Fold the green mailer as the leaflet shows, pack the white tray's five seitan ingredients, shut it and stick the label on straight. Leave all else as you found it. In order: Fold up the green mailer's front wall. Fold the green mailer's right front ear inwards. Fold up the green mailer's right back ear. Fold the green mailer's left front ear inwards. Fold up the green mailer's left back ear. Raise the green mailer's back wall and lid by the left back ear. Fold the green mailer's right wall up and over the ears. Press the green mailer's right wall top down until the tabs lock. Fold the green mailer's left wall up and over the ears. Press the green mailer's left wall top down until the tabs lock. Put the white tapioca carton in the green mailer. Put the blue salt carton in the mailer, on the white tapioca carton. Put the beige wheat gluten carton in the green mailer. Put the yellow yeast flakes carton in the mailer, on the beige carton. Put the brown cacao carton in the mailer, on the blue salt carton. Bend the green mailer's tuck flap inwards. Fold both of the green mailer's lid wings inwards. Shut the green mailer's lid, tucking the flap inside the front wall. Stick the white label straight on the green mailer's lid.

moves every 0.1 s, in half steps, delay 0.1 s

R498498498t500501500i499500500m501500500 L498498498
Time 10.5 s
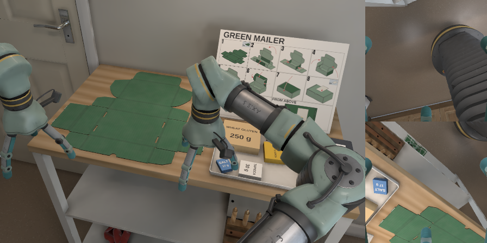C539 R512639376500600500400500505142t500418647i571541647m429541647e559593324 L412638381500600500600500495142t500582647i571459647m429459647e347589356

R498496498t500509500i492496500m508496500
R498494498t500512500i490494500m510494500
Rt500511500i491494500m509494500
R498494498t500507499i491495499m509495499
Rt500506500i491495500m509495500
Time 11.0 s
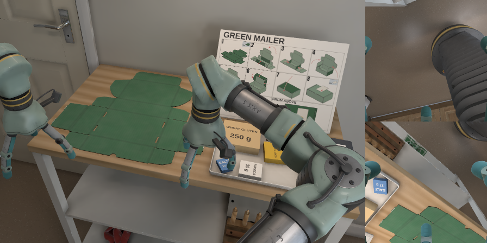C539 R512639376500600500400500505122t500431647i560534647m440534647e559592324 L412638381500600500600500495142t500582647i571459647m429459647e347589356

Rt500505500i491495500m509495500
Rt500506500i490494500m510494500
Rt500507500i490494500m510494500
Rt500508500i490494500m510494500
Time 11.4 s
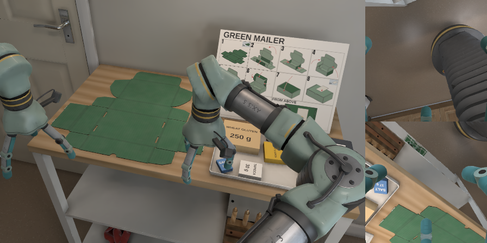C539 R512639376500600500400500505098t500439647i548528647m452528647e559592324 L412638381500600500600500495142t500582647i571459647m429459647e347589356

Rt500508500i490494500m510494500
R497496495t500508500i490494500m510494500
R497494495t500508500i490494500m510494500
Rt500509500i489494500m511494500
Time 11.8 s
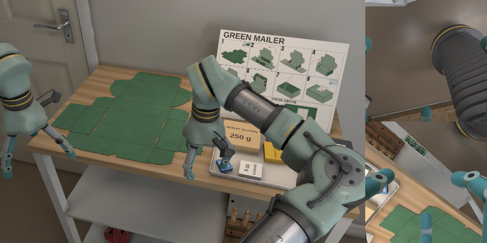C539 R512639376500600500400500505073t500449647i536521647m464521647e559592324 L412638381500600500600500495142t500582647i571459647m429459647e347589356

Rt500512500i489494500m511494500
Rt500512500i489494500m511494500
Rt500512500i490494500m510494500
Rt500512500i495497500m505497500
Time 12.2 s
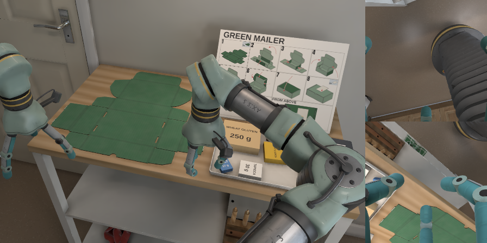C539 R512638376500600500400500505044t500463647i523513647m477513647e559592324 L412638381500600500600500495142t500582647i571459647m429459647e347589356

Rt500513500i496498500m504498500
Rt500503499i496497498m504497498 B502501499
Rt500509496i486492493m514492493 B509502496
Rt500502499i498499499m502499499 B518504491
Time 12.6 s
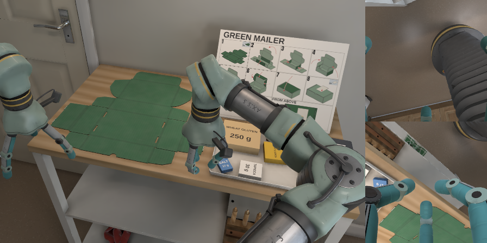C539 R512638376500600500400500505027t500474646i517510646m483509646e558592325 L413637381500600500600500495142t500582647i571459647m429459647e347589358

Rt500510497i491495495m509495495 B528506487
Rt500516494i484491490m516491490 B536508483
Rt500498502i506504503m493504503 B543510480
Rt500494504 B547511478
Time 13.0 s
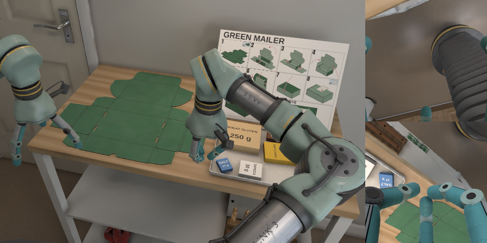C539 R515638386500600500400500509000t500488641i506502640m494502640e559592334 L416638395500600500600500491142t500582647i571459647m429459647e350590377

B550511477
Rm495503502 B552511476
Ri502501501 B551511476
B548511477
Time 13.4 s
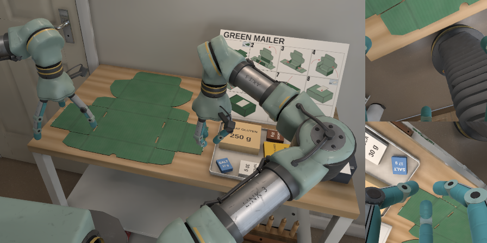C539 R519638402500600500401500516024t500480646i517510646m482510646e560592347 L421638418500600500599500484142t500582647i571459647m429459647e354589405

B543510479
B537508482
B530506486
B521505491
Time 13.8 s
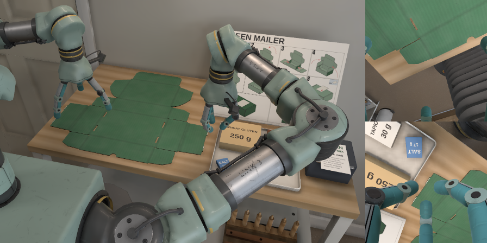C539 R524638415500600500402500522025t500480646i517510647m482510646e562592356 L427638437500600500598500478142t500582647i571459647m429459647e359589425

B511503495
hold
hold
hold
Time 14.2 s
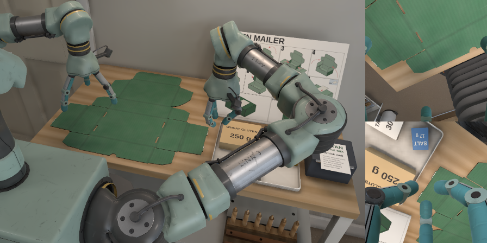C539 R526638417500600500403500523025t500480646i517510647m482510646e562592358 L429638441500600500597500477142t500582647i571459647m429459647e360589429

hold
hold
hold
hold
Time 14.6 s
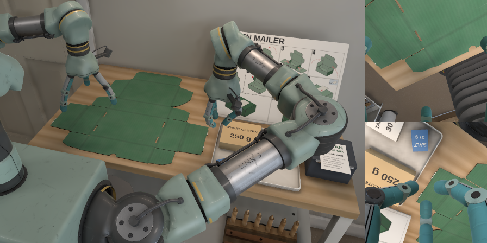C539 R526638417500600500403500523025t500480646i517510647m482510646e562592358 L429638441500600500597500477142t500582647i571459647m429459647e361589429

R497496495
hold
hold
hold
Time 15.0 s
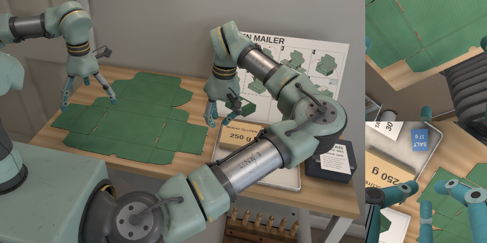C539 R526638417500600500403500523025t500480646i517510647m482510646e562592358 L429638441500600500597500477142t500582647i571459647m429459647e360589429

R490500498500496500500 L502502502500492500500
R483502495500490498500 L505506507500484500500
R465504493503480496500 L512512516500468500500
R449508492503472496500 L515516522500456500500
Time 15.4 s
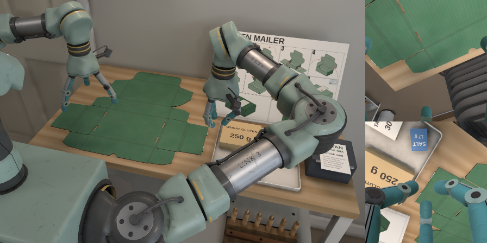C539 R524639417500600500402500520025t500480646i517510647m482510646e562592359 L430638442500600500598500482142t500582647i571459647m429459647e362590429

R432512492503462494500 L520520527500446500500
R423514490503458494500 L522520530502442500500
R417516489503454492500 L521522532502442500500
R417516489503452492500 L521522532502442500500
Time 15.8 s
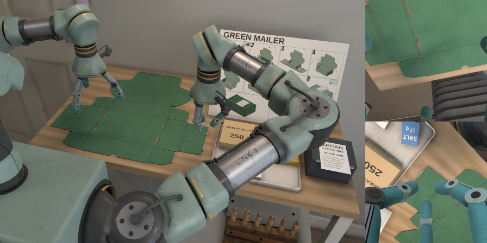C539 R514641416503600502400503499025t500480646i517510647m482510646e558592364 L433642446500600500599500512142t500582647i571459647m429459647e366593431

R417516489503452494500 L522522530500442498500
R417516489503452494500 L523522532500440498500
R417518489505452495500 L523522532500440498500
R415518487505452495500 L523522532502440500500
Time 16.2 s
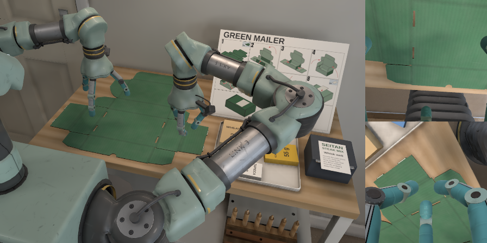C539 R501644415506600505404508472025t500480646i517510647m482510646e553592372 L437646452500600499590500544142t500582647i571459647m429459647e371597432

R417518487503452494500 L522522530502442500500
R417516487503454492500 L524522530502442500500
R417516489503454492500 L522522530500442500500
R417516489505452493500 L524522530500442500500e538534504
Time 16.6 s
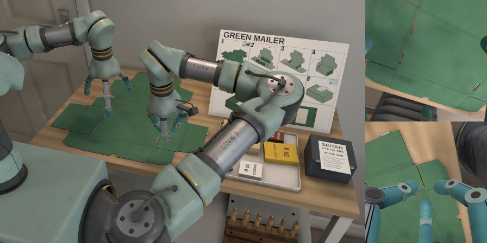C539 R487647413508599509416512448025t500480646i517510647m482510646e545591381 L441650457500600500570500572142t500582647i571459647m429459647e376601433

R417516489503452494500 L521522532500440500500
R417518487503452494500 L524524530502440500500
R417518487503452494500 L524522530502440500500
R417518487505452495500 L524524530502442500500
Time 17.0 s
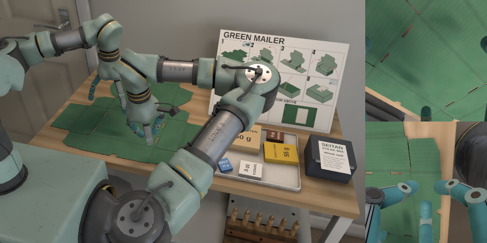C539 R473651412509599513433516427025t500480646i517510647m482510646e535591389 L445654463500600500541500591142t500582647i571459647m429459647e383606434

R421522488503454494500 L522528530502442500500
R427528489503458494500 L522534530500444498500
R445532492503468496500 L517542523500454498500
R464534495503480496500 L514546516500466498500
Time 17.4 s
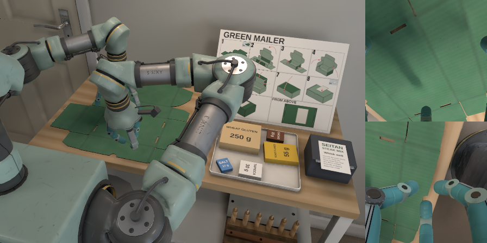C539 R461655410509598517455519413025t500480646i517510647m482510646e524591396 L449659468500600500510500600142t500582647i571459647m429459647e389610434

R483536495502490498500 L507548507502480500500
R492536497 L504548503
R498534498 L500550500
R498530498 L500548498
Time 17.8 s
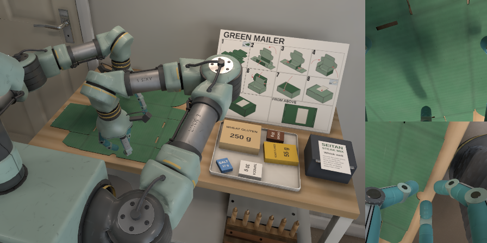C539 R457661410509598519461521410025t500480646i517510647m482510646e521595398 L451668470500600500498500600142t500582647i571459647m429459647e390616434

R500524498 L498540498
R500516498 L498528498
R500508498
L498524498
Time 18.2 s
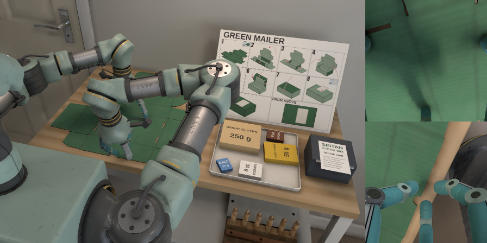C539 R457665410509598519461521410025t500480646i517510647m482510646e521598399 L451672470500600500498500600142t500582647i572458646m429458646e390618434

hold
Li498501501
Lm501501501
hold
Lm501502501
hold
R502500502 Li497502502
hold
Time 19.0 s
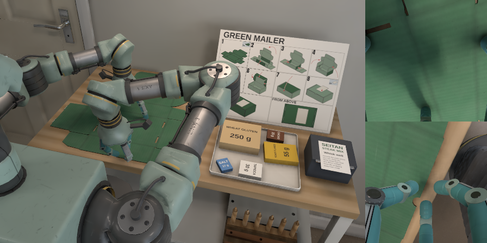C539 R457665410509598519461521410025t500480646i517510647m482510646e521598399 L451672470501600500498500600142t500582646i572458646m429458646e391618434

hold
Li496502502
Lm501503501
Lt500499501
hold
R500504500
R502514500500498500500 Li495502502
R502524500 L498526498t500499500
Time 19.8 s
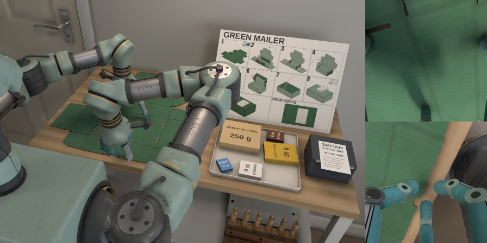C539 R458666410509598519461521410025t500480646i517510647m482510646e522599399 L451672470500600500498500600142t500582647i572459646m429458646e391618434

R502528500 L498528498m501503501
R500526502
R500522502 Li495503502
R501514506500504500500
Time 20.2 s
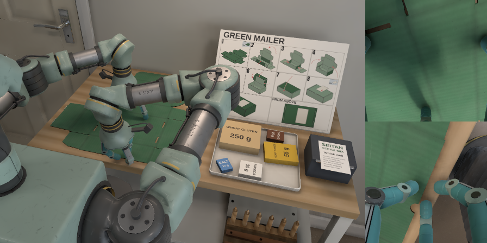C539 R458671410508598519461521410025t500480646i517510647m482510646e522602400 L451672470500600500498500600142t500582646i572458646m429458646e391618434

R504508513500510500500 Li494503502
R505506519500514500500 Lm502504501
R505506519498516502500i501500501 Lt500498501
R506504517501512504500i502500501 Li494503503
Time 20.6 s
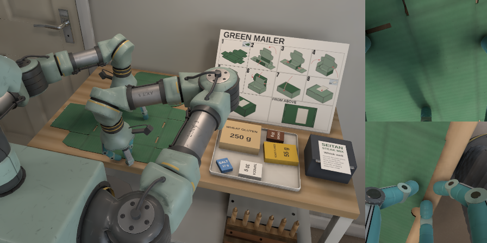C539 R458671412509598518457521412024t500480646i516510646m484511646e522602400 L451672470500600500498500600142t500583646i572459646m428459646e391618434

R506504511505504509500m497498501
R507502509511496518500i502500501m497497502 Lt500497501i493503503
R509500505519490533500i503500501 Li493503503m503503502
R509500507519476535500
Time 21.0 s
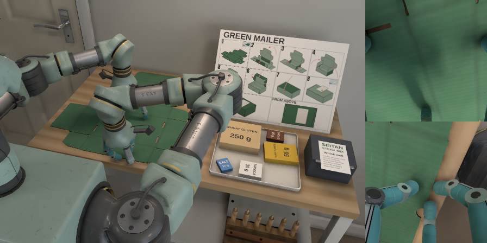C539 R459671413503598521455520413024t500480646i516510646m485516646e528605397 L451672470500600500498500600142t500583646i572459646m428459646e391618434

R506500511514456526500m496495501
R502500512510448514500i504501502m496494500e550512467 Lt500497501
R498500512507456505500i505500503m496493500e527500480 Lm503504502
R497500506509462497500m498496499e509490491 Li492504504
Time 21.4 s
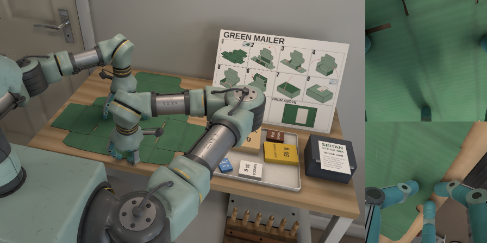C539 R459671413484595526472520406026t500480646i516514646m482511647e538609391 L451672470500600500498500600142t500583646i572459646m429459646e391618434

R494500501510458487500m500499499 Lm503504503
R492498499513458478500m501501499
R490494498516470472500i505495502 Lt500496502
R494488501520488473500 Lm503504502
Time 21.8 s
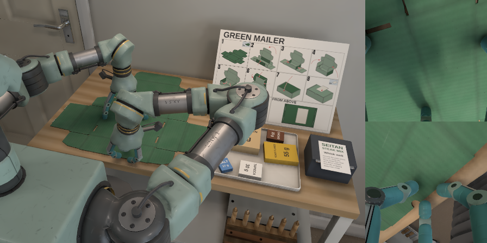C539 R458670413485595527495526404026t500480646i516516647m482510646e535604393 L451672470501600500498500600142t500582646i572459647m429459647e391618434

R497478506525502480500i505493501 Li491504503
R502466510530512490500i504492500
R506458515533520499500i503491499 Lm504504501
R507452523532526501500i502489498
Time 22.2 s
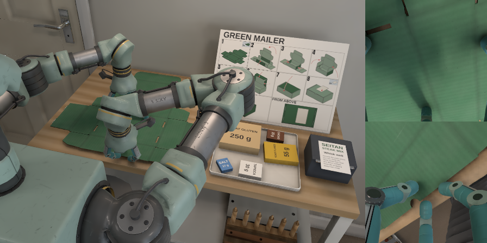C539 R458667413496592539497539408029t500480646i519518649m482510646e528597395 L451672470500600500497500600142t500582647i571458646m428460647e391618434

R507452531529528498500i500488498 L499528496i492505503m505502501
R508454544523530493500i499486497 Lm506502502
R510458556516528486500i498485497 Lm506501502
R512468571514522486500i498483497
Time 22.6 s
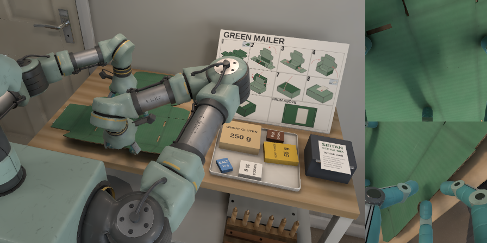C539 R460660418504586552484552416030t500480646i520519648m482510646e523590396 L451672470500600500497500600142t500583647i570459646m427461646e391618434

R513480585516512488500i497482497 Lm507499503
R519498590520504491500i497481497 Lt500495502i493504504
R521518588519502493500i497481496m497506504 Lm508498503
R521530574517500494500m497513506 Lt500495501m508498502
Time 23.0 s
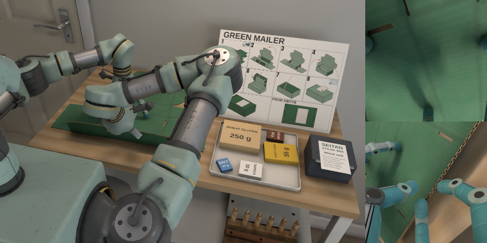C539 R462655430514580558481560422023t500480646i519511647m484498642e521588397 L451672470500600500497500600142t500582647i570459647m427462647e392618434

R515534559513500496500i498486497m497518507 Lm508497502
R512528542i498499500m495515505 Li493505503m508497502
R506520527i501508502m495510503 Lm509497502
R503506509i501510502
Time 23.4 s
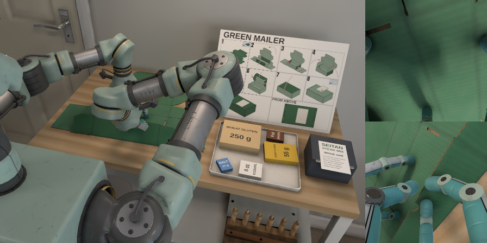C539 R464660439515576563482565426022t500480646i517499644m484511647e521592398 L451672471500600500496500600142t500582646i571458647m428460646e391618434

R498492490502500498500i501509502 Li493506502
R494482471500500500500i500506501m494506503 Lt500496502
R489474454498500500500
R485470439494500501500m496502501 Lm509497502
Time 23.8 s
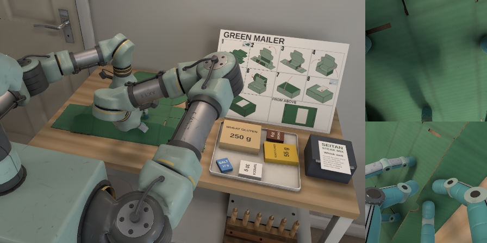C539 R464659437515576564482565426027t500480646i517509646m482515648e520590397 L451672471500600500496500600142t500582646i571458646m428460646e391618434

R482472431492500501500m498501500 Li493506504m509496503
R481472424490500502500m499497499e485466494
R481472422490500502500m502494498e485466494
R486476435490500500500m503494498e486476496 Lm509496502
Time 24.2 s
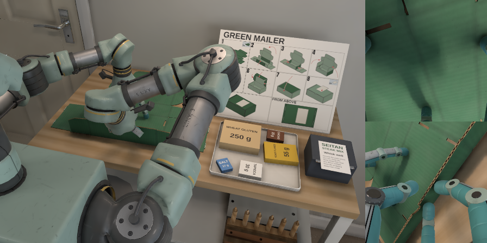C539 R461654426514579560482562424028t500480646i518511646m479515648e518584396 L451672471501600500496500600142t500582647i571458646m429459647e391618434

R490486458e492492501 Li492507504
Re498500502
hold
hold
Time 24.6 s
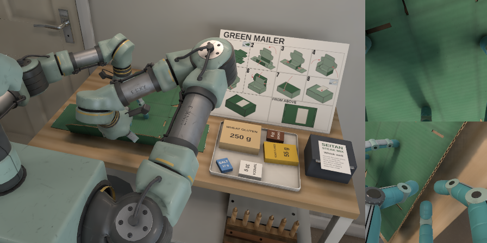C539 R460652419514581557482559421025t500480646i518511646m482510647e516583396 L451672471501600500496500600142t500582647i572459646m429459647e391618434

Lt500497501m509497501
R500498500500498502500t500504500i497498500m503498500
R511502494493488505500i496497500m504498500
R524508486487474508500t500504500i496497500m504498500
R538512477480460509500t500504500i496497500m504498500 Li491506503
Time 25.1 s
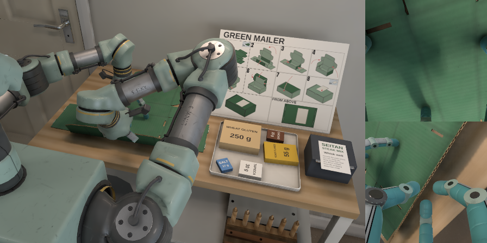C539 R460653418511582556484557420019t500483646i515509647m485509647e522585395 L451672470500600500496500600142t500582647i572459647m429458646e391618434

R547518473476450511500t500504500i496498500m504498500
R553520472474448514500t500504500i495498500m504498500
R557522470471450520500t500504500i495498500m504497500 Lm509498503
R563524473468460527500t500504500i495497500m504497500
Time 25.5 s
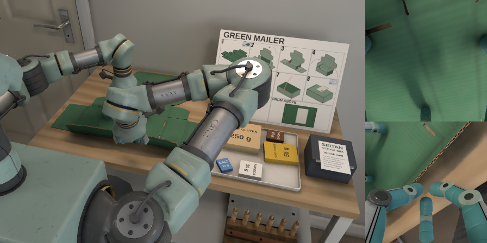C539 R467656414492589545503545411008t500488646i510506647m489506647e544594383 L451672470500600500496500600142t500582646i572459646m429458646e391618434

R564528477466476537500t500504500i495497500m505497500e616576386
R563528485465496541500t500504500i495497500m505498500
R558528493467516544500t500505500m505498499 Li490507505
R549526497467528542500t500504498i494496496m506497497
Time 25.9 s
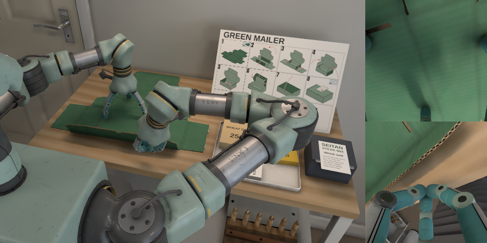C539 R476660410471592527509531405000t500492647i507504648m492504647e558603369 L451672470501600500496500600142t500582647i572459646m429458646e391618434

R544524501470536540500t500505497i493495495m507496496 Lm509499503
R540524502470540538500i493495496
R540524502470542538500t500505498 Lm508499502
R540524502470542538500
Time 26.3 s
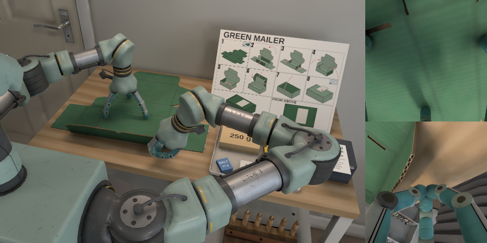C539 R484665409452586517483510402000t500493647i506504648m493504647e568615354 L451672470500600500496500600142t500582647i572459647m429458647e391618434

R538522502472542536500i493496496
R536520503475540533500 Li489506504m508500503
R531518507477534529500
R532512527485522520500
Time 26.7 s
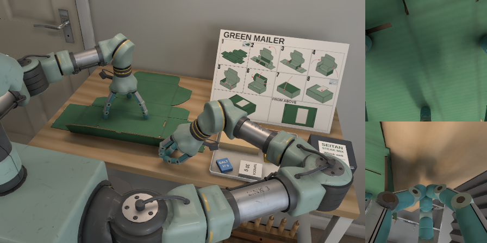C539 R491668410439578517460489409000t500493647i506504648m493504647e571621344 L451672470500600500496500600142t500582646i571459647m429458647e391618434

R534506554t500504498 Lm508500502
R531498577497500504500 Lt500496502
R520492592498492500500
R503488598498488500500i494497497
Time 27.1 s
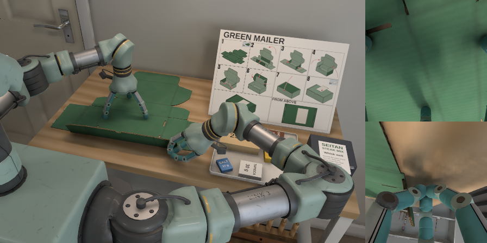C539 R496669418435574517456482412000t500493647i506504648m493504647e569623349 L451672470500600500496500600142t500582647i571459647m429459647e391618434

R483486599500484500500t500508496i489494494m510494494
R462488589500484500500t500514492i482489487m518490488
R444490574500482498500t500515492i481488487m519489488e445488597 Lt500496501
R427494554500482498500t500516491i478487484m521488485 Li489506504m508501503
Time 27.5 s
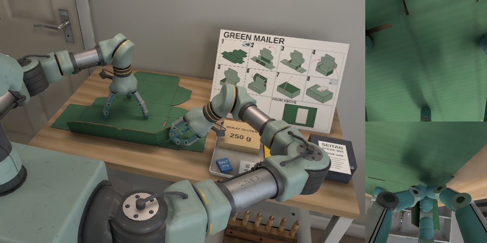C539 R494668433434574511464481409000t500494647i505503648m494504647e561622365 L451672470500600500496500600142t500582647i571459647m429458646e391618434

R418498536500482498500t500518489i475486481m524486482
R415504511498482500500t500521487i473484478m526485479
R420506494498484500500t500523485i471483474m529483475
R431508477500486500500t500525483i468481471m531482472
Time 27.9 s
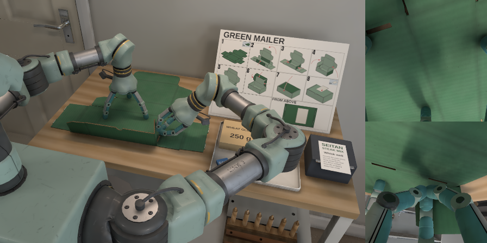C539 R481668439433574503474481405000t500494646i505503647m495503647e554622376 L451672470500600500496500600142t500582646i571459647m429458647e391618434

R444508469500490500500t500519488i474485479m525485480
R463506474t500513492i482490487m517490487
R484502485t500506496i490495493m509494494
R509498507500502500500t500502498i495498497m503497497
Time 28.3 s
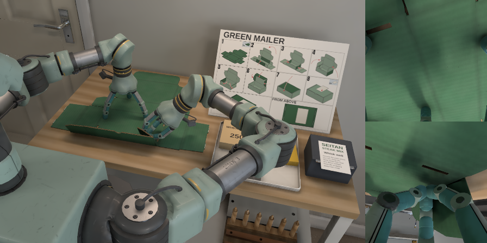C539 R473669435433574500479481404000t500494647i505503647m494503647e553623378 L451672470500600500496500600142t500582646i571459647m429459647e391618434

R533492523500506500500t500502498 Lm508502503
R558490529500512500500i495498497
R575490524500516500500
R582492506500518500500 Li489507504
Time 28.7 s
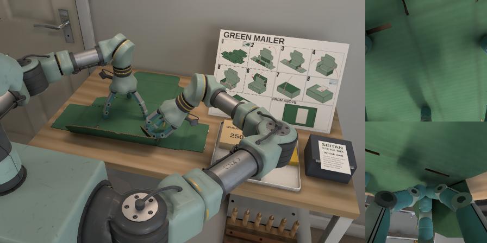C539 R478668438433574502475481405000t500492646i506504647m493503647e554622375 L451672470500600500497500600142t500582646i571459647m429459647e391618434

R580494492500516500500
R556496488502512500500
R530498490
R509498497
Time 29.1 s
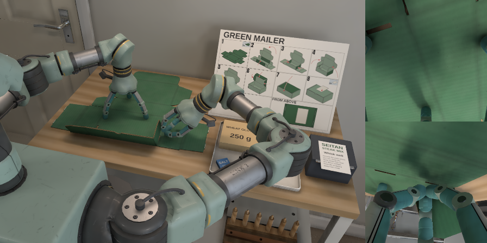C539 R490667437433574509467481407000t500492646i506504647m493503647e560622368 L451672470500600500497500600142t500582646i571459646m429459647e391618434

hold
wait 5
Lm509502502
hold
Lt500495502
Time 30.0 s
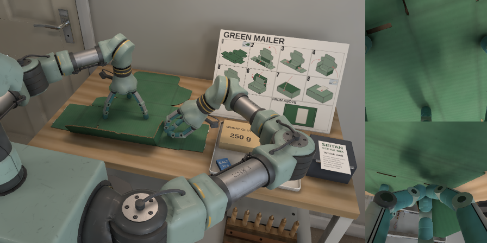C539 R491667437434574509467481408000t500492646i506504647m493503647e560622368 L451672470500600500497500600142t500582646i571459646m429459646e391618434

Lm509502503
Li488506504
R500498502498500498500m504497497 Lm509502504
R518490515496502487500t500499499i499501498m500499498
R540480530492506474500t500491500i507505500m492504500
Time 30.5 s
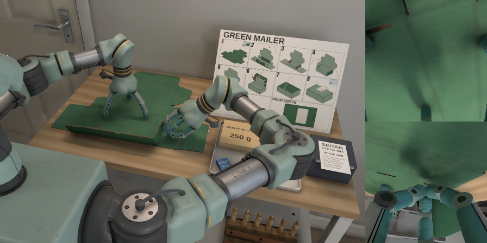C539 R492667438435575509466481408000t500492646i506504647m493503646e559621369 L451672470500600500497500600142t500582647i571459646m429459646e391618434

R562474556488510460500t500486500i513508500m488507500 Lt500495502
R571476576485512449500
R564490601484512445500t500494500 Lt500494502
R548508612484512445500t500499500
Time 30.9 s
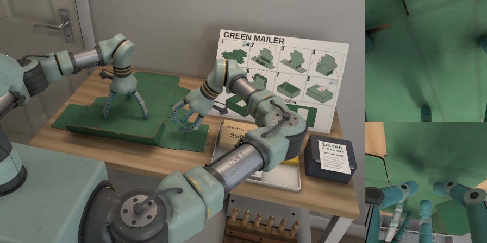C539 R503664449456589506457484411026t500478646i518511647m482509646e552610379 L451672470500600500497500600142t500582647i571459646m429459646e391618434

R530518610487510452500i501500500m500501500 Li488507505
R518522594490508460500
R509524560494506475500
R501526531i499499500 Lm510503504
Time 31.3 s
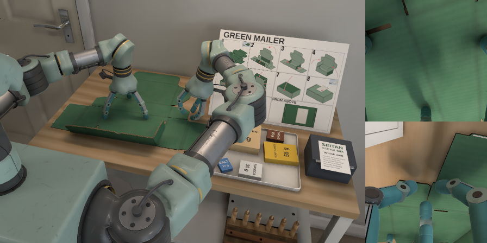C539 R508668464477597500449489415028t500478646i519511647m481510646e533606395 L451672470500600500497500600142t500582647i571459647m429459646e391618434

R500524510t500501501
R496520501
R490512500502494498500t500501500m501500500
R482506501500488498500
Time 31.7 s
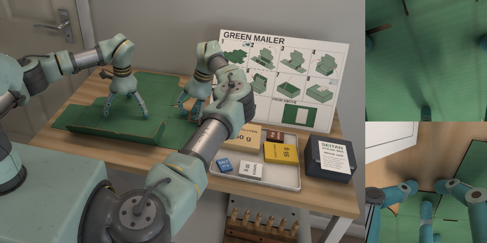C539 R508671466480598501449490415026t500480647i518511647m481511646e531608396 L451672470500600500497500600142t500582647i571459647m429459647e391618434

R480506501500484500500
R482506501500484500500
R488506500506490501500
R486504498514498502500t500499501 Lt500494503m510503503
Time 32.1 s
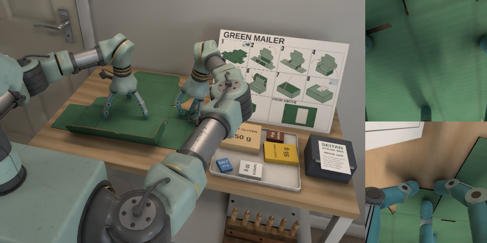C539 R507671466481598500455491411024t500480646i517510646m482510646e529608397 L451672470500600500497500600142t500582647i571459647m429459647e391618434

R486502496530506503500
R484500496542516502500
R482498497536534503500i502500501 Lt500494502m509502503
R480498501524550504500
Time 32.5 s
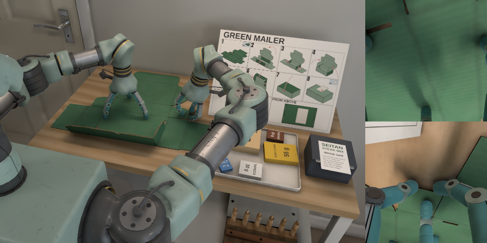C539 R506671466482596519447507415025t500479647i517509646m482511646e541608389 L451672470500600500497500600142t500582647i571459647m429459647e391618434

R483500504511548506500i502502502
R487500504503538509500 Lt500495501
R495498505496538514500i501504502
R501498504489542519500 Lt500496501
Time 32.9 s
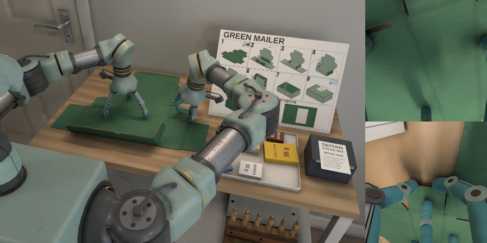C539 R505670467485595527428508431026t500479647i520507646m482511646e543609387 L451672470500600500497500600142t500582647i571459647m429459647e391618434

R503496505482536524500 Li487507504
R503492505480522527500i498506501
R498482502487504530500
R492472501497490530500i496506500
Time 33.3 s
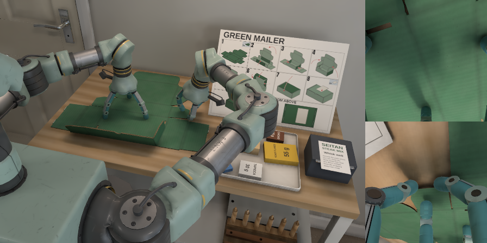C539 R506669467475595521418491443027t500479647i522508648m482511646e542610388 L451672470500600500497500600142t500582647i571459646m429459647e391618434

R486462500508482529500
R480456501514476528500i494506499 Li487507505
R469456503512472528500i494507499
R459458506508470526500i493507499 Lt500496502
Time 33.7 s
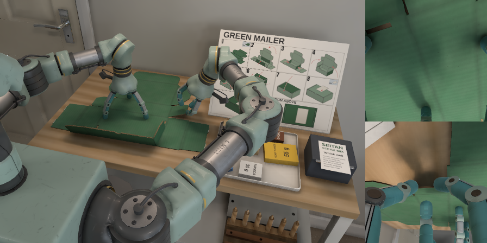C539 R504663467459588522428482433026t500479647i520509647m482511646e545612386 L451672470500600500497500600142t500582647i571459646m429459647e390618434

R448464510499472522500i494507500 Lm509502503
R435470514493474519500
R427480517492482515500
R423486517496490512500i499503500
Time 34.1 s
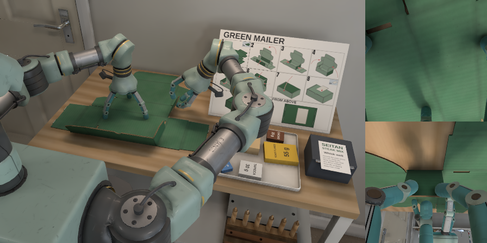C539 R495657469446583513441474424026t500479647i515515647m482511646e537611392 L451672470500600500497500600142t500582647i571459646m429459647e391618434

R421500514498496510500
R423514515501500508500
R429530514501500508500 Li487507505
R438542511503500509500i500499500
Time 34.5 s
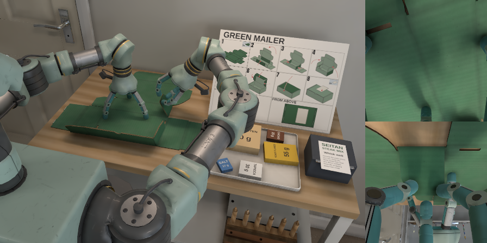C539 R483659472442581512443470423026t500479647i514516647m482511646e532614396 L451672470500600500497500600142t500582647i571459646m429459647e391618434

R448554508 Lt500497501
R458556508i503495500
R475536504i503495500
R492508501t500500499
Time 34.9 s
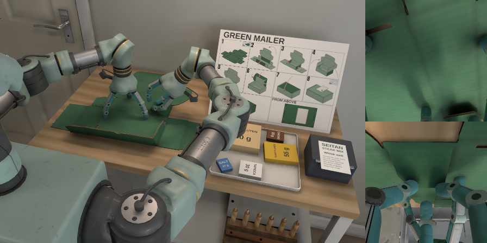C539 R475667473440579512444469423025t500479647i517512647m482511646e529620398 L451672470500600500497500600142t500582647i571459647m429459647e391618434

R515472496
R531450493498502498500
R548442489499502496500
R559448487499500494500 Lt500498501
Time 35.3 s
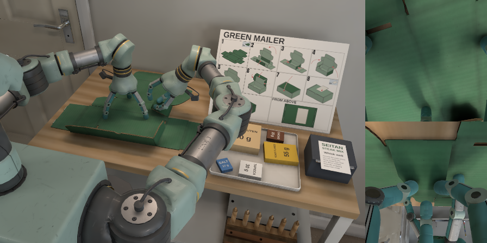C539 R479661472441580512443470423025t500479646i517511647m482511646e531616396 L451672470500600500497500600142t500582647i571459647m429459647e391618434

R571462485499500492500
R573474485497500491500
R554486488 Lm509501503
R529494492
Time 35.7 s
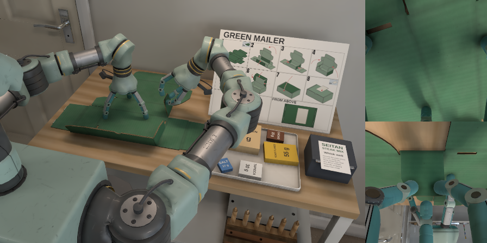C539 R491656470444582512442472424025t500479646i517510647m482511646e535612393 L451672470500600500497500600142t500582647i571459647m429459647e391618434

Li487506505
Lt500498500
hold
hold
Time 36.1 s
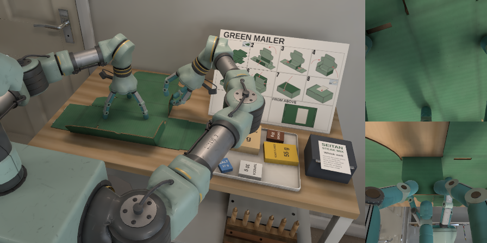C539 R492656469444582512442472424025t500479646i517510647m482511646e536611393 L451672470500600500497500600142t500582646i571459647m429459647e391618434

R498496500t500497500i504502500m497502500 L497526495t500496501i489505503m509502502
R500490500t500488500i511506500m490506500 L497522495t500493501i493504501m506503501
R500482500t500481500i517510500m483510500 L496514497i495503500m505503500
R502474498t500476500i521512500m479512500 L496502497t500493501m506503501
R503464496t500475500i523513500m477513500 L496488497t500492501i493504501m508504501
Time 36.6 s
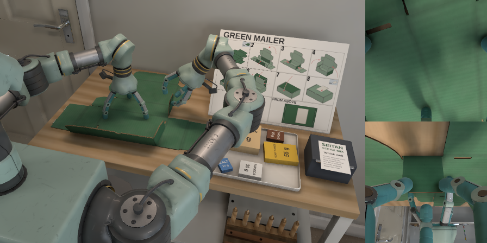C539 R492655470444582512442472424054t500464646i530518647m470518646e536610393 L451672470500600500497500600142t500582645i571458645m428459645e390618434

R501456492500500498500t500474500i524513500m476514500 L495472495500500498500i492505502m509505502
R493454483499504494500t500480500i519510500m481511500 L487460492499498496500t500495501i493504501m508504501
R482458471497508491500t500489500i511506499 L477450488499498494500t500497501i495503501m506504501
R471468465496512487500e509484493 L466454483499498492500i496503500m505503500e457492504
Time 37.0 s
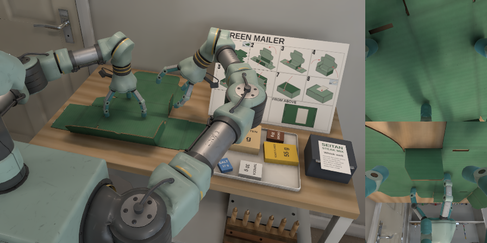C539 R493649469446583512441472424115t500434647i556532647m444533647e537605391 L450668470501600500497500600130t500574646i563463647m438464646e388615434

R465482462494514487500e507474491 L456462481498498490500t500498500i496503500m505503500e445502506
R463492464492514485500e501474494 L451472478498498490500t500497500i496502500m505503500
R461496464492514485500 L447478478496498487500t500496500i496502500m505503500
R459500463492514485500 L447480476496498487500t500496500i496502500m505503500
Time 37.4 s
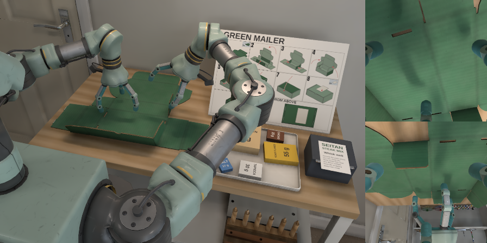C539 R488646463453588513433475430120t500432647i559534646m441534647e539601389 L444662467507600499496501600119t500571647i558467647m444468646e377615435

R461500464494514485500 L447480476496498487500t500496500i496503500m505503500
R461500464494514485500 L447482476498498488500t500496500i496503500m505503500
R461500464494514487500 L447482476498498488500t500496500i496503500m505503500
R461502462492514487500 L447484476498500488500t500496500i495502500m505503500
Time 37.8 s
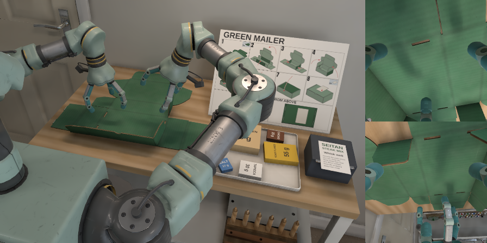C539 R482646458462592513425478437120t500432647i559534646m441534647e538598389 L435660464514599498495503600107t500565647i553470647m450471646e364617434

R461500464492512485500 L447484476498498488500t500496500i495502500m505503500
R461500464492512485500 L447484476498498488500t500495500i495502500m505503500
R461500464494514485500 L447484476496498487500t500495500i496503500m505503500
R463500464494514485500 L447482476496498487500t500495500i496503500m505503500
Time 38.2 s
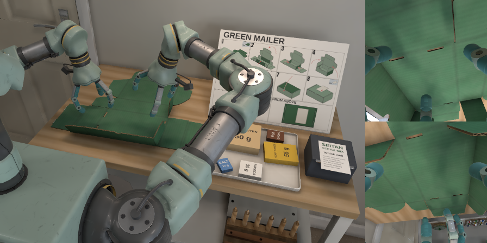C539 R475647452471595511419482444120t500432647i559534646m441534647e536594390 L427657460521598497494505600094t500560647i547472647m456475646e352620431

R463500464494514485500 L447482476496498487500t500496500i496503500m504502500
R463500464494514485500 L447484474498498486500t500496500i496502500m504502500
R461500464494514487500 L450486470498498486500t500496500i496502500m504502500
R461500462492514485500 L451488466496498483500t500496500i496502500m504502500
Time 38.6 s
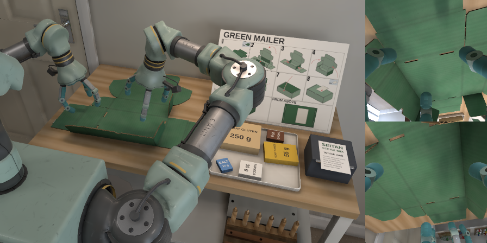C539 R469647446480598510414488451120t500432647i559534646m441534647e531590391 L418655456529596495493507600083t500554647i543475647m461477646e341622427

R463502462492514485500 L453490463496498483500t500496500i496502500m504502500
R463502464492514485500 L457492461497498481500t500495500i496502500m504502500
R463502464494514487500 L464496458497498481500t500495500i496503500m504502500
R463504464494514487500 L470498457495498481500t500495500i496503500m504502500
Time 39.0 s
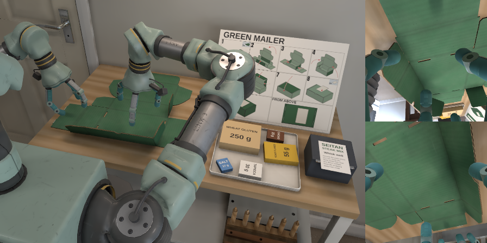C539 R463648441489599507409493459120t500432647i559534646m441534647e525587394 L411653451538592494493509599073t500549647i538478647m465480646e331626421

R465508464494514487500 L474500456495498481500t500495500i496502500m504502500
R468520469494512487500 L477502454495496481500t500495500i496502500m504503500
R473532476494510487500 L479504454497496479500t500495500i496502500m504503500e456540457
R482544487495508491500 L483506453497498479500t500495500i496502500m504502500
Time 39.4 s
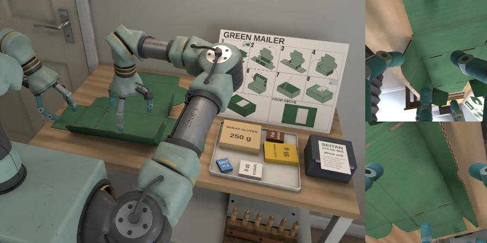C539 R458650435497600504406499466120t500432647i559534646m441534647e518586397 L406654444548587493492513599062t500542647i534480647m470482646e322632414

R490552497 L485508453497498479500t500494500i496502500m504502500
R499556504 L487510452495498481500t500494500i496503500m504502500
R505558509 L489514452495496481500t500494500i496503500m504502500
R504552513 L495522453497498481500t500494500i496502500m504502500
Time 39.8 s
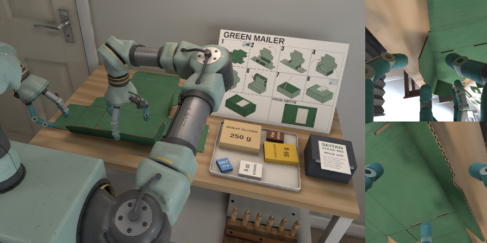C539 R456659435501600502405501469120t500432647i559534646m441534647e516591399 L404655436558581492492516598050t500535647i529483647m475485646e315638406

R504548513 L499530455496498483500t500494500i496502500m504502500
R504540513 L508538463498498488500t500494500i496502500m504502500
R504534511 L514542472t500494500i496502500m504502500
R503524507 L519544481499500496500t500494500i496502500m504503500
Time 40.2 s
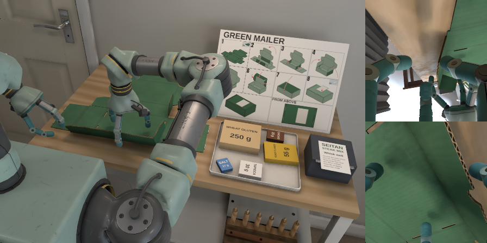C539 R456667438501600502405501469120t500432647i559534646m441534647e516596401 L404661429565575491492518598038t500527647i525486647m479487646e310642399

R502518502 L522540485t500494500i496502500m504503500
R502518500 L520534489t500494500i496503500m504503500
R502526498 L518526491t500494500i496503500m504502500
R502532498 L511520494t500494500i496503500m504502500
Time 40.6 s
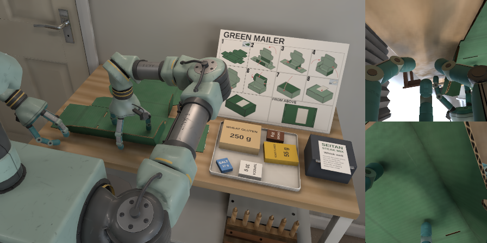C539 R457671438500600502405501469120t500432647i559534646m441534647e516598402 L407667427566574491493519598025t500520647i520489647m484491646e311646398

R502536498 L509512495t500494500i495502500m504502500
R502538498 Lt500494500i495502500m504502500
Ri499500501 Lt500494500i495502500m504503500
Ri498501502 Lt500494500i495503500m504503500
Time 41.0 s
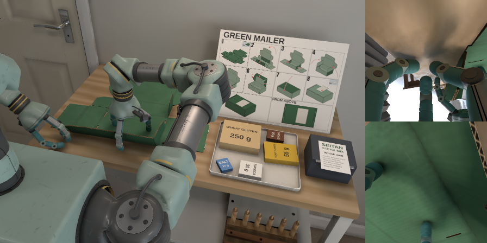C539 R456672439500600503405501469121t500431646i560533645m441534646e516599402 L408669426566574491493518598013t500512647i515491647m488493647e312647398

L502500502t500494500i495503500m504503500
Rt500501501 Lt500495500i495503500m505502500
Ri497501502 Li495503500m505502500
Lt500498499i495503499m505503499
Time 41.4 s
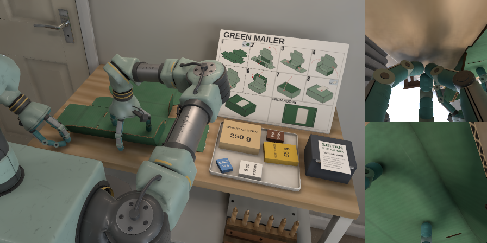C539 R456672439500600503405501469121t500431646i560533646m442534646e515599402 L408670427566574491493519598002t500506648i509494647m492495647e312648398

Rt500502501i497501502 Lt500498499m502502499
Lt500494497i495503497m506504496
Ri496502502 L502496502i495503497
Rm498500501
Ri496502502
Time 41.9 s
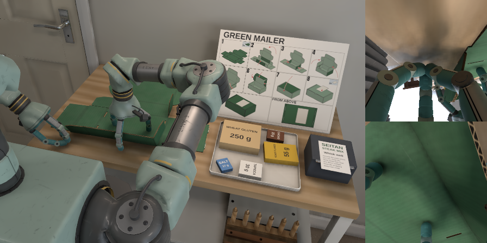C539 R456672439500600503405501469121t500431646i560534646m442534646e515599402 L408669427566574491493519598000t500506648i507495647m493495647e312647399

Rt500502501 L502498500
Ri495502502
Lt500495497
Ri495502502 L502500514
R503534496t500503501 L502500541m505503497
R503532496m498501501 L506496570500502500500
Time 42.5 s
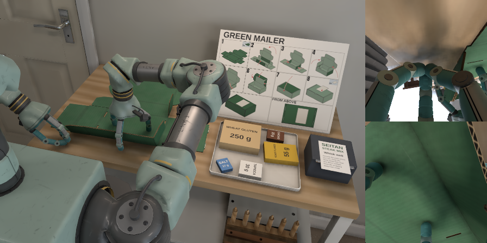C539 R456671439500600503405501469121t500431647i560534647m441534646e515599402 L408669428566574491493518598000t500506647i507495647m493495647e313647399

R503528496 L511492589500506500500t500496497
Ri495502502 L524490593500510500500t500496498
R503528496 L543488589500514500500t500496498
L561488576500516502500t500492496i492505495m509506494
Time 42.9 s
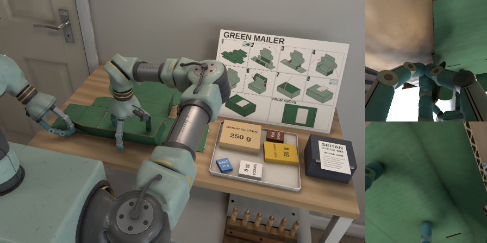C539 R456671439500600503405501469121t500432647i560534647m441534647e516599402 L410669442566574488497519598000t500506647i507495647m494495647e321647408

R503528496i497501501m499500500 L576490558500516502500t500486492i484509489m517510488
Rt500505501i494497501m505497501 L584492535500518502500t500482489i479512484m521513484
Rt500509501i488494502m511493502 L587496511500518500500t500480487i477514482m523515481
Rt500512501i485492502m515492502 L585500489500518500500t500478486i475515479m526517478
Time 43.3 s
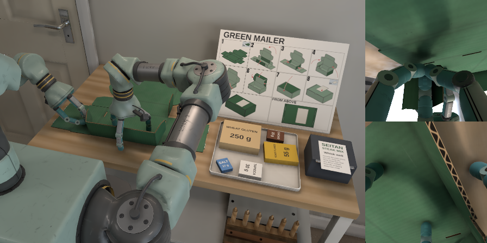C539 R456671439500600502405501469121t500432647i560534647m441534647e516599402 L422667451564574481506520598000t500505646i506496646m495495646e336645419

Rt500511501i486493502m513492502 L577504469500516500500t500476484i472517476m528518475
Rt500509501i488494502m511493502 L563506455500514500500t500475483i471517475m529519474
Rt500507501i491496501m509495501 L548508451500512500500
Rt500504501i494497501m507496501 L531508456t500481487i477513482m523515481
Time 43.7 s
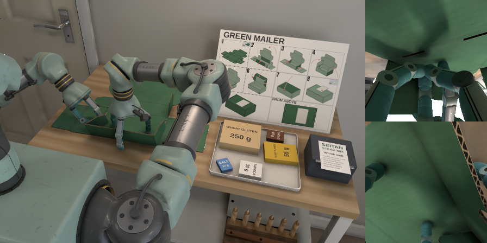C539 R456671439500600503405501469118t500433647i559533647m442534647e516599402 L434668446562574475516519597000t500504646i506496646m495496646e343647422

Rt500503501i495498501m505497501 L517504470t500487492i485509489m516510489
Rt500502500i496499501m503498501 L503498494500500500500t500494496i493504495m508505495
Rt500503500i497500501 L488494523500496500500t500498498i498500498m503502498
Ri498500501 L469490544500492500500m503502498
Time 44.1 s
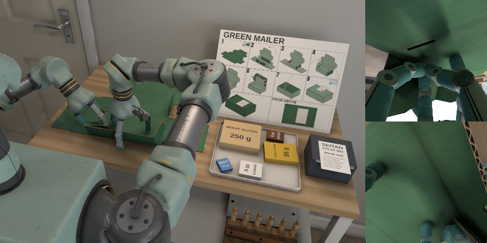C539 R456671439500600503405501469118t500433647i559533646m442534647e516599402 L437669442562574474518519596000t500506646i507496646m495495646e344647422

Rm502498501 L449490553500486500500m503502498
L432490546502484500500i497501499
Rt500502501 L421494530502482500500
Ri499500501m501499501 L429496515502486500500
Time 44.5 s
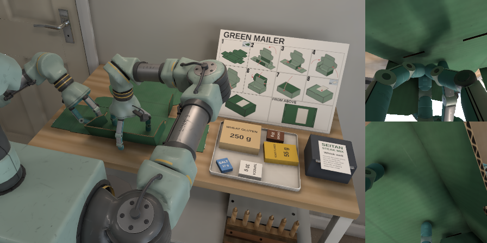C539 R456671439500600503405501469118t500433646i559533646m442534647e516599402 L428667450564574479511519598000t500506646i508495646m494495646e337645420

L455498505500490500500i496502498
Rm501499500
Rt500502500
hold
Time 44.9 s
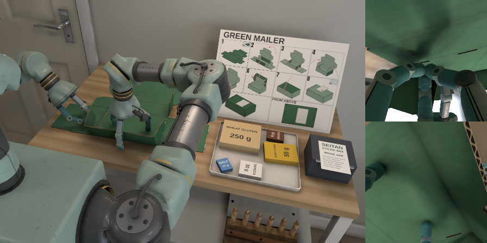C539 R456671439500600503405501469118t500433646i559533646m442534646e515599402 L421667451565574482505519598000t500506646i508495646m494495647e333645417

hold
hold
L490492523502498510500t500498498m503502498
L481488548503496523500t500504499i501500499m498499499
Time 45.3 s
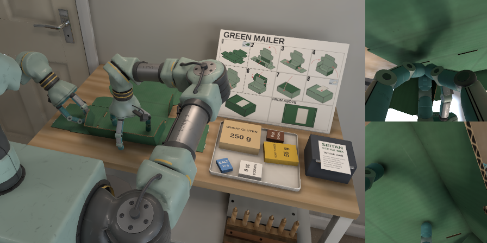C539 R456672439500600502405501469118t500433646i559533646m442534646e515599402 L420667452564575483505519598000t500506646i508495646m494495646e333644418

L472484581504492539500t500512500i507496500m491495500
L471484601505490549500t500515501i510494501m488493501
L480492618508488556500
L494500622507488558500
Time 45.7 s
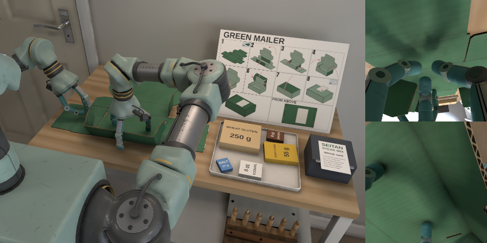C539 R456672439500600502405501469119t500433646i559533646m442534646e515599402 L415666467545588487496517599023t500521646i516490646m484489647e342631426

L506508610506488552500t500501500m498499500
L512510591506490543500m499500500
L509506558506494529500t500499500m500501500
L506502529
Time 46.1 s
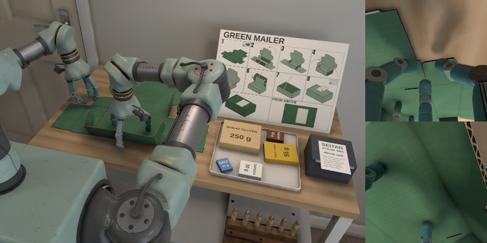C539 R456672439500600502405501469119t500433646i559533646m442534646e515599402 L416668483522597491487512598027t500522646i518489647m482488647e360619433

hold
Lt500499500m501501500
hold
hold
hold
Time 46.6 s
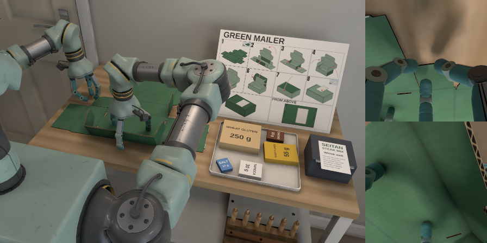C539 R456672439500600502405501469119t500433646i559533646m442534646e515599402 L416668485519598493486510599025t500520646i518489647m483489647e362619433

hold
L500500498
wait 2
L504508501
L504518503
L506522501
L506518501
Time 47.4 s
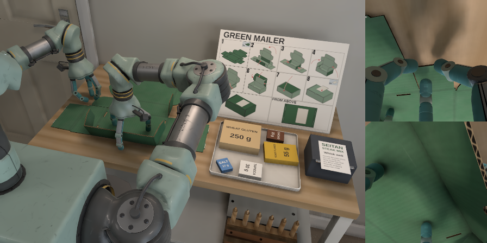C539 R456672439500600502405501469119t500433646i559533646m442534646e515599402 L416670485519598493486510599025t500520646i518489647m483489647e363620433

L512510498500506500500
L517504494500512500500
L519504493500516500500i501501500
L517504494502516500500
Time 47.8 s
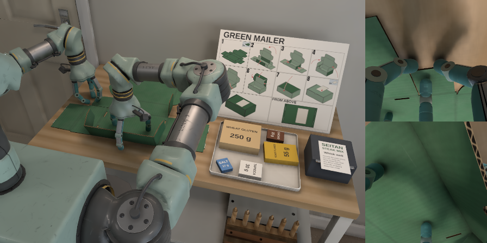C539 R456672439500600502405501469119t500433646i559533646m442534646e515599402 L417671485519598492490510599024t500520646i517490646m483489647e364620434

L515504494506510499500
L513502494511502494500e481524495
L511500492524494486500e444546485
Rt500500501m501501501 L510498489535486481500
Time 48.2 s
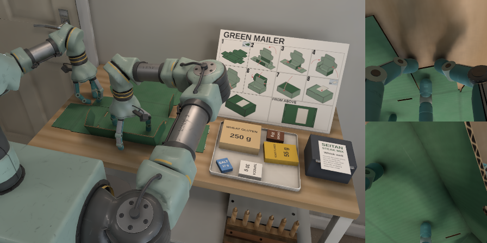C539 R456672439500600502405501469119t500432646i559533646m441533646e516599402 L418671484520598496493506600026t500522647i518490646m483489647e361623433

L511498492533466485500i501499501
L513498494520450489500t500498500
L512498498507450491500i501498502
L508500499501460492500
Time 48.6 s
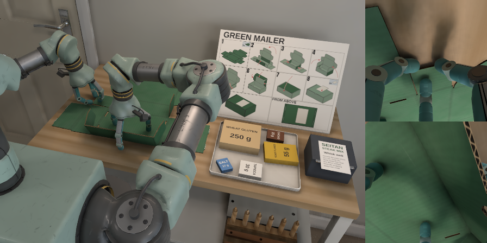C539 R456672439500600503405501469119t500432646i559533646m441532646e516599402 L419671484525595516474491596025t500521647i518492646m483490647e352629430

L502498502491462491500i500496502
L497498504483458489500
L497494506474464486500i499495501
L497490504470478483500i499495501
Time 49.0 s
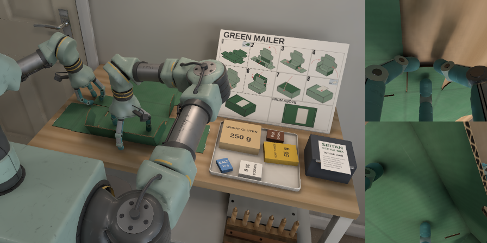C539 R456672439500600503405501469119t500432646i559533646m441532646e516599402 L419670485526595517453497588025t500520647i519492647m483490647e353630430

L502482502475496478500i498495501
L506470499486508474500i497495500
L513462496497518469500
L517458493503524468500i496495499
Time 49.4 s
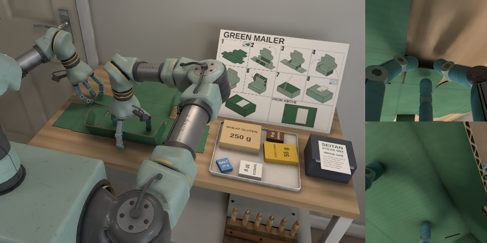C539 R456672439500600503405501470119t500432646i559533646m441532646e516599402 L419667485537593506451514586026t500520647i520491648m483490647e352630430

L528456490503528470500i496494499
L538456490498530475500i496494499
L550462489489528482500
L560468489484526485500
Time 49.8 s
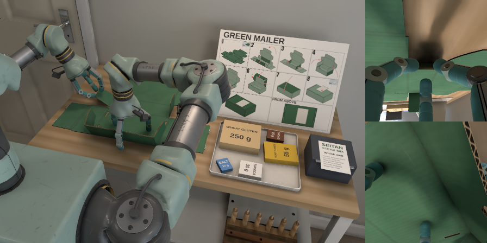C539 R456672439500600503405501470120t500432646i559533646m441532646e516599402 L423660484552586500467520592024t500520647i516489646m483490647e354629431

L571476486487518490500
L575484485493510491500
L577500483497504491500
L575514483497500491500i500500501
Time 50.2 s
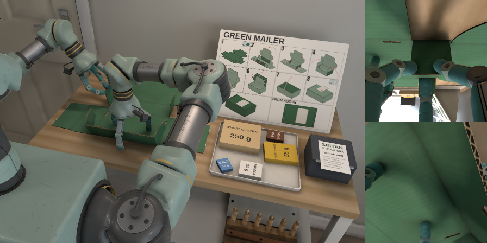C539 R456672439500600503405501470120t500432646i559533646m441532646e516599402 L434657482556582488478528593025t500520647i516486646m483490647e364627433

L571530485497500491500
L563542485i500501500
L552552488499500494500i501502500
L540556490
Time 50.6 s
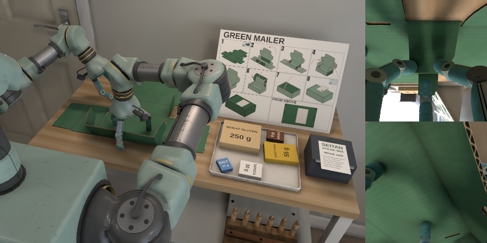C539 R456672439500600503405501469120t500432646i559533646m441532646e515599402 L446662479559580487479530593025t500520647i517487647m483490647e369633433

L523536495i501502500
L506508499t500501500
L485472504500498502500
L465448507501498504500
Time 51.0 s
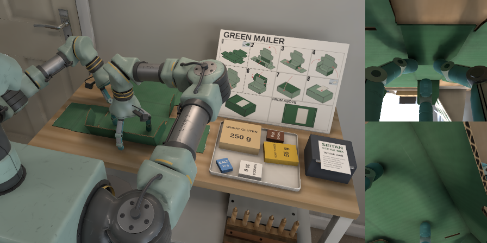C539 R456672439500600503405501469120t500432646i559533646m441532646e515599402 L449667478561579487480531593025t500520647i518489647m483490647e371635432

L446440510501500506500
L438444511503500509500
L446462510504500517500
L463480506504500525500e503460505
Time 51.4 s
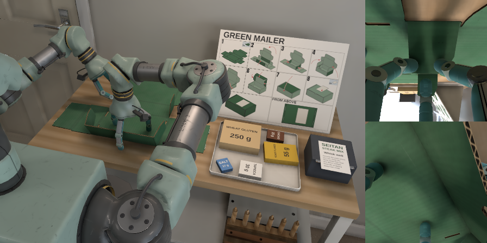C539 R456672439500600503405501469120t500432646i559533646m441532646e516599402 L441658480558581488478529593025t500521647i518489647m483490647e365628433

L477490503507500533500e519456507
L484496502508500542500e532456505
L484502502509500546500e538452506
L486508502509500546500e542452506
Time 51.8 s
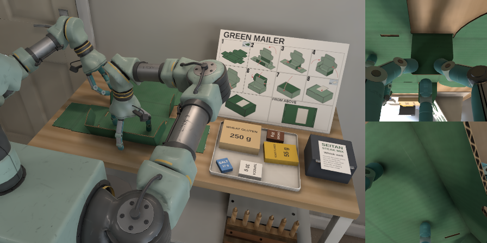C539 R456672439500600503405501469120t500432646i559533646m441532646e515599402 L436657481541591492473521594025t500521647i518489647m483490647e369620434

L490514500508500542500e544462505
L492516499508500538500
L496512499
hold
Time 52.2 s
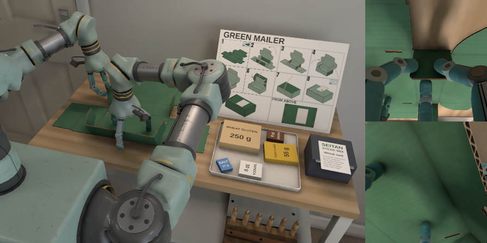C539 R456672439500600503405501469120t500432646i559534646m441532646e515599402 L433659481519598496470510595025t500521647i518489647m483490647e374615435

L500502500501500504500
hold
hold
L502498498t500495500i496503500m504503500
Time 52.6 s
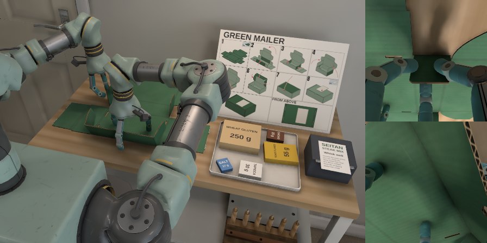C539 R456672439500600503405501469120t500432646i559534646m441532646e515599402 L433660481516599497470508595025t500521647i518489647m483490647e375615435

R503530494 L504498499t500494500i495503500m505503500
Lt500494500i495503500m505503500
R503532494 Lt500494500i495503500m505503500
R503534494 L502500498t500494500i495503500m505503500
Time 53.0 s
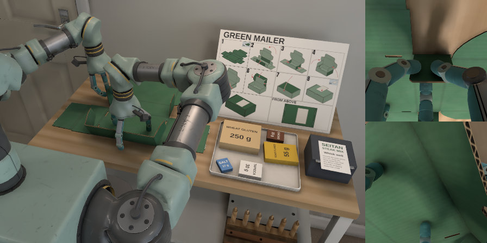C539 R456672439500600503405501469120t500432646i559534646m441532646e515599402 L434660481516599497470508595014t500514647i513492647m487493647e375615435

Lt500494499i495503499m505503499
R503536494 Lt500494499i494503499m506503499
Lt500500499i495503499m501501499
Lt500501500i495503500
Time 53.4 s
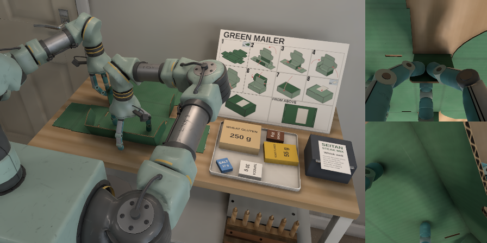C539 R456672439500600503405501469120t500432646i559534646m441532646e515599402 L434660481516599497470508595004t500509647i508496647m490494648e375615435

Lt500494497i493503496m509505495
L500500500t500483491i483509487m522512486
Lt500476485i473515476m531517476
Lt500476484i471515474m532518473
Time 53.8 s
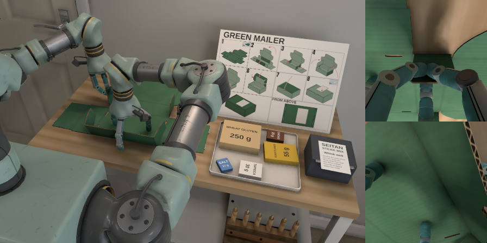C539 R456672439500600503405501469120t500432646i559534646m441532646e515599402 L434660481516599497470508595000t500507646i506498646m492495647e375615435

Li472515475
L498496500
hold
hold
hold
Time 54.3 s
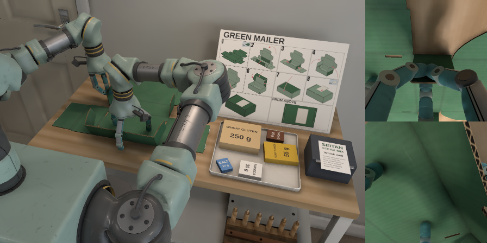C539 R456672439500600503405501469120t500432646i559534646m441532646e515599402 L433660481516599497470508595000t500506646i506498646m492495647e375615435

L501496496
L499494492
L496490483502500500500
L496490475
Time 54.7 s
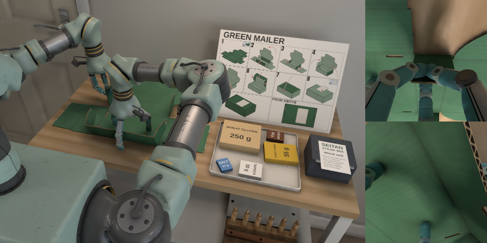C539 R456672439500600503405501469120t500432646i559534646m441532646e515599402 L433660480516599498470507595000t500506646i506498646m492495647e374615435

L493490465504498501500
L494492457504496499500
L500496447502488498500
L508504445500476500500
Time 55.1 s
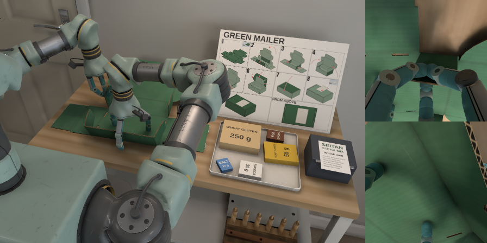C539 R456672439500600503405501469118t500433646i559533646m444535646e515599402 L432659475516599502467504594000t500507646i506499645m492496647e367617434

R505536497 L517516442496458499500
L525528443494442499500
L526540449492434499500
L525546457492436499500
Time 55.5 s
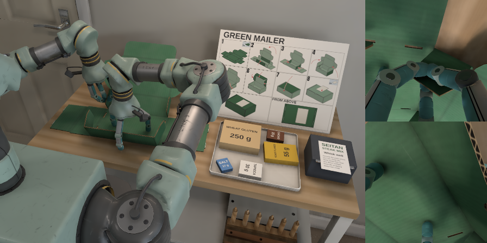C539 R456672439500600503405501469118t500432646i559532646m444535646e515599402 L435661467515599506442504581000t500507646i506500645m492494647e365621434

L519548467494448499500
L514544474494462499500i472513476m531521472
L511538481496478499500m531521472
L508528487
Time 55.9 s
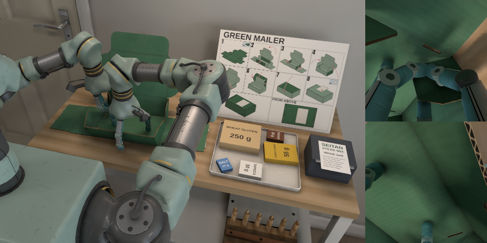C539 R456672439500600503405501469118t500432646i558532646m444535646e515599402 L437666462514599508423506564000t500507645i506499645m493492647e366627433

L505522493
hold
hold
hold
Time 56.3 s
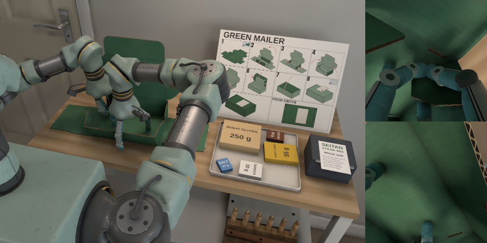C539 R456672439500600503405501469118t500432646i558532646m444535646e515599402 L437667462514599508422506563000t500506645i505499645m493492647e366628433

L503514496498500500500t500479487i475513479m528520476
L503518494500498500500t500482489i478511483m524518480
L501526492t500485491i481509486m522516483
L501530494498498500500t500486492i483508488m520515485
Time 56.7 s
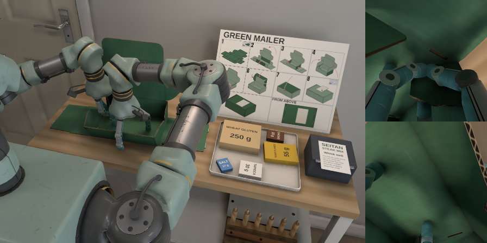C539 R456672439500600503405501469118t500432646i558532646m444535646e515599402 L437668461514599509422506562000t500506645i505498645m493492647e366629433

L501532496498498500500t500487493i484508489m518514486
L501536496t500488494i485507490m517513488
L501540496t500489494i486507491
L500538498i486506491m516511489e498514498
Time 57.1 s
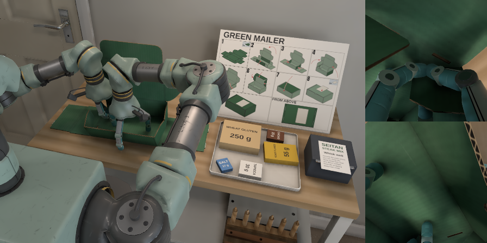C539 R456672439500600503405501469118t500432646i558533646m444535646e515599402 L437671460515599509421506561000t500507646i506498645m492495647e365631433

L500534500i487506492m516510490
L500538498t500490495
L502538498
hold
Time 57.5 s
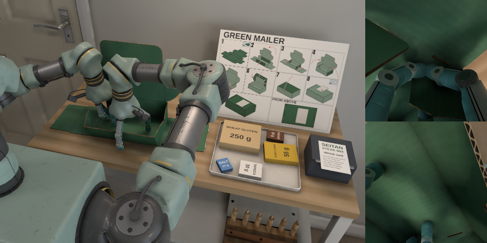C539 R456672439500600503405501469118t500432646i558532646m443534646e515599402 L437671460515598510421506561000t500506645i506497645m491494647e364630433

Li488506493
Lt500491496
Lm516510491
hold
R505516497
R503484494 L502536498
R504446488500500500500 L502534498
R507404483i501501500
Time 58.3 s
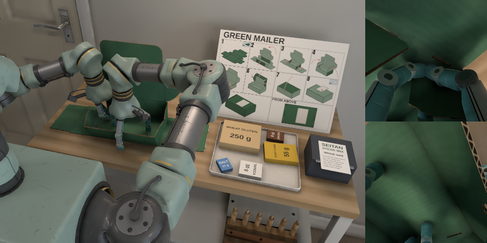C539 R456670438500600502405501469118t500432647i558533647m442534646e516598402 L437671461515599509421506561000t500506645i506497645m491494647e365630433

R513384478i501501500m499500500
R524390477
R525418482
R518452489
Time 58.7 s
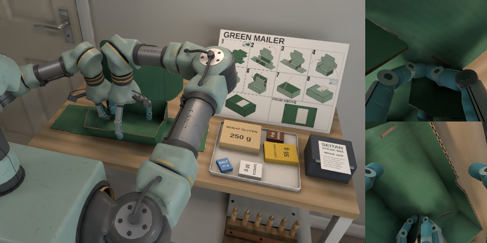C539 R459652435500600503405501468119t500432647i559534647m442534647e519586397 L437671461515599509421506561000t500506645i506497645m491494647e364630433

L502532498
hold
R502498500
hold
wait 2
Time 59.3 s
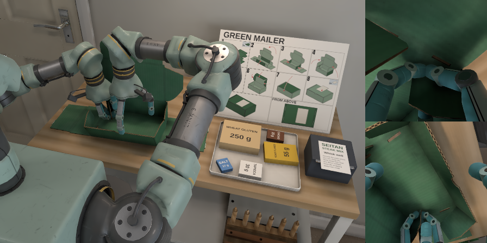C539 R460649434500600503405501468119t500432647i559534647m441534647e520585396 L437671461514599509421506561000t500506645i506497645m491494647e364630433

R504500501
hold
R504502501
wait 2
R512500502500496500500t500509500i493496500m507496500
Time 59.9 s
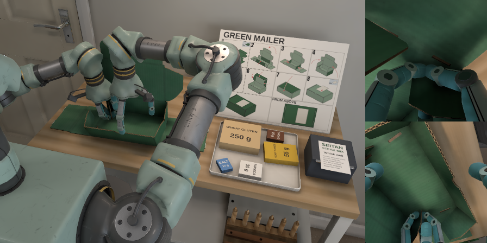C539 R460650434500600503405501468119t500432647i559534647m441534647e520585396 L437671461514599509421506561000t500506645i506497645m491494647e364630433

R522498503502492502500t500512500i490495500m510494500
R540496504501486504500t500510500i490495500m510494500
R552494504501480506500t500506500i490494500m510494500
R562494505501476506500i490494500m510494500
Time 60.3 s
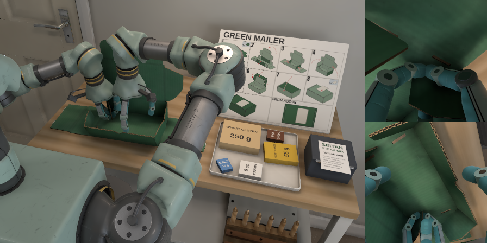C539 R464649434499600503407500464097t500444647i549529647m451528647e525585394 L437671461515599509421506561000t500506645i506497645m491494647e364630433

R566494506501474506500t500504500i490494500m510494500
R566494506501474506500t500506500i490494500m510494500
R566494506501474506500t500508500i490494500m510494500
R566494506501474506500t500510500i489494500m510494500
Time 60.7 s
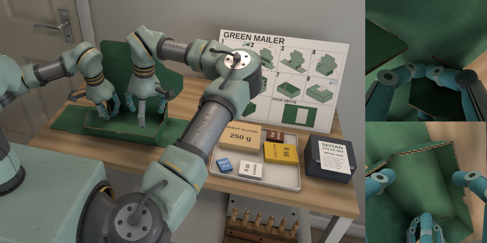C539 R474648435495600503413497450074t500450647i537521647m463521647e533586389 L437671461514599509421506561000t500506645i506497645m491494647e364630433

R568494506503474507500t500512500i489494500m510494500
R568494508503476507500t500512500i489493500m510494500
R568496506501476506500t500513500i489493500m510494500
R566496506501474506500t500513500i495497500m505497500
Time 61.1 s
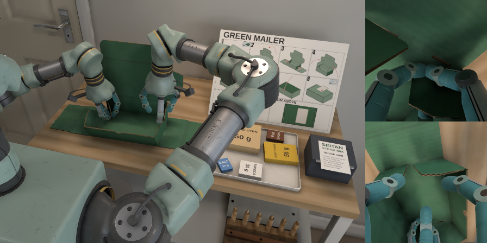C539 R485648436490599504422495438045t500464647i524514647m475514647e541587383 L437671461514599509421506561000t500506645i506497645m491494647e364630433

R568498506501474506500t500513500i496498500m505497500
R570502507501476506500t500504499i494497498m505497499
R574508507501476506500t500510495i484491492m517490492
R574516507501478506500t500505499i495497498m505497498
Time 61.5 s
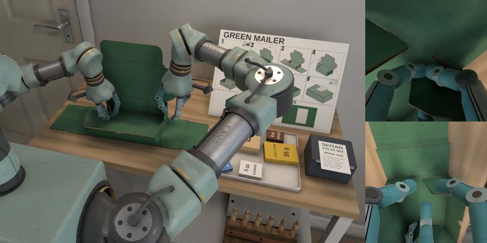C539 R496647437486599503431492428025t500477646i516510646m483510646e547589378 L437671461514599509421506561000t500506645i506497645m491494647e364630433

R574522505501480504500t500511497i491495495m509495495
R572526505501482504500t500497502i508505504m492505504
R570526505501484504500
R570526505501484504500
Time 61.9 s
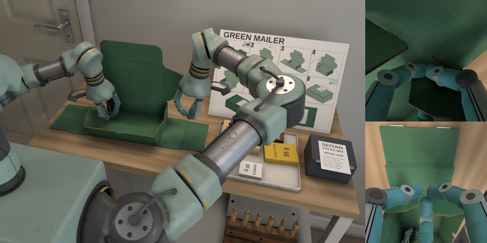C539 R508651438483598501441491420014t500483645i512507644m488507644e551593374 L437671461514599509421506561000t500506645i506497645m491494647e364630433

R570528505501484504500t500498501
R566536504502484502500
R558544505502486502500
R540554504
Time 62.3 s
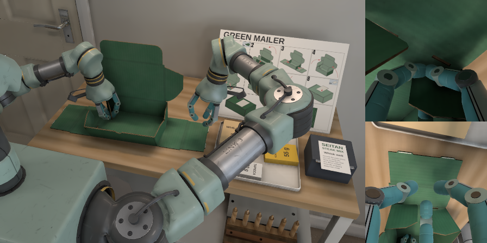C539 R519656438480598501448490415025t500479646i517510647m483510646e555596372 L437671461514599509421506561000t500506645i506497645m491494647e364630433

R524562502500494502500
R510556502
R504546501
R502526500
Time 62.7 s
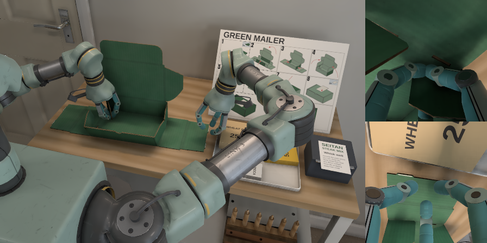C539 R524666439479598500452490413025t500479646i517510647m482510646e556602372 L437671461514599509421506561000t500506645i506497645m491494647e364630433

R500512500
hold
hold
hold
hold
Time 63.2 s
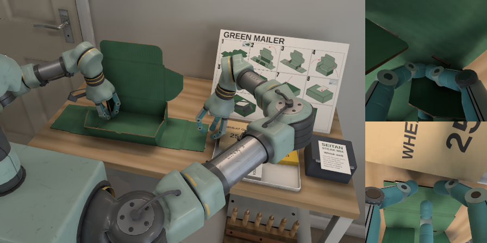C539 R524668439479598500452490413025t500479646i517510647m482510646e556603372 L437671461514599509421506561000t500506645i506497645m491494647e364630433

hold
R498500502
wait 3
R497508493500502500500
R496518489500504500500
R496522489
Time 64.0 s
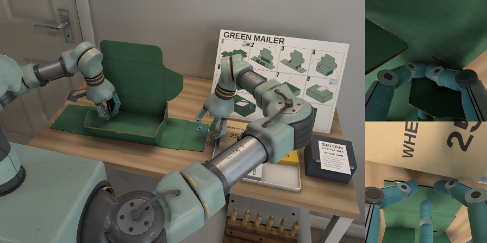C539 R523669438479598500451490413025t500479646i517510647m482510646e556603372 L437671461514599509421506561000t500506645i506497645m491494647e364630433

R495520493
R490512500500494500500
R486506502500488500500
R482506501498484500500
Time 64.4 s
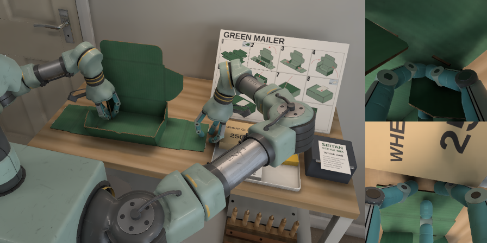C539 R522671437480598500451490413024t500480646i517511646m482510646e557604372 L437671461514599509421506561000t500506645i506497645m491494647e364630433

R484506502500484500500i501500500
R486504500506492501500
R486504500514500502500i502500501
R486500498528506502500t500499501
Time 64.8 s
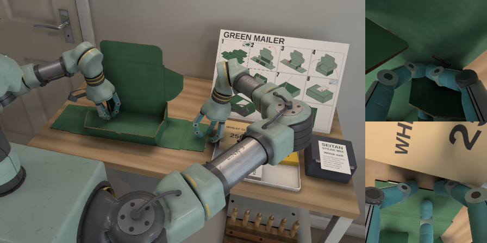C539 R522671437480598501456492410024t500480646i516510646m482510646e557604371 L437671461514599509421506561000t500506645i506497645m491494647e364630433

R486498498540514504500t500500501
R484498500536532503500i503501502e537512443
R482500501524548504500e521510467
R483500506509548505500
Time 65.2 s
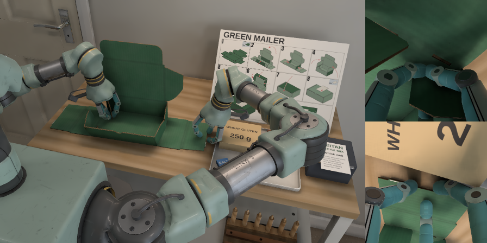C539 R521671437482596521445508417025t500479647i517508646m482510646e563606362 L437671461514599509421506561000t500506645i506497645m491494647e364630433

R489500506503538507500t500501500
R495500505496538512500i501504502
R503500505489542519500i500504501
R505498505482536524500i499505501
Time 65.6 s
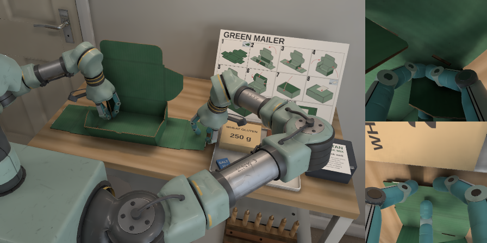C539 R520670438484595527427507432026t500479647i521506647m482510646e563607362 L437671461514599509421506561000t500506645i506497645m491494647e364630433

R505492505478522527500
R499482504484504526500i498506501
R493472503492490523500
R486464502501480518500i496506500
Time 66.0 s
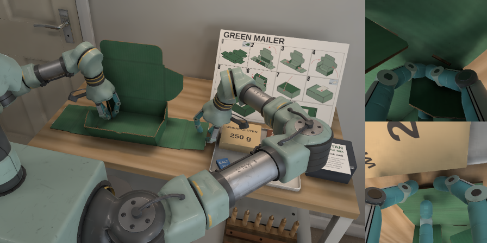C539 R521669439474594520420490441027t500480647i522507647m482510646e563608362 L437671461514599509421506561000t500506645i506497645m491494647e364630433

R477458503506472515500i495506500
R465456505503470509500i494507499
R454454507496470499500
R440458511489474492500t500500499i493507499
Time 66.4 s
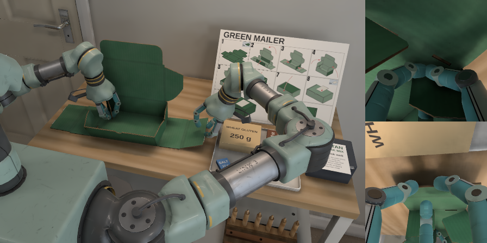C539 R518662439465592517430485430027t500479647i521508647m482510646e562606364 L437671461514599509421506561000t500506645i506497645m491494647e364630433

R427464515486478486500i493508500
R415478515485486481500
R409492514487492480500i495503499m501499500
R409508512489496482500t500502500i493497497m505497498
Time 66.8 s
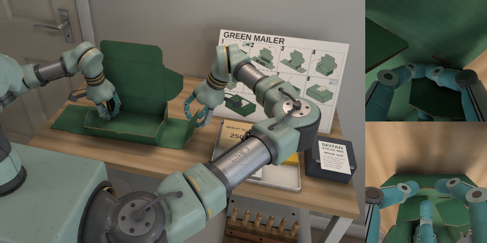C539 R509655441471595508436487424025t500481645i519511647m482510646e553598374 L437671461514599509421506561000t500506645i506497645m491494647e364630433

R417518512492498485500t500505499i489493495m510494496
R431514512t500499501i501499500m498501500
R450516509m495503502
R488512502499500496500i504504502
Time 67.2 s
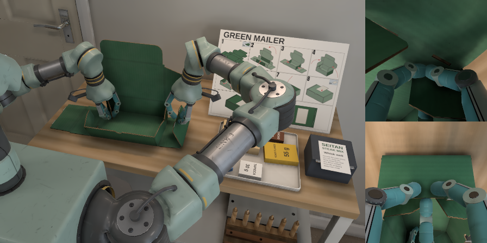C539 R496658443479598504436489424018t500482646i516507645m486508645e546598382 L437671461515599509421506561000t500505645i506497645m491494647e364630433

R529506496499500492500
R556506490500500490500t500499500i502503501
R565510488498500490500
R548510489
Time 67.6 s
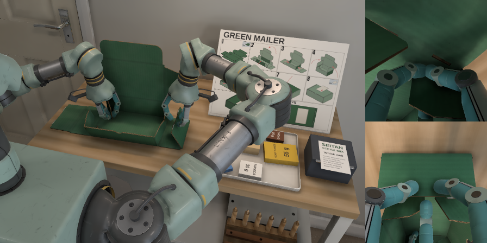C539 R500659442484599503436492424026t500479647i519510647m482510647e547597380 L437671461515599509421506561000t500505645i506497645m491494647e364630433

R527506496499500496500i500501500
Ri499499500
hold
Rt500501500
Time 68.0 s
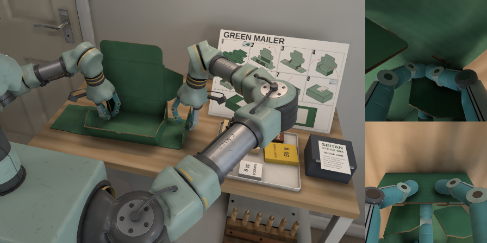C539 R505660441486599502436493424026t500479646i519511647m482510647e549597379 L437671461514599509421506561000t500505645i506497645m491494647e364630433

hold
Rt500505500i495497500m504497500
hold
Rt500505500i495497500m505497500
Rt500505500i494497500m505498500
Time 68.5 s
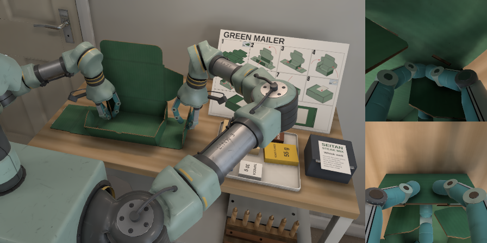C539 R505660441486599503436493424018t500483647i515508647m485508647e549597379 L437671461514599509421506561000t500505645i506497645m491494647e364630433

Rt500505500i494497500m505498500
Rt500506500i494497500m505497500
Rt500506500i493497499m505497500
Rt500506500i493497499m503498500
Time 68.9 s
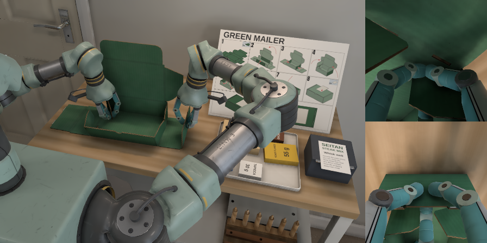C539 R505660441486599502436493424007t500488647i510505648m490506647e549597379 L437671461514599509421506561000t500505645i506497645m491494647e364630433

Rt500507499m501499499
Rt500507496i491495494m509494494
Rt500511492i485492489m517490489
Rt500515490i480489485m522487485
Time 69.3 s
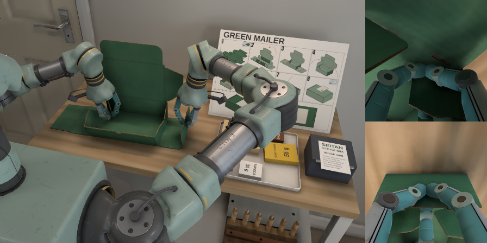C539 R505660441486599502436493424002t500492647i507503647m490506647e549597379 L437671461514599509421506561000t500505645i506497645m491494647e364630433

R500498500t500510494i486493491m516491490
R502496500
R498486500
R492472501
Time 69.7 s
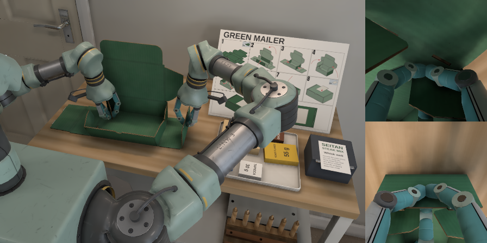C539 R505660441486599502436493424000t500492646i506502646m491505647e549597379 L437671461514599509421506561000t500505645i506497645m491494647e364630433

R479456505500500498500
R465442507499500494500e465454517
R446434510498500488500t500511494i485494491m516491490
R429434514496500483500t500512493i483493489m518490488
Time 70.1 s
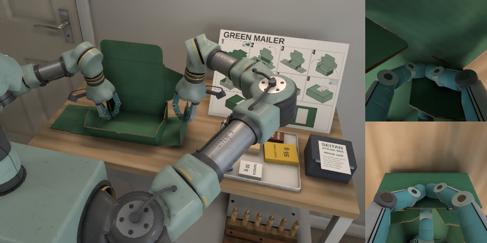C539 R502653442488599502435494424001t500492646i507501646m491505647e544590381 L437671461514599509421506561000t500506645i506497645m491494647e364630433

R417444516497500481500t500514492i481492487m520489486
R410458517497500481500i481491486m521488485
R410474517496500483500
R419490516498500488500t500514492i481492487m522487485
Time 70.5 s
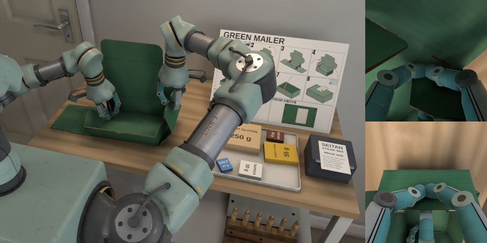C539 R489644444499600500435500424001t500492646i506501646m490506648e530582389 L437671461514599509421506561000t500505645i506497645m491494647e365630433

R437500513
R463504506
L501532496
hold
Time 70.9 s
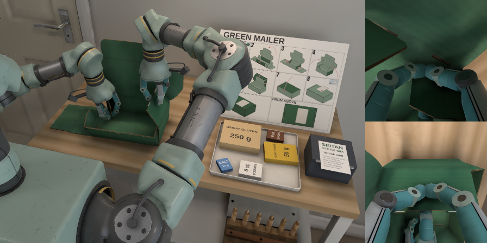C539 R480643446504600500435502424002t500492646i506501646m489506648e523581392 L437671461515599509421506561000t500505645i506497645m491494647e365630433

hold
R496504501t500513492i482492488m522487485
R496502501t500502497i493499494m511494491
R496498501501500506500t500485500i515512501m489506498
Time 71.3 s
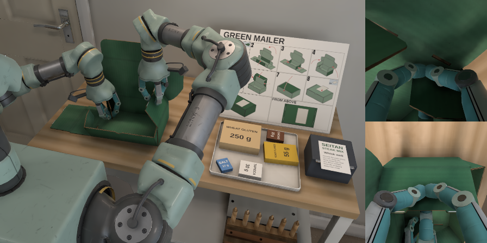C539 R480643446504600500435502424002t500492646i507501645m489506648e523581393 L437671461514599509421506561000t500505645i506497645m491494647e364630433

R498494502502500512500t500467502i528519502m477513499
R502490498503500521500t500468502i528519502m472516500
R511488496504500527500t500478500i528518499
R518486491507502531500i520513497m490506499
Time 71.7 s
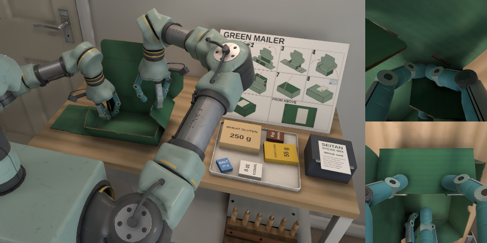C539 R479642446495600501435497424067t500458647i536520647m464521647e527583391 L437671461515598509421506561000t500505645i506497645m491494647e364630433

R524484486509508534500i514510497
R538482475511516536500i503502499
R551482467512522540500i494496501
R566490453512526542500i492495502
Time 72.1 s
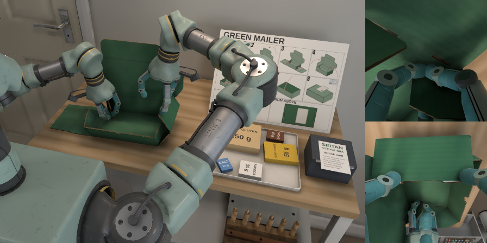C539 R484639443475597508431488429080t500455647i546527645m461523646e542588382 L437671461515598509421506561000t500505645i506497645m491494647e364630433

R575498445512528542500i493496502
R581512435512528542500
R581524431512528540500
R573540432511524536500
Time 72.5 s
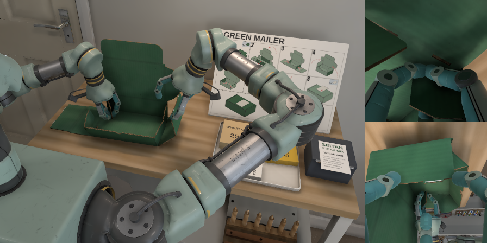C539 R496640433455587521425476439075t500455647i539523647m461523646e561600363 L437671461514599509421506561000t500505645i506497645m491494647e364630433

R560550436509522532500
R545558446504520527500
R527560458501520522500
R503558470495532519500
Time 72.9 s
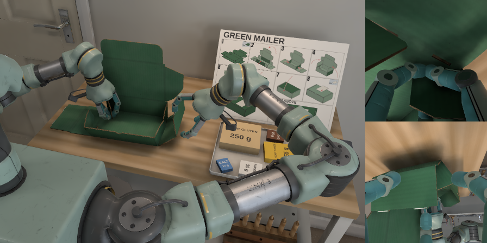C539 R505649424445578530423465447075t500455647i539523647m461523646e571612345 L437671461514599509421506561000t500505645i506497645m491494647e364630433

R477552480491544517500
R451538492492540513500
R431522502497526506500
R416508505508518499500e487496543
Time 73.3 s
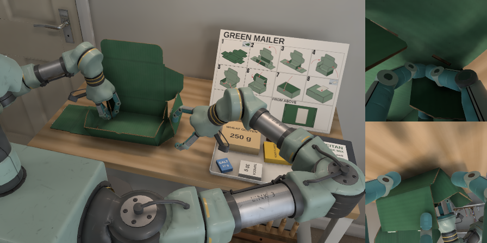C539 R499656422446574539416457466074t500455647i539523647m461523646e572616342 L437671461514599509421506561000t500505645i506497645m491494647e364630433

R407500502515518494500e484490552
R406494504518516491500m501500501
R411492511514512490500
R426494521507506491500
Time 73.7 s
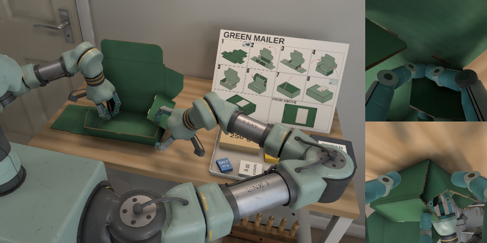C539 R486656423452573549412463469075t500455647i539523647m460522647e570614349 L437671461514599509421506561000t500505645i506497645m491494647e364630433

R443496530503504492500
R464500537501502492500
R482502542499500492500
R493504543493498491500m501500500
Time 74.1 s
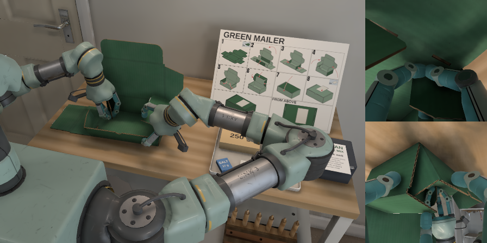C539 R478656428457574551410468471075t500454647i539523647m461523647e563613363 L437671461514599509421506561000t500505645i506497645m491494647e364630433

R498502542490496488500e474474540
R499502530491496491500t500501500m501500499
R499500518
hold
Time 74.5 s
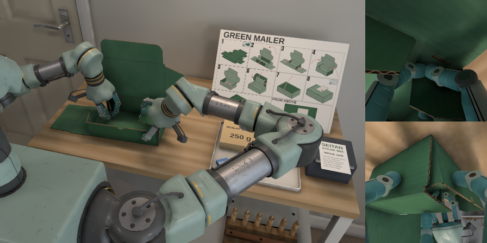C539 R477657433460579547409472470075t500454647i540523647m462523646e560610368 L437671461514599509421506561000t500505645i506497645m491494647e365630433

Ri498499499m499499500
R500500502i498498499
Rt500501500i497498499
R499502504493496495500t500507499i492495499m508495499
R501506506478490483500
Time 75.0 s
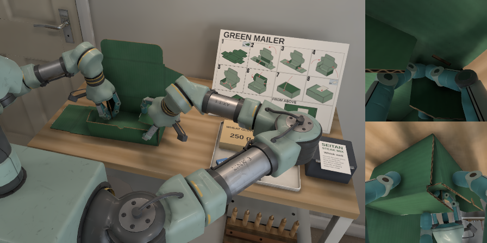C539 R477657434460579547409472470075t500455647i540523646m461522646e559609368 L437671461514599509421506561000t500505645i506497645m491494647e364630433

R501510508466486471500t500506499m508496499
R499514506459486463500t500506499i493495499m506497499
R500516502459488463500i493495499m505497499
R500518498465490466500t500505500i494495499m506497499
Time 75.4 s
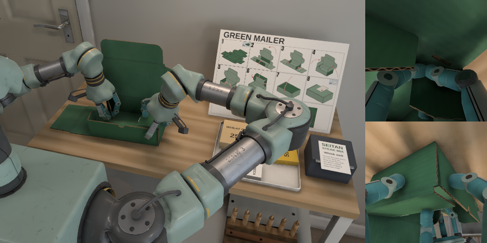C539 R478659434471591529407481468060t500462645i534520646m469518645e551601378 L437671461514599509421506561000t500505645i506497645m491494647e364630433

R501518494472496471500t500504500
R501518494479502477500t500504500i496496500m506498500
R501520492485508481500t500504500i496496500
R501520492488510486500t500504500i496497500m505498500
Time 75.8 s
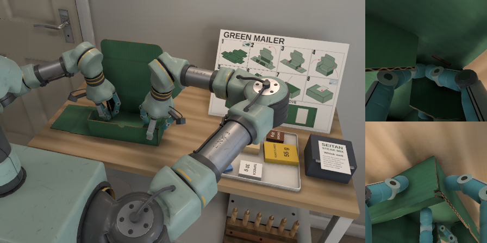C539 R479662433485598513406490469050t500466646i529517645m473516645e543596384 L437671461515599509421506561000t500505645i506497645m491494647e365630433

R501520492490510488500t500504499i495497499m505497499
R503520492491512493500t500505499i493497498m506496498
R505518493493512493500t500503500i496498499m504497499
R505514491495512495500i497499499m504497499
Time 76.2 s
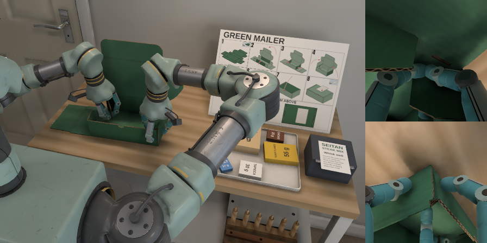C539 R479665431492599508403494475041t500472645i525514645m476515645e540596387 L437671461515598509421506561000t500505645i506497645m491494647e365630433

R505510491497510495500t500501500i497498500m504497499
R506508489496506497500m505497499
R505508491t500499500i500500501m502498500
R505506493500502500500t500499500i501501500
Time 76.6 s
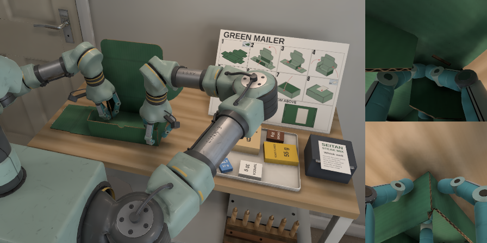C539 R480667430495600507402496480038t500473645i522512645m476515645e540596387 L437671461515598509421506561000t500505645i506497645m491494647e364630433

R505504497
R504502499500500500500t500501500i499500500m504496499
Rt500502499i498499499m506495498
Rt500503499i497498499m507494497
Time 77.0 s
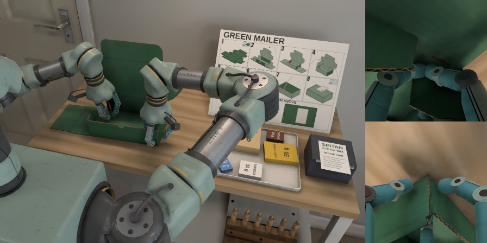C539 R480667430494600507402496480039t500472645i522513645m475516646e541597387 L437671461515598509421506561000t500505645i506497645m491494647e364630433

Rt500503499i496498499m508494497
R500500500500500500500t500503499i496498498m509493496 L500500500500500500500
Rt500503499i496498498m510492496
Rt500503499i496498498m511492496 Lm516510490
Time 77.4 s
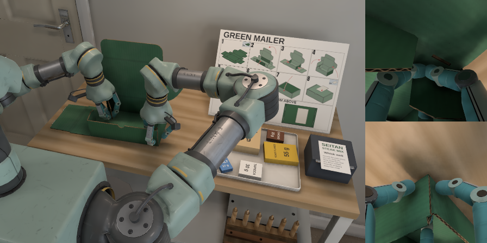C539 R480667430494600507402496480034t500476644i519511643m477515645e540597387 L437671461515599509421506561000t500505645i506496645m491494647e365630433

Rt500503499i495498498m510492496
R501496496t500503499i495498498m510493495
R501496496t500508498i490495497m514490494
R501498494504500501500t500510497i489495496m515490493 L498506500
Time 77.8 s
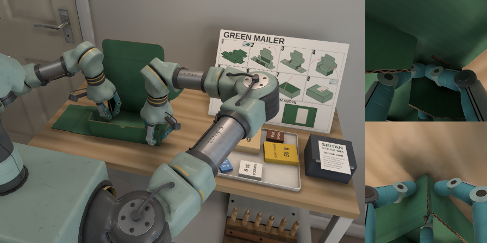C539 R480667430494600507402496480029t500477644i518509643m480514644e541597386 L438671461515598509421506561000t500505645i506496646m491493648e364630433

R502498488510502502500t500511497i488494496m514489494 L498512500
R504498484519502505500t500511496i488494494m513489494 L498520500
R505500483527504508500t500512495i488493493m513488493 L498526498
R505498483528504512500m514487491 L498528500
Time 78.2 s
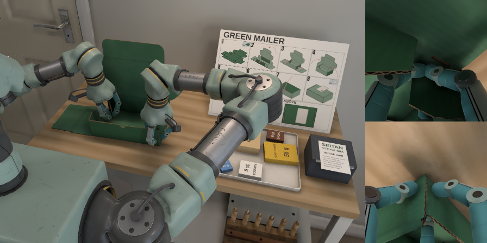C539 R480667429493599514402496480022t500480644i513508642m484512644e545598383 L437671461515598510421506561000t500505645i506496645m491493647e364630433

R506498487528504514500t500515494i489492494m518485489
R505498491520504513500t500515493m519484488 L498528500
Rt500515493i491493495m519483487
Rt500515492i491492494m519482486
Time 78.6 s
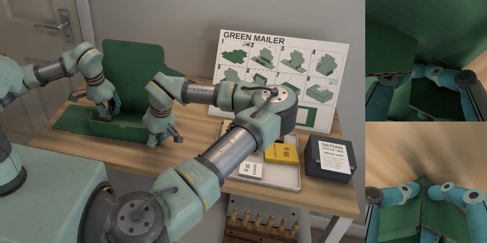C539 R481667427486595529402491481016t500482643i509506641m485512644e551601378 L437671461515598510421506561000t500505645i506496645m491493647e364630433

R501498496t500516492i490492494m520481485
Rt500517491i489491493
Ri489491492m520481484
Rt500518490i488490491m520480483
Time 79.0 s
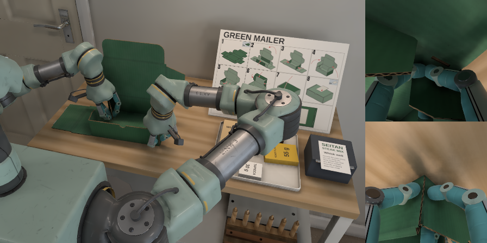C539 R481667427485594530402491481014t500483644i509506641m487511644e551602378 L437671461515598510421506561000t500505645i506496645m491493647e364630433

Lt500488493i482511488m521514485
L498530500t500480486i474516478m530519474
Rt500519489i488489491 L498532500t500479486i472516477m531520473
Li472516477
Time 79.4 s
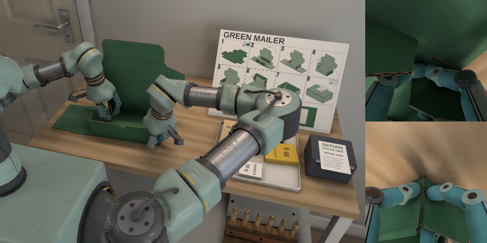C539 R481667427486594530402491481013t500483643i508505641m487510644e551602378 L437671461515598510421506561000t500504644i506496645m492494647e364630433

L498532500
Ri489489492m520480483
hold
hold
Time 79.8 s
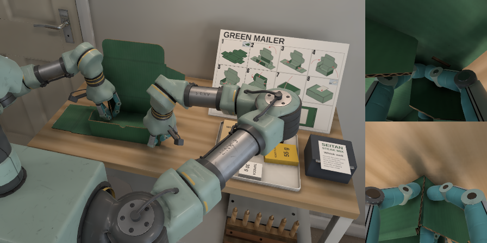C539 R481667427486594530402491481013t500483643i508505641m487509644e551602378 L437671461515598510421506561000t500504644i506496645m492494647e364631433

R502498498t500520489i490489492m519480483 L498534500
R504498499
hold
R506498499t500520488i491489493
hold
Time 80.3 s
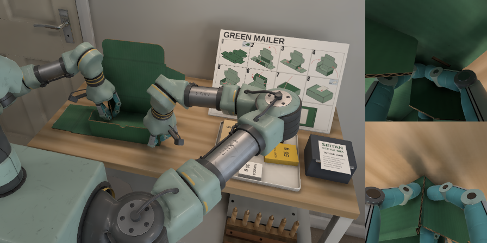C539 R481667427485594529402491481012t500484643i508505641m487509644e551602378 L437671461515598510421506561000t500504644i506496645m492494647e364631433

R507498497
hold
hold
hold
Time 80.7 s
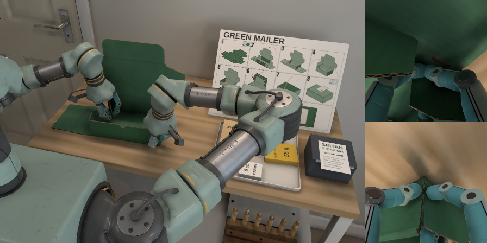C539 R481667427485594529402491481011t500485643i509504641m487510644e551602377 L437671461515598510421506561000t500504644i506496645m492494647e364631433

Ri492491493m519479482 L498524500t500482488i476514481m528517478
L498512500t500492496i489506494m513508493
L498504498t500501500i500500501m499500500
L499496496500500500500t500502500i501499500m498499500
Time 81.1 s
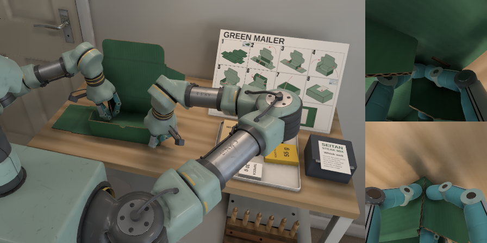C539 R481667427485594529402491481011t500485642i509504641m487509644e551602377 L437671461515598510421506561000t500505645i506496645m491493647e365630433

L499492494t500503500i503499500m498499500
Ri492492495m519479482 L497482493t500504500i504498500m498499499
R498496498502500500500 L497456491t500509501i507496501m494498499
Rt500517490i495493497m516480485 L498430490t500509501i507496501
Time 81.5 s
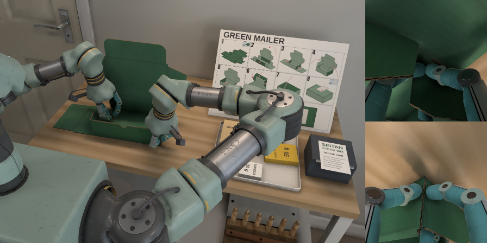C539 R482667427486595529402491482011t500485642i509504641m487509644e552601377 L437670460515598509421506561007t500509645i509494645m488491647e364629433

Rt500512493i501497500m510483489 L498410488t500507501m496499500
L498408488i503498501
L498432490t500502501
L499462494
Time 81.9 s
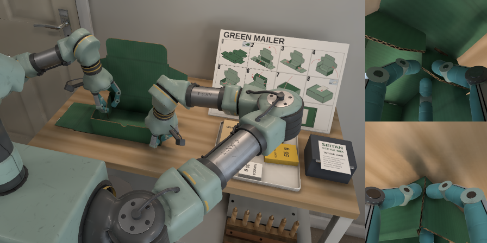C539 R482667427486594530402491482012t500485642i511503642m487509644e552601377 L437656459515598510421506561021t500518646i515491646m483490647e364619434

Li501500500
hold
hold
Rt500512494i498499500m511482489
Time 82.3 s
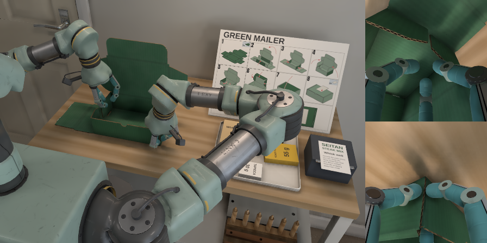C539 R482667427485594530402491482012t500485642i511503642m487509644e552601377 L437654459515598510421506561022t500519647i516491647m483490647e364618434

hold
hold
L497496495
hold
hold
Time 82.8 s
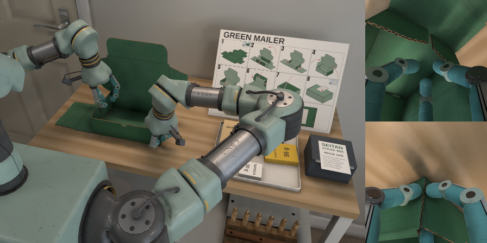C539 R482667427486594530402491482012t500485642i511503642m487508644e552601377 L437654458515598510421506561022t500519647i516491647m483490647e364618434

Ri498500499 L498498498
hold
hold
Rt500510496 L517490493504512499500t500494500i496502500m505503500
Rt500509496i499500499 L538480488509526497500
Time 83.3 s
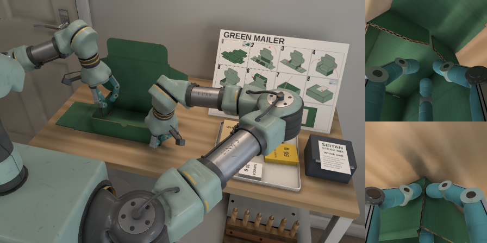C539 R482667427486594530402491482012t500485642i510503642m486508644e552601377 L437654458515598510421506561022t500519647i516491647m484490647e364618434

Rt500506497i502502501m508486492 L564468479512546498500t500494500i496502500m505503500
Ri503503501m507487493 L579464476514558498500t500494500i495503500m505503500
Rt500504499i505504503m505490496 L587468475517568496500t500494500m505503500
Rt500499501i502504501m500497499 L586476477517570496500t500494500i495503500m505503500
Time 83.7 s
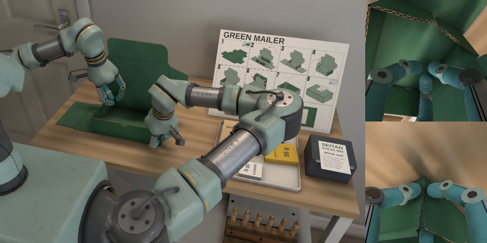C539 R482667427486594530402491482015t500484643i513505643m486508644e552601377 L447649456519597512439502580007t500510647i511494647m490494647e372614434

Rt500499501i502504501m499498499 L582484478517572496500t500495500i495503500m505503500
L578490481519572497500i495503499m505503499
Rt500502500i500500501m503496499 L576492481519572497500t500497499i497502499m504503498e555502498
Rm503496499 L578496481519570497500t500494497i494503497m507505496
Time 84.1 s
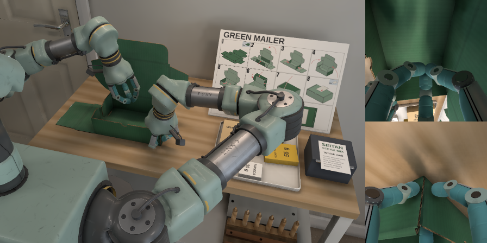C539 R482667427485594530402491482021t500481644i515509644m484510645e552601377 L461647452526596512476494597000t500507648i508496648m493495648e381612434

L584500480517570496500
Rt500503499i499499499 L590504481517564496500
Rt500504499i498499499m504495498 L584514482511548496500
Rt500502500i500500499m502496499 L571520485507528497500
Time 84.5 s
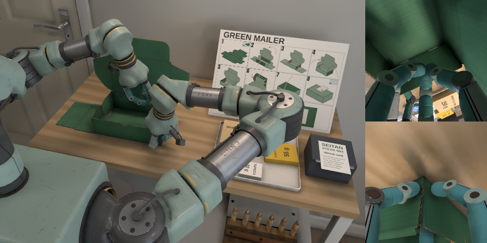C539 R482667427485594530402491482019t500482645i514508644m484510645e552602377 L476647449532594510515485598000t500506648i507496647m494496648e392612433

Ri501501500 L546516489
Rt500502499m503495498 Lt500495497m506504496
Rt500504499i499499500m504495498
Rt500504498i497498499m505494497 L498498498
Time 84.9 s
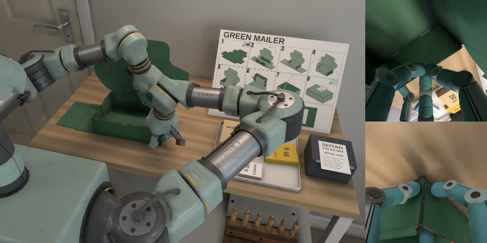C539 R482667427485594530402491482020t500482645i514508644m484510646e552602377 L484650448533594509523483596000t500506647i507495647m494496648e397614433

Rt500502499i500500501m502496498
Rt500503499i500501500m503495498
Rt500502499i502501501m501496499 L498498498
L509500497500504500500i495503497m506503497
L518502499500510500500t500496498
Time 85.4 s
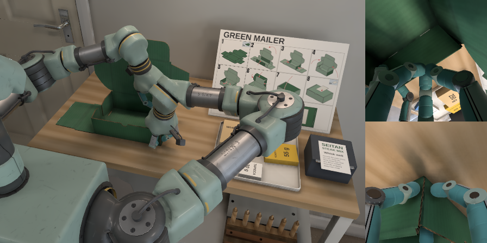C539 R482667427485594530402491482019t500482645i514508644m484510645e552602377 L484650448533594509522483596000t500506647i507496647m494495647e397614433

L518506499
L510510500
L502514498m505503497
L498516498t500496497
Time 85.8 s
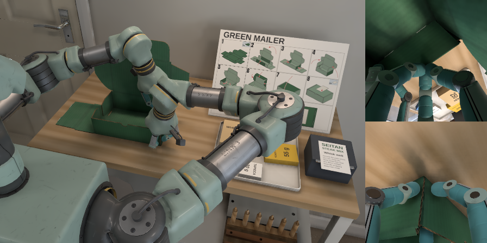C539 R482667427485594530402491481020t500482645i514508645m484510646e552602377 L487651448533594507527483595000t500506647i507496647m494495648e400614432

L496516497
L496518497
L494522497t500492496i492505495m510505494
L494528497t500488495i487508492m515508491
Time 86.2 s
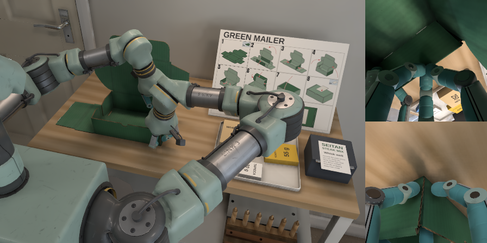C539 R482667427485594530402491482020t500482645i514508645m484509646e552602377 L487653448534594508526482595000t500507646i507496647m493496647e399616432

L492532497
L490538497t500488494
L488542496
Rt500503499i499500500m503498499 L488546496t500487494m516509490
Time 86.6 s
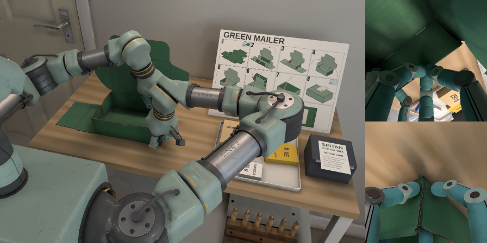C539 R482667427485594530402491482019t500482645i514508645m484508645e552602377 L487653448536593509526480595000t500506647i505496646m492496647e398617432

L488550496t500491496i492505495m512505494
L490552497t500491497i494504496m511504495
Rt500503499
Rt500504499i499499499 Li493505495m513504494
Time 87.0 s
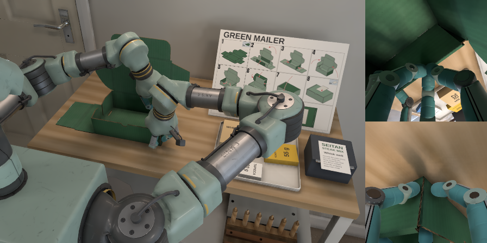C539 R482667427485594530402491482017t500482645i514508645m486507645e552602377 L486653447537592510526480594000t500507647i505496646m491499647e397618433

Ri500499500 Lt500489495i491506495m514504494
Ri499499500 Lt500488494i490506494m516505492
Rt500505498i498499499m503498499 Lt500487494i489507493m517506492
Rt500506497i497498498m504497498 Lt500487493i489507492m518506491
Rt500507497i495498498m505496498 L492552499
Rt500508497i495497498m506495497 L492554499
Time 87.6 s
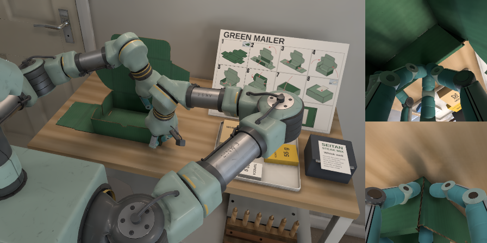C539 R482667427485594530402491482014t500483645i511506643m487507645e552602377 L486653447537592509526480594000t500507647i504497646m491499647e397618433

Rt500508496i496498498 L492556499
Rt500509496m507494496 L492558499
Ri498498499 L490560498
Rt500509496
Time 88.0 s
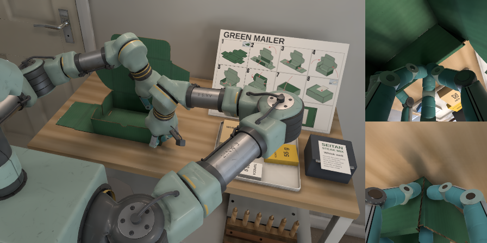C539 R482667427485594530402491482011t500484645i508505642m487507645e552602377 L486653447538592510526479594000t500508647i504497646m491499647e396618433

hold
hold
R500502502 L496548499
R499504504 L502536500
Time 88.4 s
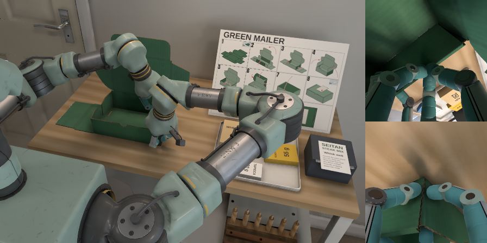C539 R482667427485594530402491482011t500484645i508505642m487507645e552602377 L485654447538592510526479594000t500508647i504497645m490500647e396618433

R499506504 L504526501
R499508504t500509496i499497499 L506516501
L506516501
R499506504 L504516499t500488495i491507494m516505492
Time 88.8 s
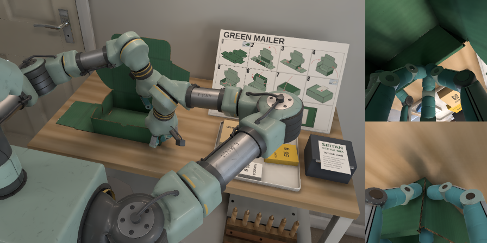C539 R482668427485594530402491482009t500486644i509505642m489507644e552603377 L486653448535593508526482595000t500506647i504496646m491499647e398616432

Lt500492497i495505497m512503495
Rt500506497i498496498m504497498
hold
Lt500492496i493507495m513504494
Rt500513494i490492493m511493494 Lt500491495i492507494m514505493
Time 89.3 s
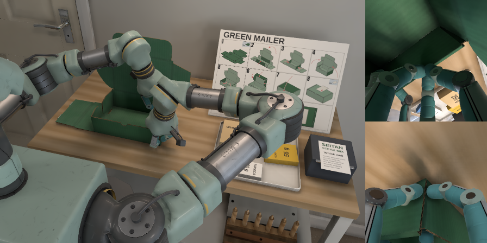C539 R482668427486594530402491482008t500486643i509504642m490506644e552603377 L486653448535593508526482595000t500505647i505495646m491498647e399616432

Rt500520488i481487485m520487485 Lt500490495i491508493m515505492
Rt500520488i480487485m520488485 Lt500489495i490508493m516506492
R496502501i482487486m520488485
Lt500492497i495506497m511503495
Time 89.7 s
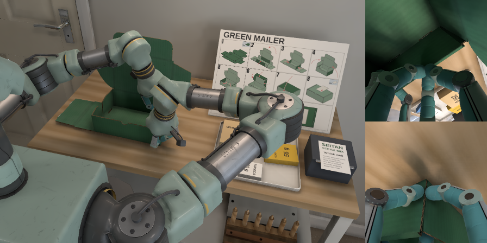C539 R482668427486594530402491482004t500488643i507503642m491505643e552603377 L486653448535593508526482595000t500505647i504495646m492498647e399616432

hold
Lt500492496i493507495m513504494
Lt500491495i491508494m514505493
Lt500490495i490508493m515506492
Lt500489494i489509492m516506491
Lm517507491
L498524498t500490495i492508494m514505492
L496528497t500493497i495506497m511503495
L494534497
Rt501519488i484486485m521489485 L492538497
L492542497t500492496i493507495m513504494
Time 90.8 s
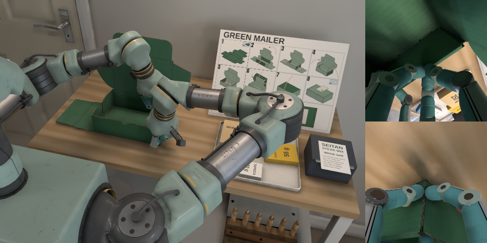C539 R482668427486594530402491482004t500488643i507503642m491505643e552603377 L486653448535593509526481595000t500505647i505494647m491498647e398616433

L495546495t500491495i492508494m514505493
L494548497t500490494i491508493m516505492
L494550497497500506500t500488494i490508493m517505492
hold
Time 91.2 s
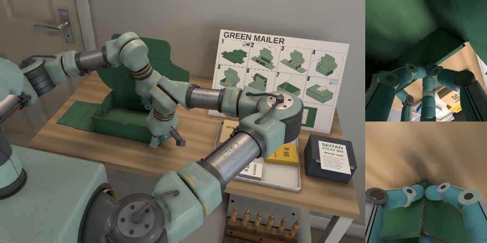C539 R482668427486594530402491482004t500488642i507503641m491506644e552603377 L485654447536593509526480595000t500507647i504496646m491500647e397617433

hold
hold
R498500500t501514492i487489489m517492489 L496544499
R498498500t500505498i495496497m506497497 L496542499
R496496497500500500500t500499500i501500500m499500500 L496538499497500506500
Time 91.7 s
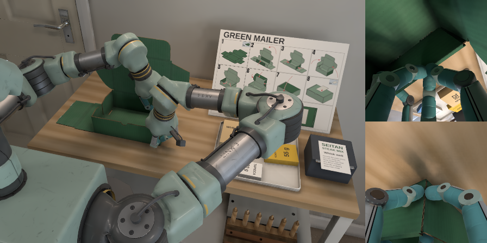C539 R482668427486594530402491482005t500488643i507504642m490506644e552603377 L485654447537592510526480594000t500507647i504496646m491500647e397617433

R496494497t500498500i502501500m498501500 L498534500
R496494497t500497500i503501500m498502500 L498526500497500504500
R498492498t500497499i504502500m498502499 L498518500497498504500
R500492500t500492502i508505503m493505501 L498506500500498502500
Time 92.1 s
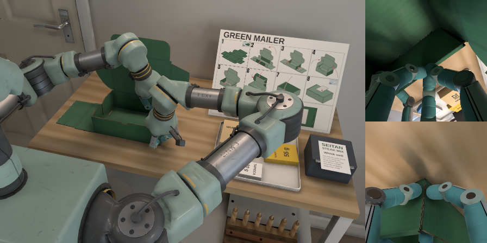C539 R482667427486594530402491482012t500484643i510505642m487507644e552602377 L485654447537592509526480594000t500506647i504496646m491500647e396617433

R500488500t500491503i509506504m491506502 L498492500500498500500
R500476500t500494503i508505504 L492478501502500500500i490508493m517505491
R498466498i506504502m496502501 L486468502t500491495i493506495m513504493
R497470495 L484468500t500490495i492507494m514505492
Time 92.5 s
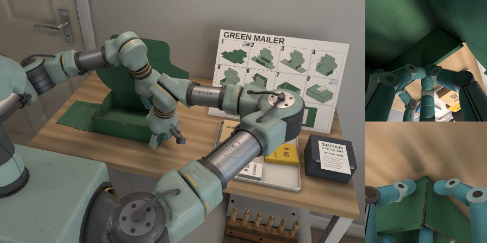C539 R482665427485594530402491482032t500476646i519511646m479512646e552600376 L485652448537592510526479594000t500506647i504495646m492498648e396616433

Lt500489494i491508493m515506491
Lt500488494i490509493m516507491
Li489509493
Rt500499500 L498496500
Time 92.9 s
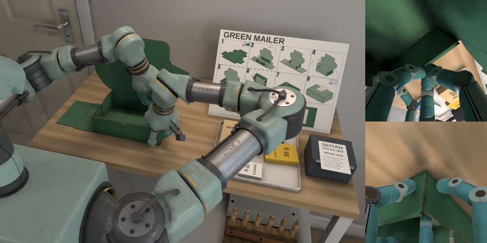C539 R482663427486594530402491482033t500476646i521512646m478512646e552599376 L484649448537592510526479594000t500505647i504495646m492498648e395614433

Lt500491495i493507495m513505493
Lt500496498i498504498m507502497
hold
R496496497 L496496497t500496497m507501496
R496496497
hold
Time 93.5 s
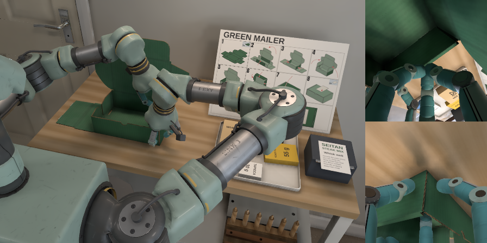C539 R482662427486594530402491482034t500475646i521512646m478512646e552599376 L484649448537592510526479594000t500506647i505495646m492497647e395614433

hold
Lt500496498i497503498
Lm507501497
hold
R496484497 L484492500t500498498i499502498m505500497
R496462497 L458482500t500505499i505499499m498496499
R493440503498496498500e490460502 L425476501496496501500t500513500i511495501m491492500
R490426515495488495500 L392476504491490503500t500515500i512494501m489492500
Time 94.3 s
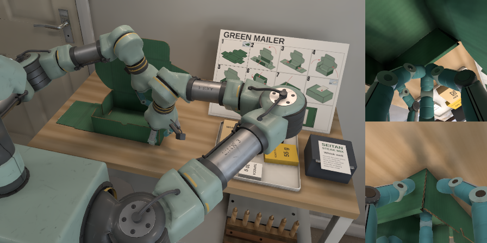C539 R482659427485594530402491482034t500475646i521512646m478512646e551596376 L480648448537592510526479594003t500509646i507494646m491495646e390613434

R483432530493478491500 L372482507487484506500t500510500i509496501
R480456541490470488500 L361490509484480510500t500504500m496498500
R476478549486464486500 L361494511482476511500
R476490551484462485500 L361494511480476511500
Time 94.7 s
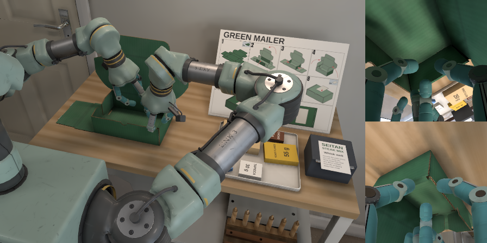C539 R480650432487596524405494470034t500475646i521512646m478512646e545589380 L460645450533594507518486597027t500522646i518489647m481489647e372611434

R476494551484460485500 L361496511480476511500t500499500
R476496551486460486500 L359496511482478511500m500501500
R476498551486460484500 L360500517484480512500t500499500m501501500
R476498551486460484500 L364504528484482510500
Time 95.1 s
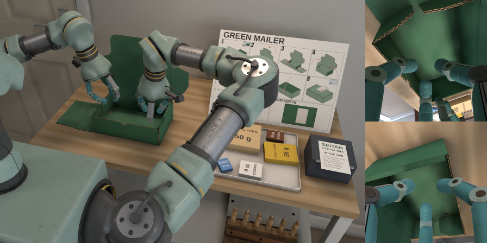C539 R476649440491599512414498450034t500475646i521512646m478512646e533586389 L437645452526596501505498600027t500521646i518489647m481489647e355609432

R476506551486460484500 L367512536487484508500
R476520549486462486500 L370518545489486506500
R482548540490468488500 L371522547491488507500
R488580525493480493500 L373524549491488507500
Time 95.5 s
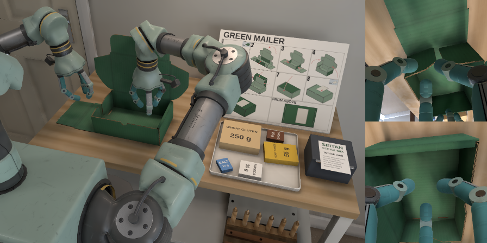C539 R472651449498600502427500432034t500475646i521512646m478512646e520586396 L414647458522597496496505600026t500521646i518489647m482490647e341609427

R497596510 L388542544491488507500e455518479
R502594500 L416572534e466540485
R502576498 L448594520e479556493
R503556496 L474598508500498502500
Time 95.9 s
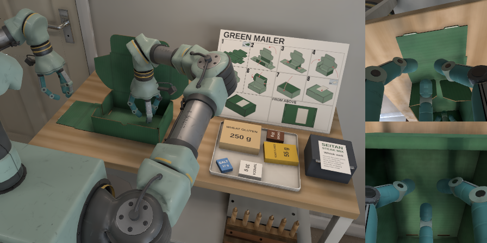C539 R471666451501600500431500427034t500475646i521512646m478512646e518595400 L397656466520598492490510599026t500521646i518489647m482490647e334614423

R501542496 L490576500500498502500
R501536496 L498544498
R503534496
R503536496t500505498i493497498m506497498
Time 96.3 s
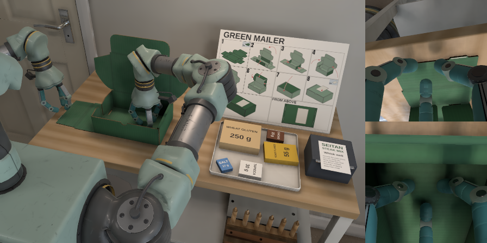C539 R471671451500600501431501428034t500475646i522512645m479512645e519598400 L394668466519598492489510599026t500521646i518489647m482490647e333619423

Rt500511497i486493495m513493495
Rt500518493i478488489m521488489
Rt500519492i479487488m521487488
Rt500493505i513507506m488507506
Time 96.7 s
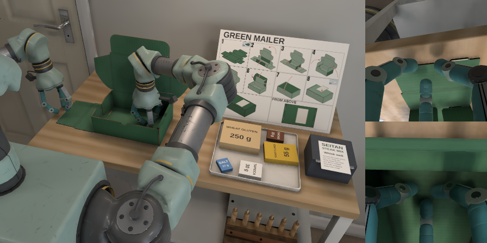C539 R472673452501600502431503428003t500486640i506503638m493504638e519599401 L395669467519598492489510599026t500521646i518489647m482490647e333620423

Rt500482510
Rt500478511i516511509m484511509
R501524494t500478510i515510508m484510508 L502498498
Rt500479508i516511507m484511507 L506498501
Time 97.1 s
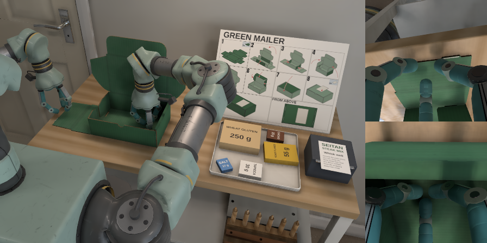C539 R471672451501600502431502428013t500484642i512506641m488506642e518599401 L394668466519598492489510599026t500521646i518489647m482490647e333619423

Rt500479507i517512507m483512507
Rt500479506i518512507m482512507
Ri518512507m482511507
Ri518512507m482510507
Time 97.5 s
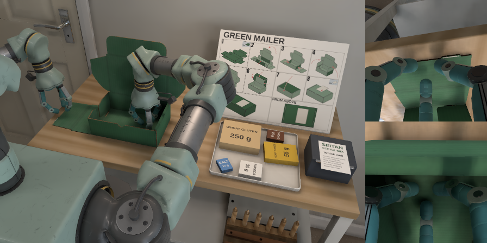C539 R471672451500600502431501428026t500478644i517510644m483511644e518598401 L395668466519598492489510599026t500521646i518489647m482490647e333619423

Rt500484504m482510506
Rt500486504i517512506 L500500498
Ri517512506m483510506 L492502499500502500500
Rt500489503i517512506 L482506497
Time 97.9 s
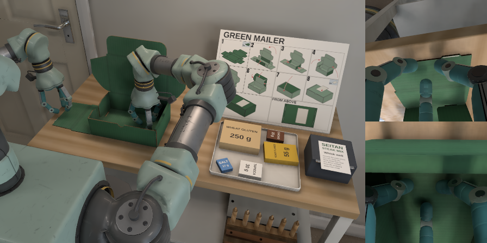C539 R471671451500600502431501428035t500472646i520512645m479513646e518598401 L394668466519598492489510599026t500521646i518489647m482490647e333620423

Rt500490503i517511506m484509505 L484512498
Rt500492503 L490516498
Rt500494503m484508505 L500516500
Rt500495502i517510505 L504514499
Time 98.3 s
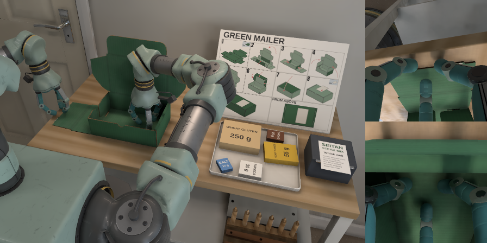C539 R471671451500600501431501428039t500471647i522514647m477514647e518598401 L392671466519598492490510599026t500521646i518489647m482490647e331621422

Rt500496502m486507504 L512510498500506500500
Rm487506504 L517506496500514500500
Rt500498501i515508505 L519506495500518502500
Ri514507505m489505504 L517506494500516502500i500500501
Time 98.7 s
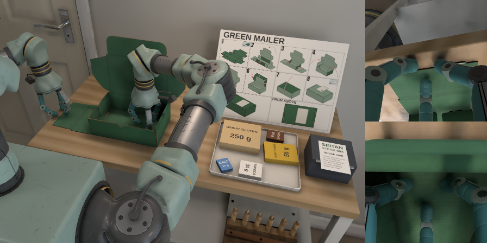C539 R471671451500600501431501428042t500471648i524515647m475515648e518598401 L394671465519598492495509599025t500520646i518490646m482490647e332621423

Rt500499501i513506505m490504504 L513504496504508499500
Rt500500501m491503503 L513504494511500492500t500500501
Rt500501500i512505504m492503503 L513502494525494484500
Rt500502499i511505504 L511500492536486479500
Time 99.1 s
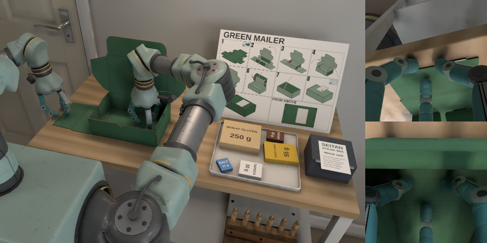C539 R471671451500600501431500428042t500472648i525515648m475514648e518598401 L394671465521598498496503600025t500522647i517491646m482490647e330622421

Ri510505504m493503503 L513498492531468482500
Rt500502499i509504504m494503503 L517500494520450489500i502498501
Rt500502499m495503502 L516500498507452493500t500498499
Ri508504503 L512500502499460492500i503497502
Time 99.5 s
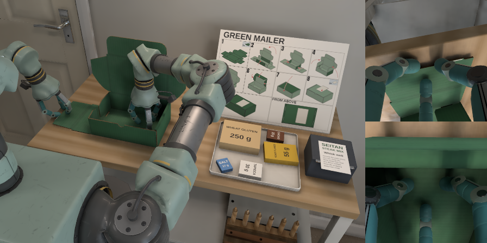C539 R471671451499600500431500428040t500474647i525514648m475514648e518598401 L395671465526595516474490596025t500521647i518493646m482490647e324626416

Ri508504503m496502502 L505500505491462491500
Ri507503503m497502502 L499498506482458487500i499495501
Rm498502502 L499496506474464486500t500501500
Ri506503504m499501502 L499492506470478485500i498494501
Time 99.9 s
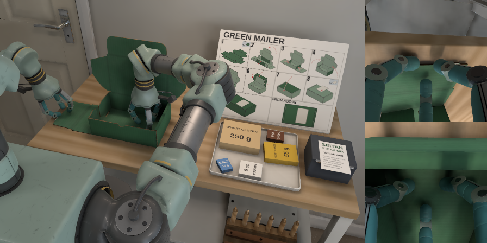C539 R471671451499600500431499428039t500475647i525514647m475514647e518598401 L395670466528595515453500588026t500520647i520493647m482490647e324627416

Ri505503504 L504482503476496484500
Ri504502504m500501502 L508472499485510481500i496494500
Ri503502503 L515462496493520483500i496493500
Rm501501501 L524458491498528484500i495493500
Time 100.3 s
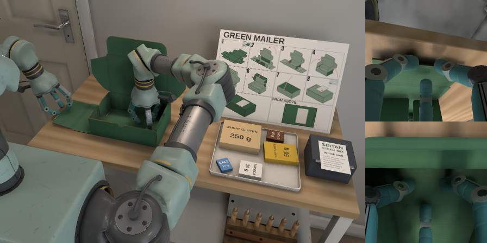C539 R470671451499600500431499428039t500475647i525514647m475513647e518598401 L395667466536593505455513588026t500521647i521492647m482490647e324627417

Ri502502503m502501501 L534456489499530492500i495492500
Ri501502503 L546456489496530501500i494492500
Ri500502503m503501501 L559458487494526513500i494491500
L571462485493520519500
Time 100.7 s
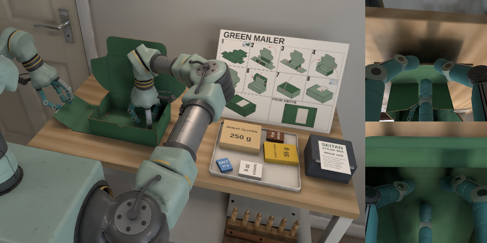C539 R470671451499600500431499428039t500475647i525513647m475513647e518598401 L400659465537593498470514594026t500520646i520492647m482490647e329622420

Ri499502503m504501501 L584474478494514523500i493490500
Ri498502502m505501500 L589490475496508524500i493491499
Ri498501502m506501500 L589506475499504522500t500502502i492491499
Ri498501502 L580516480500500516500i495495499
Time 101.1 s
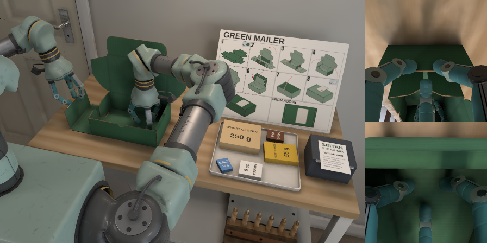C539 R471671451499600500431499428039t500475647i524514647m474513647e518598401 L412656461525597495474512596026t500521646i515485647m482490647e342616427

Ri497500502m508500500 L567514484500500510500i496496499
Rm509500499 L550516487i498500499
Ri496500502 L513512496501500504500i496498499
Rm509500499 L475508506503500507500t500499499i498501499
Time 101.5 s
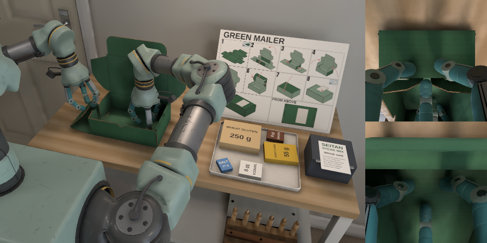C539 R471671451499600500431499428036t500475647i524513647m477513647e518598401 L421658459520598495474510596027t500521647i514484646m482489647e349616430

Ri496500502m507500499 L445508514502500510500i499502500
L437510517502500510500i500503500
Ri497500502 L453510513i501503500
Rm502500500 L476506509501498504500i501501500
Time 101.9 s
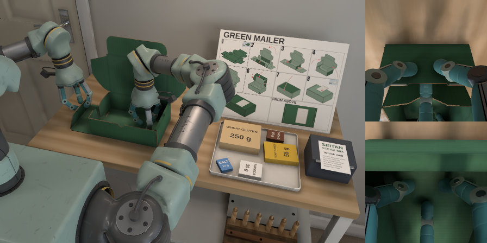C539 R471671451500600499431500428032t500475646i522513647m482512646e518598401 L411660461515599497473507596024t500520646i514487646m482489647e344615428

Rm500500501 Li501501500
Ri497499502 Li502502500
Rm498500501 Li502502500
Rt500500501 Li501502500
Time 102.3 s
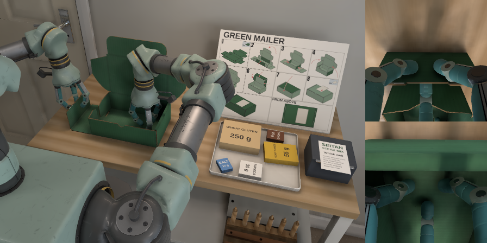C539 R471671451501600499431500428032t500475646i522513647m483512646e517598401 L410660461514599497472507596025t500520646i517489646m482489647e343615428

Ri496499502m497501501 Li501501500
Rm496501501
Rm495500501 L504502503
Rm494500501 L505504505
Ri496498501
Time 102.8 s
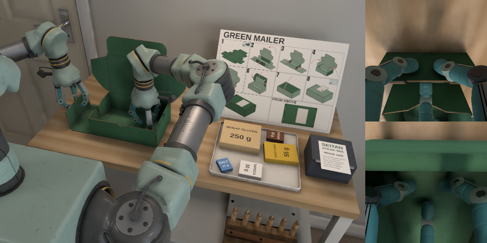C539 R471671451501600500431500428033t500475647i522514647m481512646e517598401 L410660462514599497472507596025t500520646i518490647m482489647e343615428

Rm494501501 Lt500501501
hold
Ri496497502
Rt500499501
Rm496501502 Lt500499500i497501500m503502500
Li495502500m505503500
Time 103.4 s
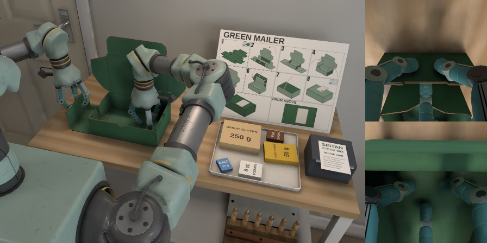C539 R471671451501600500431500428034t500475647i522514647m478512646e517598401 L411661462514599497472507596026t500521647i518490647m482490647e344615428

Ri496496501
Rt500499501m496502502 Li495502500m505503500
Li495502500m505503500
Li494503500m505503500
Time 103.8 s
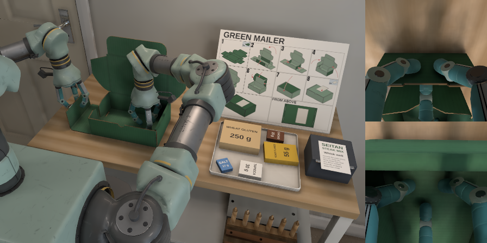C539 R471671451501600500431500428034t500475647i522513647m478512646e518598401 L411661462514599497472507596018t500520647i515492647m488493647e344615428

Ri496496501 Li494503499m505503499
Rt500498500 Li493503499m505503500
Li493503499m503502500
Ri496495501 Li493503499m500500499
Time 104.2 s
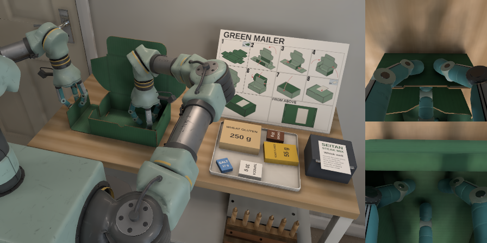C539 R471671451501600500431500428034t500475647i522513647m478512646e518598401 L411661462514599497472507596012t500520647i511495648m492495648e344615428

Lt500496499i493502497m505503497
Ri496496501m497504503 L502500502t500490496i487506492m513507493
Lt500486493i481509486m519511487
Rt500500501 Lt500488494i479509486m520512486
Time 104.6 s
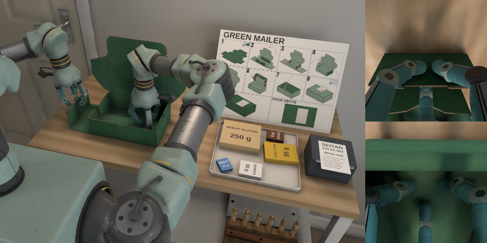C539 R471671451500600499431500428034t500474646i522513647m478511646e518598401 L411661462514599497472507596004t500514645i508500646m494496647e344615428

Lt500490495i481504489m521512485
Rm496505503 L500498502i482503490
L500494502i482502490m520512486
Rm496505502 L506480501
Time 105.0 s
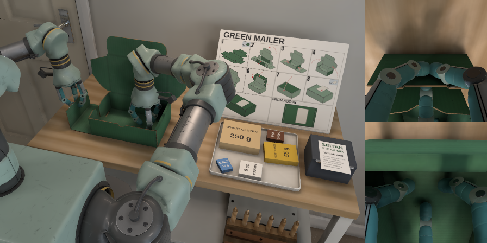C539 R471671451500600500431500428034t500475647i522513647m478512647e518598401 L410661462514599497472507596002t500513644i506502645m494496646e344615428

L514466498
Ri495495500 L529450494501502504500
L542438492501502508500i482501490m520513485
Rm496505502 L561434487504500515500
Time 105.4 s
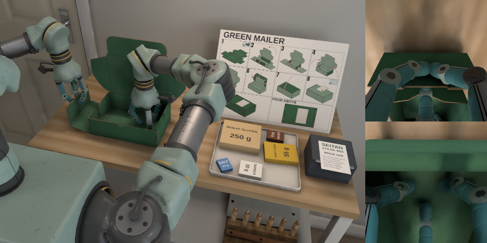C539 R471671451500600500431500428034t500475647i522513647m478512646e518598401 L413654461512599497472506596002t500512644i507502645m494496647e347610429

L575436483505500519500i482505489m520512486
Rm496506502 L586450481505500519500
L590464479503500519500
L586480481504500515500
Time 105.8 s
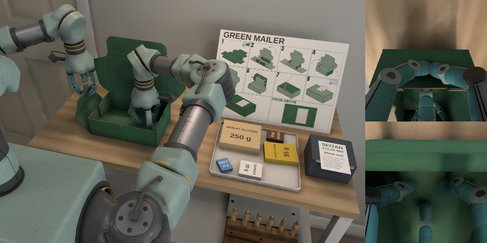C539 R471671451500600500431500428034t500475647i522513647m478512646e518598401 L425645458502600500472501596003t500512644i507503645m493496647e362600432

Ri495494500m496506503 L575492483502500510500
L552500490
L529504496
hold
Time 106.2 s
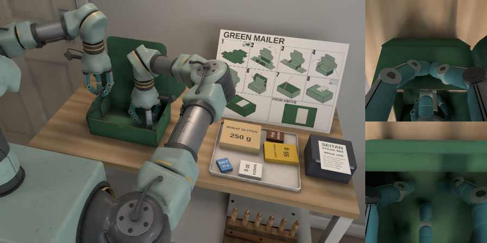C539 R471671451500600500431500428034t500475647i522513647m478512646e518598401 L435644456497600501472498596003t500512644i507503645m492496648e372597433

hold
Rt500498501i495493500
Rm496507503
L504502503t500494497i486504491m519511487
L506500503t500508501i503495499m501501495
L506498503499500496500t500520502i522484502m479488499
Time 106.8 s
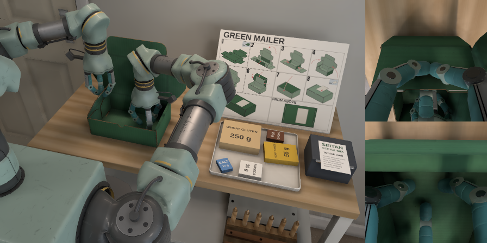C539 R471671451500600500431500428034t500475647i522513647m478512647e518598401 L435644456497600501472498596005t500513644i508503644m492495647e373597433

L504496503497500491500t500526503i528480503m470483499
L498492502496500485500t500525501i530478501m470483500e477522503
Rt500498500 L492490501495500479500t500515500i524481498m483490499
Ri494492499 L486488500494500473500t500507500i517484497m494496500
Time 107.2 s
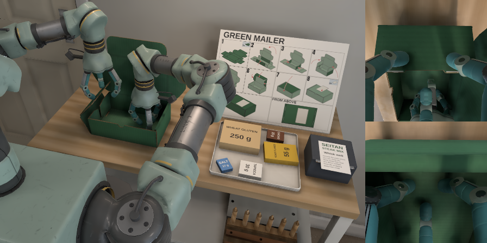C539 R471671451500600500431500428034t500475647i522513647m478512647e518598401 L436643456504600500472501596072t500543646i540479646m462478646e370600433

Rm496508502 L480486499495496469500i510489498
Rm496508503 L468484495495490465500i497501501
Rt500498501i496494500 L453484493494482461500i492506502
L433486488494476459500i492507502
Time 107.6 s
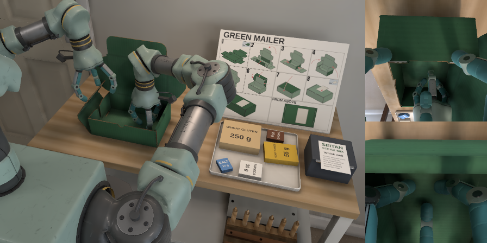C539 R471671451499600501431500428029t500476645i517508645m479514646e518598401 L432640455523597497469510594079t500545647i544473646m461477647e357607432

Rt500497502i501499501 L416494483492472456500i495504501
Ri502501502m494506504 L404504479492472456500
Ri504502502m493505504 L401518475494472457500
Rt500496502i505503502 L403530471494474459500
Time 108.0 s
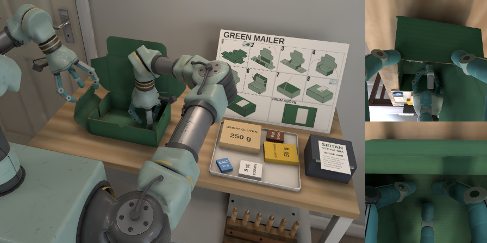C539 R471671451499600502431501428028t500477646i516507645m480514646e519598400 L417640452547588500458523588075t500545647i539477647m461477647e335621424

Rt500495503i506505503 L412544466495476465500
Ri507506503m492504505 L426554467494480471500
Rt500494503i508506503 L446560470493482477500
Ri508507503m491503505 L470560473491476482500
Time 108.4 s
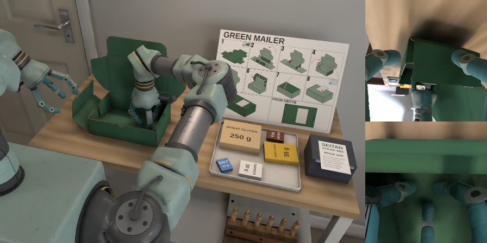C539 R471671452500600502431502428029t500477646i518508645m481515646e519598400 L404648447562578504453533581075t500545647i539477647m461477647e317633409

Ri509507503m490502504 L498558473486460486500
Rt500493502i509508503 L526548474483456489500e490548472
Ri509508503m489502504 L552532476489466492500
Rm488502505 L572516479499478496500
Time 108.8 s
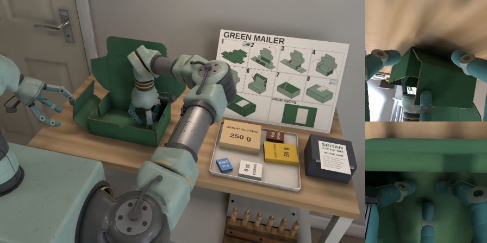C539 R471671452500600502431501428031t500476646i520510645m481514646e519598400 L406656443566574512439543567075t500545647i539477647m461477647e313641403

Rt500493503i509508504m488502505 L588504483512482500500
Ri509508504m487502505 L593498484520484501500
Rt500493503i509509504 L593494486519486505500
Rm486501505 L585494489515490506500m500501500
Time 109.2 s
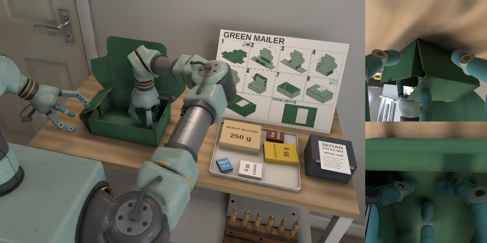C539 R471671451500600502431501427032t500476647i521512646m481513646e519598401 L420657440564573524433537564075t500545647i539477647m461477647e322645410

Rt500492502m486501504 L571496497509494507500
Rm485501504 L556498504505498507500
L539500510503498507500
Ri508508504m484502504 L526502514501500508500
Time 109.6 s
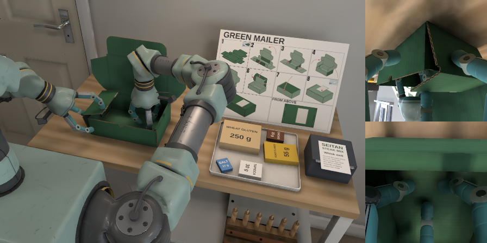C539 R471671451500600501431501427033t500475646i522512646m481513646e518598401 L430656440561574529430532564075t500546647i539477647m461478647e333644418

L519504523496504512500
Rm483502504 L516502527494506513500t500499500m500500499
L511502520
Ri509509505
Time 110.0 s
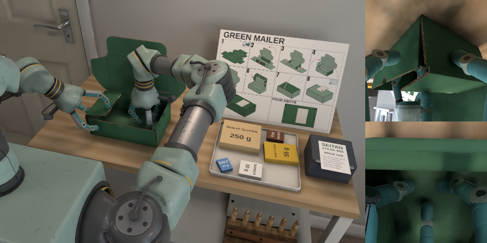C539 R471671451500600501432501427033t500475646i522512646m480513646e518598401 L432657443557578527430529565075t500546647i539477647m461478646e336642421

Rt500493503m482501505 Lm501499500
hold
Rm482501504
Rm483502504 L502500502499502504500i497502500m500500501
Rt500494502 L503504505494506515500i490506500
Rm486502504 L503508507485510530500i490506500
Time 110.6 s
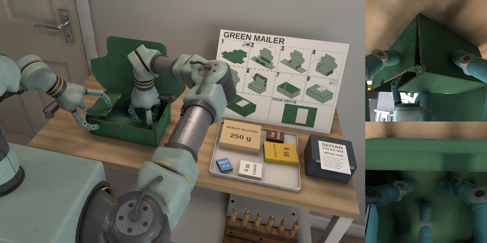C539 R471671451500600501431501427035t500474647i521512647m476512647e518598401 L432657444555579525430528565074t500545647i538478647m461477646e338640422

Ri510509504 L505512509479514543500i499500500m501501500
Rt500495501m489503503 L503514507478514551500t500494499i495504498m508505499
Rt500496501i510509504m491503503 L501516504480512550500t500494499
Rm492503503 L498516498483506544500t500493499i494505498m508505498
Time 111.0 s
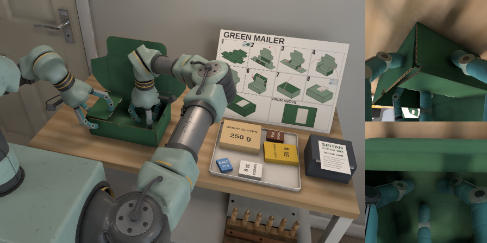C539 R471671451499600501431500427038t500474647i521512647m473512647e519598401 L432660445537592513429519568066t500542646i533480646m464479646e348629429

Rt500497501m493504503 L497518495489500535500t500494500i493505499m506503499
Rm494504503 L497518495492496527500t500494500i493505499m506503499
Rm495504503 L497520495493492521500t500494499i493505499m507504499
Rm496504503 L497520495493490517500t500494499i493505499m509504499
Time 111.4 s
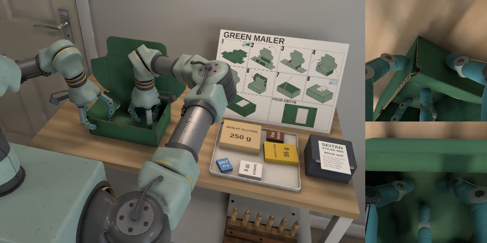C539 R471671451499600501431500427038t500474647i521513647m473512647e518598401 L431662444518598506427510567054t500536646i528483645m468482645e354623431

Rt500498501i511509504m497504503 L495522493494488513500t500497499i496503499m507503499
Rm498504503 L495520495497488510500t500499500
Rt500498500m499504503 L493516495497488508500i498502499m504503499
Rt500498500m500504503 L493514495497488508500i499501500m502502500
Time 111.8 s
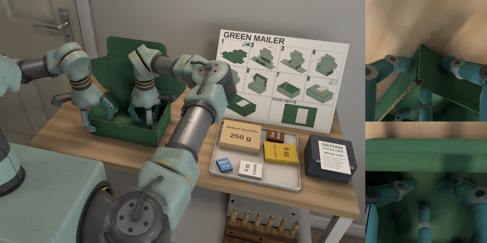C539 R471671452499600501431500428037t500474647i522513647m474512647e518598401 L430666443511599504422506562046t500532645i524485645m472483645e356623432

Rm500504503 L495510495i499501500
Rt500499500m501504502
Rm502504502
R502500500500500500500 L502500500
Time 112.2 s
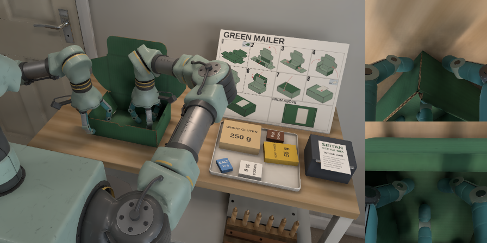C539 R471671452499600501431500428038t500474647i522513646m474512647e519598401 L429667442508600503419505559045t500532645i523486644m472484646e357624432

Rt500500501m503505502
Rt500500501i509509504m504505502 L502498500
Rt500499500m503503500 Lt500497500i497502500m505504499
Ri507506503
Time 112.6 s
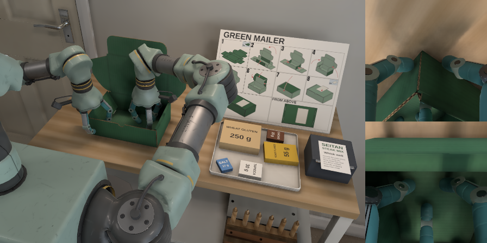C539 R471670452498600501430500428038t500475647i525515648m477516649e519598400 L429667442508600503419505559044t500532645i523487644m473484645e357624432

Ri506505502m501499499 Lt500497500i497502500m505504499
Rt500498500i505504502m500497499 L498498498t500496500i495503499m506505499
R500510498i504503501m500497498 L493498495t500495499i494503498m508505498
R500516498i503502501 L489500490502500500500t500495499i493504498m509506497
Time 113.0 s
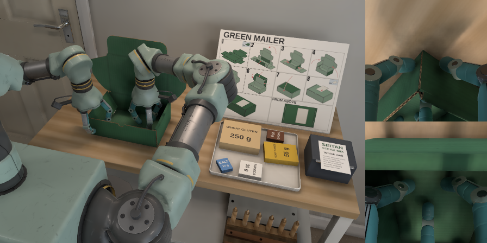C539 R471670452499600501431500428038t500475647i525516648m479514648e519598400 L429667442508600503419505559037t500527645i521488645m475485646e357623432

R500522498i502502501 L486500488507500497500t500494498i492505497m510507496
R500526498i502501501 L485502490511498492500t500495499i492505497m511508496
R500526498i501501501 L485504492519496485500t500496499i493504497m512508495
Rt500501500i501500502 L485504492521496479500t500497499i494504497m512509495
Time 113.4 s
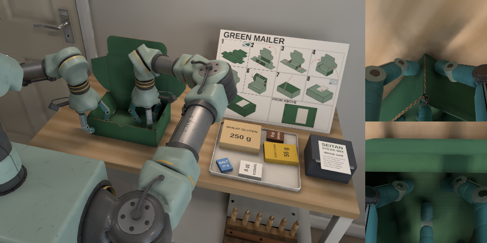C539 R471671452499600501431500428037t500474647i525515646m479513646e518598401 L428667440511599508419504559026t500520643i514492643m478485645e353625431

Ri500500502 L485502492522496475500t500495499i493505497m515511494
R502524500i500499502 L487502494518496476500t500494498i492505496m516512493
Rt500502500i499498503 L490500497511496483500t500495498i493505496m516513492
Lt500495498i493505496m517513491
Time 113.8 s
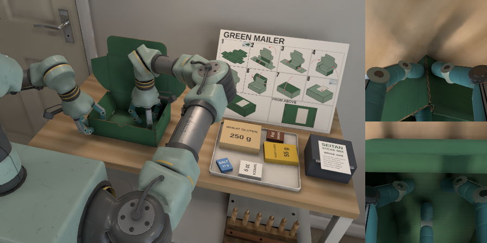C539 R471671452499600501431500428037t500474647i525516646m479513646e518598401 L427667440524595520419508558018t500516642i509494641m480485646e345631427

Ri498497502 Lt500495498i493505496m517514490
Ri498497502 Lt500495498i492505496m518515490
Ri498496502 Lt500494497i491506495m519515489
Ri497496502 Lt500493497i490506494
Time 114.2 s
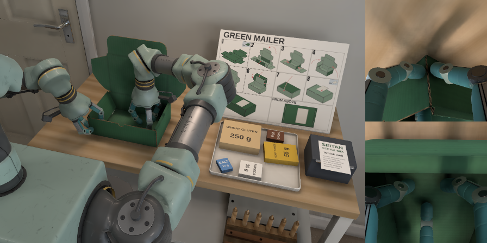C539 R471671452499600500431500428036t500475647i524515647m479513646e518598401 L427667439526594521419509558016t500515642i508495641m481486645e345631427

Ri497495502 Lt500492496i490506493m519516488
Ri497495502 Li489507492m520516487
R500526502i497495502 Lt500491495i488508491m521517486
R500528502i496495501 Li487508491m521517486
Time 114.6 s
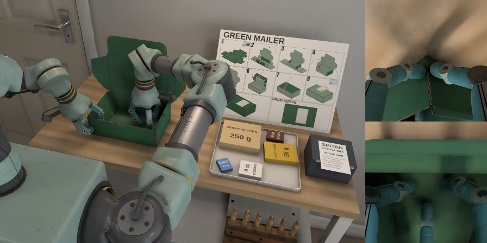C539 R471671451499600500431499428035t500475647i523514647m479513646e518598401 L427667439526594521419509558014t500515642i508495641m483486645e344631427

Ri496495501 Lt500490495i486509490m521517486
R502530502i496494501 Lt500489494i486509489m521517485
Lt500488494i485510489m521517485
Lt500487493i484510487m522517484
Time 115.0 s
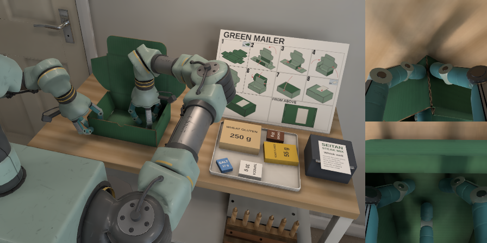C539 R471671451499600500431499428035t500475647i523514647m479513646e518598401 L427667439526594521419509558013t500514642i507495641m485487645e344631427

Li484511487m522518484
Ri495494501
Rt500501499i495493501 Lm521517484
hold
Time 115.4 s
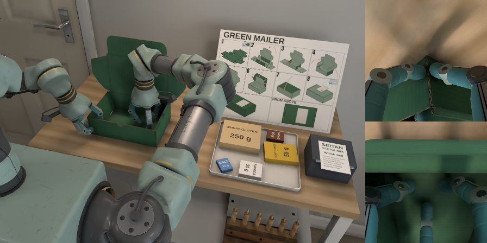C539 R471671451499600500431499428035t500475647i523514647m479513646e518598401 L427667439526594521419509558012t500514642i507495641m486488644e344631427

Ri495493501 Li484512487m520517485
Rm499500500
Rt500499501i495494501
L493498503
hold
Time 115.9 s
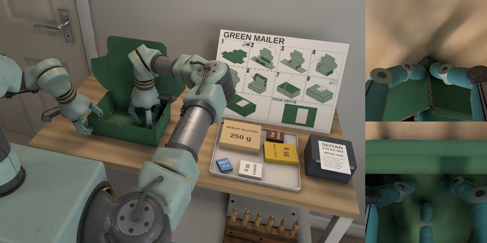C539 R471671451499600499430499428033t500476646i522512646m478513646e518598401 L427667439525594521419509558011t500514642i507495641m486488644e344631427

L491500503
Rt500497501 Lt500487492i486511487
R502526498i503502503
Rt500495502i505503503m499500502 L496498499
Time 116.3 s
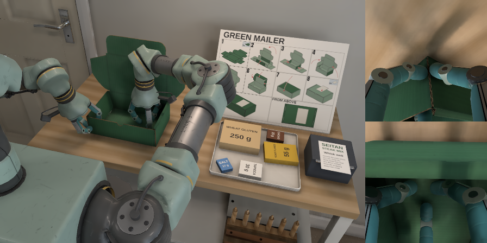C539 R471671452499600502431500428025t500478645i515506645m479512645e518599401 L426667440525594521419509558009t500514642i506497640m487490644e344631427

Rt500494503i507505504
Rt500493503i508506504 Li487511489m518515486
Rt500493503i509507504m498500502
Rt500493503i510508504
R503526494t500497502i502504503m499498501 Lt501489494i489511490m517514487
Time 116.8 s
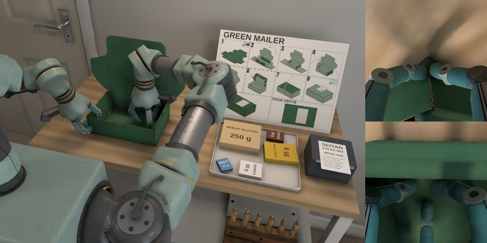C539 R470671453498600503431501428027t500477646i516507645m480514646e519599401 L426667440526594521419509558009t500513642i506497640m487490644e344631427

R503516494t500502501i498501502m502496501 Lt501493497i494509494m512511492
R503502494t500503501 Lt501496498i497507496m508509494
R501478494498500500500t500504500i496500501m503496500 Lt501497499i499505498m506508496
R497450495500498500500t500505500i496499501m505496500 Lt501498499i500503499m504507496
R478418499508488503500t500505500i495498500m505497500 Lt501498499i501501500m503506497
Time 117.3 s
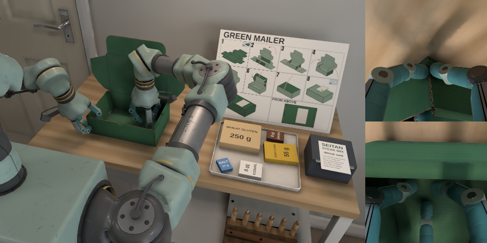C539 R471670452499600501431500428021t500480647i513507647m482510647e519597400 L425667440525594521419509557010t500515642i507499640m486490644e343631427

R456400499513474508500t500505500i495497500m505497500 Lt501498499i501500501m502506498
R433408500521460511500t500505500i495497500m505497500 Lt501496499i500500501
R421424502524450514500t500505500i495497500m505497500 Lt501498500i502498502m499505500
R412440505526444516500t500505500i495497500m505497500 Lt501499501i501495502
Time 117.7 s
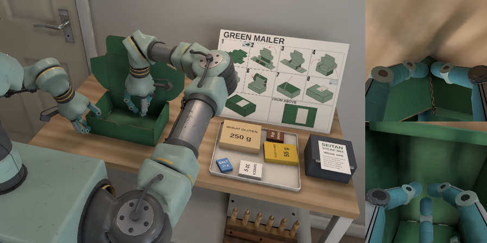C539 R463656453494599509443504418008t500486647i508504647m488507647e517589399 L425667440525594521419509557012t500515643i508499641m485489644e343631427

R408448506528442518500t500505500m505497499 Lt501500501i502495503m498504501
R399462511526446518500t500505500i498499499m506497499 Lt501499500i501497501m500505499
R390476516524452516500t500506500 Lt501497499i499500500m501506499
R396496521517466511500t500503498i495497497m504498498 Lt501496498i497501498m503506498
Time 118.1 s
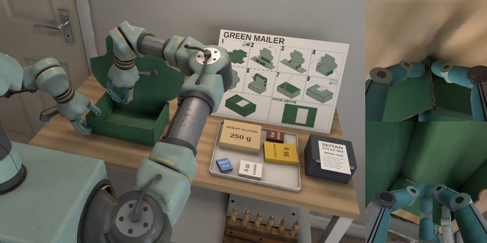C539 R447648455480596519470513405000t500491648i506503648m492504647e513589400 L425667440525594521419509557015t500517644i510495643m484490645e343631427

R412512521t500505497i493496496m506496496 Lt501495498i496502498m504506498
R441516515 Lt501494497i496502498m505507497
Lt501495498m504507497
Rm506497497 Lt501494498i498502499m505508497
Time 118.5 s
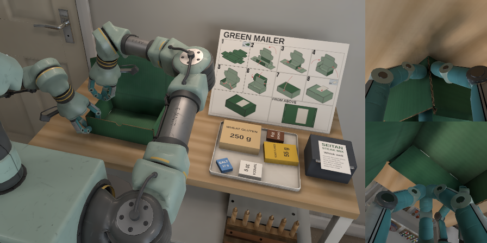C539 R433649458474594522481517403000t500492647i505503648m493504647e504592404 L425667440526594521419509557011t500515643i506496642m485490645e343631427

Lt501494498
Lt501494498
Lt501494498i500501500m503506498
Lt501493497i499502499m505507497
Ri494496496 Lt501493497
R505498497m505497497 Lt501493497i499502499
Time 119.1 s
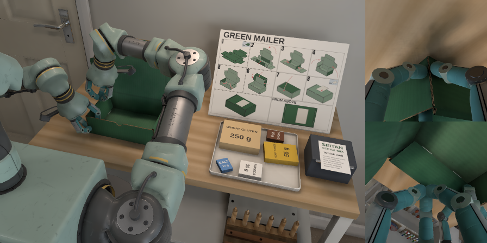C539 R432650459474594522481517403000t500492647i505503648m493504647e504592404 L425667440526594521419509557011t500515644i507497642m485490645e343631427

R507498497t500504498 Lt501493497
hold
hold
hold
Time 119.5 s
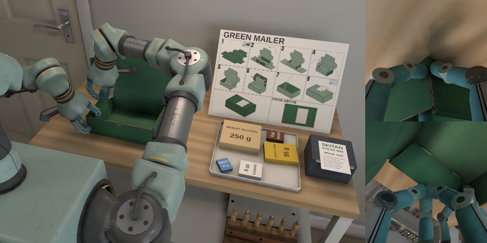C539 R433650459474594522481517403000t500492647i505503647m493504647e505592404 L425667440525594521419509557011t500515644i507498642m485490645e343631427

R497500506500504500500
R494504511500506502500i495497497 Lt501493497i499502500m504507498
R494508511500506502500
R499512506
R502514502
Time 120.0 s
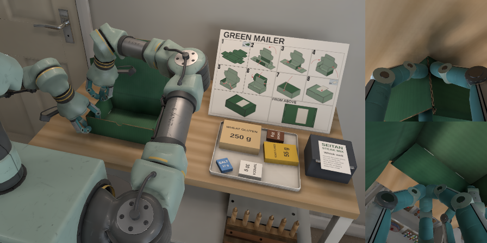C539 R432651460474594522478517404000t500492647i506503647m493504647e503594404 L425667440526594521419509557011t500514644i507498642m485490646e343631427

R502516498 L502500498
R501518496t500503498
R501518496m504497498 L502504500
R503522496
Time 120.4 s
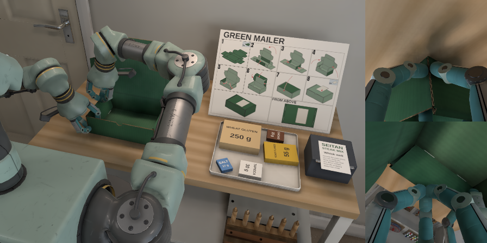C539 R432653461474594523478517404000t500491647i506503647m494502646e504595405 L425667440526594521419509557010t500515644i507498642m485490646e343631427

R503524496 L502506500
Rt500506497i492496496m505498498 L502508500
Rt500510495i488494492m510496495
Rt500512494i486492490m512495493 L504506501t501494497i499502499m503504498
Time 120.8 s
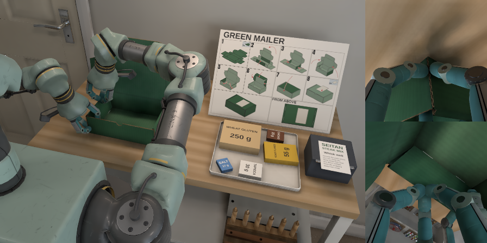C539 R432653460473593524477518404000t500491647i506503647m494501645e504596405 L425668440526594521419509557009t500514644i507498642m486492645e343632426

Ri486492491m512495494
hold
Rt500512495i485492491m512494494 Lt501495498i498503499m502501500
hold
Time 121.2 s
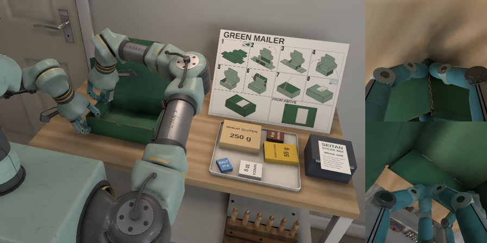C539 R432653460473593524477518404000t500492646i505502647m495502645e504596405 L425668440525594521418509557008t500513643i507498642m487493645e343632426

hold
Lt501495498i498503498
Lt501495498m501500499
Lt501495498i497503498
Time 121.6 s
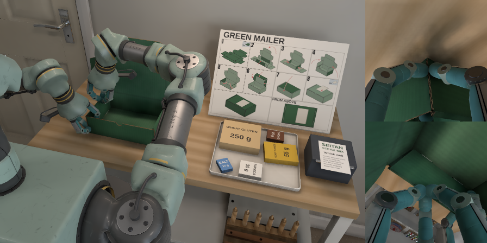C539 R432653460474593524477518404000t500492647i505503647m495502645e504596405 L425668440525594521418509557007t500513643i507499642m487493645e343632426

Lt501495498
Lt501495498
Lt501495498
Lt501495498i497503498
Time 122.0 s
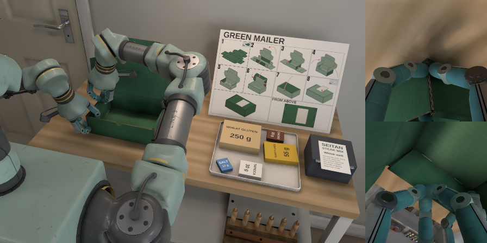C539 R432653461474593524477518404000t500492647i505503647m495502645e504596405 L425668440525594521418509557008t500513643i507499642m487492645e343632426

Lt501495498
Lt501494498i496504497m503501499
Lt501490496i492506495m509504496
Lt501483491i483511487m519510489
Lt501480488i480512483m522512486
Lt501481488i480512483m521512486
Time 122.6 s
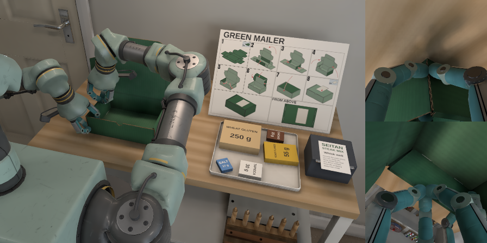C539 R432654461474593524477518404000t500492647i505503647m495502645e504596405 L425668440525594521418509557005t500512643i507499642m489493645e343632426

Lt501481488m520511487
Lt501481489i479513483
Lt501481488i479513482
Lt501481488
Lt501481488
R501522496 Lt502481488
R501528494 Lt502481488m519510487
R503532494 Lt502481488
R503536492 Lt502481488i479513481
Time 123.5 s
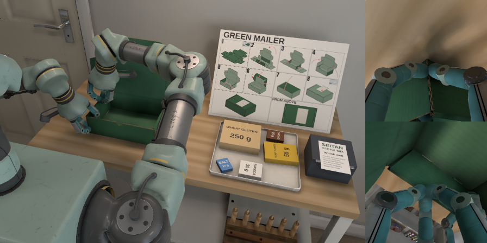C539 R432654460473593524477518404000t500492647i505503647m495502645e505596405 L425668440525595521418509557005t500511643i506499642m489493645e343632426

R505540493 Lt502482489m519510488
R505542493 Lt502482489i478513481
R503542492 Lt502482489i478514481
R501542492 Lt502482488m519509488
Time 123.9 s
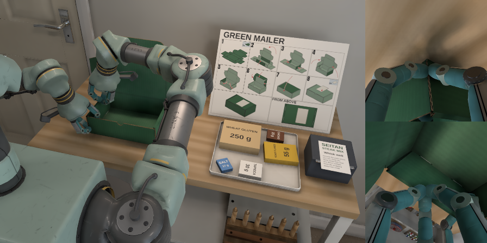C539 R433654460473593525477519405000t500492647i505503647m495501645e506596404 L425668440525595521418509557004t500511642i506499642m489493645e343632426

R501544492 Lt502482488i478514480
Lt502482488
Lt502482489
Lt502482489
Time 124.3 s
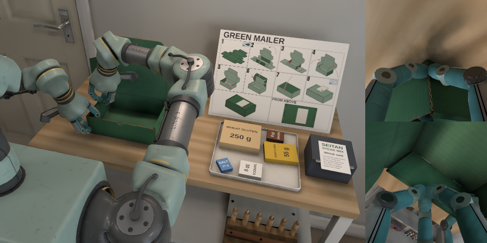C539 R433654460472592526477520405000t500492646i505503647m495501645e507597404 L425668440525595521418509557004t500511642i506499642m489493645e343632426

Lt502482489m519508489
Lt502482489
Lt502482489i477514479
R499546494 Lt502482489
R499550494 Lt502482489
R499552494 Lt502482489
R499554492 Lt502482489m518507489
Lt502482489i477515478
Lt502482489
Lt502482489
Lt502482489
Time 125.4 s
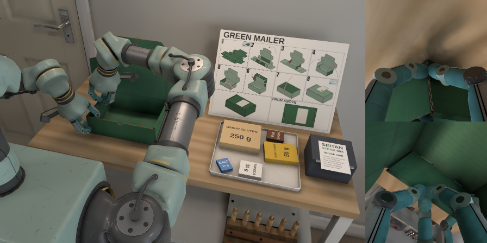C539 R433654460472592527477521405000t500492646i505502647m495501645e507597404 L425668440525594521418509557004t500511642i506499642m489493645e343632426

Lt502482489
Lt502483489i481513483m517506490
R499546494 Lt502487493i486511488m513503494
R497534495491498495500 L504502503t502490495i489510491m510500496
R494524497491496495500 L503502505t501492496i491509493m508499497
R494514497491494495500 L503502507t501493497i493508494m506498498
R494510497 L503502509t501494498i494507495m505498499
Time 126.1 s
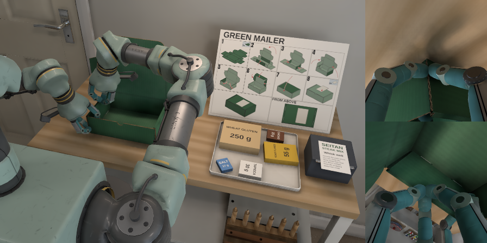C539 R433654460473593525479519404000t500492647i505502647m495501645e506596404 L425668440525595521419509557006t500511643i507499642m489492645e343632426

R494508497494496497500 L505502509t501495498i495507496m504499499
R494508497 Lt501496498i494506496
L505502507t501496498i494506496m503500499
Lt501497499
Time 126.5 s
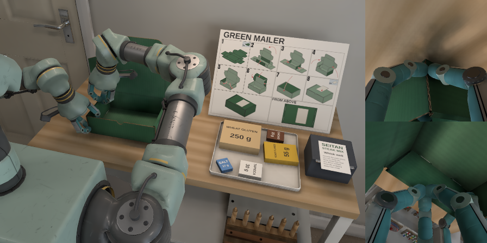C539 R433654461473594523480518404000t500492647i505502647m495501645e504596405 L425668441525595520419510557006t500511643i508499642m489491645e343632426

Lt501497499i494505496
Lt501497499m502500499
Lt501497499
Lt501493497i488508491m508503496
Lt501486492i479513483m518509489
Lt501483490i476514479m521511486
Lt501484490
Lt502484490i476514479
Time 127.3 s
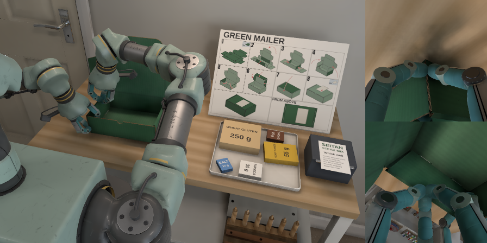C539 R433654461473594523480518404000t500492647i505502647m495501645e504596405 L425668441525595520419510557004t500510643i507499642m490492645e343632426

Lt502485490i476515478
Lt502485490m520509487
Lt502485490
Lt502485491i476514479
R497512493 Lt502485491
R497518493 Lt502485491m519509488
R499524492 Lt502485491i476514478
R499528492 Lt502485491i475515477
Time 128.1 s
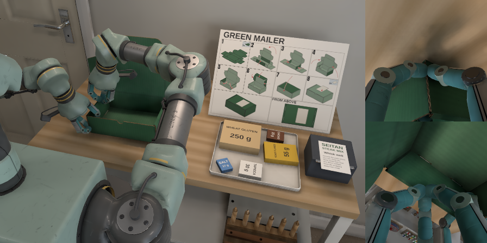C539 R433654461473594523480518404000t500492647i505502647m495501645e505596405 L425668441525595520419510557004t500509642i507499642m490492645e343632426

R500534490 Lt502485491
R500536490 Lt502485491i475514478
R500540490 Lt502486491i475514477
R498544490 Lt502486491
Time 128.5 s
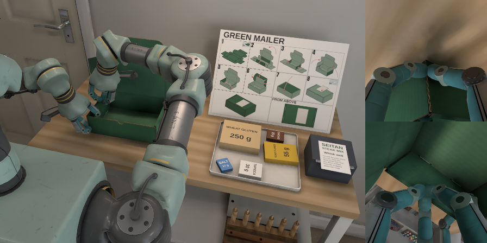C539 R433654460473593525480520404000t500491647i506502647m495501645e506597405 L425669441525595520418509557004t500509642i507499642m489492645e343632426

R498544490 Lt502486491m519508488
Lt502486491i474515475
Lt502486491
R497504495m513495493 Lt502486491
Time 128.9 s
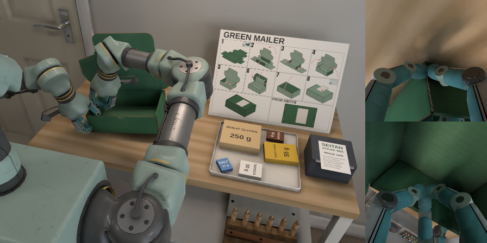C539 R433660460473594522480517403000t500492647i505503647m494501646e506599405 L425669442525595520418510557003t500509642i505498641m488493645e343632426

Lt502486491i476515477m521505488
L503498496t502486491i475516476
Lt502486491i476516476
R501496494t500511494i486492491m512495493 Lt502486492i476516477m522504488
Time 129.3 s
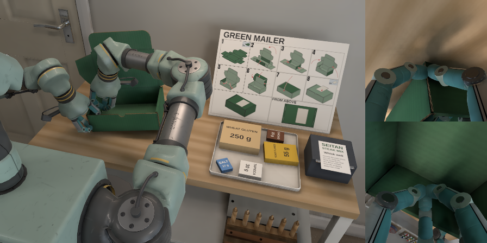C539 R433661460474594522480517403000t500492647i506503648m495502646e505599405 L425669442526594521418510557003t500509642i505498641m487494645e343632426

R505494495t500504497i494497496m504500498 Lt502486492
R509492493 Lt502487492
R513488492t500504498i494497496m504500498 Lt502487492i477516477
R517484493i494496496m503499498 Lt502487492m522503488
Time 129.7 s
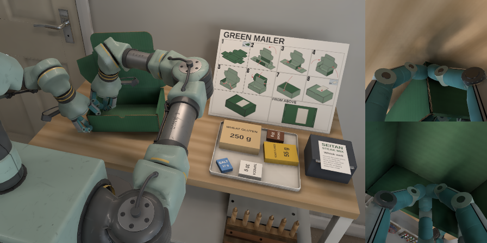C539 R434660459474594522481517403000t500491647i506503648m494502646e507599405 L425669442526594521418510557003t500509642i505499641m487493645e343632426

R522474491 Lt502487492i476516476
R528456486 Lt502487492
R538438477498502498500i495496497m504499498 Lt502487492m523504487
R554426466493506493500 Lt502491495i479514481m519502491
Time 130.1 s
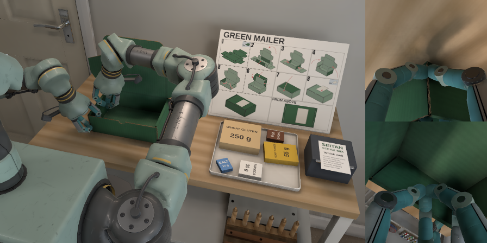C539 R438654457474594522480517403000t500491647i506503647m493503646e511595403 L425669442525594521419510557003t500509642i505500641m488492645e343632427

R568428454488510488500 Lt502494497i483512485m515499493
R575442445482516483500 Lt502493496i482512484m516500492
R576458439477522478500 Lt502491495i480513481m519502490
R576470439473524476500 Lt502490494i479514480m521503489
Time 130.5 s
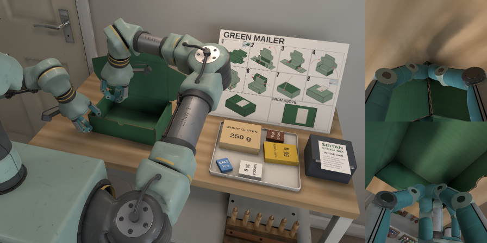C539 R450644449483597515474511404000t500491647i506503647m494503646e516585398 L425669442525594521419509557003t500509642i505500641m488491646e343632427

R572476440474524474500 Lt502494497i483511485m515500493
R565480445475522476500 Lt502494497
R554484454481518481500 Lt502494497
R535488469488512488500 Lt502494496
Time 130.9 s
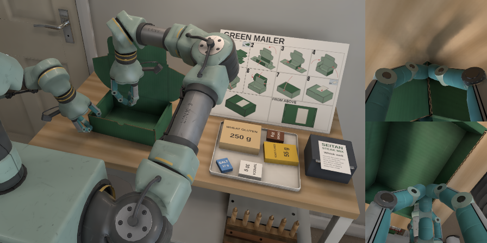C539 R461641440497600503462502407000t500491647i506503647m494503646e517578394 L425669442525594521419510557004t500509642i505500641m488491646e343632427

Lt502493496m517501492
Lt502493496
Lt502491495i480513482m520503490
Rm503499498 Lt502488493i478514479m523505487
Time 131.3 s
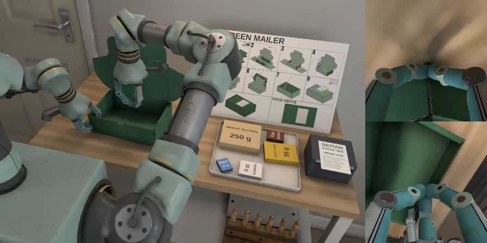C539 R463641438500600500460500408000t500491647i506503647m494503646e517577393 L425669442525595521419509557003t500509642i505500641m488491646e343632427

Lt502488493i478513479m520509487
Rt500499499i500499498m499502500 Lt501495497i489507492m510502495
Rt500485500i514507500m486509501 Lt500501500i501500500m500499500
Rt500473500i524513500m475515501 L500496498t500502500i502499500m499499500
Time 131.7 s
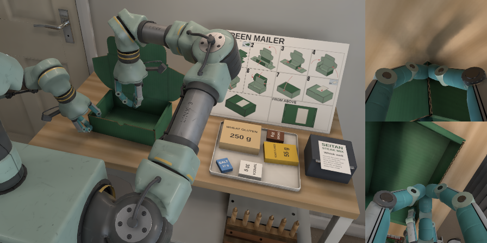C539 R463641438500600500460500408007t500487647i509504646m490505646e517577393 L425669442525594521419509557004t500510642i505500641m487491646e343632427

Rt500478500i526515500m476514501 Lt500503500i503498500m498498500
Rt500484500 L500494498t500504500i504498500m497498499
Ri508506500 Lt500508502i510494503m494497500
L501492496t500509503i511492504m494498500
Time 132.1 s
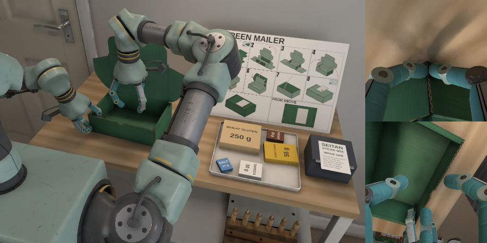C539 R463641438500600500460500408060t500462647i533518647m467519647e517577393 L425668442526594521419509557015t500515643i510497642m483489645e343632427

Ri500501500 L501490496t500508503i510492504m496499501
L500480498t500505502m498500501
Rt500501500m501500500 L500466498i504497502
L500442502t500502501
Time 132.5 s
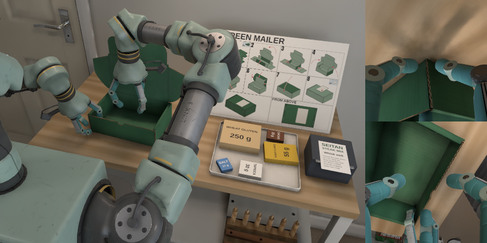C539 R463641438500600500460500408061t500461647i533519647m466519647e517577393 L425666442525594521419509557031t500523646i520489646m479488647e343630427

L495416505498502500500
L482406526492510501500
L462410551484518502500
L446418575477526503500
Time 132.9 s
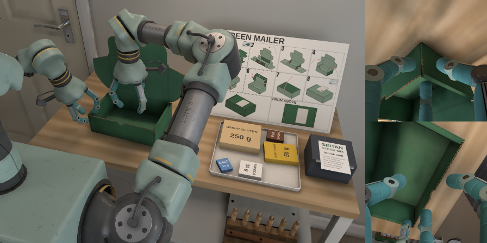C539 R463641438500600500460500408060t500462647i533519647m467519647e517577393 L423653445526595516421511560032t500524647i521488646m479488647e342621427

L436426589475528502500
L436430591475530502500
L438434586477528503500
L454448564484522502500
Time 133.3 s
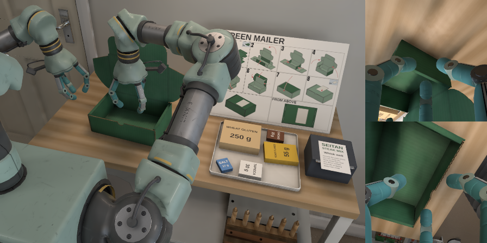C539 R463641438500600500460500408060t500462647i533519647m467519647e517577393 L412642460525597498432520570032t500524647i521488646m479488647e341610427

hold
L490486513
hold
hold
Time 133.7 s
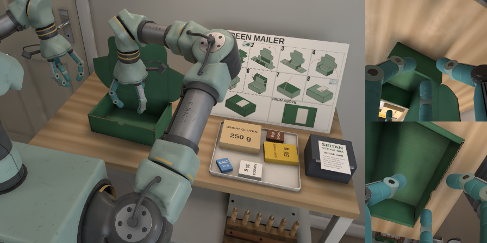C539 R463641438500600500460500408060t500462647i533519647m467519647e517577393 L409638465525597492436522573032t500524647i521488646m479488647e343605427

L503498496500500500500
R507498495500504500500t500507500i494497500m506496500 L503498496
R522498485500514500500t500513500i489494500m511493500
R551496473500530500500t500513500i489494500m511493500
R590494451500554500500t500513499i489494499m512493499
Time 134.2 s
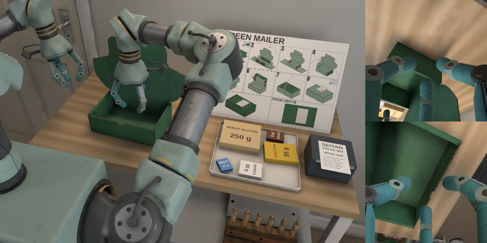C539 R466641437500600500454500411039t500473647i525514647m476514647e520577392 L409638465525597492436523573032t500524647i521488646m479488647e343605427

R627492434500576500500t500507499i495497499m506497499
R649492422500592500500t500505500i496497500m505497500
R658494417500598500500t500502500i496498500
R659496415500600500500i496498500
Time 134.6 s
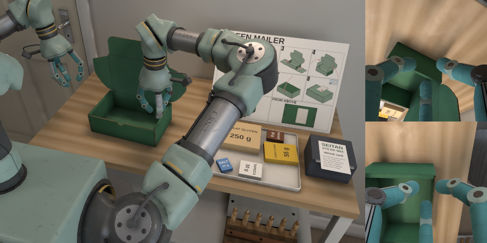C539 R488640426500600500419500442023t500482647i518510647m483510647e540577378 L409638464525597492436523573032t500524647i521488646m479488647e343605427

R659498415500600500500t500504499i496498499m505497498
R659506415500600500500t500501500i499499500m501500500
R658514417500600500500t500499500
R656530417498598500500e582550373
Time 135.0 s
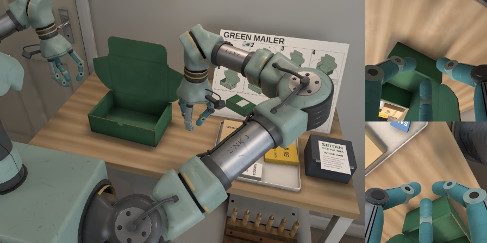C539 R515641412500600501400500495019t500483646i516509646m485509647e559582356 L409638464525597492436523573032t500524647i521488646m479488647e343605427

R652544420498596500500t500499500e569556377
R648558421498594500500
R634562427500586498500
R608552442500570498500
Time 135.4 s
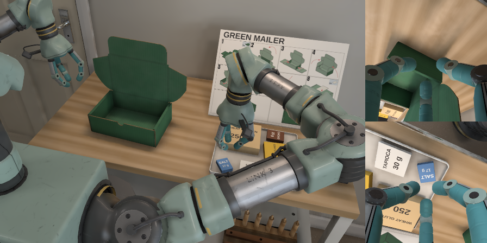C539 R540649399499600500412499547020t500482646i516509646m485509647e570593335 L409638464525597492436522573032t500524647i521488646m479488647e343605427

R575538459500550498500
R540520476
hold
hold
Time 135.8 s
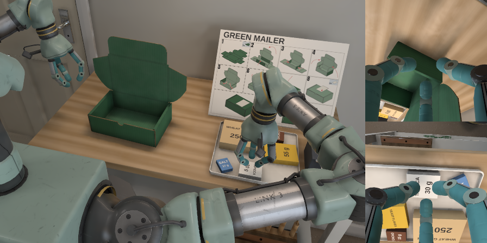C539 R550655394500600500424500565020t500482646i516509646m485509647e573599327 L409638464525597492435522573032t500524647i521488646m479488647e343605427

hold
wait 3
R496496499
R496496501
hold
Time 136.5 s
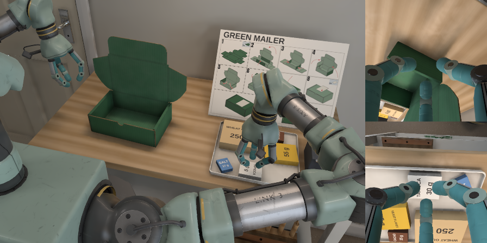C539 R549655394500600500424500565020t500482646i516509646m485509647e573599327 L409638464525597492436522573032t500524647i521488646m479488647e343605427

hold
hold
R499512496515502496500
R499528494533504493500
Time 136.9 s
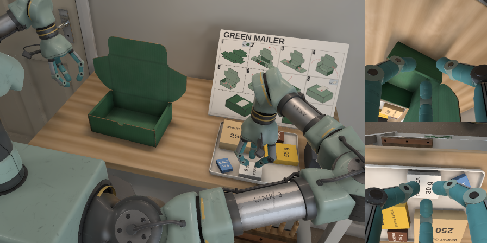C539 R549655395501600502424499565020t500482646i516509646m485509647e573599327 L409638465525597492436522573032t500524647i521488646m479488647e343605427

R500550490552504490500
R500560488563504487500
R497558491550504489500
R496546497531502495500
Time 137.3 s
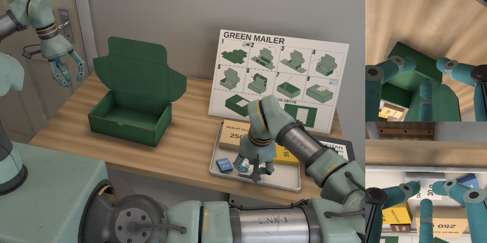C539 R550664394508595531426485565020t500482646i516509646m485509647e574611312 L409638464525597492436522573032t500524647i521488646m479488647e343605427

R498528510
R501512518
R503502523
R505496523t500499501
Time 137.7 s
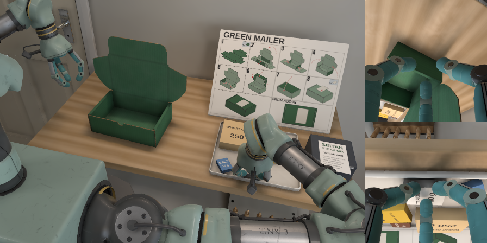C539 R550667396509593537426482564019t500483646i515509646m485509647e575613311 L409638464525597492436522573032t500524647i521488646m479488647e343605427

R504486515
R501476504500500500500
R499476496
hold
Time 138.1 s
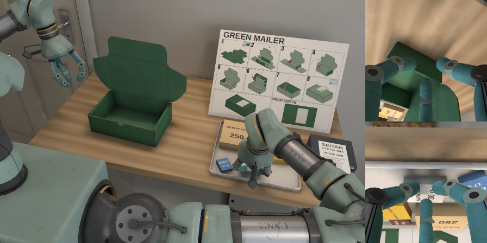C539 R551665398509593537426481564020t500482647i516509646m485509647e575612312 L409638465525597492436522573032t500524647i521488646m479488647e343605427

hold
hold
hold
R499494504496494499500t500496500i503502500m496502500
R499492506490488498500t500488500i511506500m489506500
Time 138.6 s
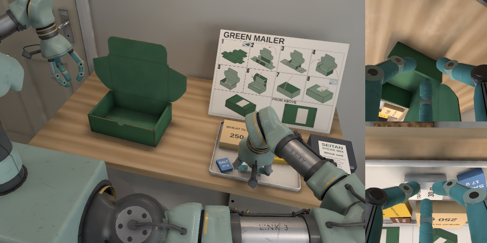C539 R550664398508593536426482564020t500482647i516509646m484509647e575611312 L409638465525597492435522573032t500524647i521488646m479488647e343605427

R502486514482476499500t500481500i517510501m483510500e500470540
R501484520474464500500t500477500i521512501m479512500e497458558
R502480525468456499500i515509500e493448576
R502480527464452499500e486442589
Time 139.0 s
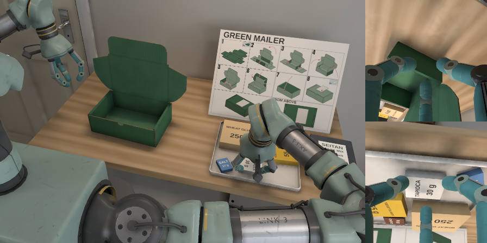C539 R551663400504596527417488554064t500459647i534520647m466520647e574606320 L409638464525597492435522573032t500524647i521488646m479488647e343605427

R502478527464452499500
R502478527464454499500
R501482520472462498500
R500486514480472499500
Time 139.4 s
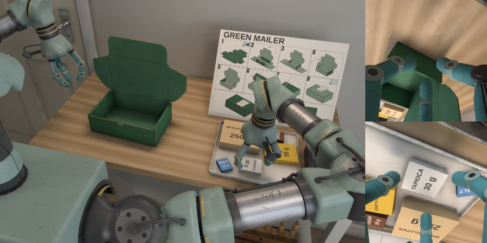C539 R551660404500600507405498532076t500454647i540523647m460523647e571597334 L409638465525597492435522573032t500524647i521488646m479488647e343605427

R499492506488482498500
hold
hold
R498496498500500500500
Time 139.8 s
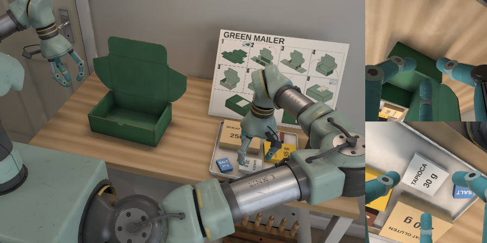C539 R551659405500600500402500522076t500454647i540523647m460523647e570595337 L409638464525597492436522573032t500524647i521488646m479488647e343605427

hold
R498496500
R500502500i501500500
R500510498
R500524498
R500536498500502500500
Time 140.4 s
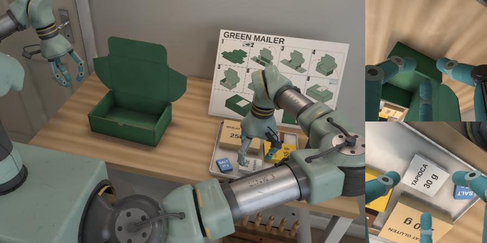C539 R552661406500600500402500522076t500454647i540523647m460523647e570596337 L409638464525597492435522573032t500524647i521488646m479488647e343605427

R500544498
R500546498
R498540498
R498530498
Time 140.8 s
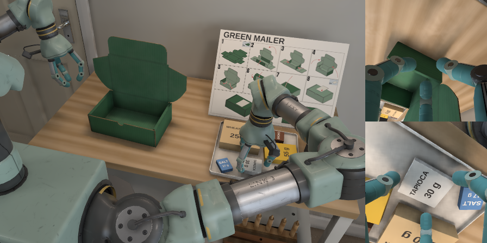C539 R552668406500600500403500523076t500454647i540523647m460523647e571599338 L409638465525597492435522573032t500524647i521488646m479488647e343605427

R498518498
Rm498500500
hold
hold
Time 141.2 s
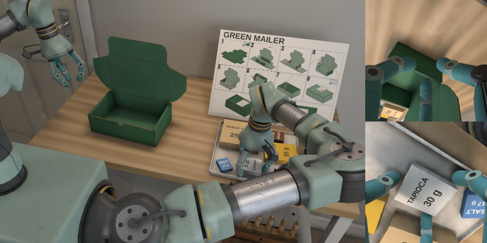C539 R552671405500600500403500523076t500454647i541523647m461523647e571600338 L409638464525597492436522573032t500524647i521488646m479488647e343605427

Rm497500500
hold
Rt500505500i496498500m503498500
Rt500512500i489494500m510494500
hold
Rt500504499i496498499m504497499
Rt500505498i492496498m507496498
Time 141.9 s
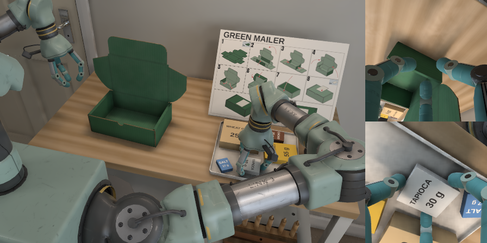C539 R552671406500600500403500523061t500463647i535519647m466519647e571600338 L409638464525597492436522573032t500524647i521488646m479488647e343605427

Rt500506498i491496498m509495498
Rt500507498i490495498m510495498
R498492498t500506499
R498482498m509496498
R498456500
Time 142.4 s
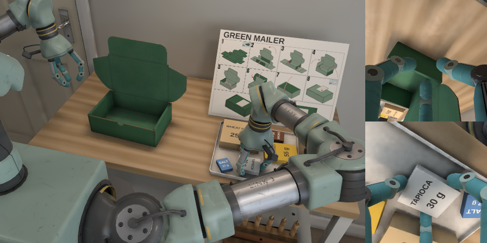C539 R552670406500600500403500523059t500464646i534519646m467518646e571600338 L409638465525597492436522573032t500524647i521488646m479488647e343605427

R490432502
R455420519
R411422537500502498500e468446566
R372434555
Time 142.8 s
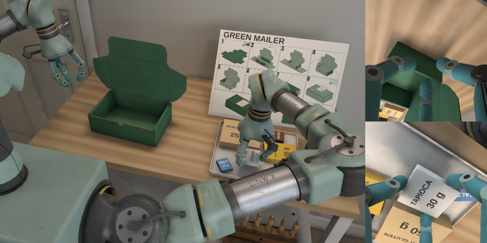C539 R546659408500600500403500523059t500464646i534519646m467518646e569595341 L409638464525597492435522573032t500524647i521488646m479488647e343605427

R350446566
R340456569500502500500
R338466570500504502500
R338474570
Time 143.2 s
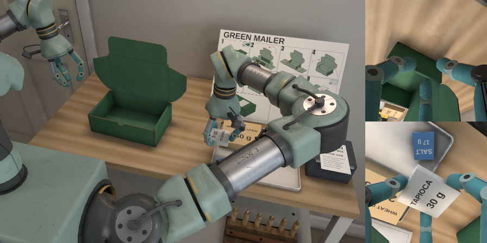C539 R522652420501600500403501524059t500464646i534519646m467518646e559587360 L409638465525597492435522573032t500524647i521488646m479488647e343605427

R336482570502504502500e400478624
R335488572
R335494572
R335498572500502500500
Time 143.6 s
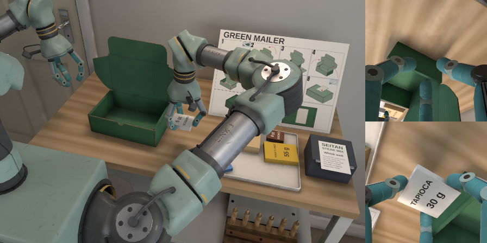C539 R495649432501600500403501526059t500464646i534519646m467518646e542583380 L409638465525597492436522573032t500524647i521488646m479488647e343605427

R335500572500504500500m510497498
R335500572
R338500570502504502500
R338502568
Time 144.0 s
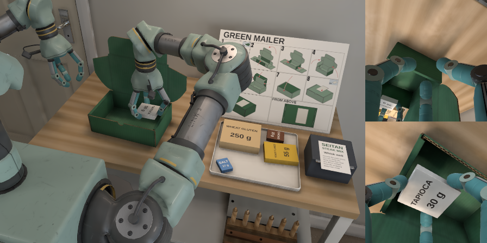C539 R468650445501600499404501528059t500465646i534519646m468519646e518584396 L409638465525597492436522573032t500524647i521488646m479488647e343605427

R346502566
R372502555502502500500
R405500540
R446498522
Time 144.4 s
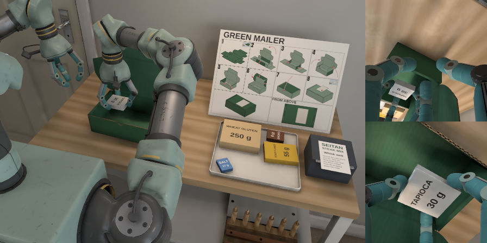C539 R445650455501600499404501529059t500465646i534519646m468519646e494587404 L408638465525597492436523573032t500524647i521488646m479488647e343605427

hold
hold
hold
hold
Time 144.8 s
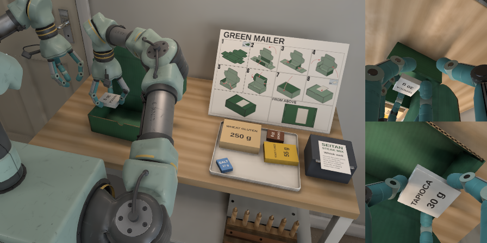C539 R442650457501600500404501530059t500465646i534519646m468519646e490588405 L409638465525597492436522573032t500524647i521488646m479488647e343605427

hold
R501498496
hold
R507502495
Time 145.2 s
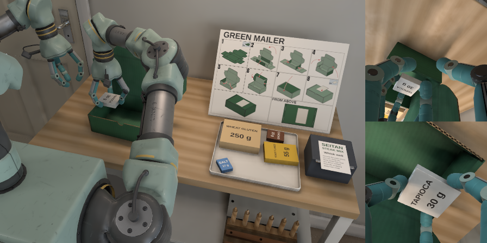C539 R441651457501600500404501529059t500465646i534519646m468519646e490588405 L409638465525597492436523573032t500524647i521488646m479488647e343605427

R511510496
R513528494
R511546494
R509562495
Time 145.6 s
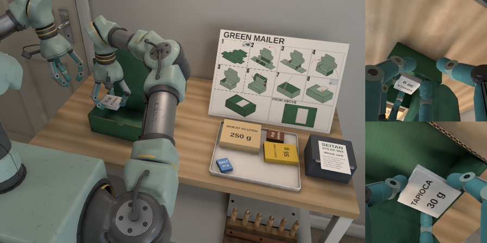C539 R443655456501600500404501530059t500465646i534519646m468519646e492590405 L409638465525597492436523573032t500524647i521488646m479488647e343605427

R505570497
R503566496
R503558496
R503544496
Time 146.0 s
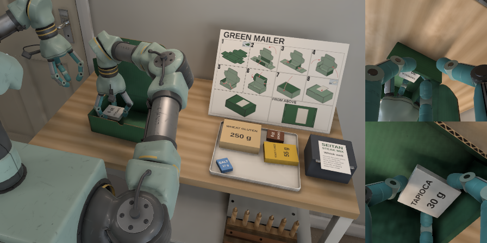C539 R443666456501600500404501530059t500465646i534519646m468519646e493597407 L409638465525597492436523573032t500524647i521488646m479488647e343605427

R503532496
R501520496
R501512496
hold
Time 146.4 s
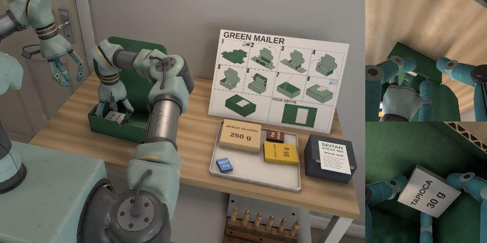C539 R443671456501600500404501530059t500465646i534519646m468519646e494600408 L409638465525597492436523573032t500524647i521488646m479488647e343605427

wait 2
Rt500502499i495498499m505498499
Rt500499500i500500501m501500500
Rt500499500i501501500m499501500
Rt500498500i503502500m498502500
R503500496500500498500t500496500i504502500m497502500
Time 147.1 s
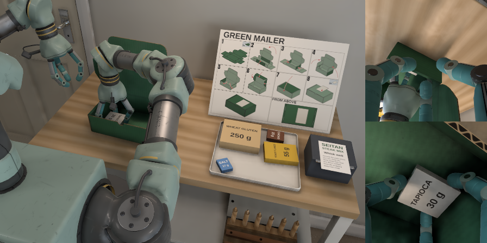C539 R443671456500600500404500530062t500463646i535520646m466520646e494600408 L409638465525597492436523573032t500524647i521488646m479488647e343605427

Rt500492500i507504500m494504500
Ri507505500m493504500
Ri507505500m493503500
Ri506504500m495502500
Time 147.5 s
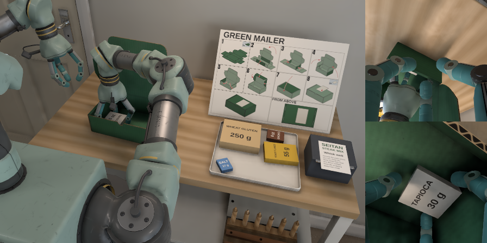C539 R444671456501600500404501530076t500455646i540523646m460523646e493600408 L409638465525597492436523573032t500524647i521488646m479488647e343605427

Rt500499500
R500492498
R500478498i502502501
R500454498i500501501m500500501
R501424496i496498500m502499500
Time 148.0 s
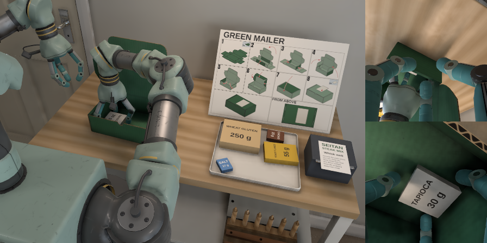C539 R444669456501600500404501529081t500455646i544526647m458524646e493598407 L409638465525597492436523573032t500524647i521488646m479488647e343605427

R505404493i495497500m503499500
R516394488500498500500
R546408475500492500500
R588438453500484502500
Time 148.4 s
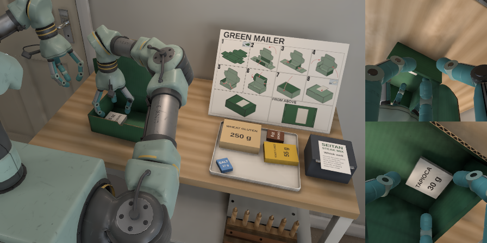C539 R445655455501600500404501529076t500454646i540524647m460523647e495588404 L409638465525597492436523573032t500524647i521488646m479488647e343605427

R625466434500476502500
R645484423500472502500
R652490420500472500500
R650494418498472500500
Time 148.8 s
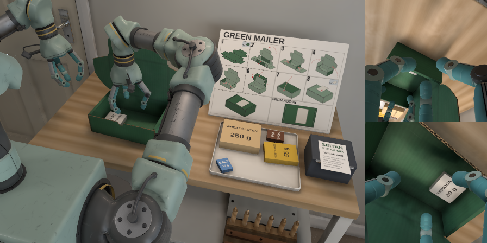C539 R464649446500600501401500516076t500454646i540523647m460523647e519583396 L409638465525597492436523573032t500524647i521488646m479488647e343605427

R648496417498472500500
R648498417498472500500
R650500420500472500500
R652504420500472500500
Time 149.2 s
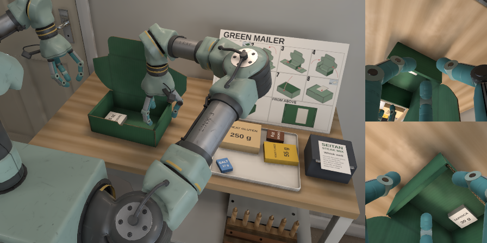C539 R489648433500600501400500500076t500454646i540523647m460523647e541583380 L409638465525597492436523573032t500524647i521488646m479488647e343605427

R650508420498470500500
R650514420498470500500
R646518421498472500500
R643522423500472498500
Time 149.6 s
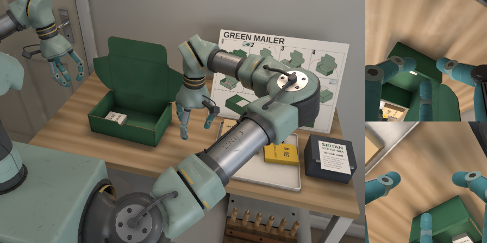C539 R514650420500600500401500483076t500454646i540523647m460523647e558586361 L409638464525597492436523573032t500524647i521488646m479488647e343605427

R626520430500476498500e556524397
R600516444500480498500
R564510463
hold
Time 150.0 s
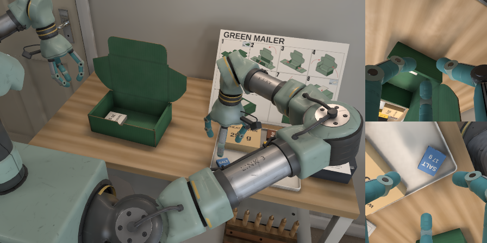C539 R532654410500600501404500472076t500454646i540523647m460523647e566589347 L409638464525597492436522573032t500524647i521488646m479488647e343605427

R511500492498498500500
hold
hold
hold
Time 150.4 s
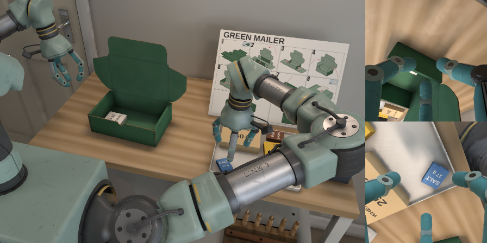C539 R537654407500600500405500469076t500454646i540523647m460523647e567590344 L409638465525597492436522573032t500524647i521488646m479488647e343605427

R498504498t500504500i497498500m503498500
R498510498t500505500i496497500m504497500
R500524498t500505500i496497500m504497500
R500536498t500504500i496497500m504497500
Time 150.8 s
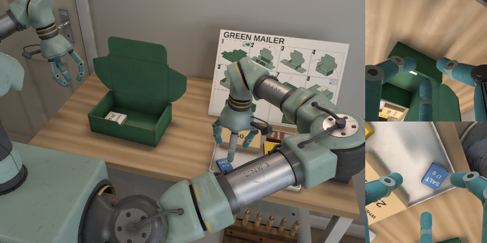C539 R537656407500600500405500469068t500459646i536521647m463521647e567591344 L409638464525597492436522573032t500524647i521488646m479488647e343605427

R501546496i496498499m504498499
R501550496i498499500m502499500
R501552496t500503499i496498499m504498499
R500550498t500501500i500500501m500500501
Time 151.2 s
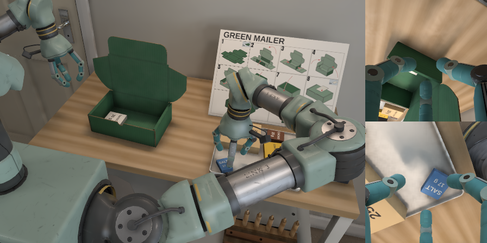C539 R537663407500600500405500469061t500461646i533519646m466519646e568594344 L409638465525597492436522573032t500524647i521488646m479488647e343605427

R498540498t500499500i501500500
R498528498
R498514498
hold
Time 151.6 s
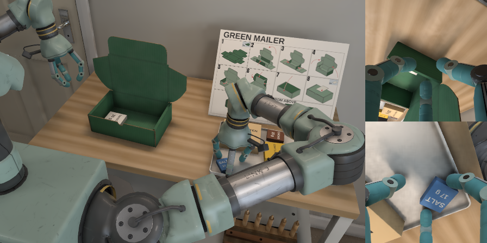C539 R537670407500600500405500469061t500461646i533518646m466519647e569598345 L409638465525597492435522573032t500524647i521488646m479488647e343605427

hold
R498500498i501501501
Ri501502501
Ri502502501m500500499
Rt500508500i496498500m505497499
Rt500510501m505497500
Rt500504500i496498500
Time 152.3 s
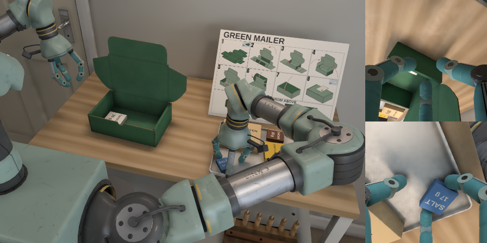C539 R537671407500600500405500469052t500468647i530517646m469518646e569598345 L409638465525597492435522573032t500524647i521488646m479488647e343605427

Rt500504500i496498500m504498500
Rt500502500i499500500m502499500
Rt500505498i495497498m506497498
Rt500506498i492496497m509495497
hold
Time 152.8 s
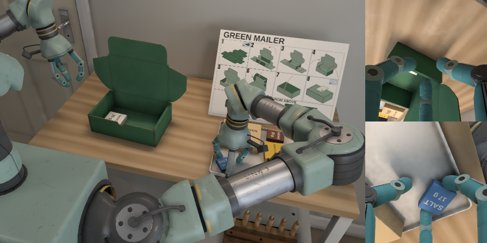C539 R537671407500600500405500469046t500473646i528515646m471516646e569598345 L409638465525597492436522573032t500524647i521488646m479488647e343605427

hold
hold
hold
hold
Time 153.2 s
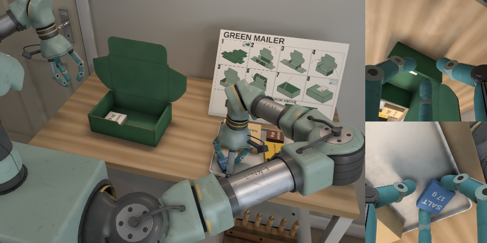C539 R537671407500600500405500469042t500476645i528514646m472513646e569598345 L409638464525597492436522573032t500524647i521488646m479488647e343605427

hold
hold
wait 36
R498494498
R498488498
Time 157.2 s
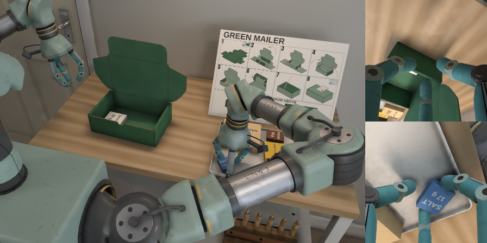C539 R537671407500600500405500469042t500476645i528514646m472513646e569598345 L409638464525597492436522573032t500524647i521488646m479488647e343605427

R498470498
R498446500
R478428511500504498500
R443420528500510498500e468450548
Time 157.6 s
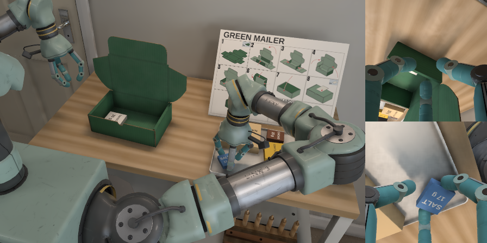C539 R537664408500600500405500469042t500476645i528514646m472513646e568595345 L409638464525597492435522573032t500524647i521488646m479488647e343605427

R404426548500518500500e451446582
R373436564500524500500
R356450571500528500500
R349460576500530500500
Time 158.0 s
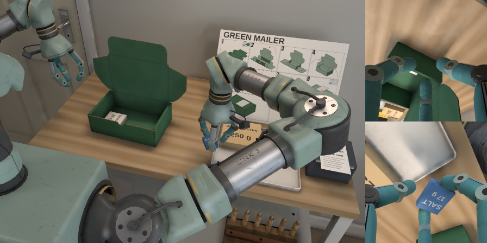C539 R519653417501600500402501481042t500476645i528514646m472513646e559587360 L409638465525597492435522573032t500524647i521488646m479488647e343605427

R347470576500530500500
R345480578502530502500
R345488578502530502500
R343496577502530502500
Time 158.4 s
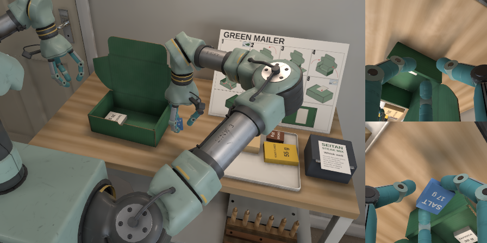C539 R494650430501600500400501498042t500476645i528514646m472513646e542583380 L409638465525597492436522573032t500524647i521488646m479488647e343605427

R345498578502530500500
R345500578502530500500
R347502578502530500500
R349502576502530500500
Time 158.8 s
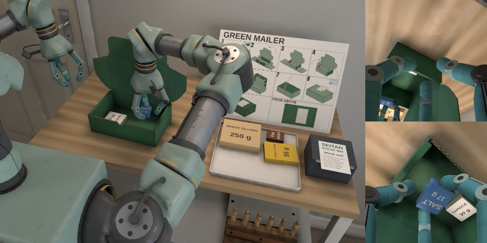C539 R468650444501600500401501516042t500476645i528514646m472513646e519585396 L409638465525597492436522573032t500524647i521488646m479488647e343605427

R366502567502526502500
R395502551502520502500
R430500532502514502500
hold
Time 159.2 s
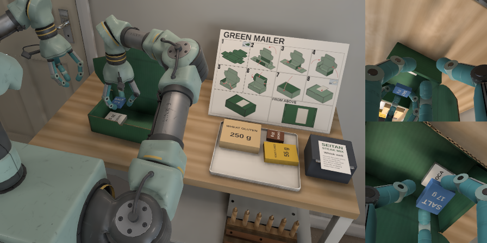C539 R448651454500600500404501528042t500476645i528514646m472513646e498587404 L408638465525597492436523573032t500524647i521488646m479488647e343605427

hold
hold
hold
R500498498
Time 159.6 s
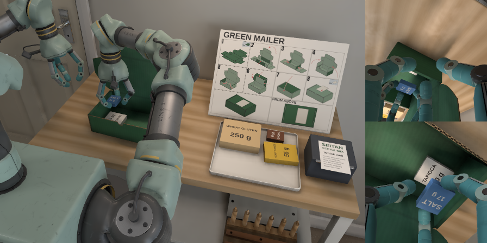C539 R447651455500600500405500530042t500476645i528514646m472513646e496588404 L409638465525597492436522573032t500524647i521488646m479488647e343605427

hold
hold
R498504498
R496512499
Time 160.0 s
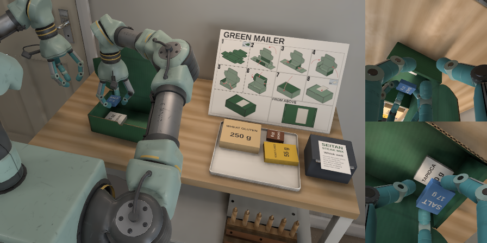C539 R447651455500600500404500530042t500476645i528514646m472513646e496588404 L409638465525597492436523573032t500524647i521488646m479488647e343605427

R496532499
R496550499
R498564498
R501566496
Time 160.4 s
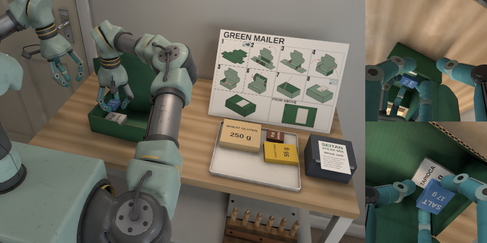C539 R446658455500600500404500530042t500476645i528514646m472513646e496593406 L409638465525597492436523573032t500524647i521488646m479488647e343605427

R503554496
R503540496
R503524496
R501514496
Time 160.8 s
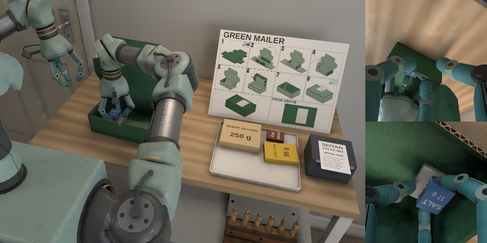C539 R446666455500600500404500530042t500476645i528514646m472513646e496597407 L409638465525597492436523573032t500524647i521488646m479488647e343605427

hold
hold
hold
R502498498
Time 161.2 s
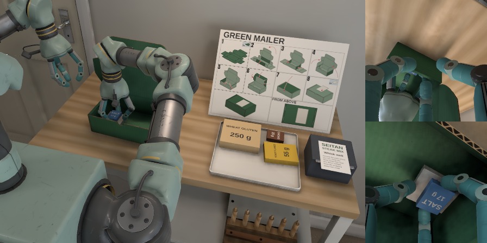C539 R446667455500600500405500530042t500476645i528514646m472513646e497598407 L409638465525597492436523573032t500524647i521488646m479488647e343605427

hold
hold
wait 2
Rt500496501i496501500m504501500
Rt500489502i502504501m498504501
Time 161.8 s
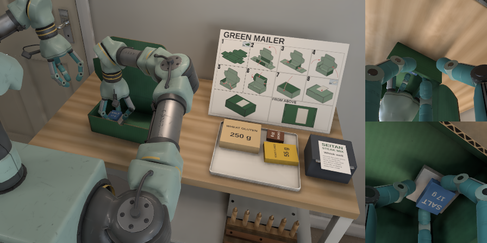C539 R446667455500600500404500530043t500475645i528514646m471513646e497598407 L409638465525597492436523573032t500524647i521488646m479488647e343605427

Rt500485502i506506501m494506501
Ri506506501m494506501
Rt500494500i506505500
Ri503502500m498502500
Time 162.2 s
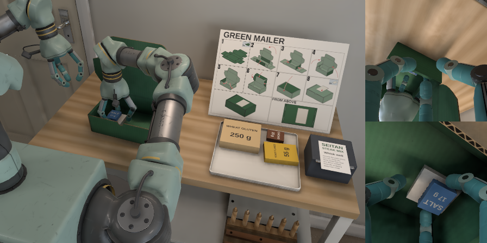C539 R446667455500600500404500530063t500461647i534520647m466520647e497598407 L409638465525597492436523573032t500524647i521488646m479488647e343605427

Ri501500500
R501492496
R501478496
R501458496
R501430496
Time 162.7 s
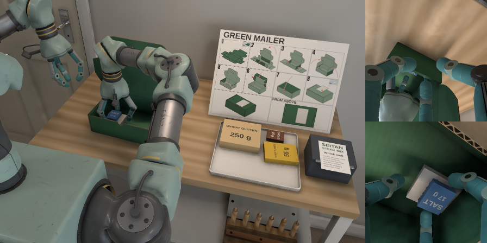C539 R446666455500600500404500530065t500460647i535520647m465520647e496597406 L409638465525597492436523573032t500524647i521488646m479488647e343605427

R501414496
R501416496
R503430496
R503456496
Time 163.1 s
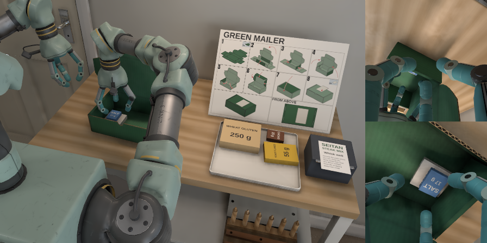C539 R446653455500600500404500530065t500460647i535520647m465520647e495589404 L409638465525597492436523573032t500524647i521488646m479488647e343605427

hold
hold
hold
hold
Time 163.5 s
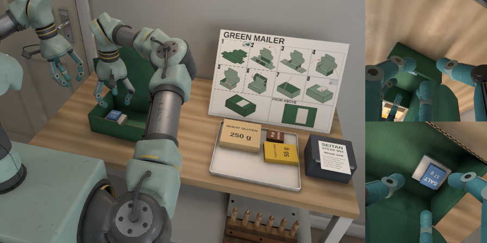C539 R446650455500600500404500530065t500460647i535520647m465520647e495587404 L409638465525597492436523573032t500524647i521488646m479488647e343605427

hold
hold
R505498497
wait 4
R520498489500490500500t500491500i507504500m493504500
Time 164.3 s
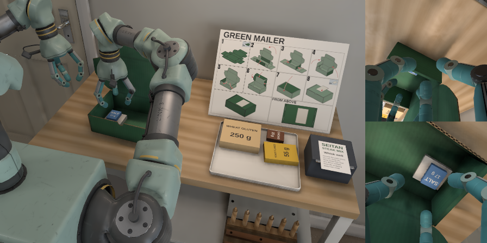C539 R446650455500600500404500530065t500460647i535520647m465520647e495587404 L409638465525597492436523573032t500524647i521488646m479488647e343605427

R545496481500476500500t500483500i514508500m486508500
R590494467500452500500t500477500i520512500m480512500
R628494455500428500500t500477500i523513500m477513500
R653494448500408500500t500477500i522513499m478513499
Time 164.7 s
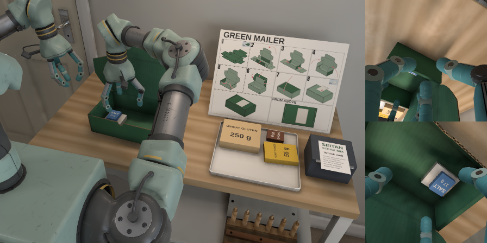C539 R458649451500600500400500508112t500436647i555532647m445532648e507585401 L409638465525597492436523573032t500524647i521488646m479488647e343605427

R662494448500394500500t500486500
R655494453498388500500t500493500
R646494459498382498500t500495499
R634496468498380498500t500497499
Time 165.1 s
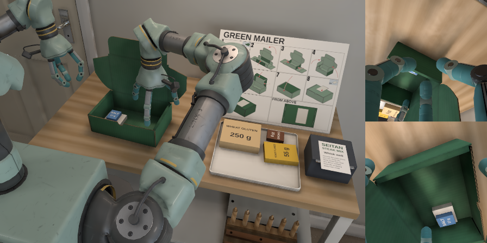C539 R483649444500600500414500448142t500420647i570540646m431540646e529583390 L409638464525597492436523573032t500524647i521488646m479488647e343605427

R625496475500380498500t500499500m499500500
R621498478500380500500
R616498479500380500500
R616500481498380500500
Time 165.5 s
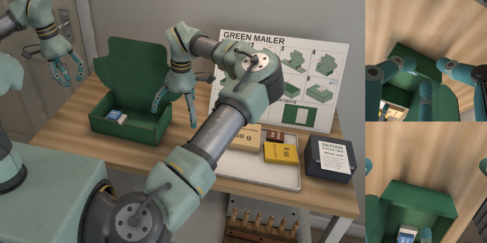C539 R504649440500600500466500406142t500419647i570540646m430541646e541583380 L409638465525597492436523573032t500524647i521488646m479488647e343605427

R614502483500380498500
R614506485500378498500
R614506485500378500500
R613508487500378500500
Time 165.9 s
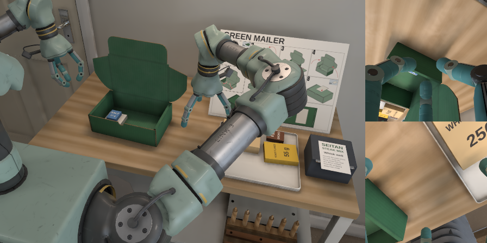C539 R523650438500600500533500406142t500419647i570540646m430540646e549584372 L409638465525597492436523573032t500524647i521488646m479488647e343605427

R613508487500380500500
R613510487500380498500
R607510488500384498500
R589508489500404498500
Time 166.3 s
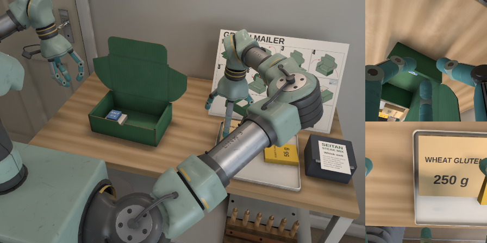C539 R541652436500600500585500447142t500419647i570540646m430540646e555586366 L409638465525597492436522573032t500524647i521488646m479488647e343605427

R566504492500428498500
R537502494500458498500
hold
R505498497500492500500
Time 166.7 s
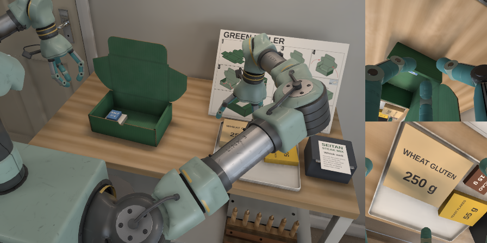C539 R550653435500600500597500476142t500419647i570540646m430540646e556587364 L409638465525597492435522573032t500524647i521488646m479488647e343605427

hold
hold
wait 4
R494496499
hold
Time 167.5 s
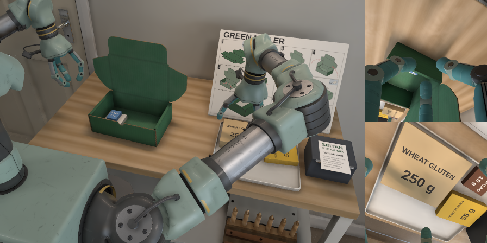C539 R550653435500600500597500478142t500419647i570540646m430540646e556587364 L409638465525597492436522573032t500524647i521488646m479488647e343605427

hold
hold
hold
R498508500
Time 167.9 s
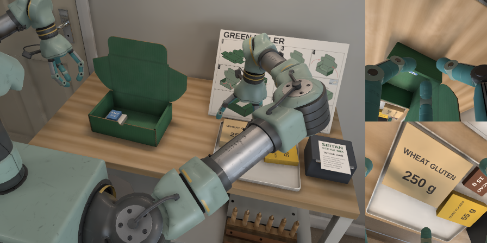C539 R550653435500600500597500478142t500419647i570540646m430540646e556587365 L409638465525597492436522573032t500524647i521488646m479488647e343605427

R498520502
R499542506
R499556506500498500500
R499562504
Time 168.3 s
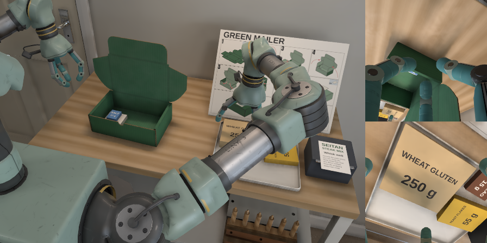C539 R550658436500600500598500478142t500419647i570540646m430540646e556590366 L409638464525597492436522573032t500524647i521488646m479488647e343605427

R500558502
R498544500
R498530498e496512512
R498516498e495504509
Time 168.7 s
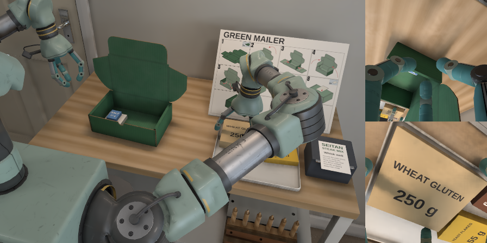C539 R550667437500600500598500478142t500419647i570540646m430540646e557594367 L409638465525597492436522573032t500524647i521488646m479488647e343605427

Re495502509
hold
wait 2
Rt500509500i492495500m508496500
Rt500512500i489494500m511494500
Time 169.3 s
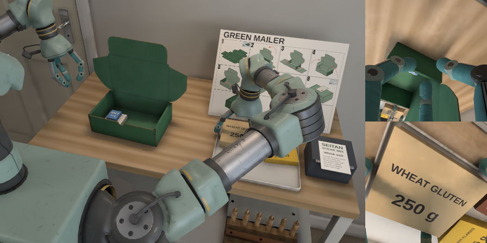C539 R550668437500600500598500478142t500420647i569540646m430540646e557594368 L409638465525597492436522573032t500524647i521488646m479488647e343605427

Rt500508500i496498501m505497501
Rt500498501i498499502m502499502
Rt500501502i491495504m509496504
Rt500507503i486492504m514492504
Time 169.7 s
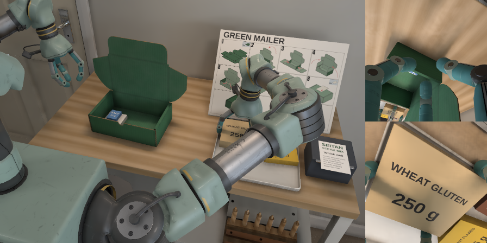C539 R550668437500600500598500478132t500427648i564536647m435537647e557594368 L409638465525597492435522573032t500524647i521488646m479488647e343605427

R498494498
R498488498
R496470497m513494503
R494442497500498500500
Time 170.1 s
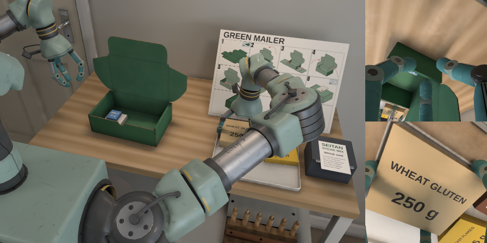C539 R550667437500600500598500478128t500427649i563535648m437535648e557593367 L409638465525597492435522573032t500524647i521488646m479488647e343605427

R465422491500486500500
R420418480500466500500
R375422471500446500500
R347432467500432500500
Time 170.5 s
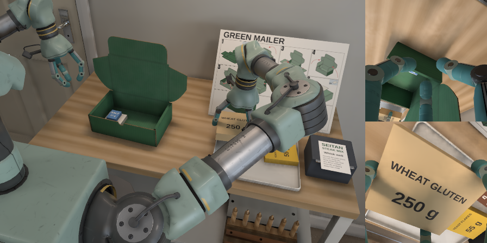C539 R540655435500600500600500494128t500428649i563535648m437535648e555586366 L409638464525597492436522573032t500524647i521488646m479488647e343605427

R335444467500426500500
R328458472500422500500
R325470481500418500500
R323482491500416500500
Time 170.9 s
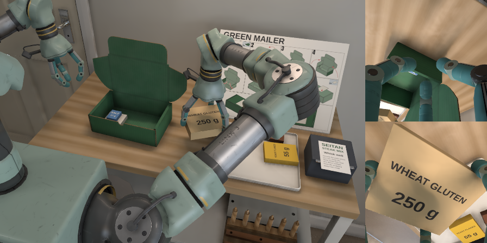C539 R512648431501600501593499537128t500428649i563535648m437535648e548579370 L409638465525597492436522573032t500524647i521488646m479488647e343605427

R325492510498414500500
R329498533498414500500
R337500558500414502500
R348502580500416502500
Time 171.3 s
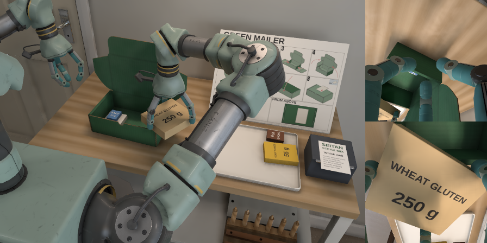C539 R484647435501600500564499576128t500428649i563535648m437535648e531577385 L409638465525597492436522573032t500524647i521488646m479488647e343605427

R372502584500426502500
R402500570500442502500
R436498547502462500500
R470496524502480500500
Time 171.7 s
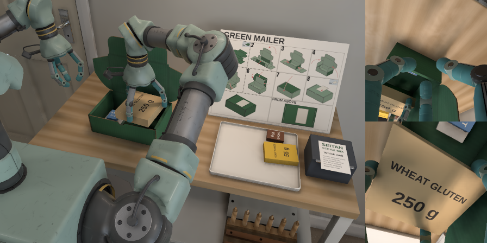C539 R465648448501600499533501594128t500428649i563535648m437535648e513579396 L408638465525597492436523573032t500524647i521488646m479488647e343605427

R491496507
hold
hold
hold
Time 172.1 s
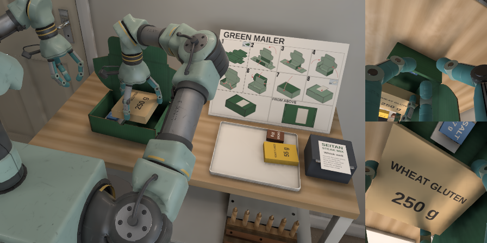C539 R464648449501600500530500596128t500428649i563535648m437535648e511579397 L409638465525597492436523573032t500524647i521488646m479488647e343605427

Ri487495503m513496503
hold
hold
R505496497
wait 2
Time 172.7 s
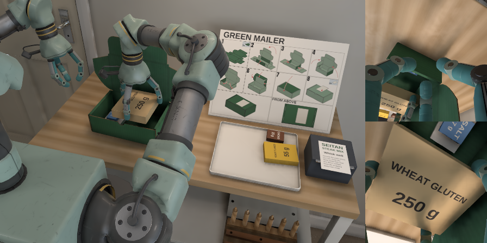C539 R464648449501600500530500595128t500428649i563535649m437536649e511579397 L409638465525597492436523573032t500524647i521488646m479488647e343605427

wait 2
R504500503
R507506507
R508522513
R508538515i486495502m512494502
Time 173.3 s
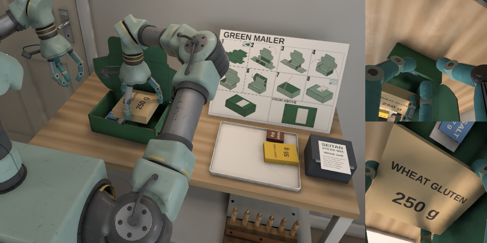C539 R465649450501600500530500595128t500428649i563535649m437536649e511581398 L409638465525597492436523573032t500524647i521488646m479488647e343605427

R506556511
R505566505
R502568498
R503560496
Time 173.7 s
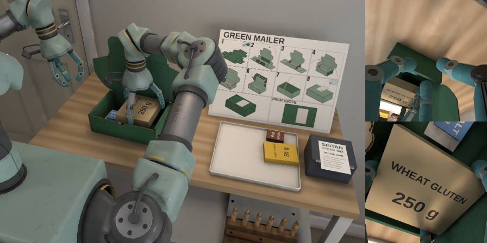C539 R466659452501600500530500595128t500428649i562535649m436536648e511587400 L409638465525597492436523573032t500524647i521488646m479488647e343605427

R501546496m513495503
R501532496
R501520496
R503512496
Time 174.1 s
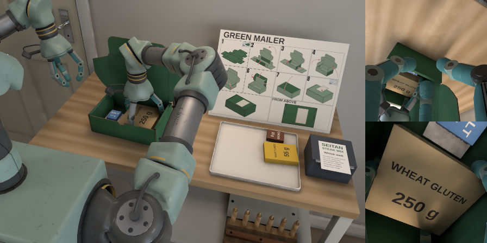C539 R466667452501600500530500595128t500428649i562535649m436536648e512591401 L409638465525597492436523573032t500524647i521488646m479488647e343605427

hold
hold
hold
R502500498t500503501i493497502m507498502
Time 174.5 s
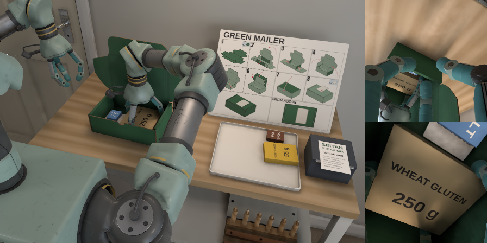C539 R466668452500600500530500595130t500427649i563535648m436536648e512592401 L409638465525597492436523573032t500524647i521488646m479488647e343605427

Rt500499500i499500500m500499500
Rt500499500i501501500m499501500
Rt500498500i502502500m498502500
Rt500498500
hold
R501498496m501499500
hold
R501488496
R501474496
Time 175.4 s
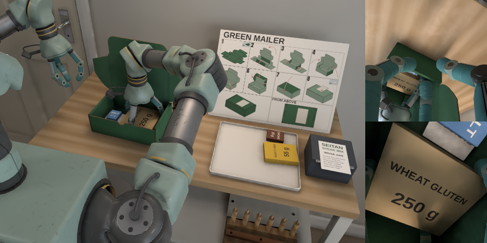C539 R466668452501600500530500595135t500425649i566537648m435537648e512592401 L409638465525597492436523573032t500524647i521488646m479488647e343605427

R500448498
R500420498
R511400492t500498500
R533394481500502500500t500497499i502501499m498502499
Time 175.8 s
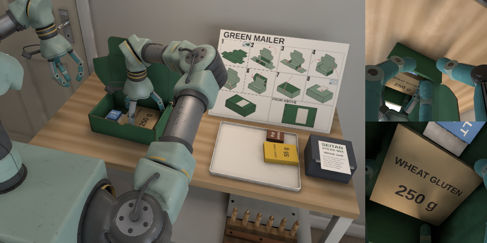C539 R466660452501600500530500595135t500424649i565537648m435537648e511586399 L409638465525597492436523573032t500524647i521488646m479488647e343605427

R572414466500506500500t500497499i503502499m497503499
R613444446500510500500t500497498
R645472435500516500500
R662488430500522500500m499501499
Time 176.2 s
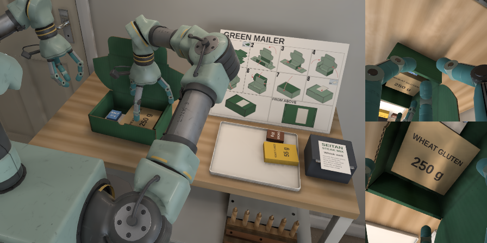C539 R478647447501600500533499594141t500421647i568539647m432539647e525578390 L408638465525596492436523573032t500524647i521488646m479488647e343605427

R668494431500532500500i501501499
R670496435500546500500e609500405
R671496439500560500500
R672496445500572500500
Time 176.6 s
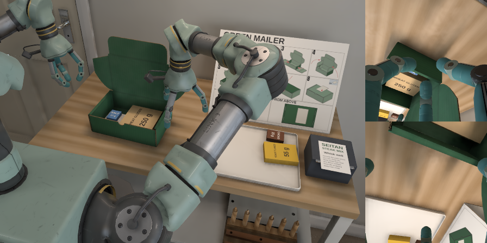C539 R506646436500600501551499586142t500420647i569540647m431540647e545578374 L409638465525597492436523573032t500524647i521488646m479488647e343605427

R674500450498580500500
R675506454498584500500
R674512458500586500500
R674520460500586500500e556548438
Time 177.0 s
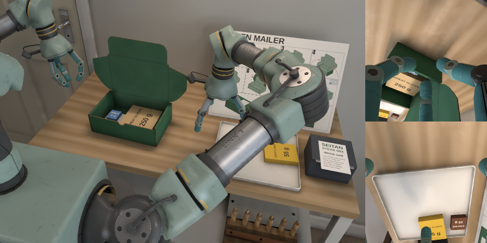C539 R534647428500600500584500555142t500420647i569540646m431540647e557581359 L409638464525597492436522573032t500524647i521488646m479488647e343605427

R674524460500584500500e548554449
R672530461500582498500
R653530467500574498500
R620524472500560498500e520542487
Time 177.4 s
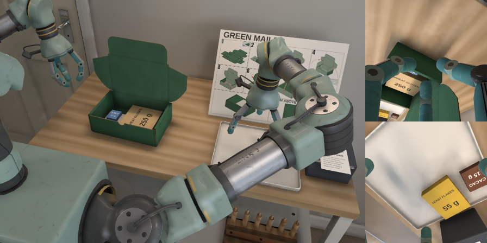C539 R563651422500600500600500510142t500420647i569540646m431540647e565589350 L409638464525597492435522573032t500524647i521488646m479488647e343605427

R578514481500540498500e510528498
R540506488
R515500494
hold
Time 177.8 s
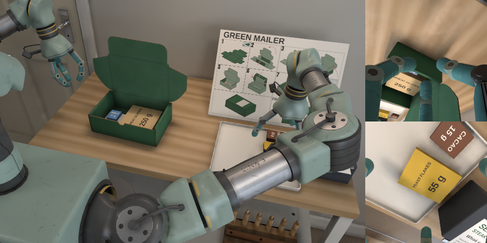C539 R577654419500600500599500487142t500420647i569540646m431540647e566593349 L409638464525597492435522573032t500524647i521488646m479488647e343605427

hold
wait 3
R494496501
R492494501
hold
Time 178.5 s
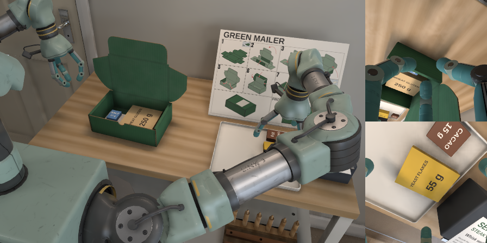C539 R577654419501600500599500487142t500420647i569540646m431540647e566593349 L409638464525597492435522573032t500524647i521488646m479488647e343605427

hold
hold
R498500498t500502500i498499500m502499500
R498506498t500510500i491495500m509495500
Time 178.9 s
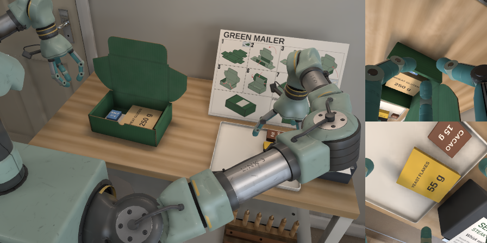C539 R576654420501600500599500487142t500421647i569539646m432539647e566593349 L409638464525597492436522573032t500524647i521488646m479488647e343605427

R498514498t500512500i489494500m510494500
R499520496t500510500i490494500m510494500
R499524496t500506500i490494500m510494500
R499526496t500504500i496498500m504498500
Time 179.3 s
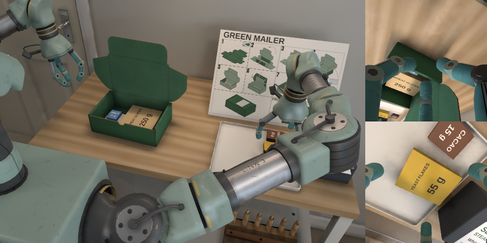C539 R576657419500600500599500487113t500434647i555532647m445532647e567594349 L409638464525597492435522573032t500524647i521488646m479488647e343605427

R499528496t500505500i496498500m504498500
R498530498t500507500i497498500m503498500
R498540498t500498500i495497500m505497500
R498546498t500499500i498499500m502499500
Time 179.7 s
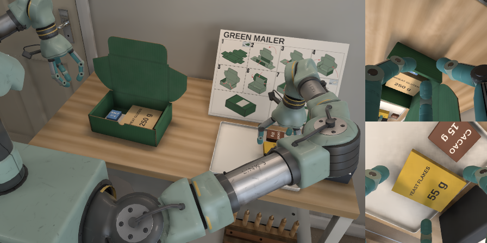C539 R576663419501600500599500487102t500440647i551529647m450529647e567597349 L409638464525597492436522573032t500524647i521488646m479488647e343605427

R498542498
R498532498t500506500i493496500m506496500
R498518498t500504500i501500500m499500500
Rt500504500i497498500m503498500
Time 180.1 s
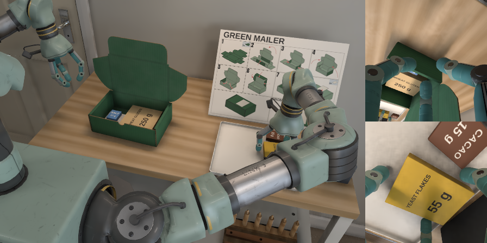C539 R576669419500600500599500487095t500442647i547527647m453527647e568600349 L409638464525597492435522573032t500524647i521488646m479488647e343605427

Rt500500499i503502500m497502500
hold
Rt500499500
hold
Rt500510500i493496500m507496500
Rt500513500i490494500m510494500
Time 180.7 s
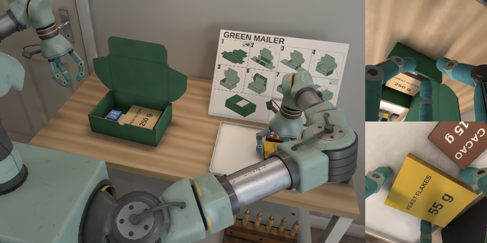C539 R576670419500600500599500487099t500442647i549529647m450529647e568601349 L409638464525597492435522573032t500524647i521488646m479488647e343605427

Rt500501500i500499500m501500500
Rt500499500i498499500m502499500
Rt500503499i493497499m507496499
Rt500508499i490495499m510495499
Rt500508499i490495499m510495499
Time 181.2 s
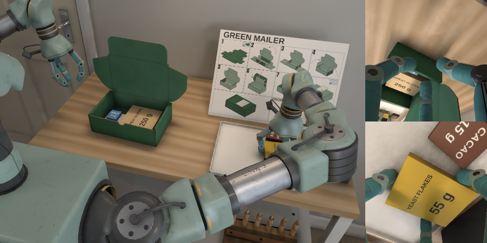C539 R576670419500600500599500487084t500450646i543525646m456525647e568601349 L409638464525597492435522573032t500524647i521488646m479488647e343605427

Rt500507500
R496492497
R498486498
R498468498m510495499
R496446497
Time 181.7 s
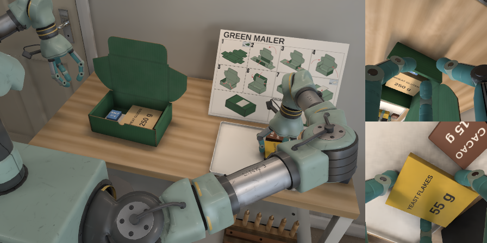C539 R576669419500600500599500487083t500451647i543524646m456525647e568600349 L409638464525597492435522573032t500524647i521488646m479488647e343605427

R473428502500492500500
R434422510500478500500
R390426518500462500500
R357438523498452500500
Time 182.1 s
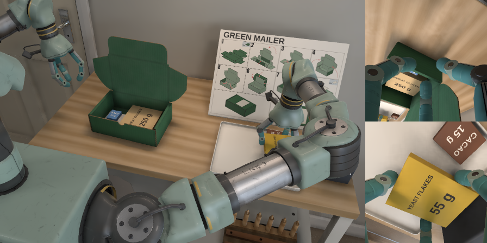C539 R571658420500600501600500494083t500452647i543524646m456525647e566594349 L409638464525597492435522573032t500524647i521488646m479488647e343605427

R340448526498446500500
R332460529498442500500
R329468531500440500500
R329476531500440500500
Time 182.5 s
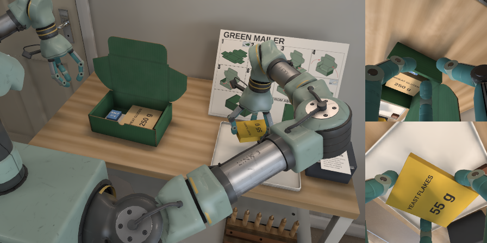C539 R545650425501600500597499524083t500452647i543524646m456525647e561588358 L409638465525597492435522573032t500524647i521488646m479488647e343605427

R329484533500440502500
R329490535500440502500i490496499m510496499
R330496539500440502500
R332498543500440502500
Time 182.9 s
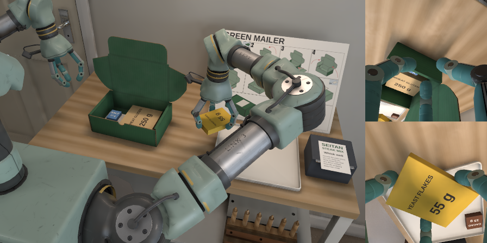C539 R517648431501600500583499556082t500452647i543525646m457525647e550584372 L409638465525597492435522573032t500524647i521488646m479488647e343605427

R333500549500438500500
R334500554500438500500
R335502558502440500500
R339502559502442502500
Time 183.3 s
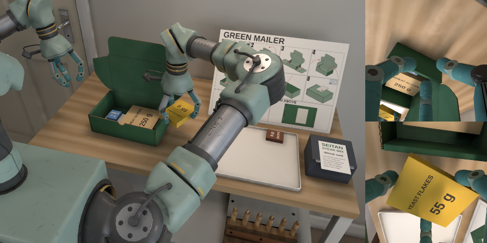C539 R490649440501600500558500581082t500452647i543525646m457525647e532583388 L409638465525597492436522573032t500524647i521488646m479488647e343605427

R358502553502448502500
R390500542500458502500
R429500526500472500500m511497499
R464498513
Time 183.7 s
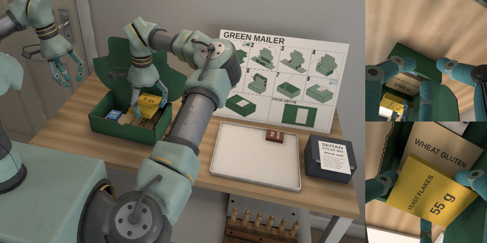C539 R467649449501600499533500594082t500452647i543525646m457525647e514584398 L408638465525597492436523573032t500524647i521488646m479488647e343605427

R487496504502494500500 L503496496
hold
hold
R503498496i490497499
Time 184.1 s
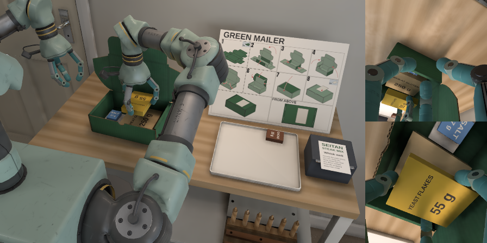C539 R464649450501600500529500596082t500452647i543525646m457525647e512584399 L409638465525597492436522573032t500524647i521488646m479488647e343605427

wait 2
R501504494
R501516494
R501540494
R501558494
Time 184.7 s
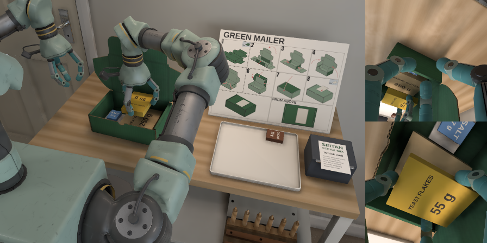C539 R464651450501600500529500596082t500452647i543525646m457525647e513585399 L409638465525597492436523573032t500524647i521488646m479488647e343605427

R501562494
R501548496
R503532496
R503518496
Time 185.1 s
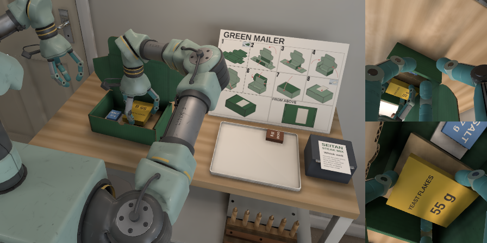C539 R464661450501600500529500596082t500452647i543525646m457525647e514590400 L409638465525597492436523573032t500524647i521488646m479488647e343605427

hold
hold
hold
hold
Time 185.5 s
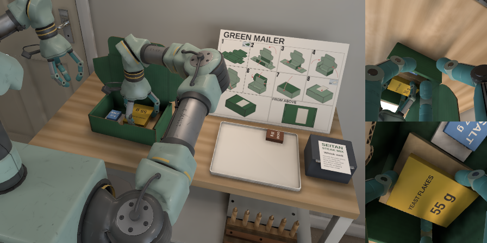C539 R464662450501600500529500596082t500452647i543525646m457525647e514591401 L409638465525597492436523573032t500524647i521488646m479488647e343605427

hold
Rt500504499i489498499
R505498497
R505498495
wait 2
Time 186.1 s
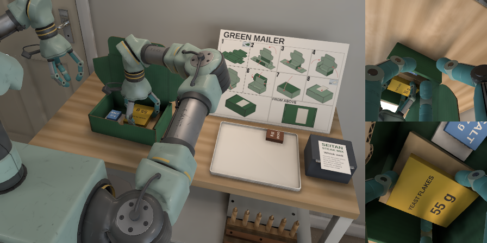C539 R465663449501600500529500596082t500452646i543526646m457525647e514591400 L409638465525597492436523573032t500524647i521488646m479488647e343605427

hold
Rt500503500i491497499m509497499
Rt500501500i496499500m504499500
R502498498t500499500i501500500m499500500
Rt500498500i502501500m499501500
Rt500497500i502502500m498502500
Rt500496500i503502500m497502500
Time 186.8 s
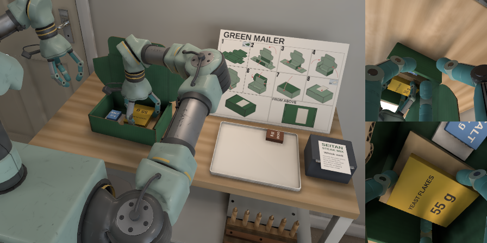C539 R465663449501600500529500596087t500450646i545527647m455527647e514591400 L409638465525597492436523573032t500524647i521488646m479488647e343605427

Rt500493500i505503500m495503500
Ri504501500m497501500
hold
hold
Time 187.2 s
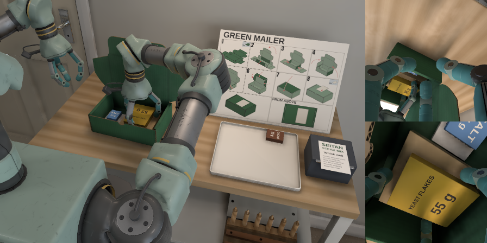C539 R465663449501600500529500596097t500443646i549528647m451528647e514591400 L409638465525597492436523573032t500524647i521488646m479488647e343605427

R501496496
R501476496
R501452496
R501430496
R501424496
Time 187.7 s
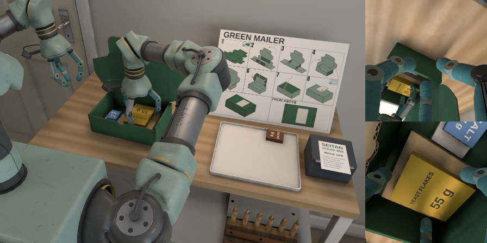C539 R465657449501600500529500596097t500443646i549528647m451528647e514588399 L409638465525597492436523573032t500524647i521488646m479488647e343605427

R501440496
R501464496
hold
R502494498
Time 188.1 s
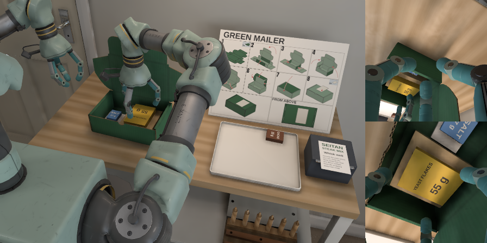C539 R464650449501600500529500596097t500443646i549528647m451528647e513584398 L409638465525597492436523573032t500524647i521488646m479488647e343605427

hold
hold
R520496491500504498500t500508500i494497500m506497500
R543494482500510500500t500513500i489494500m510494500
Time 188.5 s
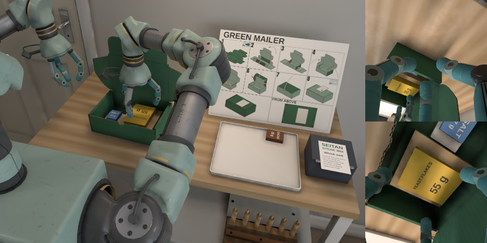C539 R465650449501600500529500596094t500445646i548528647m452528647e513583398 L409638465525597492436523573032t500524647i521488646m479488647e343605427

R582492468500522500500t500512500m510494500
R618490455500530502500t500511500i490494500m510494500
R643490449502538500500t500511500i490494500m510494500
R655492451502542500500t500511500i490494500m510494500
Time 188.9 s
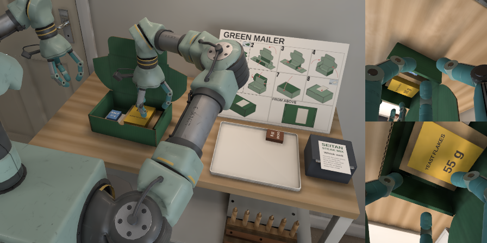C539 R481648443501600500543499590064t500461646i535520647m465520647e528582390 L409638465525597492436523573032t500524647i521488646m479488647e343605427

R661494466506546501500t500512500i489494500m511494500
R662498484508548501500t500512500i489494500m511494500
R663500503512552502500t500512500i489494500m511494500
R663502519514554502500t500505500
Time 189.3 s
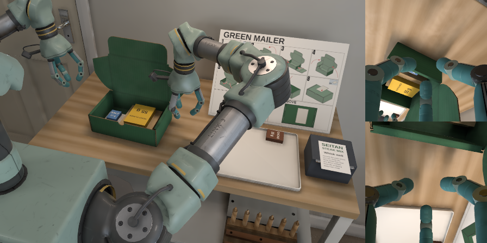C539 R508648440500600504566497575034t500477647i522513647m478513647e545584377 L409638465525597492436523573032t500524647i521488646m479488647e343605427

R662504527516554502500t500503499i495497498m505497498
R661508531516554500500t500503500i497498500m503498500
R661508531518552501500t500502500i497498499m503498499
R662510529520548501500t500504499i494497498m506496498
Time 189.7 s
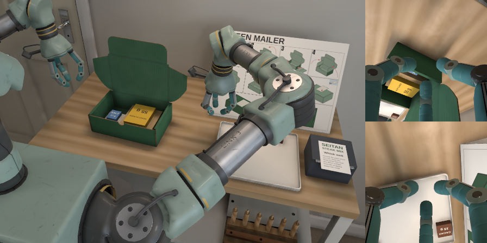C539 R535649445501599513586492551023t500481646i517510646m483510646e554588369 L409638465525597492436522573032t500524647i521488646m479488647e343605427

R662512523522542499500t500501500i499500500m501500500
R662514514525534498500t500503499i497498499m503498499
R661516508527524496500t500500501i501500502m499501502
R654520501527516494500t500501500i498499500m502499500
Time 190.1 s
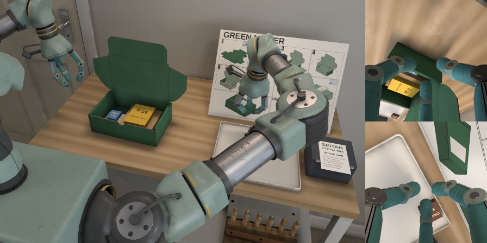C539 R562652449505597525594487531017t500483646i514508646m486508646e560595363 L409638465525597492436522573032t500524647i521488646m479488647e343605427

R626516499523510495500t500498501i502501501m498501501
R591512498519506495500t500499500i501501500
R551504498
hold
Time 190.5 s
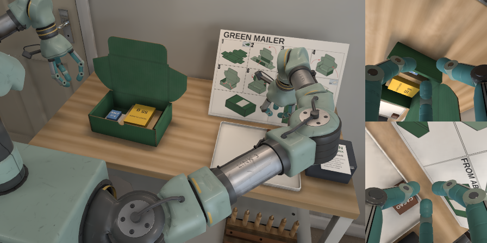C539 R580655450509593536595482524020t500482646i515509646m485509646e564600358 L409638464525597492435522573032t500524647i521488646m479488647e343605427

hold
hold
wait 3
R496496499
R494496499
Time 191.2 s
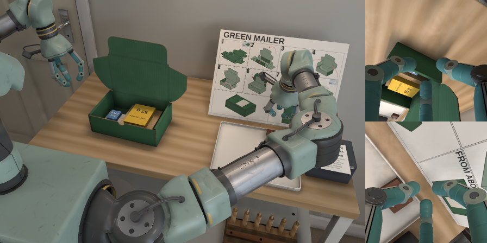C539 R581655450510593536595481524020t500482646i515509646m484509647e564600358 L409638465525597492435522573032t500524647i521488646m479488647e343605427

hold
hold
hold
R498516498500502500500
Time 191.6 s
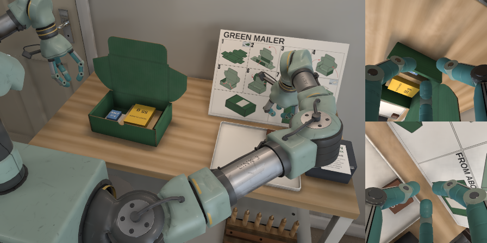C539 R580655450510593536595481524020t500482646i515509646m484509647e564600358 L409638465525597492436522573032t500524647i521488646m479488647e343605427

R498538500
R500558500500504500500
R500564498500504500500
R499554494500504500500
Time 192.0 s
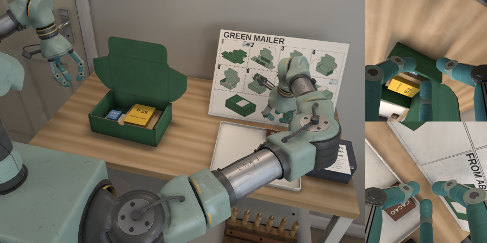C539 R580663450510593536596481522020t500482646i515509646m484509647e564604358 L409638465525597492436522573032t500524647i521488646m479488647e343605427

R496538487
R493520479
R490506472
R491496468
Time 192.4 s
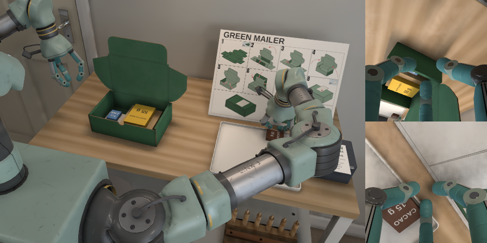C539 R580668448511593536596481521020t500482646i515509646m485510646e566606356 L409638465525597492436522573032t500524647i521488646m479488647e343605427

R490490472
R494480483
R497472493
R498474500
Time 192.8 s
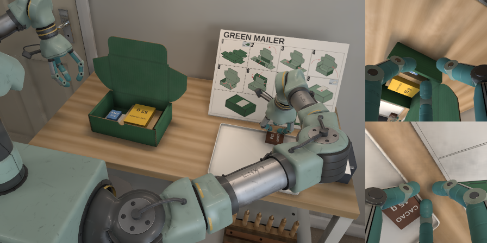C539 R579666445510593536596481521020t500482646i515509646m484509646e567605353 L409638464525597492435522573032t500524647i521488646m479488647e343605427

hold
hold
hold
hold
R497494495498506502500t500495500i505502500m496502500
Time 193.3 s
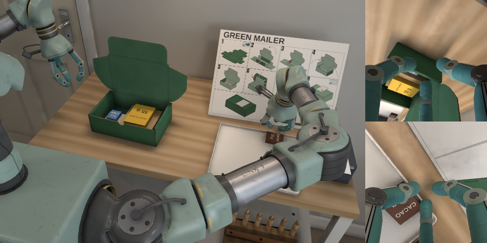C539 R579664445510593536596481521020t500482646i515509646m484509646e567604353 L409638465525597492435522573032t500524647i521488646m479488647e343605427

R497492491493512505500t500486500i512507500m488507500
R494486483484526510500t500479500i518510500m482510500
R493482477476536514500t500482500i517510500m483510500
R492478472471544516500
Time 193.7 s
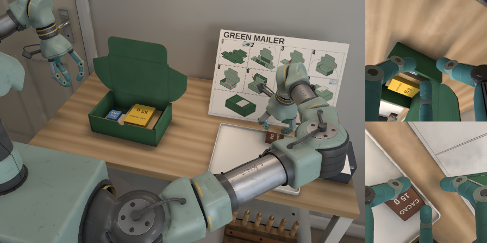C539 R579663443510596528598487511058t500462646i531518646m469518647e566602355 L409638464525597492435522573032t500524647i521488646m479488647e343605427

R490478470469548518500i505503500m495503500
R490478470469548518500
R492478471469548518500
R494480475476538514500
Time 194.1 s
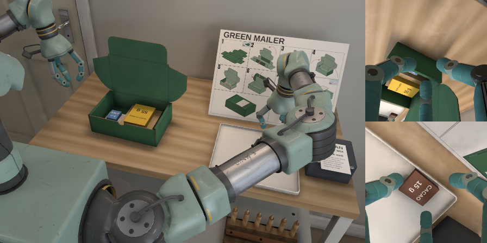C539 R577660438505600509599497486068t500458646i536521646m464521647e561599362 L409638465525597492436522573032t500524647i521488646m479488647e343605427

R495486481482528511500
R496490487489516506500
hold
hold
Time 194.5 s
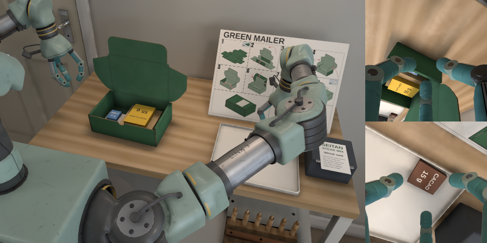C539 R577659435500600500596500473068t500458646i536521646m464521647e559597366 L409638465525597492436522573032t500524647i521488646m479488647e343605427

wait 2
R498506500t500502500i497498500m503498500
R498516502500502500500t500506500i493496499m508496499
R497530504500504500500t500501500i500500501m501500500
R497540504i502501500m498501500
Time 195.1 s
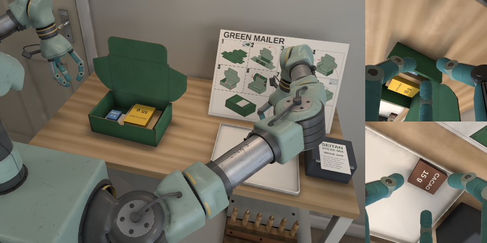C539 R577660435500600500596500473059t500462646i532519646m468519646e559599367 L409638464525597492435522573032t500524647i521488646m479488647e343605427

R496546501t500497500
R496546499
R496536497
R498524498502502498500
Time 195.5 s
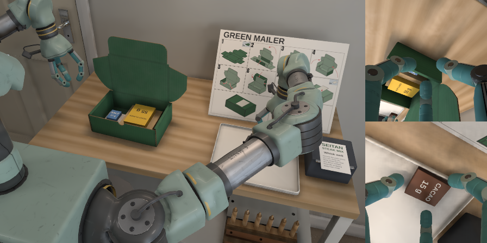C539 R577668436500600499596500471065t500459646i535520646m465520646e559603368 L409638465525597492435522573032t500524647i521488646m479488647e343605427

hold
R499504496
R499500496500500500500
hold
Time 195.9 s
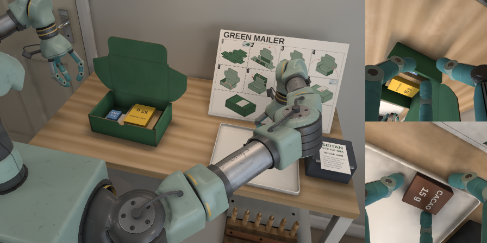C539 R577671436501600500596500471066t500459646i536520646m465520646e560604367 L409638465525597492436522573032t500524647i521488646m479488647e343605427

hold
Ri499501500m499501500
Rt500508500i500501500m507496500
Rt500511500m510494500
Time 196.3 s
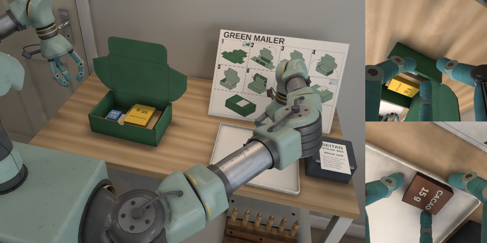C539 R577671436500600500596500471064t500461646i536520646m466520646e559604367 L409638465525597492435522573032t500524647i521488646m479488647e343605427

Rt500508500m507496500
Rt500498499i495497499m501500499
Rt500499499i490495498m502499498
hold
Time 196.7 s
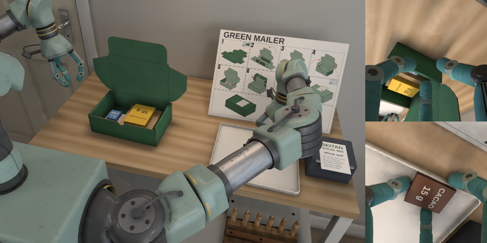C539 R577671436500600500596500471054t500466646i534519646m472516645e559604367 L409638465525597492435522573032t500524647i521488646m479488647e343605427

Rt500505500i490495499m506497499
hold
R496492497
R498486498t500502499
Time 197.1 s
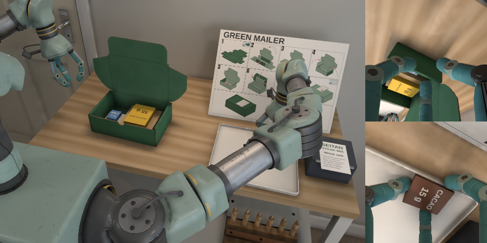C539 R577671436500600500596500471050t500469646i531517646m471515646e559604367 L409638464525597492436522573032t500524647i521488646m479488647e343605427

R496468497
R496442497
R472426500500518500500i492497498m507498498
R433422502500550500500
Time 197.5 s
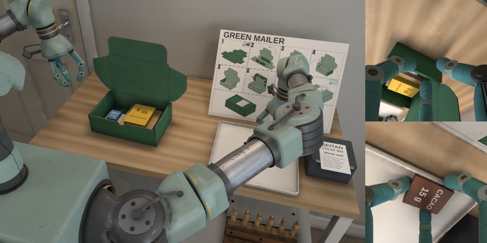C539 R576664436500600500595500469050t500469645i532516646m472515646e559600367 L409638465525597492435522573032t500524647i521488646m479488647e343605427

R394434506500580500500m507497498
R372448507500600500500i491500498
R359458509500612500500t500504500i489500498m508494498
R353466508500616500500t500505499i495497499m504497499
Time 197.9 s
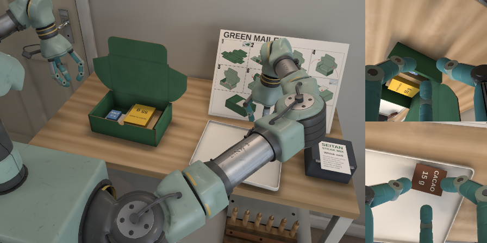C539 R558655438500600500569500427039t500471645i524515645m478513644e558595366 L409638464525597492435522573032t500524647i521488646m479488647e343605427

R351470508500618500500t500499501i502500502m497502502e477500533
R388480505500590500500t500498501i502500502m498502502e479504531
Rt500502500i497498500m503499500
R478494499t500500501i499499500m501500500
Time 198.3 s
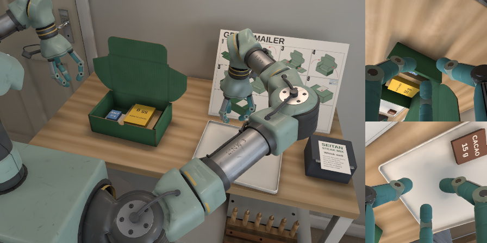C539 R538651439501600500522500402038t500472646i523514646m478513646e555594370 L409638465525597492436523573032t500524647i521488646m479488647e343605427

R494498497t500503500i495496499m504497499
Rt500498501i503501501m496502501
hold
hold
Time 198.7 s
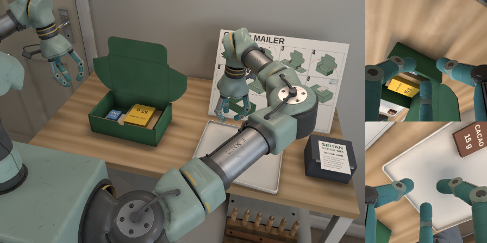C539 R537651439500600500519500402038t500472646i523513646m477513646e555594370 L409638465525597492436522573032t500524647i521488646m479488647e343605427

R491500495500508500500t500491500i509505500m491505501
R477504488500520500500t500488500i512507500m488507501
R454512481500538500500t500490500
R433518474500558500500
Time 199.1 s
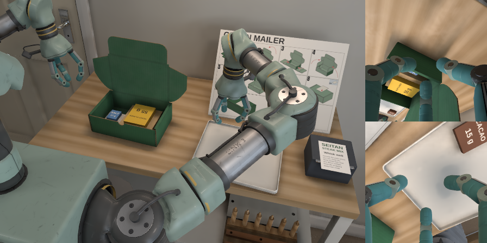C539 R534652438500600500510500401062t500461647i534519646m466519647e555595370 L409638465525597492436522573032t500524647i521488646m479488647e343605427

R418524467500572500500i502501500m498501500
R410526464502578500500
R406528464502580500500
R406528464500582500500
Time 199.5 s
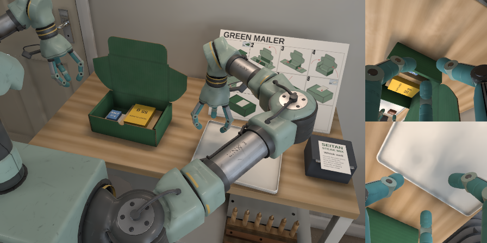C539 R520657433501600500469500405066t500459647i535520646m465520647e556599371 L409638465525597492436522573032t500524647i521488646m479488647e343605427

R408532464500582502500
R414538465500578502500
R432546471500562502500
R459554480500540500500
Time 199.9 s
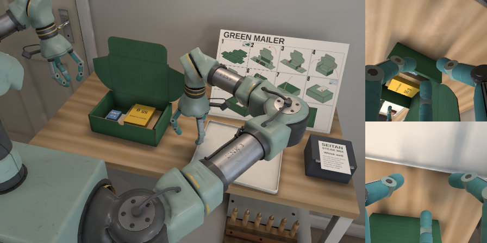C539 R506663428500600500432500427066t500459647i535520646m465520647e554605375 L409638465525597492436522573032t500524647i521488646m479488647e343605427

R488552488
R511542492500506500500
R526528492500498500500
R534514491
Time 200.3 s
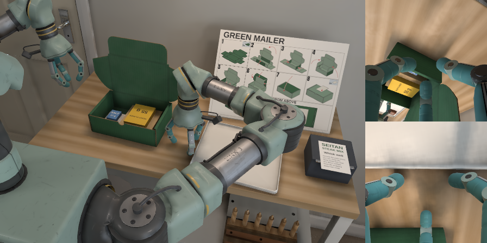C539 R506671426500600500426500432066t500459647i535520646m465520647e555610375 L409638465525597492436523573032t500524647i521488646m479488647e343605427

R538504490500494500500
R540500490500494500500
R542500490500492500500
R542500490500492500500
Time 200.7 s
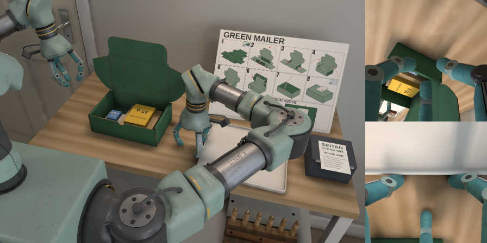C539 R512672425500600500429500430066t500459647i535521646m464521647e558610371 L409638465525597492436522573032t500524647i521488646m479488647e343605427

R538494492
R534488491500494500500
R531468497500500500500i501499501
R528446500500506500500
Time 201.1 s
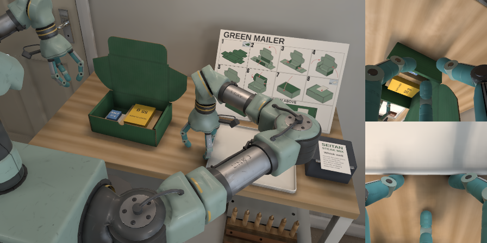C539 R518670424500600500431500428066t500459647i535521647m464520647e560609367 L409638465525597492436522573032t500524647i521488646m479488647e343605427

R551440510502526500500i501499500
R586450519500548500500
R619462526500566500500
R637470531500576500500
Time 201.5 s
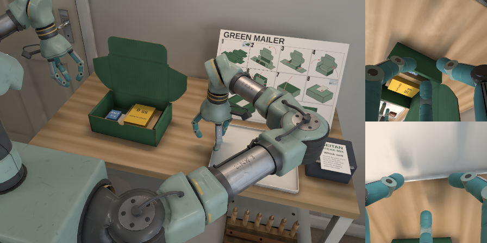C539 R530662427499600500417499445066t500459647i536520647m464520647e562605363 L409638464525597492436522573032t500524647i521488646m479488647e343605427

R643474532500580498500
R643474532500580498500
R643474532500580498500
R641472532500580498500
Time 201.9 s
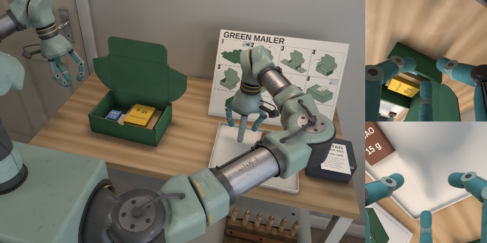C539 R554658432499600500401499487066t500459647i536520647m464520647e563604362 L409638465525597492435522573032t500524647i521488646m479488647e343605427

R627476527500572498500
R604480522500558498500
R569486514500540498500
R535490507
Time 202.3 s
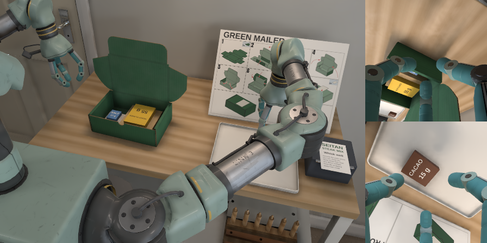C539 R573655437499600499403499523066t500459647i536520647m464520647e559603367 L409638465525597492435522573032t500524647i521488646m479488647e343605427

hold
hold
hold
R498500498t500501500i499500500m501500500
R497508493t500502500i497499500m503498500
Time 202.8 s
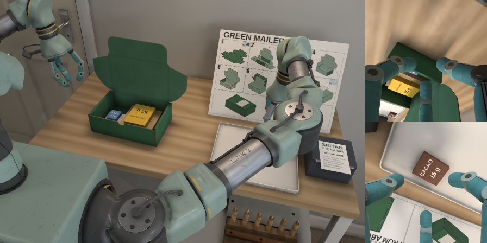C539 R574655437500600500404500527066t500459647i536520647m464520647e558602368 L409638464525597492436522573032t500524647i521488646m479488647e343605427

R494522489502502500500t500506499i492496498m508496498
R492544485t500501500i498499500m502499500
R493560481
R494566485500502500500t500499501
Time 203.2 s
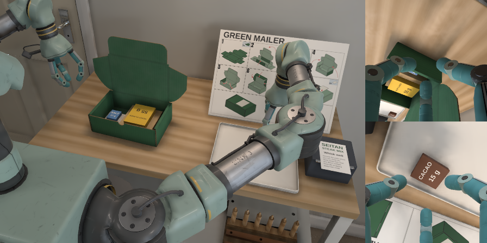C539 R574659436500600500404500527057t500463646i531518646m469518646e561606365 L409638465525597492436522573032t500524647i521488646m479488647e343605427

R496562489
R495548495
R496534497
hold
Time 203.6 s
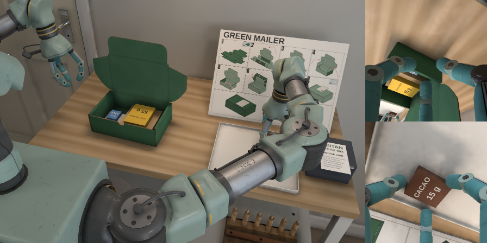C539 R573669435500600500404500528059t500462647i533519647m469518646e562611364 L409638465525597492435522573032t500524647i521488646m479488647e343605427

R498508498m498501500
R498502498m497501500
hold
Rt500500499m496501500
Ri501501500
Rt500505500i496498501m503498501
Rt500508501i496498501m503498501
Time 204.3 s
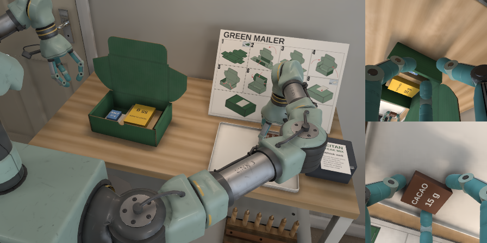C539 R573671434500600500404500528058t500462646i532518646m468518646e562612364 L409638464525597492436522573032t500524647i521488646m479488647e343605427

Rt500504500
Rt500505500i495498500m504497500
Ri495498500m505497500
Rt500501500i498499500m502499500
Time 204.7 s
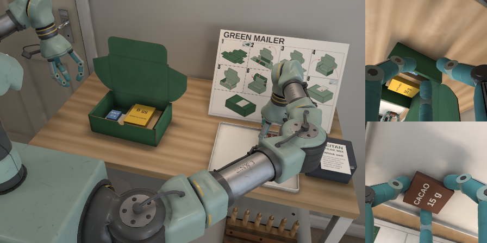C539 R573671435500600500404500528050t500469647i530517647m471517647e562612364 L409638464525597492436522573032t500524647i521488646m479488647e343605427

Rt500503498i494497498m506497498
Rt500506498i490495497m509495497
R501500496t500506498
R501492496
R501474496i492496498
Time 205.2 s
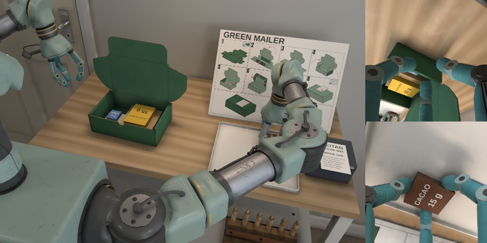C539 R573671435500600500404500528047t500471646i528516646m472516646e562612364 L409638465525597492436522573032t500524647i521488646m479488647e343605427

R498446498i492497498
R472424498
R427420499
R381430498
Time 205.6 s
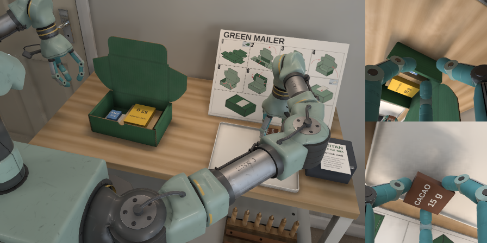C539 R569661435500600500404500528047t500471646i528516646m472516646e562607364 L409638465525597492435522573032t500524647i521488646m479488647e343605427

R350444500
R334456501
R326462502
R323468504
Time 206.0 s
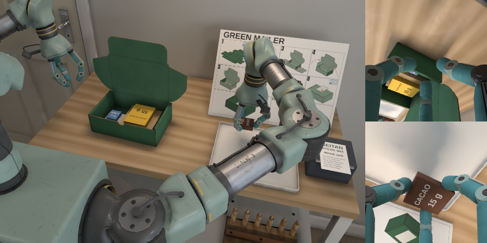C539 R544653435501600500404500528047t500471646i528516646m472516646e560603367 L409638465525597492435522573032t500524647i521488646m479488647e343605427

R321474505
R323482507500502502500
R323488509
R322492513
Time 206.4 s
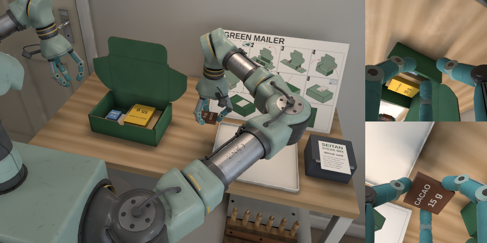C539 R515650437500600500404500529047t500471646i528516646m472516646e551602377 L409638465525597492436522573032t500524647i521488646m479488647e343605427

R323496518
R324498524
R325500530
R328500541i492498498m509496497
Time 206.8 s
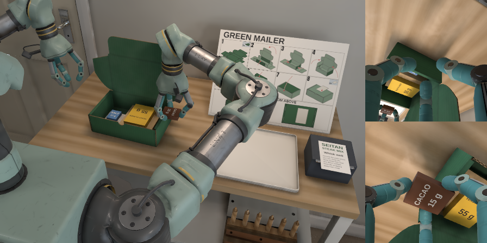C539 R486650441500600500404500529047t500471646i528516646m472516646e535602392 L409638465525597492436522573032t500524647i521488646m479488647e343605427

R331500549500502500500
R335500558
R337502560
R356502555
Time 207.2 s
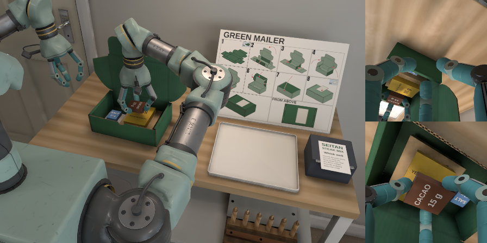C539 R458650451501600499405501530047t500471646i528516646m472516646e510601404 L409638465525597492436522573032t500524647i521488646m479488647e343605427

R386500543
R427498527
hold
R490498502
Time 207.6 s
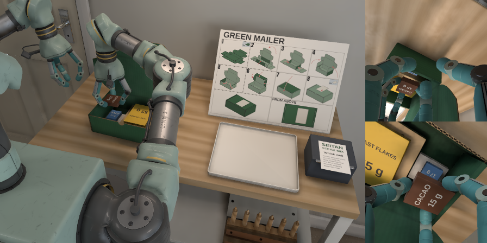C539 R442651457501600499405501530047t500471646i528516646m472516646e492601408 L408638465525597492436523573032t500524647i521488646m479488647e343605427

hold
hold
R500498498502500500500
hold
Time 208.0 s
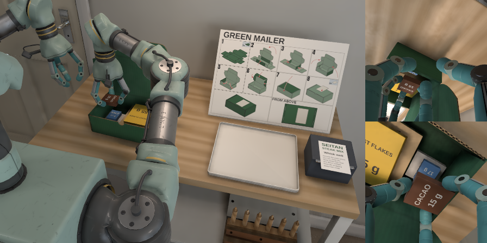C539 R442651457500600500405500530047t500471646i528516646m472516646e492601408 L409638465525597492436523573032t500524647i521488646m479488647e343605427

Rm510497497
hold
R505502497
R509508495
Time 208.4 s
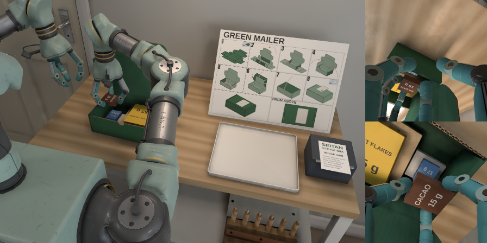C539 R442651457500600501404500530047t500471646i528516646m472516646e492601408 L409638465525597492436523573032t500524647i521488646m479488647e343605427

R509524495500498500500
R511540496
R507552495
R505554497
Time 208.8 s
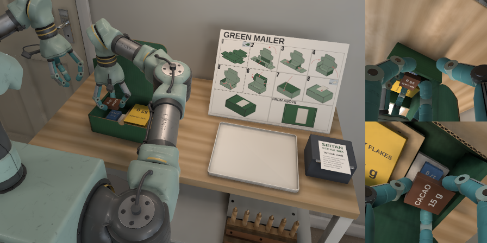C539 R443657457500600500404500529047t500471646i528516646m472516646e494605408 L409638465525597492436523573032t500524647i521488646m479488647e343605427

R503546496
R503532496
R503520496
R503510496
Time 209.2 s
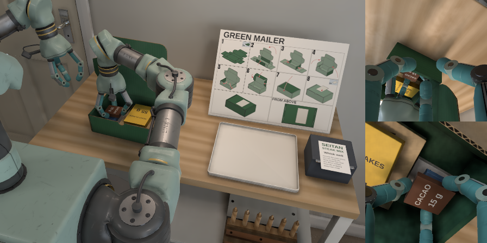C539 R443664457500600500404500529047t500471646i528516646m472516646e495609409 L409638465525597492436523573032t500524647i521488646m479488647e343605427

hold
R500502498
hold
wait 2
Rt500502500i495499499m505498499
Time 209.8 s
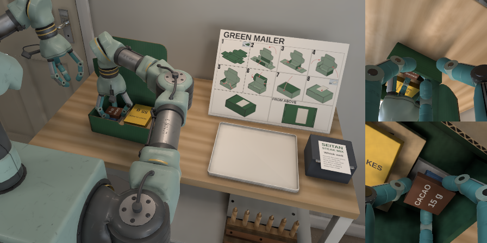C539 R443664457500600501404500529047t500471646i529516646m472516646e495610409 L409638465525597492436523573032t500524647i521488646m479488647e343605427

Rt500501500i499500500m500500501
Rt500499500i501501500m499501500
Rt500497500i502502500m498501500
Rt500495500i503502500m497502499
R503498496t500490500i505503500m495503500
Rt500489501
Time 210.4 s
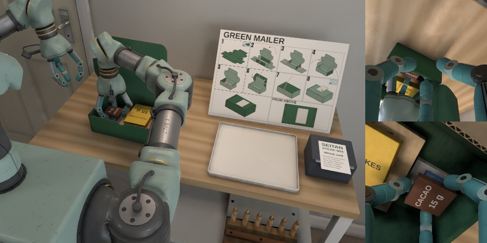C539 R443665457500600500404500529053t500469646i532518646m469518646e495610409 L408638465525597492436523573032t500524647i521488646m479488647e343605427

Rt500488501i502501500
Rt500491501
Rt500492501
R503484496
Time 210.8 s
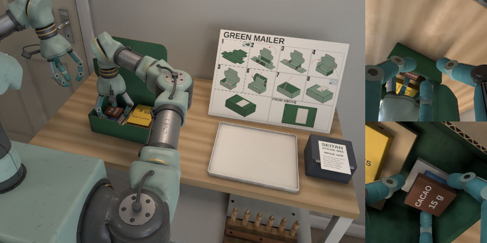C539 R443665457500600500404500529064t500459646i534519646m466520647e495610409 L409638465525597492436523573032t500524647i521488646m479488647e343605427

R503462496
R503438496t500497501
R501424496t500503500
R499434496t500505500
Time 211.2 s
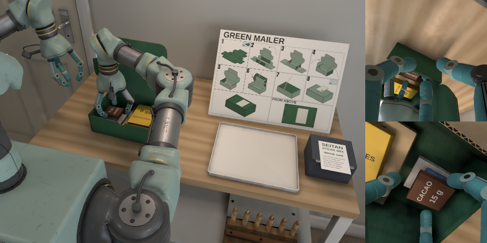C539 R444659457500600500404500529067t500455647i534519646m466520647e495605408 L409638465525597492436523573032t500524647i521488646m479488647e343605427

R501456496
R501480496
Rt500501500
hold
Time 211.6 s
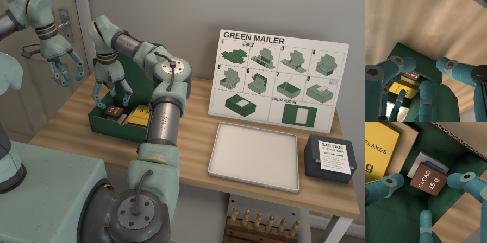C539 R443652457500600500404500529064t500460647i534519646m466520647e494601408 L409638465525597492436523573032t500524647i521488646m479488647e343605427

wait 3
R503498496
R505498495
hold
R505498497
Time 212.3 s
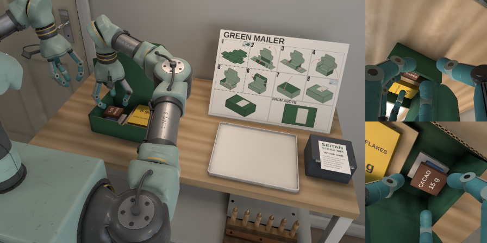C539 R444652457500600500404500529064t500460647i534519646m466520647e494601408 L409638465525597492436523573032t500524647i521488646m479488647e343605427

hold
hold
R520486489501498504500t500508500i493497500m507496500 L502488498499500496500t500498499i498501499m503502499
R540474478500494510500t500513500i490494500m510494500 L502474502497500491500t500495498i493503497m507504497
R577452461501490522500t500513500i490494500m510494500 L505450507493498481500t500498499i497501499m503502499
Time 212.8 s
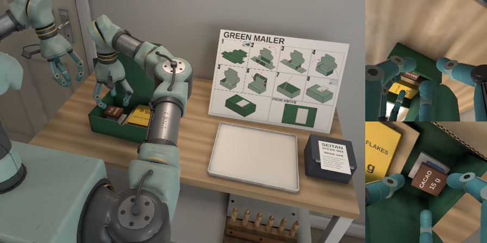C539 R445651456500600501404499528056t500464647i531518647m469518647e498601407 L409637465526596492436524573030t500523646i520489646m481489646e343605427

R605434449499486532500t500503499i496498500m504498500e643504461 L506430511490498472500t500496499i495503498m505503498
R627420438500484538500t500508497i491495497m510495497e662508446 L508414515487498466500t500502502i503498502m496498502
R633414435502482541500t500504500i497499500m503498500 L509408518487498464500m496498502
R632406441506480543500i497498501m503498501 L515410521486498461500t500503501
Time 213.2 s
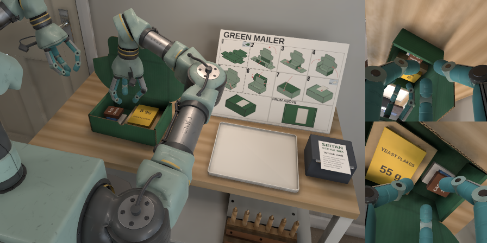C539 R461641448482598500404482521033t500476645i521512645m479512645e524601399 L410626467540590486440537570025t500521646i517490645m483490646e344602427

R631400451509478546500t500505499i493496498m507496498 L523418522486498459500
R627392465517478549500t500516493i479488489m521488489 L533428525486498459500
R624386480524476552500t500499501i501500501m499501501 L544438529488500460500
R615382505536476558500i507504504 L560452533488500460500
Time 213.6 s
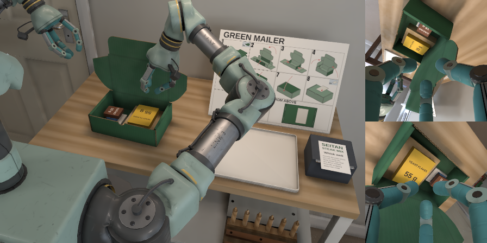C539 R482624441457590503410456507007t500486643i509505641m491505641e544602385 L414613471560578480450556566030t500523646i519489646m480489647e349599429

R600386533545476563500m489506505 L571464537490498460500
R566414575551480562500t500497501 L579474538490498460500
R528448607554486555500 L579480538490498462500
R499480611546492541500 L566488532492498471500
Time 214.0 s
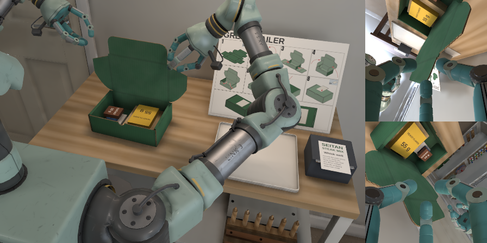C539 R496607448427567515431430482029t500477647i519511647m481511646e548605382 L426606477576561476464570562030t500523646i519489646m480489647e362600432

R486494591534496529500 L547492523495498479500
R488498553520498517500 L527492510498500488500
R491498521511500508500
hold
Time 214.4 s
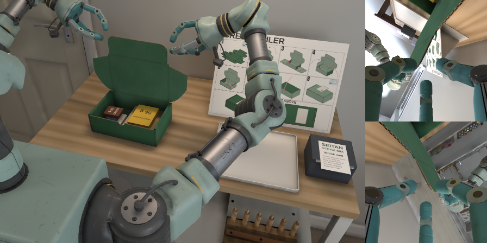C539 R495605463417551523444424467029t500477647i519511647m480511646e543609387 L435605482582551474472576559030t500523646i519489646m480489647e370599433

L499498492
hold
hold
hold
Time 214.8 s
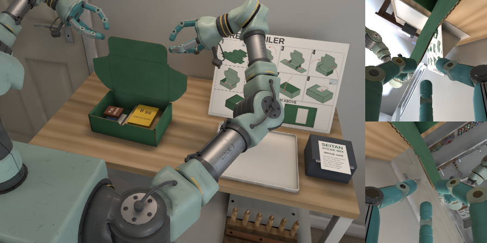C539 R495605463417550525444424466029t500477647i519511647m480511646e544609387 L435605482582550474473576559030t500523646i519489646m480489647e370599433

hold
R497498495
R494498497
hold
hold
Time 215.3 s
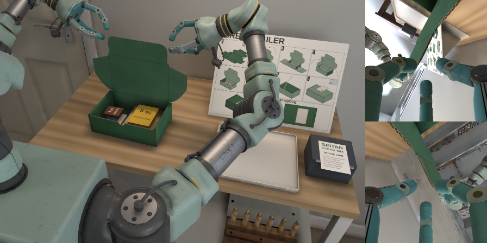C539 R494605464417550525444424466029t500477647i519511647m480511646e543609387 L435605482582550474473576559030t500523646i519489646m480489647e370599433

hold
hold
R480508499 L519510485
R459518504 L536522477
R448526508 L546528475
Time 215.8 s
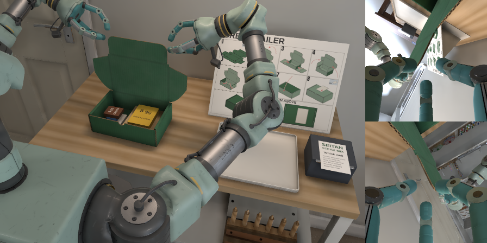C539 R492607464417550525444424466029t500477647i519511647m480511646e543610387 L437606481582551474472576559030t500523646i519489646m480489647e369602433

R452524509 L544526478500498498500
R458522508 L537520483
R467516505504498499500 L531516484505502497500
R477512505523486493500 L522510489523514493500
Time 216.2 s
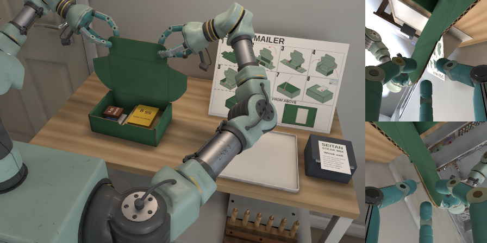C539 R485611466417550525444425465029t500477647i519511647m480511646e541614389 L444610479583550475473576560030t500523646i519489647m480489647e368608434

R485506504547472487500 L515506492547528487500
R491502503572458479500 L509504497572540479500
R496500499587454475500 L503500496587546473500
R495498491586462477500 L498498490583540472500
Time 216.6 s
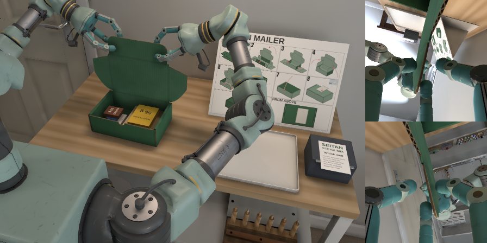C539 R483612467417550525448447433029t500477647i519511647m480511646e540615390 L446612479583550476493553585030t500523646i519489646m480489647e369609434

R493496481578472479500 L495496479575528475500
R492498472576480481500e528550474 L492498471573520475500e448566494
R491500468578482479500e529560470 L491502466577516473500
R489506466585482476500m501502500e532564464 L491508464583518472500i501502500
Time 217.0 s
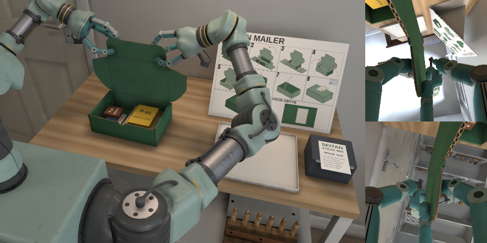C539 R482612464419546535456489411031t500477647i520514647m478510647e545622385 L445611475587546484512511599031t500523646i519486647m479490647e360618433

R489512466589480473500e530568460 L491512464589520473500m502498500
R489520468592480469500i501496499m503504500e528564460 L493520467595520476500
R490524470594480466500i501495499m504504500 L494524471596520478500i501505499m504496499
R490528474593482463500i501495499m505504500 L496528475598518481500
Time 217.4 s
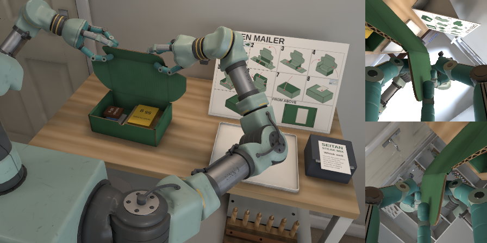C539 R480614459421538548468542415032t500477647i520513647m477510647e550632379 L444614470592538497520459589032t500523646i520487647m478490647e351631429

R491528478589484463500m505504500 L495528477595516484500m504496499
R493528483578486463500i500496499m506504499 L497528481587514487500i500504500
R496526487566490467500i500497500 L498524488572510491500m504497499
R497514493537494481500m506503499 L499514494541506494500
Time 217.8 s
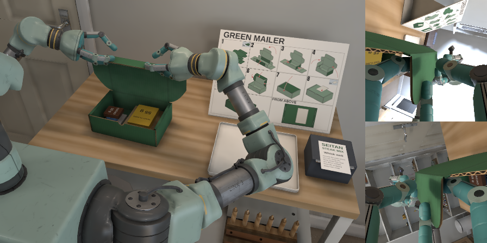C539 R479618456424529557487580442031t500477647i521510646m478511647e553640372 L443618467595529506521420556031t500523646i521490647m479489646e345641425

R500502498505500497500i499499500 L500502498504502499500i499501500m504497500
R503488505467504515500i499501500m506503499 L499486504465496505500
R505478509439508529500 L501476508434490508500i499500500m504498500
R506472513421514539500i499502500 L502472512413486511500
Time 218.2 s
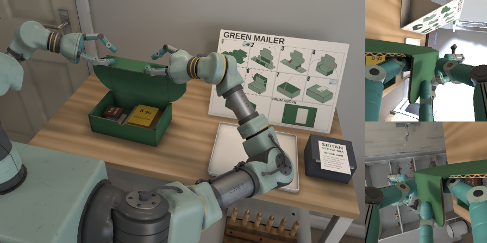C539 R479617457423531556483574435030t500477647i520510646m481512647e553638373 L443617468595531504521425563030t500523646i521490647m481487647e346640426

R506472513414516544500 L504472515405484512500i498500499
R506478513414520546500m503501499 L502476514401480509500i498500499
R505484509416522548500m501500499 L500482510402478505500i498500499m501500500
R504490503422526549500 L499488504407474502500m500501500
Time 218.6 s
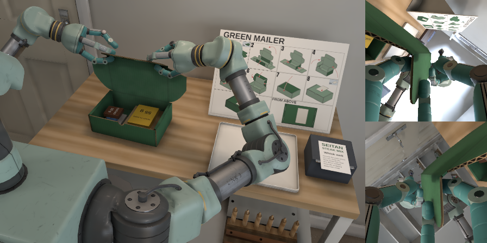C539 R480614460419536547461529412029t500477647i520512647m483513646e550633378 L444614470593536495516471594030t500523646i521489647m483486646e351632429

R505494497430526548500m499500500 L494494499415474499500i498500499m498502500e516512502
R512494488445522542500m497499501 L484494496432478496500m497502500
R519490481459518532500 L475492494448482496500i500499500
R531486470475512518500 L461486492470488497500
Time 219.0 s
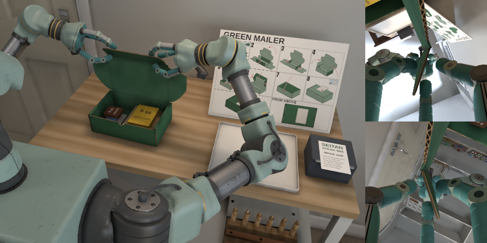C539 R482613458417532546448487416030t500477647i520512647m481512646e551635377 L442613471594532493503513599029t500523646i519489646m481489646e351634429

R536480465489506508500m499499500 L451480491
R529484472 L459484490496498499500
R515490482
hold
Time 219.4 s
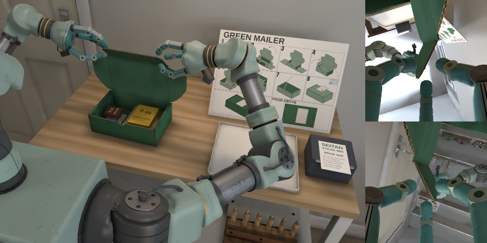C539 R486611454417531547446481418030t500477647i520512647m481511646e554635373 L436611469595531493500520598030t500523646i519488646m480489647e346634427

hold
hold
hold
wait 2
L499496496
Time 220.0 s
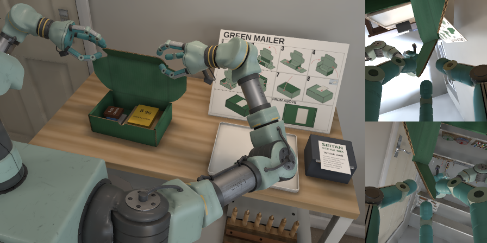C539 R487611454417531547446481418030t500477647i520512647m481511646e554635373 L435611469595531493501520598030t500523646i519488646m480489647e346634427

L497494493
hold
hold
hold
hold
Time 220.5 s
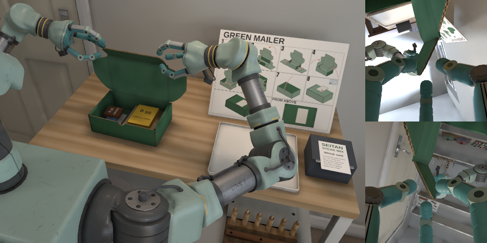C539 R487611454417531547446481418030t500477647i520512647m481511646e554635373 L435610469595531493501520598030t500523646i519488646m480489647e346634427

R513492492 L486494500
R527488484503498496500 L469490501504502501500
R549488483513486484500 L452488511519514507500
R561492487525474467500 L442492522538526514500
R566498494535464455500 L441496529554536520500
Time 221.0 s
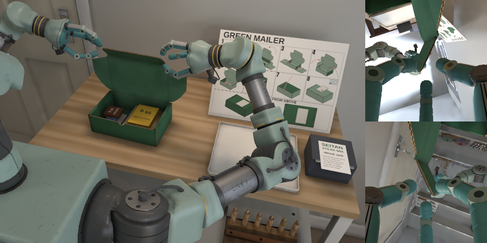C539 R492610452417533545449486415030t500477647i520512647m481511646e556631371 L430610470594533491504514599030t500523646i519488646m480489647e344629427

R565504500540458447500 L446502534561542521500
R558506503541456444500 L452506533565546522500
R554508504543454444500 L459508532565546522500
R543510507543452446500 L467510529565548522500
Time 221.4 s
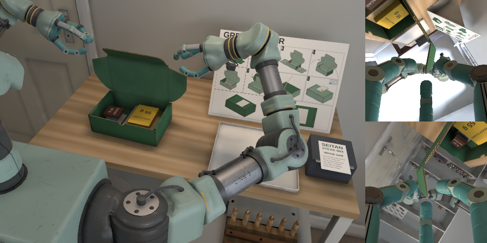C539 R502612452420549535470518406030t500477647i520512647m481511646e556619373 L421611476586548484527483595030t500523646i519488646m480489647e346615429

R533516509542450448500 L476514527565550522500
R520522515542446450500 L488520525564554520500
R511526520540444451500 L501526522562556520500
R498530524537442453500 L511532518558558517500
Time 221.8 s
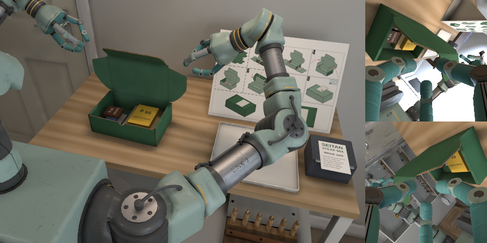C539 R508615454428564526507544410030t500477647i520512647m481511646e553610377 L418615481574564481555457571030t500523646i519488646m480489647e354603431

R492532525535444457500 L520532515552556516500
R489528521529452466500 L519528509543548513500
R490520513522464475500 L516520504531536509500
R493510505512478486500 L508510499519522505500
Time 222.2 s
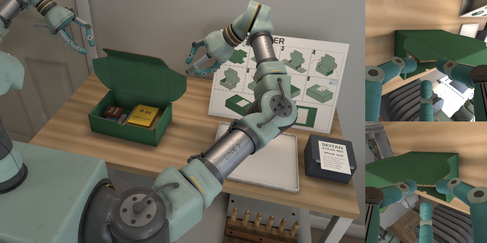C539 R508621458437575518543553427030t500477647i520512647m481511646e547604383 L420620484563575480576447537030t500523646i519488646m480489647e363598432

L505504497
hold
hold
hold
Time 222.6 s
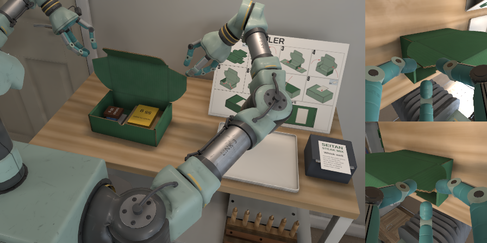C539 R507622459439578517550554432030t500477647i520512647m481511646e546603383 L421622485560578481579446529030t500523646i519488646m480489647e364598432

hold
hold
L499500494
L499500492
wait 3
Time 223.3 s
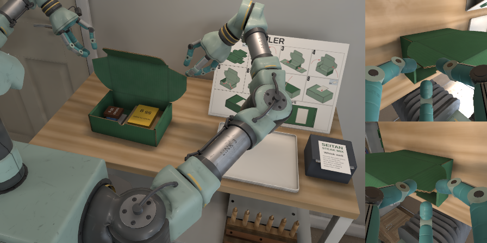C539 R507622459439578517550554432030t500477647i520512647m481511646e546603383 L421622484560578481579446529030t500523646i519488646m480489647e364598432

R486510496505500497500 L510512487504500501500
R477524494507500495500 L521526481508500501500
R468534497 L528536478
R469534501 L529534482
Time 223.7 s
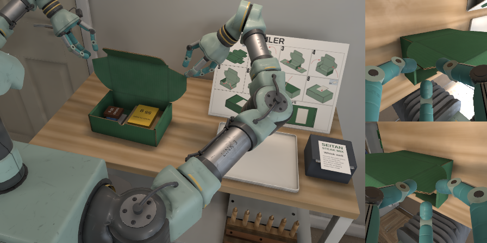C539 R505625459441578519551554433030t500477647i520512647m481511646e547606383 L423624483560578483579446527030t500523646i519488646m480489647e360602432

R471532504 L526530486
R477526505498504500500 L522528489498496502500
R483520504485522504500 L517520493485478504500
R489510504468544509500 L511512496468456509500
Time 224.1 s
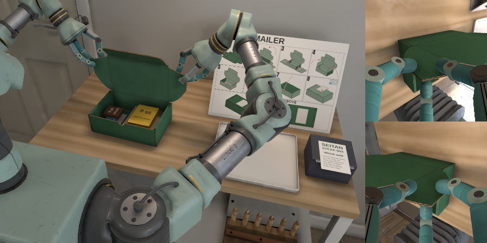C539 R501630460441579519550554433030t500477647i520512647m481511646e547610384 L427630481559579484579446529030t500523646i519488646m480489647e359607432

R494504501453568515500e491520509 L504504499454430511500
R496500497449584518500 L501500496446416512500
R496500487461586516500 L496500487458414508500e466542495
R495498477480582511500 L493500477475420502500
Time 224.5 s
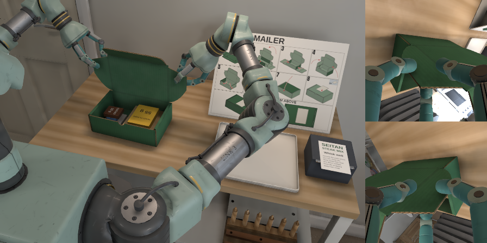C539 R500632461443579522516537409030t500477647i520512647m481511646e547613383 L428631482560579487564463568030t500523646i520488646m480489646e357610432

R491498466493582507500 L491498466490418498500
R484496461499588506500 L492496456496412497500
R474496460497596506500m500499500 L499496451496404497500i500499501e450558480
R467496463495600507500 L508496451492400497500e472536488
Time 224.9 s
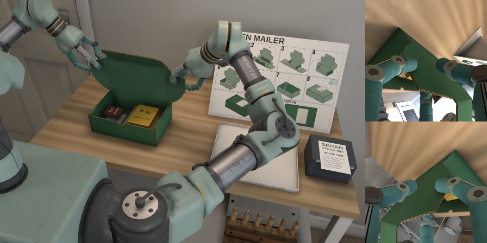C539 R499632457455579543470532410031t500477647i521509646m480513647e554619376 L427632477560579511525468592031t500523646i521490646m480488647e345620428

R460498468493602509500i497504500 L515498452490398497500i498497500e498522498
R460500474493598509500m499497500 L519498456488402496500i496497500
R468498483495572507500i495504500 L517498468493428495500i496496500
Rm500499500 Li495496499
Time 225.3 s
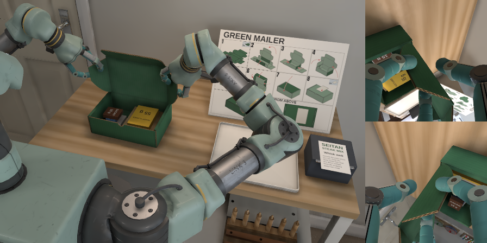C539 R494632452481579558426527439031t500477647i522511647m480511647e552617378 L428631471548579538472473592032t500523646i523490647m480488647e345622428

Ri496503500
L505498497498496500500i495497499
Ri496503500
Ri497502499m501500500 Lm501501500
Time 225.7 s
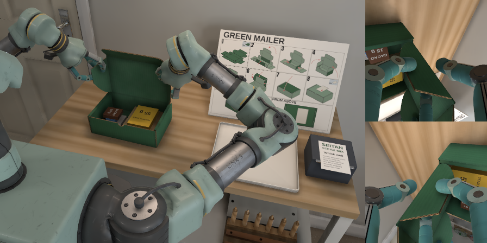C539 R493632451487579559419526447030t500477647i520512647m479511647e551616379 L429632470544579542461474589031t500523646i520488647m479488647e346621429

Ri497502499
hold
R491498495500510500500t500506500i495497500m505497500 L504498488500488502500t500495500i495502500
R480498487500528498500i496497500 L512498472501468504500i496503500m500500499
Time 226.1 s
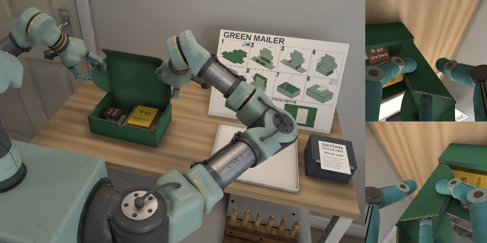C539 R493632451487580559418526448028t500479647i519511647m480511647e551616380 L429632470543580542460475588029t500522646i519489647m480488647e346621429

R468498483497540491500t500506500i495497500m501500500e462448535 L524498461503456509500t500495500i495503500m500500499e538448516
R461496488496542485500t500506499i494498499m499501499e449424543 L530498462504454515500t500495500i494502500e552426516
R462496494493532479500t500506500i494499500e441410544 L531496472505468521500t500495500i494501499m499499500e559410511
R468494499490514470500t500505500i494499500e438408537 L527494482507486531500t500495500i493501499e560406507
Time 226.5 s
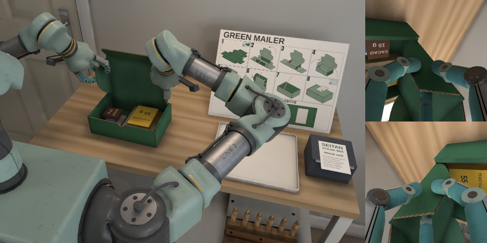C539 R488632450505581558411531465018t500487647i516506647m482511646e544605385 L433632465527581552443470577021t500515647i516493647m480488646e353611431

R475494502487496466500t500505500i493499499e446414524 L522494489509504536500t500495500i493502499m499499501e550416504
R486494502487480466500t500506500i492498499e459434514 L515494494507520535500t500495500e535432497
R492496499490476474500t500505500i492498499e475458506 L507496497504524529500t500495500i493501499
R496496497492482485500t500500499i493498499e490482502 L502496498t500500499i493502499
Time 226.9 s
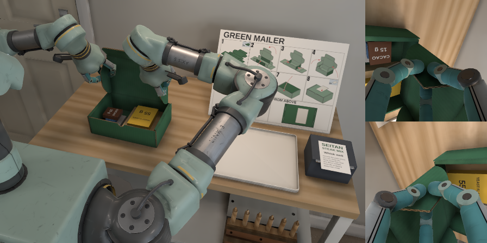C539 R485632450517583554421544458011t500492648i510504647m481511646e537593388 L436632464514583554455456578015t500510647i511495647m478487647e359598431

Rt500503499i497500499 Lt500501500
Rt500511495i489494493m510494496 Lt500499499
Rt500519490i480489485m520488489 Lt500490496i489505493m511506495
R498498498t500522486i475486479m524486484 Lt500483491i480510486m521512489
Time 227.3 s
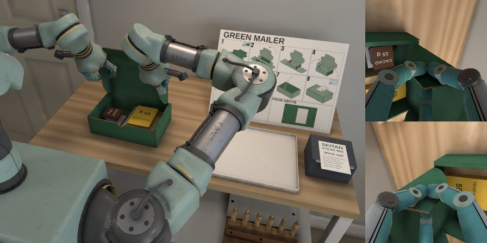C539 R485632450518583552424545454001t500495646i506504646m489507643e537592388 L436632464513583554460455580009t500509646i507497646m481489646e359597431

Rm518490488 Lt500479487i475513479m525515484
R498496498502500500500t500520487i476485480m517490488 Lm517510489
R497496495 L499496494t500487492i482511486m510506494
R497498493504500499500 L499498492504500499500t500486492i481512486m511507494
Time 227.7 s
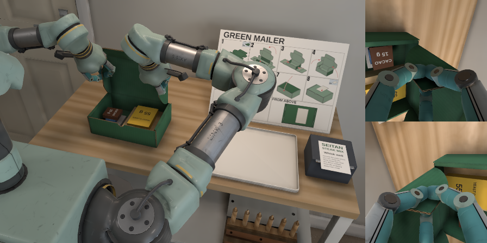C539 R485632450518583553424545454000t500496646i505505646m490506643e537592388 L436632464513583554460455580000t500505645i505496645m490494642e359597431

R494504483508500499500 L496504483509502495500t500487493i482511487m510506495
R492510472514500498500 L494510473513502494500t500485491i480513484m512507492
R491516466518498499500e515508492 L489516466517502493500t500483489i478514482m515509490e471508494
R492520462521496497500e516502488 L487520464519504493500t500482488i477515480m516509489e471506494
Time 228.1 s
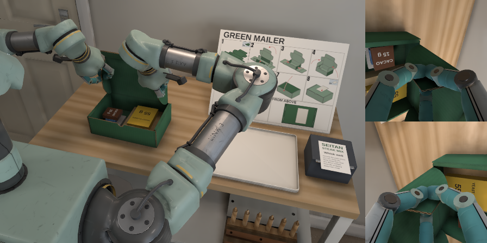C539 R484634447518579558424549457000t500496646i505505646m490506643e538593388 L435633461516579559459451577000t500505645i505496645m490494642e357598430

R492524462521492495500e516500488 L487522464519508493500t500484490i479513483m513508491e469504491
R493526465521490495500e514500488 L487524466519510493500t500488493i483510488m508505495e469504491
R495524469515492496500e509498491 L490524470515508496500e477504494
R494524473e505496495 L492522474
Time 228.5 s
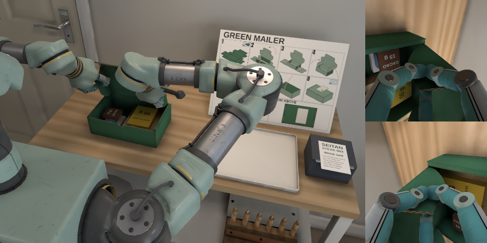C539 R483637442518571568427556460000t500496646i505504646m490506643e540592385 L433637456521572567460444573000t500505645i505496646m490493642e352598429

R495522477 L495522479
R495522481 L495522481t500487492i482511486m510506494
R495522481 L494522483t500485491i480513484m512508492
R494522483 L496522483t500483489i478514481m515509490
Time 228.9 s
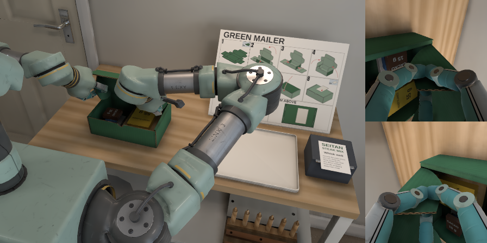C539 R482641439518570569428557460000t500496646i505504646m490506643e540591385 L432641453522571567461443572000t500505645i505496645m490493642e351599429

R496518487 L498516488t500482489i477515481
hold
Rm517490489
Lm515510490
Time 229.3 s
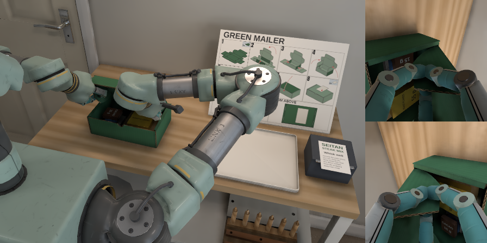C539 R482643438518570569428557460000t500496646i505504646m490506642e540592386 L432643451521571567461443572000t500505645i505496645m490493642e351600429

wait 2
L499498494t500487491i481513484m512508492
L495496491t500510501i503500498m494497502
L496496489t500536504i527486503m470484506
Lt500547503i540477503m464480505
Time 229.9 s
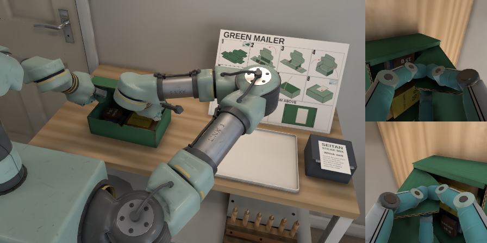C539 R482644438517570569428557460000t500496646i505504646m490506643e540593386 L431643451521571567461443572018t500518647i511495645m482489645e351600429

L499498492i539476501m468482501
L499498494t500521498i528483497
L498498490498500502500t500509498i513493498m492495499
L494498483494500501500i504498499
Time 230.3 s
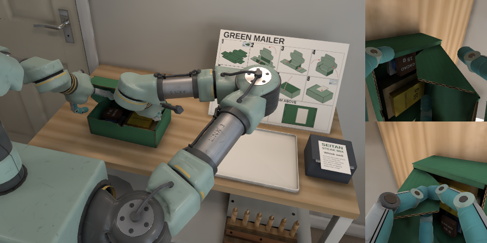C539 R482644438517570569428557460000t500496646i505504646m490506643e540593386 L431643450521571567461443573098t500557647i551471646m451472646e351600429

L494498475487500504500
L491498466481500505500i499500500
L490500460477500507500
L489500454473500506500
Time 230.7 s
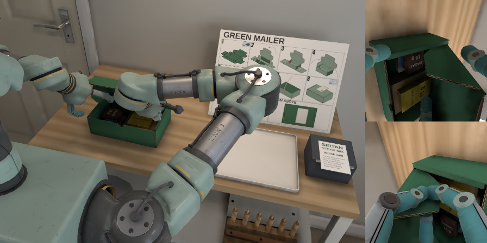C539 R482644438517570569428557460000t500496646i505504646m490506643e540593386 L430644445519577560462449577100t500558646i551471646m450471647e351599429

L489500454473500506500
L484500459475500506500
L463500476483500506500
L434496498489498506500
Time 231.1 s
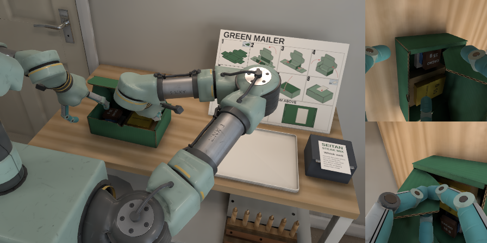C539 R482644438517570569428557460000t500496646i505504646m490506643e540593386 L427644438517586549464459584100t500558646i551471646m450471647e350599429

L408484520483490516500
L397468537474480526500
L408446545460470534500
Rm517490488 L430424546452464537500
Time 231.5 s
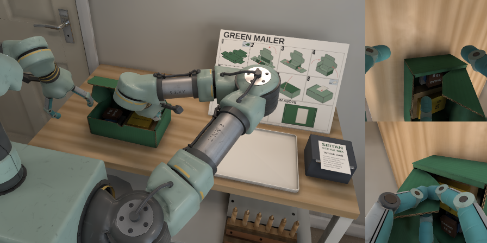C539 R482644438518570569428557460000t500496646i505504646m490506643e540593386 L411641443502592538461466585100t500558646i551471646m450471647e341594424

L462404539444462534500
L491392531441460529500
L527394524442462522500
L556404521445462514500
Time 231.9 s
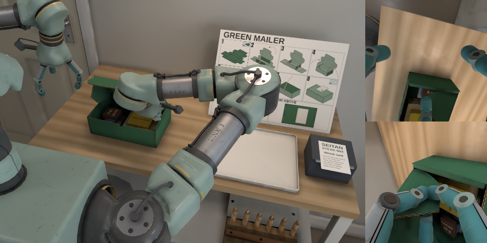C539 R482644438518570569428557460000t500496646i505504646m490506642e540593386 L406625448479598504447486583100t500558646i551471646m450471647e353578422

L586428517455468501500
L611454513465472491500
L624476507472478484500
L629492503478482483500
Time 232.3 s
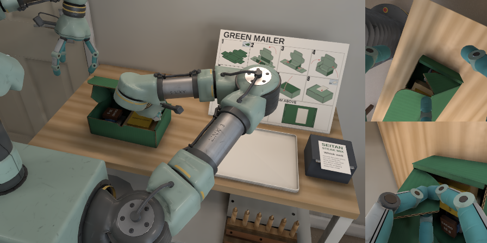C539 R482644438517570569428557460000t500496646i505504646m490506642e540592386 L423616450483596477433506574100t500558646i551471646m450471647e376571423

L630502496484486485500
L628514485490490488500
L612524479
L591534475
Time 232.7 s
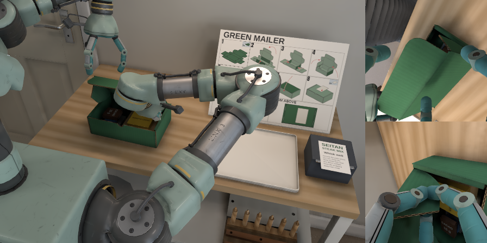C539 R482644438517570569428557460000t500496646i505504646m490506642e540592386 L444618448491594469430516569100t500558646i551471646m450471647e396576423

L558536480
L526534486
L505522491
hold
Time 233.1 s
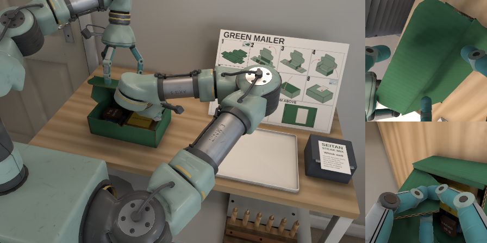C539 R482644438517570569428557460000t500496646i505504646m490506642e540592386 L452623446491594468429516569100t500558646i551471646m450471647e400580424

hold
hold
hold
hold
hold
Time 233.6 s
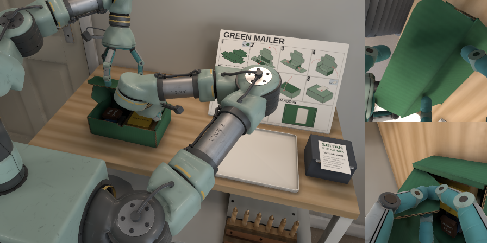C539 R482644438517570569428557460000t500496646i505504646m490506642e540592386 L452624446492595469429517569100t500558646i551471646m450471647e400580424

L496500499
L494498501
hold
L496498497
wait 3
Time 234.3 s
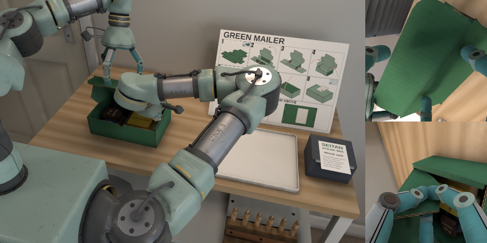C539 R482644438517570569428557460000t500496646i505504646m490506642e540592386 L452624446492595469429517569100t500558646i551471646m450471647e400580424

R498500498t500511493i486491490m510494494 L497500495
R499500496500500500500t500501499i498499499m501499499e500494498 L497502493
R499500494t500499500i501501500m499501500e501488496 L495504493
Rt500498500i502502500m498502500e499486496 L495504493500500502500
R497498495t500497499i502502499m498502500
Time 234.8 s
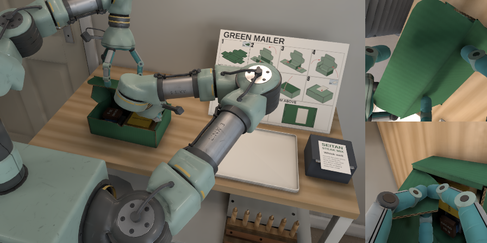C539 R482644437517570569428557460004t500493647i508505646m488507643e540591385 L451625446491595469429516569100t500558646i551471646m450471647e399581425

R497496495t500491500i507504500m493504501
R496496489498500502500t500480500i517509500m484509503
R494498483494500501500t500481500i519511500m485508503
R492498474487500504500t500489500i516510499m491505502
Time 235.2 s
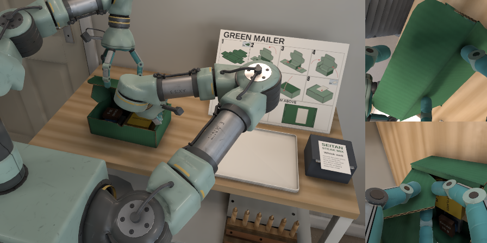C539 R482644436517571568428556459036t500475646i522512646m475514645e539590385 L451625446491594469429516569100t500558646i551471646m449471647e399581425

R489498468481500505500i505503500m498501501
R486498461477500507500i498499501m502499501
R485500455473500506500m503498500
R485500455473500506500
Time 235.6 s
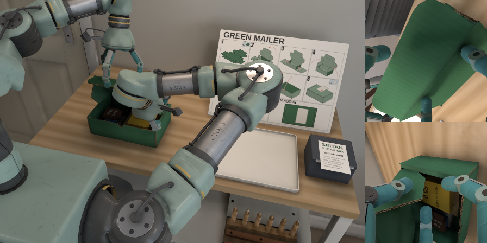C539 R480644430515579559426548453043t500472646i526515646m474515647e540589385 L451625446491594469429516569100t500558646i551471646m449471647e399581425

R490500458475500506500
R524498463481496505500 Lm501499500
R565496473483492504500
R603492500473478502500 Lm502500500
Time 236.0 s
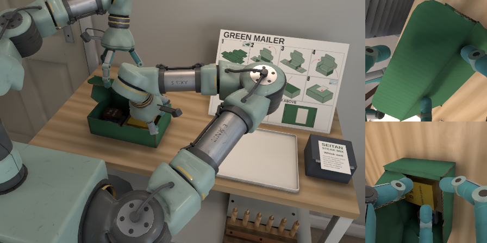C539 R482645424511587549426540446041t500472646i525514647m475514646e544591381 L451625446491594468429516569101t500558646i551471646m449470646e399581425

R623490531461462504500
R614496572460450512500
R592506603467444519500
R557518628480444527500
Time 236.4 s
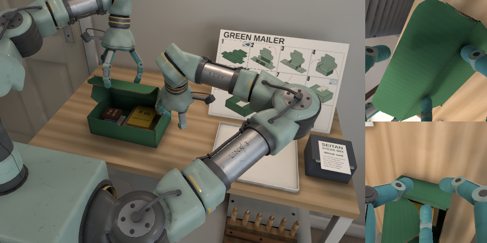C539 R501645432497595530440522423041t500472646i525514647m475514646e556596370 L452625446491595469429516569100t500558646i551471646m450472646e399581425

R527526640491448531500
R504532644499452532500 L497498495m502499500
R489534640501458533500
R456534627506464527500
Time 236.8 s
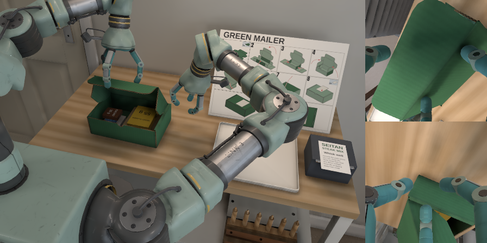C539 R503650455472594521461508408041t500472646i525514647m475514646e550604380 L452625446491594469429516569100t500558646i551471646m450471646e399581425

R423532610513474524500 Lm501499501
R391530591516482517500
R375528576518488513500 Lm501498501
R383524553515492508500
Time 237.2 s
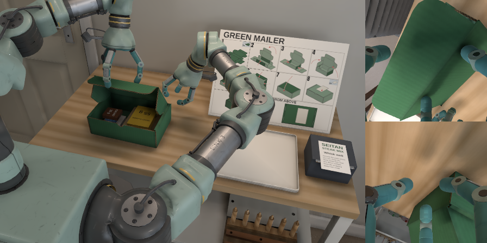C539 R489655472458588522472511405041t500472646i525514647m475514646e536611392 L452625446491594469429516569100t500558646i551471646m450471647e399581425

R404520530511496506500 Lm501498500
R426518511
R439516499504500503500
R448514494
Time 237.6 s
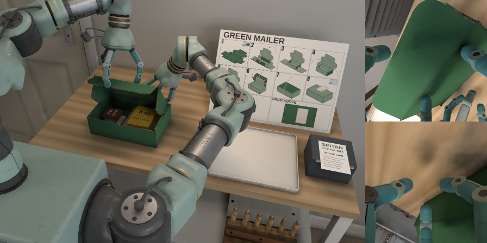C539 R475659477455586525473514405041t500472646i525514647m475514646e530615397 L451625446491595469429516569100t500558646i551471646m450471647e399581425

R457512493
R471508494
R484504496 Lm501498499
hold
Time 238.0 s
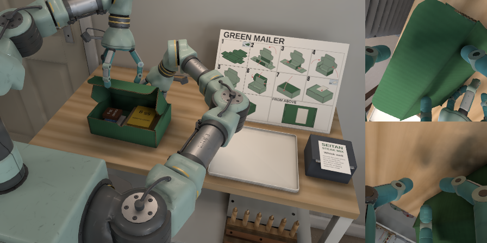C539 R470661476455586526473514405041t500472646i525514647m475514646e528616398 L451625446491594469429516569100t500558646i551471646m450471647e399581425

hold
Lm501499500
hold
hold
Lm501500500
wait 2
L497502491m501500501
L496506487
L493512483
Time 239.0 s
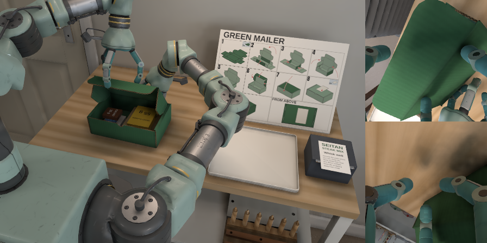C539 R469661476455586526473514405041t500472646i525514647m475514646e528616398 L451625445491595469429516569100t500558646i551471646m450471647e398581425

L493518481
L493526481504500499500
L494534485506500499500
L495540491510500498500
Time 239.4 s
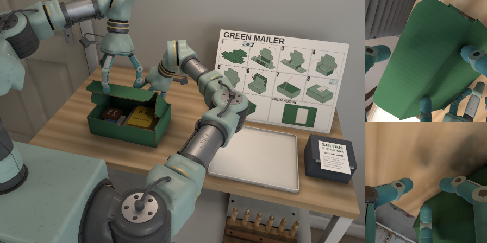C539 R470661476455586526473514405041t500472646i525514647m475514646e528616398 L451629443492595470429515569100t500558646i551471646m450470647e394584427

L498544498515500496500e477544519
L499542504519502495500
L500540510523502493500m501501500
L502536510525500494500
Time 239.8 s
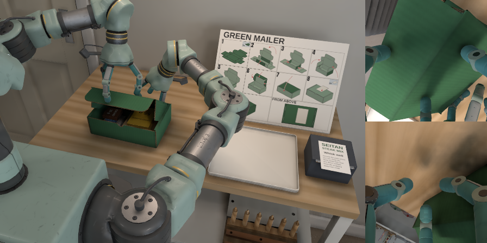C539 R469661476455586526473514405041t500472646i525514647m475514646e528616398 L451636444494598480430511571101t500558646i551470646m450470647e389590430

L502532510527500494500
L503530509527500494500m501501500
L500528510525500494500i497502501
L502528512521500495500i495503501
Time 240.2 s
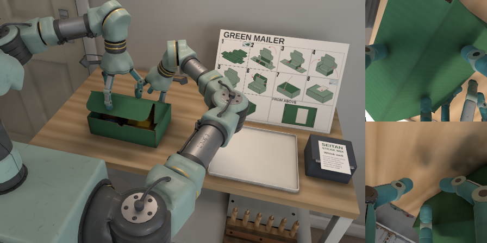C539 R469661476455586526473515405041t500472646i525514647m475514646e528616398 L451641446498600494430503572103t500558646i555468646m450471647e385594432

R498498498 L502526514517500496500i493504501
L504524517510500498500i492505501
L503522519506500499500i490505501
L503518519i493503501m503501500
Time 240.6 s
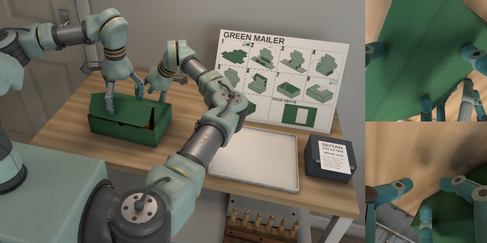C539 R469661476455586526473515405041t500472646i525513646m475514646e528616398 L452644448501600501430500572104t500558646i557469646m450471646e384597432

Ri499501500 L504514517t500494500i488505501m509505500
Li489505501
L499508508
hold
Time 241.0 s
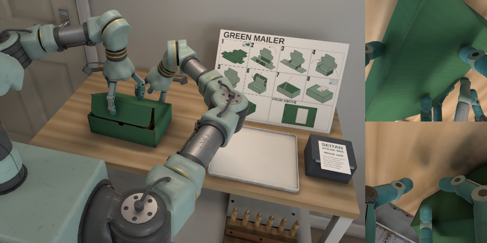C539 R469661476455586525474514405040t500472646i525513646m475514646e528616398 L453646450501600502430499572101t500555646i558468646m453473646e385598433

hold
Ri499502500 L498506502
hold
L499506506498502502500
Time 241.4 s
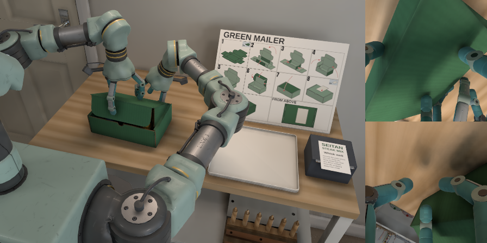C539 R469661476455586525474514405040t500472646i524513646m475514646e528616398 L453646450501600502430499572100t500554646i557468646m453474646e385598433

L500506512495504503500t500499500i490504501m504501500
Ri499502500 L500506514t500501501i492504501m502500501
L498508510500504502500t500502500i493503501m500499501
L498512500506502499500t500503500i493503501m499498501
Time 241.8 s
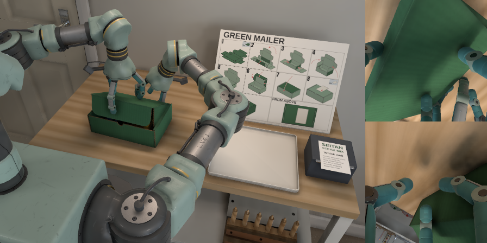C539 R470661476455586525474514405040t500472646i524514646m475514646e528616398 L453646452501600501432500573100t500555647i559467646m454475646e386598432

L495514491514502498500i493503501m498498501
L492516485519500497500t500502500i490505501m495496501
L491514480519500497500t500502500i488506501m495495501
L494510485514500498500i487507501m496494500
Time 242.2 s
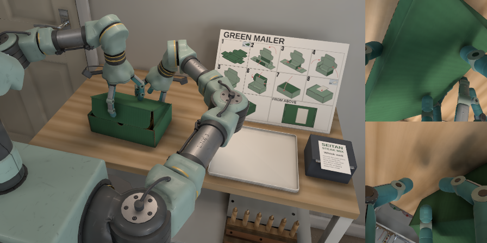C539 R469661476455586525474514405040t500472646i524514646m475514646e528616398 L452648450504599510432495573105t500558646i557467646m449474647e382600433

L496510489i487507501
Li487507501
Lt500497500m503496500
Ri499502500 Li487507501
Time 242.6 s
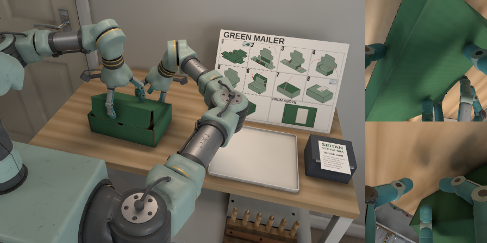C539 R469661476455586525474514405040t500472646i524514646m475514646e528616398 L452648449504599513432493573107t500561646i554469645m445471646e381600433

R498498498500500500500 L498498498500500500500i486507501m505496500
Ri499503500 Lt500495501m506496501
Ri499502501 Li485508502
Lm507497501
Lt500495500m508498500
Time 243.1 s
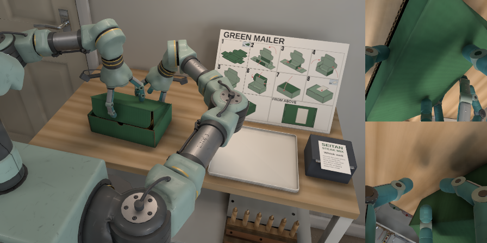C539 R469661476455586525474514404041t500472646i524515647m475514646e528616398 L452648449504599514432493573103t500559647i549471647m446469647e381599433

Li489506500m508499500
L500502498m508499500
L498506498500500500500i491505499m509500500
Ri499500499 L497508493
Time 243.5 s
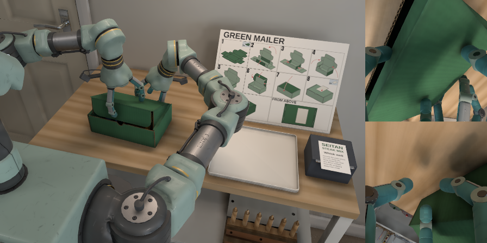C539 R469661476455586525474514404041t500472646i524515647m475514646e528616398 L452648449504599514432492573101t500558647i548472647m447469646e381600433

L496510489502500498500m509501500
Ri500500499 L494512483i492504499m510501500
L491512478496502501500i493504499
L490512474489500504500i494503499m510501501
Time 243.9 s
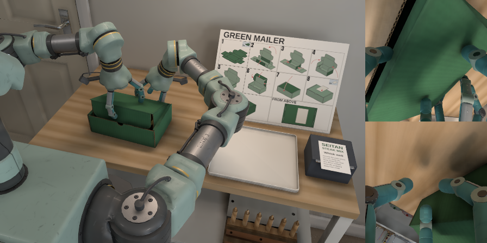C539 R469661476455586525474514405040t500472646i523514646m475514646e528616398 L452649448506599516432492573099t500558646i547473647m449470646e379601433

Ri501500500 L490512472485500506500
L490514474481500507500i496502500
L491514476476502509500i499500500
L493514479474502508500t500502500i506497500
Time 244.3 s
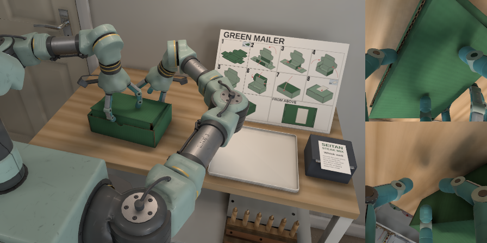C539 R469661476455586525474514405040t500472646i524514646m475514646e528616398 L450651444503600507432497573091t500555647i543475646m452471647e379602434

Ri501500500 L495512481476500509500t500503500i507496500
L494512485481500507500m504501500
L496512489485500506500m502501500
L495512491m501500501
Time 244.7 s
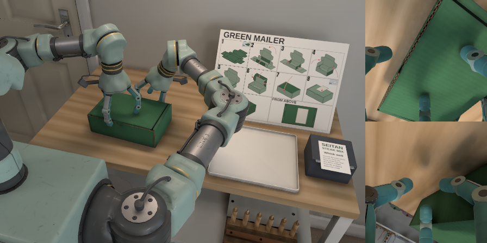C539 R469661476455586525474514405040t500472646i524514646m475514646e528616398 L450653442500600497432502573096t500557647i549471646m454471647e381603434

L497510493493502505500m500500501
L499508496495502503500
Lm500499500
Lm499499500
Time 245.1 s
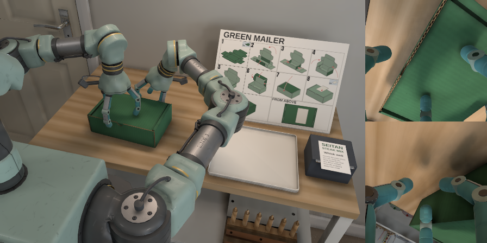C539 R469661476455586525474514405041t500472646i525514646m475514646e528616398 L450654441500600494432504573097t500558647i549471646m453473647e381604434

Ri499500500 Lm499498500
Lm498498500
Lm498497501
R500494498t500504500i497499500m503499500 L498504498t500495500i496503500m504502500
R502482498i496498500m504498500 L498500498t500487500i489507500m511506500
R508464499t500504500 L498490498
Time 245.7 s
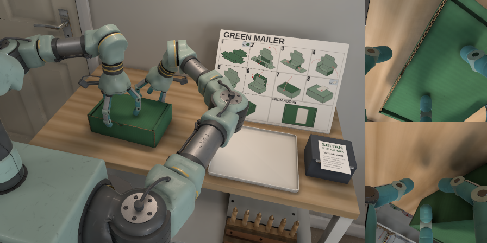C539 R469661476455586525474514405035t500475646i522513646m477513646e528616398 L450654441499600494432504573090t500554647i545474646m455473646e381604434

R517436496t500503500i497498500m504498500 L496474501498502502500t500490500i489506500m511507500
R532416491504500499500t500506498i493496497m507496497 L495458507500506502500t500489500i490506500m510506500
R562412465511502494500t500501500i499499500m502499500 L491450519500514500500t500489500i490506500m510506500
R593426433520502489500t500505498i493496497m507496497 L490452529502522500500t500488500i490506500m510506500
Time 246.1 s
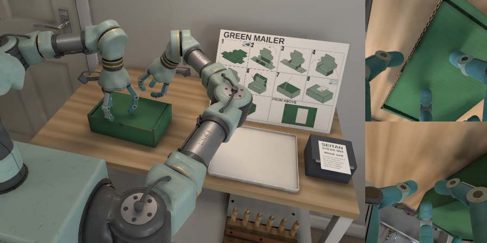C539 R474649475456585527474517405024t500480645i517510645m483510645e531609396 L449649442498600493435504576059t500538647i533481646m468482646e382600433

R620448405526504486500t500498501i502501502m498501502 L488460537502528498500t500488500i490506500m510506500
R632464391529504484500t500498501 L490468541502530498500t500488500i490506500m510506500
R635472385531504482500 L487474543502530498500t500494500i495502500m504502500
R635474383531504482500 L485476542502530498500t500490496i487507495m513507495
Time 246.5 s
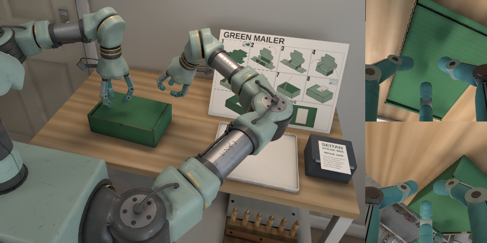C539 R496642459464583542473534410027t500478646i518510647m482511647e553606376 L447643449498600495448504585033t500524647i522488646m479488647e382594432

R633478383531504480500 L483478542502530498500t500497500i497501500m503502500
R633478383531504482500 L486478540503530496500t500496499i495503498m505503498
R633482383531504482500 L486480538502530498500t500488495i486508492m514508492
R635484383529506482500 L487480534502530498500t500499500i499501500m501501500
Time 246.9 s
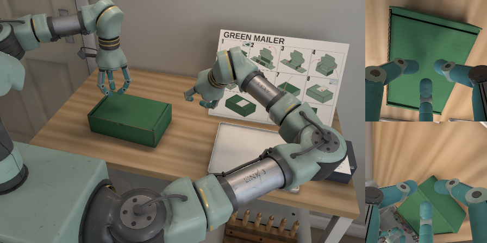C539 R518639441474577558476553419027t500478646i518511647m481511647e569609348 L445640456498600496463503593014t500516644i512493643m488493643e382591431

R635492383529506482500 L489484531502530498500t500494498i492505497m508505497
R635494383527506484500 L490484525502530498500t500507503i508495505m492495505
R635500383527506484500 L491488521504530499500t500505503i507496504m492496504
R635504383527506484500 L491490517504530499500
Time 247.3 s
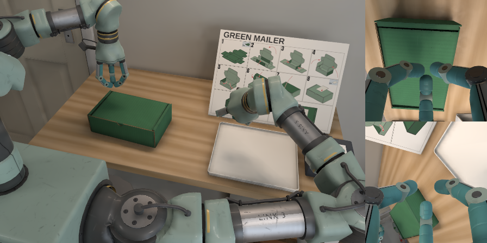C539 R542638422483569570479567429027t500478646i519511647m481511647e575614316 L444638461498600497480502598017t500518645i514492645m487492645e383588430

R633510383524506486500 L492492513504530499500m496498502
R633514381524506486500e461516328 L495492507502530498500
R633516381524508487500e451520345 L495494503502530498500e506500499
R635516383524508487500e444528362 L496496501502530498500
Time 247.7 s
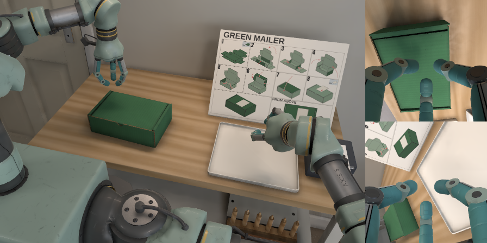C539 R564640403491559580482578440027t500478646i519511647m481511647e569616286 L444637463499600499497501600023t500520647i517490646m483490647e383588430

R635516383524508487500 L496496501502530498500
R635520383524508486500 L496498499502530498500
R635524383524508486500e451550424 L498500500502532498500
R630528392524506486500e461562450 L498498498502530498500
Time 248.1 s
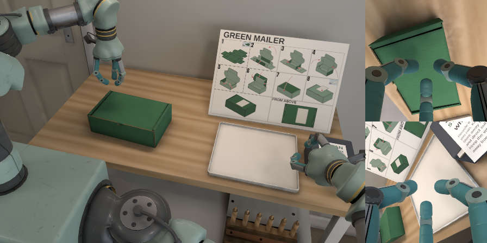C539 R587643384498548588486587452027t500478646i519511647m481511647e560622268 L443637464500600501515499599023t500520647i517490646m483490647e382587430

R602540429518504489500e479558479 L498498498502528498500
R567552470511502492500e495546503 L498496498502524498500
R534550501507502495500e506534517 L496498499502518498500
R514538514 L496498499502512500500
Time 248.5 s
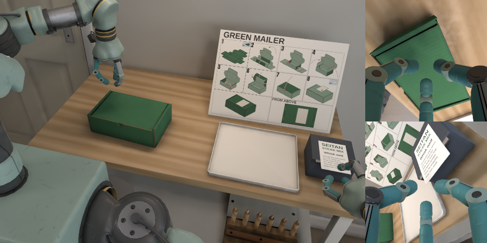C539 R601651376502540592489591460027t500478646i519511647m481511647e557631266 L444637463501600502529498596023t500520647i517490646m483490647e381587430

R502522510
L496498497
hold
hold
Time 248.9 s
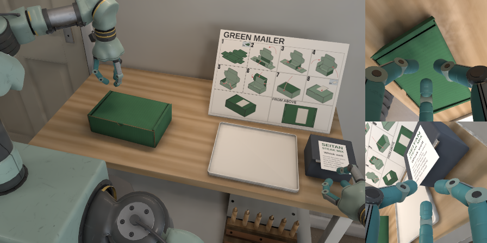C539 R602654377503539592490592461027t500478646i519511647m481511647e558632267 L444637464500600502531498595023t500520647i517490646m483490647e381586430

hold
hold
hold
R498494502 L498498500
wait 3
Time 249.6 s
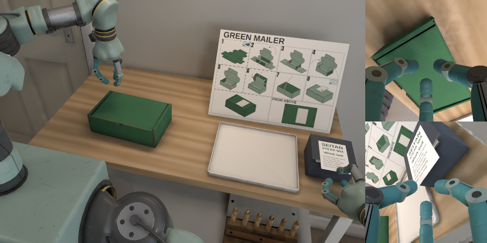C539 R602654378503539592489592461027t500478646i519511647m481511647e558632267 L444637464500600502531498595023t500520647i517490646m483490647e381586430

hold
R500500502
R501506506
R507514517498498500500
R511518524
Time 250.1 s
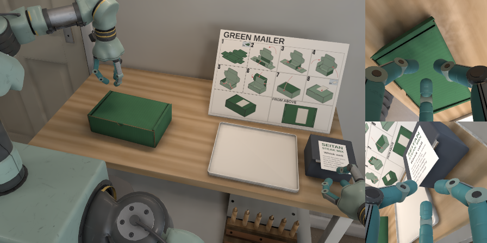C539 R603655379503540592490591461027t500478646i519511647m481511647e559632268 L444637464500600502531498595023t500520647i517490646m483490647e381587430

R512516530
R511508532
R507502531
R506498529
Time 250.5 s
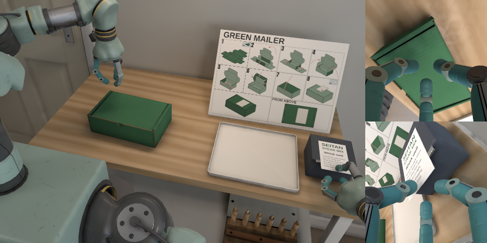C539 R605658384502540592490591460027t500478646i519511647m481511647e562632273 L444637464500600502531498595023t500520647i517490646m483490647e381587430

R503496523 L496496499
R502496516
R500496510
hold
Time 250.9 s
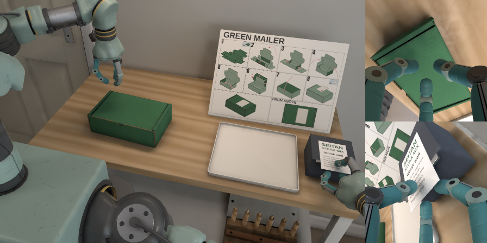C539 R606658388502540592490591460027t500478646i519511647m481511647e564631276 L444637464500600502531498595023t500520647i517490646m483490647e381586430

hold
hold
Rt500504500i496498500m504498500
Ri495497500m505497500
Rt500505500i495497500
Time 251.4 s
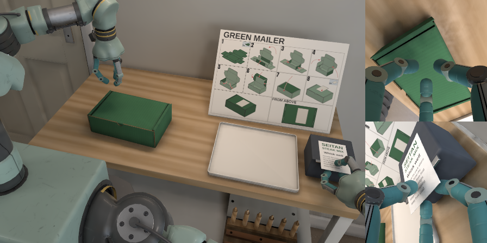C539 R606658388502540592490591460022t500481646i516509647m484509647e564630277 L444637464500600502531498595023t500520647i517490646m483490647e381586430

R496494497t500504501i495497500m505497500
Rt500504501i495497500m505497500
Rt500505500i495497500m505497500
Rt500506499i495497499m505497499
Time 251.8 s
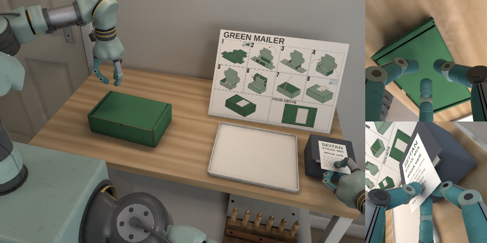C539 R606657388502540592490591460010t500486647i510506647m489506647e564630276 L444637464500600502531498595023t500520647i517490646m483490647e381586430

Rt500502499i494497499m505497499
R498498498i495497500m505497500
hold
Rt500505498i496498497m504498497
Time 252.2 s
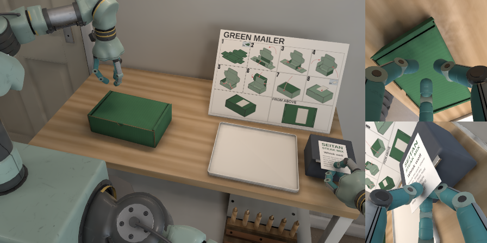C539 R606657388502540592490591460003t500486647i506503648m493503648e564630276 L443637464500600502531498595023t500520647i517490646m483490647e381586430

Rt500510496i490495493m509495493
Rt500515493i485492489m515492489
Rt500514493i484492489m515492489
Rt500514493m515492490
hold
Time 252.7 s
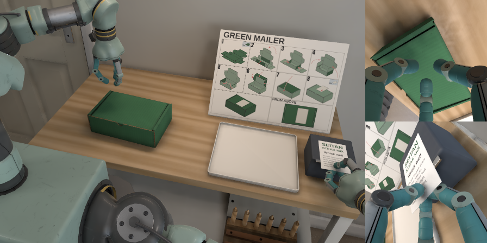C539 R606657388502540592490591460000t500489647i505502646m494503646e564630277 L443637464500600502531498595023t500520647i517490646m483490647e381586430

R496496497
hold
hold
R497496495
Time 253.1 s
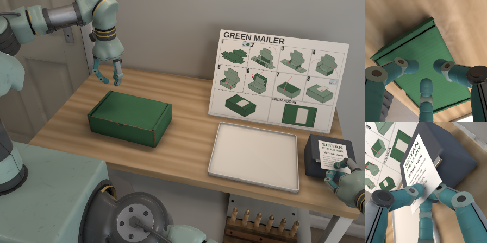C539 R606657388502540592490591460000t500489646i505502646m494503646e564630276 L444637464500600502531498595023t500520647i517490646m483490647e381586430

hold
R497496495
hold
hold
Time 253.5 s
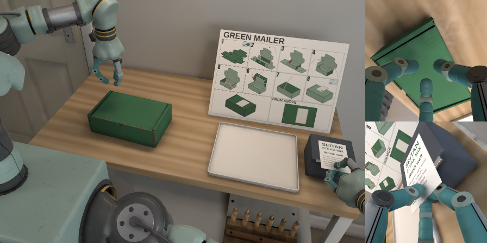C539 R606657388502540592490591460000t500489646i505502646m494503646e564630276 L444637464500600502531498595023t500520647i517490646m483490647e381586430

R497494495
R497490495
R497480495496500501500
R496470497490500502500
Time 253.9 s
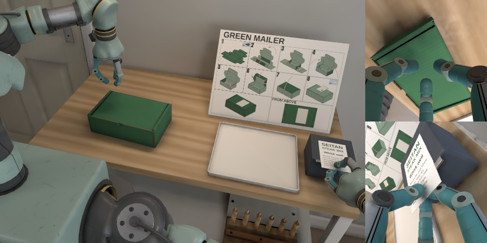C539 R606656388502540591490591460000t500490646i505502646m494503646e564630276 L444637464500600502531498595023t500520647i517490646m483490647e381586430

R496454497481500503500
R496440497473500506500
R498418502467500507500e526452544
R497402506460500510500
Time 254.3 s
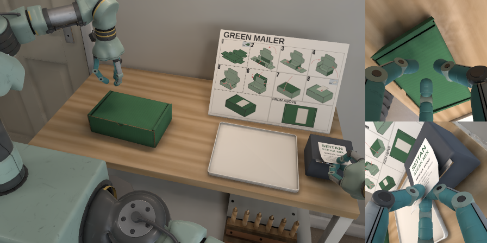C539 R606648388500552585487585448000t500490646i505502646m494502646e566623279 L444637464500600502531498595023t500520647i517490646m483490647e381586430

R489390508458500510500
R472390514460502510500
R433414528468502509500
R394440543479502507500
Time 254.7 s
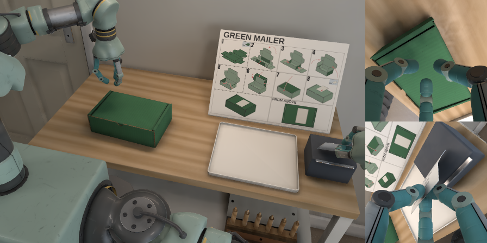C539 R602632390497570572483570431000t500490646i505502646m494502646e571616291 L444637464500600502531498595023t500520647i517490646m483490647e381586430

R365468552488502502500
R352486556494502501500
R347494560
R345498559500502502500
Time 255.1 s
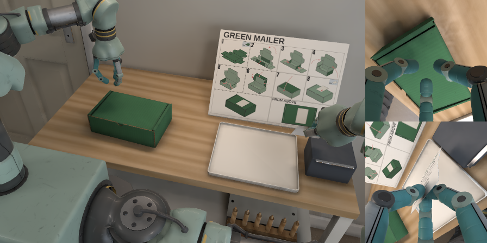C539 R579628399497574568481566427000t500490646i505502646m494502646e572614296 L443637464500600502531498595023t500520647i517490646m483490647e381586430

R345500559
R345500559500502500500
R345498559
R345498561500502500500e507478616
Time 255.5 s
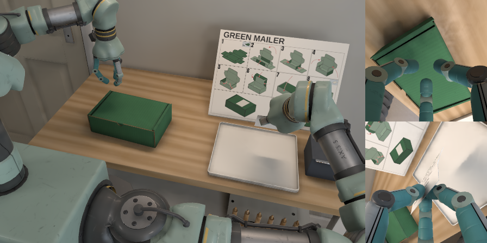C539 R554629410498574567480566427000t500490646i505502646m494502646e574613308 L444637464500600502531498595023t500520647i517490646m483490647e381586430

R345498559500502502500e501472628
R347498560e491466640
R347498560500502502500e479464653
R345500559
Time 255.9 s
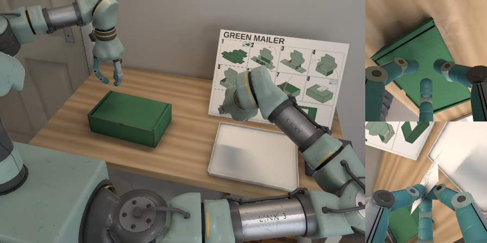C539 R530629420498574567479565427000t500490646i505502646m494502646e574608330 L444637464500600502531498595023t500520647i517490646m483490647e381586430

R345498559
R345500559500502500500
R345498559
R345498559498502500500
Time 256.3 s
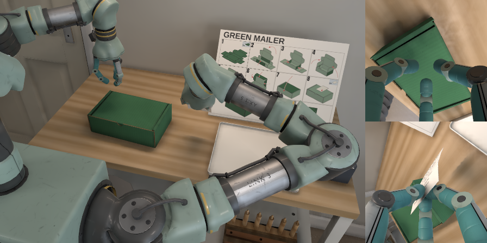C539 R505630431499574567478565427000t500490646i505502646m494502646e564601358 L444637464500600502531498595023t500520647i517490646m483490647e381586429

R345498559
R348498558500502502500
R348500558
R354500555500502500500
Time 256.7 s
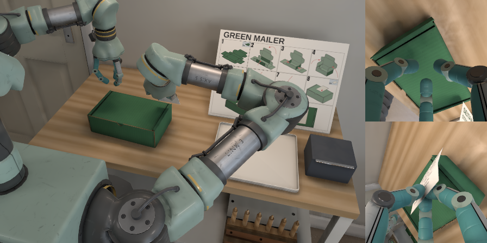C539 R480630441499575566477564427000t500490646i505502646m494502646e546596381 L443637464500600502531498595023t500520647i517490646m483490647e381586429

R378498546500502500500
R410498533
R449498518
hold
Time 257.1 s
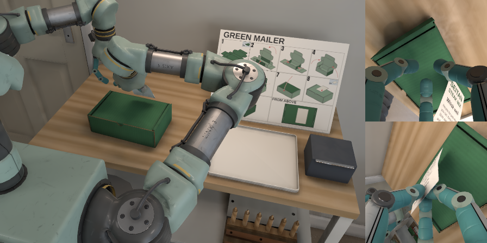C539 R463630448500575566476564427000t500490646i505502646m494502646e530593393 L443637464501600502531498595023t500520647i517490646m483490647e381586429

R494498499
L501498496
hold
hold
hold
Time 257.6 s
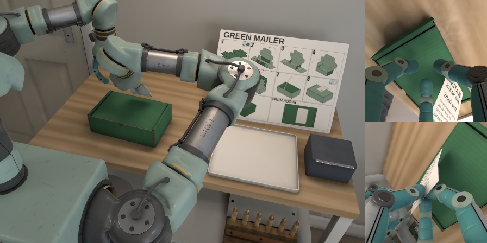C539 R462630448500575566476564427000t500490646i505502646m494502646e529593393 L443637464500600502531498595023t500520647i517490646m483490647e381586429

hold
R503498496
hold
hold
hold
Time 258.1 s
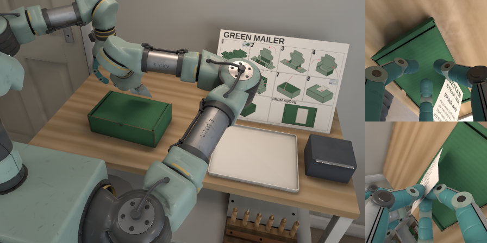C539 R462630448500575566476564427000t500490646i505502646m494502646e530593393 L443637464500600502531498595023t500520647i517490646m483490647e381586430

hold
R500504498
R500510498500502502500
R500524498
R499534496
R496540487
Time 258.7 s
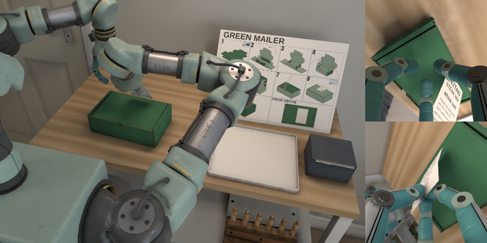C539 R462633448500575566475564427000t500490646i505502646m494502646e530595394 L443637464500600502531498595023t500520647i517490646m483490647e381586430

R493538479
R492538472
R491538468
R490538470m515491490e497516506
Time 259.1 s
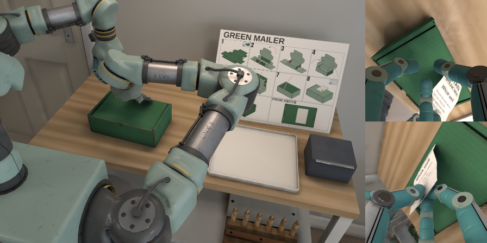C539 R461640445500575566475564427000t500491646i505502646m494503646e530599395 L443637464500600502531498595023t500520647i517490646m483490647e381586430

R490538470e497506504 L501498496
R492540474e495502503 L509502493
R493538477e495506503 L522508489
R495532481e497508504 L541516482
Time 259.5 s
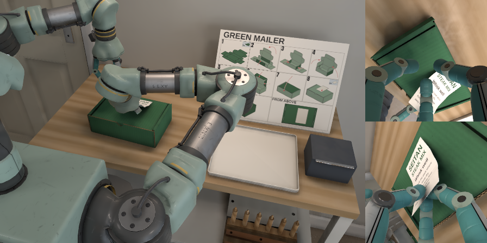C539 R460646441500575566475564427000t500491646i505502646m495503646e529599395 L444637464500600502531498595023t500520647i517490646m483490647e382587430

R496524485e497512504 L560522475
L573526471500500498500
L578530467
L574536469
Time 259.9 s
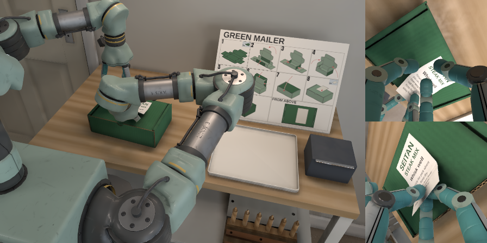C539 R460650439500575566475564427000t500491646i505502646m495503646e529600396 L454641460501600502531498595023t500520647i517490646m483490647e390590430

L565540471
L545544481
L524546487
L509544493
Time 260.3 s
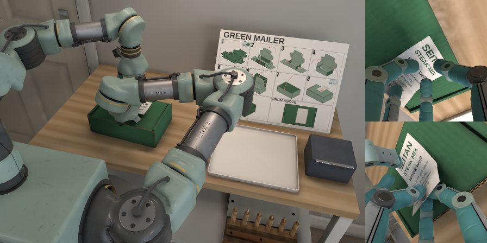C539 R460651439500575566475564427000t500491646i505502646m495503646e529600396 L464648456501600502531498595023t500520647i517490646m483490647e398594430

L501540496
L498528498
L498518498
R498498498 L498516498
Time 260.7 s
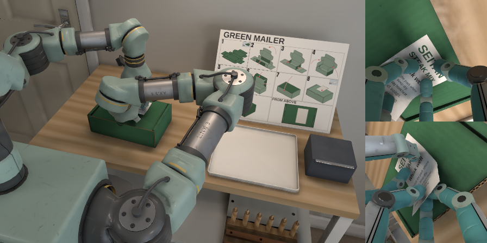C539 R460650439500575566475564427000t500491646i505502646m495503646e529600396 L465653456502600502531497595023t500520647i517490646m483491646e397597431

hold
Lm499499501
Li501499501
Lt500502501m498498501
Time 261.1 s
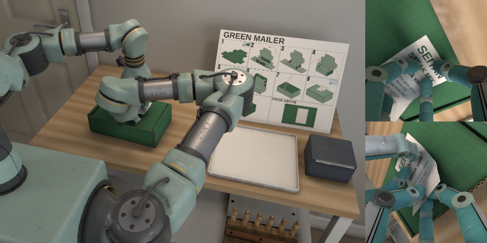C539 R460651439500575566475564427000t500491646i505502646m495503646e529600396 L465654456502600503531497595022t500519646i516490646m484491646e397598431

hold
Rt500506497i492496495m508495495 Li502499502
Rt500499500i499500500m501500500 Lm497498502
Rt500498500i501501500m499501500 Lm497497502
Rt500498500i502501500m498501500 Lt500503501
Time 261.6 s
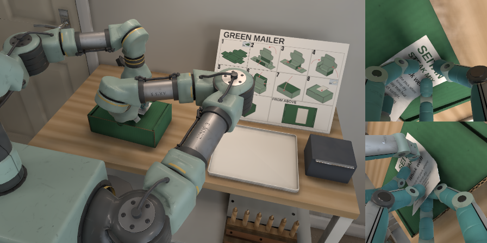C539 R459651438500575566475564427001t500489646i506503647m493504647e529600396 L465654456502600503531497595022t500519646i516491646m484491646e398598431

Rt500497499i503502499m497501499 Li503498502
Rt500495500i508504500m495503500
Ri509505500m495503500 Lm496496502
Rt500498501i510506502m495502501
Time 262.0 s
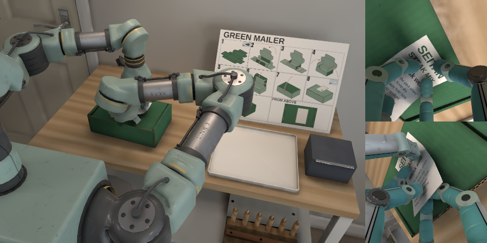C539 R459650439500575566475564427010t500485646i508505645m489507646e529600396 L465654456502600503531497595022t500519646i516491646m484491646e398598431

Ri510505502 Lt500503502i504498503
R501498494i510504502m497500500 Lm496495503
R499496492i503501501 Li504497503
R496496489i498499500 Lt500504502
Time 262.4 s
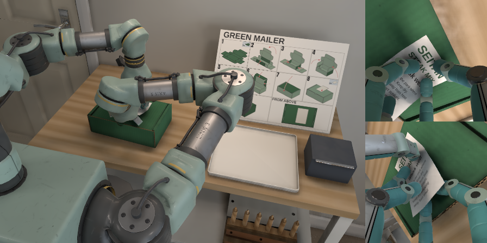C539 R460651438500575566475564427020t500484647i518510646m485507647e529600396 L465654456502600503531497595022t500519646i516491646m484491646e398598431

R494496483i496498500m500501500 Li505497502m495495502
R493494479m501501500
R495488469500500502500 Lm495495502
R497478453496500501500m501500500 Lt500505502
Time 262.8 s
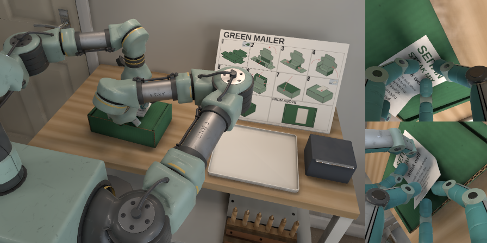C539 R459650435500575566475564427017t500484647i514508646m485508647e528599396 L465654456502600503531497595022t500519647i516490646m483490646e398598431

R517468442485500506500 Li506497503
R549460441471500508500
R579456447458500512500
R596454452451498515500 L498514498t500506502
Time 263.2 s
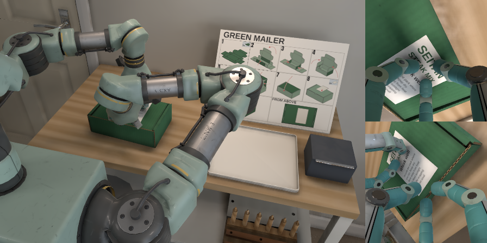C539 R465645426497583556472553420017t500484647i514508646m486508647e536597390 L465654456502600503531497595023t500519647i516491646m483490646e398598431

R595456458451498515500 Li507496503
R589460461455498515500 Lm496496503
R567468470466498511500
R539480482479498507500
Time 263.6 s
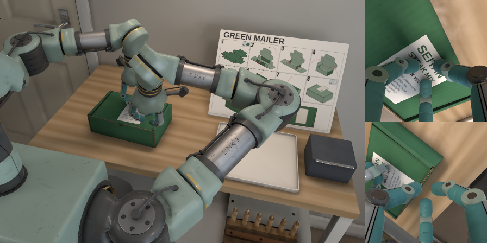C539 R480638419489594533470528409016t500484647i514508646m486508647e550598377 L465653456502600503531497595024t500520647i517491647m483489647e398598431

Lt500505501
R502496498 Lm495497502
hold
Li507495502m494497502
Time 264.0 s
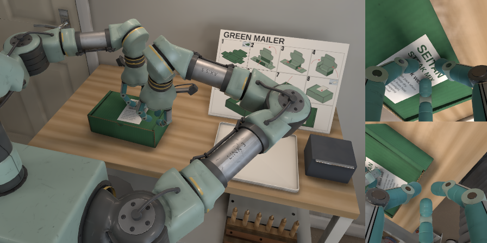C539 R482637417488595529470524408016t500484647i514508646m486508647e552598376 L465654456502600503531497595025t500522647i518490646m483489646e398598431

Lt500503501
Lt500502501
R498500502 Lt500501500i503498501m498500501
Lt500496498i495503498m505504498
Lt500491497i489506495m510507495
Lt500487495i483509492m516510492
Lt500488495i485509492m515509492
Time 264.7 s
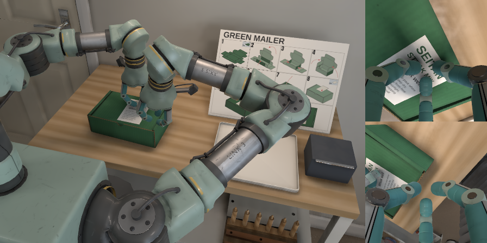C539 R482638418488595529470524408016t500484647i514508646m486508647e552598376 L465654456502600503531497595006t500513643i509495642m492495642e398598431

R496498499 Lt500507504i509495505m490495505
Lt500512507
L495504495t500514507m489493505
R498498500 L490508497t500514506i508494504m491494504
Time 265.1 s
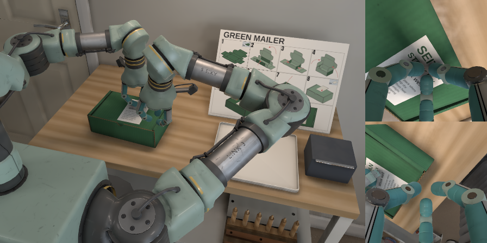C539 R482638418488595529470524408016t500484647i514508646m486508647e552598376 L465654456502600503531497595013t500514644i513493644m487493645e397598431

L485510494t500514505i507494503m492494503
L476510486t500514505i507495503
L467512477i507495503m494495503
L463512466t500510503
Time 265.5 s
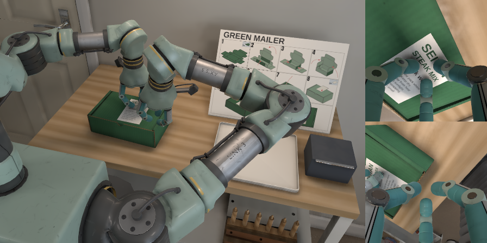C539 R482638418487595529470524408016t500484647i514508646m486508647e552598376 L463653454502600503532496595028t500523648i518490647m481489647e394597431

L466514456
L469516451t500502501i502498501
L476516448495498503500t500496500i501499501m500499500
L488516448t500491499e493520505
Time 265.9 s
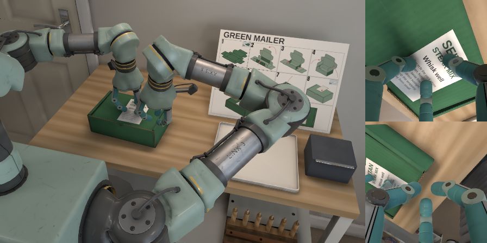C539 R482638418488595529470524408016t500484647i514508646m486508647e552598376 L459653448503600505531494595038t500534650i520488648m480488648e388597432

L501516452t500488498i499499500m501500500
L518516464t500487497i499499500
L529514480t500487497m502500500
L532512505t500491497i498499500
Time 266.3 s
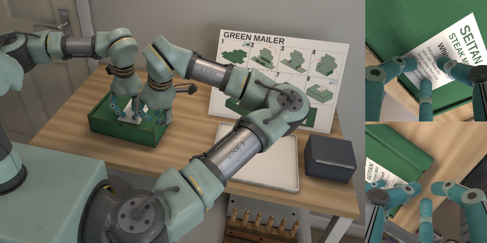C539 R481638418488595529470524408016t500484647i514508646m486508647e552598376 L461654442502600504531496595026t500520647i520490647m483489647e390598432

L526512526t500495498m499500500
L522510542t500501500i497499500
L517510549t500503501i497501500
L517510551i498504501m497501501
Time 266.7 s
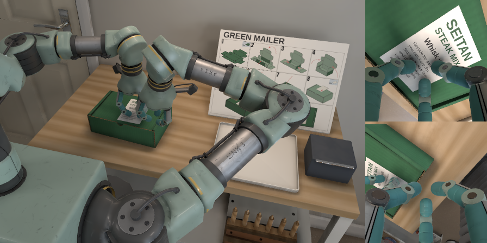C539 R482638418488595529470524408016t500484647i514508646m486508647e552598376 L465654447501600502531498595023t500517646i517486646m484489646e396598431

L513506550t500503501i499504501m497502501
L510490544t500504501i501504501
L505472535t500504501m497502501
L499462522t500504501i503504501m497501501
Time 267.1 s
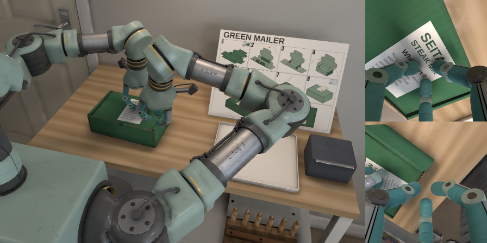C539 R482638418488595529470524408016t500484647i514508646m486508647e552598376 L467653454501600502531498595024t500520646i516490647m482490647e400597430

L497456510t500501500i502501500m499500500
Lt500499500m501499500
L496482499i500499500
Li500499500
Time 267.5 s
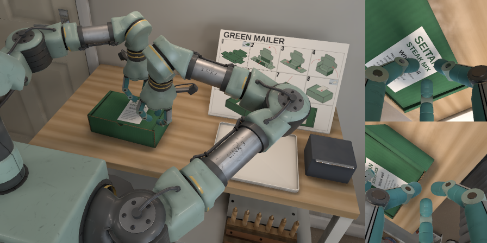C539 R482638418488595529470524408016t500484647i514508646m486508647e552598376 L467648456501600502531497595025t500520647i517491647m482490647e400594429

Lm501500500
hold
hold
R505492497t500491500i507504500m493504500 L490486498t500508500i507496500m493496500
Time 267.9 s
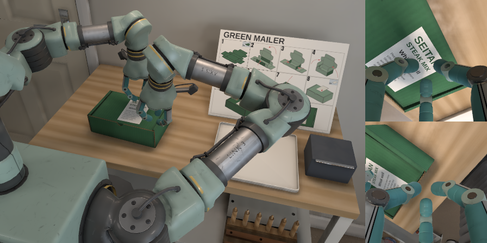C539 R482638418488595529470524408016t500484647i514508646m486508647e552598376 L467648456501600502531498595024t500520647i517490647m482490647e401594429

R513488494t500483500i515508500m486508500 L480470501t500517500i514491500m486492500
R528478492t500477500i521512500m480512500 L463448504t500523500i520488500m480488500
R540470490t500475500i523514500m477513500 L446430508t500525500i523487500m477487500
R548464489t500474500i524514500m476514500 L425428513t500525500i524486500m476486500
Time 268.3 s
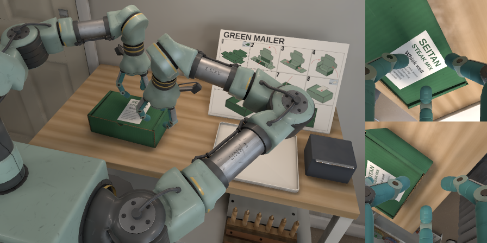C539 R486635417488595529470524408063t500459647i534519647m466519647e554597372 L462641457501600502531497595070t500544647i537479647m463479647e397589429

R552462490t500478500i521512500m479512500 L411438515t500519499i518490499m482490499
R552460490 L398454519t500510499m490494499
R550462489 L392466520t500504500
R542468490 L389474522
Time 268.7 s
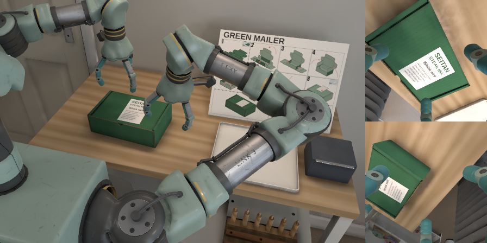C539 R495629416487595529470524408108t500438647i554531647m446531647e559595365 L447633460501600503531497595108t500563646i554469646m446469647e383584428

R531476493 L394476520
R517486494 L410480517
L433484512
L461490504
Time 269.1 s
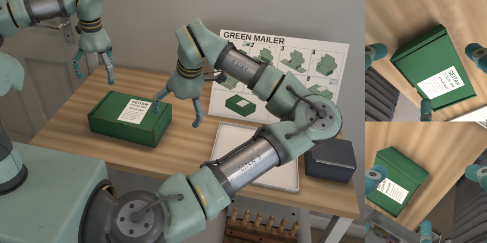C539 R499627415487595529470524408109t500438647i554531647m446531647e561594361 L432629463501600503531497595110t500563647i554469646m446469647e371582427

hold
hold
hold
hold
hold
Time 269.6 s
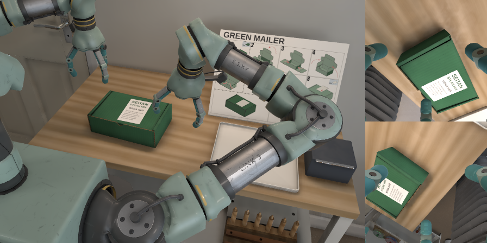C539 R499627415488595529470524408109t500438647i554531647m446531647e561594361 L430629464501600502531497595110t500563647i554469646m446469647e369581427

hold
R496496497
R497496495
hold
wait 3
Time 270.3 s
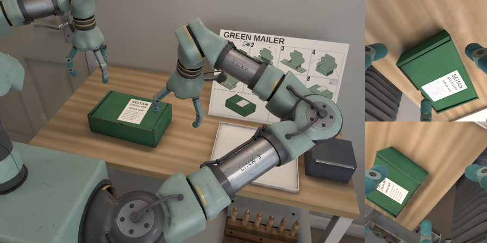C539 R499626415488595529470524408109t500438647i554531647m446531647e561594361 L430629464501600502531497595110t500563647i554469646m446469647e369581427

hold
hold
hold
hold
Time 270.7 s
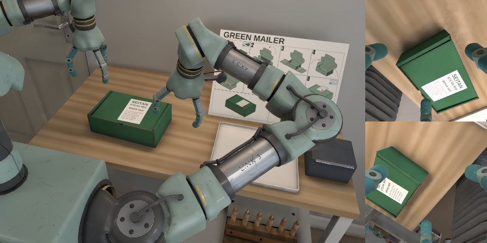C539 R499626415488595529470524408109t500438647i554531647m446531647e561594361 L430629464501600502531497595110t500563647i554469646m446469647e369581427

hold
hold
hold
hold
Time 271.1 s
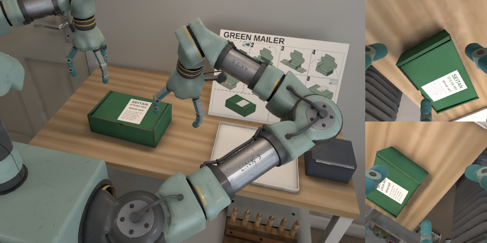C539 R499626415488595529470524408109t500438647i554531647m446531647e561594361 L430629464501600502531497595110t500563647i554469646m446469647e369581427

done
